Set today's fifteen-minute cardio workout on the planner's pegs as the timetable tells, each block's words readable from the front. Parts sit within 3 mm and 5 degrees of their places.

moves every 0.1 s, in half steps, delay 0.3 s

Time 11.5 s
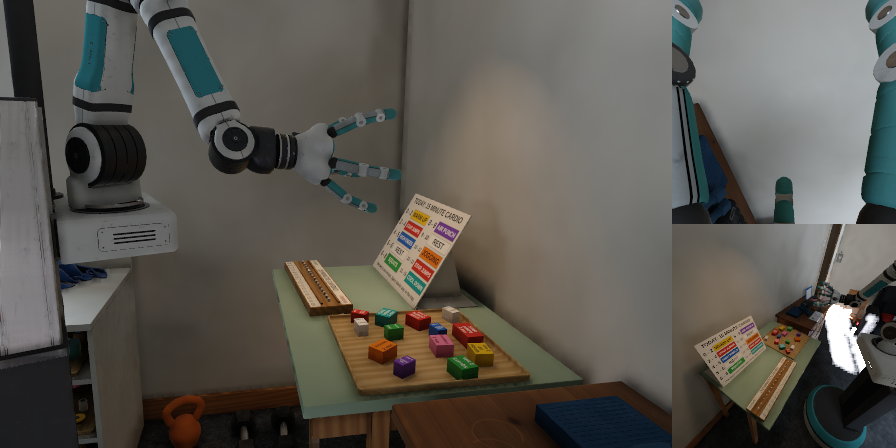C512 R514517466595507532532461414158t500410647i585472647m553573647r447573647l415472647e402431476

hold
Ri502499499l498499499
Ri510497495l490497495
Ri519494490l481494490
Ri518494489l482494489
Ri517495487l483495487
Ri509497492l491497492
Ri509497492l491497492
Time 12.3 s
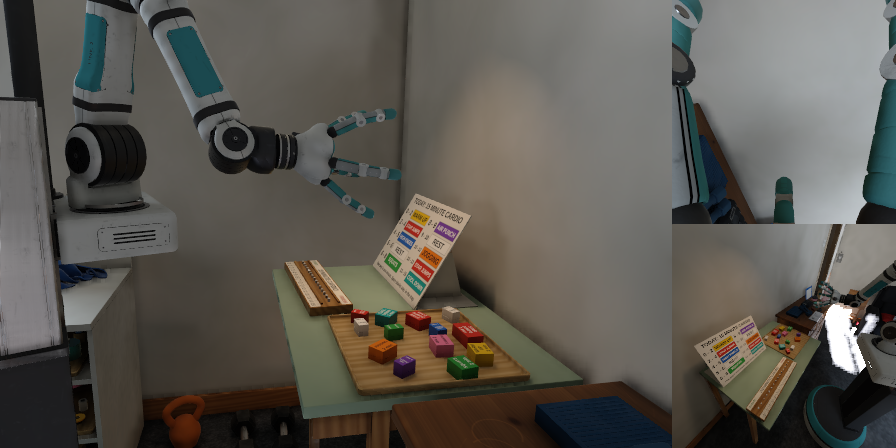C512 R514517466595507532532461414158t500410647i603466637m553573647r447573647l397466637e402431476

hold
Ri504499497l496499497
R500498500t500504500m498497500r502497500
R500496500t500507500m496494500r504494500
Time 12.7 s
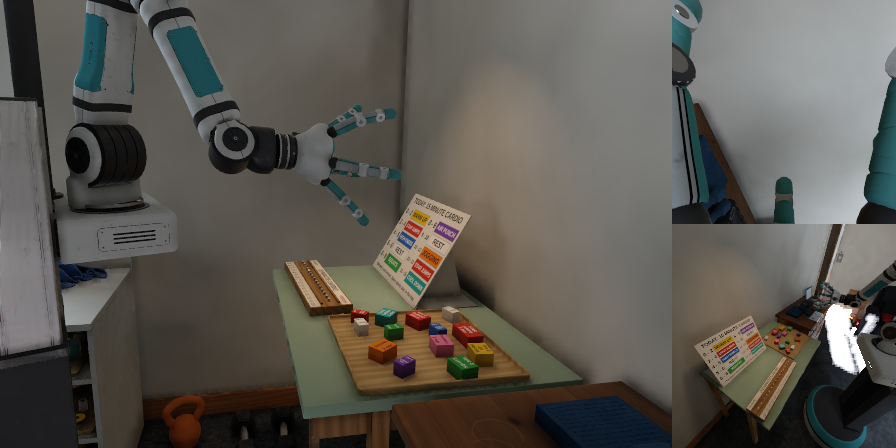C512 R514517466595507532532461414158t500410647i612464630m553573647r447573647l388464630e402431476

Rt500510500m494492500r506492500
Rt500510500m494492500r506492500
Rt500508500m494492500r506492500
Rt500506500m494492500r506492500
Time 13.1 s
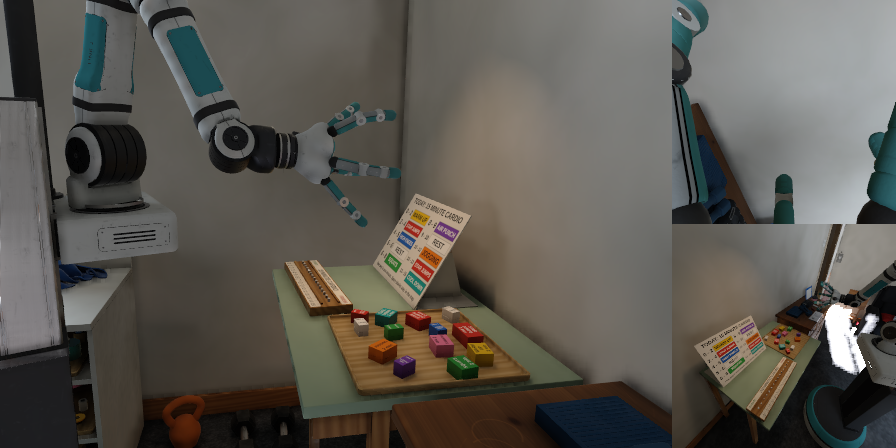C512 R514516466595507532532461414148t500418647i613464629m548566647r452566647l387464629e401431477

Rt500505500m494491500r506491500
Rt500506500m494491500r506491500
Rt500507500m494491500r506491500
Rt500508500m493491500r507491500
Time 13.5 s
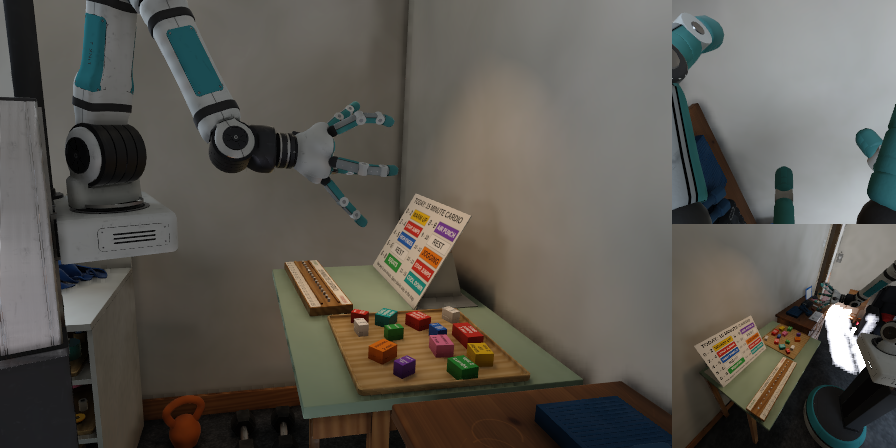C512 R514516466595507532532461414125t500427647i613464629m541556647r459556647l387464629e401431477

Rt500508500m493491500r507491500 B502499500
Rt500508500m493491500r507491500 B510494500
Rt500508500m493491500r507491500 B523485500
Rt500508500m493491500r507491500 B534477500
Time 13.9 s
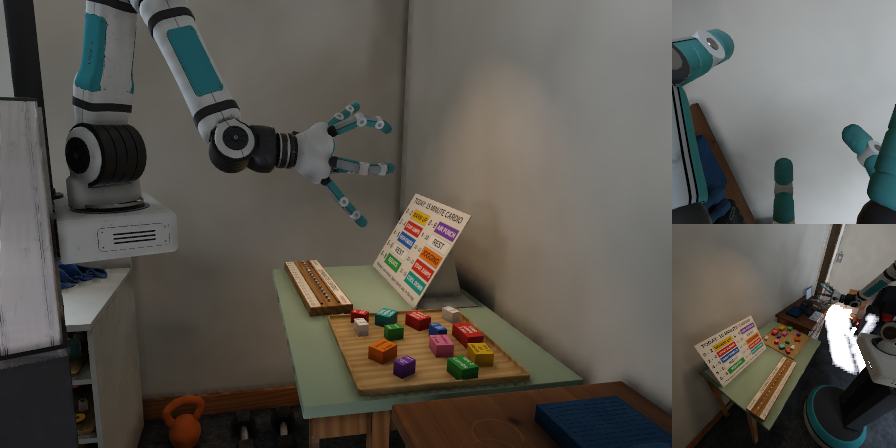C512 R515516466595507532532461414100t500437647i613464629m533545647r467545647l387464629e402431477

Rt500509500m493491500r507491500 B539474501
Rt500509500m497495500r503495500 B538476501
Rt500510500m497495500r503495500 B530481500
Rt500511500m497496500r503496500 B516490500
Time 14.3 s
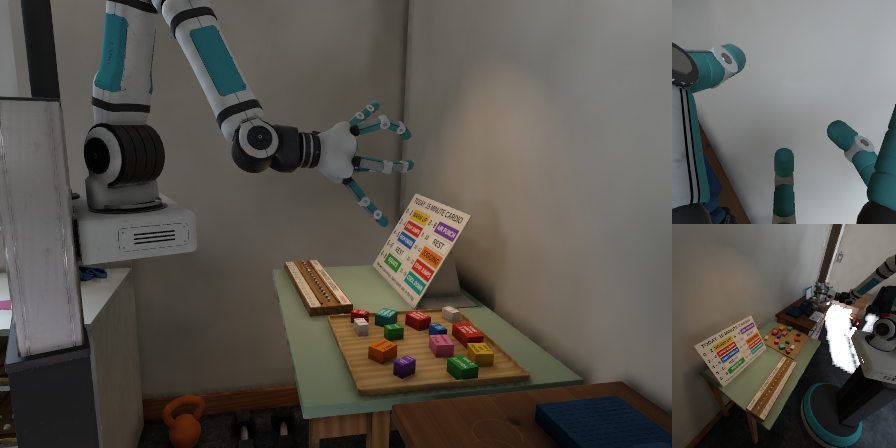C512 R531517466595507532532461414075t500447647i613464629m525534647r475534647l387464629e417431476

hold
Rt500506500
Rt500503499m499498499r501498499
Rt500503500m500500499r500500499
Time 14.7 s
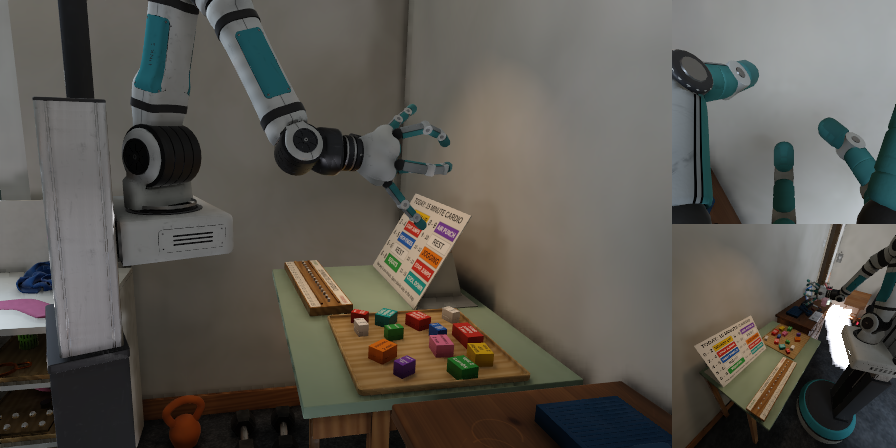C512 R541517465595507532532461414059t500460647i613464629m521529647r479529647l387464629e426431476

Rt500502500
hold
hold
hold
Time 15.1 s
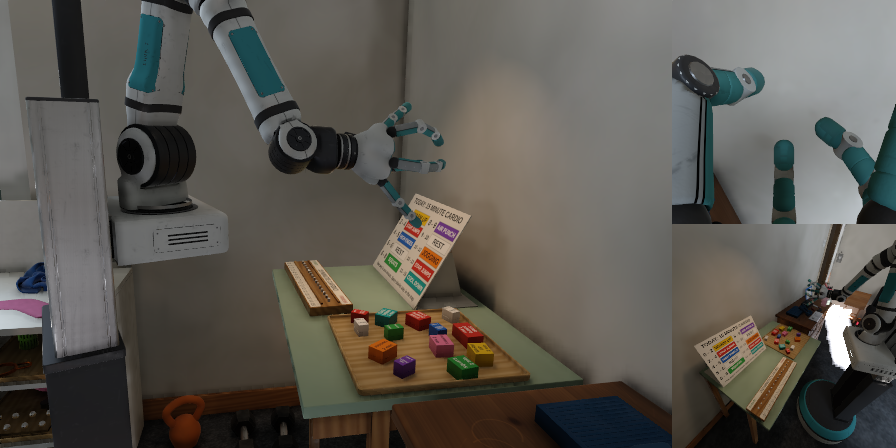C512 R540516465595507532532461414054t500464647i613464629m520528646r480528646l387464629e426431476

R498504499
R500516500e500516500
R500530500e497534501
R500542500e500544500
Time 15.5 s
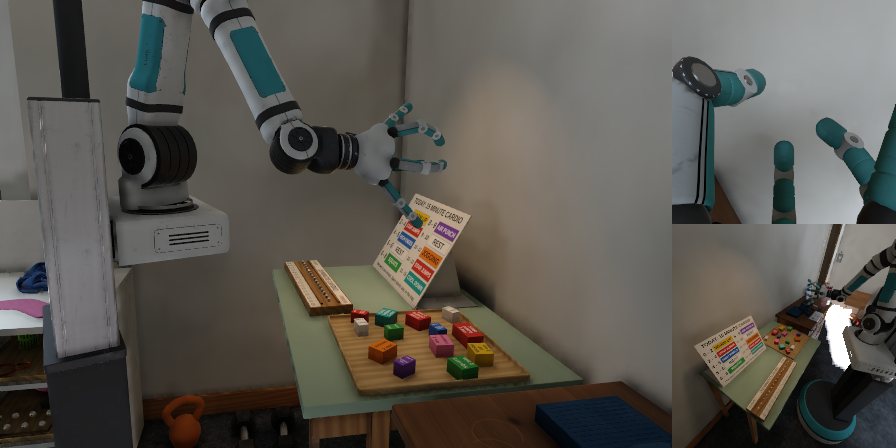C512 R540517465595507532532461414055t500465647i613464629m521529646r479529646l387464629e427431476

R498552499e509544495
R500550500e509544495
R500542500e503542499
R500538500e500540500
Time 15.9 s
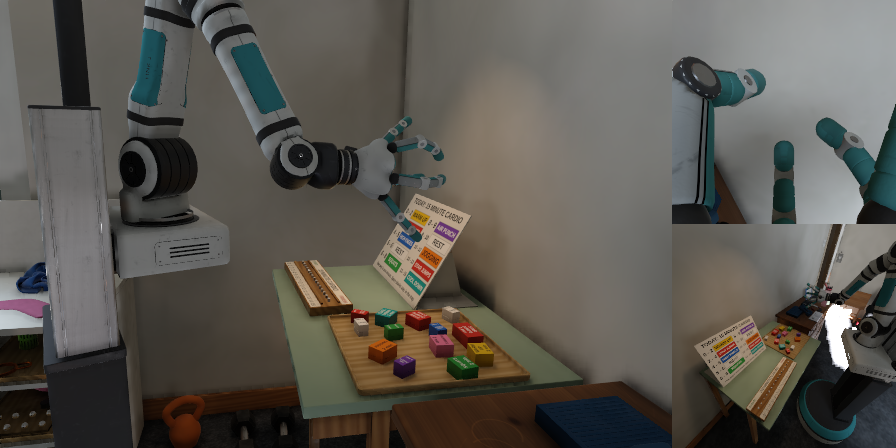C512 R540526465595507532532461414055t500465647i613464629m521529646r479529646l387464629e428439475

R498538499e497540501
R498540499e500542500
R498540499e497540501
R500534500e494540504
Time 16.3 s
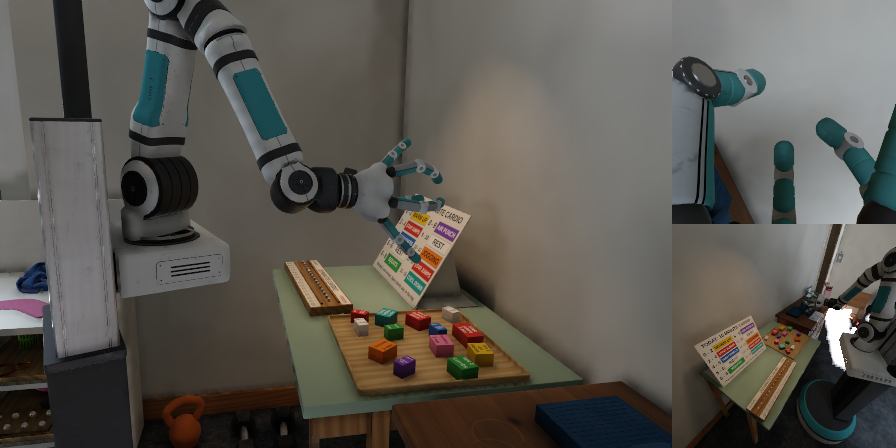C512 R540535465595507532532461414055t500465647i613464629m521529646r479529646l387464629e428448475

R500520500e488532508
hold
hold
hold
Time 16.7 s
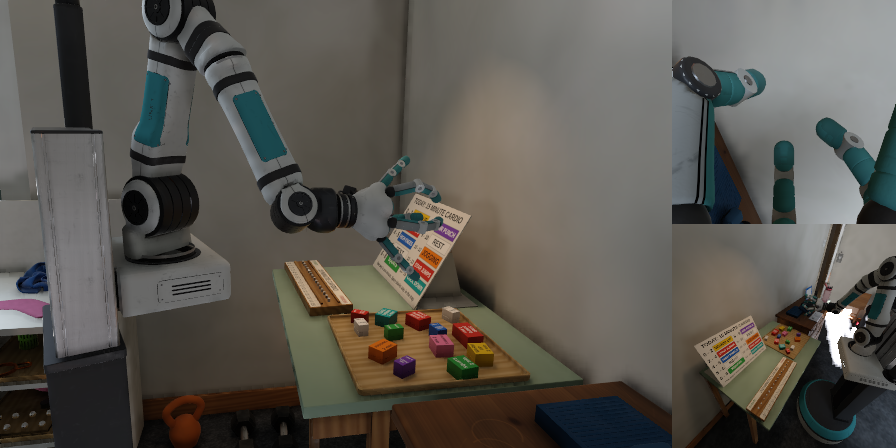C512 R540542465595507532532461414055t500465647i613464629m521529646r479529646l387464629e427457476

hold
hold
R499498502491502522500
R501498503480504541500
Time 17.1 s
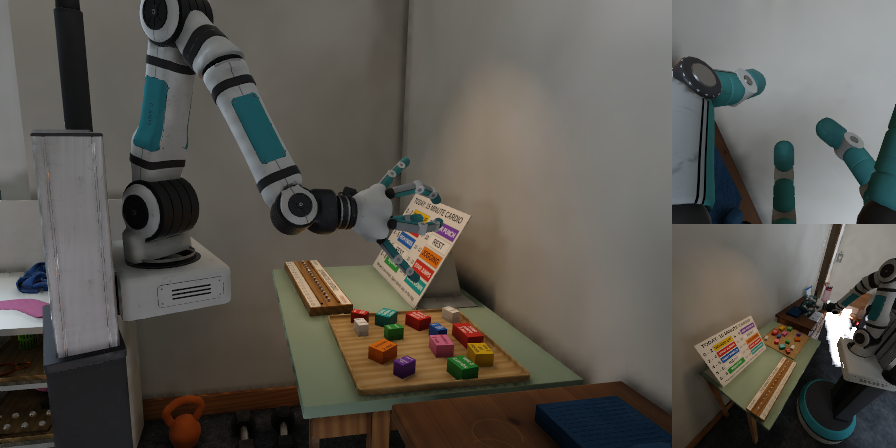C512 R540542465595507532532461414055t500465647i613464629m521529646r479529646l387464629e427457476

R498494504479504539500
R500496500485504530500
R503498499488504528500
R502500501487504525500
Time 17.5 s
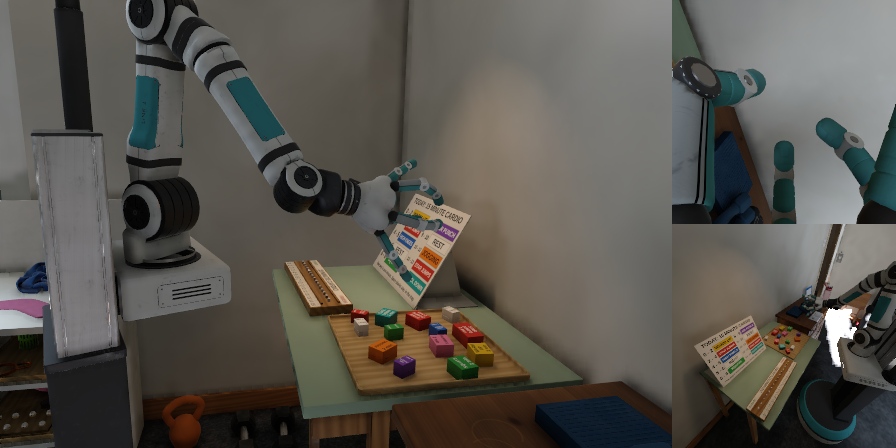C512 R540543466591530528539459417055t500465647i613464629m521529646r479529646l387464629e416455482

R501500503487502525500
R502498501487502525500
R502498501487504525500
R502500501489504526500
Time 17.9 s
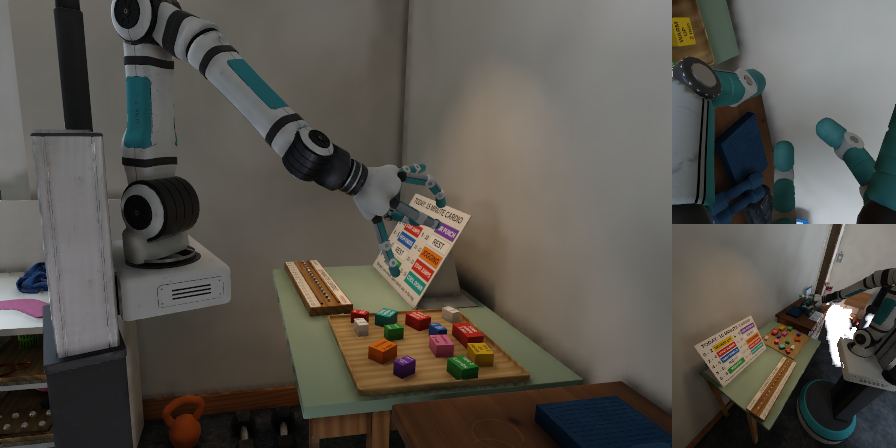C512 R540543466584550522545460420055t500465647i613464629m521529646r479529646l387464629e410455485

R502500501489502526500
R502500501487502525500
R502502501487504525500
R502502501487504525500
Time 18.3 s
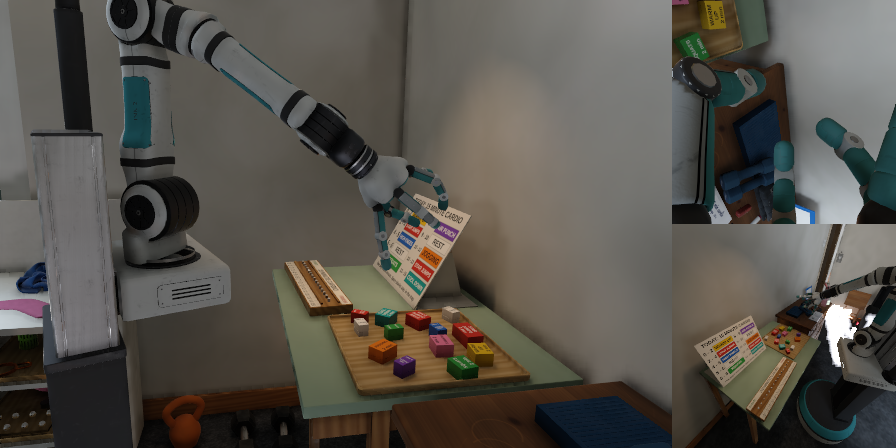C512 R540543466574566515550461423055t500465647i613464629m521529646r479529646l387464629e408455485

R504502502487502525500
R504500500488502523500
R503502499488504523500
R502502501487504525500
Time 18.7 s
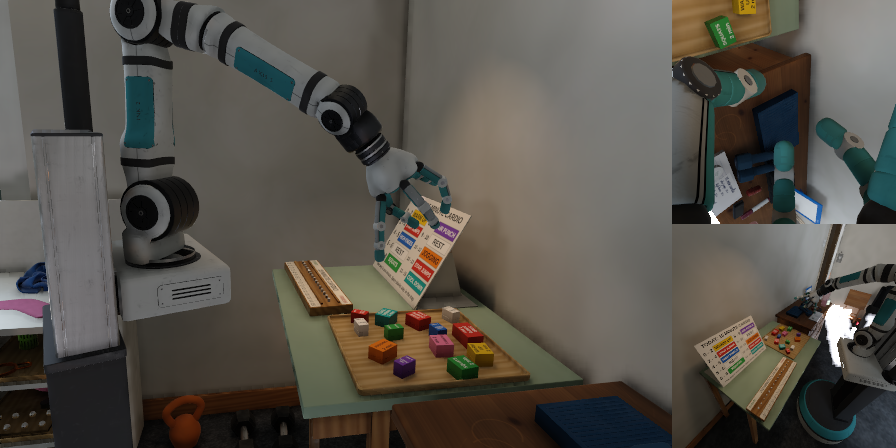C512 R540544466561579506556463426055t500465647i613464629m521529646r479529646l387464629e411455484

R504504500486502522500
R506506501488500519500
R506508502493498512500
R506508502497496503500
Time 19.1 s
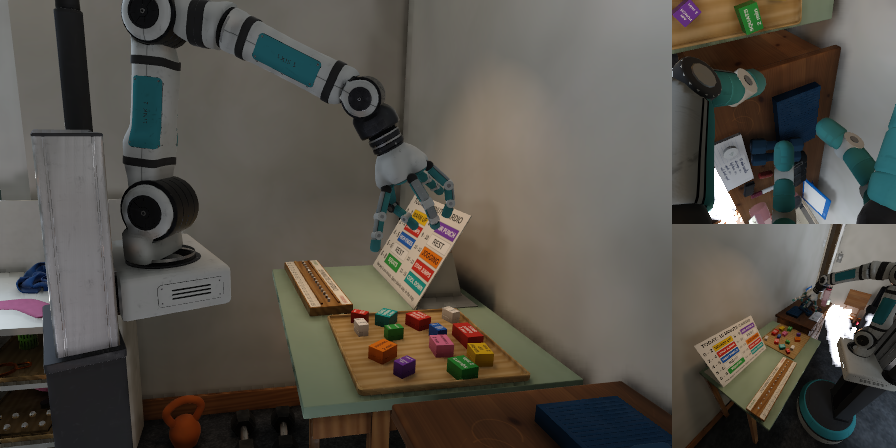C512 R541545466547588497560466428055t500465647i613464629m521529646r479529646l387464629e417455483

R505510504498496499500
R505510504500496500500
R506510502500496500500
R506508502498496499500
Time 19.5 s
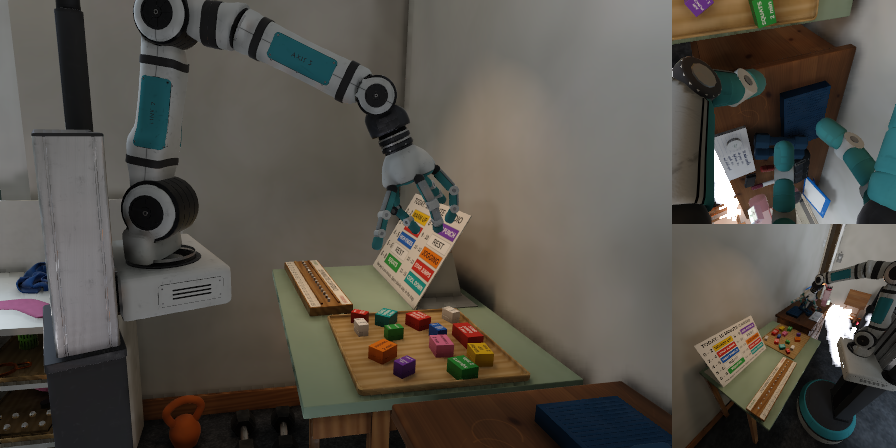C512 R542547467542590494563466431055t500465647i613464629m521529646r479529646l387464629e421456483

R506508502498496499500
R506510502498496499500
R506510502498496499500
R506508502500496500500
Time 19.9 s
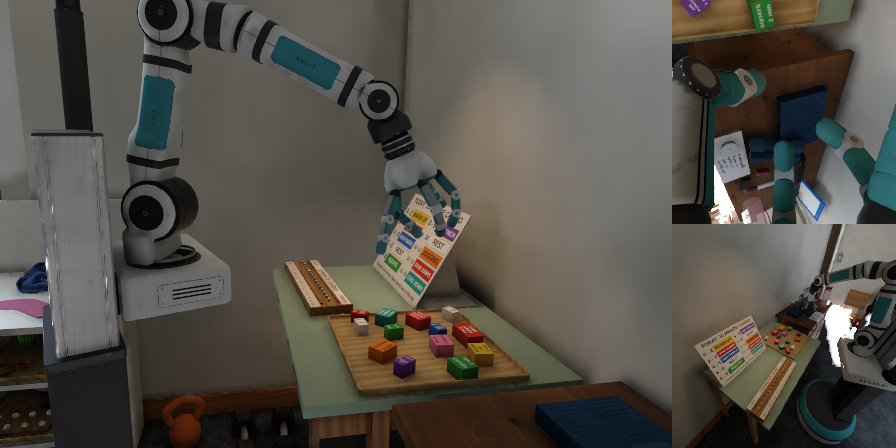C512 R544549468542590494565465433055t500465647i613464629m521529646r479529646l387464629e423456483

R506508502500496500500
R504508502498496499500
R504510502498496499500
R506510502498496499500
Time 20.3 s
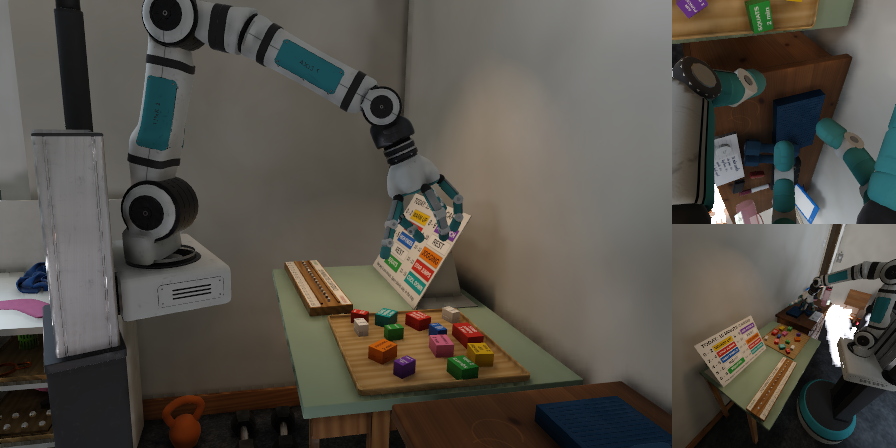C512 R545551468543590495567465435055t500465647i613464629m521529646r479529646l387464629e425456483

R506508502
R506508502499496502500
R506508502499496502500
R506510502498496499500
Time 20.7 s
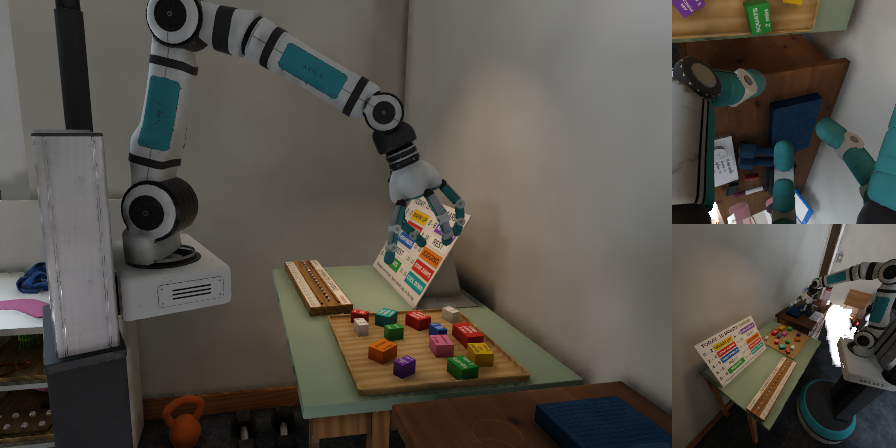C512 R547554469543590495569464437055t500465647i613464629m521529646r479529646l387464629e427457483

R506508502498496499500
R504508502498496499500
R506508502498496499500
R506510502498496499500
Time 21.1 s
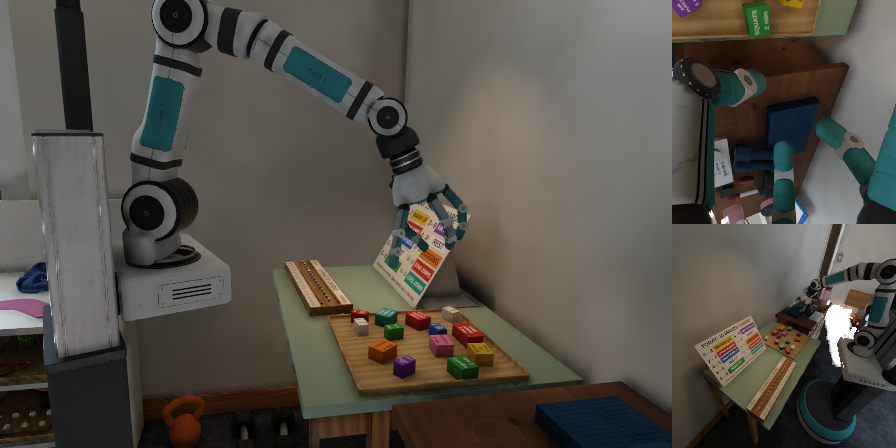C512 R548556470543590495571463440055t500465647i613464629m521529646r479529646l387464629e429457482

R506508502500496500500
R503508503500496500500
R504508502498496499500
R506510502498496499500
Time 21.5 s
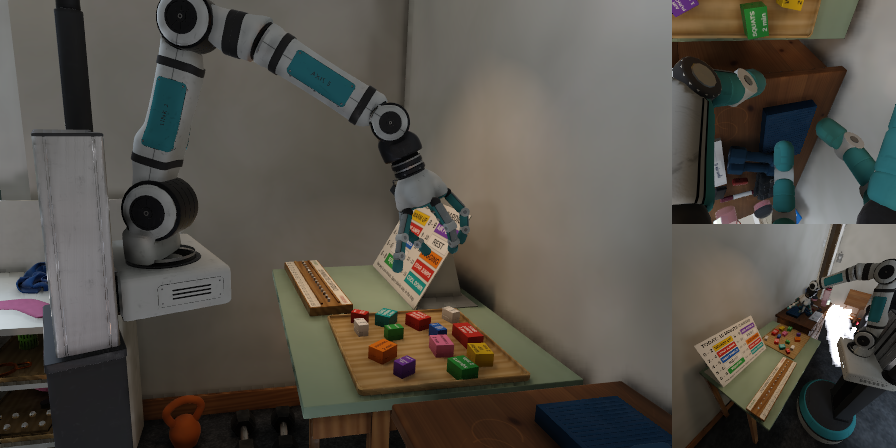C512 R550558470543590496573463443055t500465647i613464629m521529646r479529646l387464629e431458482

R506508502498496499500
R506508502498496499500
R505510504498496499500
R505510504500496500500
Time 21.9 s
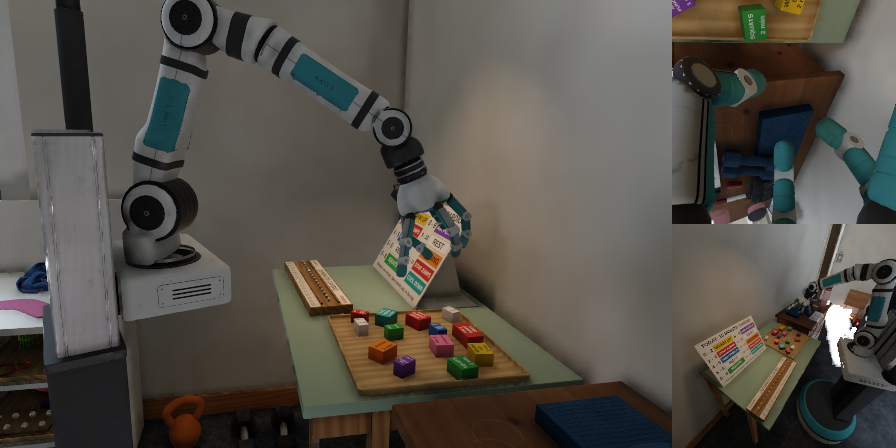C512 R551560471543590496574462445055t500465647i613464629m521529646r479529646l387464629e433458482

R504508502500496500500
R504508500498496499500
R504508502
R506508502498496499500
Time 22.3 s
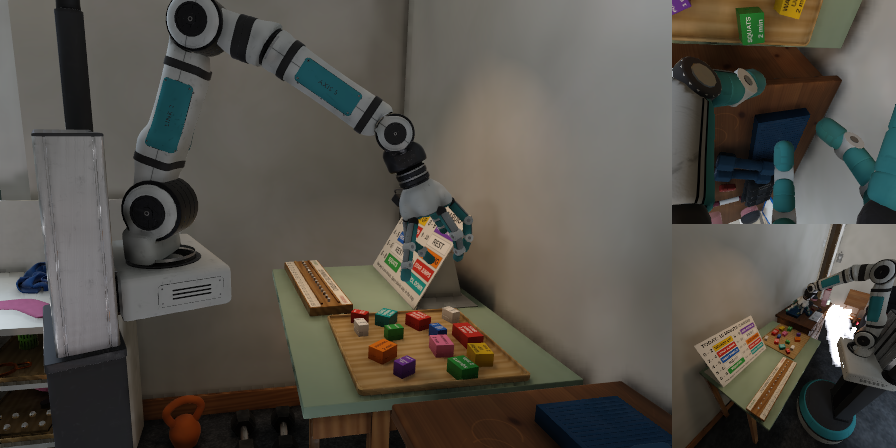C512 R552562472543590496576461448055t500465647i613464629m521529646r479529646l387464629e435459482

R506508502
R506510502500496500500
R504508502498496499500
R504508502498496499500
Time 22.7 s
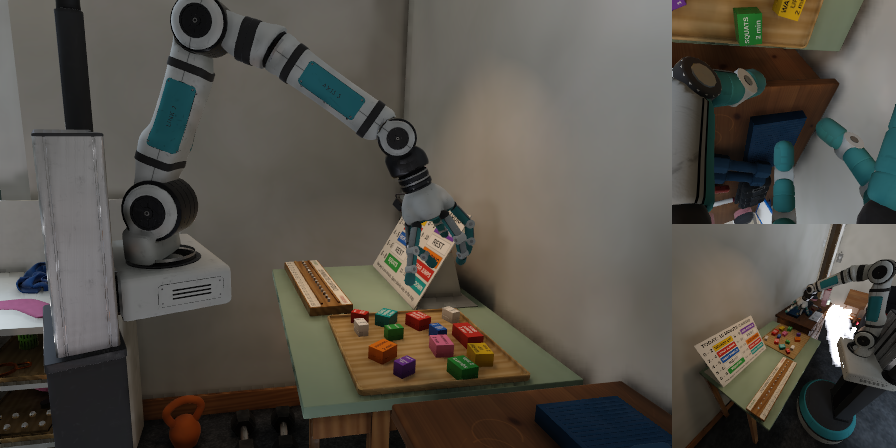C512 R554565473544590496577460450055t500465647i613464629m521529646r479529646l387464629e437459482

R503508503498496499500
R506508502497496501500
R506508502
R506508502500496500500
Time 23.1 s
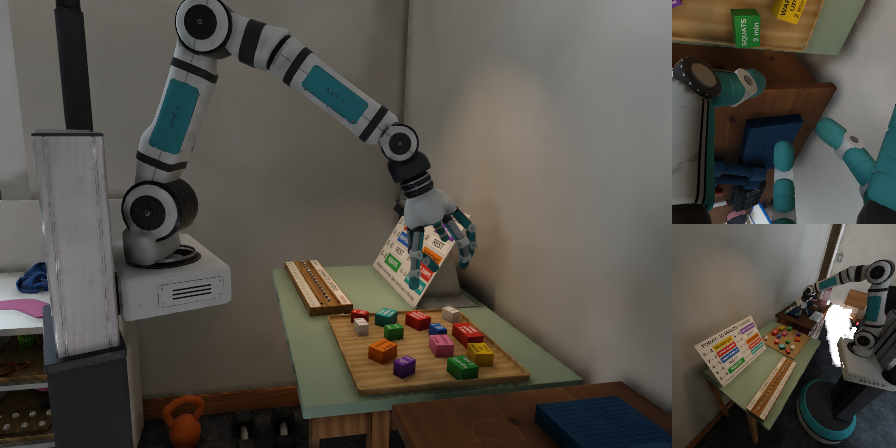C512 R555567473544590497579459453055t500465647i613464629m521529646r479529646l387464629e439460482

R504508502498496499500
R504508502498496499500
R505510504498496499500
R506508502498496499500
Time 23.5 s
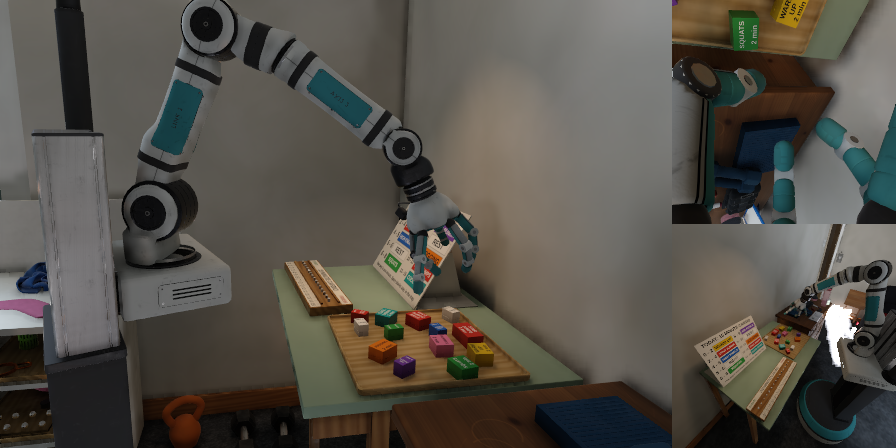C512 R556569474544590496580459456055t500465647i613464629m521529646r479529646l387464629e442461482

R506508502500496500500
R504508502500496500500
R504510502498496499500
R503508503498496499500
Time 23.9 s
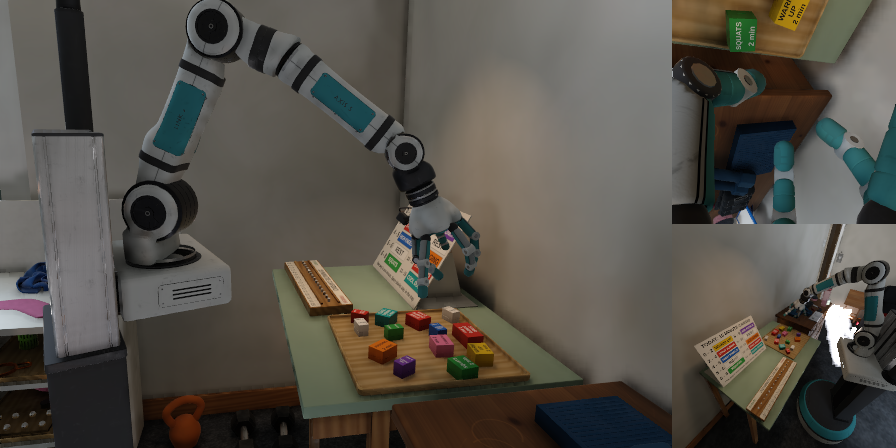C512 R558571475544590497581459459055t500465647i613464629m521529646r479529646l387464629e444461482

R505508504498496499500
R506508502498496499500
R506508502498496499500
R504508502500496500500
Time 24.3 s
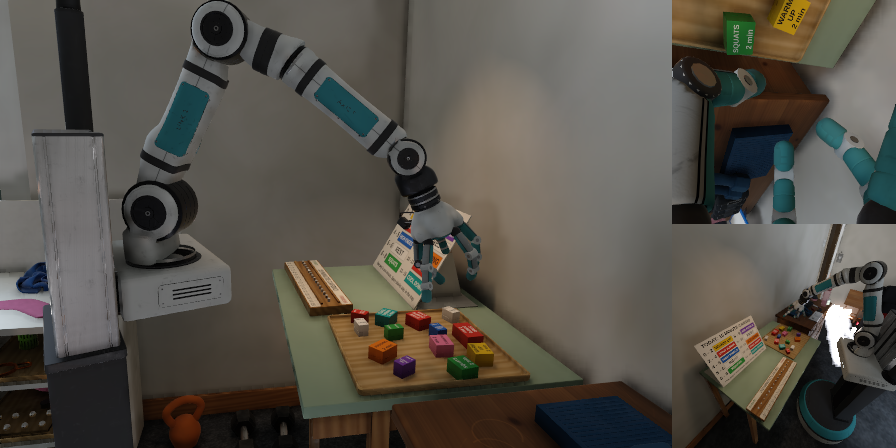C512 R559574476544590497582458462055t500465647i613464629m521529646r479529646l387464629e446462482

R504508502500496500500
R504508502498496499500
R506508502498496499500
R506508502498496499500
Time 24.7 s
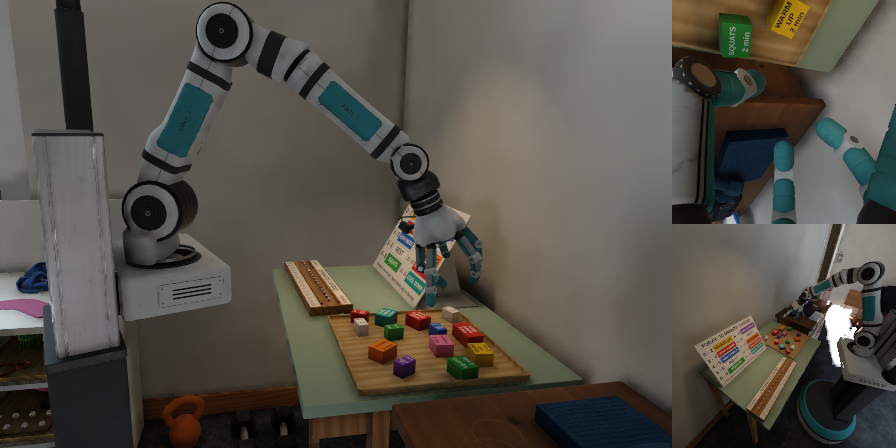C512 R561576476544590498584458465055t500465647i613464629m521529646r479529646l387464629e448463482

R504508502
R504508502498496499500
R504508502
R504508502498496499500
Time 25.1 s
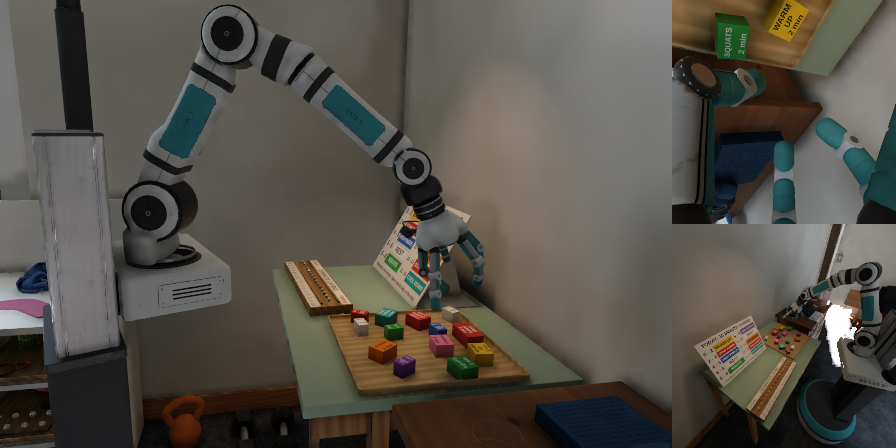C512 R562578477545589498584457468055t500465647i613464629m521529646r479529646l387464629e450464482

R503508503498496499500
R503508503
R504504502500498500500
hold
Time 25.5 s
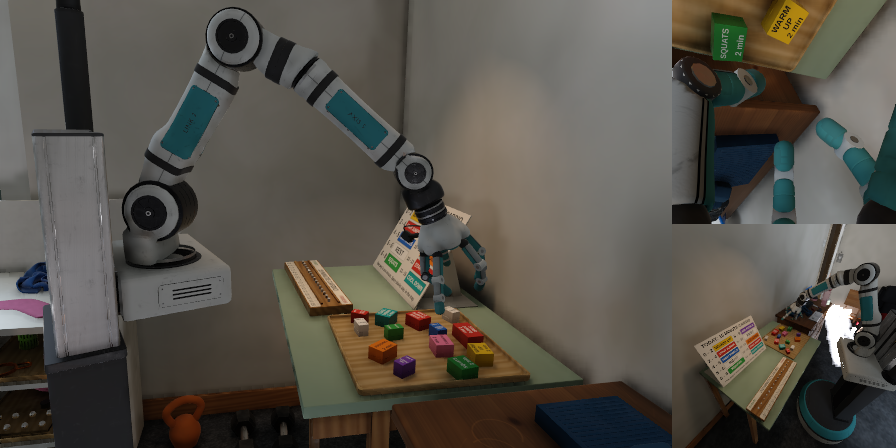C512 R563580478545589498585456471055t500465647i613464629m521529646r479529646l387464629e452465483

hold
hold
hold
hold
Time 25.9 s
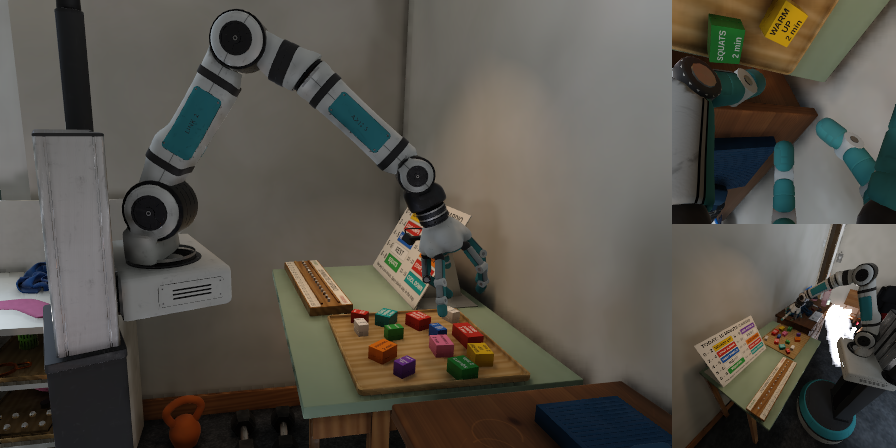C512 R564581478545589498585456472055t500465647i613464629m521529646r479529646l387464629e453466483

R496496498
hold
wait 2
R500502500498498499500
R504506502498496499500
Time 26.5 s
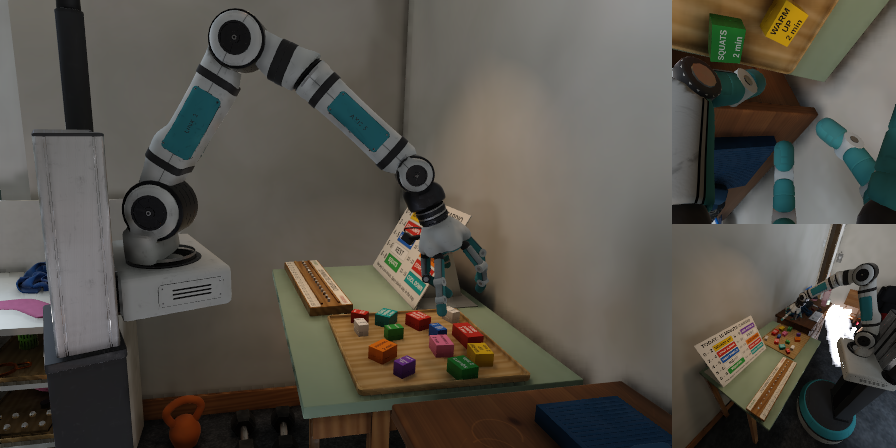C512 R564581478545589498585456472055t500465647i613464629m521529646r479529646l387464629e453466482

R506508502
R506508502500496500500
R503510503498496499500
R503510503498496499500
R503508503498496499500
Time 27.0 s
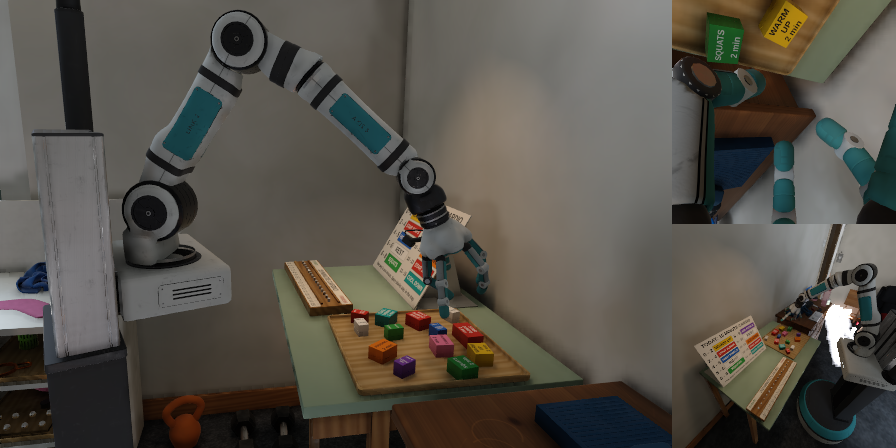C512 R565582478545589498586456474055t500465647i613464629m521529646r479529646l387464629e455467483

R504508502498496499500
R504508502498496499500
R506508502498496499500
R506508502498496499500
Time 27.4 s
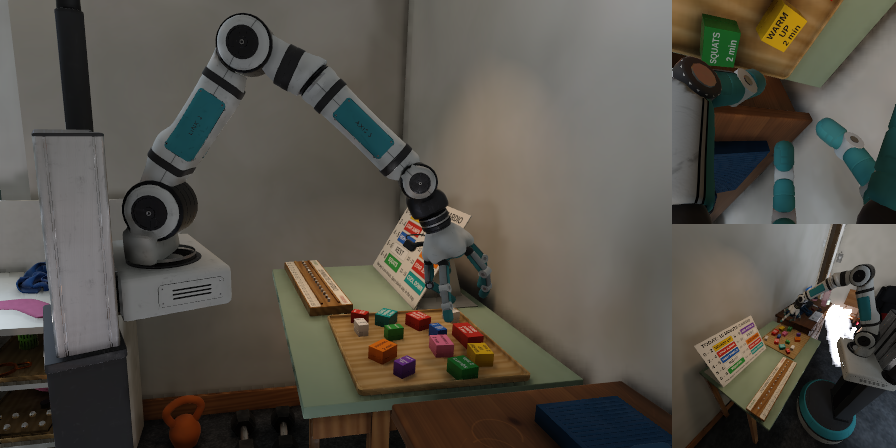C512 R566585479546589498586455477055t500465647i613464629m521529646r479529646l387464629e456468483

R506508502500496500500
R503508503500496500500
R504508502498496499500
R506508502498496499500
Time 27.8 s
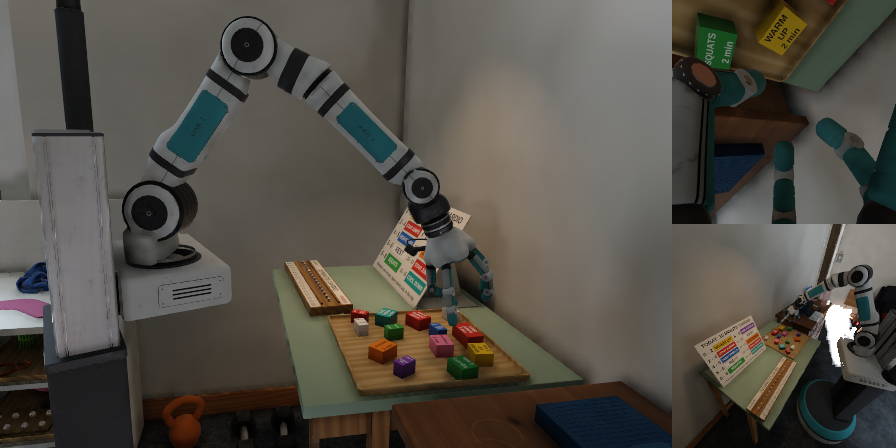C512 R568587480546589499587455480055t500465647i613464629m521529646r479529646l387464629e459469483

R506508502498496499500
R503508503497496501500
R503508503
R506508502498496499500
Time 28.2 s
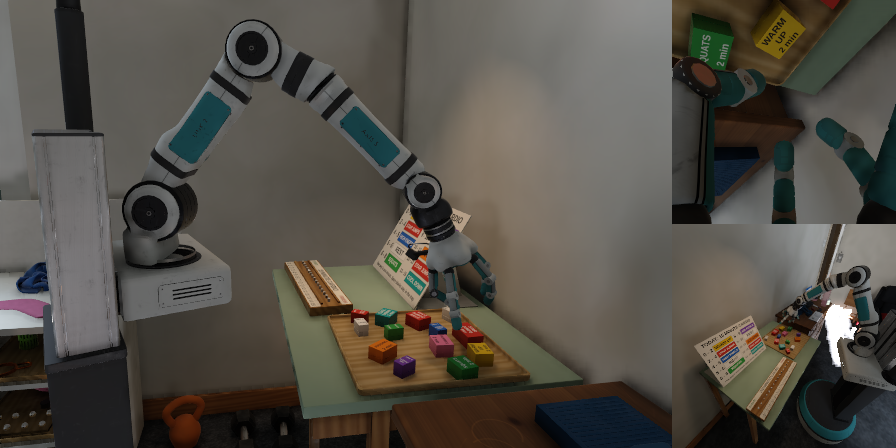C512 R569589480546589499588455483055t500465647i613464629m521529646r479529646l387464629e461470483

R506508502
R506506502498496499500
R504508502498496499500
R504508502498496499500
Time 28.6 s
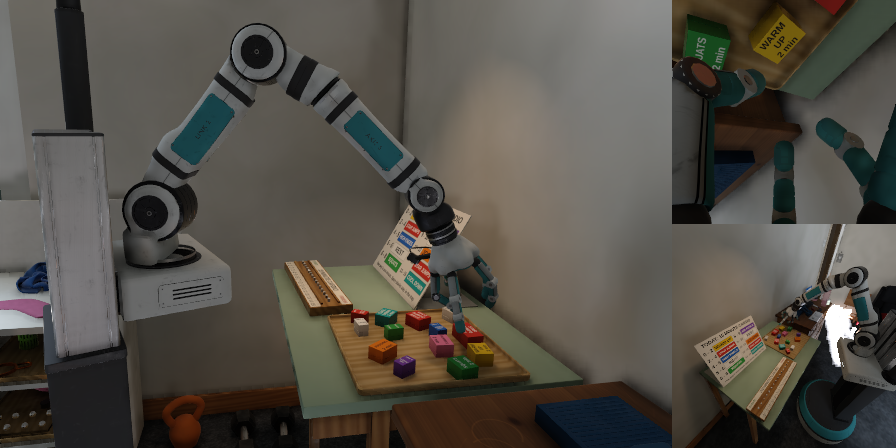C512 R571591481546589499588455487055t500465647i613464629m521529646r479529646l387464629e463472483

R504508502
R506508502498496499500
R505508504498496499500
R505508504498496499500
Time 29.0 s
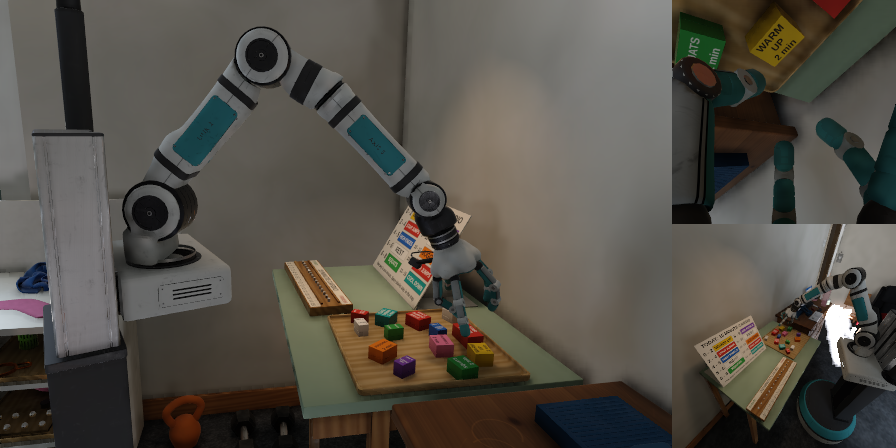C512 R572593482546589499588454490055t500465647i613464629m521529646r479529646l387464629e465473484

R504508502498496499500
R504508502500496500500
R506508502500496500500
R506508502498496499500
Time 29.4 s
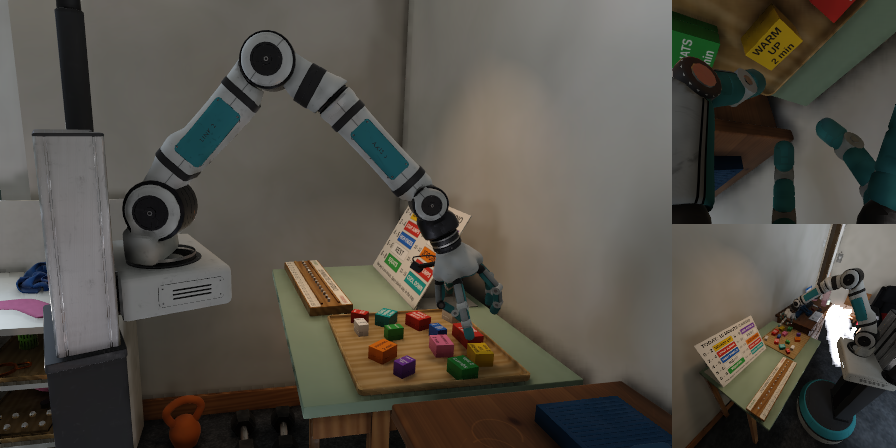C512 R573596483546589499588454493055t500465647i613464629m521529646r479529646l387464629e466475484

R503508503498496499500
R503508503498496499500
R506508502498496499500
R506508502498496499500
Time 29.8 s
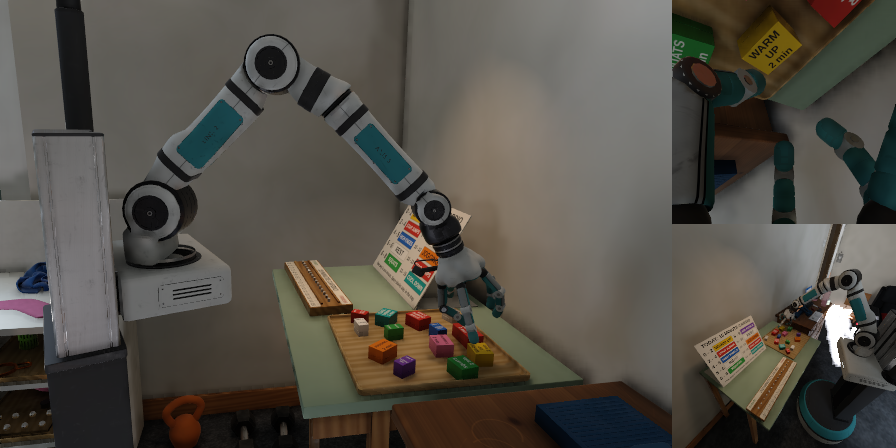C512 R575598483546589500589454496055t500465647i613464629m521529646r479529646l387464629e468476484

R505508504
R503508503498496499500
R504508502
R506508502498496504500
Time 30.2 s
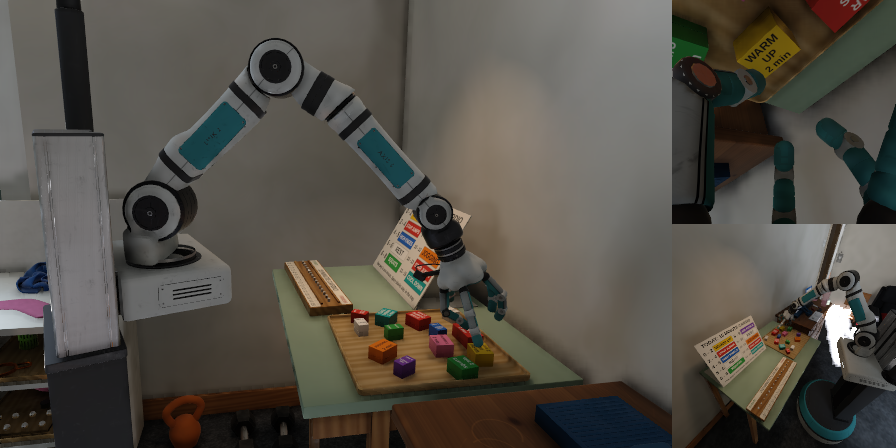C512 R576600484547588500588453499055t500465647i613464629m521529646r479529646l387464629e470478484

R506508502499496508500
R507508503499496522500
R507506503499496537500
R510504502499496548500
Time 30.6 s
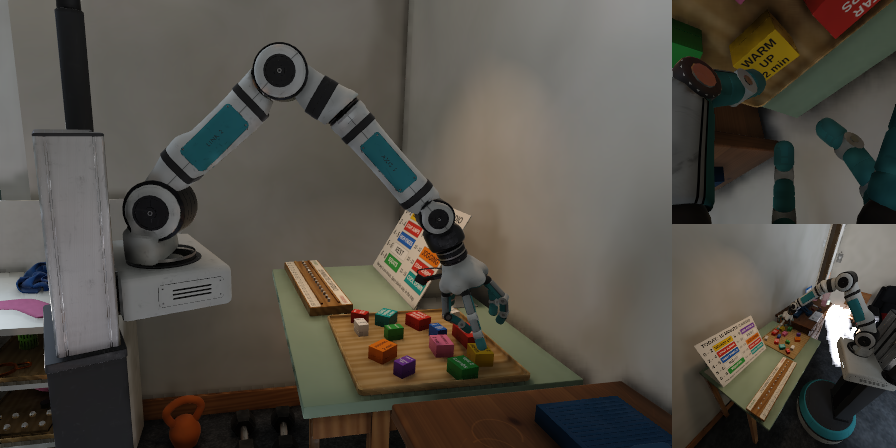C512 R578602485545589500589455502055t500465647i613464629m521529646r479529646l387464629e473480484

R508504501498498549500
R504502502500498541500
R500498500501500529500
R496496498500500515500
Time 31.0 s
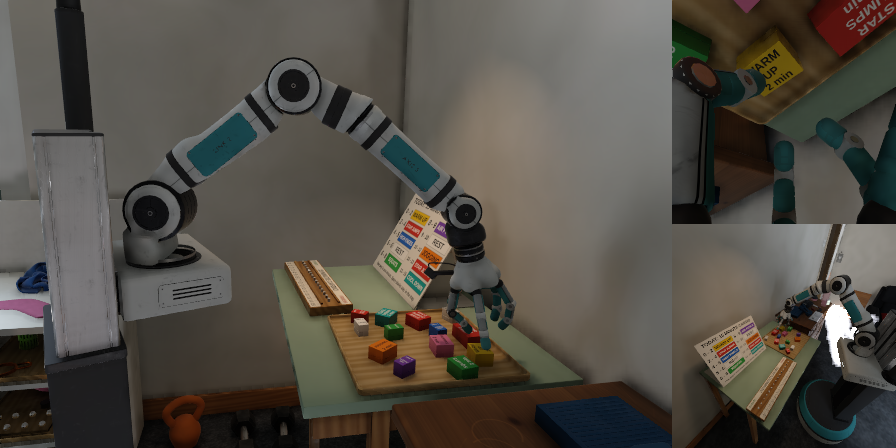C512 R579604485518598500598482505055t500465647i613464629m521529646r479529646l387464629e482491485

hold
hold
hold
R500518500
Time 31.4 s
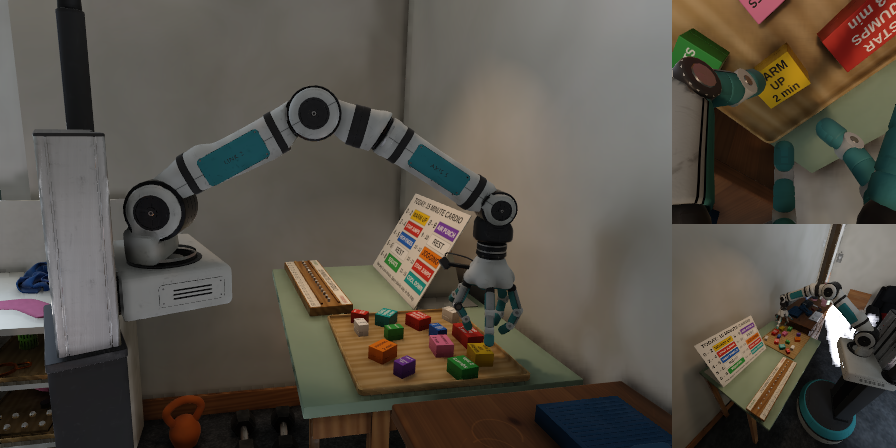C512 R579604485500600500600500506055t500465647i613464629m521529646r479529646l387464629e487497485

R500538500
R498548499
R498544499
R496536498
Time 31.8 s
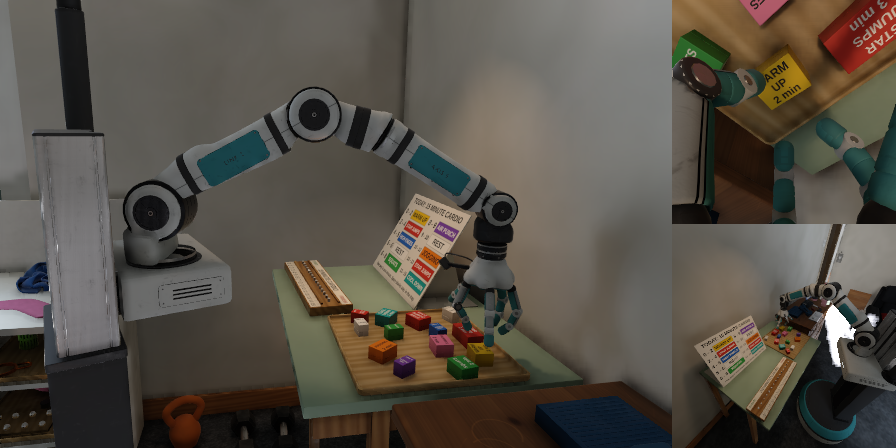C512 R579607485500600500600500506055t500465647i613464629m521529646r479529646l387464629e488500485

R498528499t500502500
R498518499t500506500m498497501r502497501
R497512501t500509500m496494501r504494501
Rt500510500m494491500r506491500
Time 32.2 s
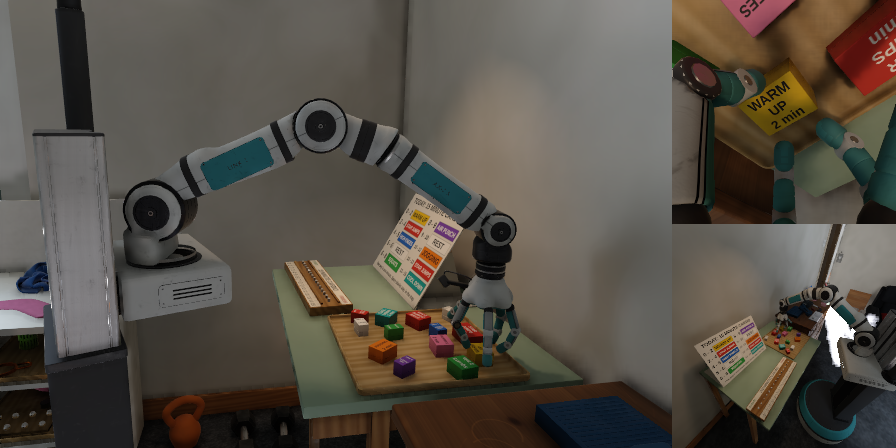C512 R579616485500600500600500506055t500465647i613464629m521529646r479529646l387464629e490504485

Rt500506500m493490500r507490500
R498498499t500503498i499500501m499498498r501498498l501500501
Rt500504497i495501504m500498497r500498497l505501504
R498496499i494502505l506502505
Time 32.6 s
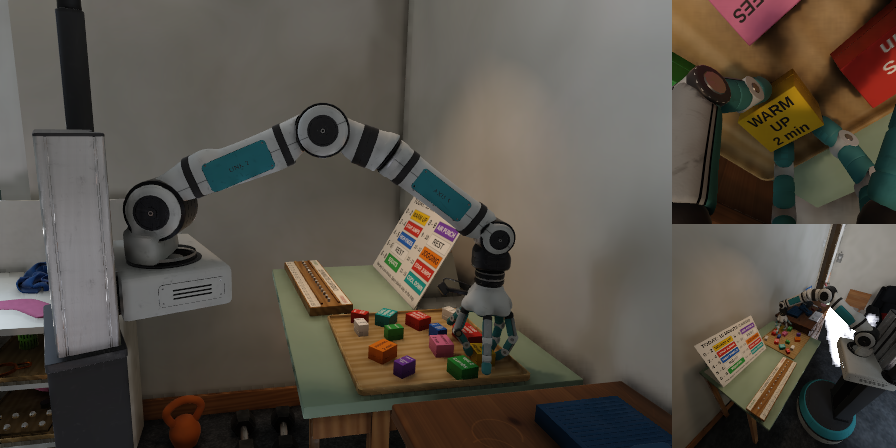C512 R579619485500600500600500506043t500472648i613464629m517524648r483524648l387464629e491505485

R498482499i494502505l506502505
R498464499501500498500i495502504l505502504
R497442501500498496500i495501504r499498500l505501504
R494428504499496491500
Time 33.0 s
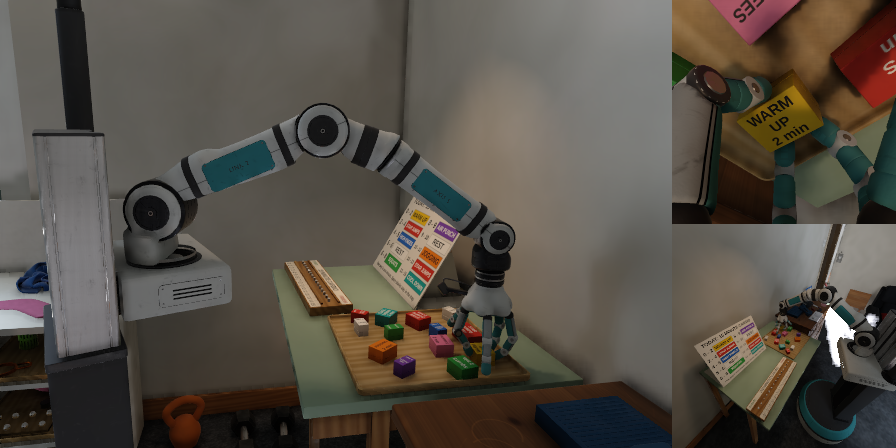C512 R579619485500600500600500506042t500472647i608465633m517524646r483524646l392465633e490504485

R484422517499490478500
R472430534498480464500i498501501m501497500r499497499l502501501
R457450555497468457500
R444474574495456456500
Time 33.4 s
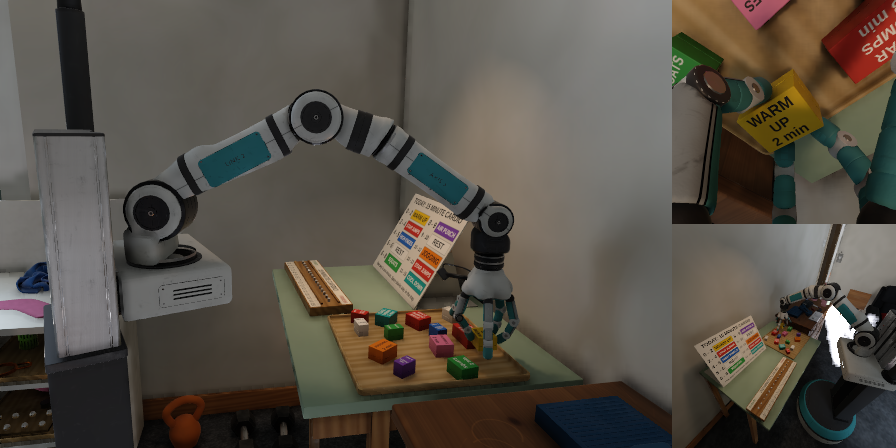C512 R579606486506600500600494508043t500472647i603466637m517525646r483525646l397466637e483492485

R436490588492448462500
R431496594488444471500
R430498598486442483500
R431498601483440493500
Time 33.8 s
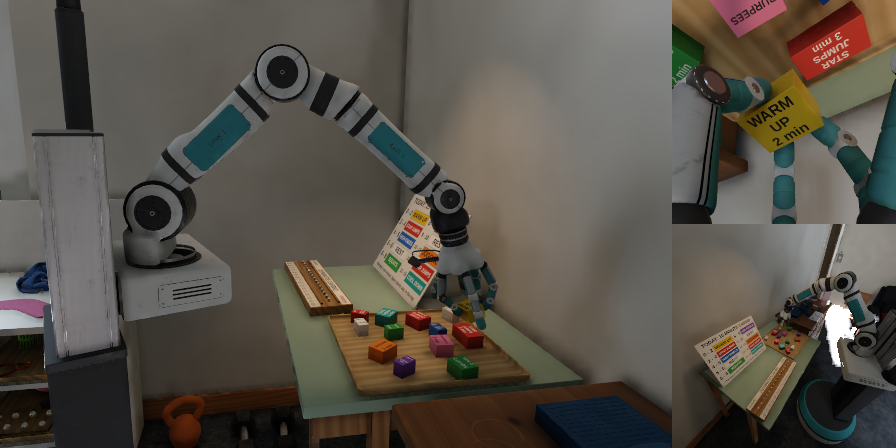C512 R570597499536593503587465535043t500472647i601467638m517525647r482524646l399467638e466474491

R431498601484440497500
R431498601484442497500
R431500601485442496500
R432500602485440496500
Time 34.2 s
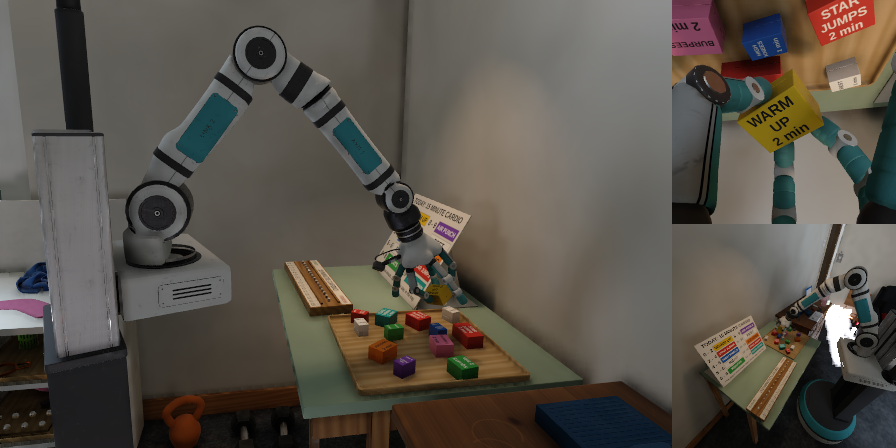C512 R555597521543589511559463572043t500472647i601467638m517524647r482524646l399467638e457469497

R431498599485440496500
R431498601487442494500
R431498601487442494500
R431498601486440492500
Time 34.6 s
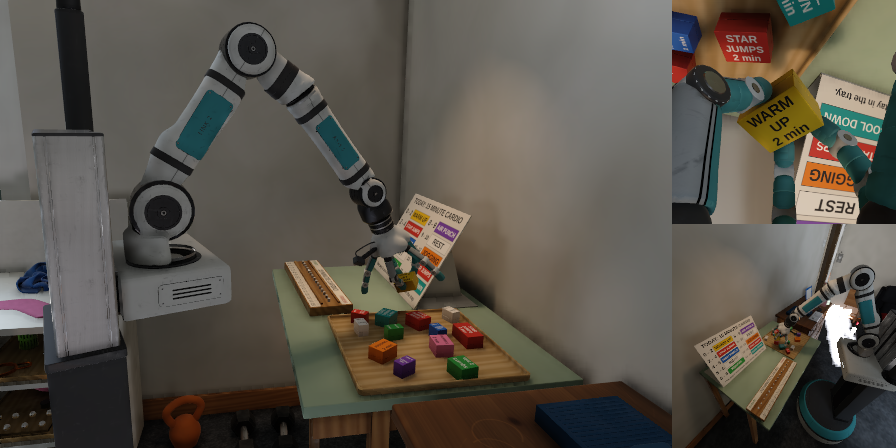C512 R540597544540590518520472594043t500472647i601467638m517524647r482524646l399467638e450467504

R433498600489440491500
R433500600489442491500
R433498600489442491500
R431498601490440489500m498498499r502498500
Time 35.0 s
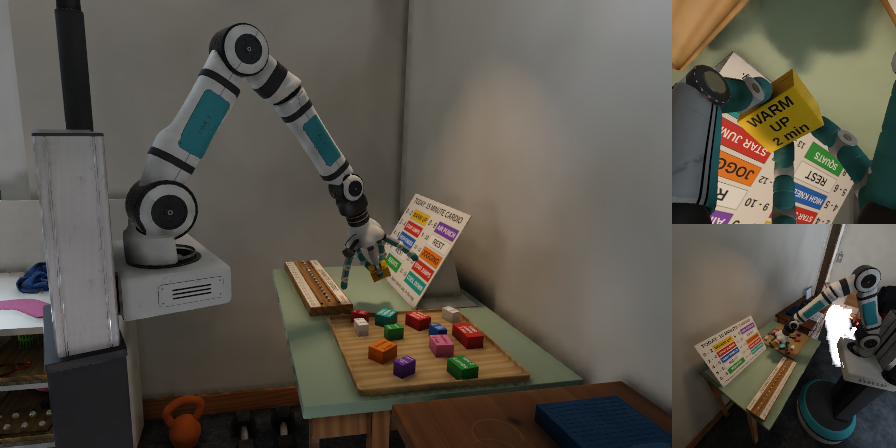C512 R525597566536590525475484596043t500472647i601467638m517524647r482524646l399467638e445466510

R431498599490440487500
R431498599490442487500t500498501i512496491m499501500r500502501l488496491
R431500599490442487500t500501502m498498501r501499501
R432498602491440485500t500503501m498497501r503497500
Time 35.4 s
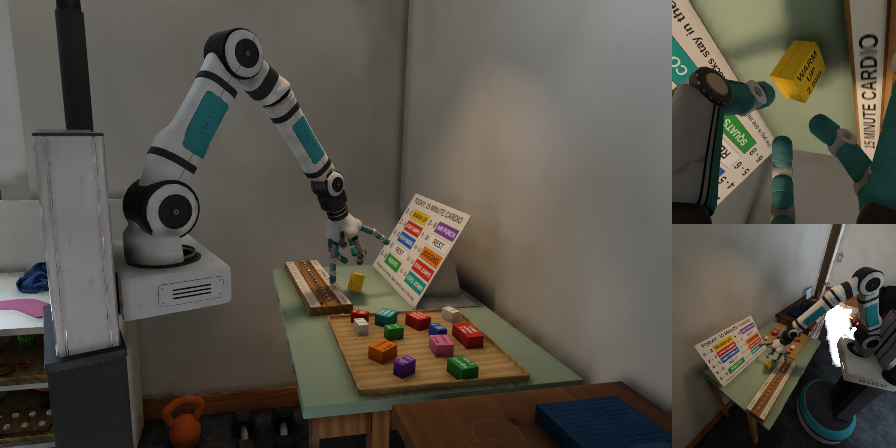C512 R510597589531590531435496576038t500476645i601467638m517522646r483522646l399467638e442468518

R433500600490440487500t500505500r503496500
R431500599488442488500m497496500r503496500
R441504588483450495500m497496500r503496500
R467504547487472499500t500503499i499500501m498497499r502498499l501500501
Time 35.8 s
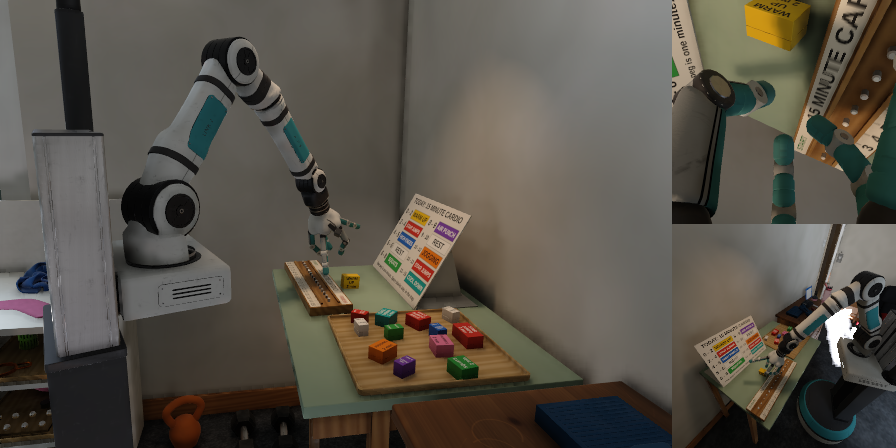C512 R495597611525590536409509541034t500477647i613463629m515521647r485521647l387463629e439471528

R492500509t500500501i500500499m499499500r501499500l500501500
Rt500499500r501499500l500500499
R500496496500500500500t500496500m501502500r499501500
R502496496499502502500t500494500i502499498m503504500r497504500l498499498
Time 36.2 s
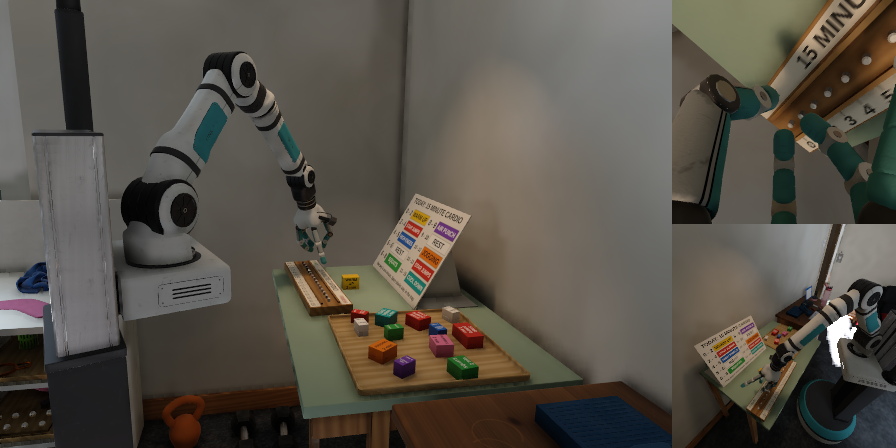C512 R485599626519592533402516511025t500481646i613463629m512517647r488517646l387463629e437476534

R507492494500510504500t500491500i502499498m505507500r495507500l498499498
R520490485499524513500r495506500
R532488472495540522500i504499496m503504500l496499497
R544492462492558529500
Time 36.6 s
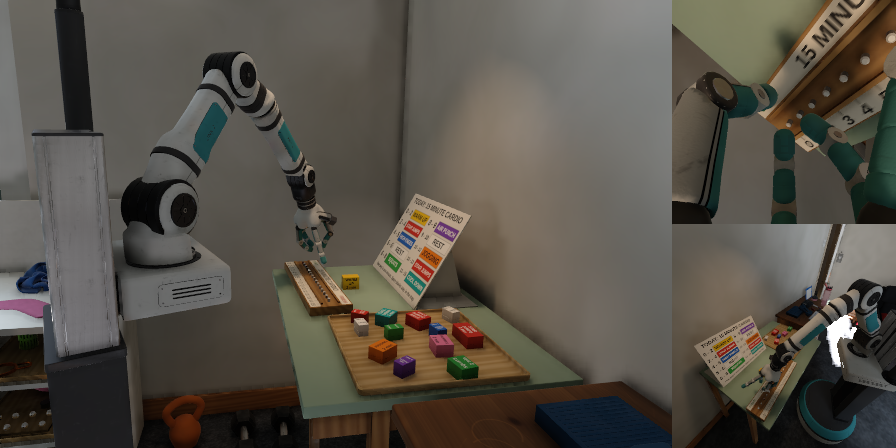C512 R486598625518593533402515513032t500475647i609464632m514519647r486519646l390464632e438475534

R555494458491570531500l498499498
R558500455489576530500
R559504454487578529500
R558518455484576526500
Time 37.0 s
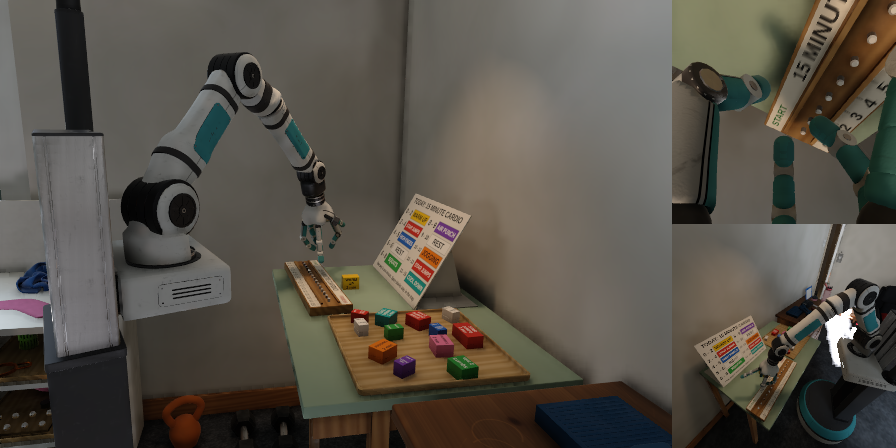C512 R493597619512596524411499546044t500470646i610464632m518524647r482524646l388464630e443477534

R556530456482574523500
R549540462481564518500
R539542469486552513500
R522536479491532507500
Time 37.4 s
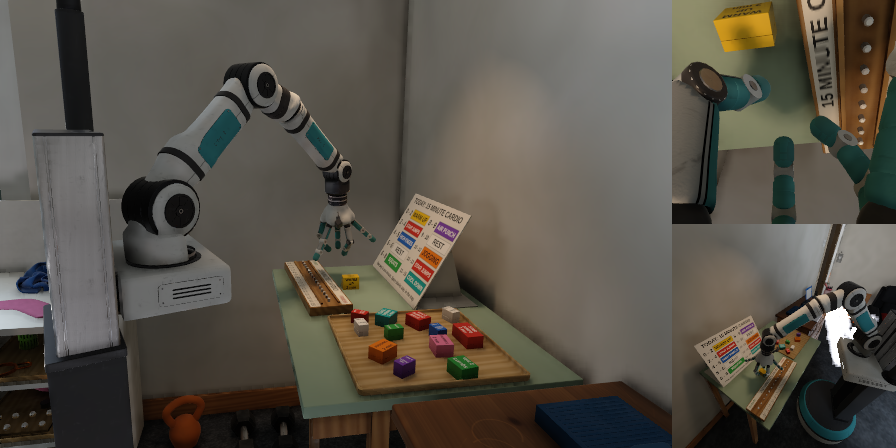C512 R506600610501600510452492588044t500470646i610464632m518525647r482524646l387463629e453485536

R510524487495516502500
R502510494
hold
hold
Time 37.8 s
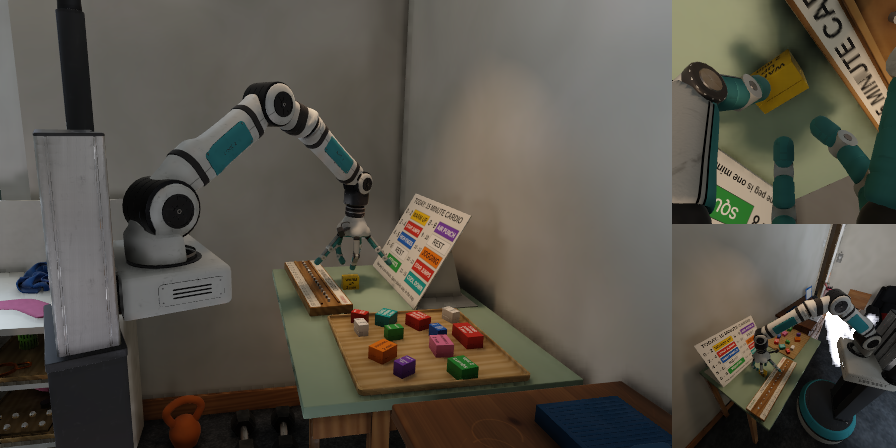C512 R513608604494600501484498599044t500470646i610464632m518525647r482524646l387463629e459492538

hold
hold
R496510498504500502500
R493522497
R495528496504500500500
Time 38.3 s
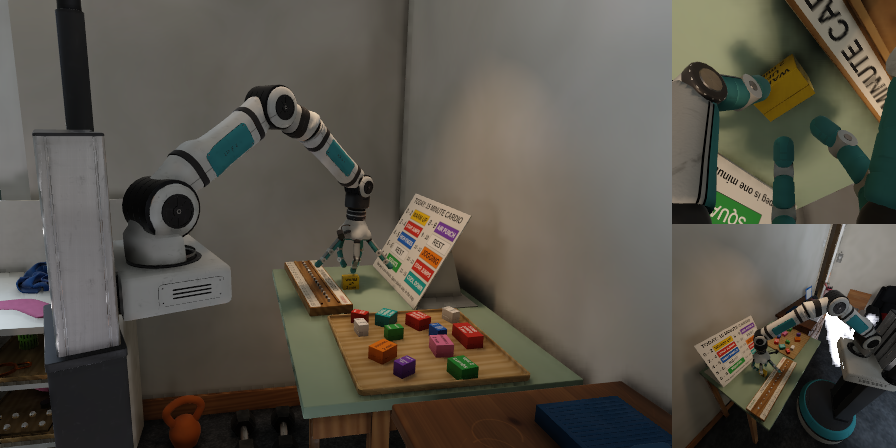C512 R513609604494600500485499599044t500470646i610464632m518525647r482524646l387463629e459493538

R497526497
R499518497500500500500
R500512500
hold
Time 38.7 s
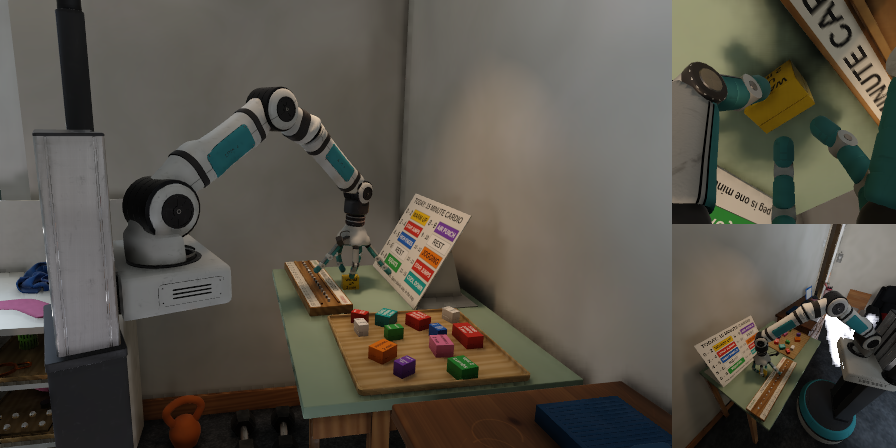C512 R512615604493600503485496599044t500470646i610464632m518525647r482524646l387463629e460494539

R499500497
Rt500501500i503499497m499498500r501499500
Rt500505500m497495500r503496500
Rt500508500m495493500r505494500
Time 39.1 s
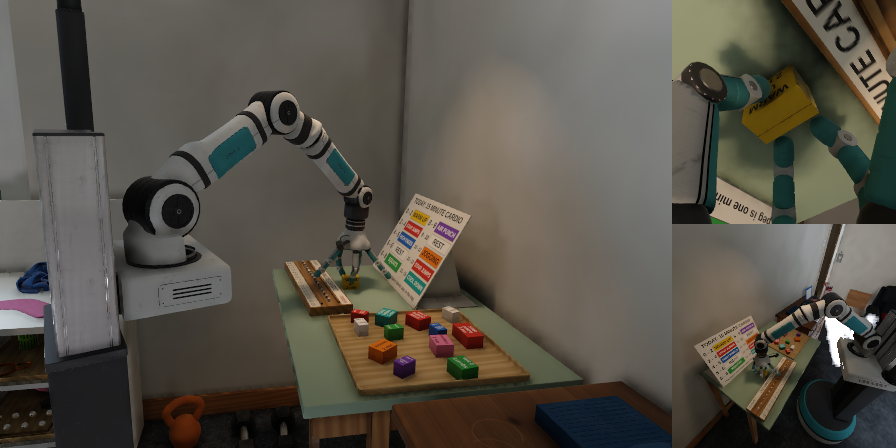C512 R512617604493600503485496599044t500470646i610464632m518525647r482524646l387463629e461496540

Rt500510500m494492500r506492500
Rt500510500m497495500r507491500
Rt500502498i502500498m499498498r500499499
Rt500504496i499500501m498496496r500498497l503501503
Ri497501502l505502505
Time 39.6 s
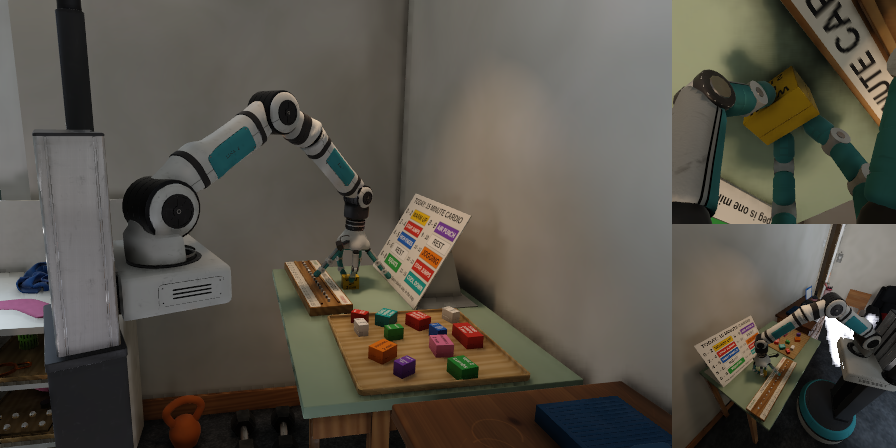C512 R512617604493600503485496599031t500477648i611464631m513519648r486519647l387463629e461496540

Ri497501503m499497498l506502505
Rt500504498i497501503m500497499l505502504
Ri494502504l504501503
Ri497501502l505502504
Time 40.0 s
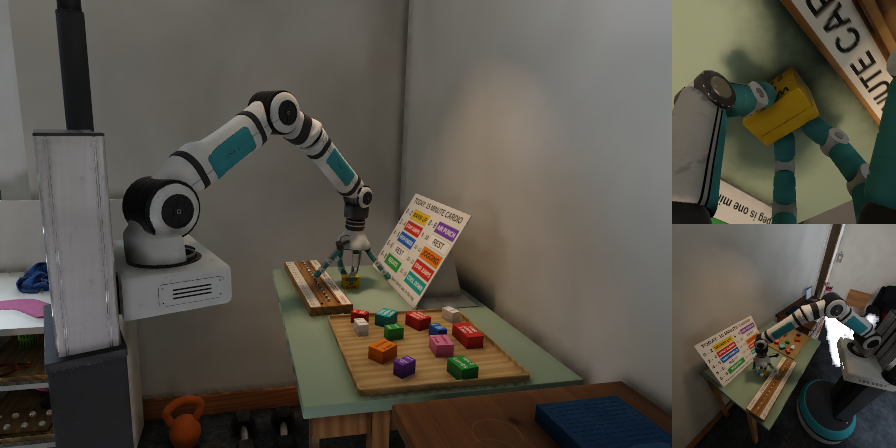C512 R512617604493600502485497599031t500476646i608465634m513519646r487519646l391464633e461496540

hold
R500496496
hold
hold
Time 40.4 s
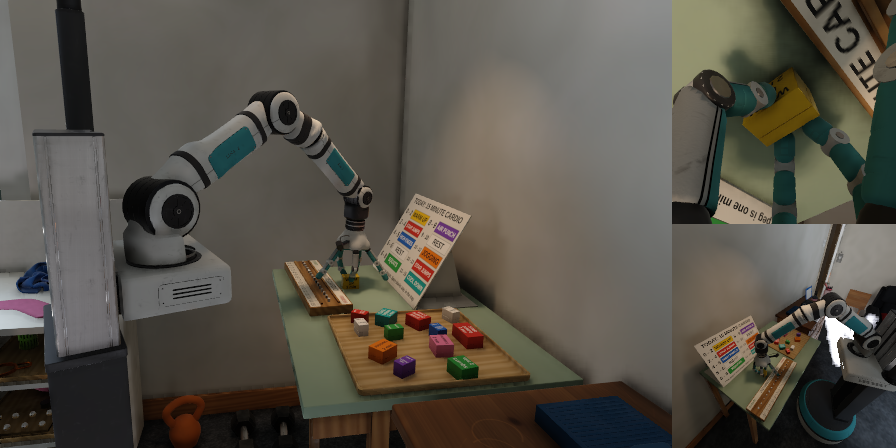C512 R512617604493600503485496599031t500476646i600467640m513519646r487519646l397466637e461496540

Rm500496499r499497499
hold
hold
R499484497
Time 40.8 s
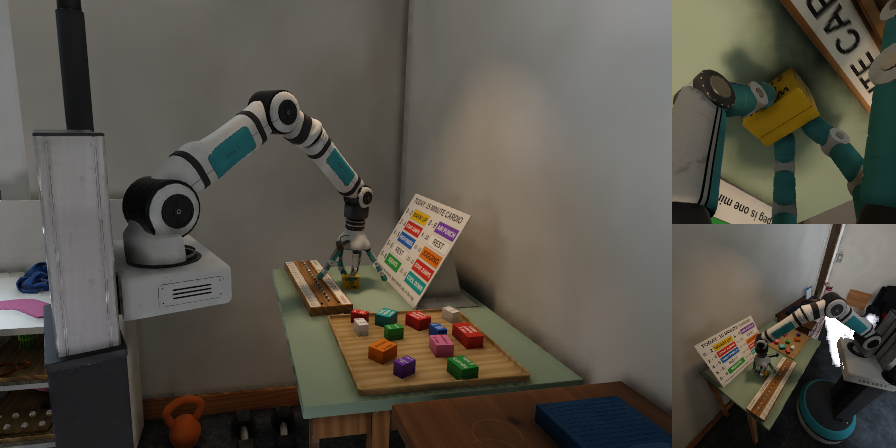C512 R512617604493600503485496599031t500476646i600467640m513519646r487519646l399467639e461495540

R499462497
R499410497
R499374497499504502500
R501404503498522510500
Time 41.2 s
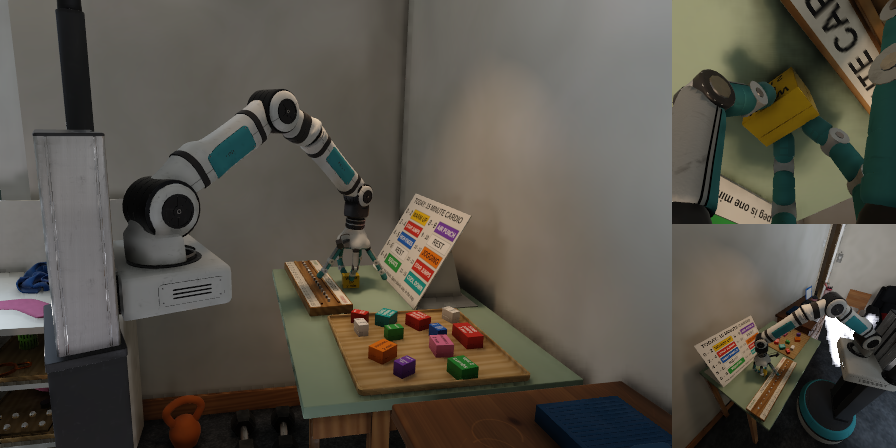C512 R513613604493600503485496599031t500476646i600468640m513519646r486519646l399467639e460494539

R502464510496542520500
R503498514493552525500
R501500513493554525500
R500496511494554524500
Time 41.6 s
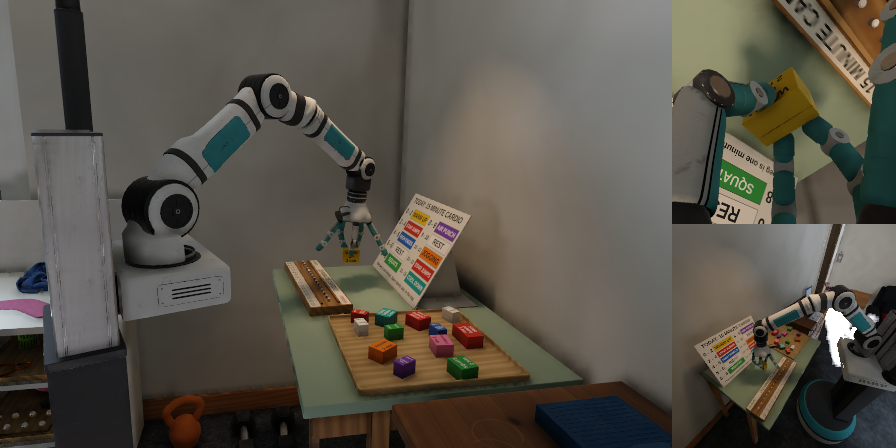C512 R512595605487599503502497600031t500476646i600468640m513519646r486519646l399467639e458489535

R501496509494554524500
R501496509494552524500
R500496511494552524500t500505498m501496499r499498500
R499496513494552524500
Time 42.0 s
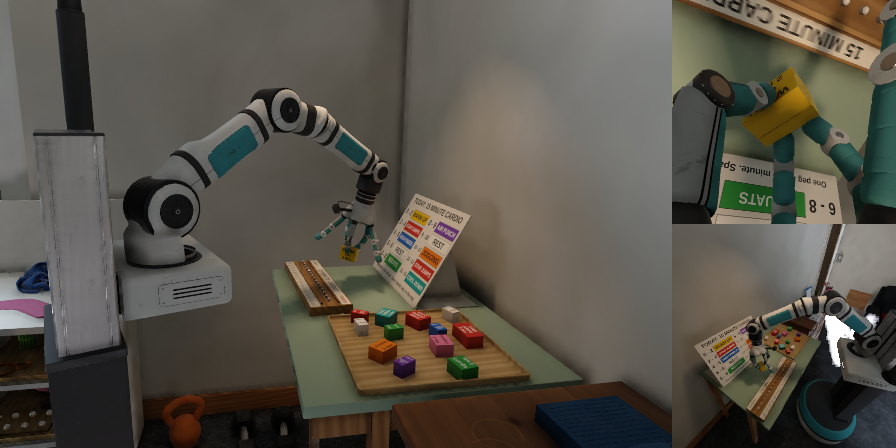C512 R512595608471595507541506591031t500476646i600468640m513519646r486519646l399467639e464496537

R500496511494554524500
R500496511494554524500
R500496511494552524500
R501498509494552524500
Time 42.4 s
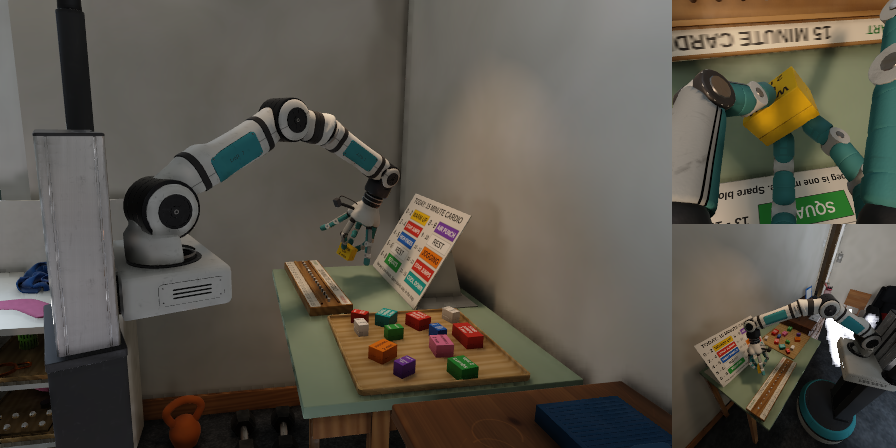C512 R512595612459590516571521567031t500476646i600468640m514518646r486519646l399467639e468501537

R501498509494554524500
R498496510494554524500
R498494510494552524500
R498496510496552524500
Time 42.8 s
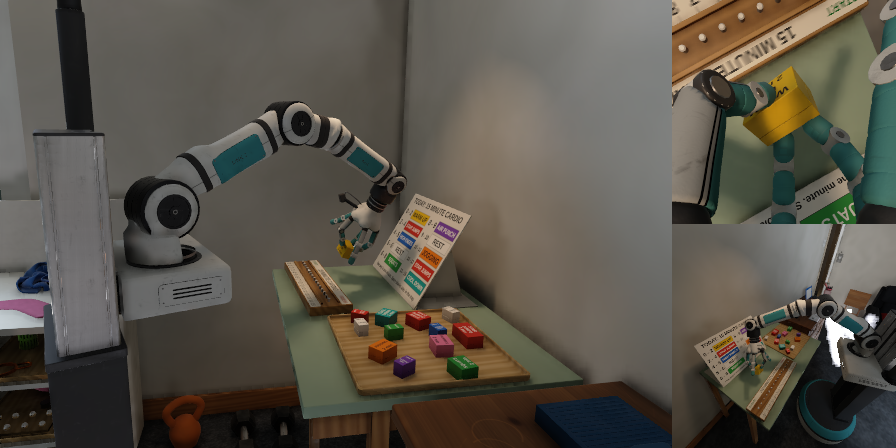C512 R512594615453583530587538533031t500476646i600468640m514518646r486519646l399467639e470502535

R498496510494554524500
R498496510495554522500
R498494510495552522500
R498496510494552524500
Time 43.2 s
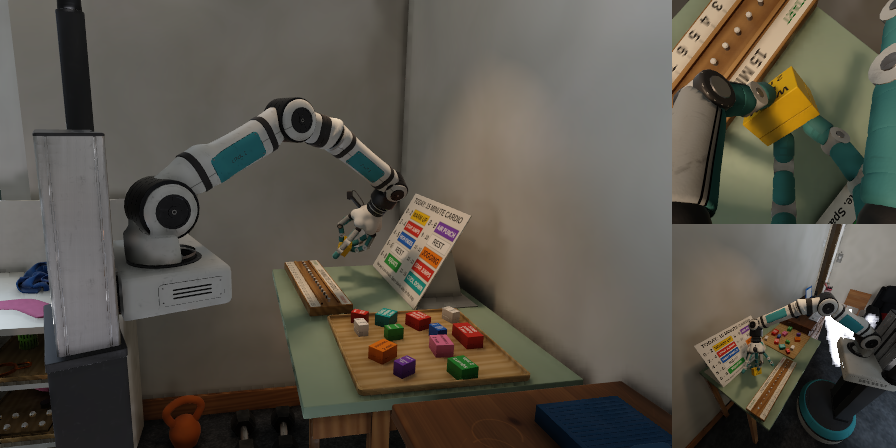C512 R512594618453576545584554496031t500476646i600468640m514518646r486519646l399467639e471499532

R498496510494554524500
R498496510494554524500
R496494509494552524500
R497496512495552522500
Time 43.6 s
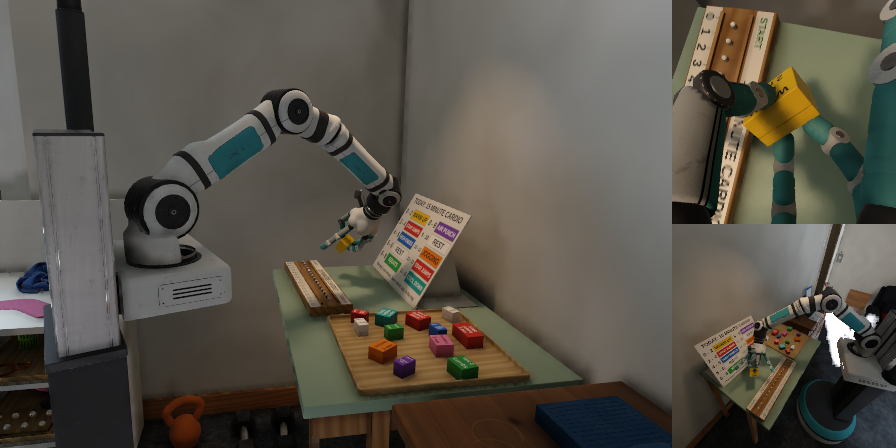C512 R512593621462571559564566462031t500476646i600468640m514518646r486519646l399467639e468494530

R495500511493550521500
R498516506496530514500
R498536499498510504500
R501548498m500497499r499497499
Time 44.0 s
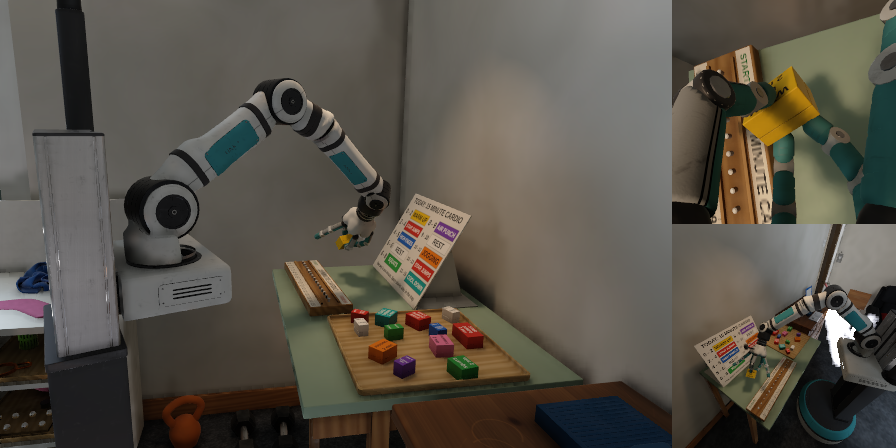C512 R511593625475569568532572439031t500476646i600468640m514518646r486519646l399467639e464489529

R499548497
R499548497
R500548496
R499548497
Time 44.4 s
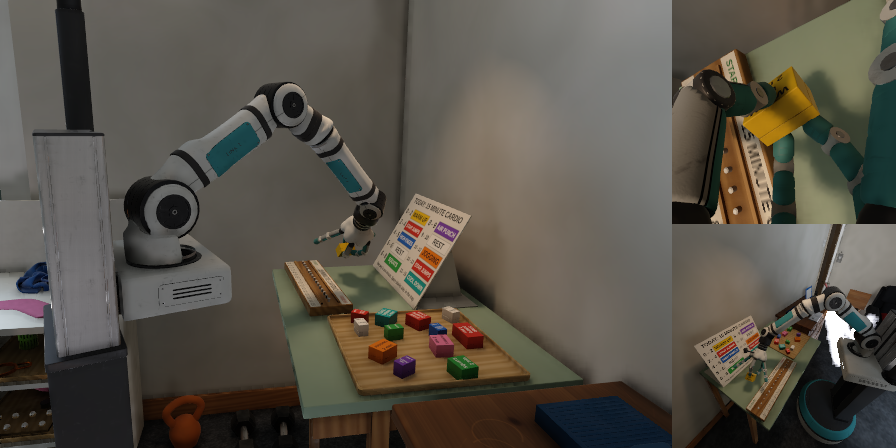C512 R511603625477569569528572437031t500476646i600468640m514518646r486519646l399467639e467493531

R499544497
R499534497
R501522498
R501512498
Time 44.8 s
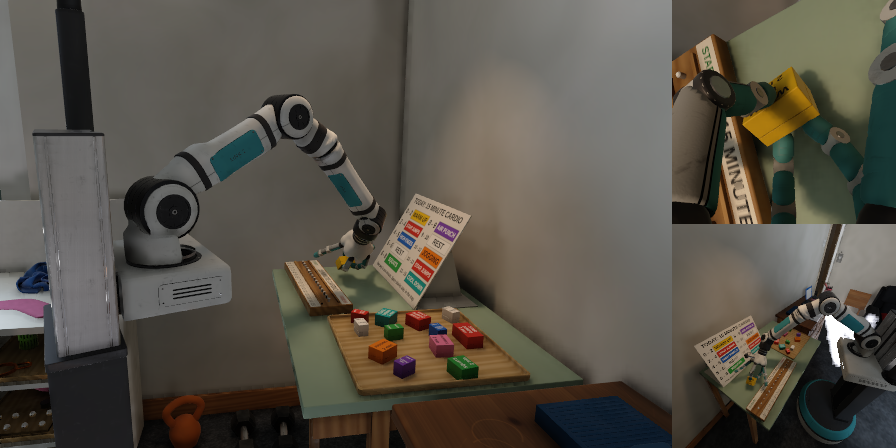C512 R511614625477569569528572437031t500476646i600468640m514518646r486519646l399467639e470500534

R499506497t500504498i504499497m500498499
R499502497t500501500i501500499m500499500r500499500
Rt500499500i501500500m501500500r500501500
Rm501500500
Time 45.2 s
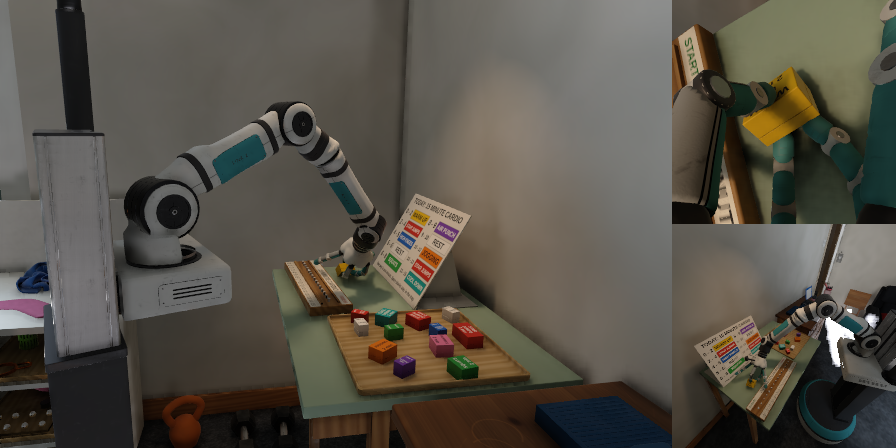C512 R511618625477569569528572437031t500476646i600468640m514519646r486519646l399467639e471502535

R499496497t500499500i502499499m501501500r499501500
Rm501501500r498501500
Rt500497500m502503500r497502500
Rt500494500i504499497m504506500r496505500l496499497
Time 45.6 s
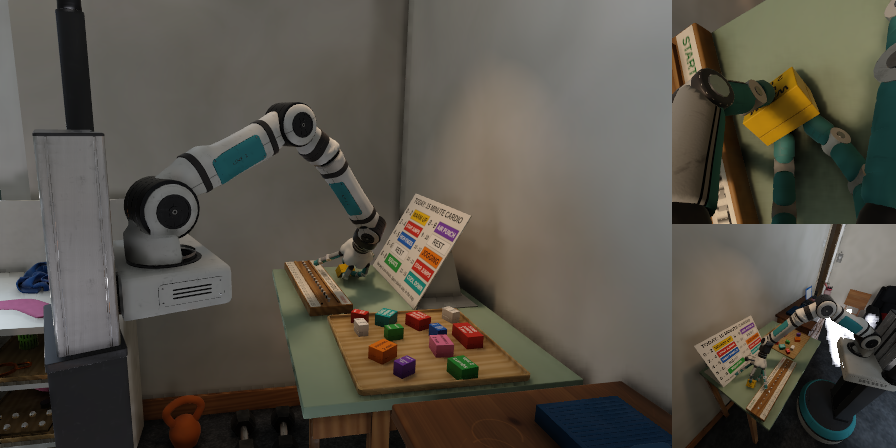C512 R511618625477569569528572437034t500475647i600468640m515520647r486520646l399467639e471502535

Rt500494500i506498496m504506500r497505500l493498494
Rt500496500i511497491l491497493
Rt500498500i508497493r499502500l493497494
Ri507498494l495498496
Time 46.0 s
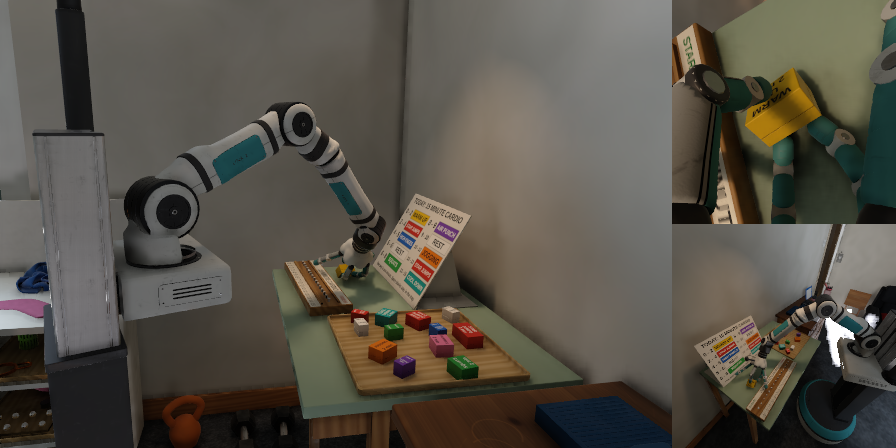C512 R511618625477569569528572437045t500469647i601467639m518524646r482524646l396466637e471502535

R500498496i505498495
R502496490l498500498
R505494483l499500499
R509492478
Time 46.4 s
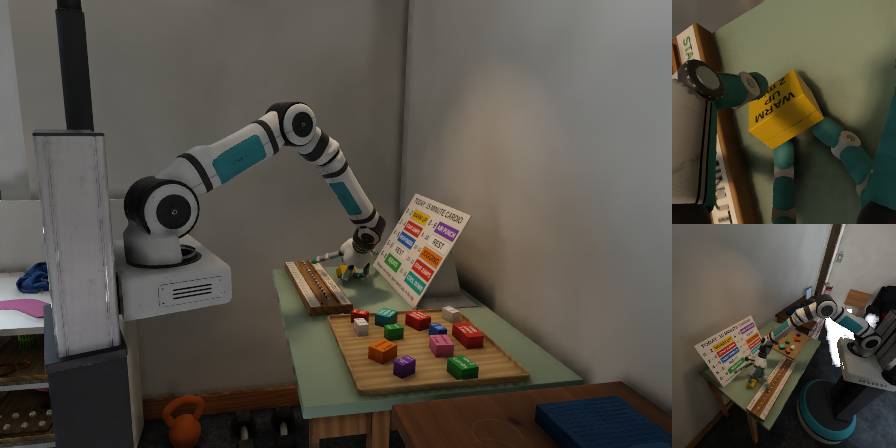C512 R511618625477569569528572437049t500467647i611464631m519526647r481526646l388463630e471502535

R511490474l497499497
R511486470
R512480466
R513466464l498499498
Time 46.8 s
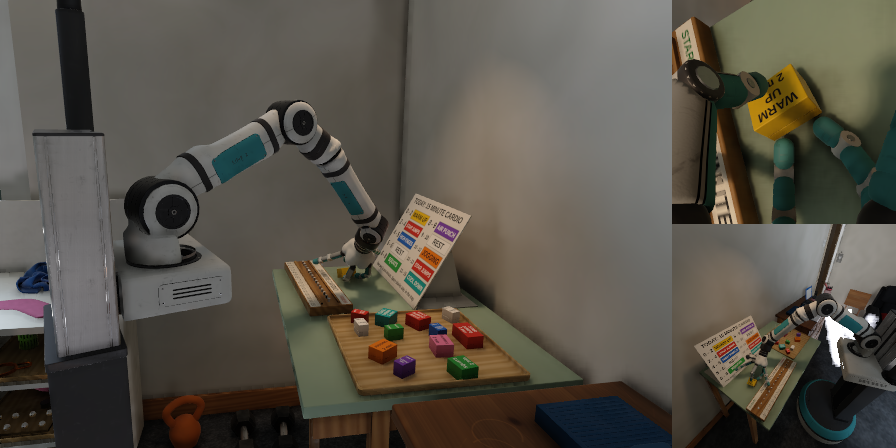C512 R513617621477569569528572437049t500467647i612463629m519526647r481526646l389464631e472501533

R513450469
R508434475
R504428485l500500499
R501452492
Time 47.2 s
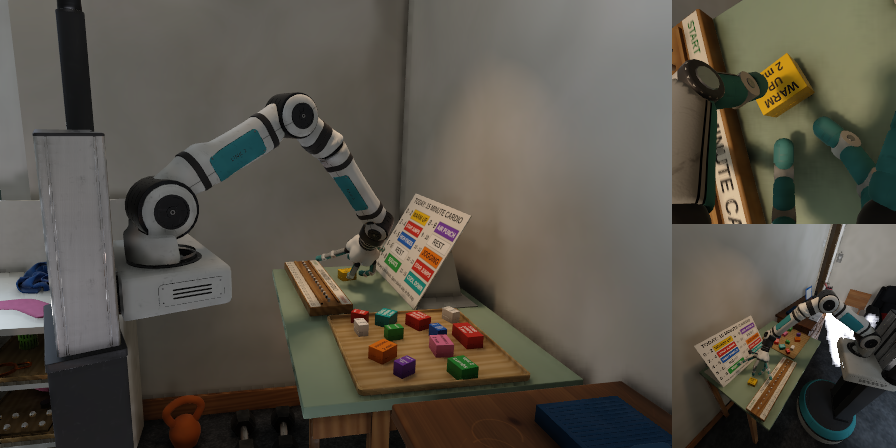C512 R516610614477569569528573437049t500467647i612463629m519526647r481526646l387463629e471495528

hold
hold
Rl498499498
R499496497t500498500m501502500r499502500l498499498
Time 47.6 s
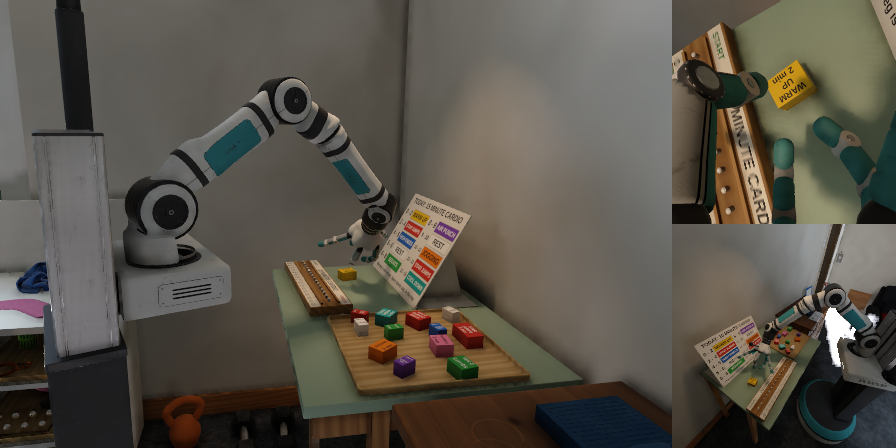C512 R517600612477569569528572437049t500467647i612463629m519526647r481526646l390464632e469490525

R498496499501498498500t500495500m503504500r497505500
R497500501499494493500t500492500m505506500r495507500l496499496
R496504505493486482500
R493508512487474470500m502503500
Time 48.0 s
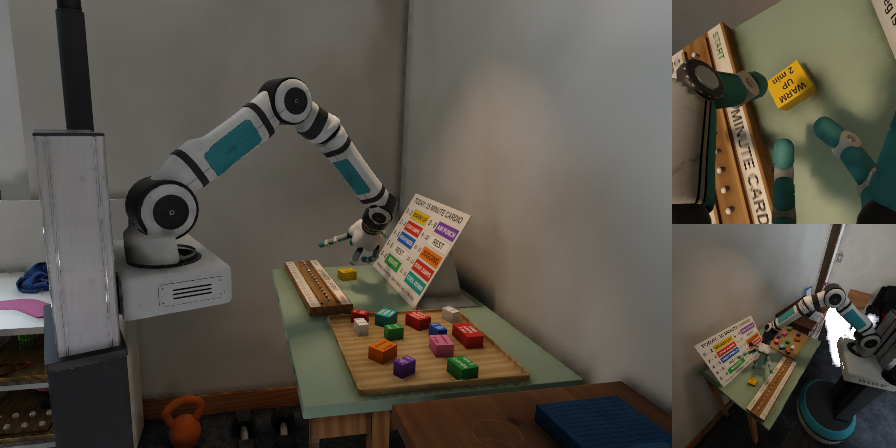C512 R517600612477569569529572437053t500465647i612463629m520528647r480528646l391464633e469490525

R490510518482462462500l498499498
R491514522478454456500
R490516524473448456500
R488516523472444458500l496499496
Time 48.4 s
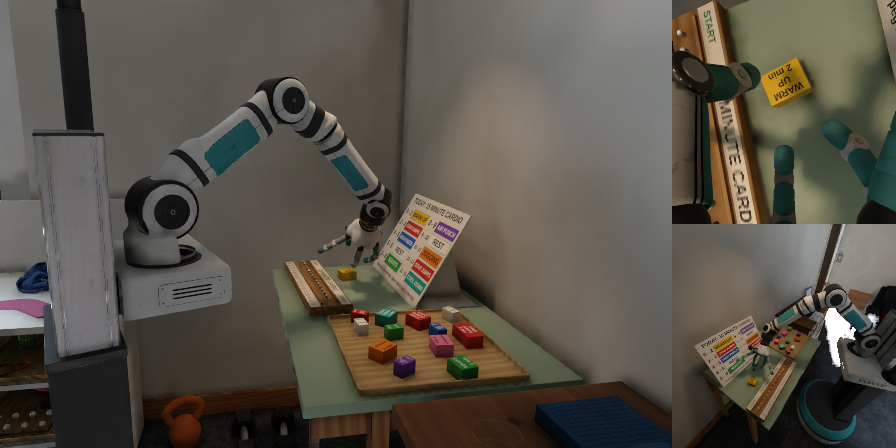C512 R516603615480579558554558440066t500459647i612463629m524533647r476533646l391464633e466490528

R488514523471442461500
R488516523469442465500
R490516524469440471500
R491516522469440476500
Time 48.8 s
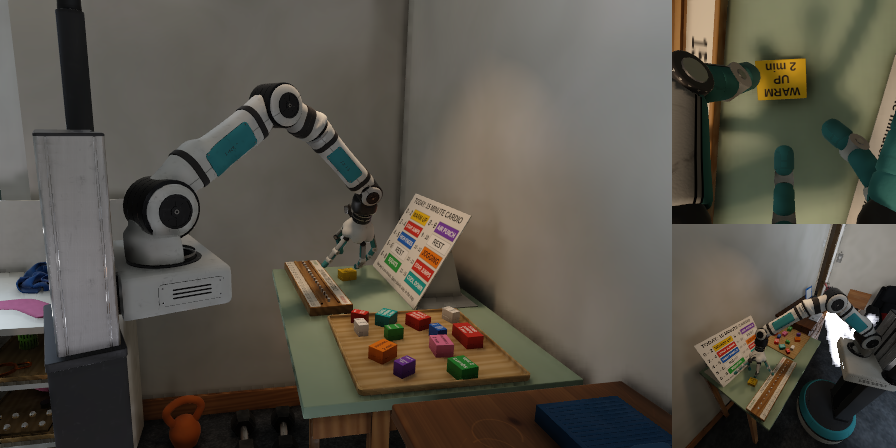C512 R514607620488593534589525462066t500459647i612463629m524533647r476534646l391464633e462493537

R492514518471448481500
R492510514477460488500
R494506508485476494500
R497502501493488497500
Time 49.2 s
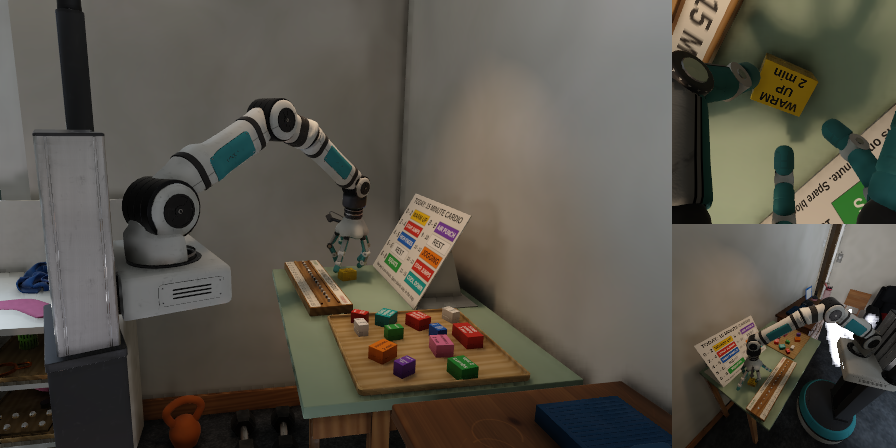C512 R512611625497600508600503501066t500459647i612463629m524533647r476534646l391465633e459502547

hold
hold
R499498497500500500500
hold
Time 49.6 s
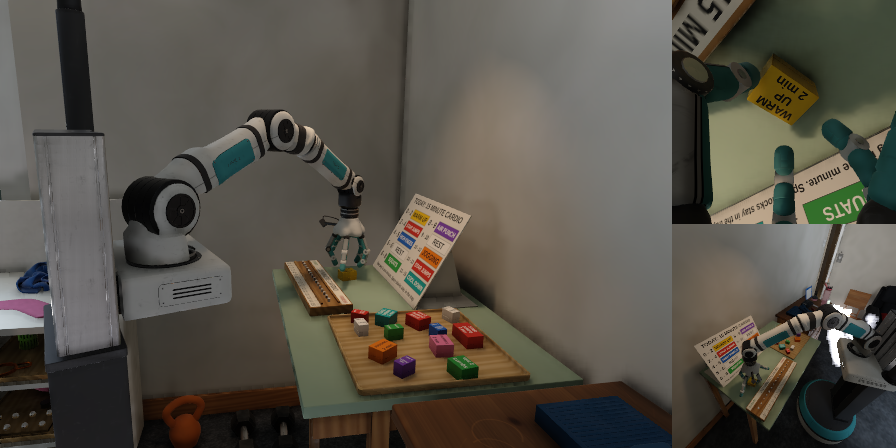C512 R512612626500600501599500513066t500459647i612463629m524533647r476534646l391465633e458506550

R499500497
R499514497
R499526497
R499530497499500497500
R499526497t500502500m499499500r501499500
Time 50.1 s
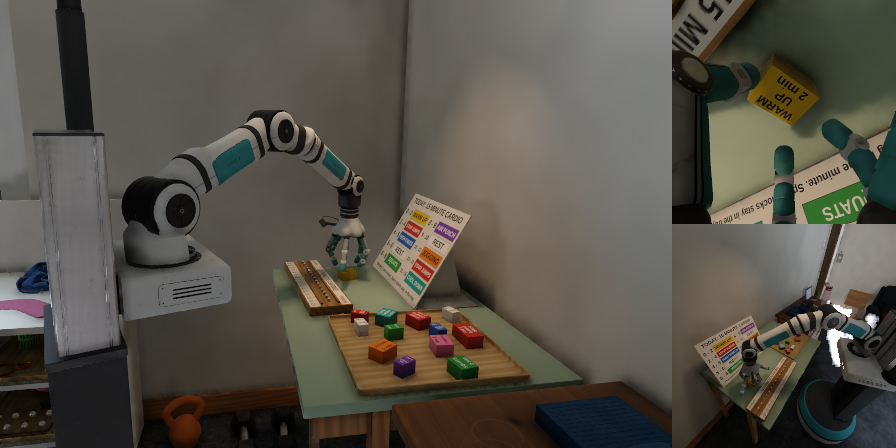C512 R512613626500600500599500513066t500459647i612463629m524533647r476534646l391465633e458507550

R499518497500500500500t500506500m497496500r503496500
R501510498t500509500m495493500r505494500
Rt500510500m494491500r506492500
R499500497t500510500m493491500r506491500
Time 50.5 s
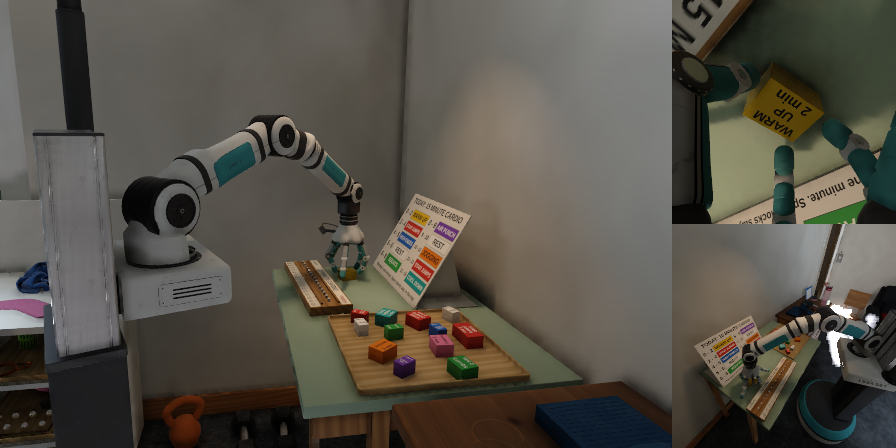C512 R511619626501600500599499513064t500460647i612463629m524532647r476533646l391465633e459510551

Rt500500499m500500499r506491500
Rt500504498i499500501m498496498r501500499l497499497
R499496497t500505497i497501503m497495497l499500499
R499480497i496501504r499504499l501500500
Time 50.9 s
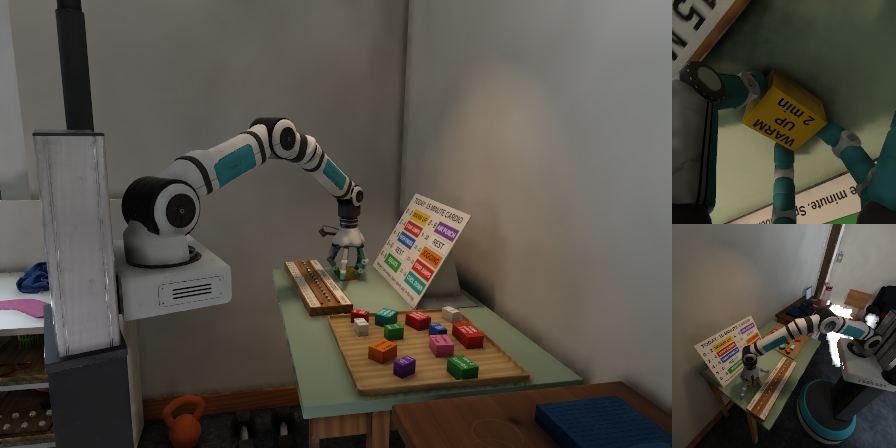C512 R512620626500600500599500513049t500468648i612463629m520528648r481526647l391465633e459511551

R499462497i495502504m498495498r500500499l501500501
R499438497503500497500t500504499i494502505
R494422498509496495500i494502505l499500499
R487416501519488486500
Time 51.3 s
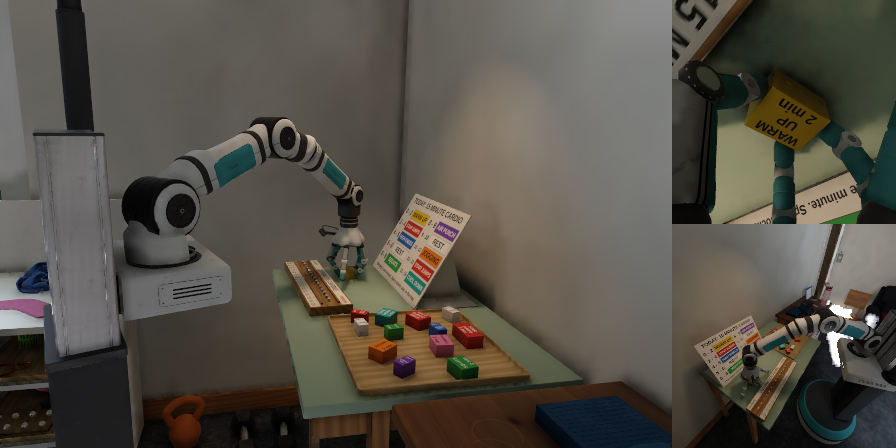C512 R512618626500600500599500513050t500468647i609464632m520528647r482526646l394465635e458509551

R474424504527476477500
R457446510533458469500l502501501
R444470515534442462500l503501502
R436488518523434462500l504501503
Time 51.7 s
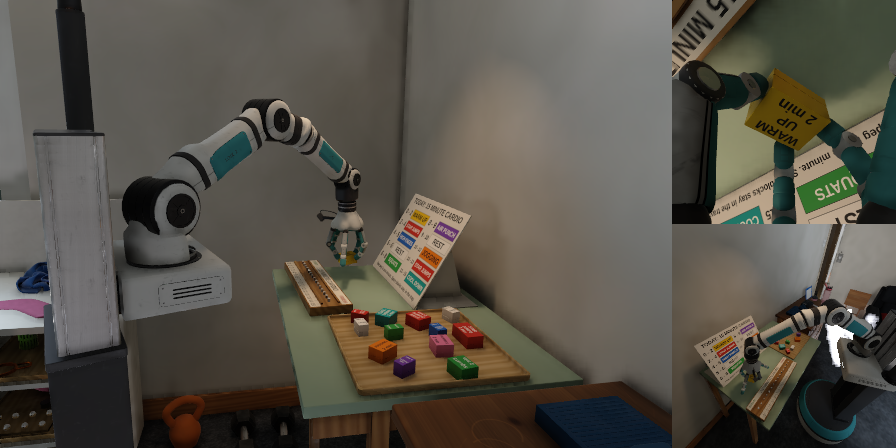C512 R510602627508599510598491519049t500468647i603466637m520528647r482525646l394466635e452491543

R431496523511432464500
R432500525497432471500
R434502526483432479500
R434508526470430489500
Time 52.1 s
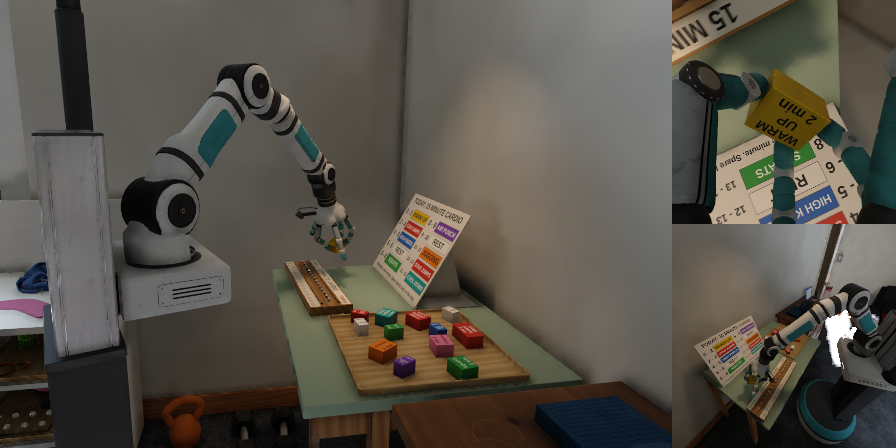C512 R498597631522590536575460553049t500468647i603466638m520528647r482525645l397467637e441479537

R436514527458432497500
R446518525453442504500
R456520520452452510500
R473516512463470510500
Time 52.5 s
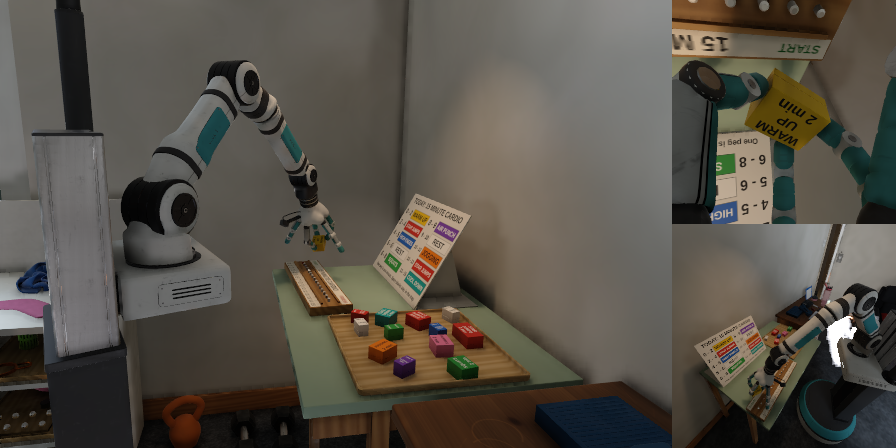C512 R483599637516593532532464588049t500468647i603466638m520528647r482525645l398467638e438483543

R488510503475486509500
R494502498487494505500
hold
hold
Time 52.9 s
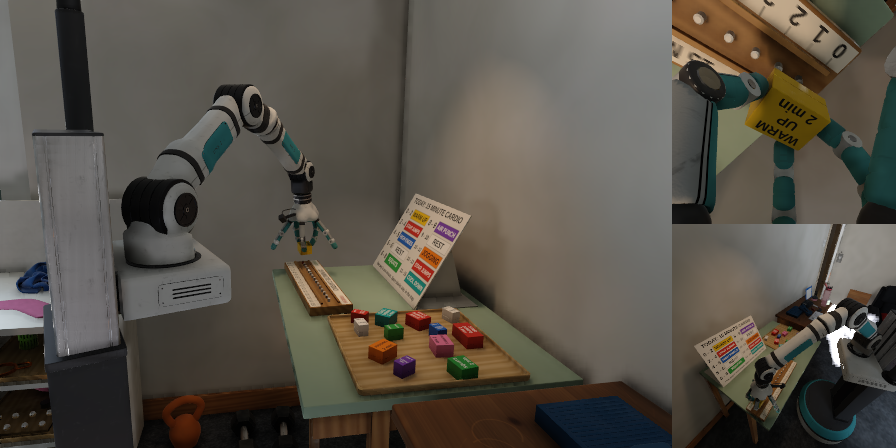C512 R475603641504600505504495600049t500468647i603466638m520528647r482525645l398467638e439495553

hold
R500514500500510496500
R501530503499516491500
R499530502
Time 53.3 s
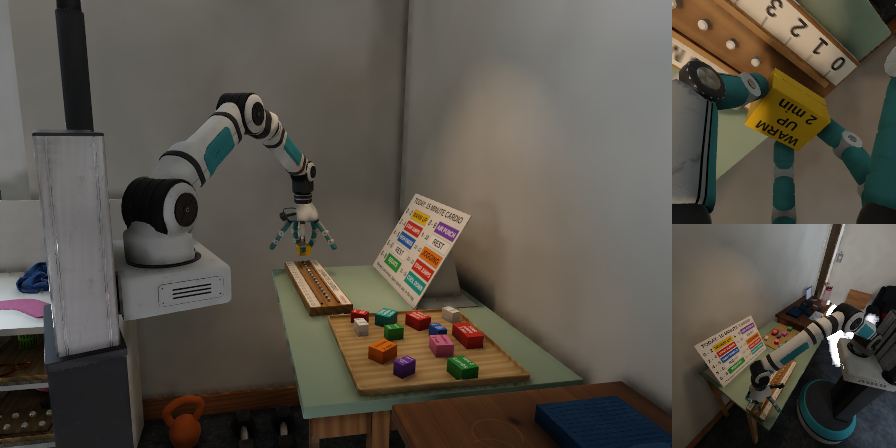C512 R475603640502600501502499600049t500468647i603466638m520528647r482525645l398467638e439496554

R500520500501504498500
R500516496
R500516496
R499514497
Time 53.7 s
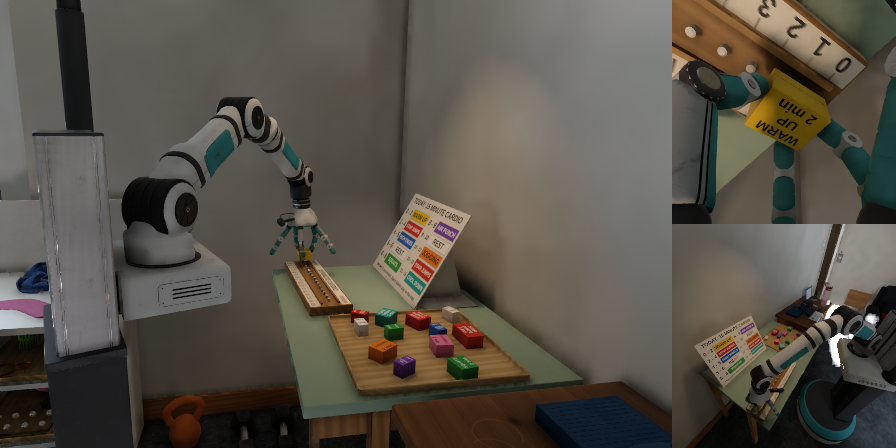C512 R475609641506600500509499600049t500468647i603466638m520528647r482525645l398467638e439500556

R499510497
R499504497
hold
hold
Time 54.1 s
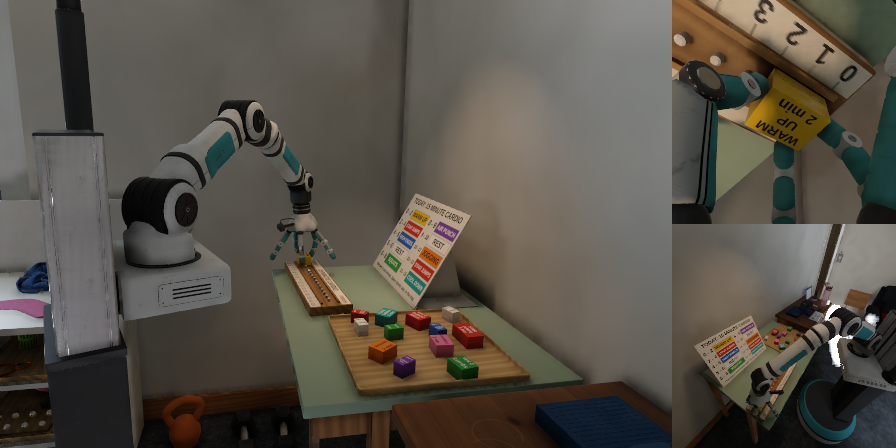C512 R475613641506600500510499599049t500468647i603466638m520528647r482525645l398467638e439501557

Rt500503499m498496499
R499496497t500501500m499499500
Rt500499500m500501500
Rm501500500r499501500
Rt500499500m501500500
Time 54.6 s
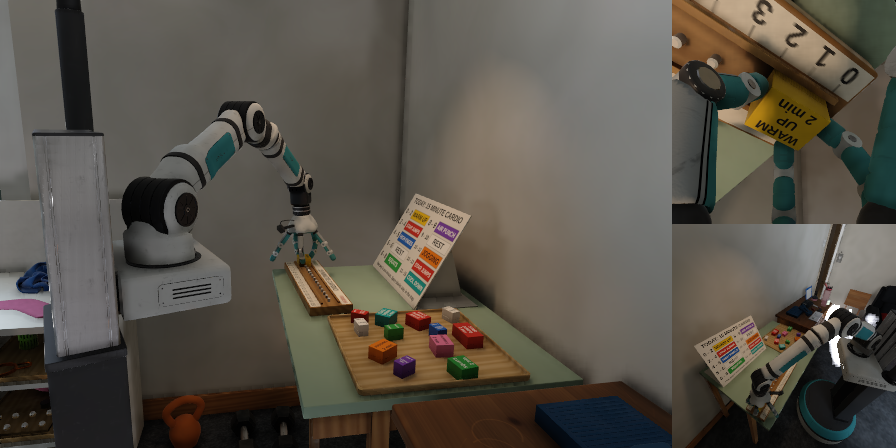C512 R475613641506600501510499599049t500468647i603466638m520528647r482525645l398467638e439501557

Rt500499500m501501500r499502500
Rt500497500m502503500r498503500
Rt500494499i503499497m503504499r496505500l496499497
Ri507498495r497505501l493498494
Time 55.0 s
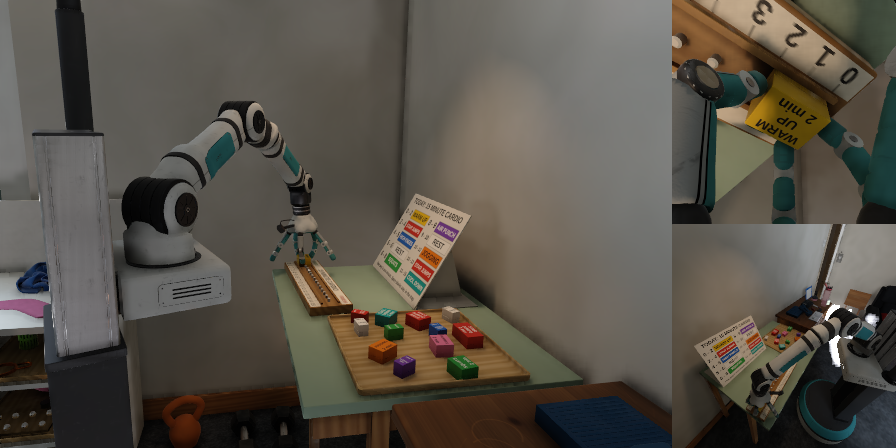C512 R475613641506600501510499599052t500466647i603466638m521529647r481526645l398467638e439501557

Rt500497500i508498494m501501500l492497493
R501496498i506498495r499502501l493498494
R501484498i503499497
R500468496t500502500i502499498m499498500r501499500l497499497
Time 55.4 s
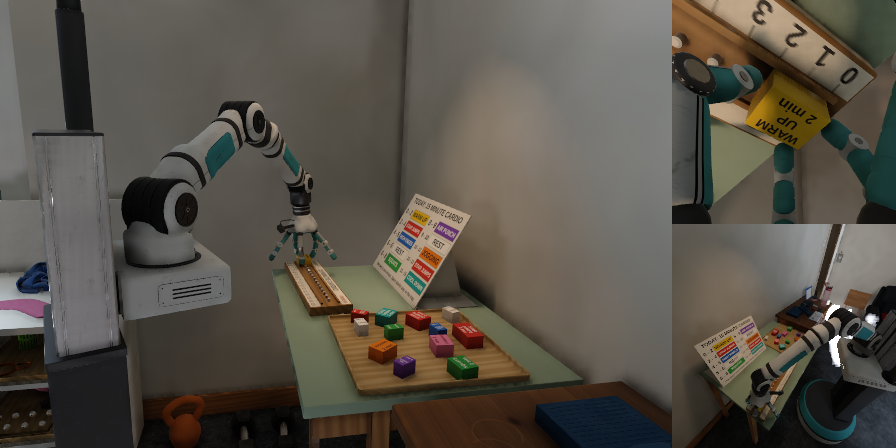C512 R475613641506600501510499599063t500460646i609465633m524533647r478531646l393465634e439501557

R501448492508500497500t500501500r500499500
R506436485518502495500t500504499i502500498m497497499r502497499l501500501
R519440467530506491500t500502500i502500498m499498500r500499500l499500500
R532452446540510489500t500501500m499499500r500499500
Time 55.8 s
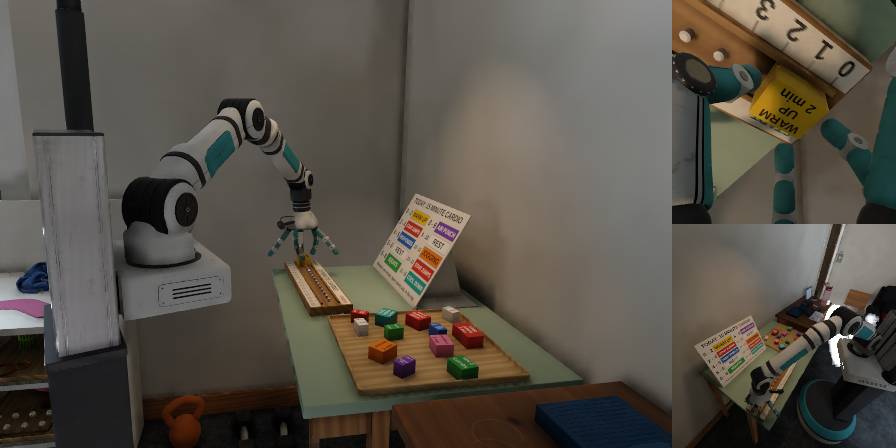C512 R475607641507600503510497599061t500461647i611464631m523531647r478531647l388464629e438497554

R546468424542514488500m500499500
R557486407538518488500t500502500m499498500r501499500
R565496399525522491500t500504499i500499500m498497499r502498499l503501502
R568498398515522496500t500501500i503499497m499499500r501499500l500499500
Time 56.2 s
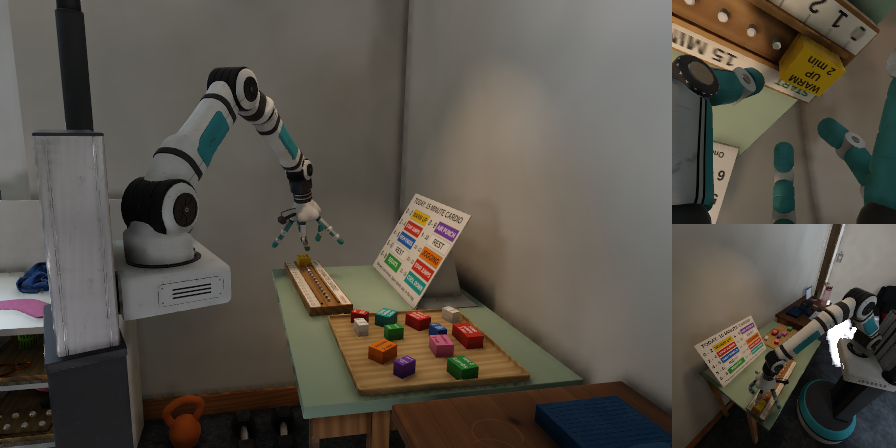C512 R482597631516595528515469594058t500463647i610465632m522530647r478530646l387463629e437478538

R568498398505522498500l499499499
R568498398500524500500i503499497
R567498400499524502500i503499497m500501500
R569498401498524499500
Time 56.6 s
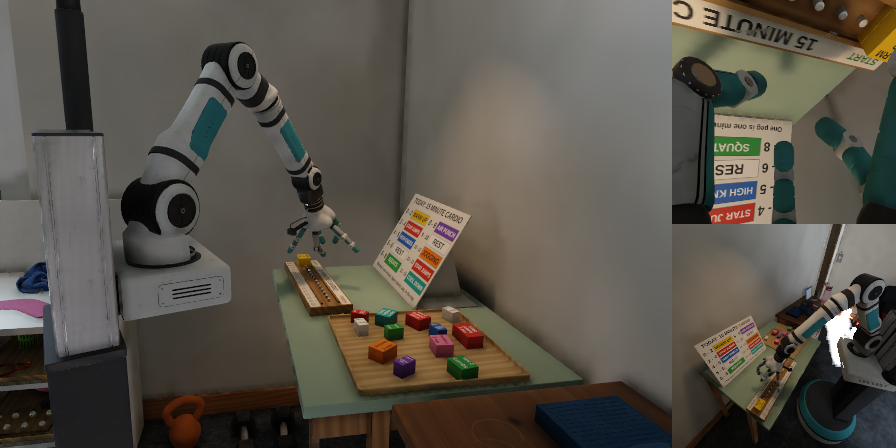C512 R497597610525589537528456585054t500465646i611464631m521528647r479529646l387463629e439470525

R569498399498524499500
R569498399498524499500
R568498398498524499500
R568498398498522499500
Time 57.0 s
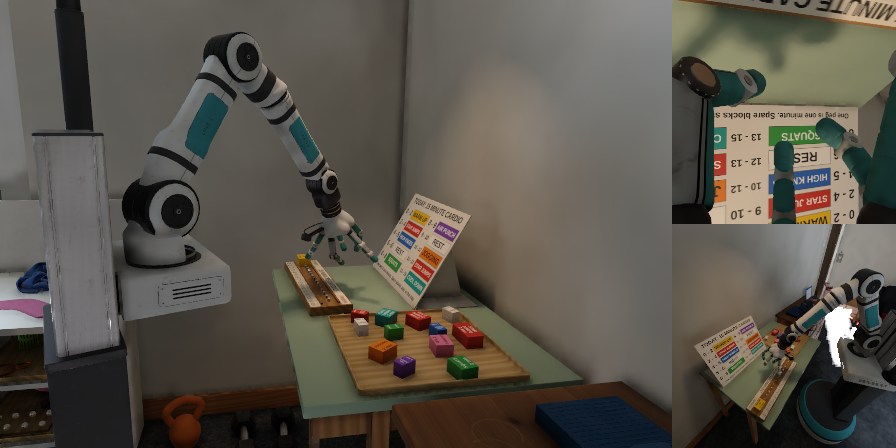C512 R512597589531590532544457579055t500465646i611464631m521529647r479529646l387463629e443468517

R569498399500524500500
R569498399498524499500
R569502399497524503500
R569506399495524507500
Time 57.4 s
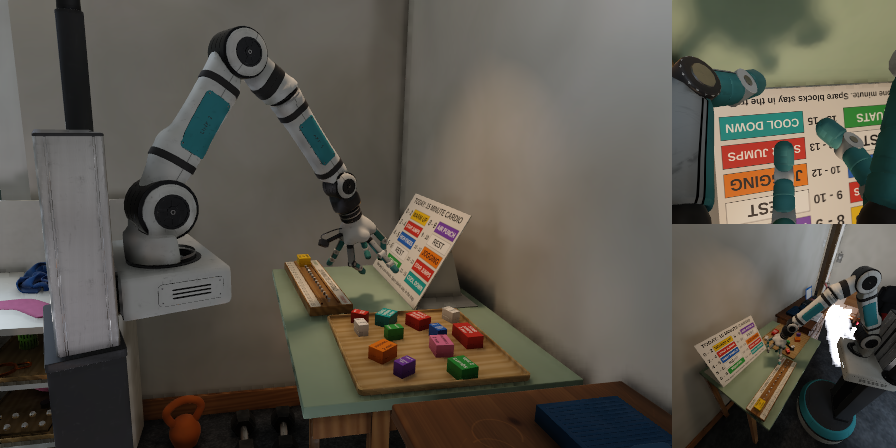C512 R527597567536590526557457570055t500465646i611464631m521529647r479529646l387463629e447467510

R569520401488524517500
R569532406482522527500
R562542418479520534500
R550544434479518539500
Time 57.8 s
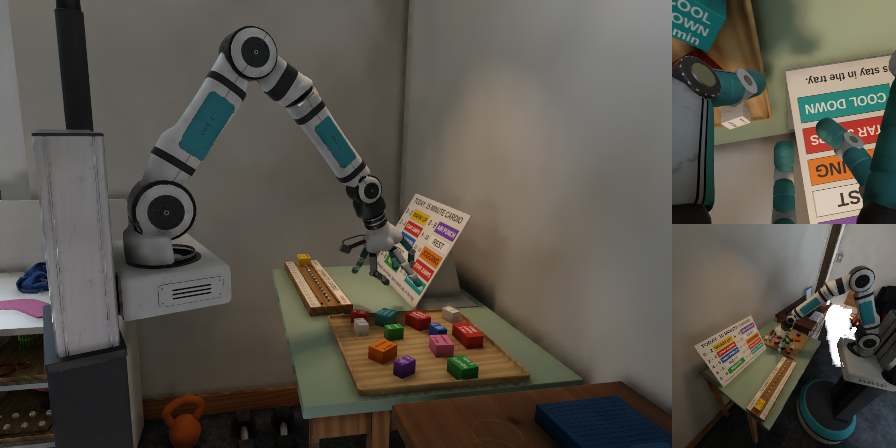C512 R542599545533593516571464561055t500465646i611464631m521529647r479529646l387463629e455470505

R531536459481512533500
R516526478488506523500
R503512493493502512500
R499502497
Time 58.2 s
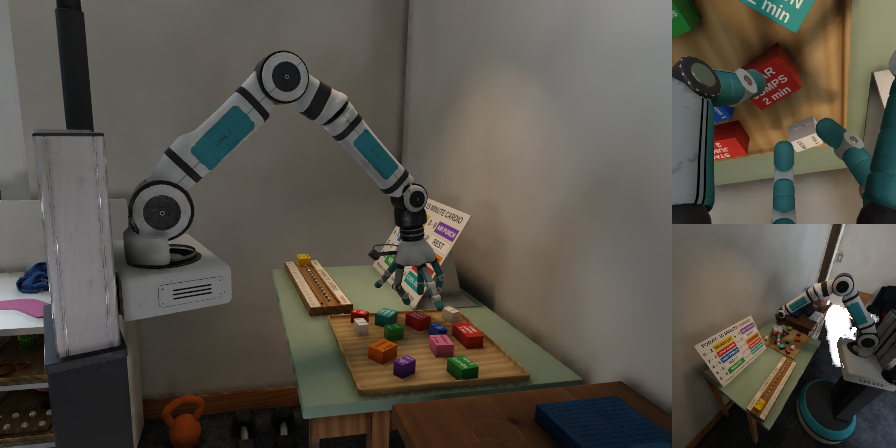C512 R553608531508600499584494554055t500465646i611464631m521529647r479529646l387463629e472483505

R498498499500500500500
hold
R498500499
R497514501
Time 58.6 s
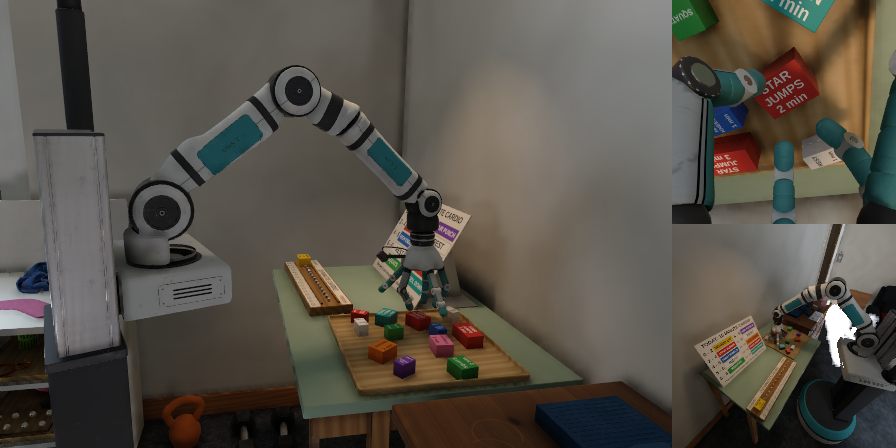C512 R553610530503600495584500553055t500465646i611464631m521529647r479529646l387463629e475486506

R496530500
R496534500
R498528499t500501500i501499498m500499500
R498518499t500505500m497496500r502497500
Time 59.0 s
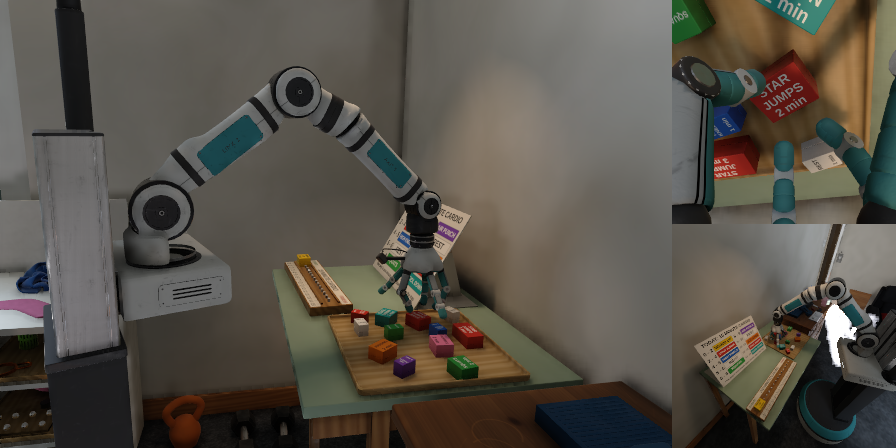C512 R553613530503600496585500553055t500465646i611464631m521529647r479529646l387463629e476487507

R499512497t500508500m495493500r505494500
Rt500510500i503499497m494491500r506492500
Rt500510500m494491500r507491500
Rt500502499m499498499r500499500
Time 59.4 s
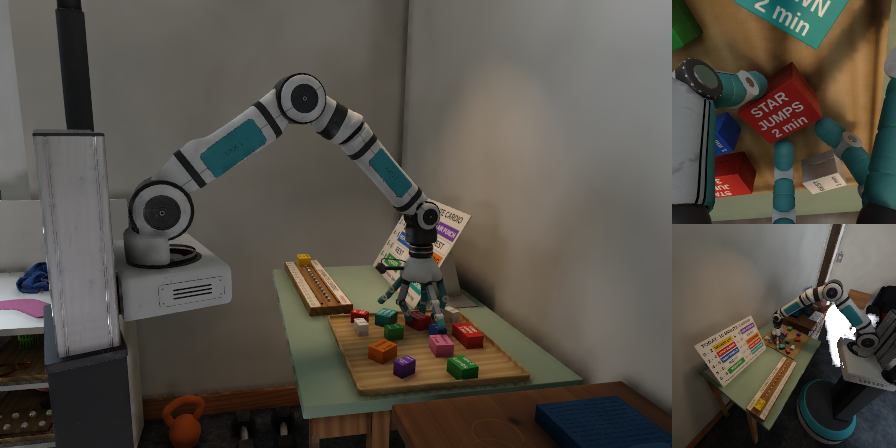C512 R553618530503600496584500553047t500469647i609464633m518526647r481526646l387463629e478490507

R498500499t500503497i501500499m499498497r499499498l503501503
R498500499i499501501m500498497l504502504
R498486499i499501501l505502504
R498466499
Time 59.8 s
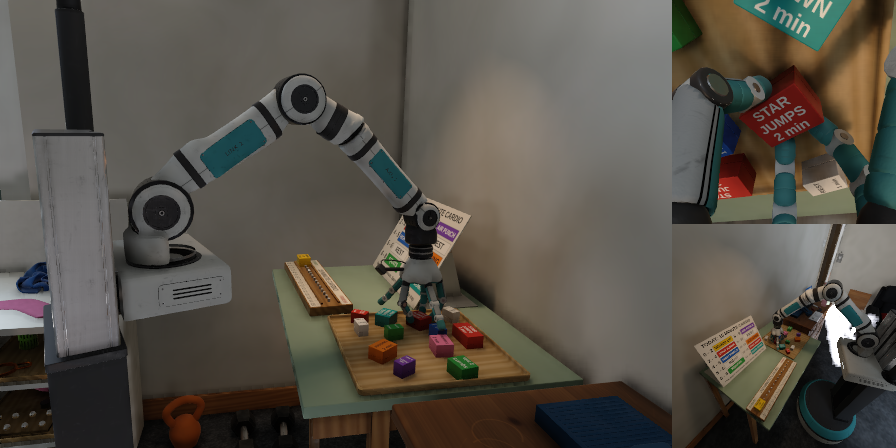C512 R553619530503600496584500553042t500471647i609464633m516524647r483524647l388463630e478490507

R498444499502500496500t500503499i500500499l502501502
R496428500503498493500l505502504
R487424510507488483500
R475430524512476472500i503499498m501497500r499498500l502500501
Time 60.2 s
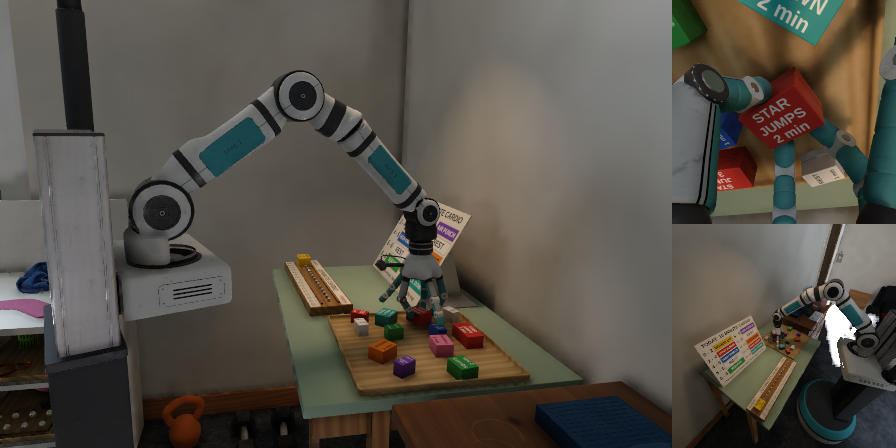C512 R553612530504600496584499553043t500471646i605466636m516524646r483525646l393465634e475486506

R456450546514458462500l501500501
R443470567511444459500
R433488580503434462500
R431496586498430469500m500497499l499500499
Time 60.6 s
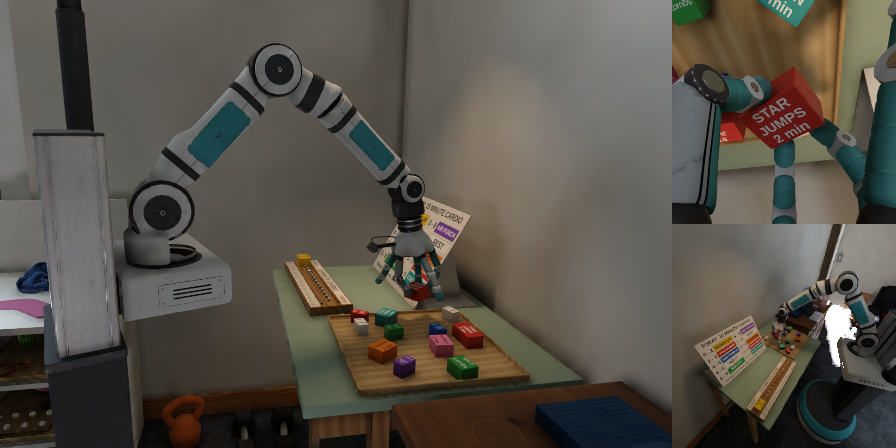C512 R548598536523597506571479567043t500471647i604466637m517524647r482525646l396466637e460473503

R430498587492430479500l497499498
R430498587485430485500
R430498587481430488500l500500499
R430500587481430488500
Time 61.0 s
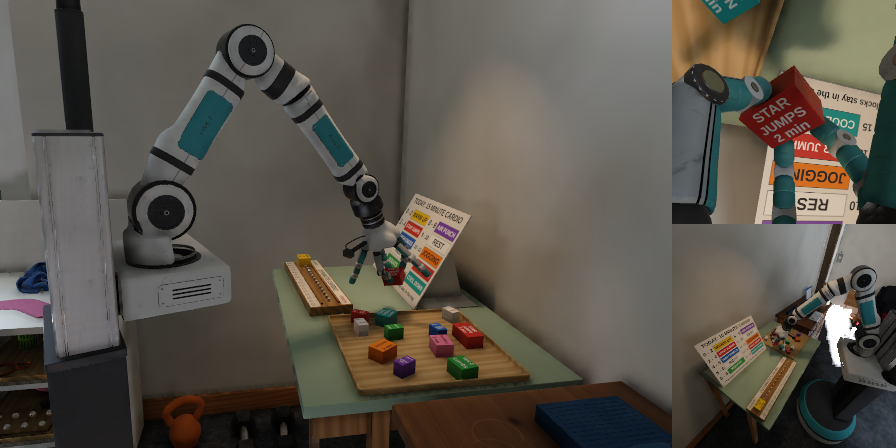C512 R534597555538590521523468592043t500471647i605466636m517524647r482525646l396466637e449467506

R430498587483430488500l502501501
R430498587484430487500l502501502
R431498590485432485500
R432498588487432486500
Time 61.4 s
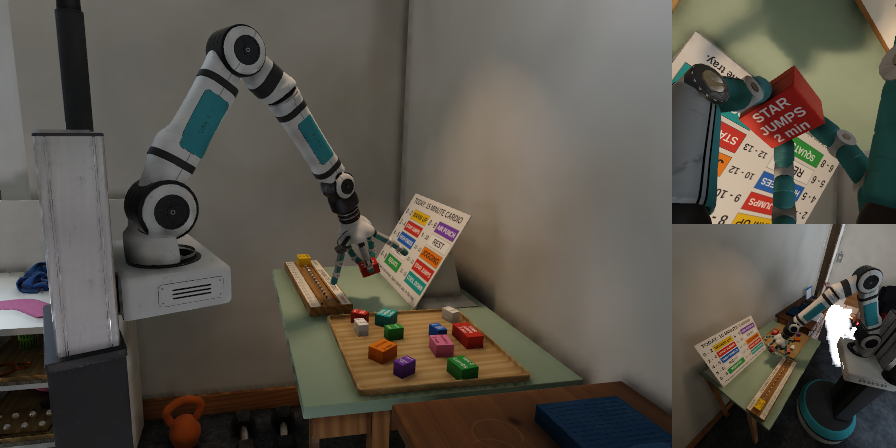C512 R519597575534590528469483594043t500471647i605466636m517524647r482525646l396466636e444466512

R430498587487430484500
R430498587487430484500
R430500587485430485500
R432500588484430487500
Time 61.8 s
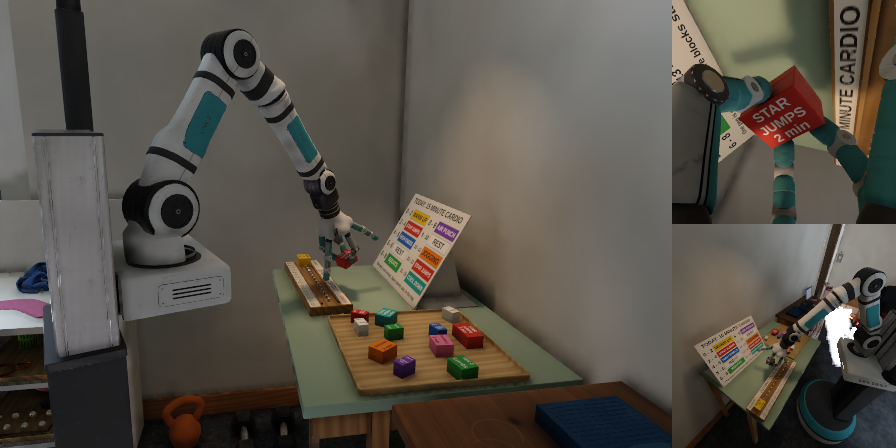C512 R504597595529590534425499567043t500471647i605466636m517524647r482525646l398467638e440467519

R433506589476430494500
R436514588466430503500
R445520578462438512500
R456522562462450518500
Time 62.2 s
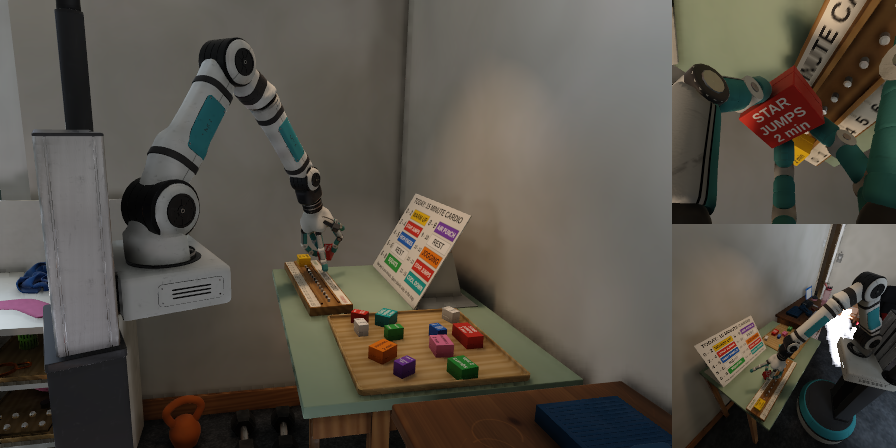C512 R488598614519593533403513519043t500471647i605466636m517524647r482525646l398467638e438472529

R471516538469468517500
R486510518478482515500
R494502504488492508500
R499500497
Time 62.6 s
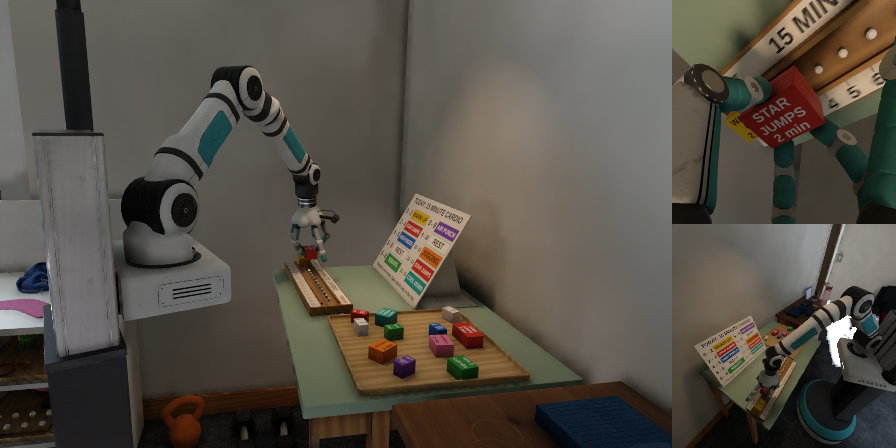C512 R478603628500600509402502479043t500471647i605466636m517524647r482525646l398467638e440485544

hold
R501498498502502501500
hold
hold
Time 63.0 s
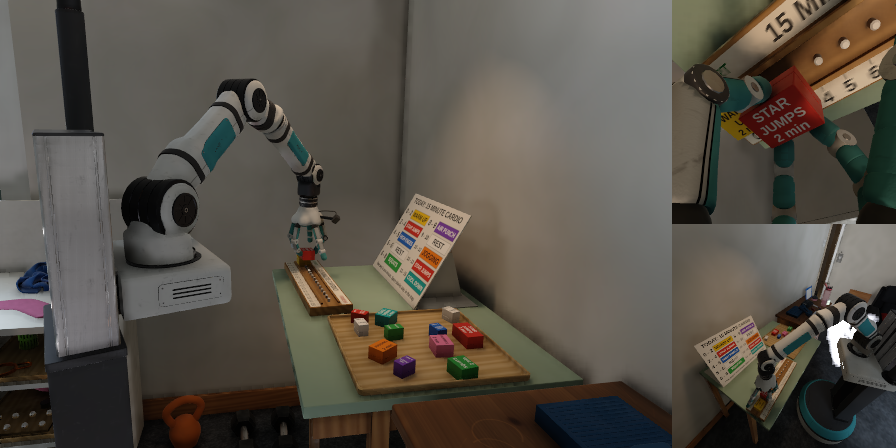C512 R477604628497600504403498475043t500471647i605466636m517524647r482525646l398467638e441489547

R498512495
R497524492503502499500
R498528495
R499522497
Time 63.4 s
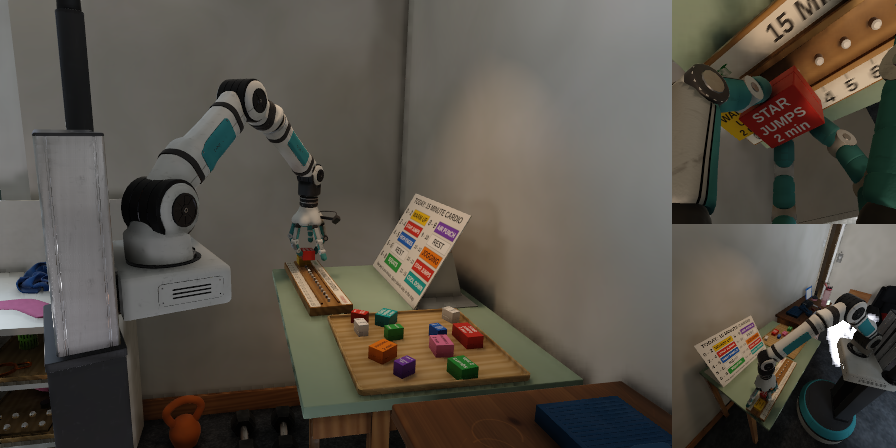C512 R477605629496600504403497476043t500471647i605466636m517524647r482525646l398467638e442489547

R500518500
R500512500m500498499r499497499
R499512497
R499512497
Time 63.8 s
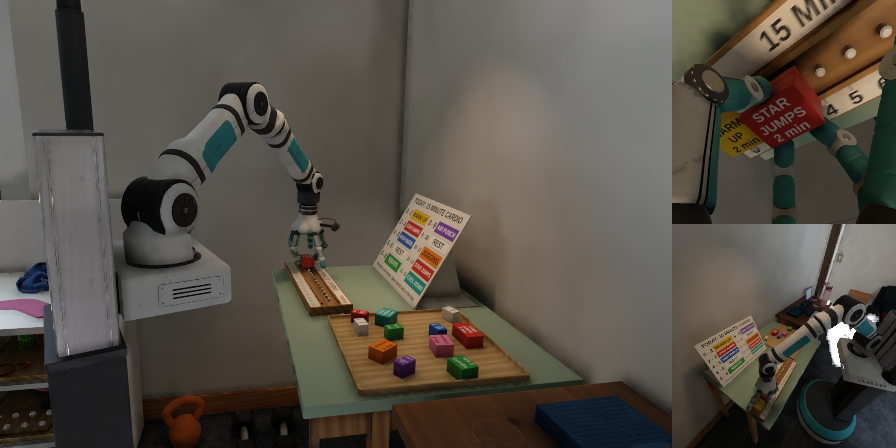C512 R477611628497600505403498477043t500471647i605466636m517524647r482525646l398467638e442491548

R499506497
hold
hold
hold
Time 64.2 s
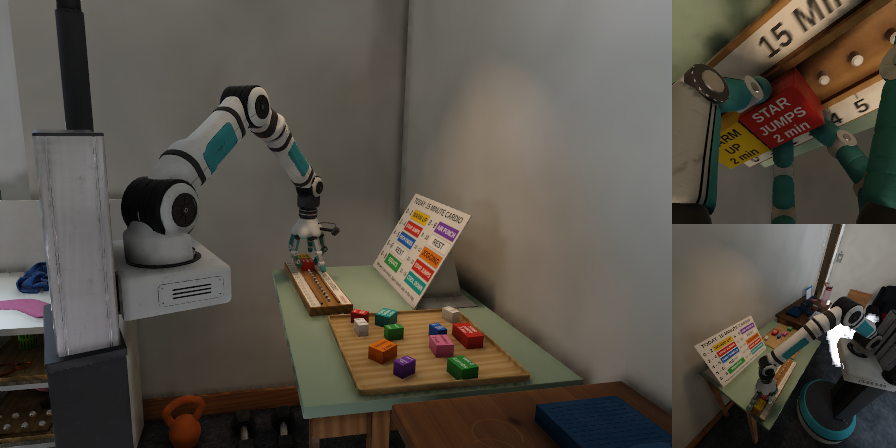C512 R477613628497600505403498477043t500471647i605466636m517524646r482524646l398467638e443492549

Rt500502499i501500500m500499500r500499500
R499496497t500499500m500500501r500499500
Rm501500500r500501500
Ri500500501m501501500r499501500
Rt500499500i498500502
Ri499500501m501501500r499501500
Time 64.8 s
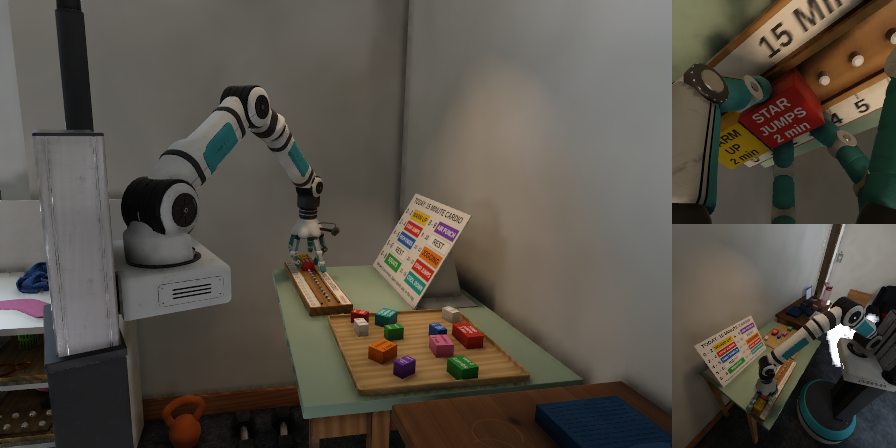C512 R477613628497600505403498477044t500470647i605466636m517524647r482524646l398467638e443492549

Rt500497500m502502500r498502500
Rt500497500i503499498m502502500r498502500l497499498
Rt500497500i505498496r499502500l493498495
R499496497m501501500r500501500l492497494
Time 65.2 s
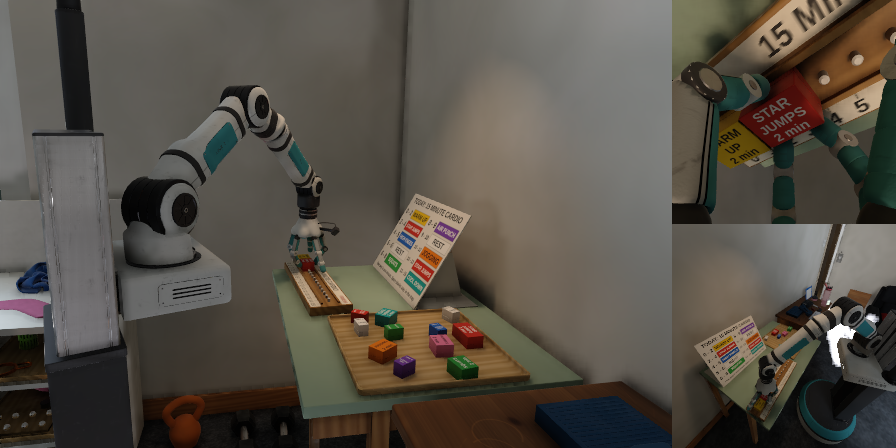C512 R477613628497600505403498477047t500469647i605466636m518525647r481526646l398467638e443492549

R499484497i504499496l494498494
R500468496503500499500t500499500i504499496m501502500r500501500
R501450492509500495500l496499496
R507438483515504491500m501501500l494498494
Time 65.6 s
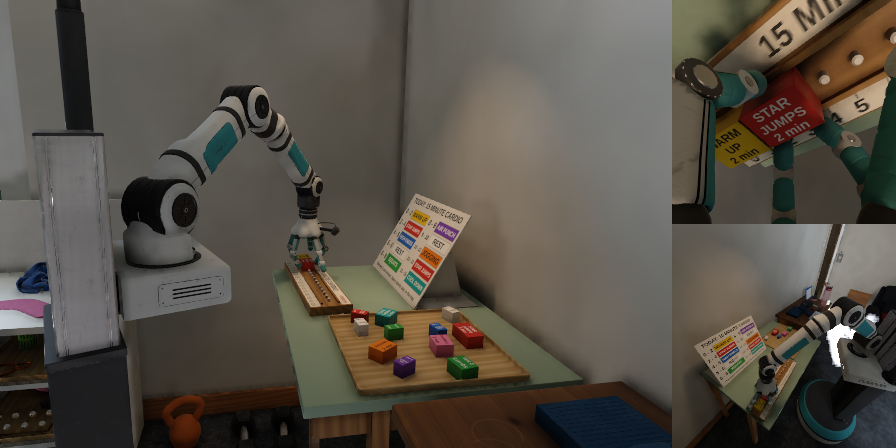C512 R477613628497600505403498477052t500466647i609465633m520527647r480528646l391465633e442492549

R520438463524510484500i502499499
R536450441533516479500l496498496
R552470420534522476500l496499496
R563488403531526478500l496499496
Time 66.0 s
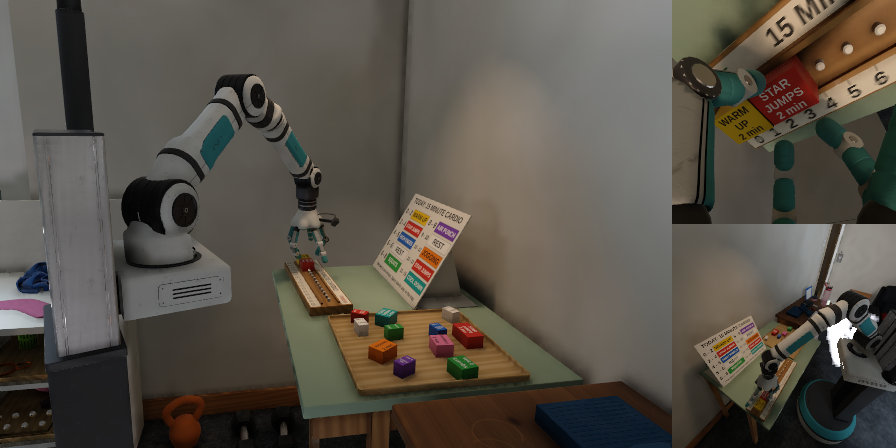C512 R479602627502599514402505479055t500465647i612464630m521529647r480528646l391465633e439480540

R568498397522528485500i501500499
R571498396512530492500
R573498396505530498500
R574498395502530501500
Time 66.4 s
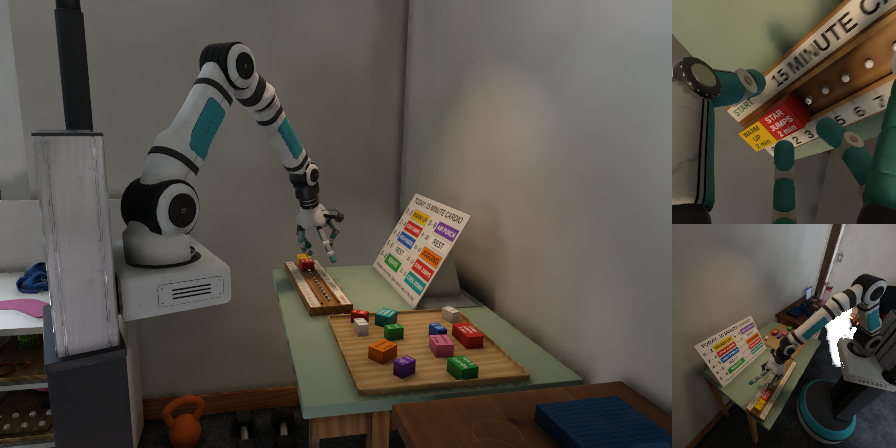C512 R491597609521591534403523499055t500465647i612464630m521529647r480529646l390465632e438469523

R574500395499530502500
R574498395499530502500
R574498395499530502500
R574498395500528500500
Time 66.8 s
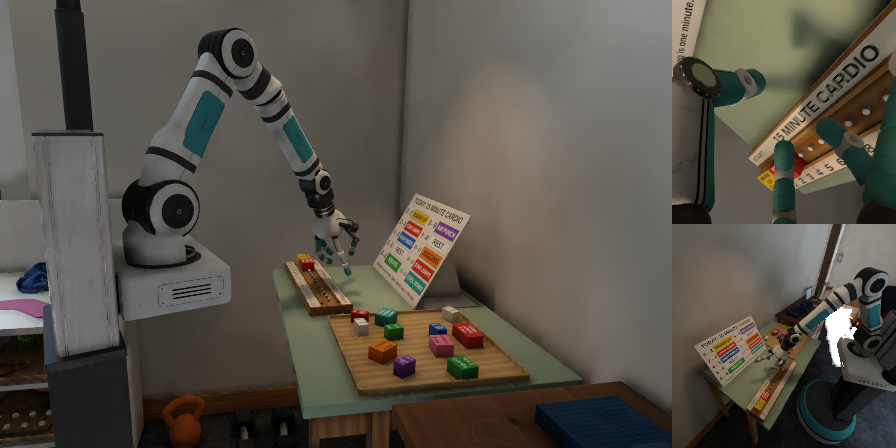C512 R507597587530590533405524522055t500465647i611464631m521529647r480529646l390465632e441466514

R574498395500528500500
R574498395500530500500
R574498395500530500500
R574500395500530500500
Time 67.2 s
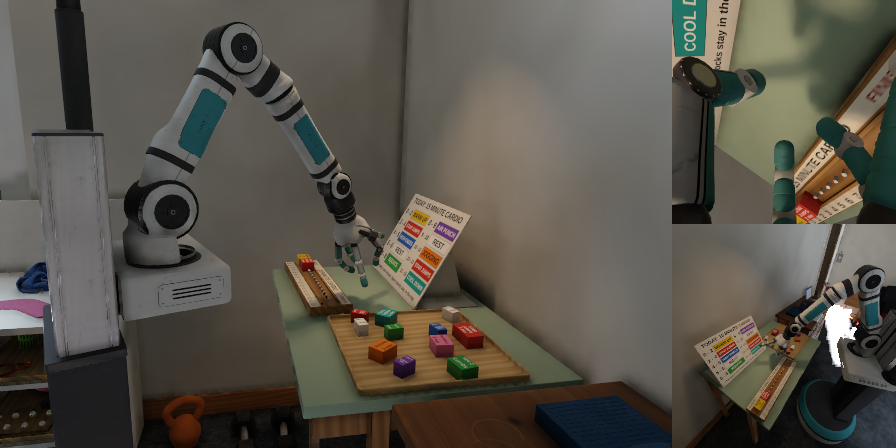C512 R523597565535590526412522542055t500465647i611464631m521529647r480529646l390465632e446465507

R575504395499530502500
R575508397499530506500
R575520397497528518500
R571534400494526528500
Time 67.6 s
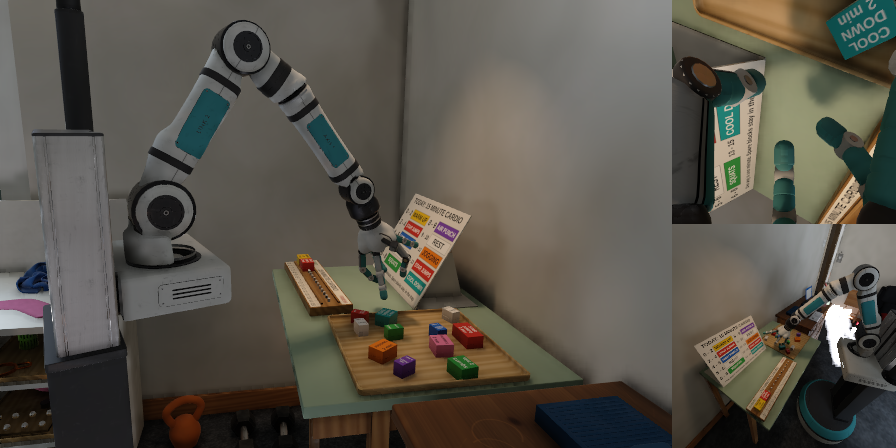C512 R540597542540590518423521561055t500465647i611464631m521529647r480529646l390465632e452467501

R563542414496524535500
R551542433495518537500
R532534457496512531500
R515524480498506521500
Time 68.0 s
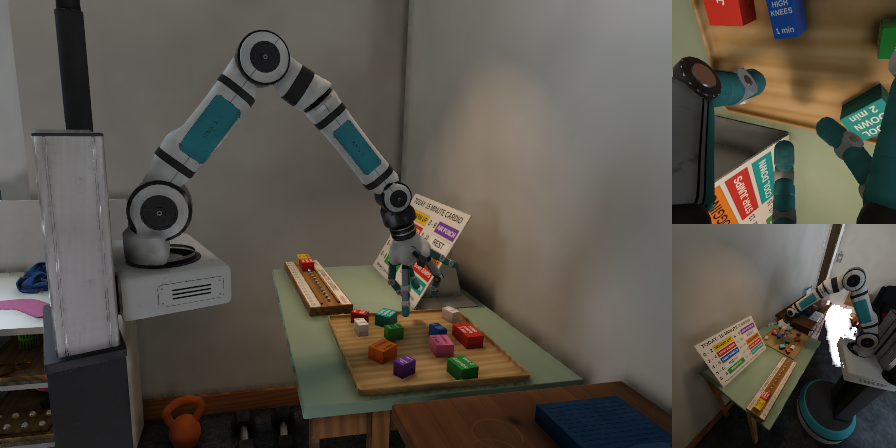C512 R555603520527596509435511575055t500465647i611464631m521529647r480529646l390465632e467476497

R503510493500502511500
R499502497
hold
hold
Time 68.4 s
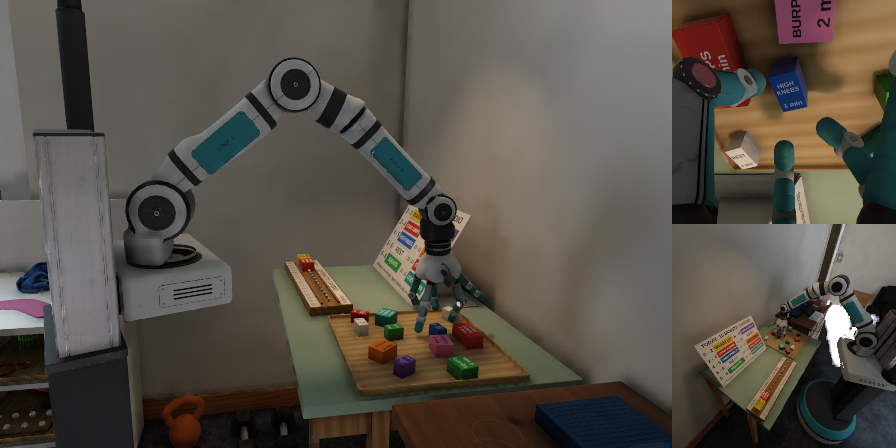C512 R561610513507600506439500580055t500465647i611464631m521529647r480529646l390465632e477485495

hold
hold
R497500501
hold
hold
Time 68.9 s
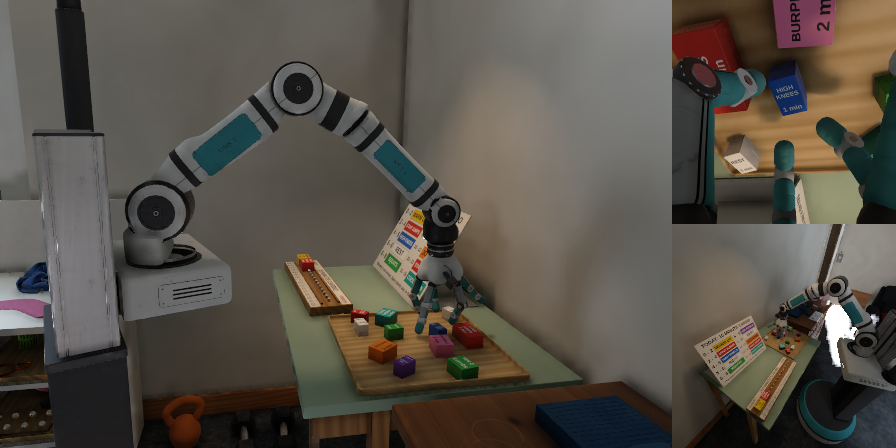C512 R561610512507600506440499580055t500465647i611464631m521529647r480529646l390465632e477485495

hold
R496514498498500499500
R493530497
R494532499
R498526499t500502500m498498500r501499500l497499497
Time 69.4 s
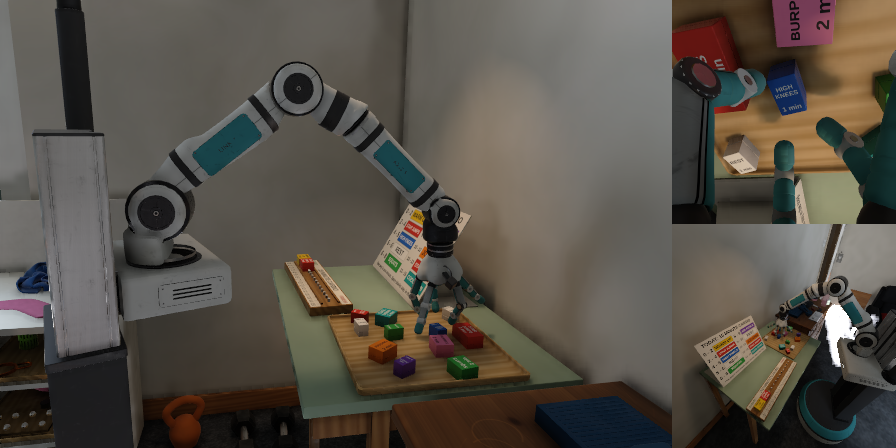C512 R561611513507600506440500580055t500465647i611464631m521529647r480529646l390465632e477486496

R498518499t500506500m496495500r503496500
R498512499t500509500m495493500r505493500
Rt500510500m494491500r506491500
Rt500506500m496495500r506491500
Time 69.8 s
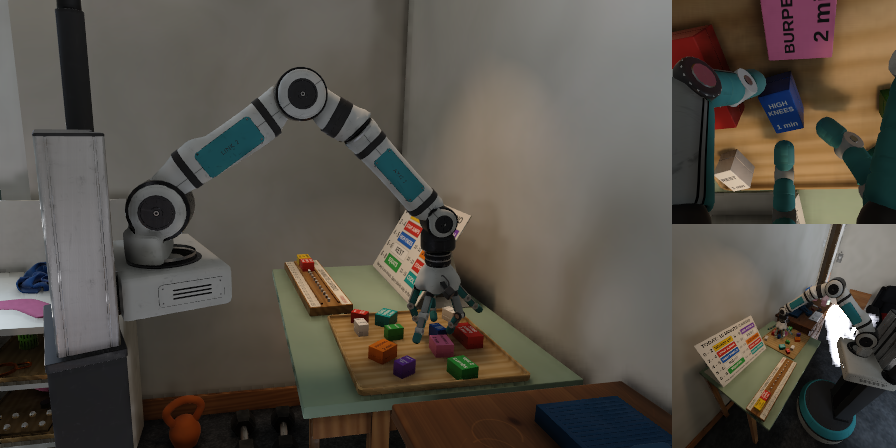C512 R560618512507600505439500580053t500466647i611464631m520528647r480528646l390464632e480489496

Rt500500499m496495499r500500499
Rt500505498i501499499m499498499r502497498l498499498
R499498497t500507497i499500501m499498498r502496497l501500500
R499482497t500506498i498501502m499499499l502500502
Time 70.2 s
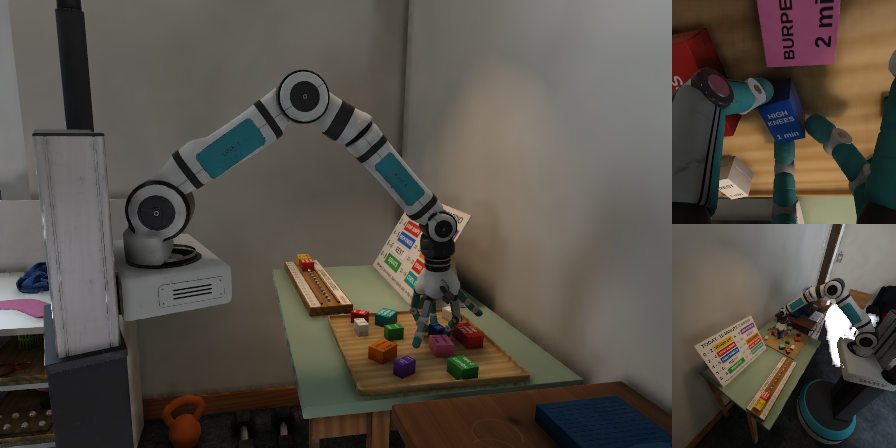C512 R560618513507600505440500580037t500473648i611464631m514520647r484523648l389464631e480489496

R498464499i497501503
R497442501499498497500i497501503m499500500l501500501
R496428505501498494500
R485424515502494481500
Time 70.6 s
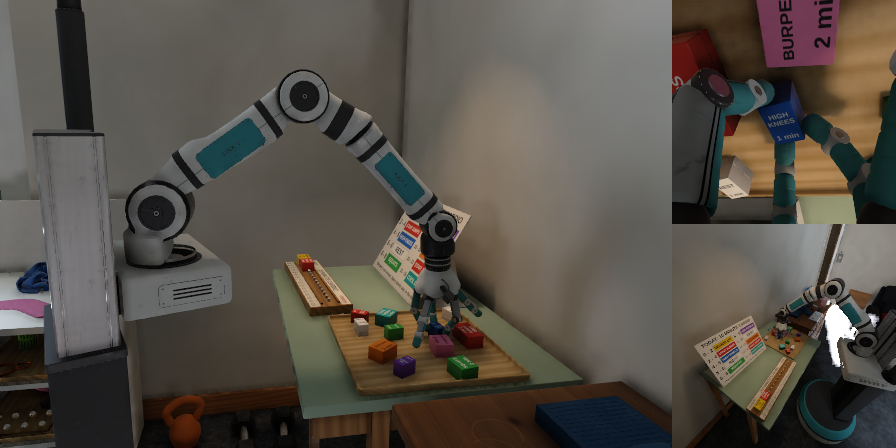C512 R560616512507600505440500580036t500474647i610464632m514518646r483524647l392465634e478487496

R470432530502488470500
R452452556502480464500
R438474573502472464500
R430490587500466470500
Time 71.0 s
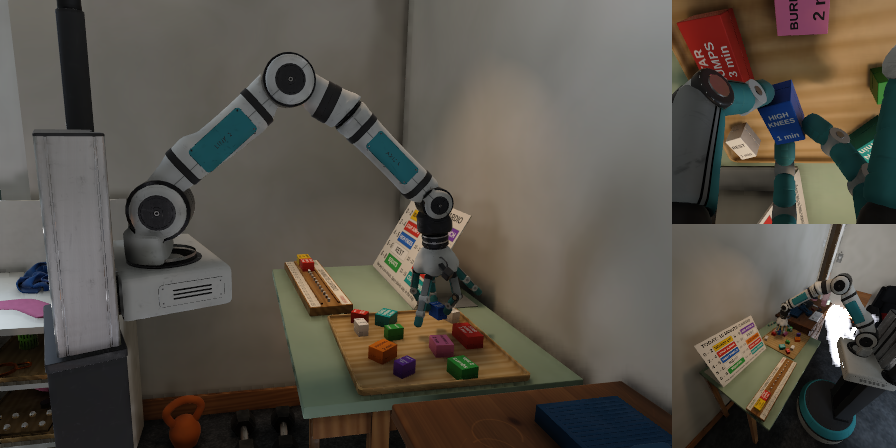C512 R559602515517598506437506577036t500474647i607465635m514519646r483524647l393465634e466475496

R425496594500464476500
R424500596499464487500
R425500594497462497500i500500499m498501500r503494498
R427500595494462499500
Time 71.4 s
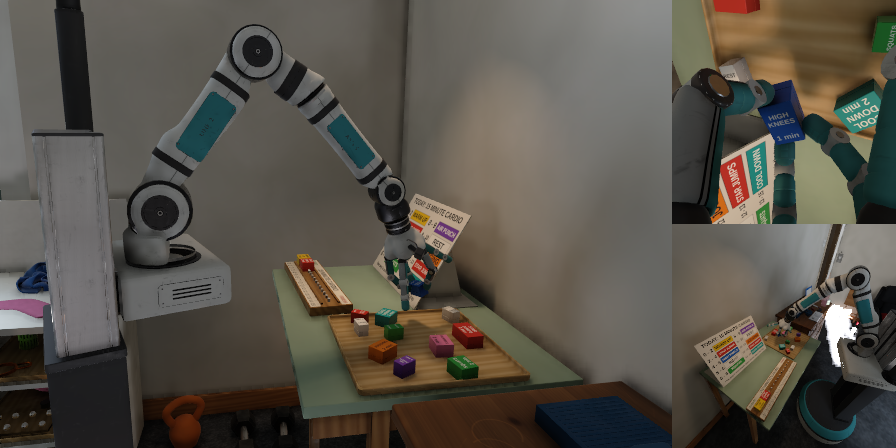C512 R546597532538591513425523562036t500474647i606465635m514519646r483524647l393465634e452467500

R426500597496464498500
R426498597496462498500
R427498595496462498500
R426500597496462498500
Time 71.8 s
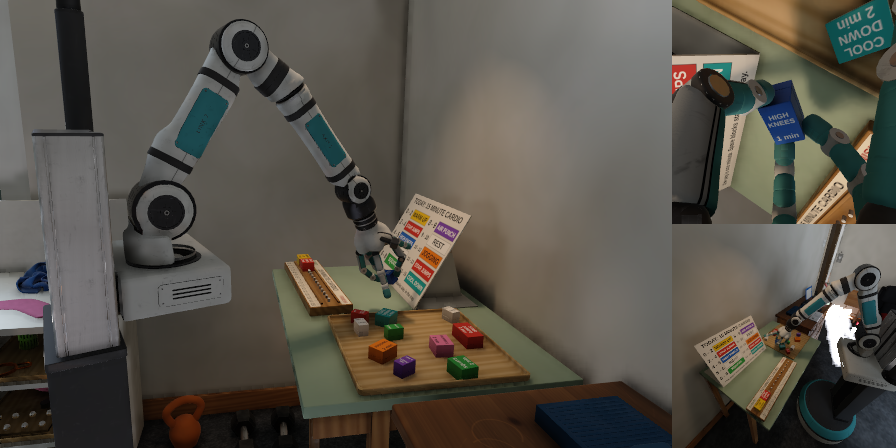C512 R530597553538590521412528538036t500475647i603466637m513519646r483524647l393465635e446465506

R426500597496464498500
R427498595497464497500
R427498595499462497500
R427500595496462498500
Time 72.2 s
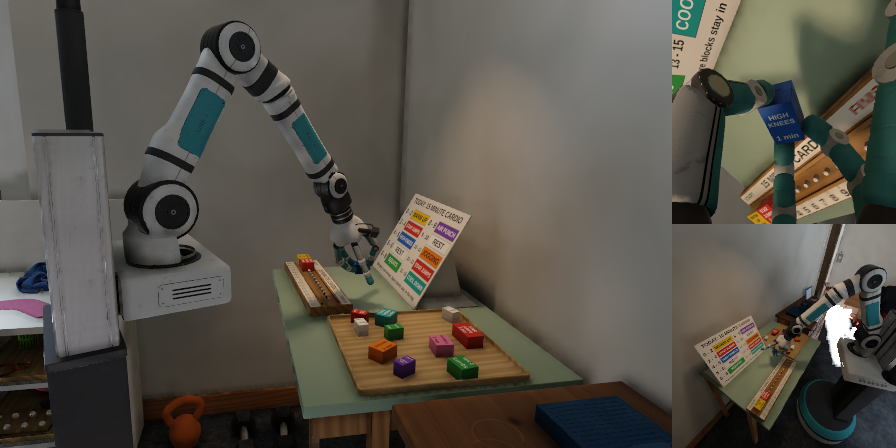C512 R513597575533590527406531511036t500475647i602467638m513519646r483524647l393465635e441465512

R427504595492462503500
R428510597484462511500
R431516594477464518500
R443522582470468524500
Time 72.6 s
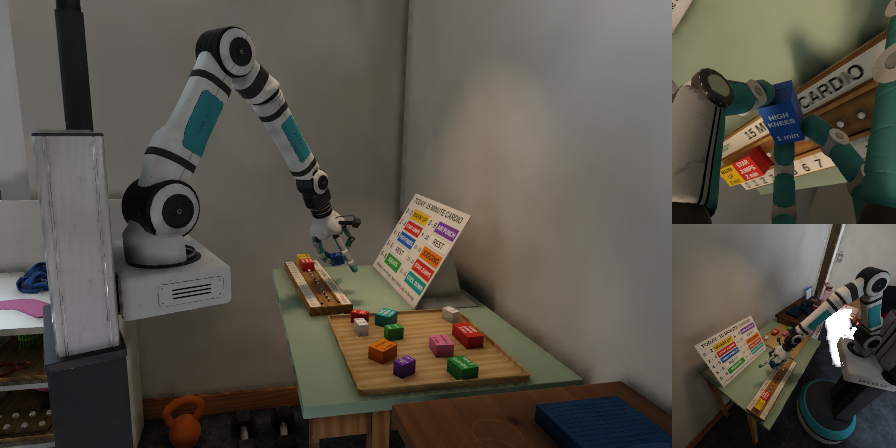C512 R497597596526591532407533484036t500475647i602467638m513520646r483524647l393465635e438467521

R455522564469474526500
R473518538475482524500
R486510518482490516500
R494504504492496509500
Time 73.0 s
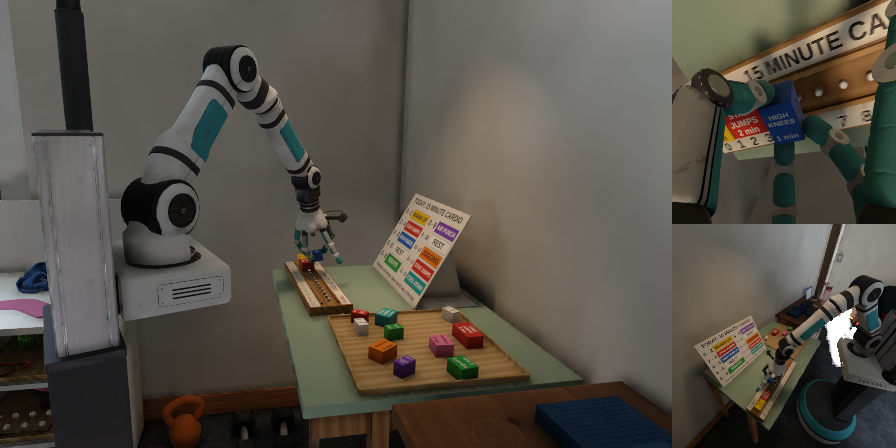C512 R483602615507598518411514456036t500475647i602467638m513520646r483524647l393465634e440478536

R498500499498500504500
hold
hold
hold
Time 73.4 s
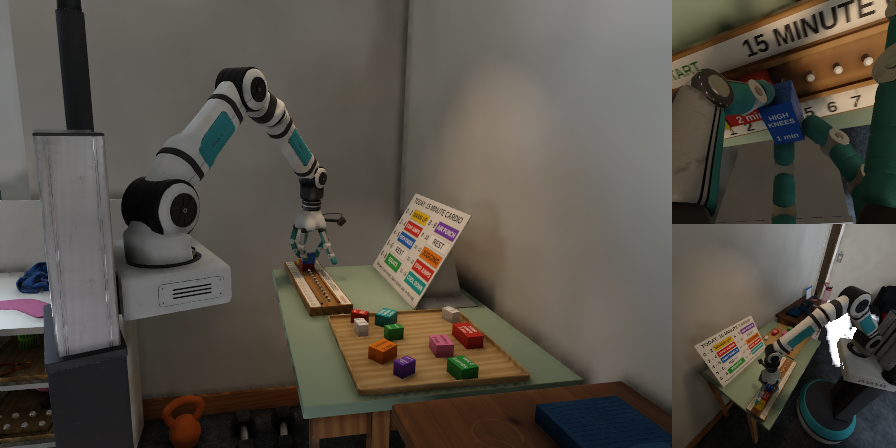C512 R480605619495600507414499449036t500475647i602467638m513520646r483524647l393465634e442483541

hold
hold
R500496496
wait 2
Rm500499500r504494498
hold
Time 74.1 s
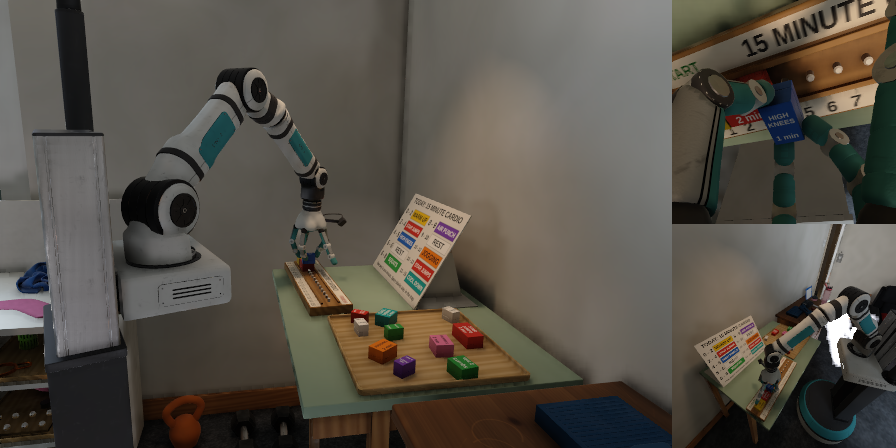C512 R480605618495600507414500450036t500475647i602467638m513520646r483524647l393465634e443483541

R502504496499498502500
R505516498497494503500
R506522501497492503500
R504522502
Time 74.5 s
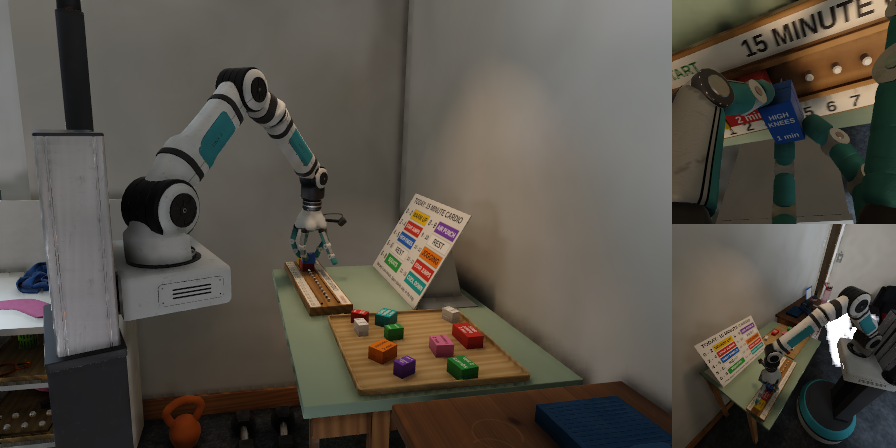C512 R480605618495600507414499449036t500474647i602467638m514519647r483524648l393465634e443483541

R498520499
R498514499
R499512497
R501512498
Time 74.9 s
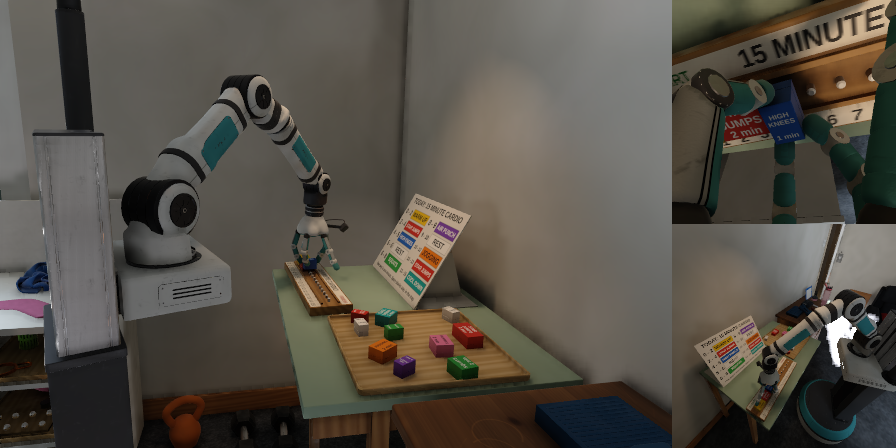C512 R481610619493600505416497446036t500474647i602467638m514519647r483524648l393465634e445487544

R501510498
Rt500503499m499498499r504494497
R499498497
hold
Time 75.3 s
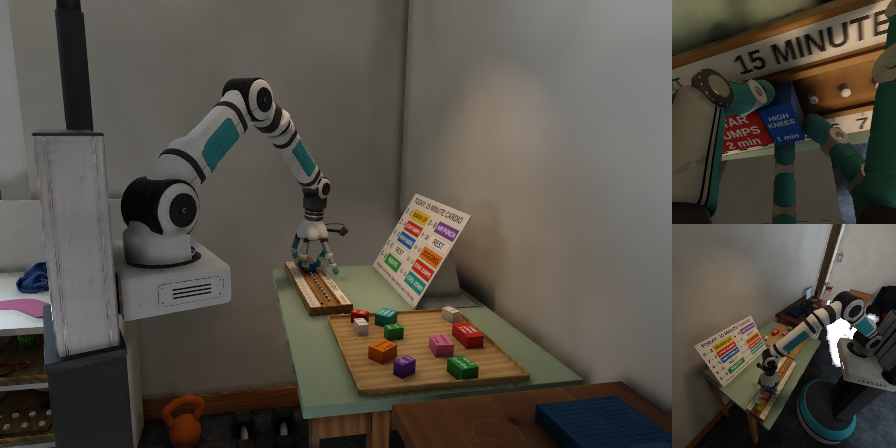C512 R481613619493600505416497446036t500475647i602467638m514519647r483524648l393465634e445489545

hold
Rt500502500i502499498m499500500r502497499
R501496498t500501500i501500500m500501500r500500501
Rt500499500r500501500
Rm501501500
R499498497t500498500m501501500r500500499
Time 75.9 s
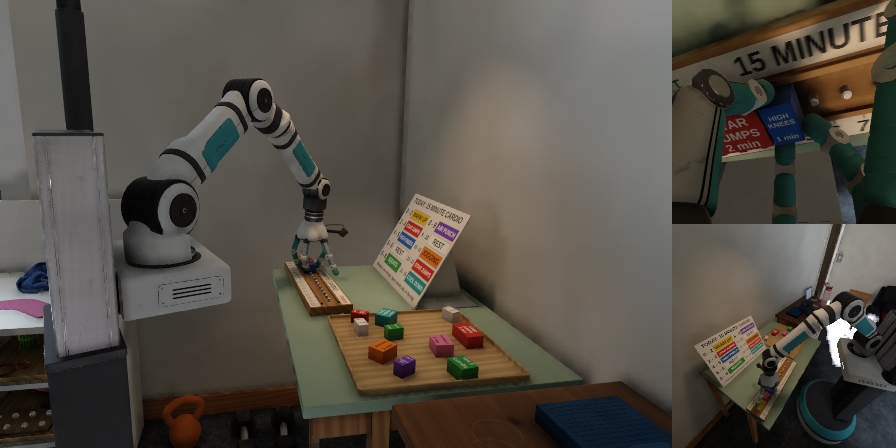C512 R481613619493600505416497446036t500474647i601467639m514519646r483525648l393465634e445489545

Rm501501500r499500500
Rt500495500m503504500r497503500
Rt500493499i505498496m506508500r495505499l497499497
Ri507497494r497503499l496499496
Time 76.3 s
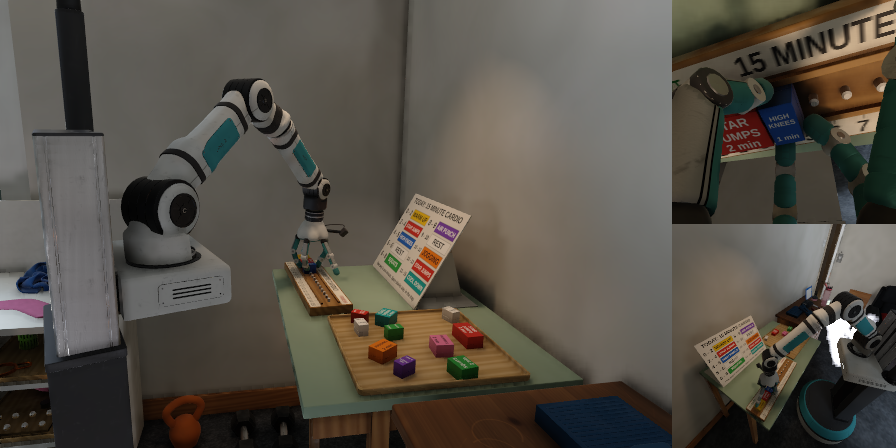C512 R481613619493600505416497446039t500473647i603467638m514520646r483526648l393465634e445489545

Ri508497493r499501499
R499492497t500499500r501499500l494498494
R499478497i504499497l494498495
R500462496503500499500t500499500m501501500r500499500
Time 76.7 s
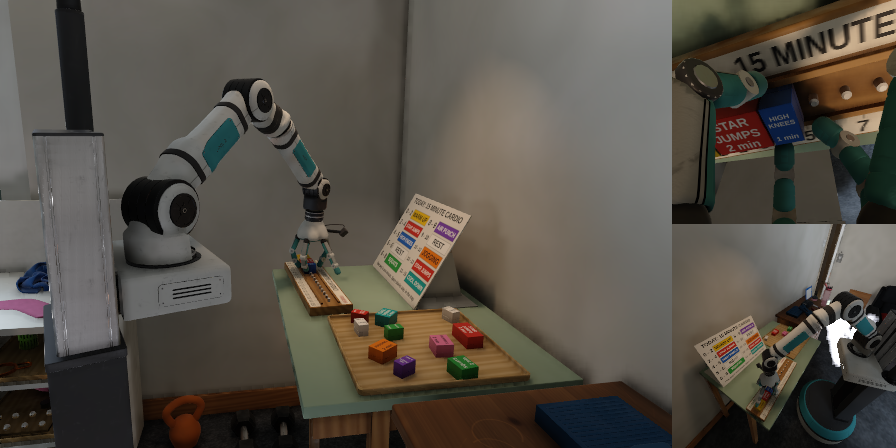C512 R481613619493600505416497446053t500466646i609464633m520527646r479529647l393465634e445489545

R500446489509502493500
R499438476516506487500i501500499
R500442450526512481500
R502456425532518477500
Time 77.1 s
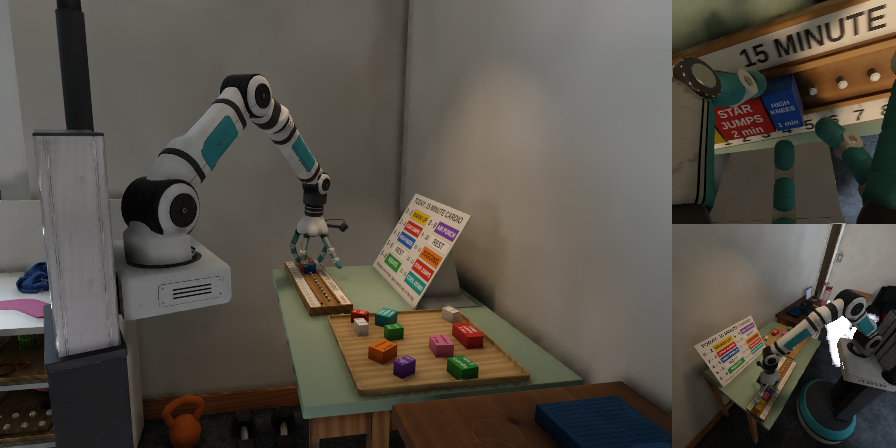C512 R481606618496600508415500447054t500465646i611464631m521528646r480528647l388463630e443484541

R507474398532526477500
R509490382528530480500
R515498374518532488500
R520500373508530497500
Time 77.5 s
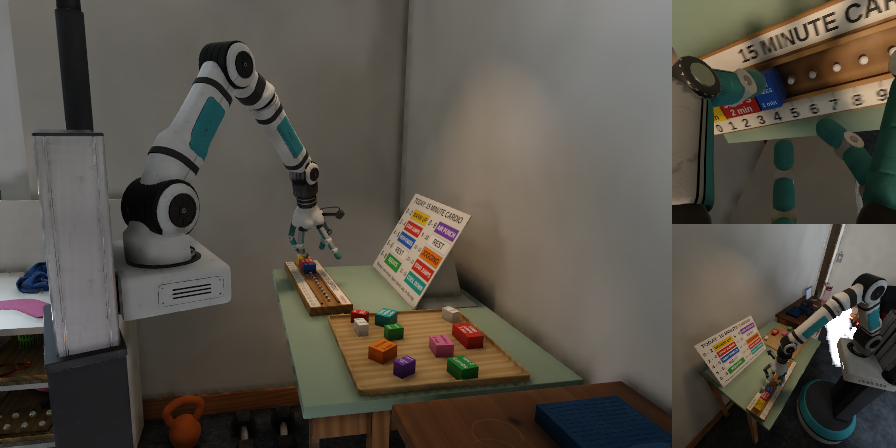C512 R483597604514595528411524461054t500465646i611464631m521528646r479528647l387463629e435467523

R527500377502530501500
R533500377498532504500
R541500378497532503500
R551500382497532501500
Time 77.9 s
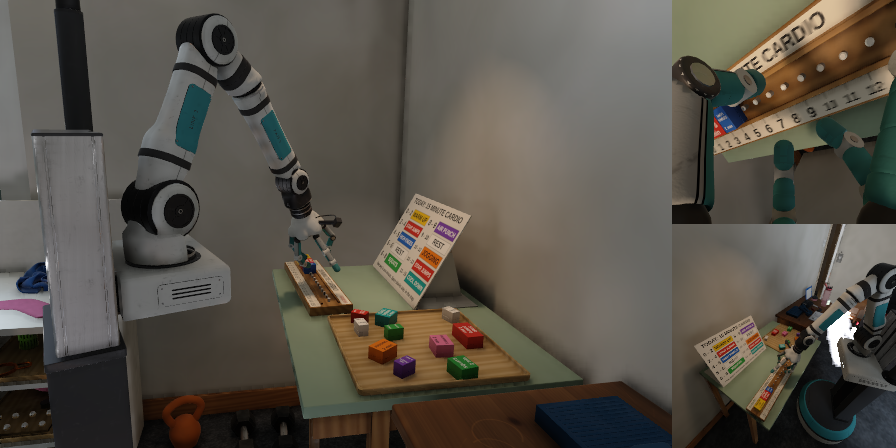C512 R487596577526591533406532485054t500465646i611464631m521528646r479528647l387463629e430460507

R562500387497532501500
R573500392497532501500
R586500402498532499500
R595500415498532499500
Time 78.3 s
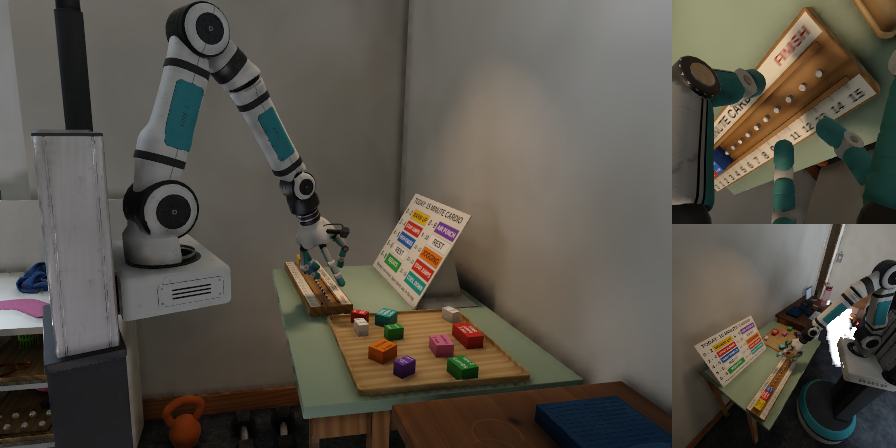C512 R498596553531592525405530508054t500465646i611464631m521528646r479528647l387463629e429458498

R608500431500532500500
R619500447503532499500
R624500464505530498500
R627500483507530499500
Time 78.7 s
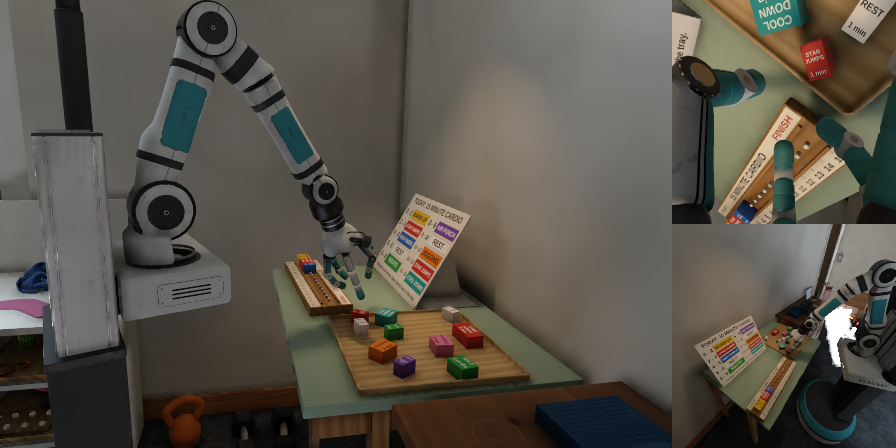C512 R517597535536592518409530530054t500465646i611464631m521528646r479528647l387463629e437460496

R629504499508530501500
R626512511508528506500
R615522521508526517500
R606530526507524525500
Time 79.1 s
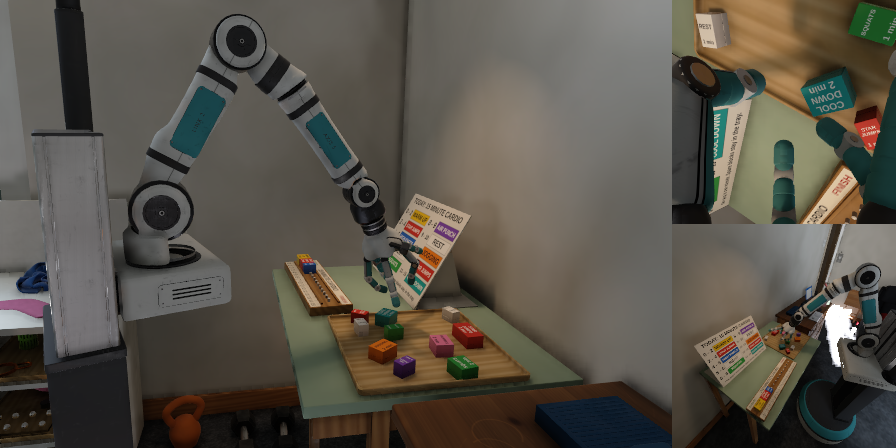C512 R545597531539591514418527551054t500465646i611464631m521528646r479528647l387463629e453467499

R588536527503520529500
R572538524500518530500
R551534518499512528500
R528526510499506522500
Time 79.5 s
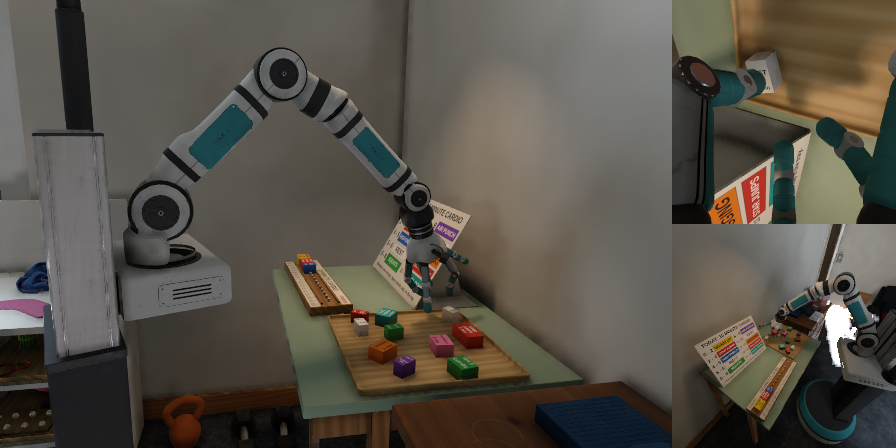C512 R567604536525596512426511566054t500465646i611464631m521528646r479528647l387463629e473483504

R511516505499502513500
hold
R500498500500500500500
hold
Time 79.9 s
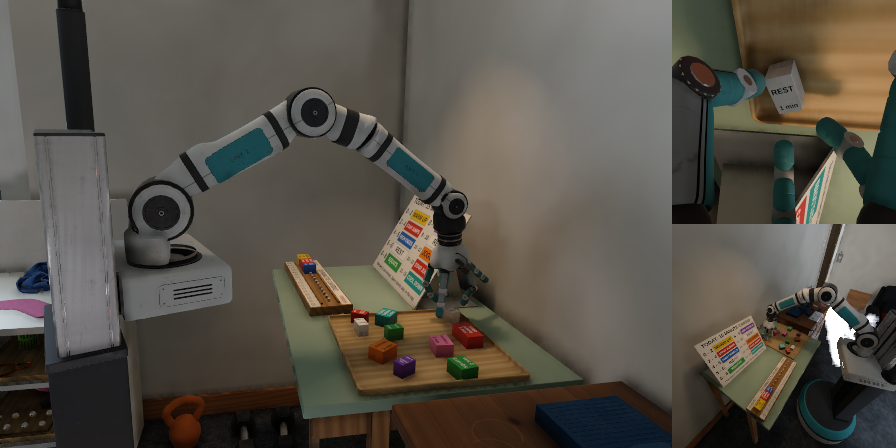C512 R575610539509599509429500570054t500465646i611464631m521528646r479528647l387463629e484498507

hold
R499516497
R498530499
R498532499
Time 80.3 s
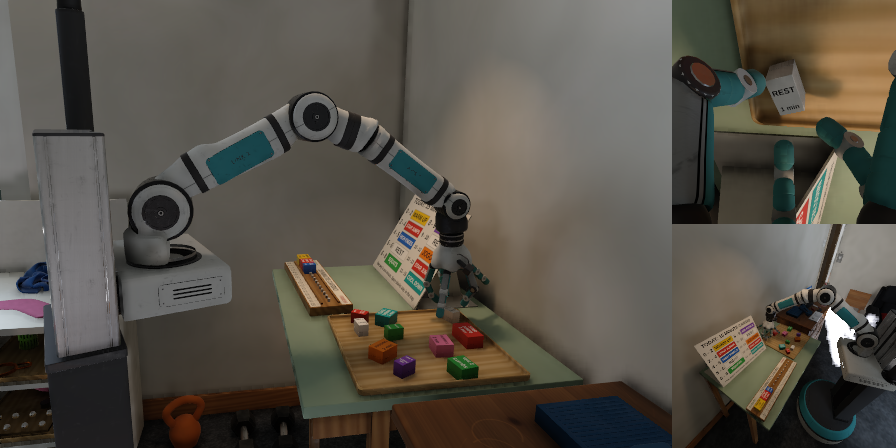C512 R575610539509599509429500570054t500465646i611464631m521528646r479528647l387463629e484498507

R500526500t500501500m499499500r501498500
R499518497t500505500m497496500r503496500
R499512497t500508500m495494500r505493500
R498504499t500510500m494492500r506491500
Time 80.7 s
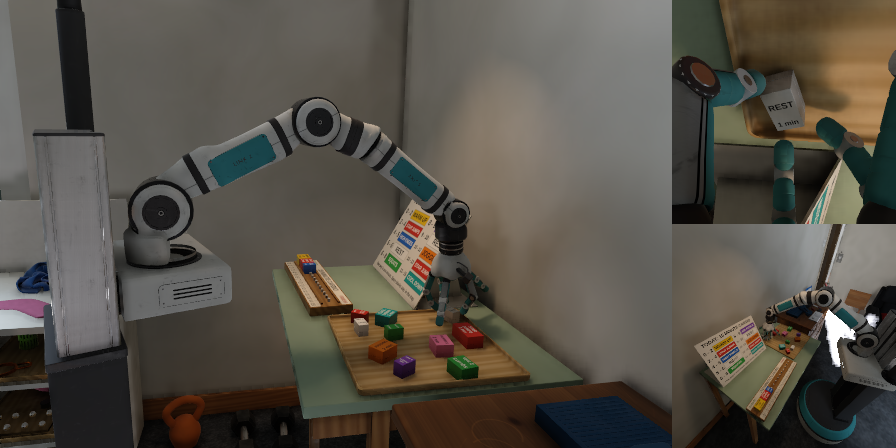C512 R575617539509599509429500570054t500465646i611464631m521528646r480528647l387463629e486502507

Rt500510500m494491500r504496500
Rt500499500m497496500r501500499
Rt500501499r502497499
R498496499t500506497i500500499m499499498r504493497l502501501
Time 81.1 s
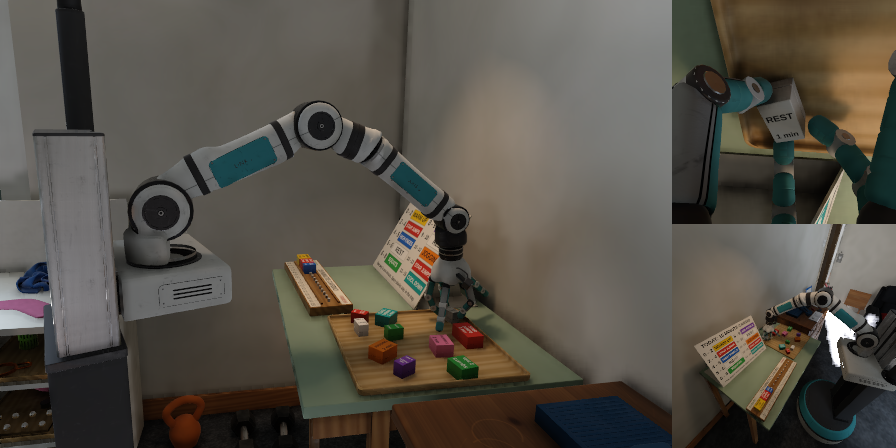C512 R575619539509599509429500570037t500473647i611464631m515520647r484523648l387463629e486503507

R499482497i498500501m499500499l504501503
R499464497t500506498i498501502r503494498l506502505
R498444499501502498500i499500501m499499500
R494430499501502494500l504501503
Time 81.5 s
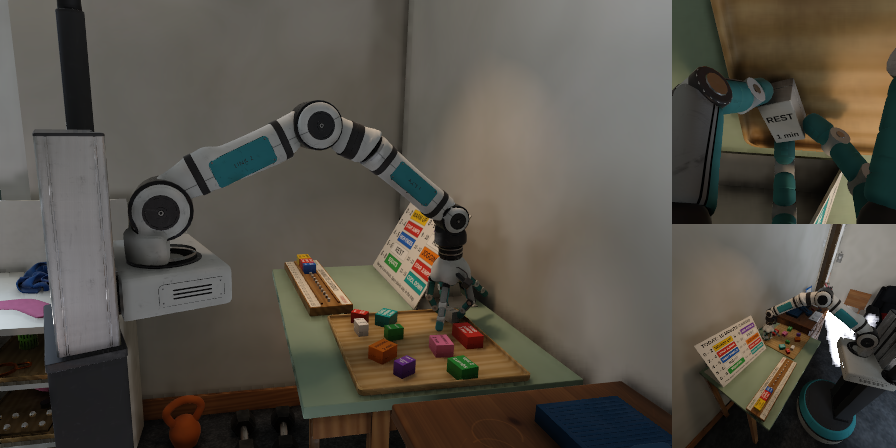C512 R575617539509599509429500570036t500474647i608465633m514519646r484523648l390464631e486502507

R477424497503500484500l505502504
R457430494505500474500
R431450494506500470500
R414474493506502472500
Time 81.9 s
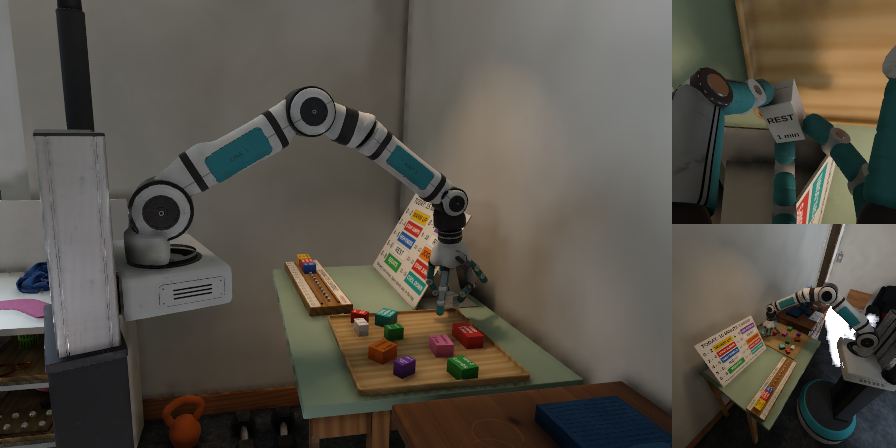C512 R573604539515598510430503571036t500474647i607465635m514519646r484523648l395466635e479491506

R398490495506502476500
R383496500505500483500
R371498506504498491500
R371498512504498500500
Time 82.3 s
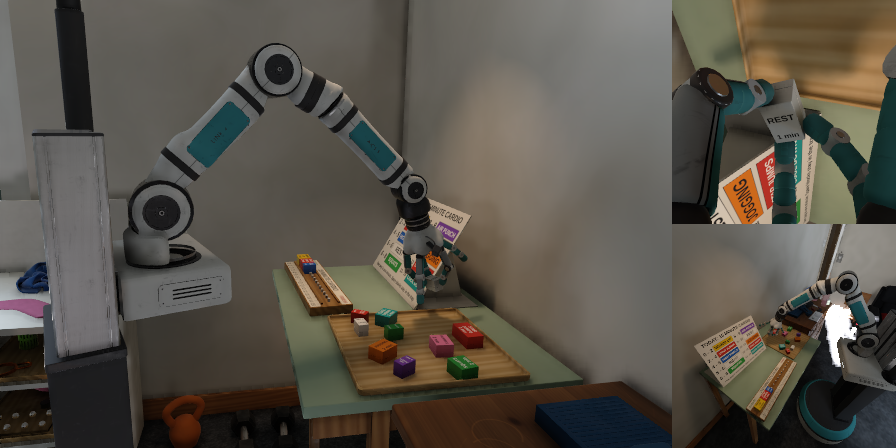C512 R556597538536592514432515572036t500474647i607465634m514519646r484523648l398467638e461473502

R373500522504496506500
R377500534503492508500
R380500546499482506500i499500500m498500499r503493497
R386498558497470503500
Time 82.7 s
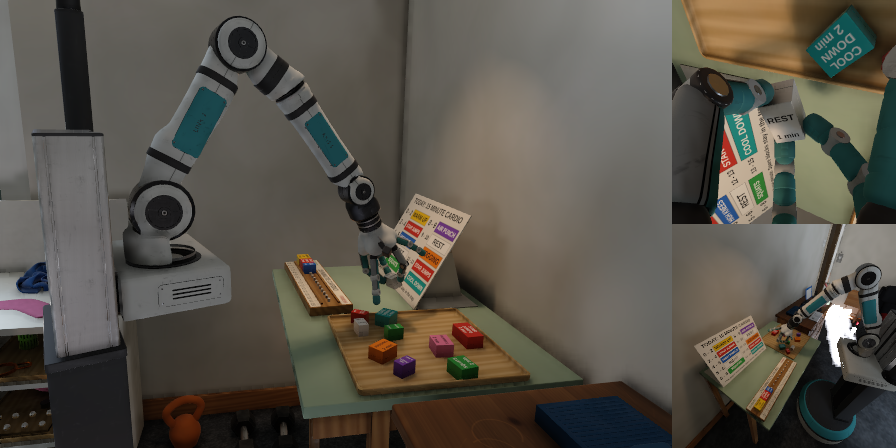C512 R529596541539590518432515572036t500474647i607465634m514519646r484523648l398467638e444463500

R396498571494456499500
R405500583493444497500i496502503
R417500597492440494500
R429498609491438492500
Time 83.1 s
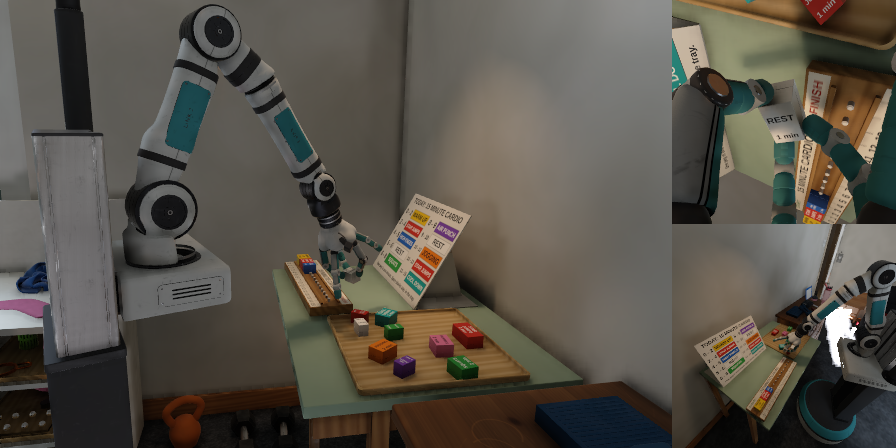C512 R504596553533591524418516555036t500474647i606465635m513519646r483523648l398467638e433459500

R443500617491438492500
R456502623490438493500
R468506626487438499500
R478514628480438507500
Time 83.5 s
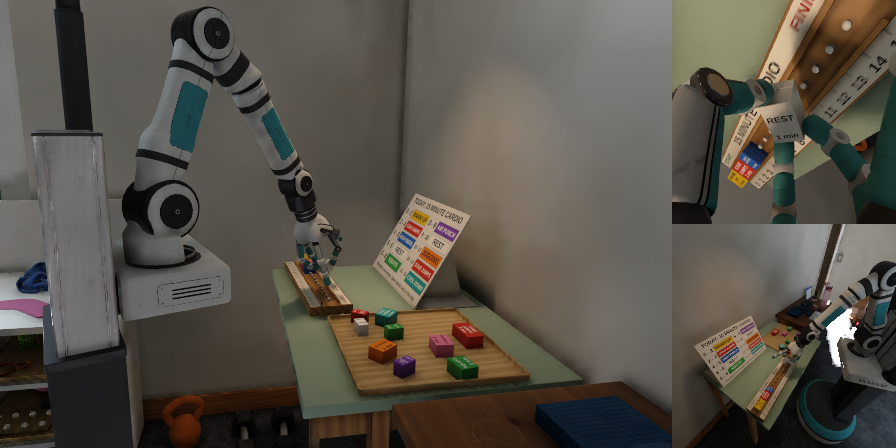C512 R489597576527591530404524513036t500474647i602467638m513519646r483523648l398467638e430460507

R488520619476442516500
R496524601473450523500m499500500l501500500
R500522570477462523500
R501516538483478519500
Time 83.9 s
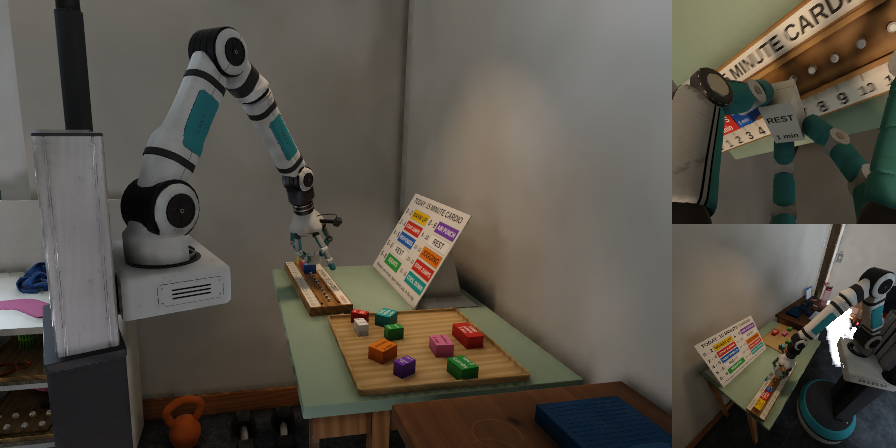C512 R483600602511596525408519467036t500474647i602467638m513519646r483523648l398467638e437469524

R500506515490490513500
hold
hold
hold
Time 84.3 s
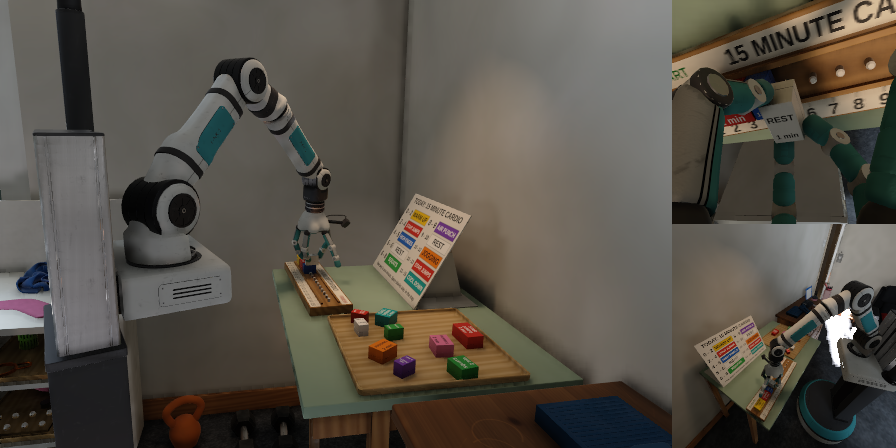C512 R482604613493599511415500448036t500474647i602467638m514519646r483523648l399467638e444480536

hold
R500512496500496500500
R501526494499492502500
R499528497
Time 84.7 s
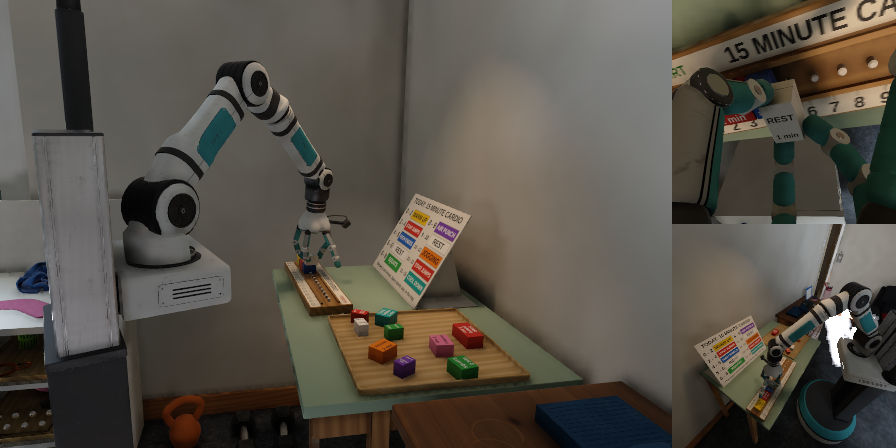C512 R482604613493599511415499448036t500474647i602467638m514519646r483523648l399467638e444480536

R498522499
R498516499
R498514499
R499514497
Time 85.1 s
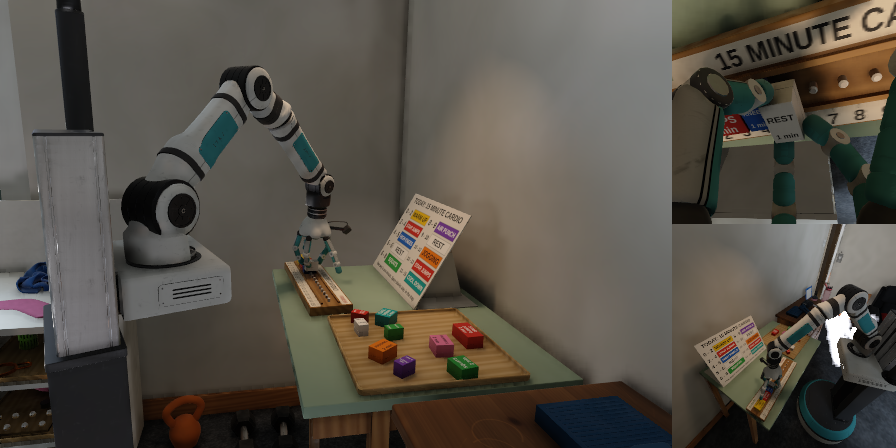C512 R482610612491599510417498445036t500474647i602467638m513519646r483523648l399467638e446483539

R499512497
R499506497
hold
Rm500499500r504493497
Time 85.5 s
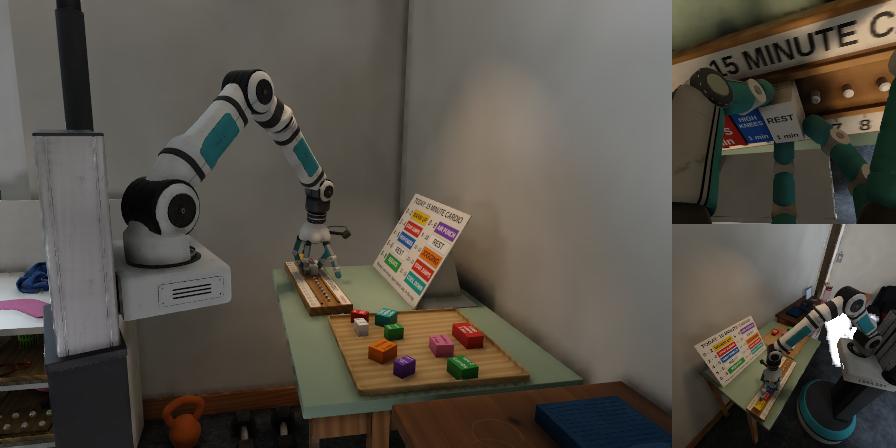C512 R482613613491599510416498445036t500474647i602467638m513520646r483523648l399467638e446485540

hold
Rt500503499r503495498
R501498498t500501500m499500500r501498500
Rt500499500m500501500r499500500
Rr499500500
R499498497t500499500m501501500r499500500
R499496497t500499500m501502500r500501500
Rt500497500m502503500r498502499
Rt500494500i504499497m505506500r497505499l496499498
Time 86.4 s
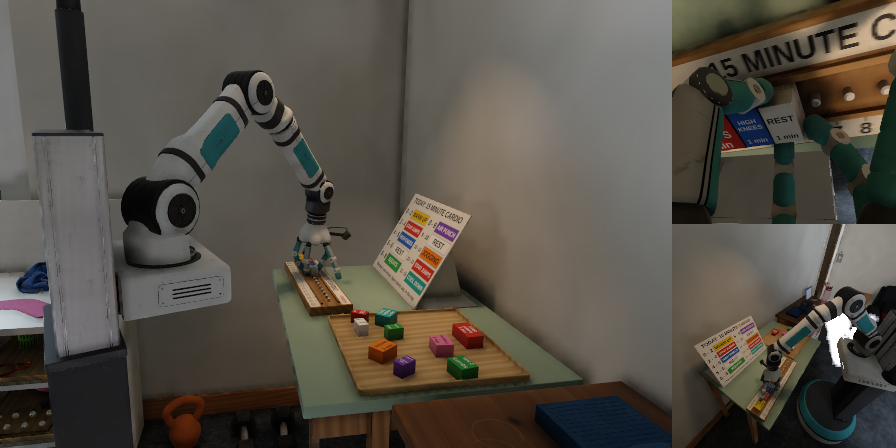C512 R482613613491599510416498445039t500472647i602467638m514520646r482524648l399467638e446485540

Rt500494500i507498495m505506500r497504499l493498495
Ri508497493m504505500r499502499l492497494
Ri507498494l493498494
R499490497i505498496
R499476497
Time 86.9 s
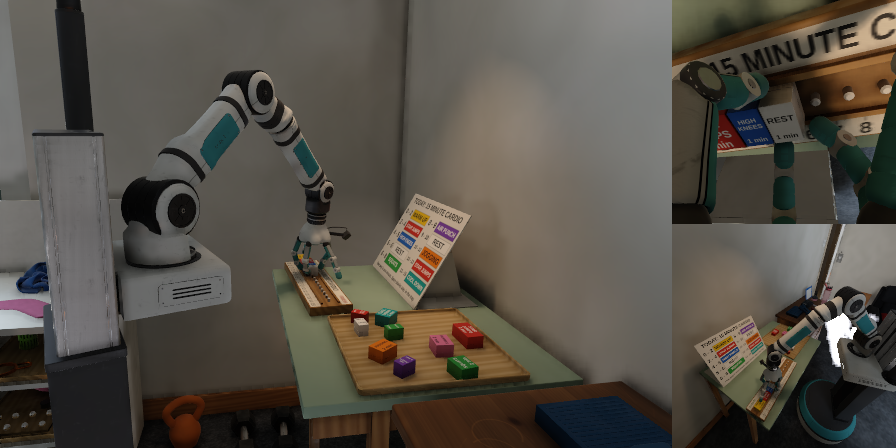C512 R482613613491599510416498445051t500466647i607466635m519526646r480528647l394466635e446485540

R500458496503502497500t500499499m501501500r499501500l498499499
R502442490508504492500
R511438474515514485500t500499500
R522444453522530479500
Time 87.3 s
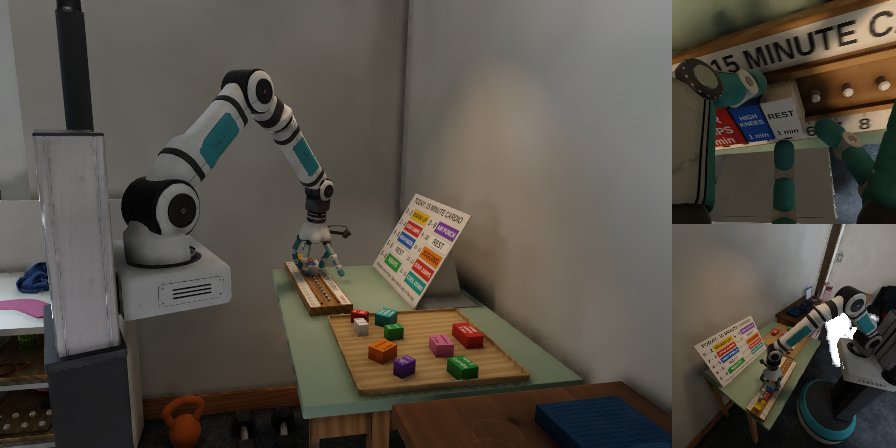C512 R482610613492599511416499445053t500466647i613463629m520528646r480528647l388464630e445482538

R533460427527548477500
R546480409528562480500
R553494397527568488500
R557498394520568498500
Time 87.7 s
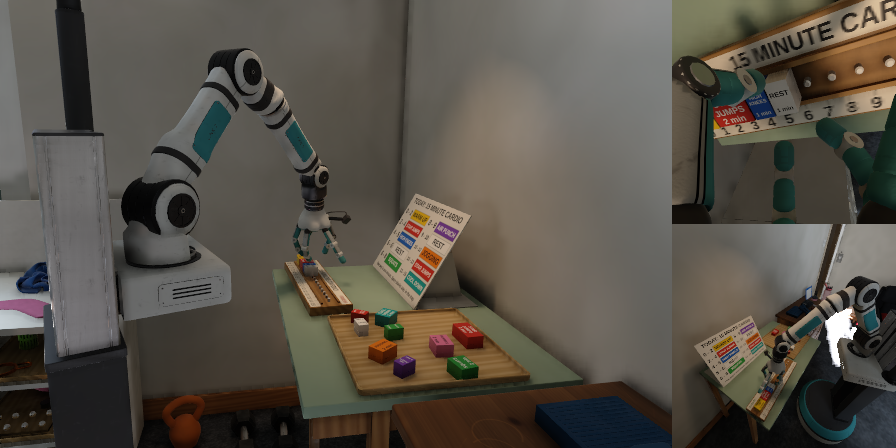C512 R486598606507597524410516461055t500464647i613463629m521529646r479529647l387463629e438469524

R560498391517568507500
R562500392512570512500
R562500392512570514500
R562498392512568512500
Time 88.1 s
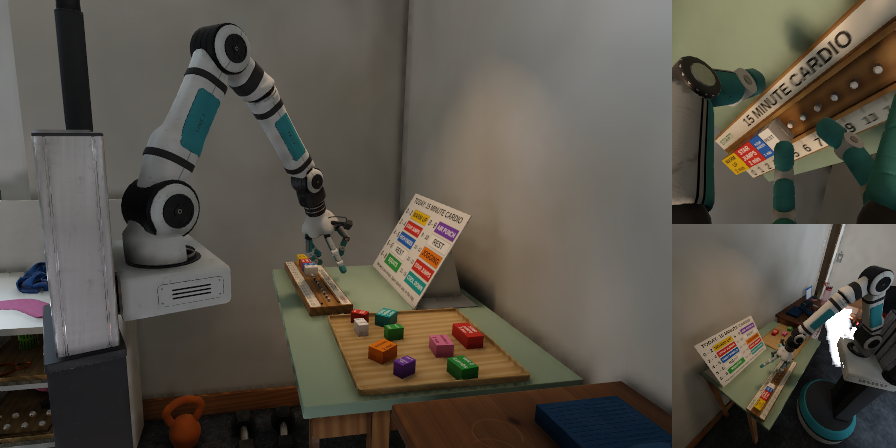C512 R499596584527591532404524512055t500464647i613463629m521529646r479529647l387463629e437463512

R560498391512568512500
R560500391513568510500
R562498392515570511500
R563498390516570509500
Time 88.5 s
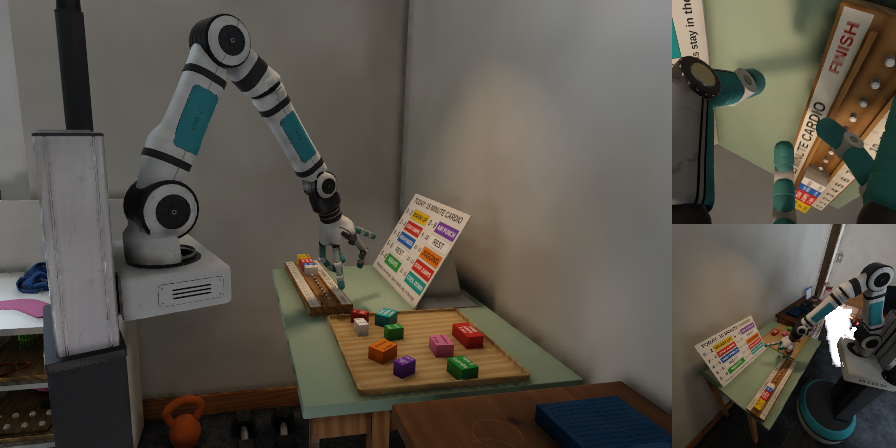C512 R512596561533591526422511561055t500464647i613463629m521529646r479529647l387463629e439462504

R563498390515568506500
R562498392515568506500
R562498392517568507500
R561500389517568505500
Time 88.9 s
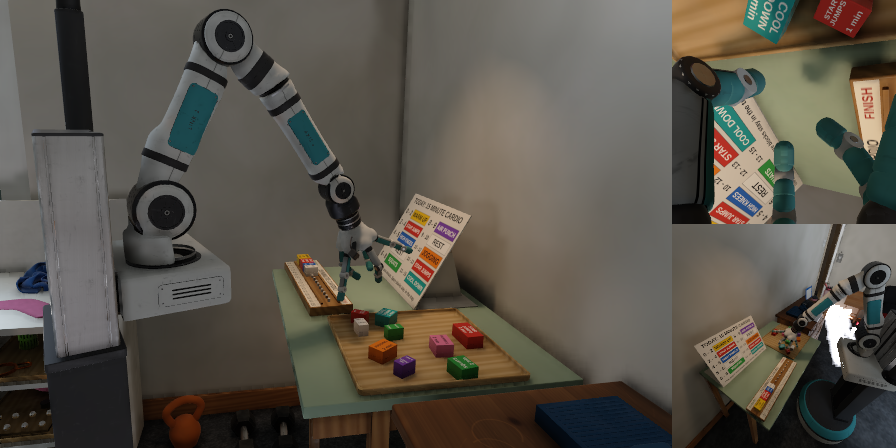C512 R525596538538591518462497592055t500464647i613463629m521529646r479529647l387463629e442462498

R561500389518570503500
R562498392519570502500
R562500392518568503500
R562504392517568505500
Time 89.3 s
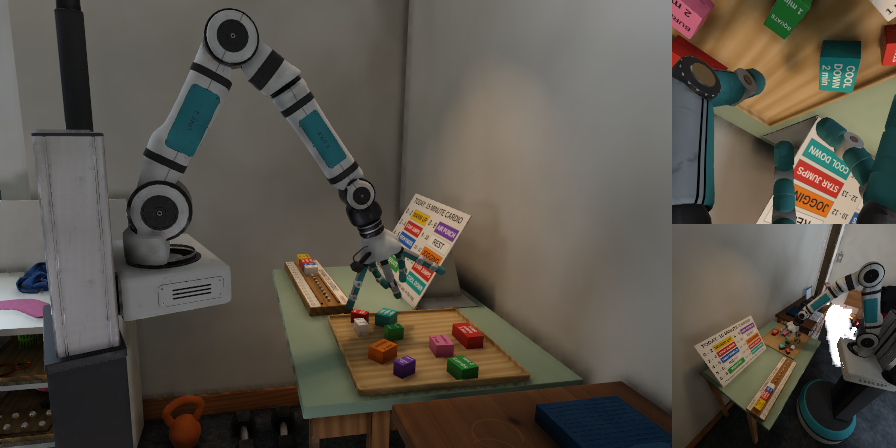C512 R539596515541591510512483598055t500464647i613463629m521529646r479529647l387463629e448464492

R561514393516568513500
R560528395513568525500
R556540404509564534500
R549544421504554541500
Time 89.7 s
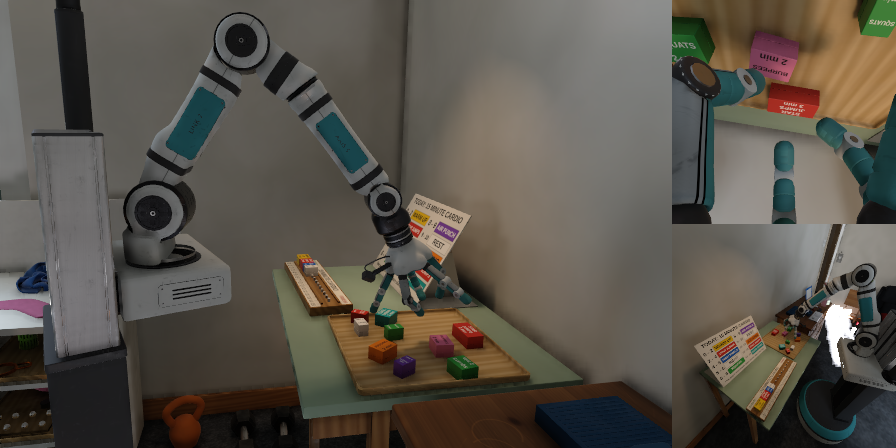C512 R552597492540592502559472575055t500464647i613463629m521529646r479529647l387463629e458468486

R535540443501540538500
R518530469501522529500
R506516487499510517500
hold
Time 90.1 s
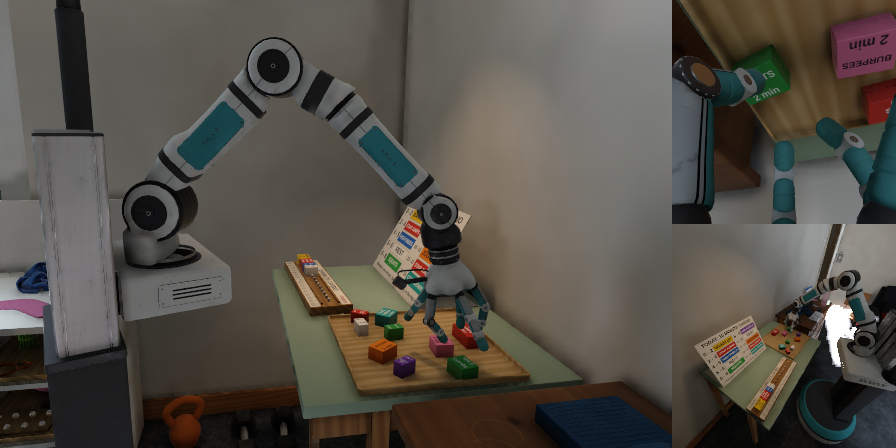C512 R563606473513599496591490540055t500464647i613463629m521529646r479529647l387463629e476484480

R497500501499500502500
hold
hold
R497514501501498498500
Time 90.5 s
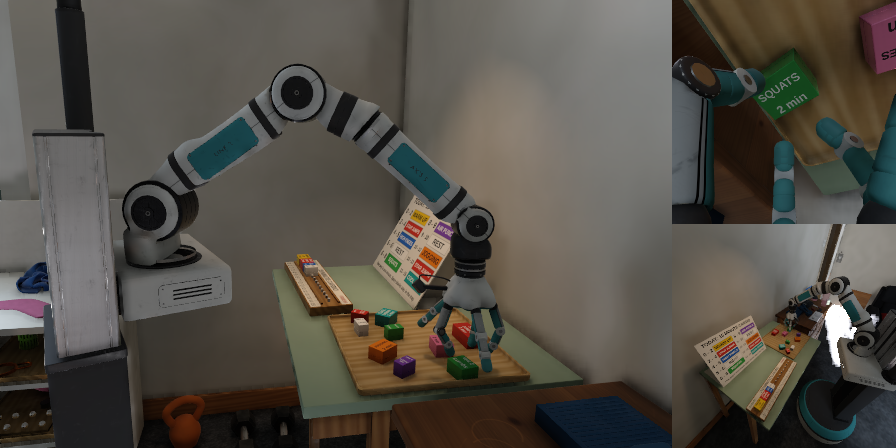C512 R565610470502600495594500533055t500464647i613463629m521529646r479529647l387463629e480489479

R496530500
R496534500
R498528499t500502500m499499500r501499500
R500518500t500506500m497496500r503496500
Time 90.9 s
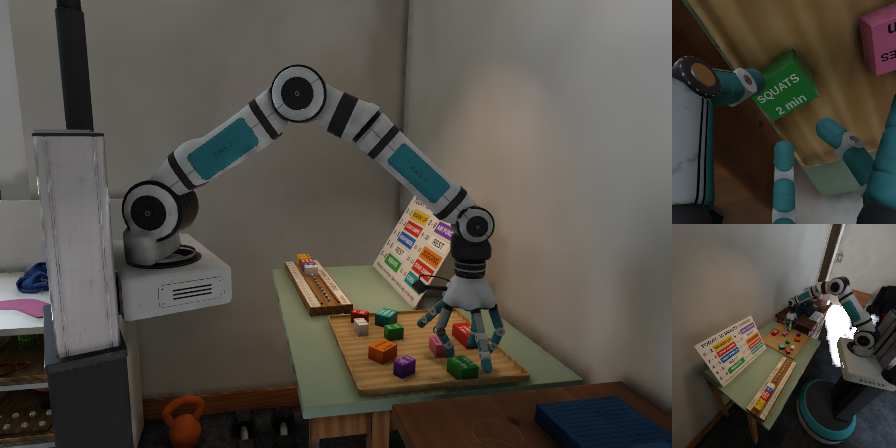C512 R564612470502600495594500534055t500464647i613463629m521529646r479529647l387463629e481490479

R498512499t500509500m495493500r505493500
R497504501t500510500m494491500r506491500
Rt500506500m494491500r507491500
Rt500503498i499500501m499498498r501498498l501501501
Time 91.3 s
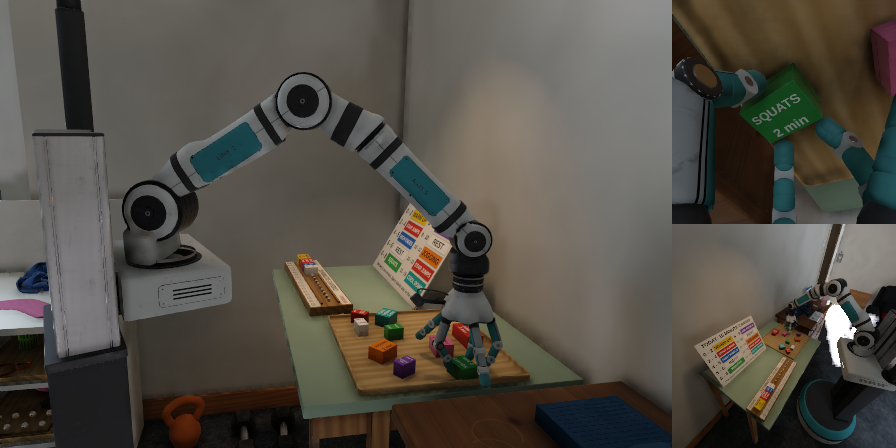C512 R565618470502600495594500534049t500468647i613463629m519527647r481527647l387463629e483493479

Ri497501503l504502504
R498498499t500504497i496501504m501499498r498499498l506502505
R498482499i496501504l506502505
R498464499
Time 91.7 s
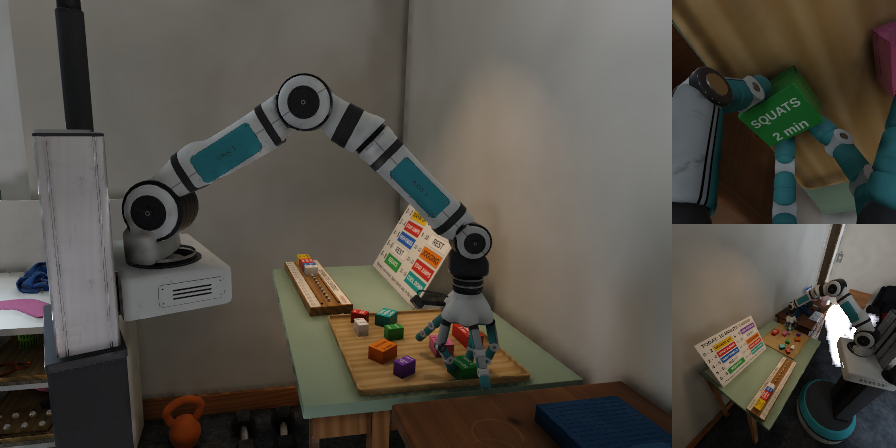C512 R564618470502600495594500534041t500471648i612463630m516523647r484523647l388464630e483493479

R497442501500498496500i498501502m501497499l505501503
R494428504499496491500
R483424519500488480500
R473430536500476470500
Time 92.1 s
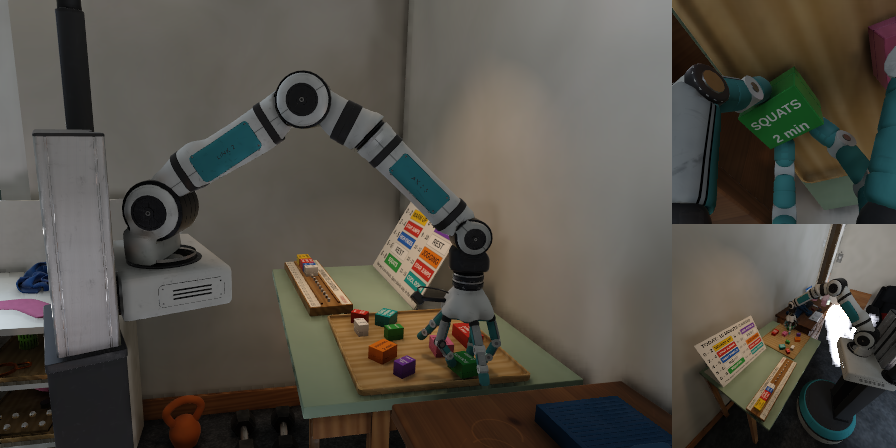C512 R564614470502600495594499534042t500471647i607465634m517524646r483524646l394466635e480489479

R455450564497458462500
R441474586493444460500l501500501
R432490602488434467500
R430496607485432474500
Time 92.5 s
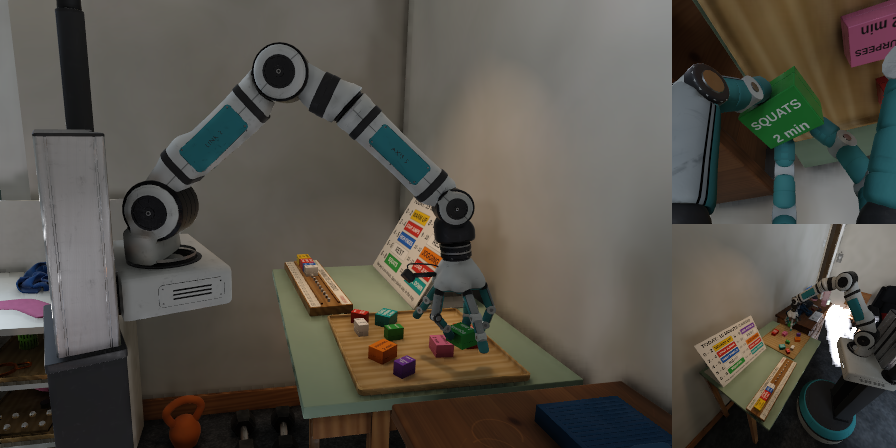C512 R561599476521598497587483547042t500471647i607465635m517524646r483524646l398467637e465473482

R429498609484430487500
R430498607482430497500
R432498608481430498500
R431500610481432498500
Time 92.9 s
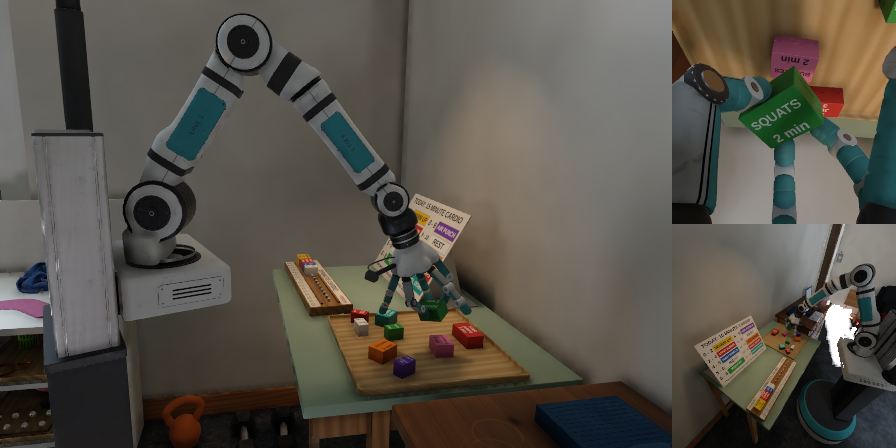C512 R547597498543590504548474583042t500471647i607465635m517524646r483524646l399467638e451465489

R431498610484432497500
R431498610484430497500
R431498610485430496500m501498500r498497500
R430498612485430494500
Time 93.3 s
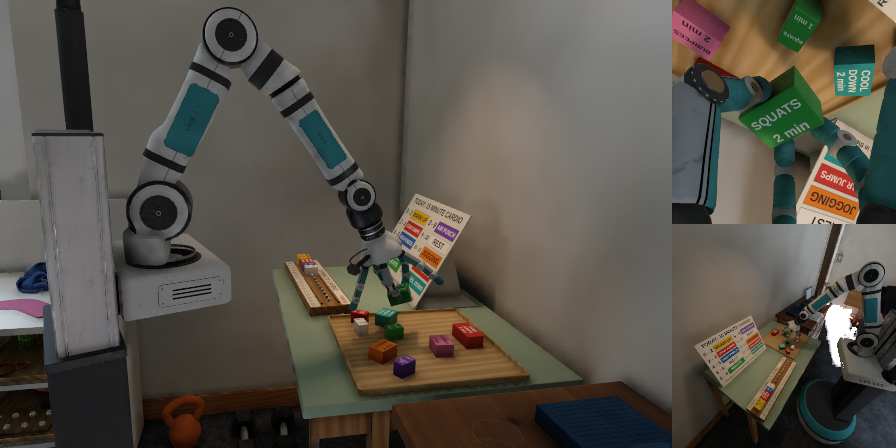C512 R532597522541591512499487599042t500471647i607465635m517524646r483524646l399467638e443462495

R432498612486430492500
R433498610486430492500
R431498610487430490500
R430498612487430490500
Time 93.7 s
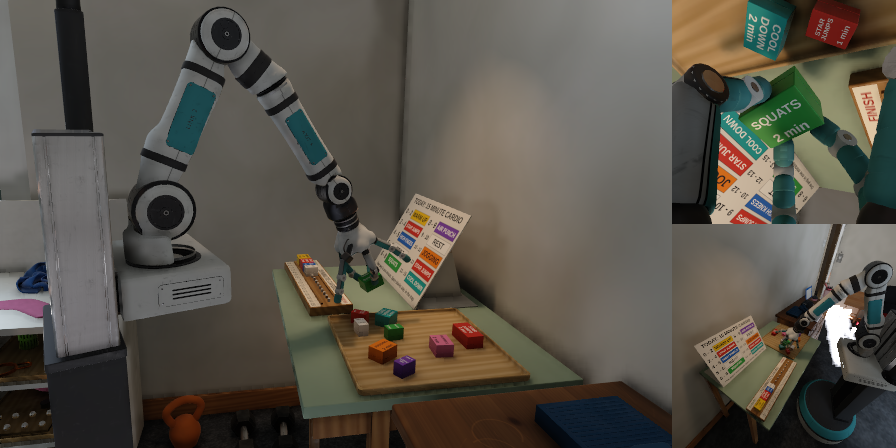C512 R517597546536591521449501586043t500471647i607465635m518524646r482524647l399467638e438461501

R432500612486430492500
R432504612483430495500r501498499
R435510611478430501500
R436516608471430512500
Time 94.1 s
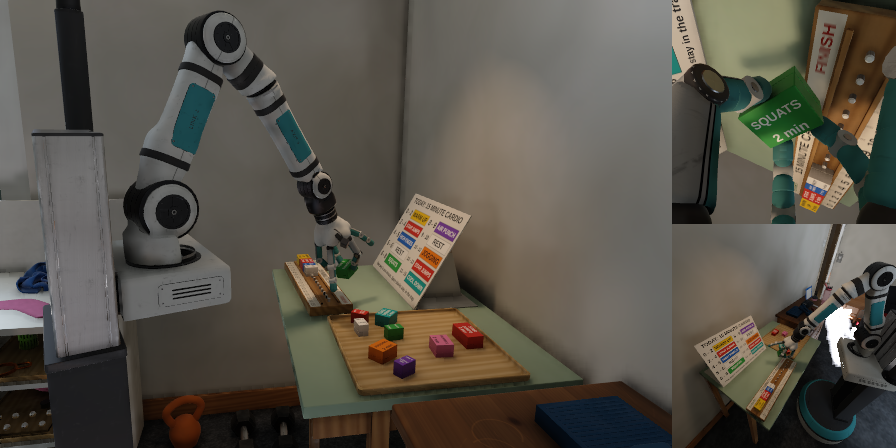C512 R502597570531591528413514548043t500471647i607465635m518524647r482524647l399467638e435462509

R446520594466440518500
R459522574467452521500
R476518546474468519500
R489512521482484516500
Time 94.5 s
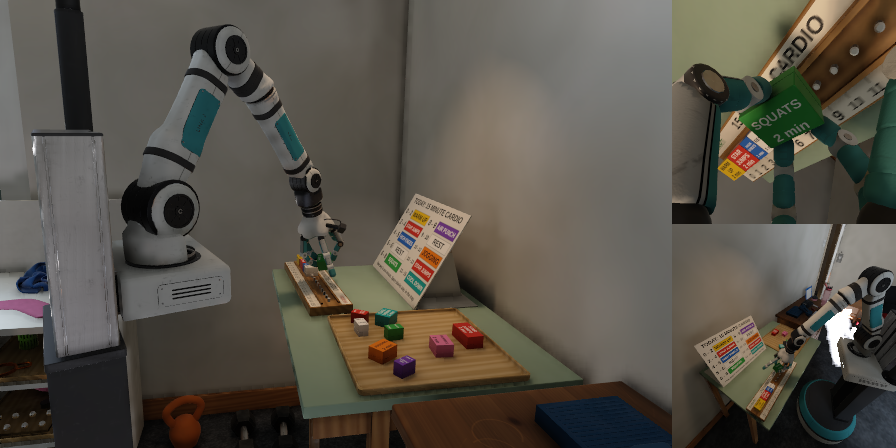C512 R488600594514597521401515495043t500471646i607465635m518524647r482524647l399467638e438469523

R495504507
hold
R499496497500500500500
hold
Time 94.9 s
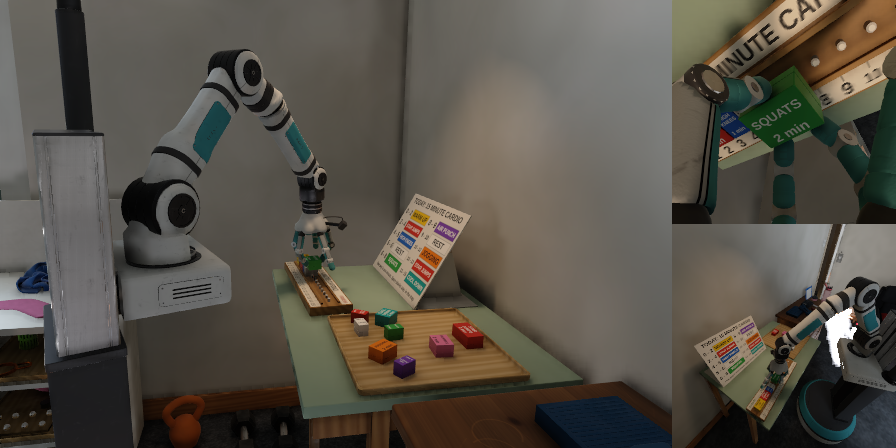C512 R483604602499600505403500474043t500471646i607465635m518524647r482524647l399467638e442476533

hold
R503514497498502504500
R507526499499504506500
R506528501
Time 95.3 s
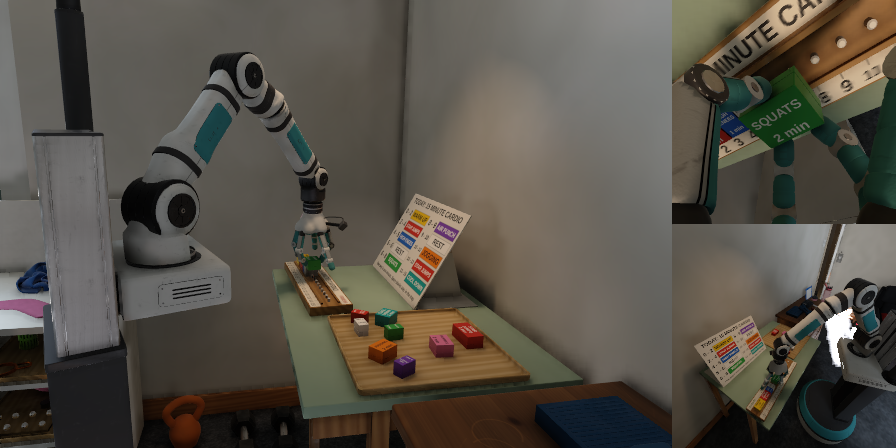C512 R483604602499600505404500474043t500471646i607465635m518524647r482524647l399467638e442476533

R501522503
R498518499500500500500
R499514497
R501512498
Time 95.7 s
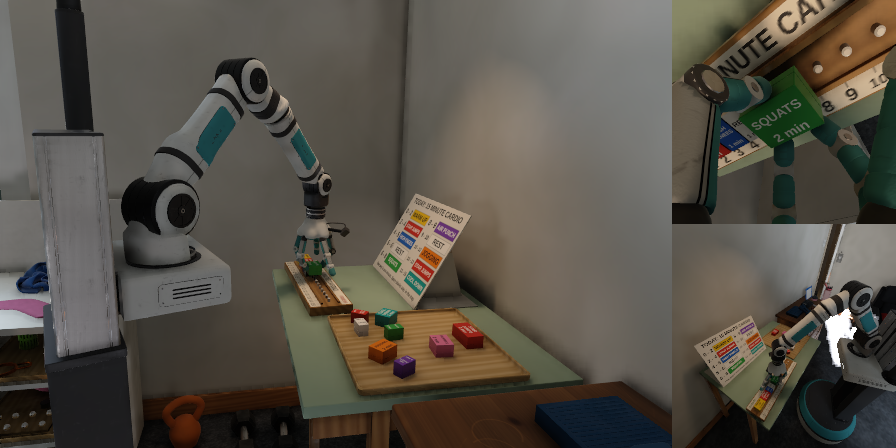C512 R484609603496600504403497475043t500471646i607465635m518524647r482524647l399467638e444480536

R499512497
Rm499497499
R499500497
hold
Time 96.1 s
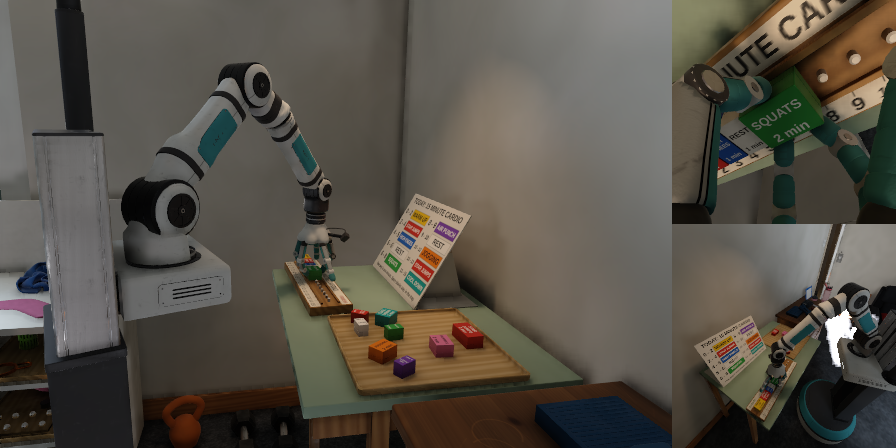C512 R484613603496600504403497475043t500471646i607465635m518524647r482524647l399467638e445481537

hold
Rt500502499m499498499r500498499
R499498497t500501500m500499500r500499500
Rt500499500m501500500r500501500
Rm501501500
Rt500499500r499501500
Rt500499500m501501500
Rt500497500m502503500r498503500
hold
Rt500497500i503499497l494498496
R499494497i504499496l492498494
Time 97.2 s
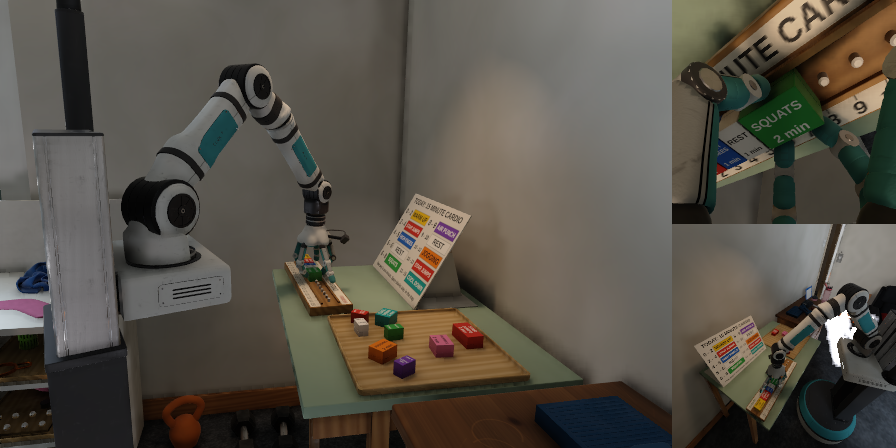C512 R484613603496600504403497475048t500469647i607465635m519526647r481526647l399467638e445482537

R499482497r499500500l492498494
R499466497t500499500m501501500r499501500l494498495
R501448494506502496500t500499500i503499498
R504436485514508488500
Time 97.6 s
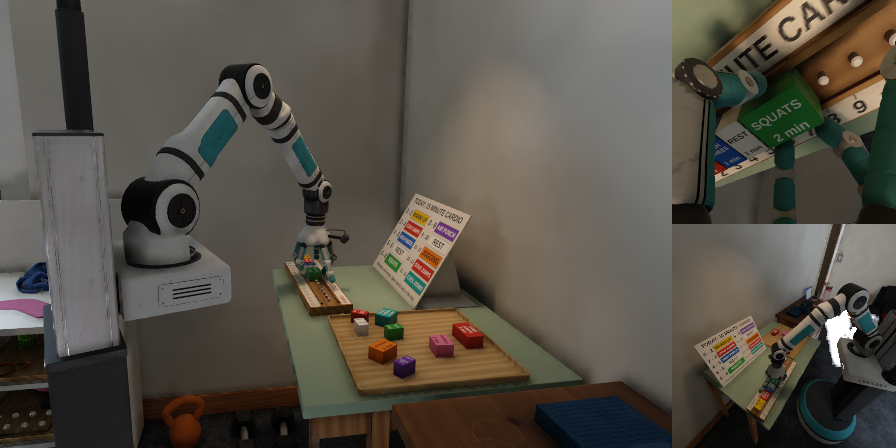C512 R484612603496600504403497475053t500466647i607466635m520528647r480528647l391465633e445481537

R511438459523520482500i504499497l499500499
R519450434529532478500i504498496
R531470409533546479500
R538488392531554483500i503499497
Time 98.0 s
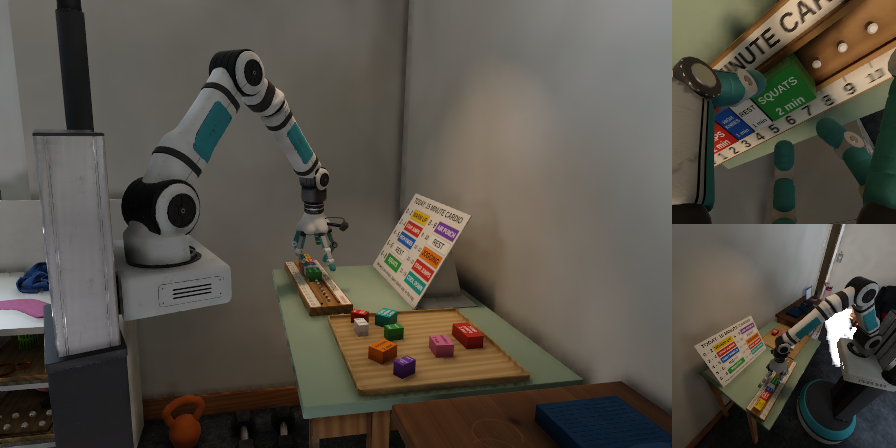C512 R485600600504599514402507483055t500465647i610465632m521529647r479529647l388463630e439471526

R542496383524558491500l498499498
R542498383518560499500
R542500381511560505500
R543500379508560508500l499500499
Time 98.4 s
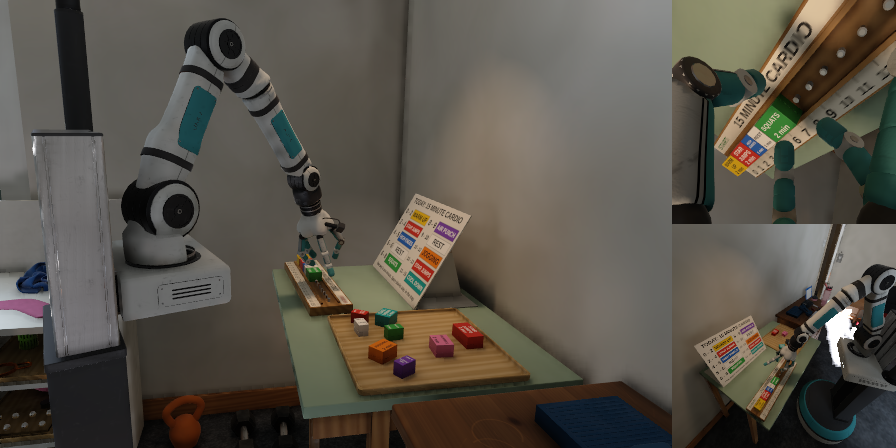C512 R493596578525592529405518524055t500465647i611464631m521529647r479529647l389464631e433462509

R545498380507560509500
R545498380509560508500
R547498381509560508500
R545500380508560508500
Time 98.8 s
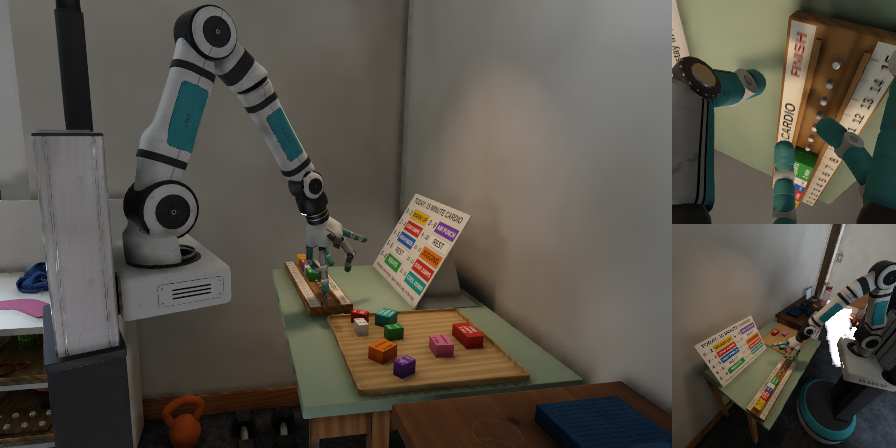C512 R503596553532592524424510564055t500465647i611464631m521529647r479529647l388464630e432459500

R546498378508560506500
R546498378509560504500
R546498378509560504500
R546500378509560504500
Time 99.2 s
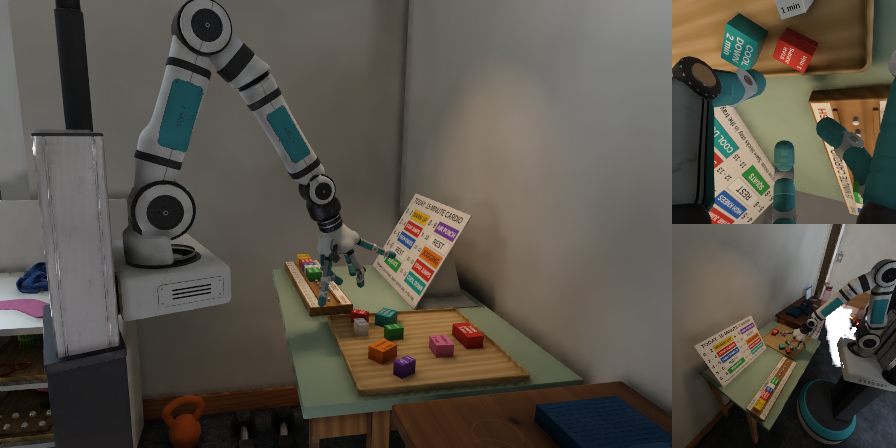C512 R512596528536592516459500591055t500465647i611464631m521529647r479529647l389464631e432458493

R546504378508560506500
R547510381508560508500
R549522382506560516500
R547534385504560526500
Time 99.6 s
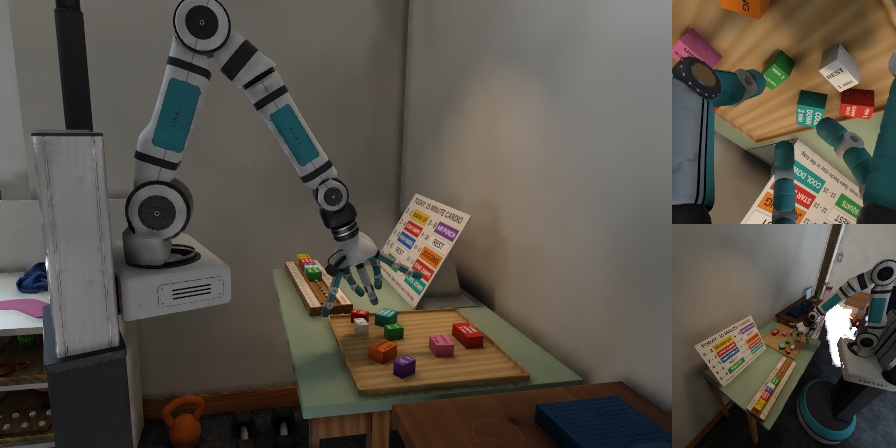C512 R522596502538592507503492600055t500465647i611464631m521529647r479529647l389464631e436459488

R541542400501552533500
R534544421501540533500
R522538449499526528500
R511526474498514519500
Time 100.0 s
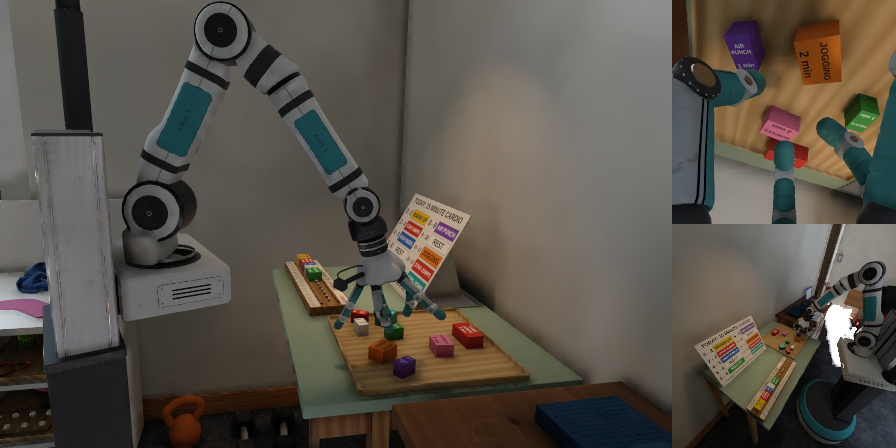C512 R531603478523597497545492589055t500465647i611464631m521529647r479529647l389464631e451465483

R501512492498506510500
R499502497
hold
hold
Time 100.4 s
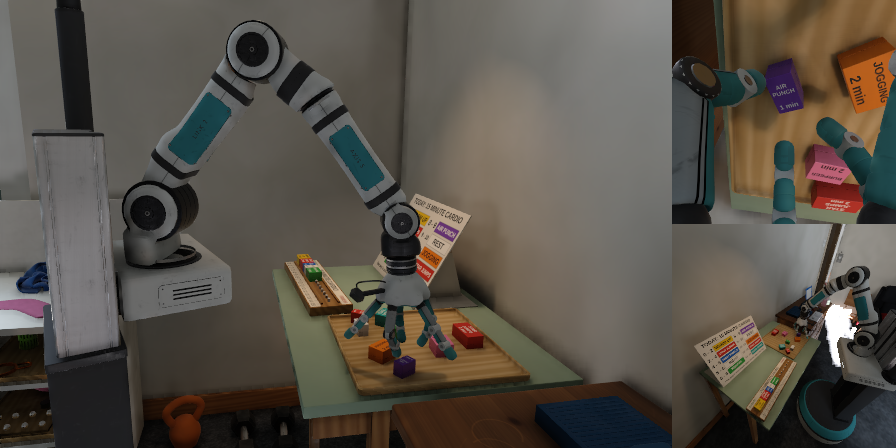C512 R534610471507600495557500582055t500465647i611464631m521529647r479529647l389464631e462471480

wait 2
R497498501
hold
R497498501
hold
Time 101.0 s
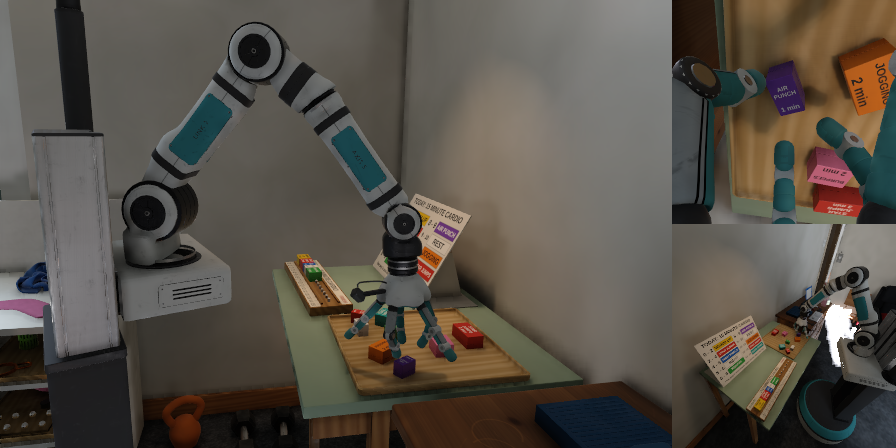C512 R534610471507600495557501582055t500465647i611464631m521529647r479529647l389464631e462471480

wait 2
R498516499500498500500
R499532497503496499500
R499536497
R499528497t500502500i502499498m499499500r501498500
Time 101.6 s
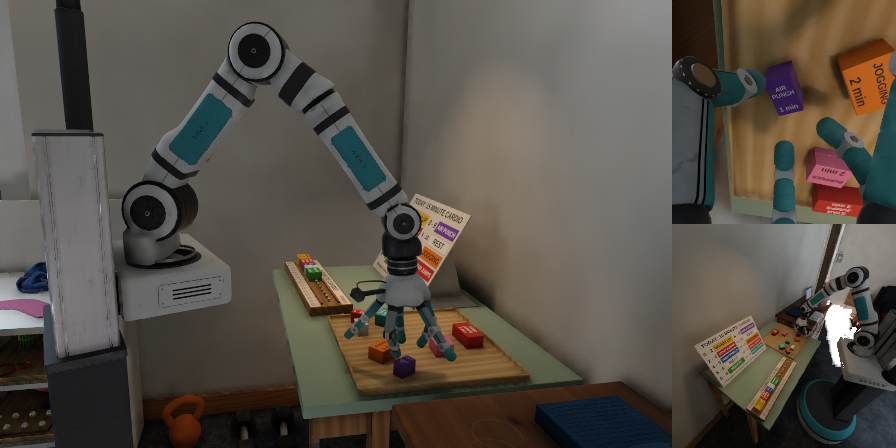C512 R534610471507600495557500582055t500465647i611464631m521529647r479529647l389464631e463472480

R498518499t500505500m497496500r503495500
R498510499t500508500m495493500r505493500
R497504501t500510500m493491500r506491500
R497502501t500506500
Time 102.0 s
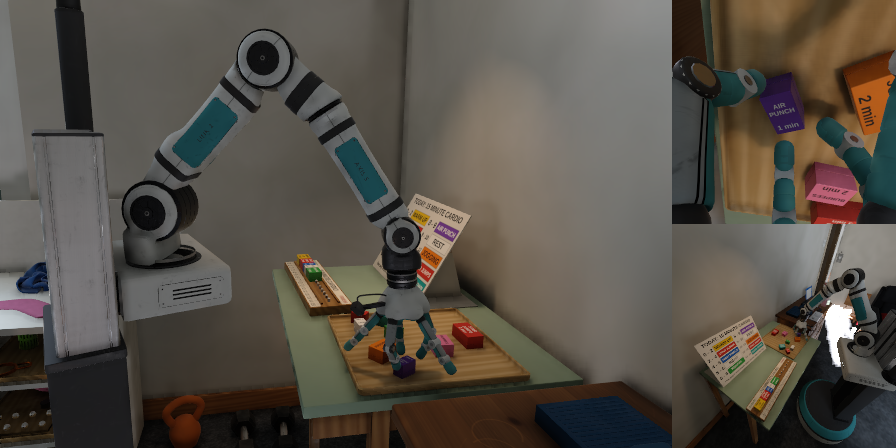C512 R534617471507600496556499583053t500466647i612464630m521528647r480528647l389464631e467475479

Rt500502498i499501501m499499498r502498498l500500499
R498500499i497501503l502501501
R498496499i496501504m501502499l502501502
R498482499t500504499i497501503m500499500r502496499l501500501
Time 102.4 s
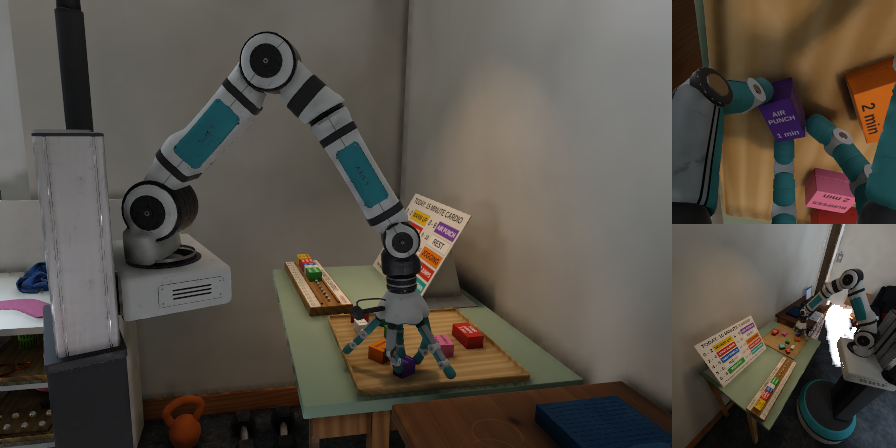C512 R534618471507600496556499583037t500473647i613463629m514520647r484523648l389464631e467475479

R498466499
R498444499499500497500
R496428505499498493500
R488424519500488485500i499500500r502495498l501500500
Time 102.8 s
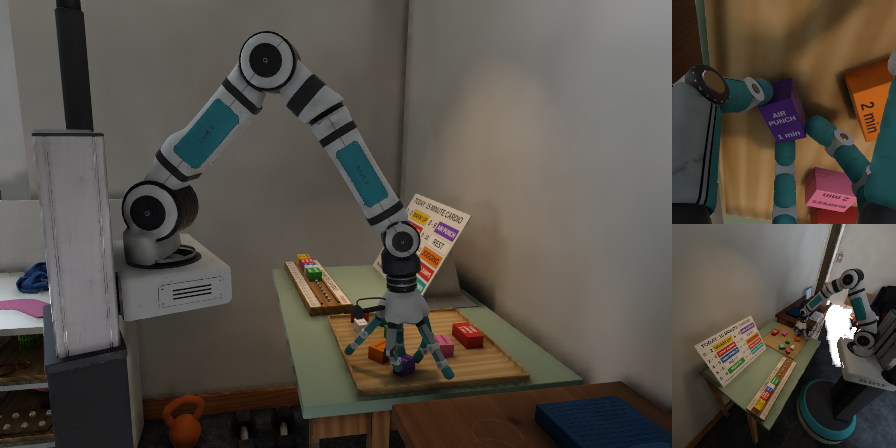C512 R534616471507600496556499583038t500473646i609465633m515521645r484524647l393465634e465474479

R481430535499476476500
R471452564496458470500
R462474588494444469500l504502503
R457490601492436473500
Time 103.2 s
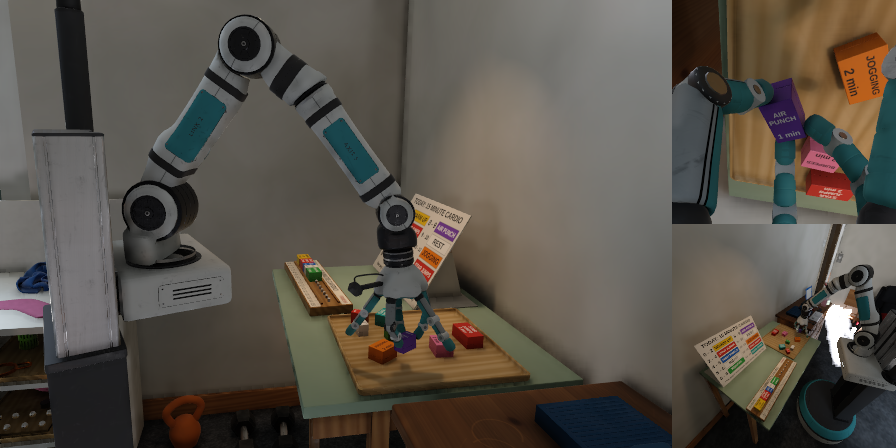C512 R533602474516599496550495586037t500474646i605466636m515520645r484524647l394465635e450464482

R454496607490432478500
R454498611488430488500
R456498612485430496500
R456500612484430497500
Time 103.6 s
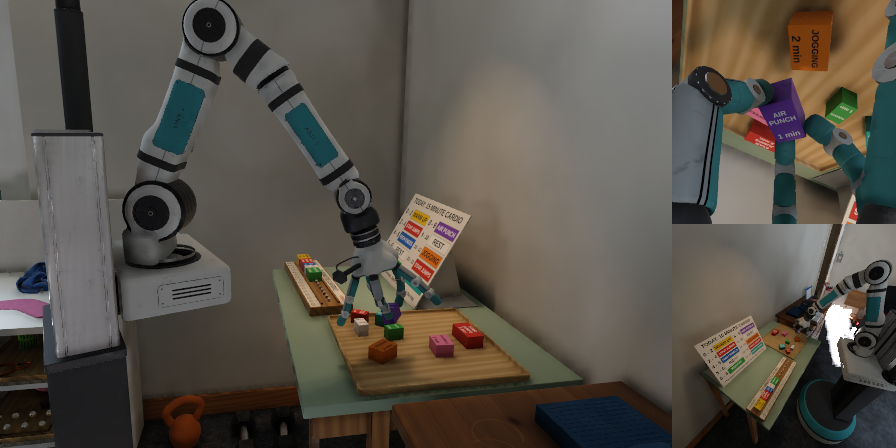C512 R525596493537593503509494599037t500473646i602467638m515520645r484523647l397467637e437459487

R456500614486430496500
R456500614487432494500
R456500614487432494500
R456500614487430494500t500503499r501494498
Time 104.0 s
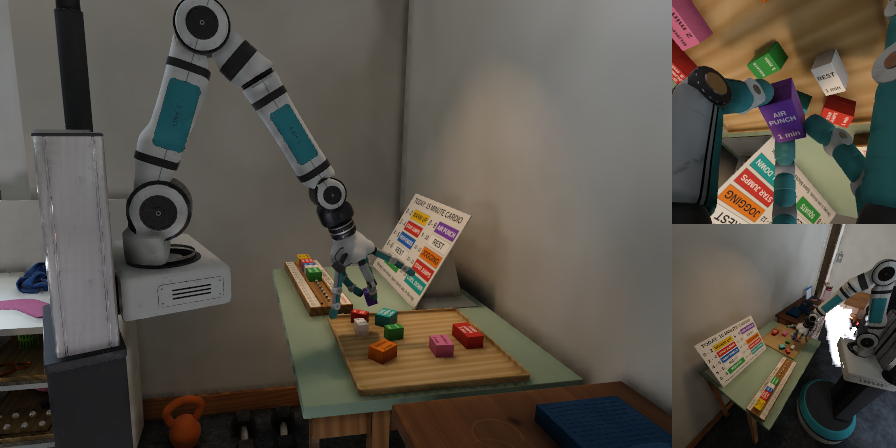C512 R516596518538592511458506590037t500473646i602467638m515520645r484523647l398467638e432458492

R455498616488430493500
R455498616489430491500
R456498614487430490500
R456502614486430492500
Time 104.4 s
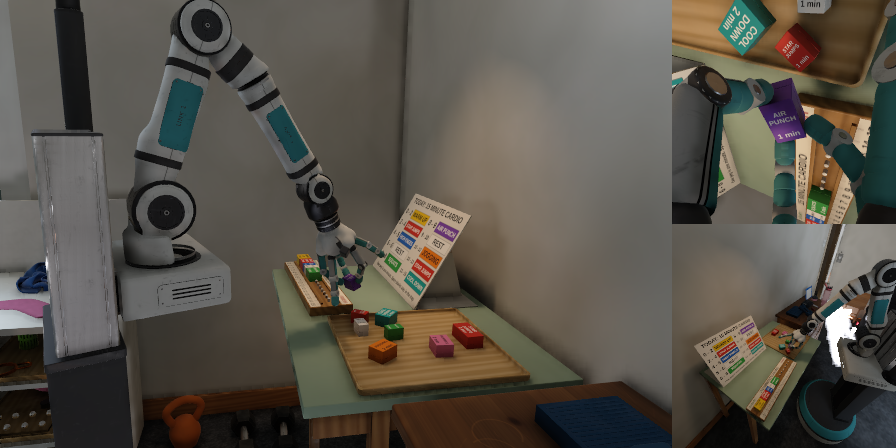C512 R506596542535592520419518557037t500473646i602467638m515520645r484523647l398467638e431459497

R456504614485430496500
R457510614481430505500
R459516611475432513500
R465522596471440522500
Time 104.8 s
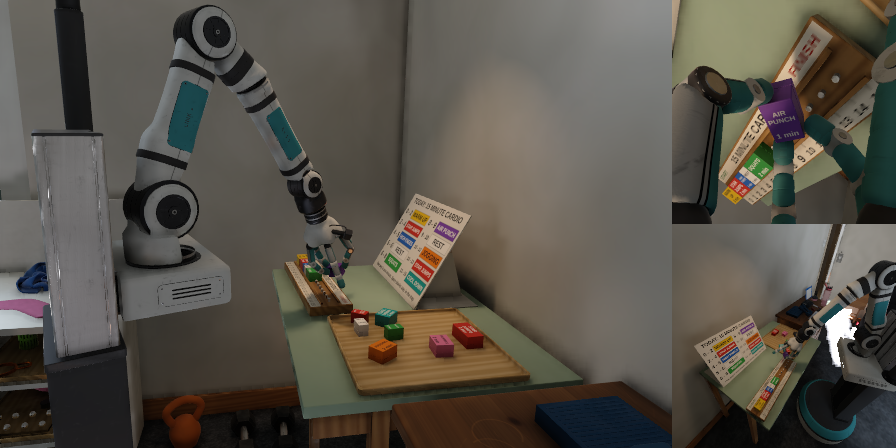C512 R497597567529592527404528507037t500473647i602467638m515520645r483523647l398467638e433461506

R474524576474452526500
R487518546479468524500
R493512521486484518500r503496498
R498504506493494510500
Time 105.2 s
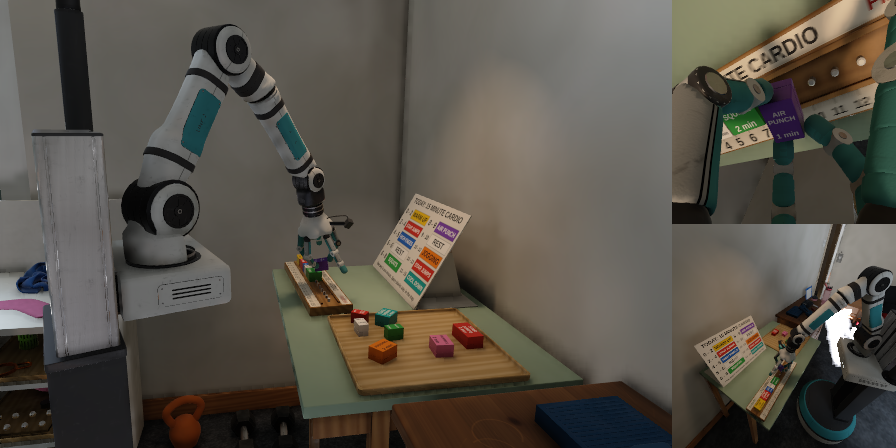C512 R488601589507598516410514458037t500473647i602467638m515520645r483523647l398467638e440469522

hold
R499498497
hold
hold
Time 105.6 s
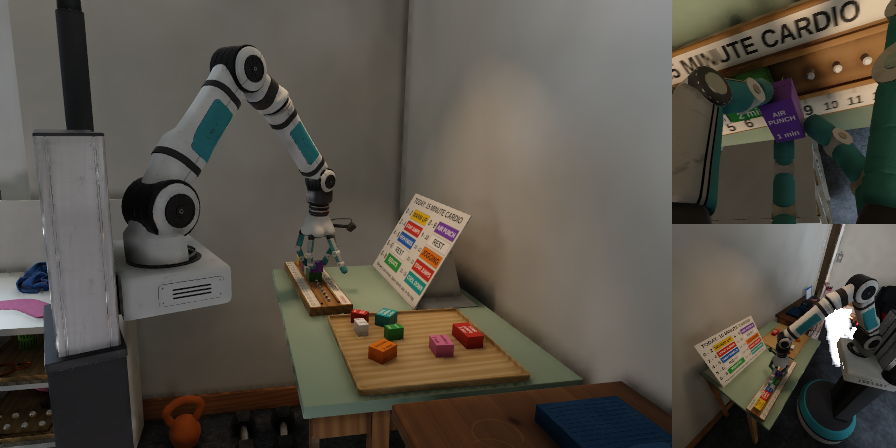C512 R486603593495600507415500447037t500473647i602467638m515520645r484523647l398467638e443473527

hold
R502498496
hold
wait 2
R501512498496500500500
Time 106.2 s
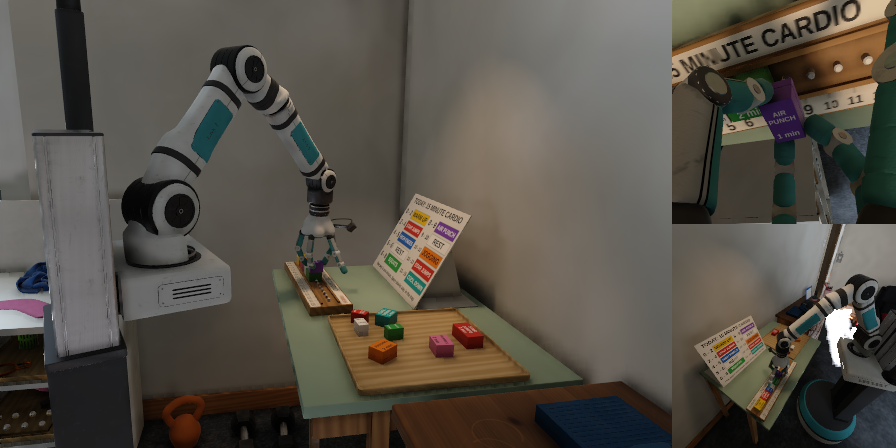C512 R486604593495600507415500447037t500473647i602467638m515520645r484523647l398467638e444473527

R501526498492502499500
R500530500
R499522502
R498518499
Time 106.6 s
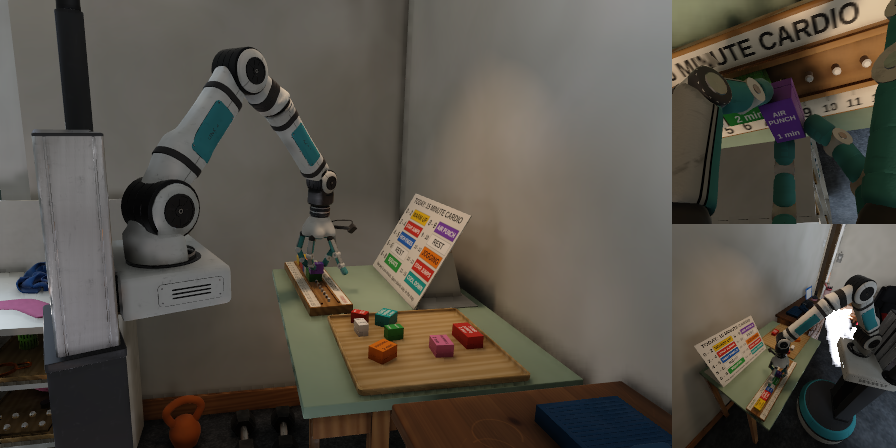C512 R487607593495600504415498448037t500473647i602467638m515520645r484523647l398467638e445475530

R498514499
R499514497
R499512497
R499506497
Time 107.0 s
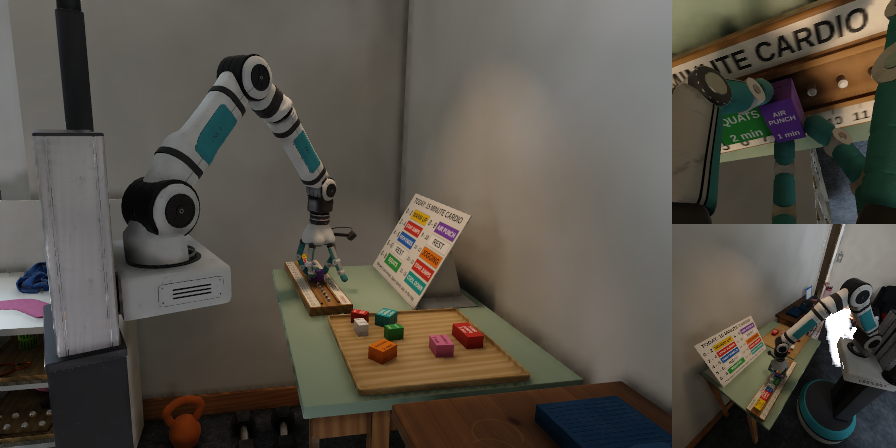C512 R487611594496600504415498448037t500473647i602467638m515520645r484523647l398467638e446478532

hold
hold
R499498497t500501499i502499498r501497499
R499496497t500501500i501500500r501500500
Rt500499500m500501500r500501500
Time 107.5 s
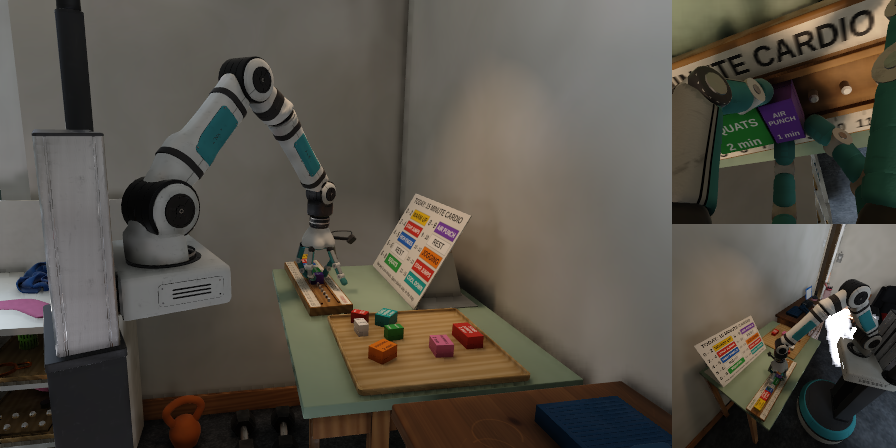C512 R487613594496600504415499448037t500473646i601467639m515520645r484523647l398467638e447478533

Rm501501500r499501500
Rt500499500m501502500
Rt500499500m501502500r499501500
Rt500495500m503504500r497504500l499500500
Rt500494500i505498496m504505501l494498496
Ri508497494m504505501l493497494
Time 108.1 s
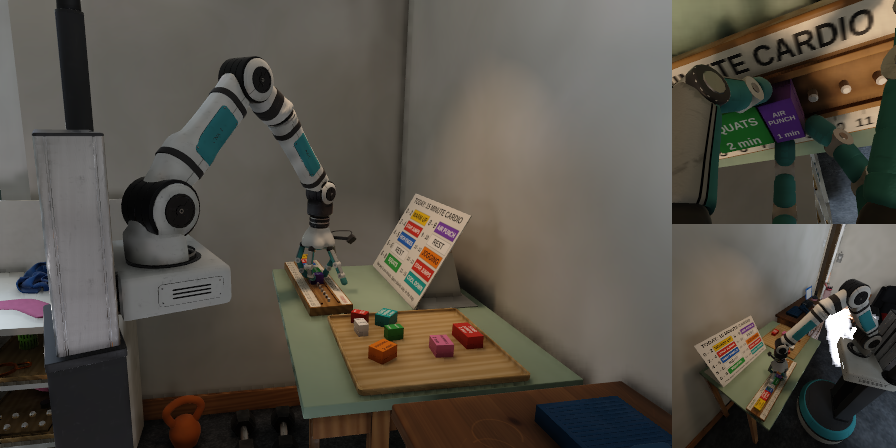C512 R487613594496600504415498448041t500471647i602467638m516521645r483525647l398467638e446478532

Ri508497493l494498495
R501490498
R501476498i504499496r500499500l494498494
R501456494503502497500t500499500m501502501r499500500l496499496
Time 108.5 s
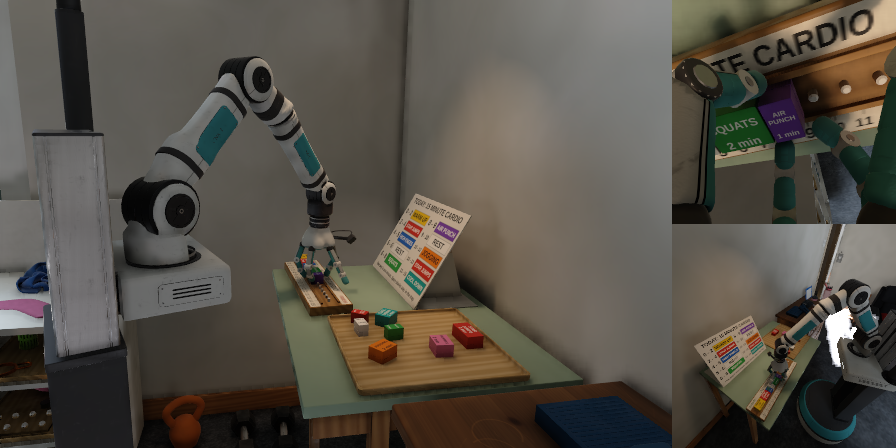C512 R487613594496600504415498448052t500466647i609464633m520526646r480528647l393465634e446478532

R500442489508504491500l497499497
R506438472518514484500i503499498l498499498
R513444449527530477500m500501500
R522462423532546477500i503499497l496499496
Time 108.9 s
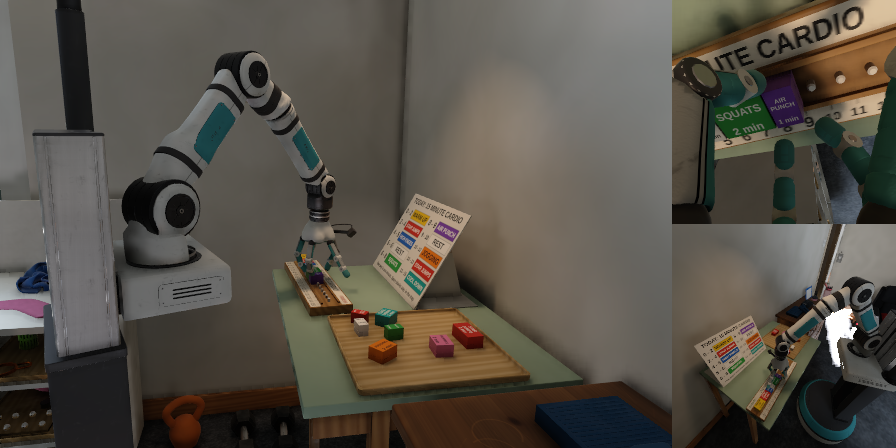C512 R487605593499600507414503449054t500465647i609464632m521528647r480528647l390465632e443473528

R530482404533556479500
R535496393528562486500
R538498390521564496500
R538498390515566504500
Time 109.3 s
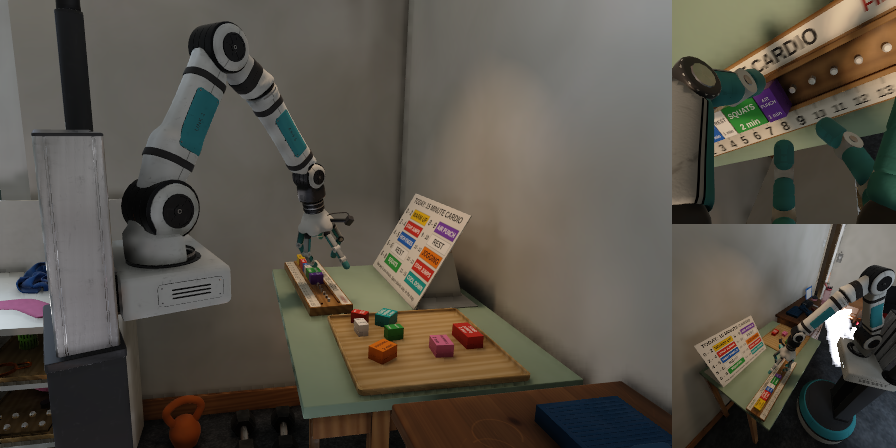C512 R492596579520594526405526482055t500465647i612463630m521529647r479528647l390464632e434462510

R539500388511566509500
R542502387510564513500
R544504388509564515500
R541516389505566519500
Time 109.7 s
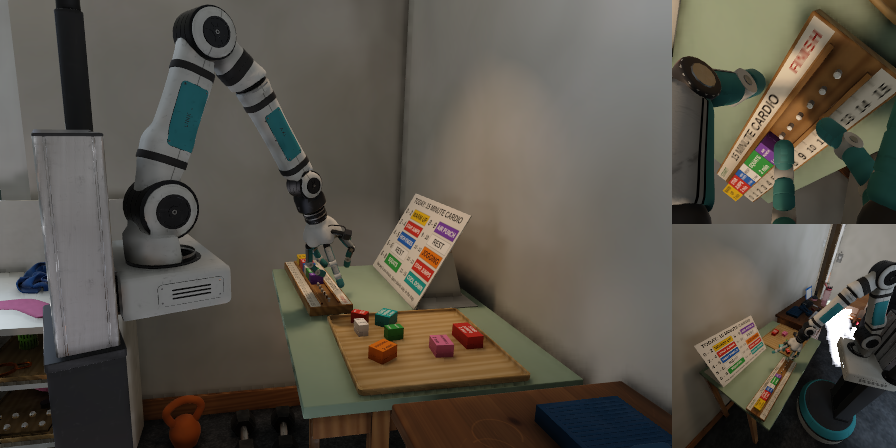C512 R501596555532591525408523532055t500465647i613463629m521529647r479528647l390465631e431459500

R543530390500566526500
R540540402495558533500
R535546419492548534500
R524542443492534529500
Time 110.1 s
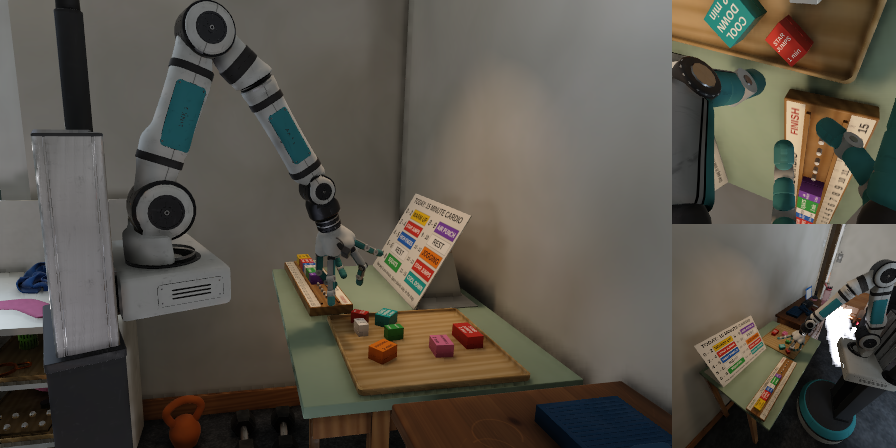C512 R510600532528595515432509572055t500465647i613463629m521529647r479528647l389465631e436460496

R512532468493520521500
R504518486494508513500
hold
hold
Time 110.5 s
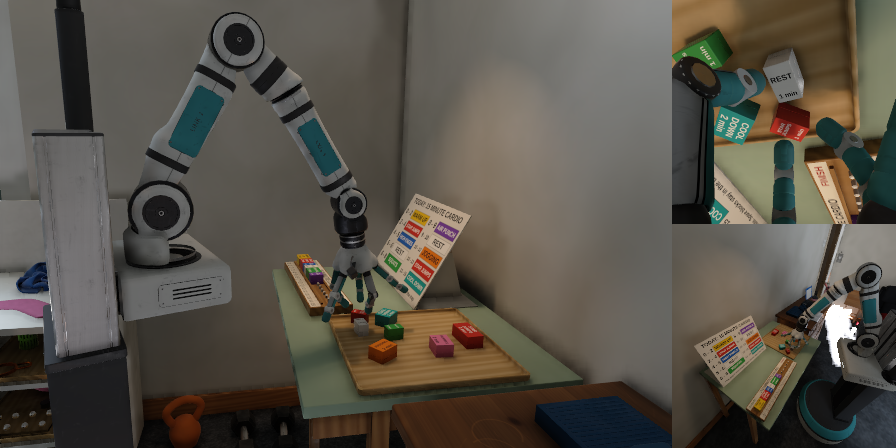C512 R515609519510599505452500588055t500465647i613463629m521529647r479528647l389465631e450465497

hold
R499498497
R499502497
R498518499502500501500
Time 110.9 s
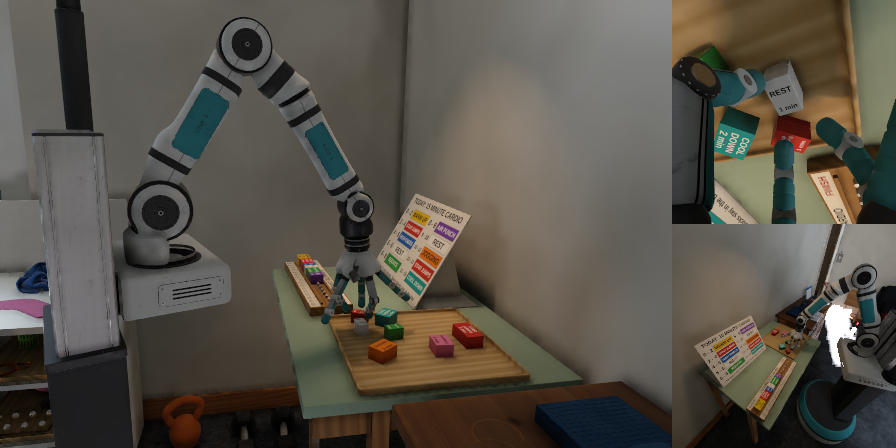C512 R515610518508600503453501588055t500465647i613463629m521529647r479528647l389465631e451466497

R498532499
R498534499
R498528499501500498500t500502500m498498500r502497500l498499498
R500518500t500506500m496495500r504494500
R499510497t500509500m495492500r506492500
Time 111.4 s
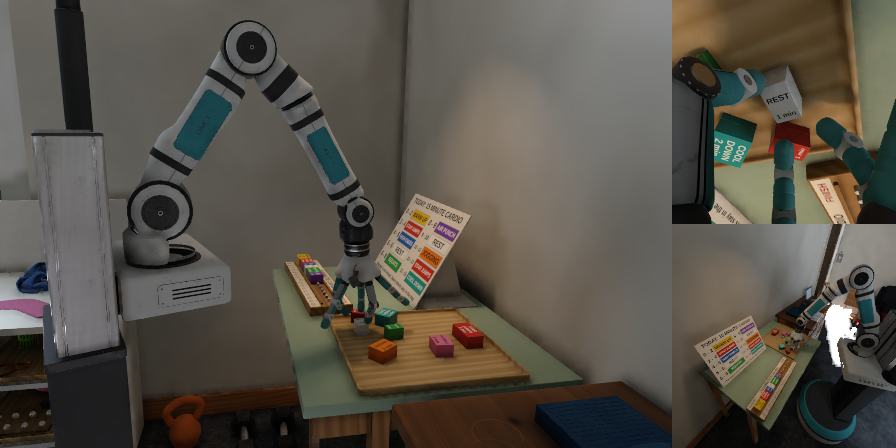C512 R515614519507600504453500588055t500465647i613463629m521529647r479528647l389465631e456469498

R499504497t500511500m494491500
Rt500505499m497495499r504494499l498499498
Rt500499499m496495499r501498498
Rt500504498i499501501m499498499r503494497l499500499
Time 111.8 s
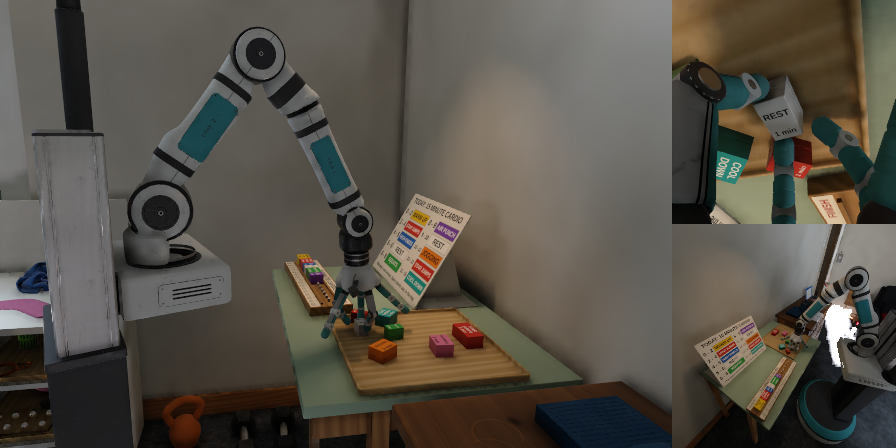C512 R515618519508600504453500588041t500472647i613463629m517523647r483523648l389464631e458470499

Rt500506498i495502504m499498499l502501502
Rt500507498i494502505l503501503
R500488500i494502505l503501502
R500472500l503501502
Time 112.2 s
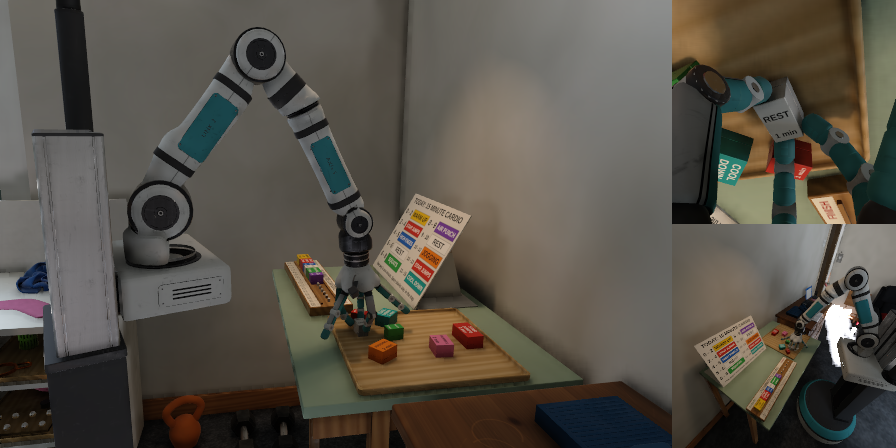C512 R515619519508600504453500588036t500472647i612464630m514518646r484522647l389464631e458470499

R498452499501500498500i495501504m499500500
R496434498502500496500l505501504
R494426508502492490500
R488426523504482480500
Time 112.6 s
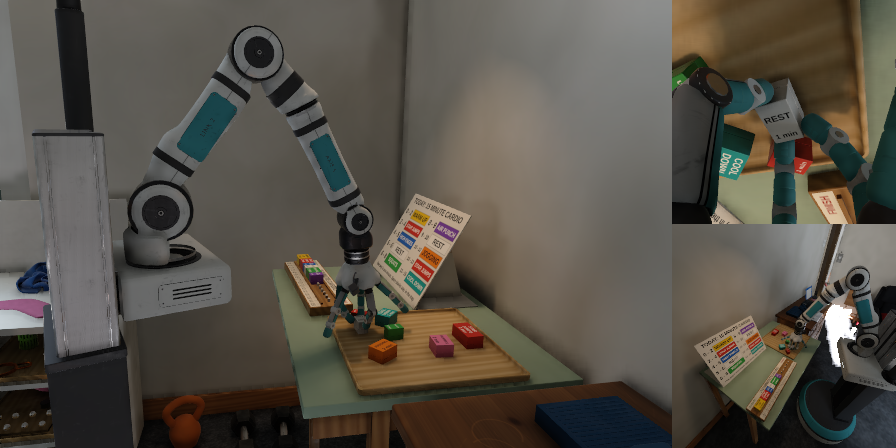C512 R515615519508600504453500588035t500473647i605466635m513518646r484523647l393466634e454467498

R478444547506468472500
R467466571504454469500l500500499
R462484588502442470500
R459494596499436471500m499500499l501500500
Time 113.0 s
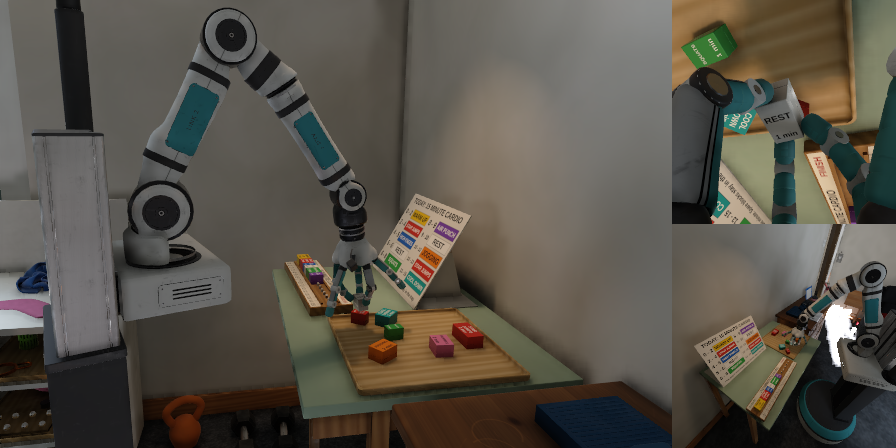C512 R513599523519598508445504584035t500474647i602466638m513518646r484523648l397466638e438460495

R457498599496434479500
R458498604491432485500
R459500604489432491500
R459504604488434493500
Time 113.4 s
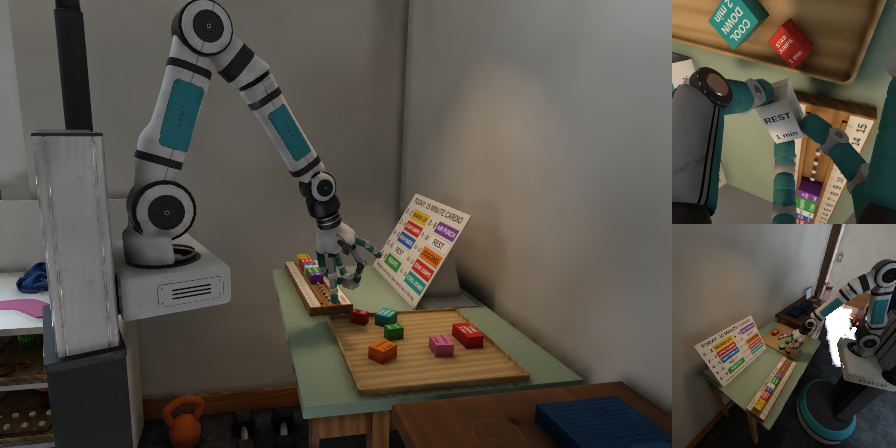C512 R505596542533592520417518553035t500474647i602466638m513518646r484523648l398466637e431458497

R459508604483434499500
R459516604476432509500
R466522594474438519500
R473524578474448526500
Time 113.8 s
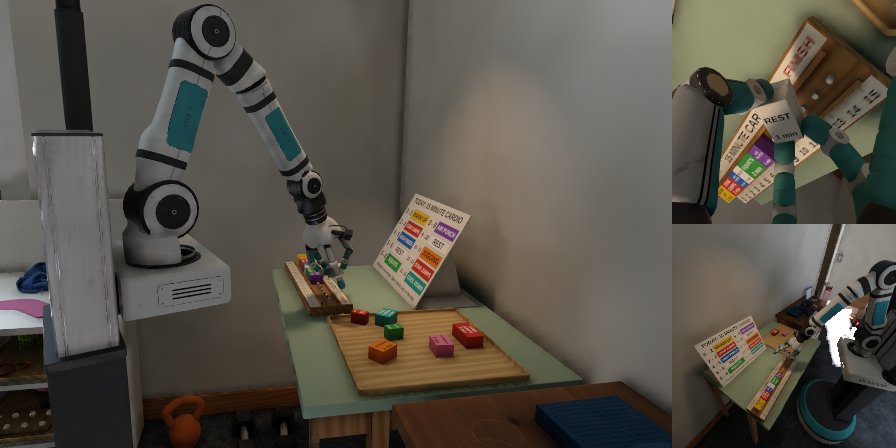C512 R496597565528592526404528505035t500474647i602466638m513518645r484523648l399467638e433461506

R482520553478462525500
R490516528484478522500
R496508509490492513500
R499502502
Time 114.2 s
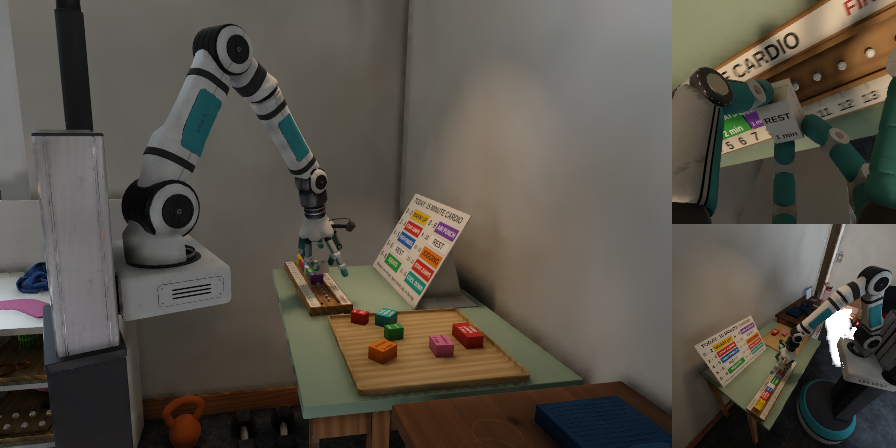C512 R489602584506599514409511460035t500474647i602466638m513518645r484523648l399467638e441468520

hold
hold
R502500496502500501500
R504512495503498503500
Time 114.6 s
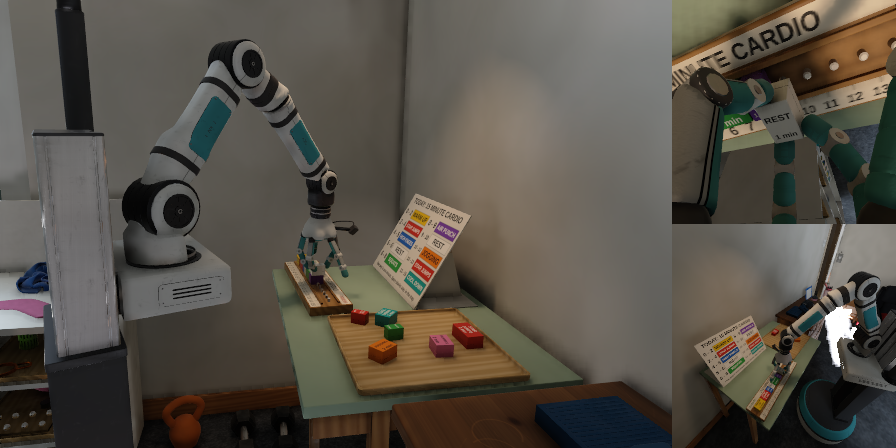C512 R488604586497600508411501454035t500474647i602466638m513518645r484523648l399467638e443471524

R506524496507498505500
R504526500t500504499m499501501r504494498
R500522500
R497516501
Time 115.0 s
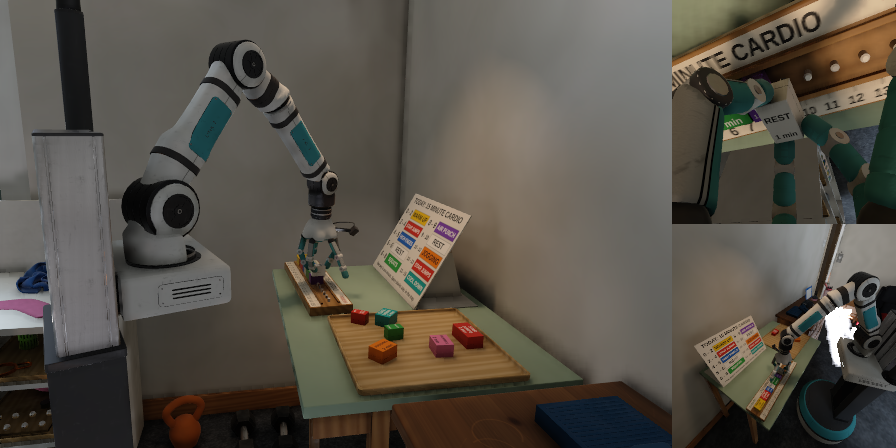C512 R488606586495599509412500453035t500474647i602466638m513518645r484523648l399467638e445472524

R498514499
R499514497
R499512497m499499499
R499506497
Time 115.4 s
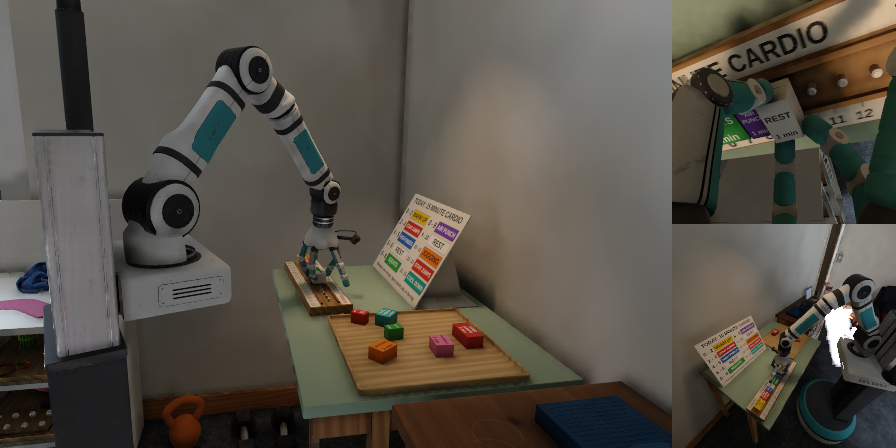C512 R489611587494599511412500453036t500474647i602466638m513519647r484523648l399467638e447475526

hold
hold
Rt500502499r502497499
R502496496t500501500m500500501r500500501
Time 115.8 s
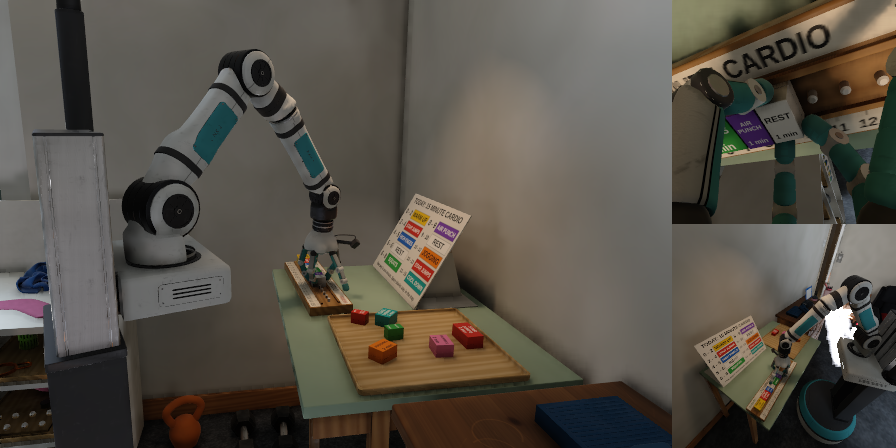C512 R489613587494599511412500453036t500474647i602466638m513519646r484523648l399467638e448475527

Rt500499500m500501500r500501500
Rm501501500r500500499
R499498497t500498500r500500499
Rm501502500r499501500
Rt500495500i501500500m503505500r497504500l499500500
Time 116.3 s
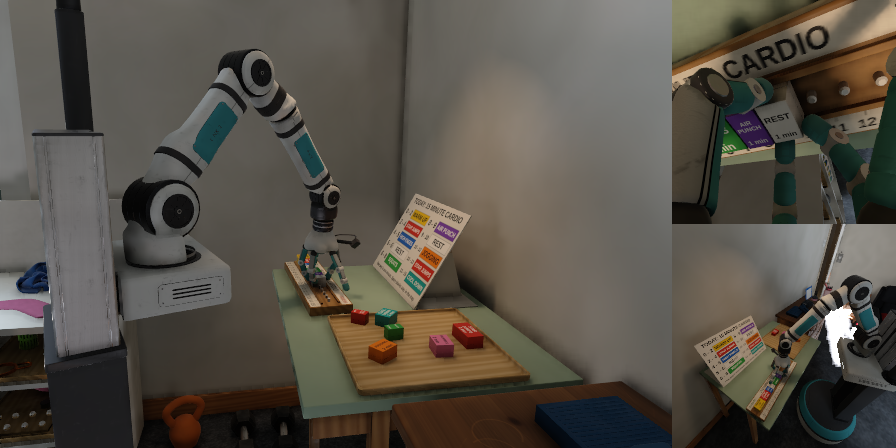C512 R489613587494599511412500453038t500473647i602466638m513519646r483525648l399467638e448475527

Rt500493499i505498496m506507500r496505499l494498496
Rt500495499i507498494m506506500r497503498l492498494
Ri507498494r498500499l492498494
R499494497i506498495l494498495
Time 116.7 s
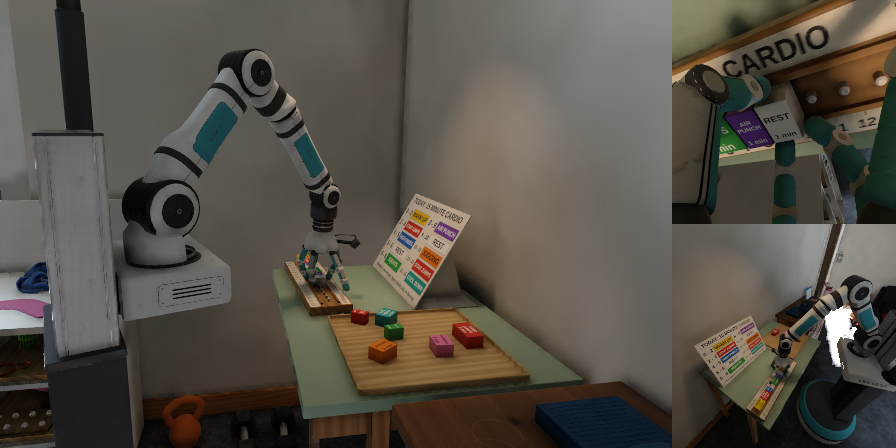C512 R489613587494599511412500453047t500468647i604466637m516524646r481528648l397466637e448475527

R499480497r500499500
R500462496501500498500t500499500i502500498m501501500r500501500
R501446492505502493500i501500499m501501500r500501500l499500499
R504438480511508485500l498500498
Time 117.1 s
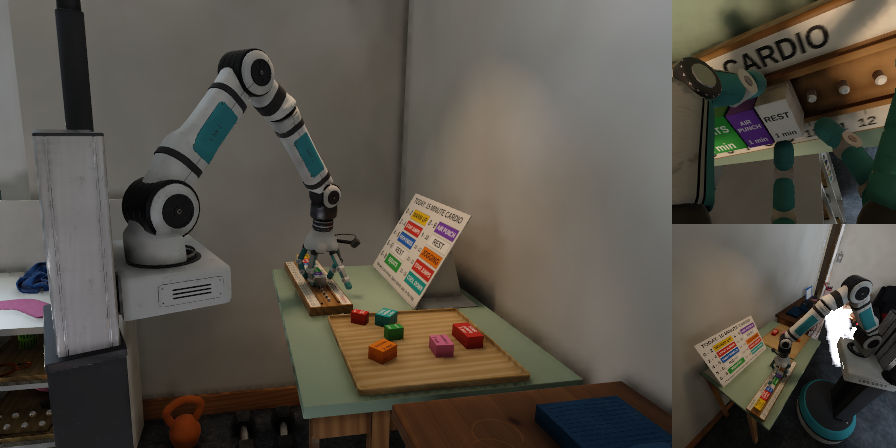C512 R489611587494599511412500453053t500465647i612463630m520527646r479528647l388463630e447474526

R510442456517516477500i503499497
R518456432521524472500
R527476412521534472500l497499497
R533492397517538477500
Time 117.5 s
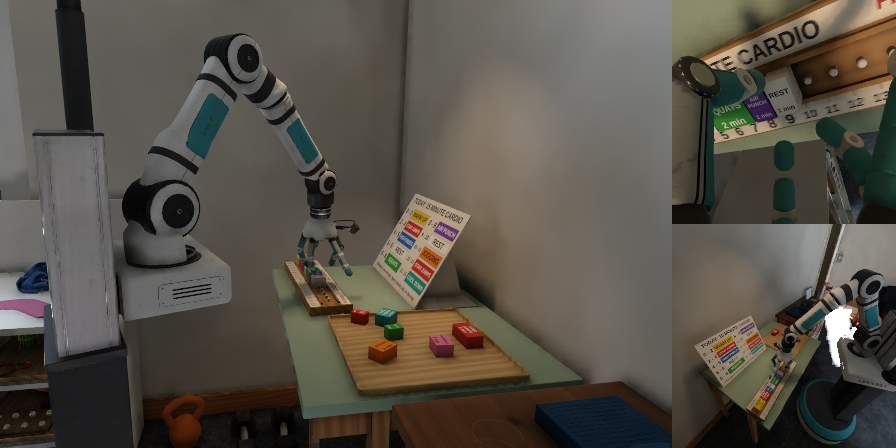C512 R490599582506598518410513459055t500464647i611464631m521528646r479529647l389464631e439466516

R536498391513540486500
R538500392508540492500
R538500390503540499500
R541500389503540503500
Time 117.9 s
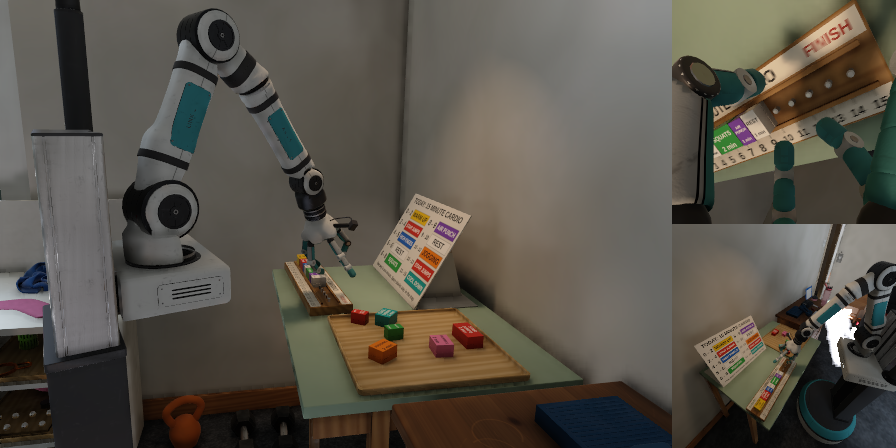C512 R498596562528592527406532487055t500464647i612464630m521528646r479529647l389464631e432460502

R542500387503540503500
R540498387501540503500
R539498388501540503500
R541502389501540503500
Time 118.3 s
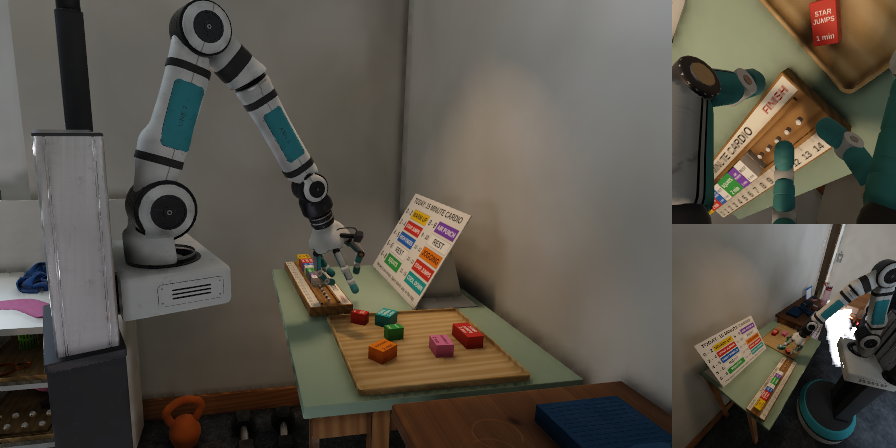C512 R506596539534592520407531517055t500464647i612464630m521528646r479529647l389464630e431458495

R542506387499540506500
R542512387499540513500
R543526390495540526500
R542538396492538538500
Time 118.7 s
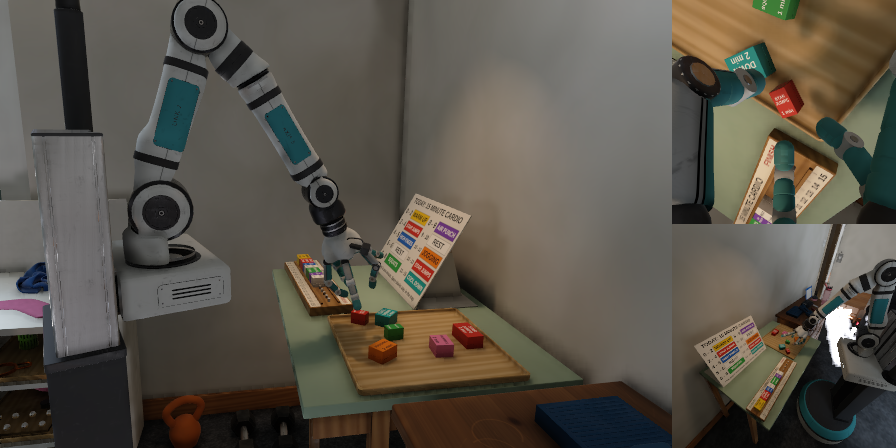C512 R515597515536592511415528544055t500464647i612464630m521528646r479529647l389464630e433458491

R538546412490534544500
R528544436491526542500
R516534463492514534500
R508522482495506522500
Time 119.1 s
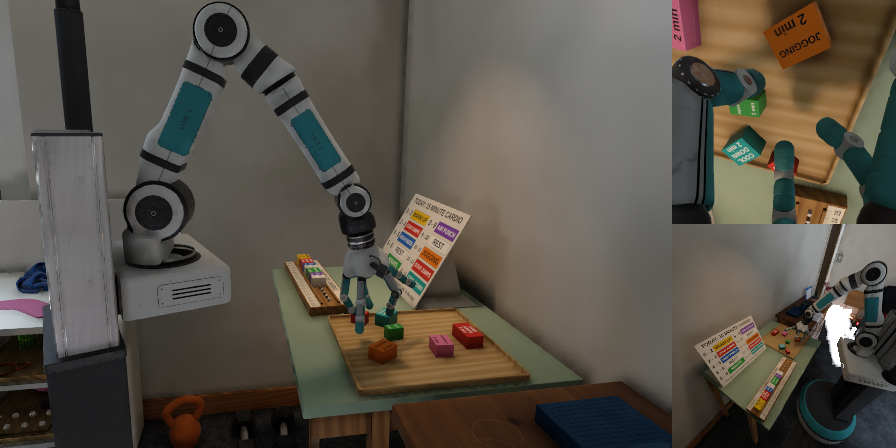C512 R523604494514599500425511566055t500464647i612464630m521528646r479529647l388464630e449464488

R501510494498502510500
hold
hold
R498498499
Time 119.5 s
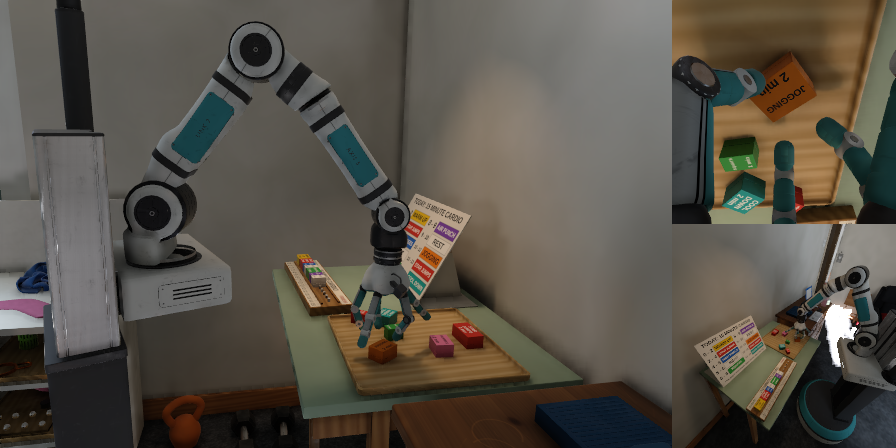C512 R525610488496600497429500571055t500464647i612464630m521528646r479529647l388464630e461470487

hold
hold
hold
R497498501
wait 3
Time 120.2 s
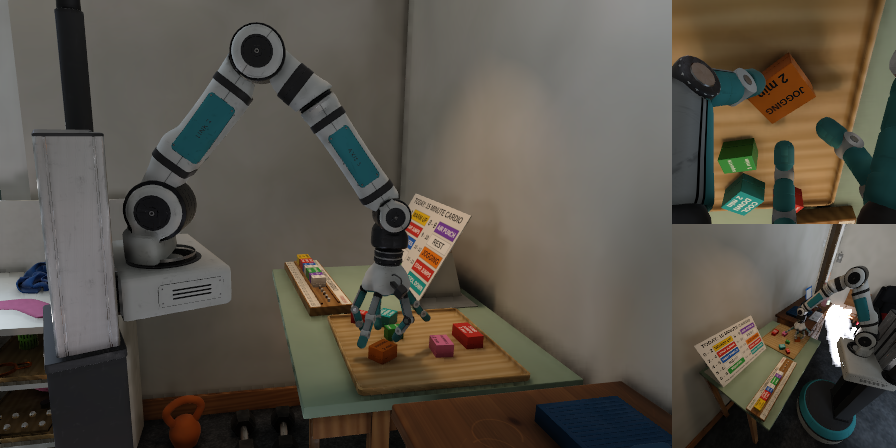C512 R525610488496600496429500571055t500464647i612464630m521528646r479529647l388464630e460470487

R499516497
R499532497
R498534499
R498526499t500502500i501500499m499499500r501498500l499499499
R498520499t500505500m497497500r503495500
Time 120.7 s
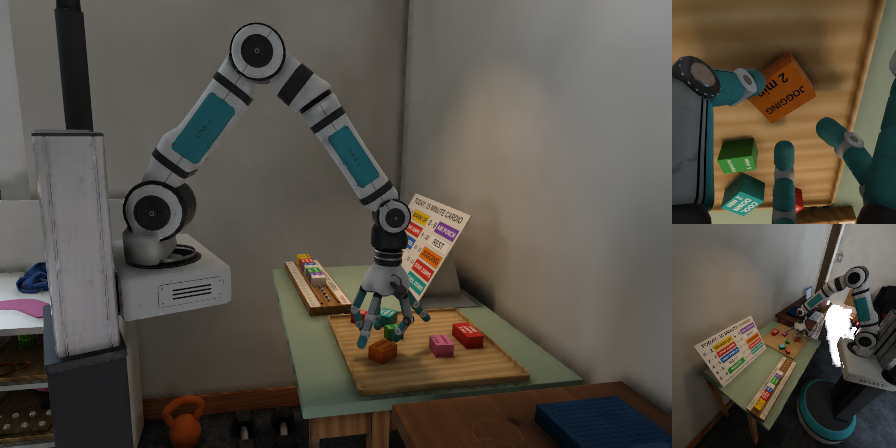C512 R525612488496600496429500571055t500464647i612464630m521528646r479529647l388464630e463472487

R498512499t500508500m495494500r505493500
R498504499t500510500i502499498m494492500r506491500l499500499
R498500499t500510500m493491500r503495500
Rt500502498i502499498m500499499r501498498
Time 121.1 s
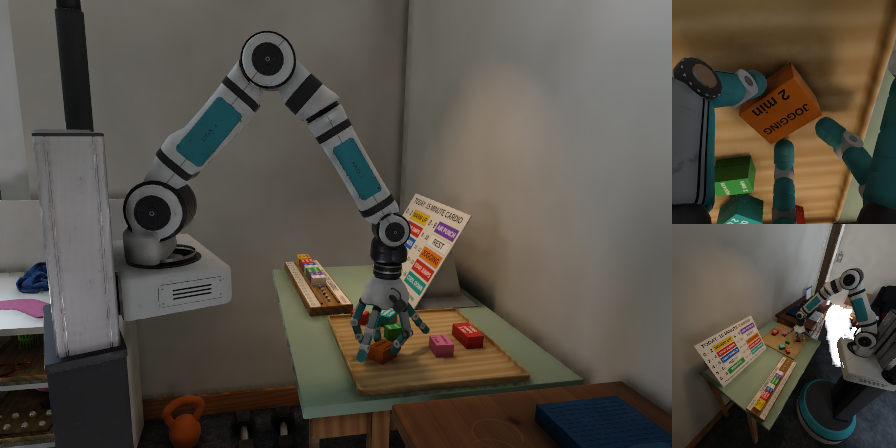C512 R525618488496600496429500571049t500468647i611464631m519527646r481526647l388463630e466474487

Rt500503497i499500501m501499498r501497497l501501501
R498498499i497501503l503501502
R498482499i496501503r501497499l503501502
R498464499i496501503l501500501
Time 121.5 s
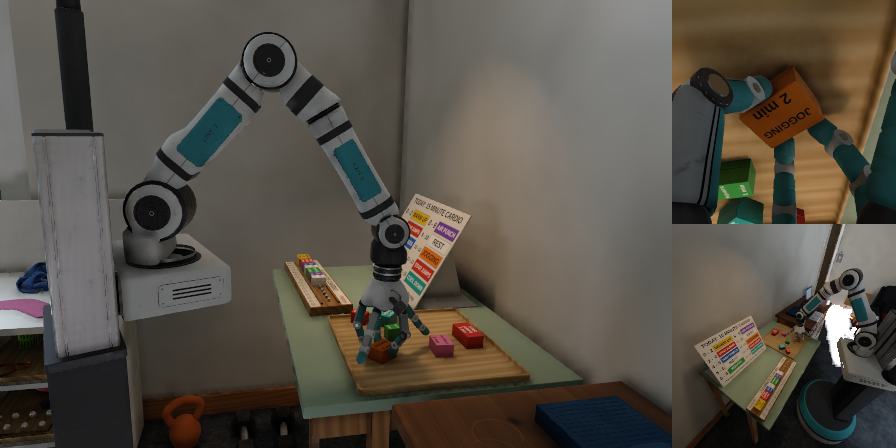C512 R525618488496600496429500571042t500471647i612464630m516524647r483524647l389464631e466474487

R498444499499500497500
R497428503501504492500i495502503l498499498
R490424518505512478500
R484432532508522466500i496501503m501498500r500496499
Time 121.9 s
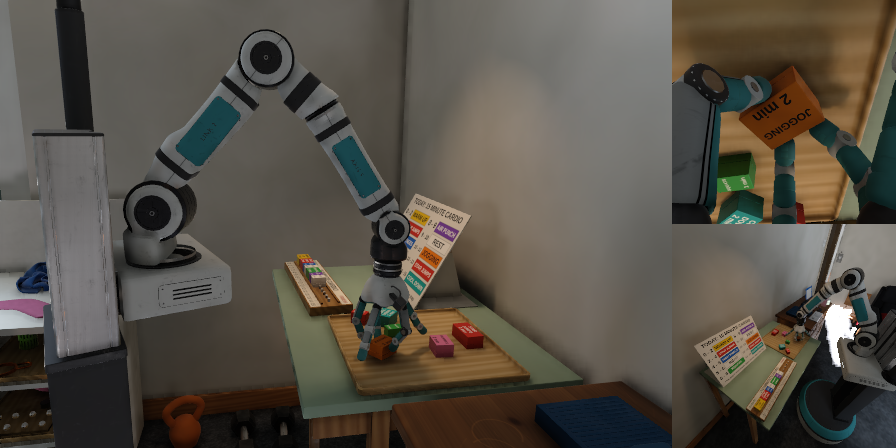C512 R525613488497600496429500571042t500471646i607465634m517524646r484524647l395466636e461471487

R471452557515538461500l502501502
R465474576524552460500
R464488585529556469500
R466496585532554481500t500503499l499500499
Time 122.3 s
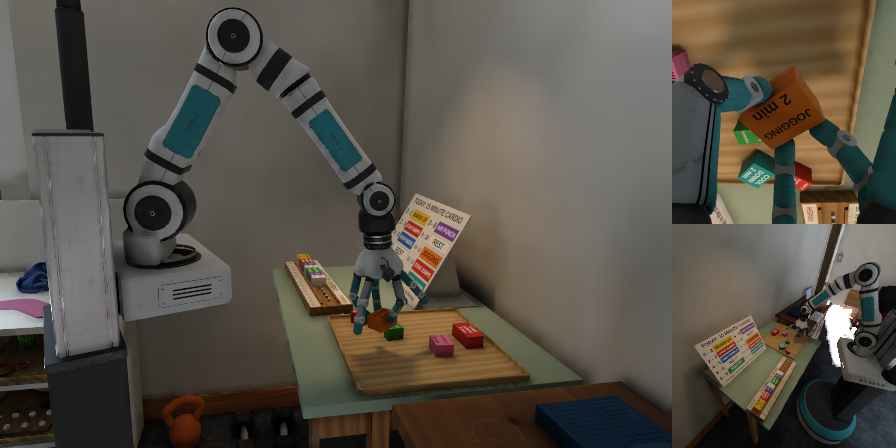C512 R523599494515599500440510579042t500471647i602467637m517524646r483524647l394465635e442461488

R465500587534554493500
R465500592535556504500
R464500598536560511500
R461500601537562516500
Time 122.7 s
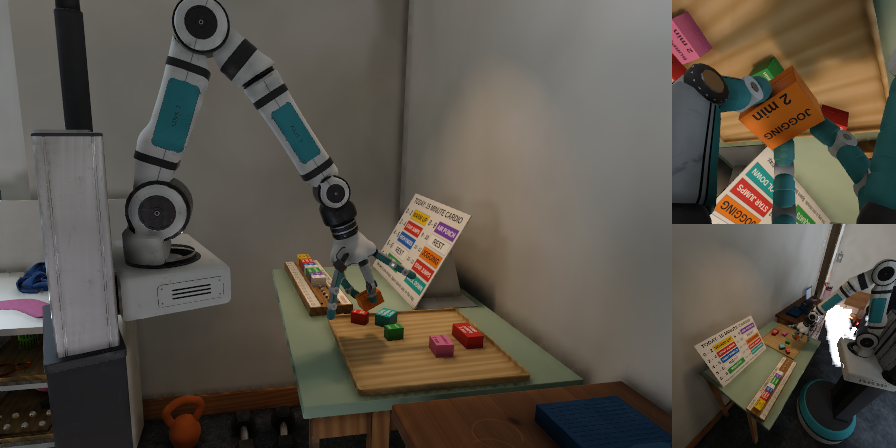C512 R516596512537593509478499598042t500471647i602467638m517524647r483523647l396466637e432458491

R459500604536562518500
R459500604535562519500
R462500603534560521500
R463502602531560524500
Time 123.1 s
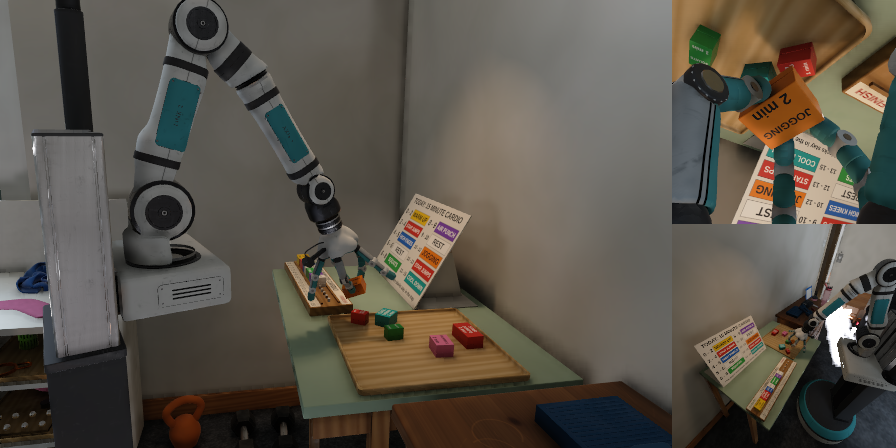C512 R508596534535592517524473593042t500471647i602467638m517524646r483523647l397467638e430458495

R464506598522558529500
R468512591511554535500
R470516585502552540500
R474522576492548540500
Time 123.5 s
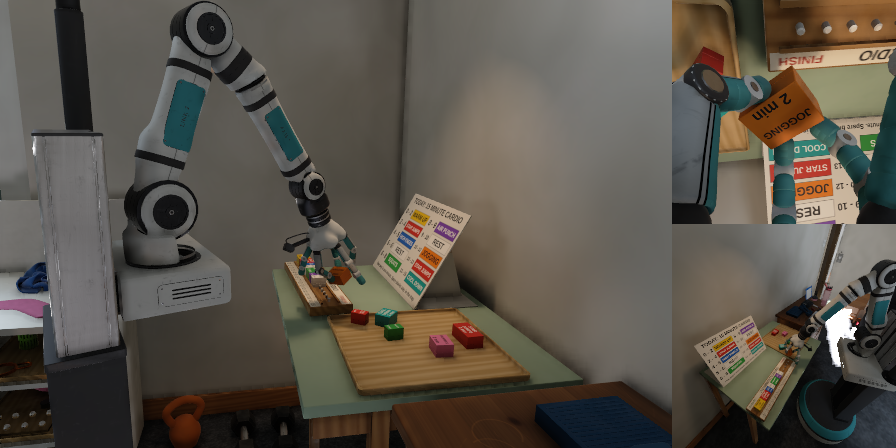C512 R499597556530593523567462564042t500471647i602467638m517524646r483523647l397467638e432460502

R479524565485540539500
R488520543485526530500
R493512521488514519500
R496504505493506510500
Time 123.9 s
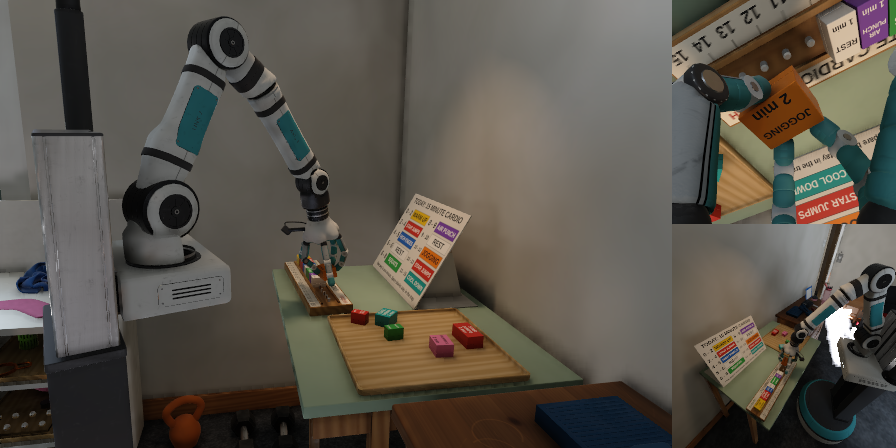C512 R493601573510599513593486534042t500471647i602467638m517524647r483523647l397467638e440466516

hold
hold
hold
hold
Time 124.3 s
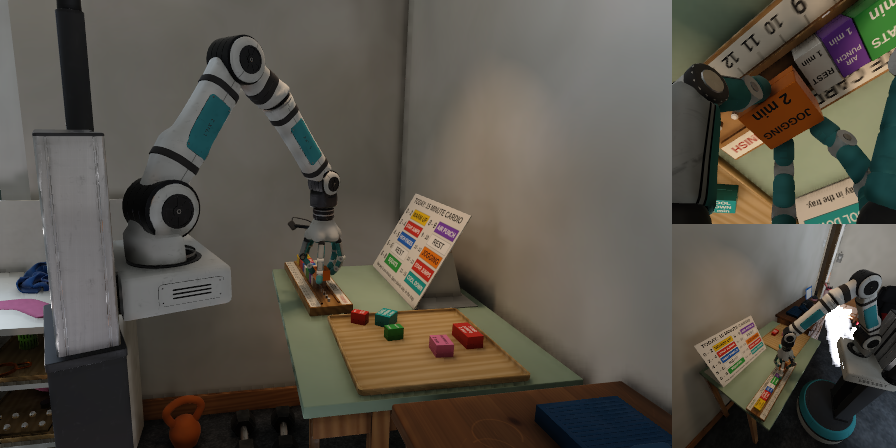C512 R491604578498600505597500524042t500471647i602467638m517524647r483523647l397467638e444470520

R501498498
R502498496
hold
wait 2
R501512498500498500500m500497499r500497500
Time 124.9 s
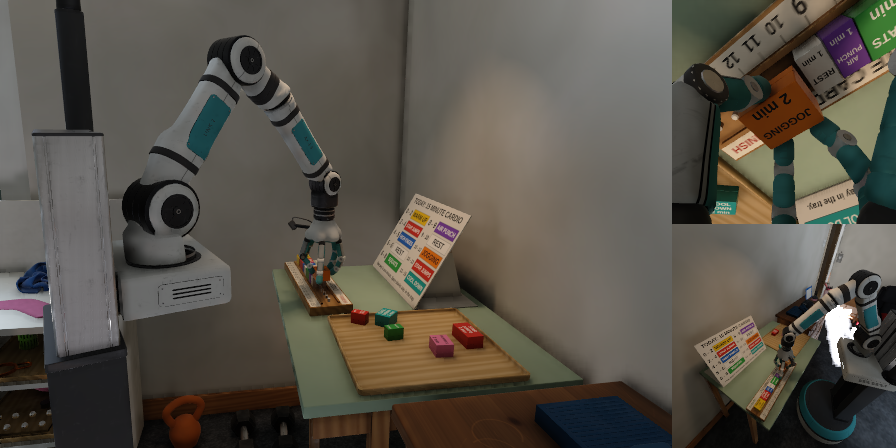C512 R491604578498600505597500525042t500471647i602467638m517524647r483523647l397467638e444470520

R501524498501498503500
R500526500501498503500
R499522502
R499518502
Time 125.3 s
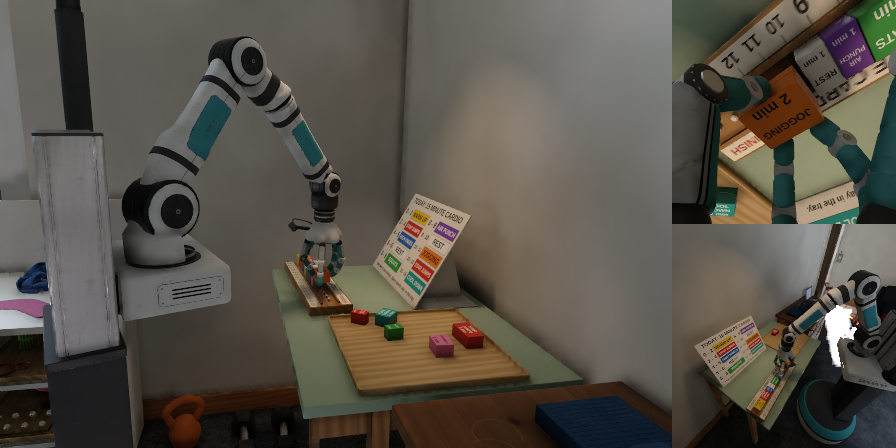C512 R491607578498600505597501526042t500471647i602467638m517524646r483523647l397467638e445471522

R498514499
R499512497
R499512497
hold
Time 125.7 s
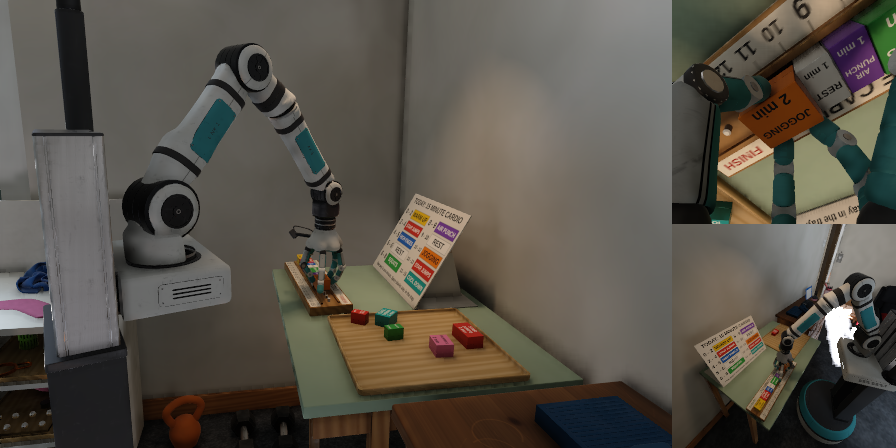C512 R491611578497600505597501526042t500471647i602467638m517524646r483523647l397467638e447473524

hold
hold
Rt500502499m500499499r500499499l498499499
Rt500500499m500499500r500499500l499500500
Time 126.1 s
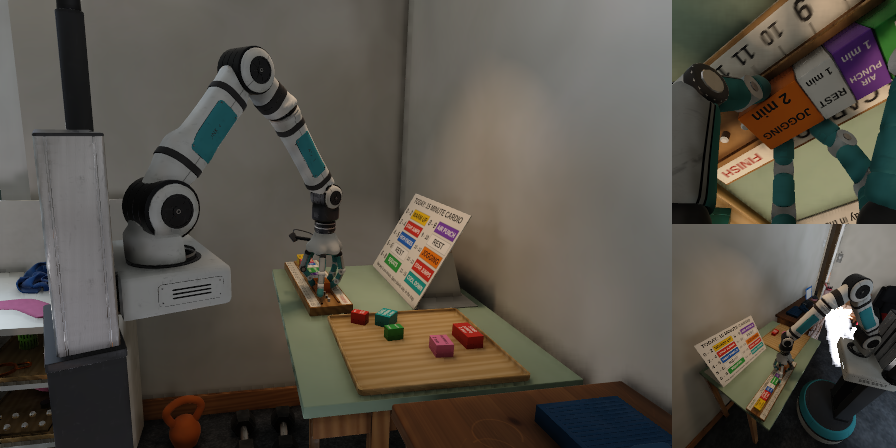C512 R491613578497600505597501526042t500470647i602467638m517523646r483523647l397467638e448474525

Rt500499500m500501500r500501500
Rm501501500r499501500
Rt500499500m501501500r499501500
Rt500499500m501501500r499501500
Rt500496500m503503500r497503500
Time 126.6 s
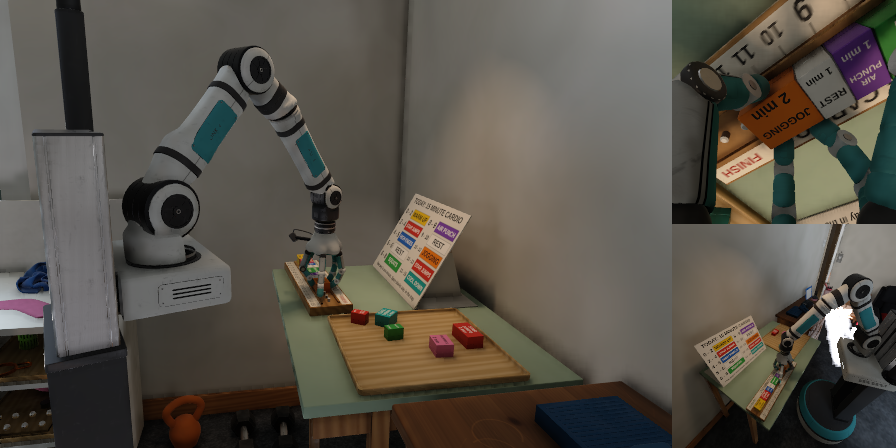C512 R491613578497600505597501526045t500468647i602467638m518524646r482524647l397467638e448474525

Rt500497500i504499497m502503500r497504500l496498497
Ri507498495l495498495
R499494497i508498493l492497493
R499482497i507498494r500500499
R500468496501500498500t500502500i505498495m499499500r502498499l494498495
R501450492505502493500t500503499i502499498r503497499l498499498
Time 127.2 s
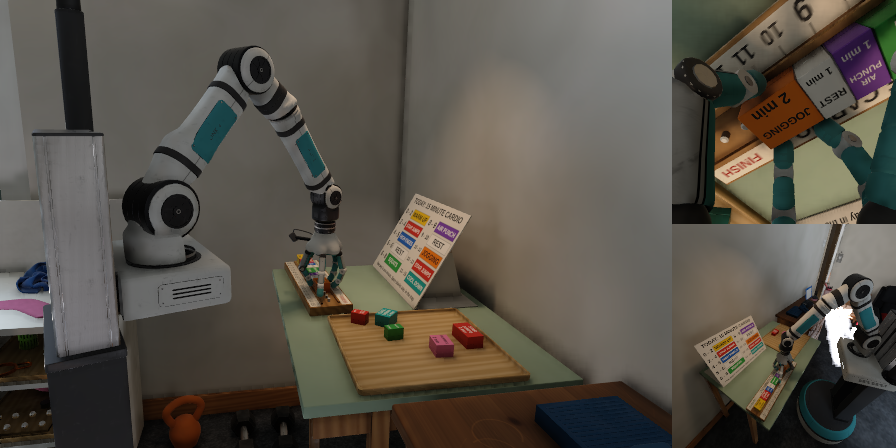C512 R491613578497600505597501526053t500465647i606465635m520527646r479528647l394466635e448474525

R504438486512508488500t500504499i497501503m499498500r503497499l502500501
R512440468519520480500t500501500i501500499m500500501r500499500l499500499
R523450447524532473500t500499500r499501500
R532470425527544472500
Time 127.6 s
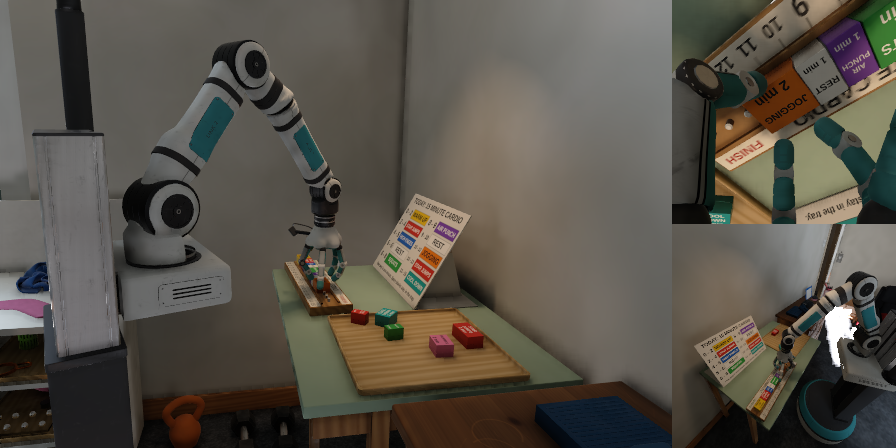C512 R492605578501600508597497525049t500468646i611463630m519527646r481526646l388464630e442468518

R541488411527554477500t500499500
R547500405522558490500
R550506404512558503500
R552520405502558516500
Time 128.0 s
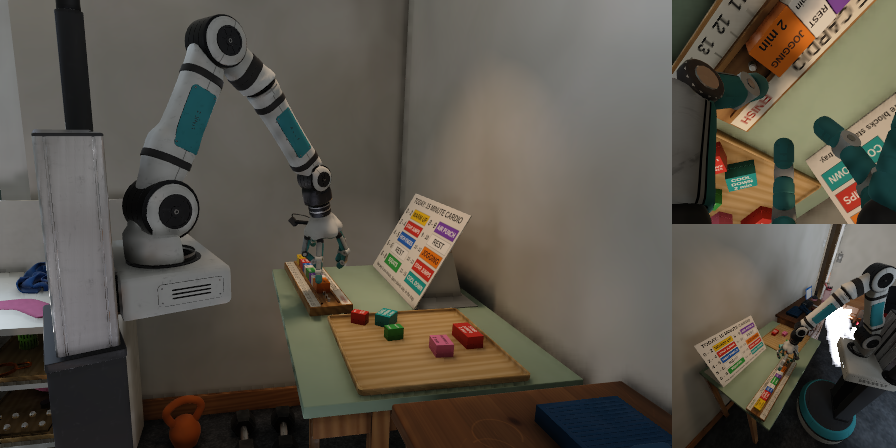C512 R498596566523595523597477496050t500467646i612463629m520527647r481526646l387464629e433460504

R551534407497556527500
R546544419492550534500
R536546437489540535500
R524538460490524528500
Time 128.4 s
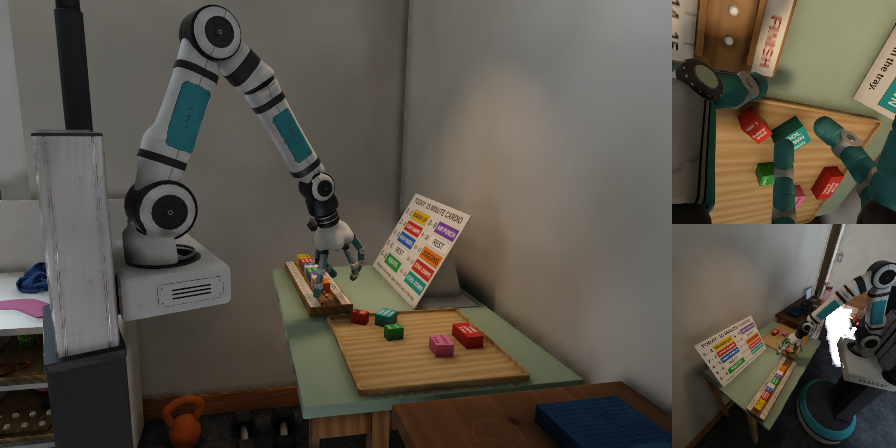C512 R509599546528594518587484453050t500467646i613463629m520527647r481527646l387464629e439461501

R511526479494512519500
R501512492496504509500
R499504497
hold
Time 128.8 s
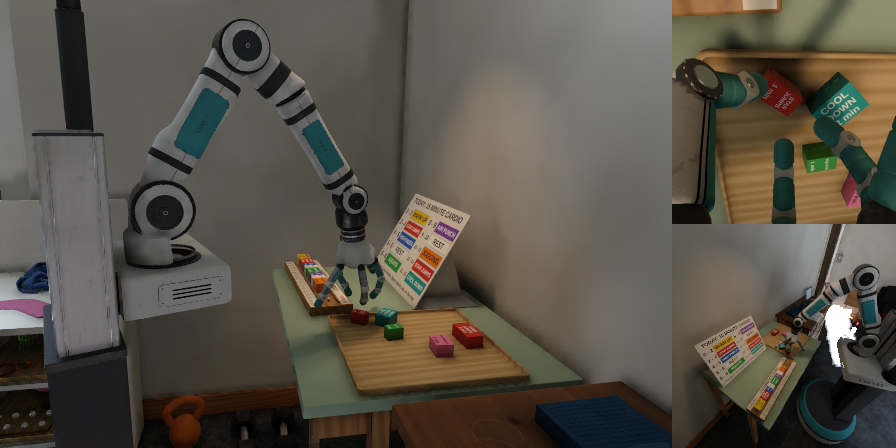C512 R516608534508599508574499433050t500467646i613463629m520527647r481527646l387464629e452467503

hold
R501516498
R500532500500498500500
R498536499
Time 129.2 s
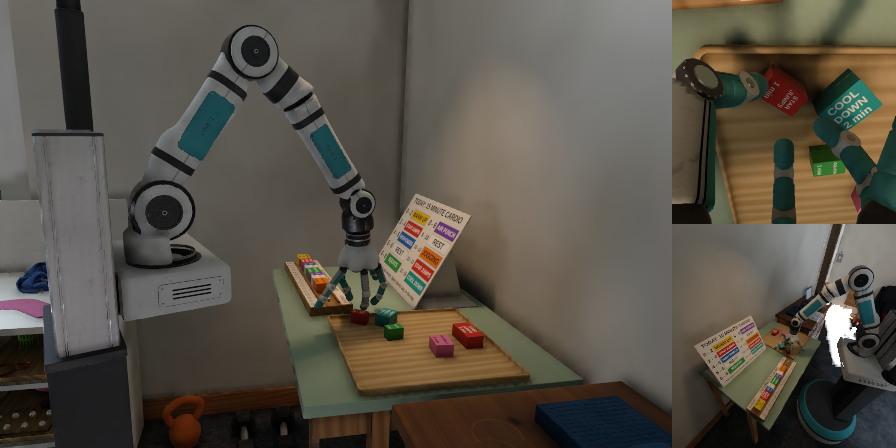C512 R516610533506600506574500432050t500467646i613463629m520527647r481527646l387464629e453468503

R499528497t500501500m498498499r501499500
R497518497t500504500m496495499r503496500
R499510497t500508500m494492499r505494500
R498506499t500510500m494492500r506492500
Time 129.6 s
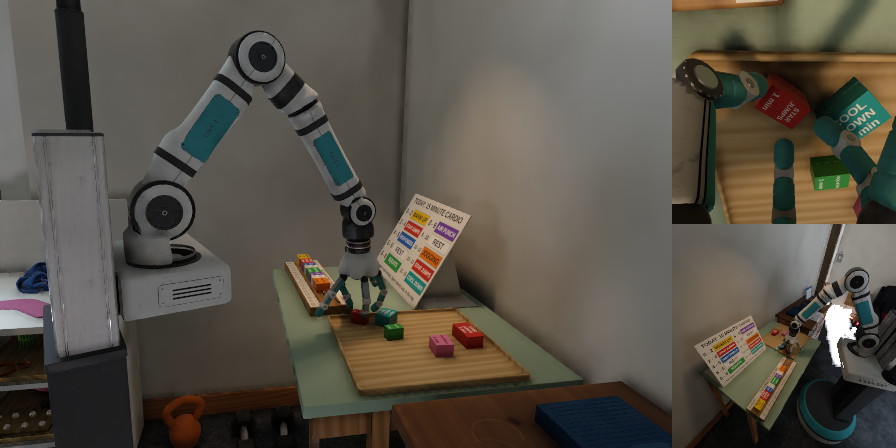C512 R516616534506600506574500433050t500467646i613463629m520527647r481527646l387464629e458471505

Rt500499500m500501500r503496500
R499500497r503496500
Rt500505498i500500501m498495498r500499499l501500501
Rt500507499i498501502m497494499r501498499l504501504
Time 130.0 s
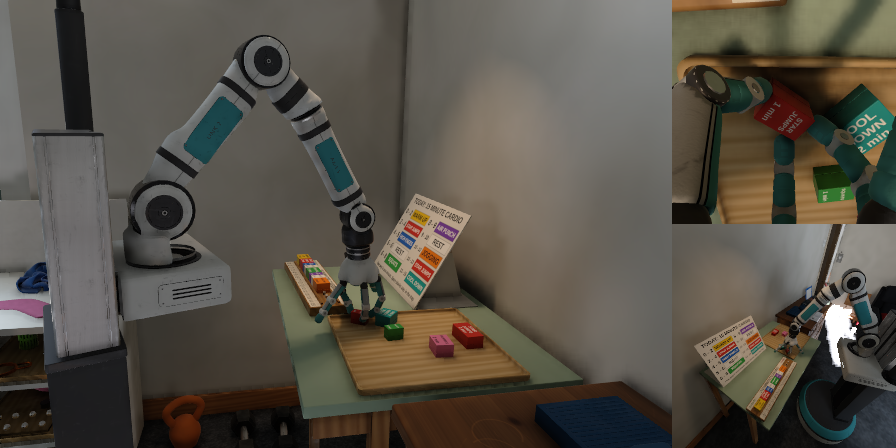C512 R516618534506600506574500433037t500473647i613463629m515523648r486520647l387464629e459472506

Ri496502504l506501505
R499490497i494502505m497495498l504501504
R499476497t500505498i494502505l503501502
R498454499501500498500i494502504r501500500l503501502
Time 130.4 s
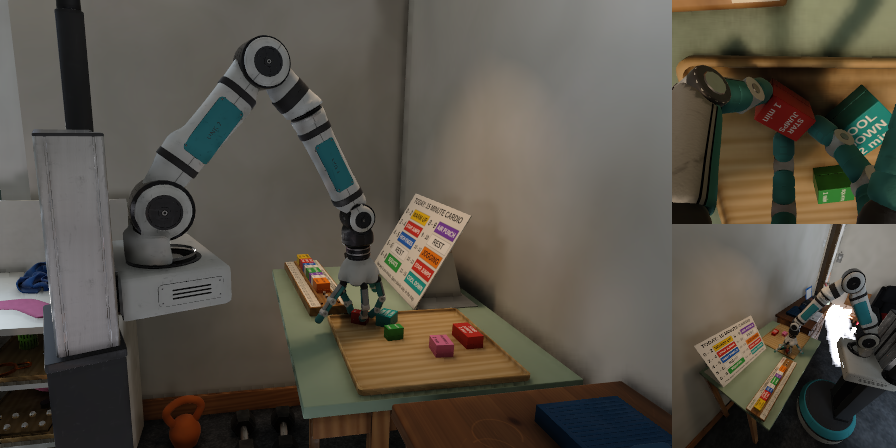C512 R516618533506600506574500433036t500473647i611464630m516523647r486518646l389464631e459472506

R497434501502500494500i495501504l503501502
R492424509506494487500l504502503
R482424523508486477500
R466440544508472471500
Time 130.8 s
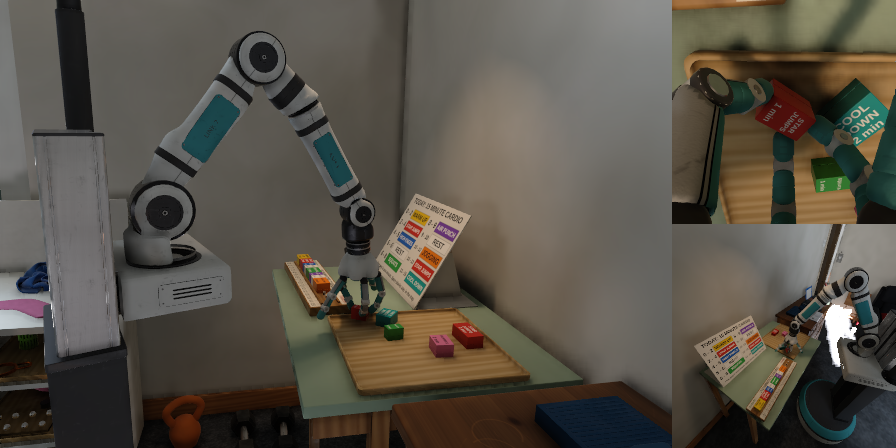C512 R516612534507600507574499433035t500473647i604466636m516523648r486518646l394466635e452468503

R448464569508458471500
R441486588502448479500
R437500597496442494500
R442514595490444509500
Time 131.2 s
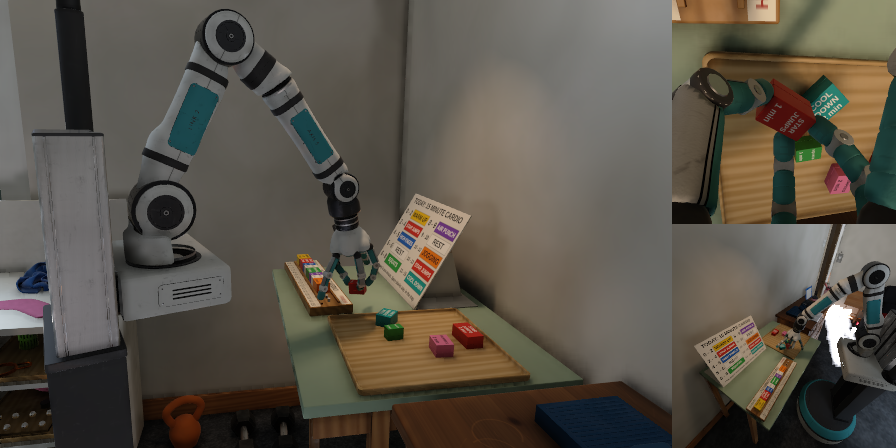C512 R510598541523596514583489445035t500474647i603466638m516523648r487518646l397467637e436460499

R452526582482452521500
R467530557480466526500
R482526531485480524500
R493516512491492516500
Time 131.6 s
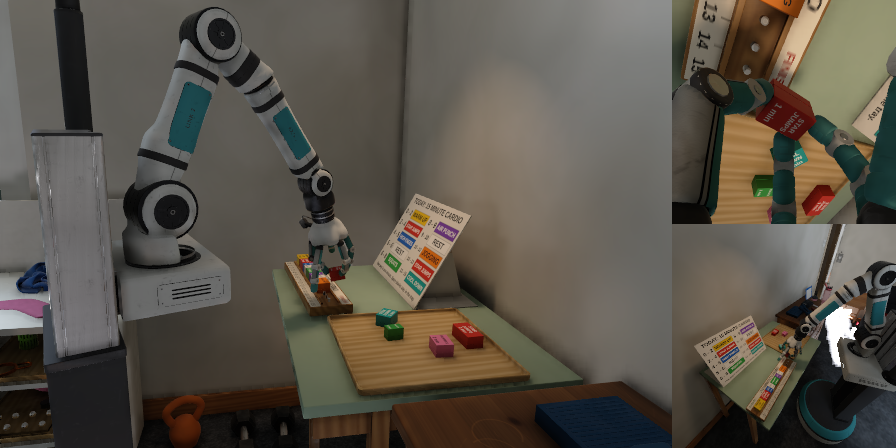C512 R497599561517597518597486483035t500474647i602466638m516523648r487518646l398467638e437462508

R496506500497498507500i499501501m496494497r502501499
hold
hold
R501498498
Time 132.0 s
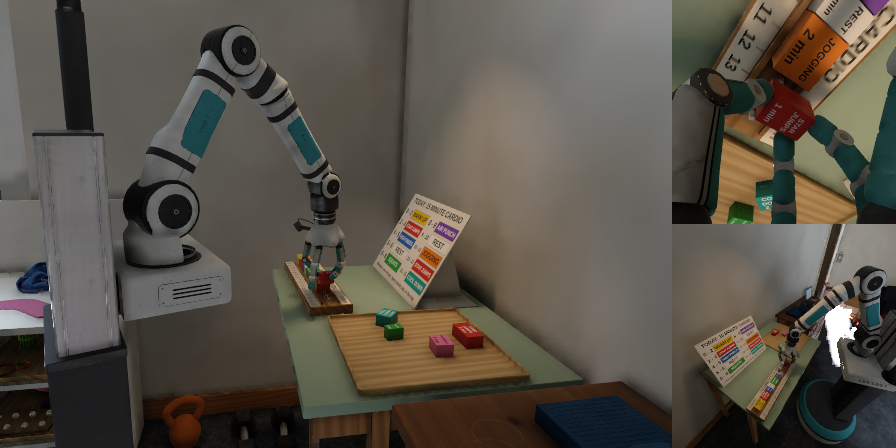C512 R493604568502600509600499497035t500474647i602466638m516523648r487518646l398467638e442466514

R500504500499502502500
R497514501495504502500
R497520501493506501500
R497522501
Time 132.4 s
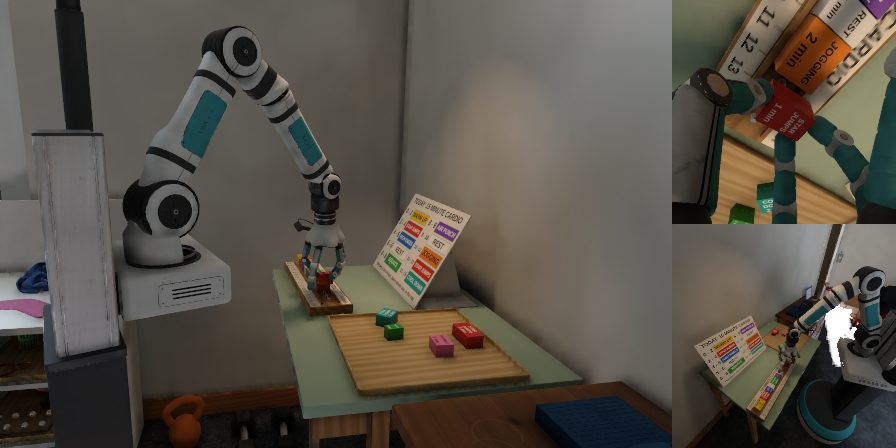C512 R493604568501600509600499497036t500474647i602467639m516523647r487519646l398467638e443467515

R497520501i500500499r501500500
R498516499
R499514497
R499512497
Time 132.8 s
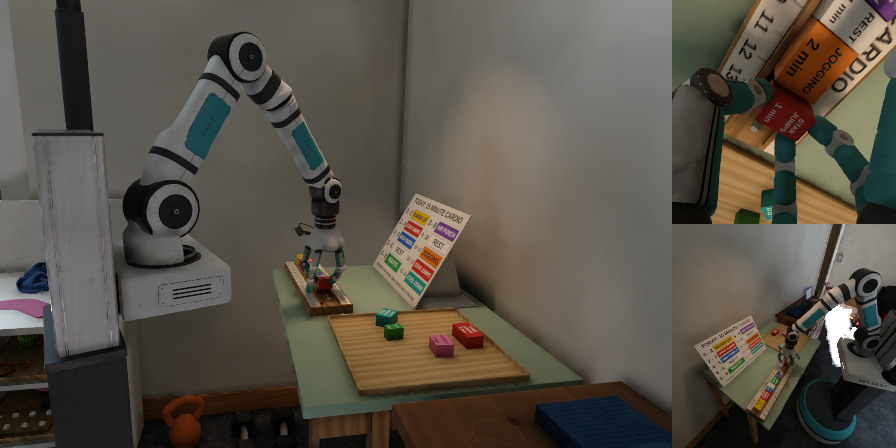C512 R493609568500600505600500494036t500474647i601467639m516523647r487519646l398467638e445469518

R499508497
hold
R499500497
Rr500499500
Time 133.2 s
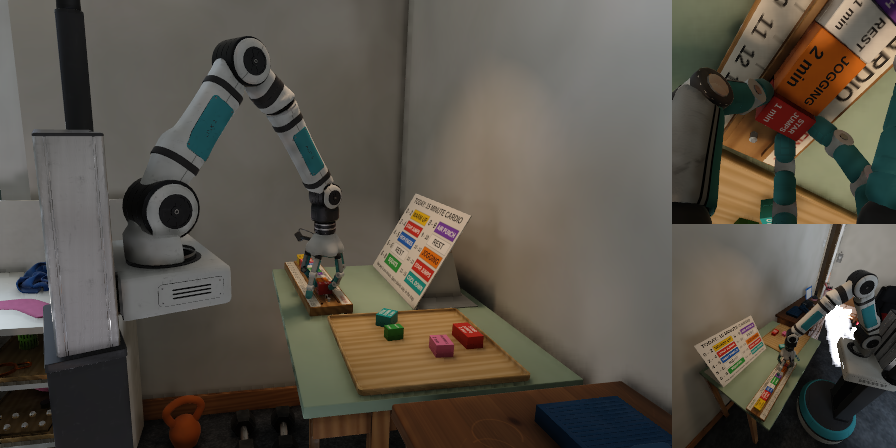C512 R493612569500600505600500494036t500474647i601467638m515523647r487520646l398467638e447471519

hold
Rt500502499m498497499
R499496497t500501500m501500500r501500500
Rt500499500r500501500
Rm501500500
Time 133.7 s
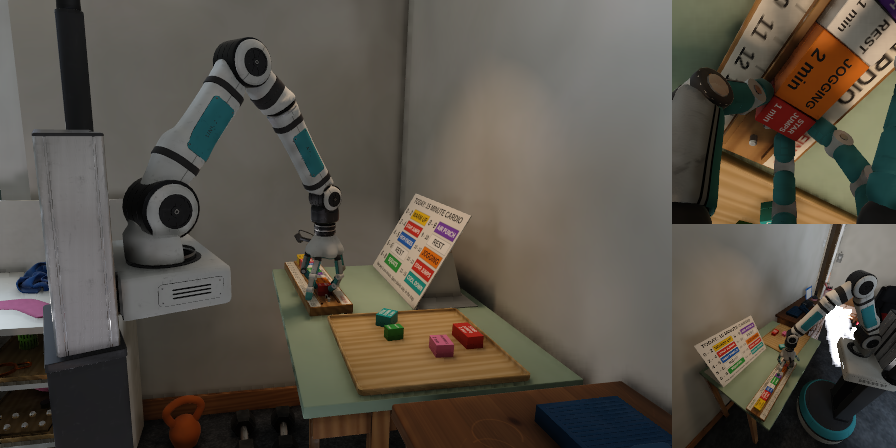C512 R493613569500600506600500494036t500474647i601467638m515523647r486519646l398467638e447471520

Rt500499500m500501500r499502500
Rt500499500m501501500
Rt500495500i501500500m503504500r497505500l499500500
Rt500493499i506498496m504504499r495507500l495498496
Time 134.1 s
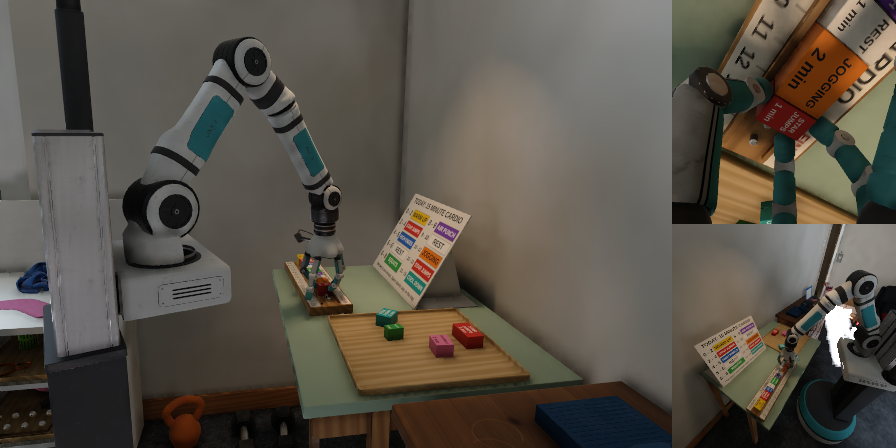C512 R493612568500600506600500494038t500472647i601467638m516524648r486520646l398467638e447471519

Rt500495499i507497495m503503499r495506500l493497494
Ri508497494m502501499l493497494
R501496498i506498495l494498495
R501486498
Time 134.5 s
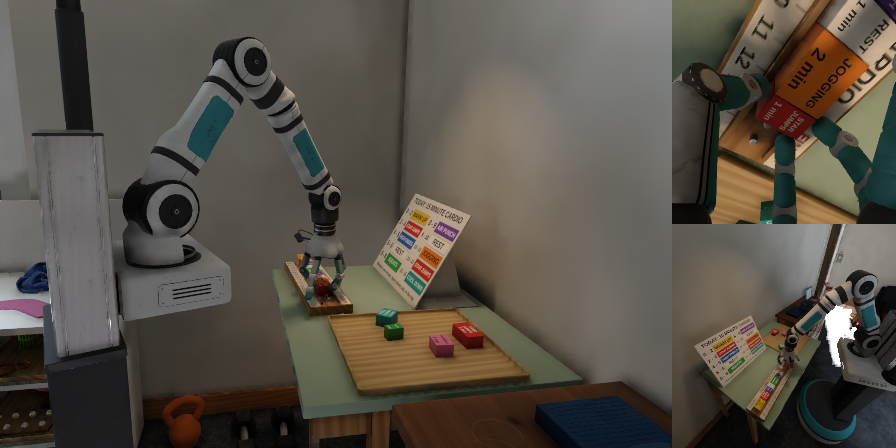C512 R493612569500600506600500494049t500466647i605466636m519528647r483525646l395466636e447471519

R499472497t500499500r499501500
R500456496503498497500i502499498
R502442494508494491500
R507442488513482480500
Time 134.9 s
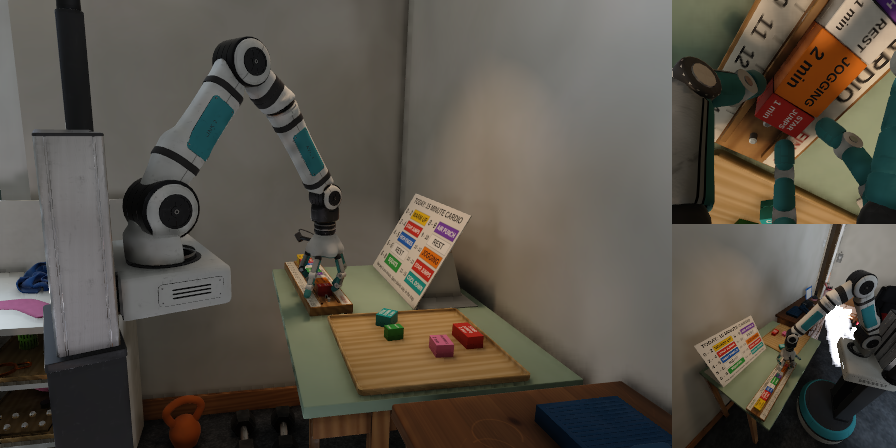C512 R493611569500600506600500494053t500465646i611464631m520528647r480528646l388464630e445469518

R515450480515466470500i501500499
R523468471512450462500
R530486465507438457500
R535496465498434460500
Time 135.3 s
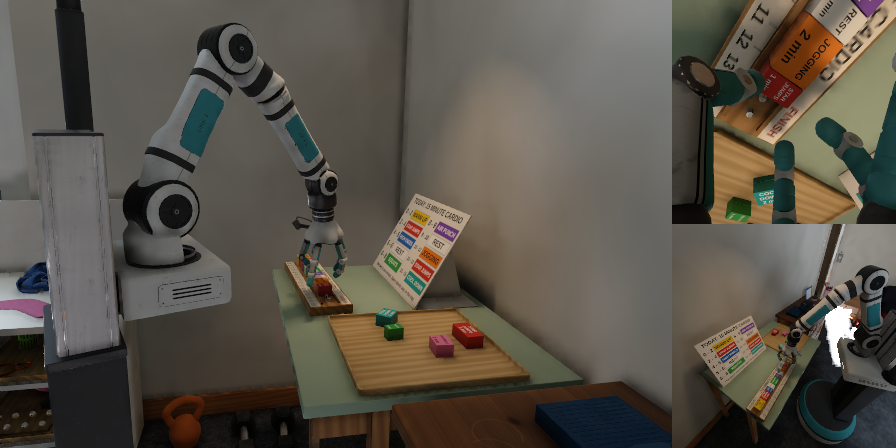C512 R494599567510599513599489503054t500464646i613463629m521528647r480528646l388464630e436462509

R537498464486432466500i502499498
R537500464477432473500
R538498462473432476500
R538498462473432477500
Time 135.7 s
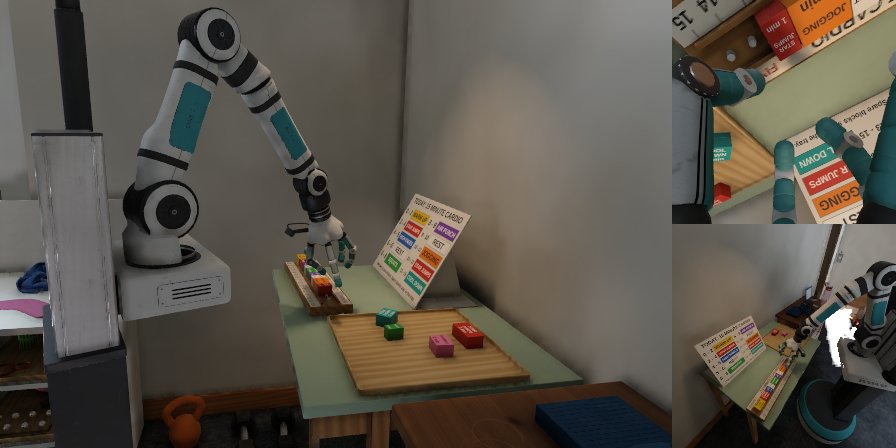C512 R502596561529592525580462546054t500464646i611464631m521528647r480528646l388464630e434460503

R538498462472432479500
R538500462471434481500
R538500462469434480500
R538498462469432480500
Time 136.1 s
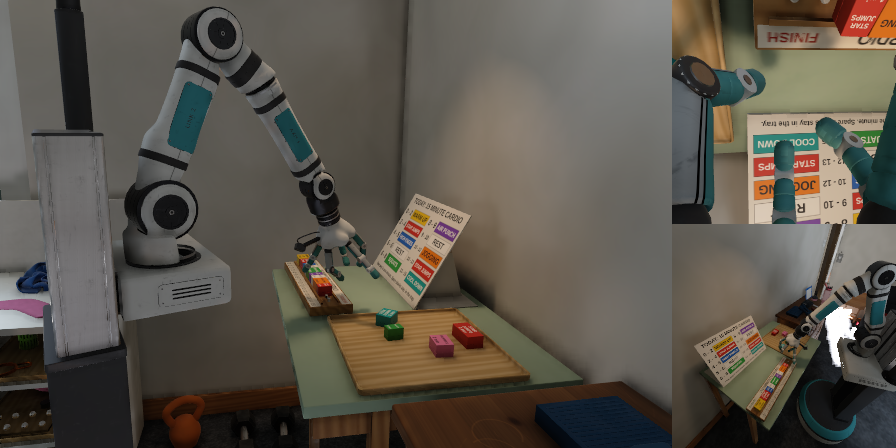C512 R510596554533591524539464585054t500464646i613463629m521528647r480528646l388464630e436461501

R538498462469432480500
R538500462470432485500
R537506464467432490500
R538516466464434502500
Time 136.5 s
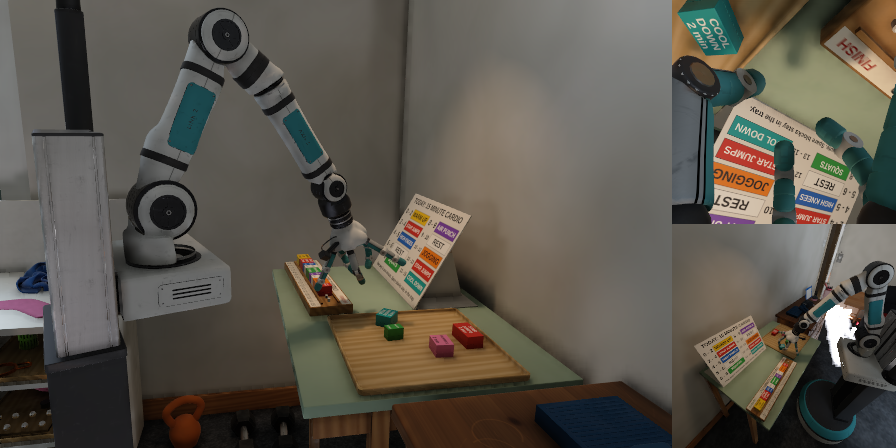C512 R519596546535591520487483598054t500464646i613463629m521528647r480528646l388464630e440461500

R536530467463436515500
R534538471465442526500
R530544476469450537500
R522540483476464535500
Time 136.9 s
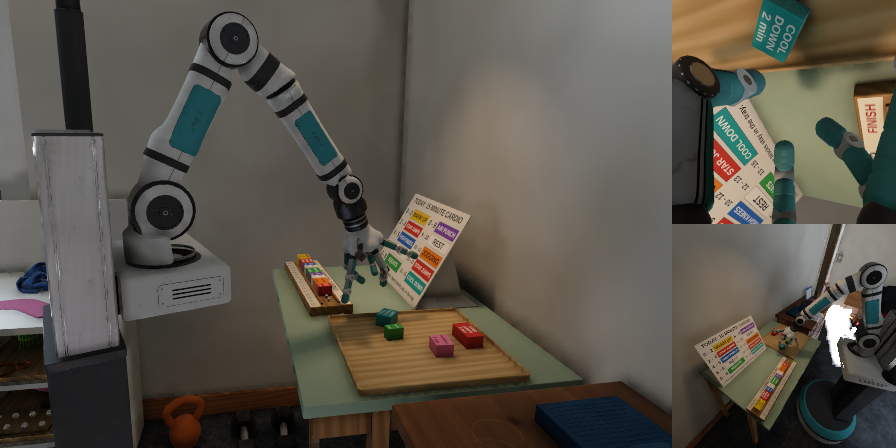C512 R527599539529595513440507580054t500464646i613463629m521528647r480528646l388464630e449465501

R513530490484480528500
R502514494490492518500
R499504497
hold
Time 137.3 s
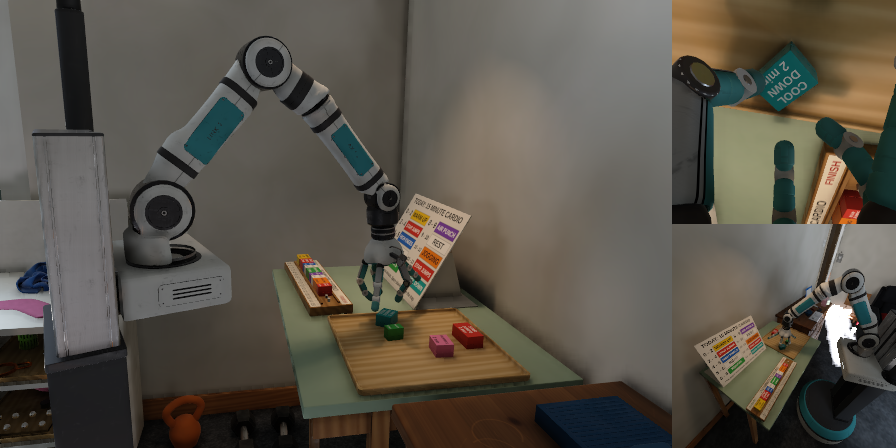C512 R532609534502600498416502554054t500464646i613463629m521528647r480528646l388464630e464476506

hold
hold
R498502499500498500500
R499516497500496500500
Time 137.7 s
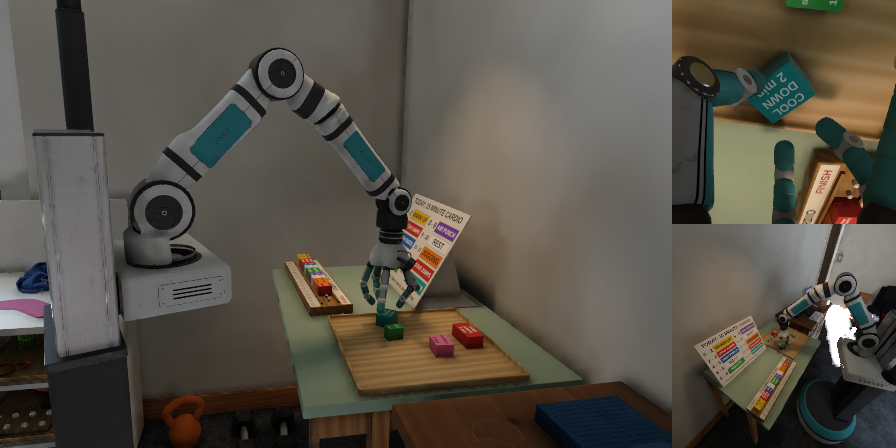C512 R532610533497600495415500553054t500464646i613463629m521528647r480528646l388464630e466478507

R499530497501492498500
R501532498
R499526497t500501500m499499500r500499500
R499518497t500505500m497496500r502496500
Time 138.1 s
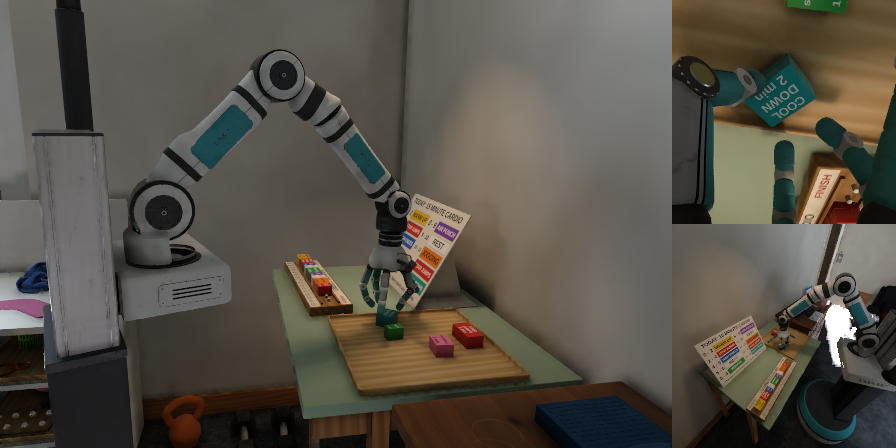C512 R532614533497600495413500550054t500464646i613463629m521528647r480528646l388464630e467479508

R499512497t500508500m495493500r504494500
Rt500510500m494491500r506492500
Rt500510500m494492500r507491500
Rt500502498i499501501m499498498r500499499l501500501
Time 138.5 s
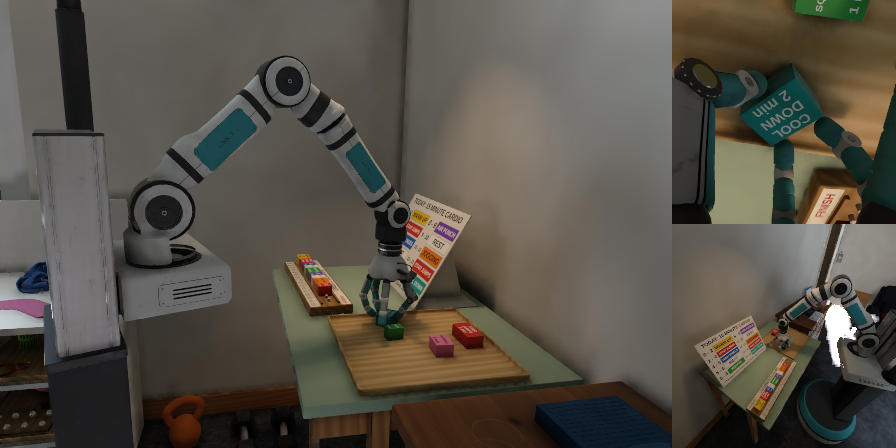C512 R532618533497600496413500549046t500469646i613463629m518525647r481525646l388464630e469481509

Ri496501503l503501503
R498498499i496502504l504501504
R498484499i494502505m501498499r499499499
R499466497t500503499i494502505l503501502
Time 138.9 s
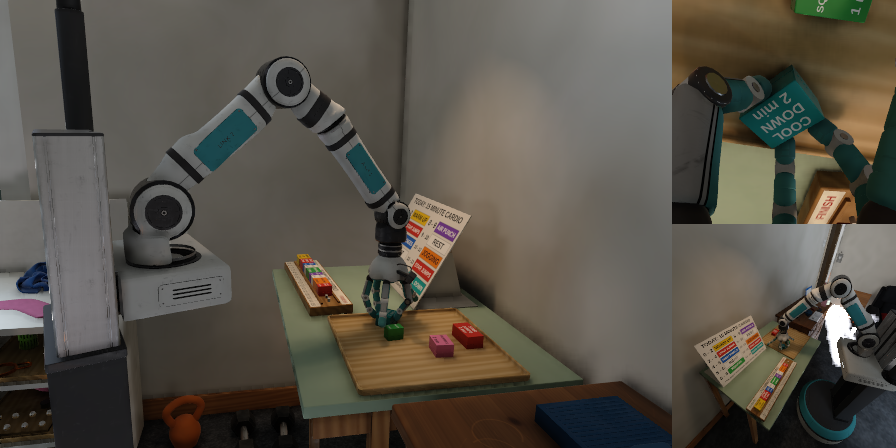C512 R532618533497600496413500549042t500470647i611464631m516523647r483524647l388464630e469482509

R499444497502500496500i496501503r499498500l502501502
R496426498504502491500i497501502l503501502
R490422502511512481500i497501502l504501503
R482430505518522469500i497501502l502501502
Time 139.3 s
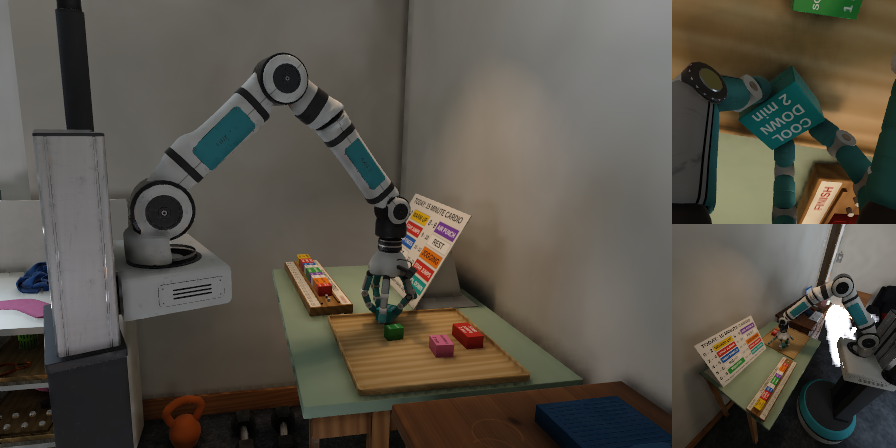C512 R532612533499600496413501549043t500470646i605466636m517523646r483524646l393465634e466478507

R474452510527538464500r500498499l503501502
R467474516535552465500l501500501
R463490521537560475500l500500499
R462496523536564487500
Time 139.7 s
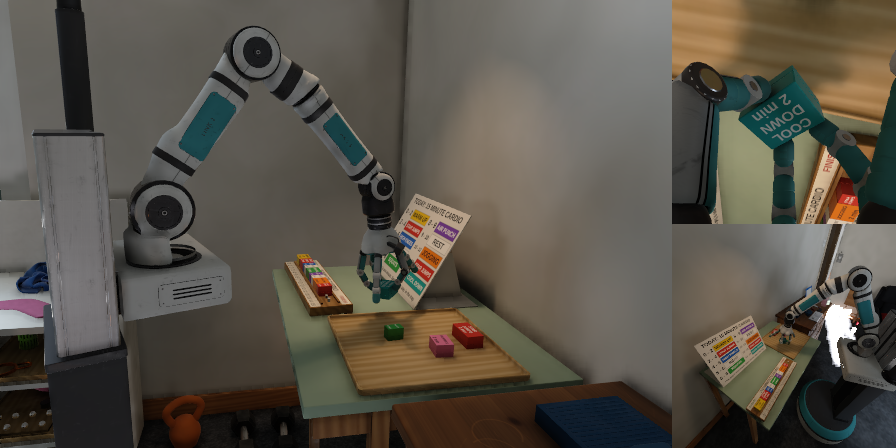C512 R529598535520598507424511564043t500470646i602467638m517523646r482524646l396466637e450466501

R461498525534564502500l498500498
R462498523530564511500
R462500523529564514500
R461500525530564517500
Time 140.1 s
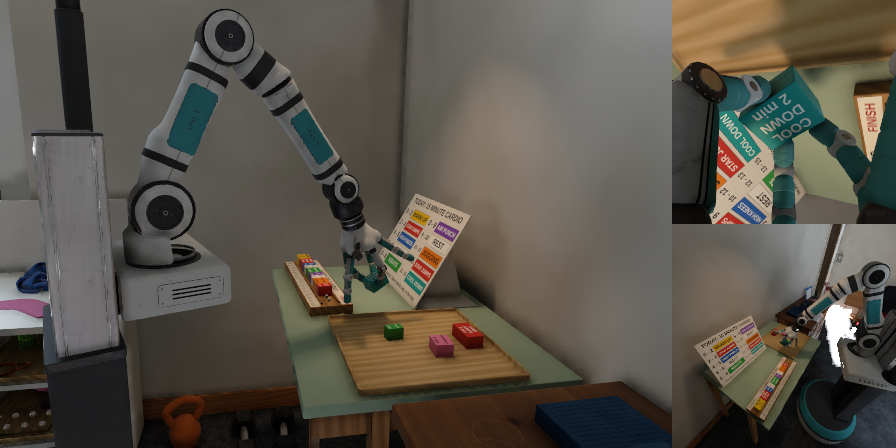C512 R522596541537591519462496593042t500470646i602467638m517523646r483524646l399467639e440461499

R461498525530562517500
R463496525527562518500
R461498525527564518500
R461500525529564519500
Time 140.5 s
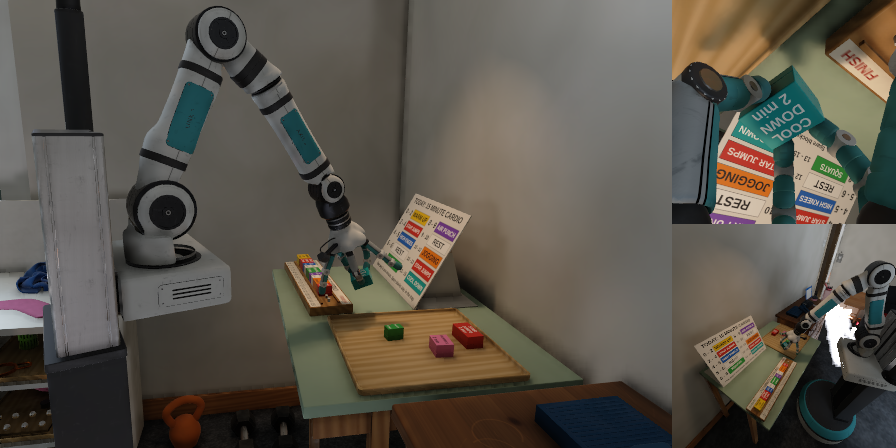C512 R514597546535591521511474596042t500470646i602467638m517523646r483524646l398467639e437460500

R464500524525564522500
R464502524521564527500
R463510525512564533500
R466518524504562541500
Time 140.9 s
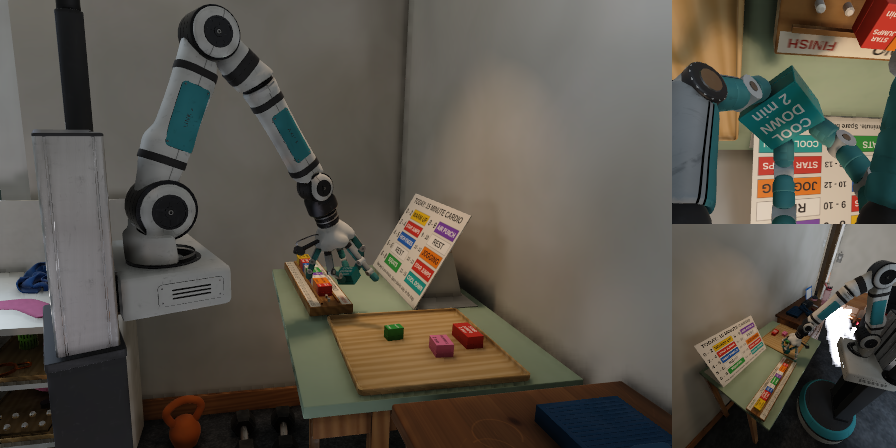C512 R506597552533592523557462573042t500470646i602467638m517523646r483524646l398467639e434460500

R473522523494554543500t500504499m501497500r499498500
R480524517487542540500
R487518510487526529500
R495512502489514519500
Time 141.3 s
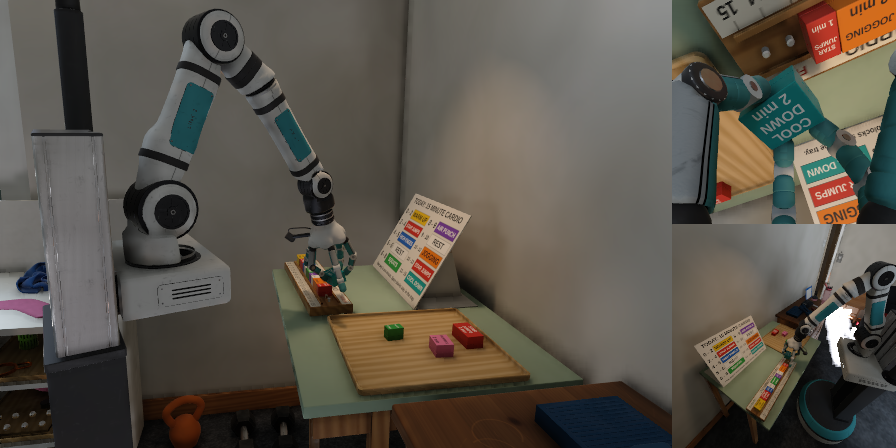C512 R498601557515598514591481537043t500470646i602467638m517523646r483524646l398467639e438462506

R498504499
R499500497498500504500
hold
hold
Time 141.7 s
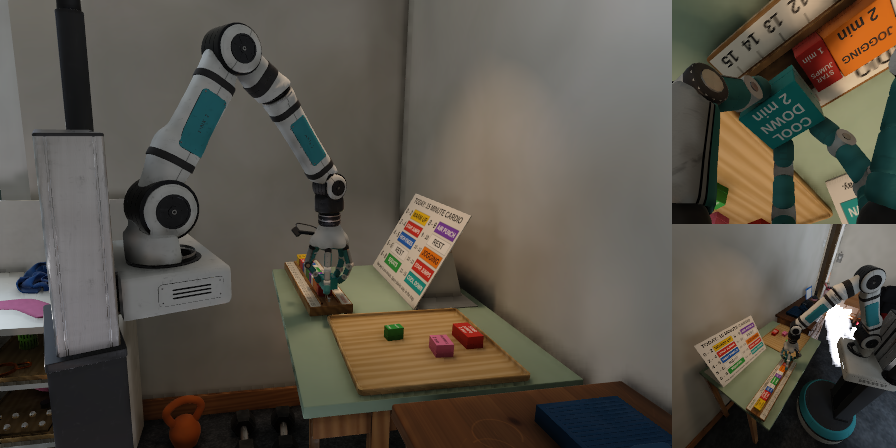C512 R496604559500600505597499525043t500471646i602467638m517523647r482524646l398467639e443466511

R501512498501502498500
R502526496502504496500
R499528497500502496500
R498522499
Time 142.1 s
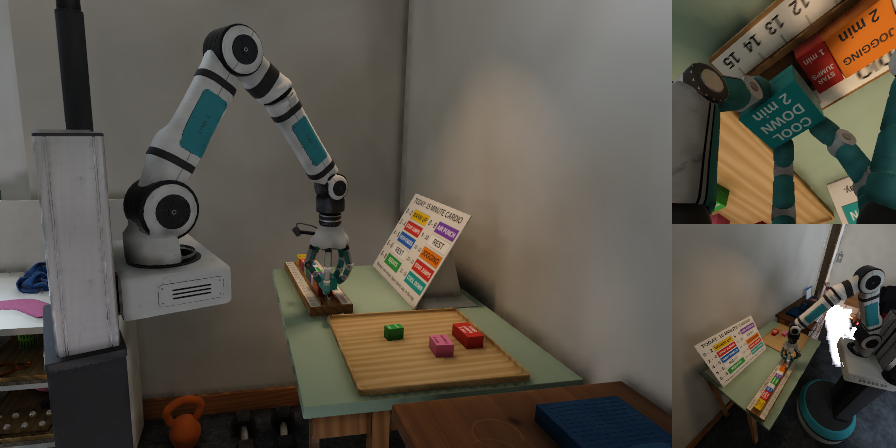C512 R496605559500600505597499524043t500471646i602467638m517523647r482524646l398467639e444466512

R497516501
R500514500
R501512498
R499512497
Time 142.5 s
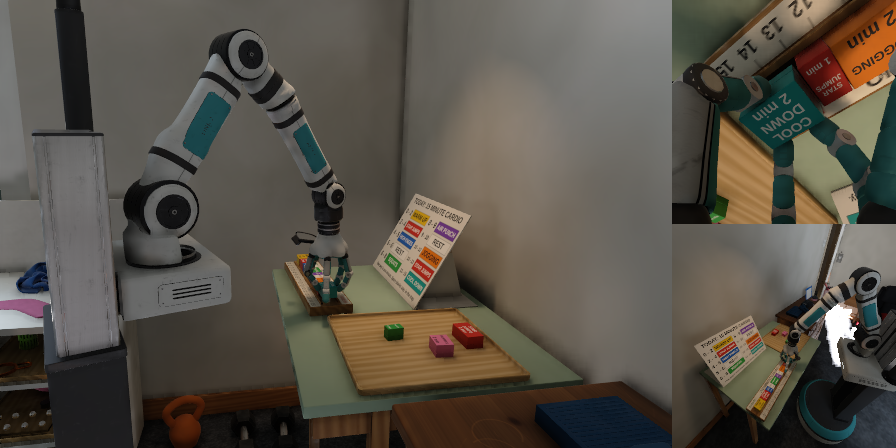C512 R496611559502600505597497523043t500471646i602467638m517523647r482524646l398467639e446468515

R499508497
hold
hold
R499498497t500502499m500498499r500498499l496498497
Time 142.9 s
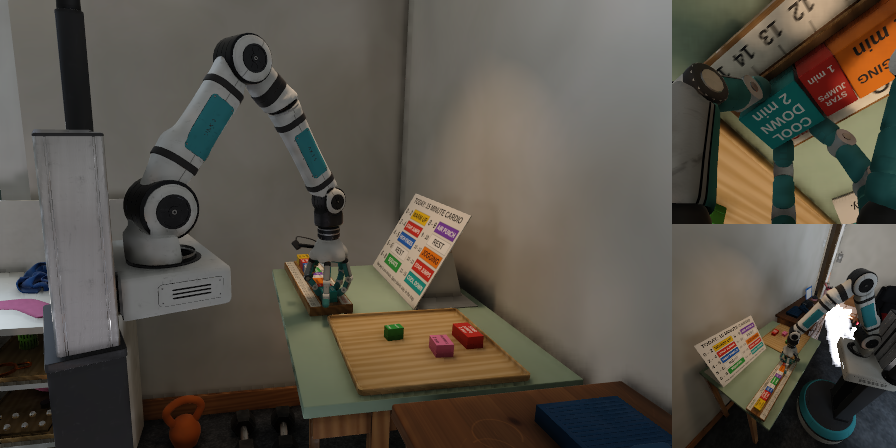C512 R496613559502600505597497524043t500471646i602467638m517523647r482524646l398467639e448470516

R499496497t500501500m500499500r500499500l499499499
Rt500499500m500501500r500501500l501500500
Rm501501500r499501500l501501501
R501498498t500499500m501501500r499501500
Rm501501500r499501500
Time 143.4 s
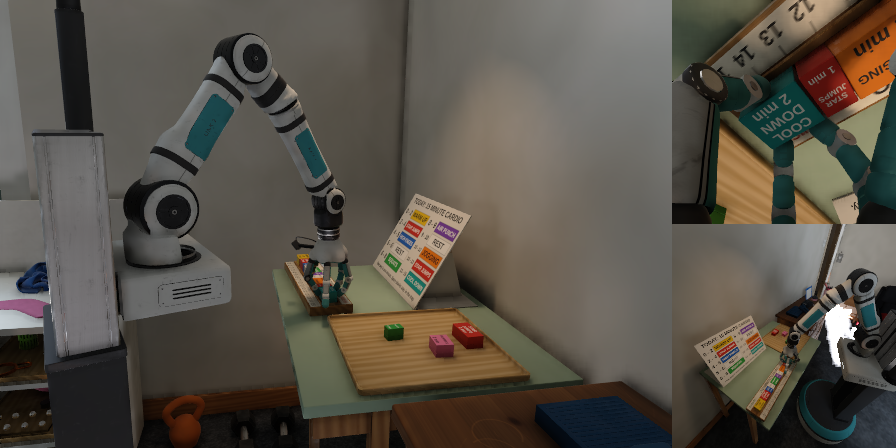C512 R496613559502600505597497524044t500470647i602467638m517524647r482524646l398467638e448469516

Rt500497500m502503500r498503500
Rr498502500
Ri504499497m502503500l497499498
R499496497t500499500i507498495l494497495
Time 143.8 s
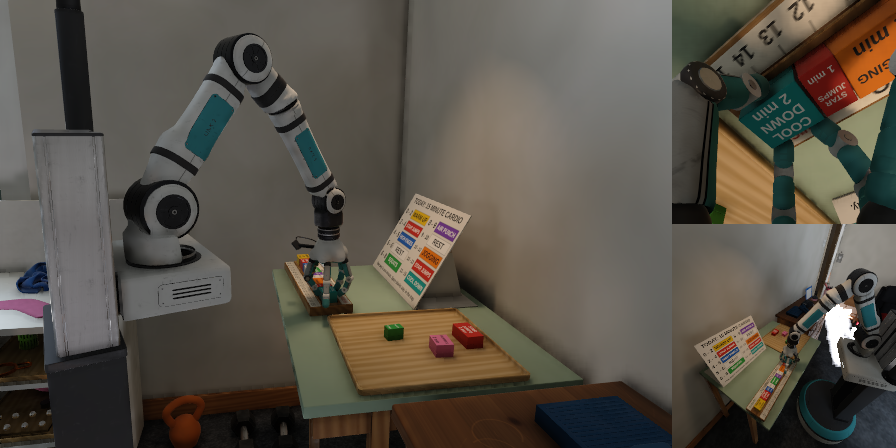C512 R496613559502600505597497524048t500468647i602467638m518525647r481526646l397467638e448469516

R499480497i508497493l495498496
R499460497i507498494r500501500l496498496
R499436491501500498500l496499496
R503416484502500496500
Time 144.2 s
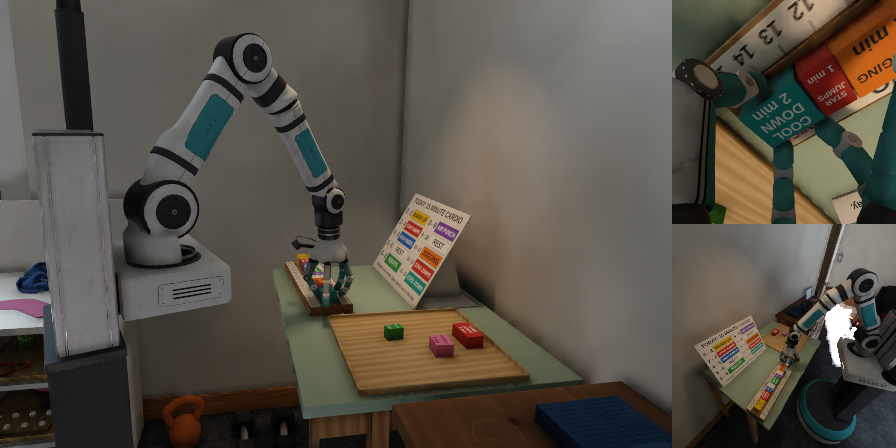C512 R496612559502600505597497524052t500466647i608465634m520528647r480527646l394466635e447469515

R508404462505500489500l492497493
R512406436508502482500i501499499
R516420411509502473500
R520442398512500468500l497499497
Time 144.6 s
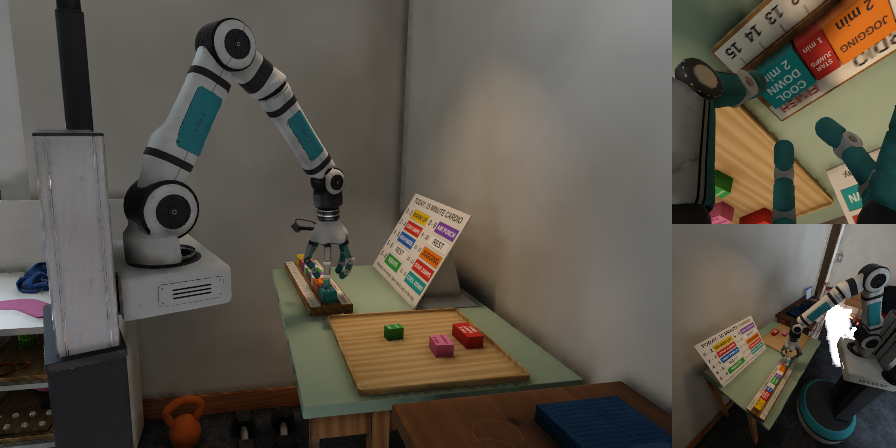C512 R497595556506600507597492523053t500466647i612464630m520528647r480528646l393465634e436461505

R520470404511500470500
R517490420507502475500
R512500451504502485500
R507500475501500492500
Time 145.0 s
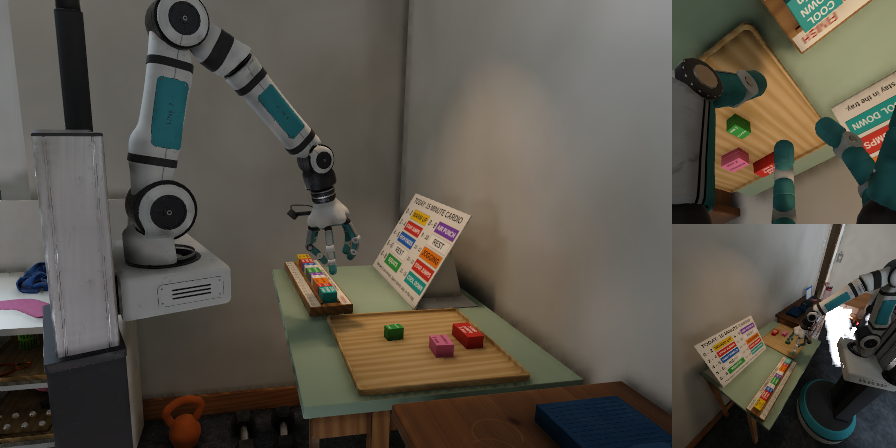C512 R502582536527595515593470521053t500466647i613463629m520528647r480528646l388463630e418456488

hold
hold
hold
hold
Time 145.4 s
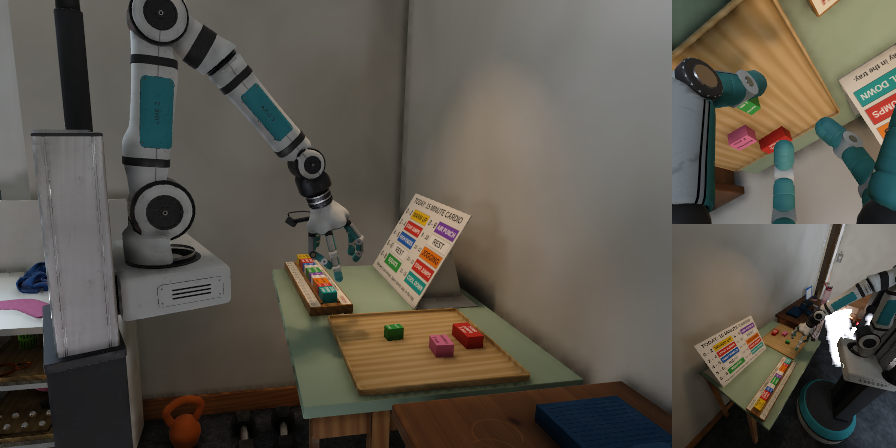C512 R504582529535592517590462520053t500466647i613463629m520528647r480528646l389464631e414455486

hold
hold
hold
hold
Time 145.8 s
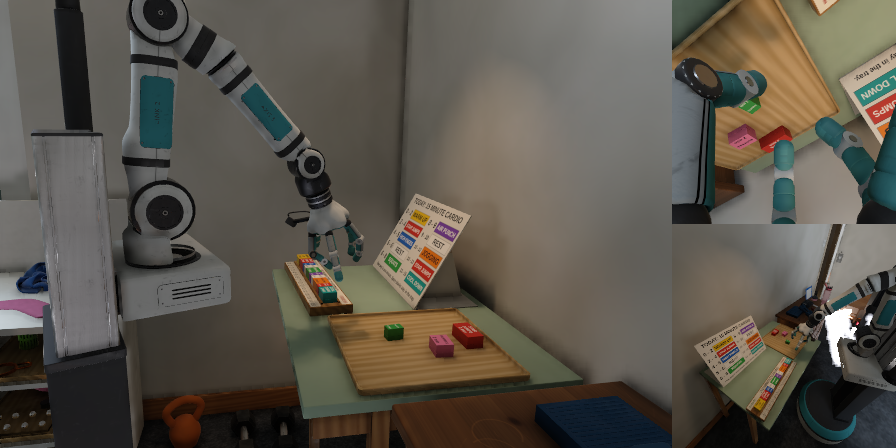C512 R504582529535592517590462520053t500466647i613463629m520528647r480528646l389464631e414455486

hold
hold
hold
hold
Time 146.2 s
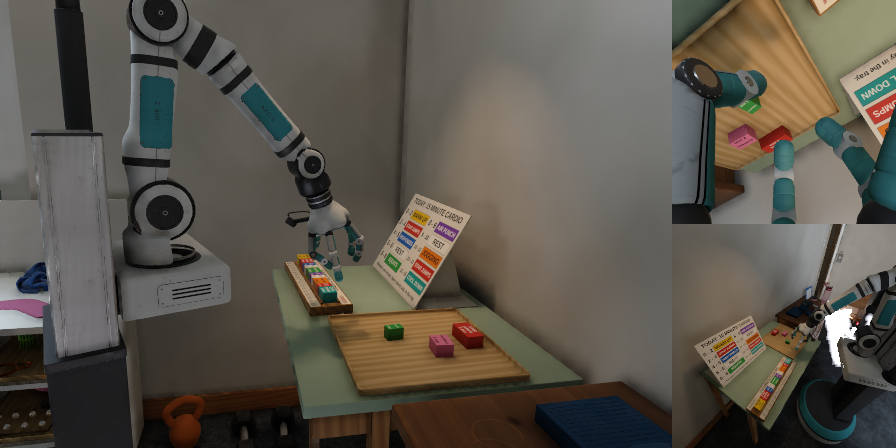C512 R504582529535592517590462520053t500466647i613463629m520528647r480528646l389464631e414455486

hold
hold
hold
hold
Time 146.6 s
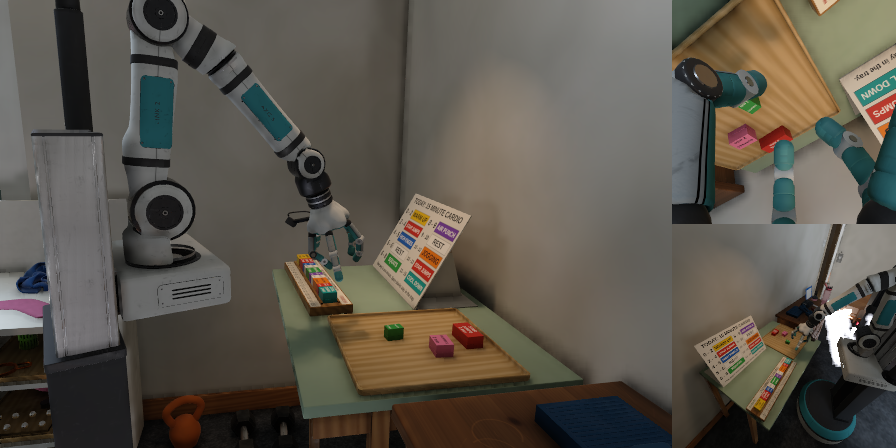C512 R504582529535592517590462520053t500466647i613463629m520528647r480528646l389464631e414455486

done
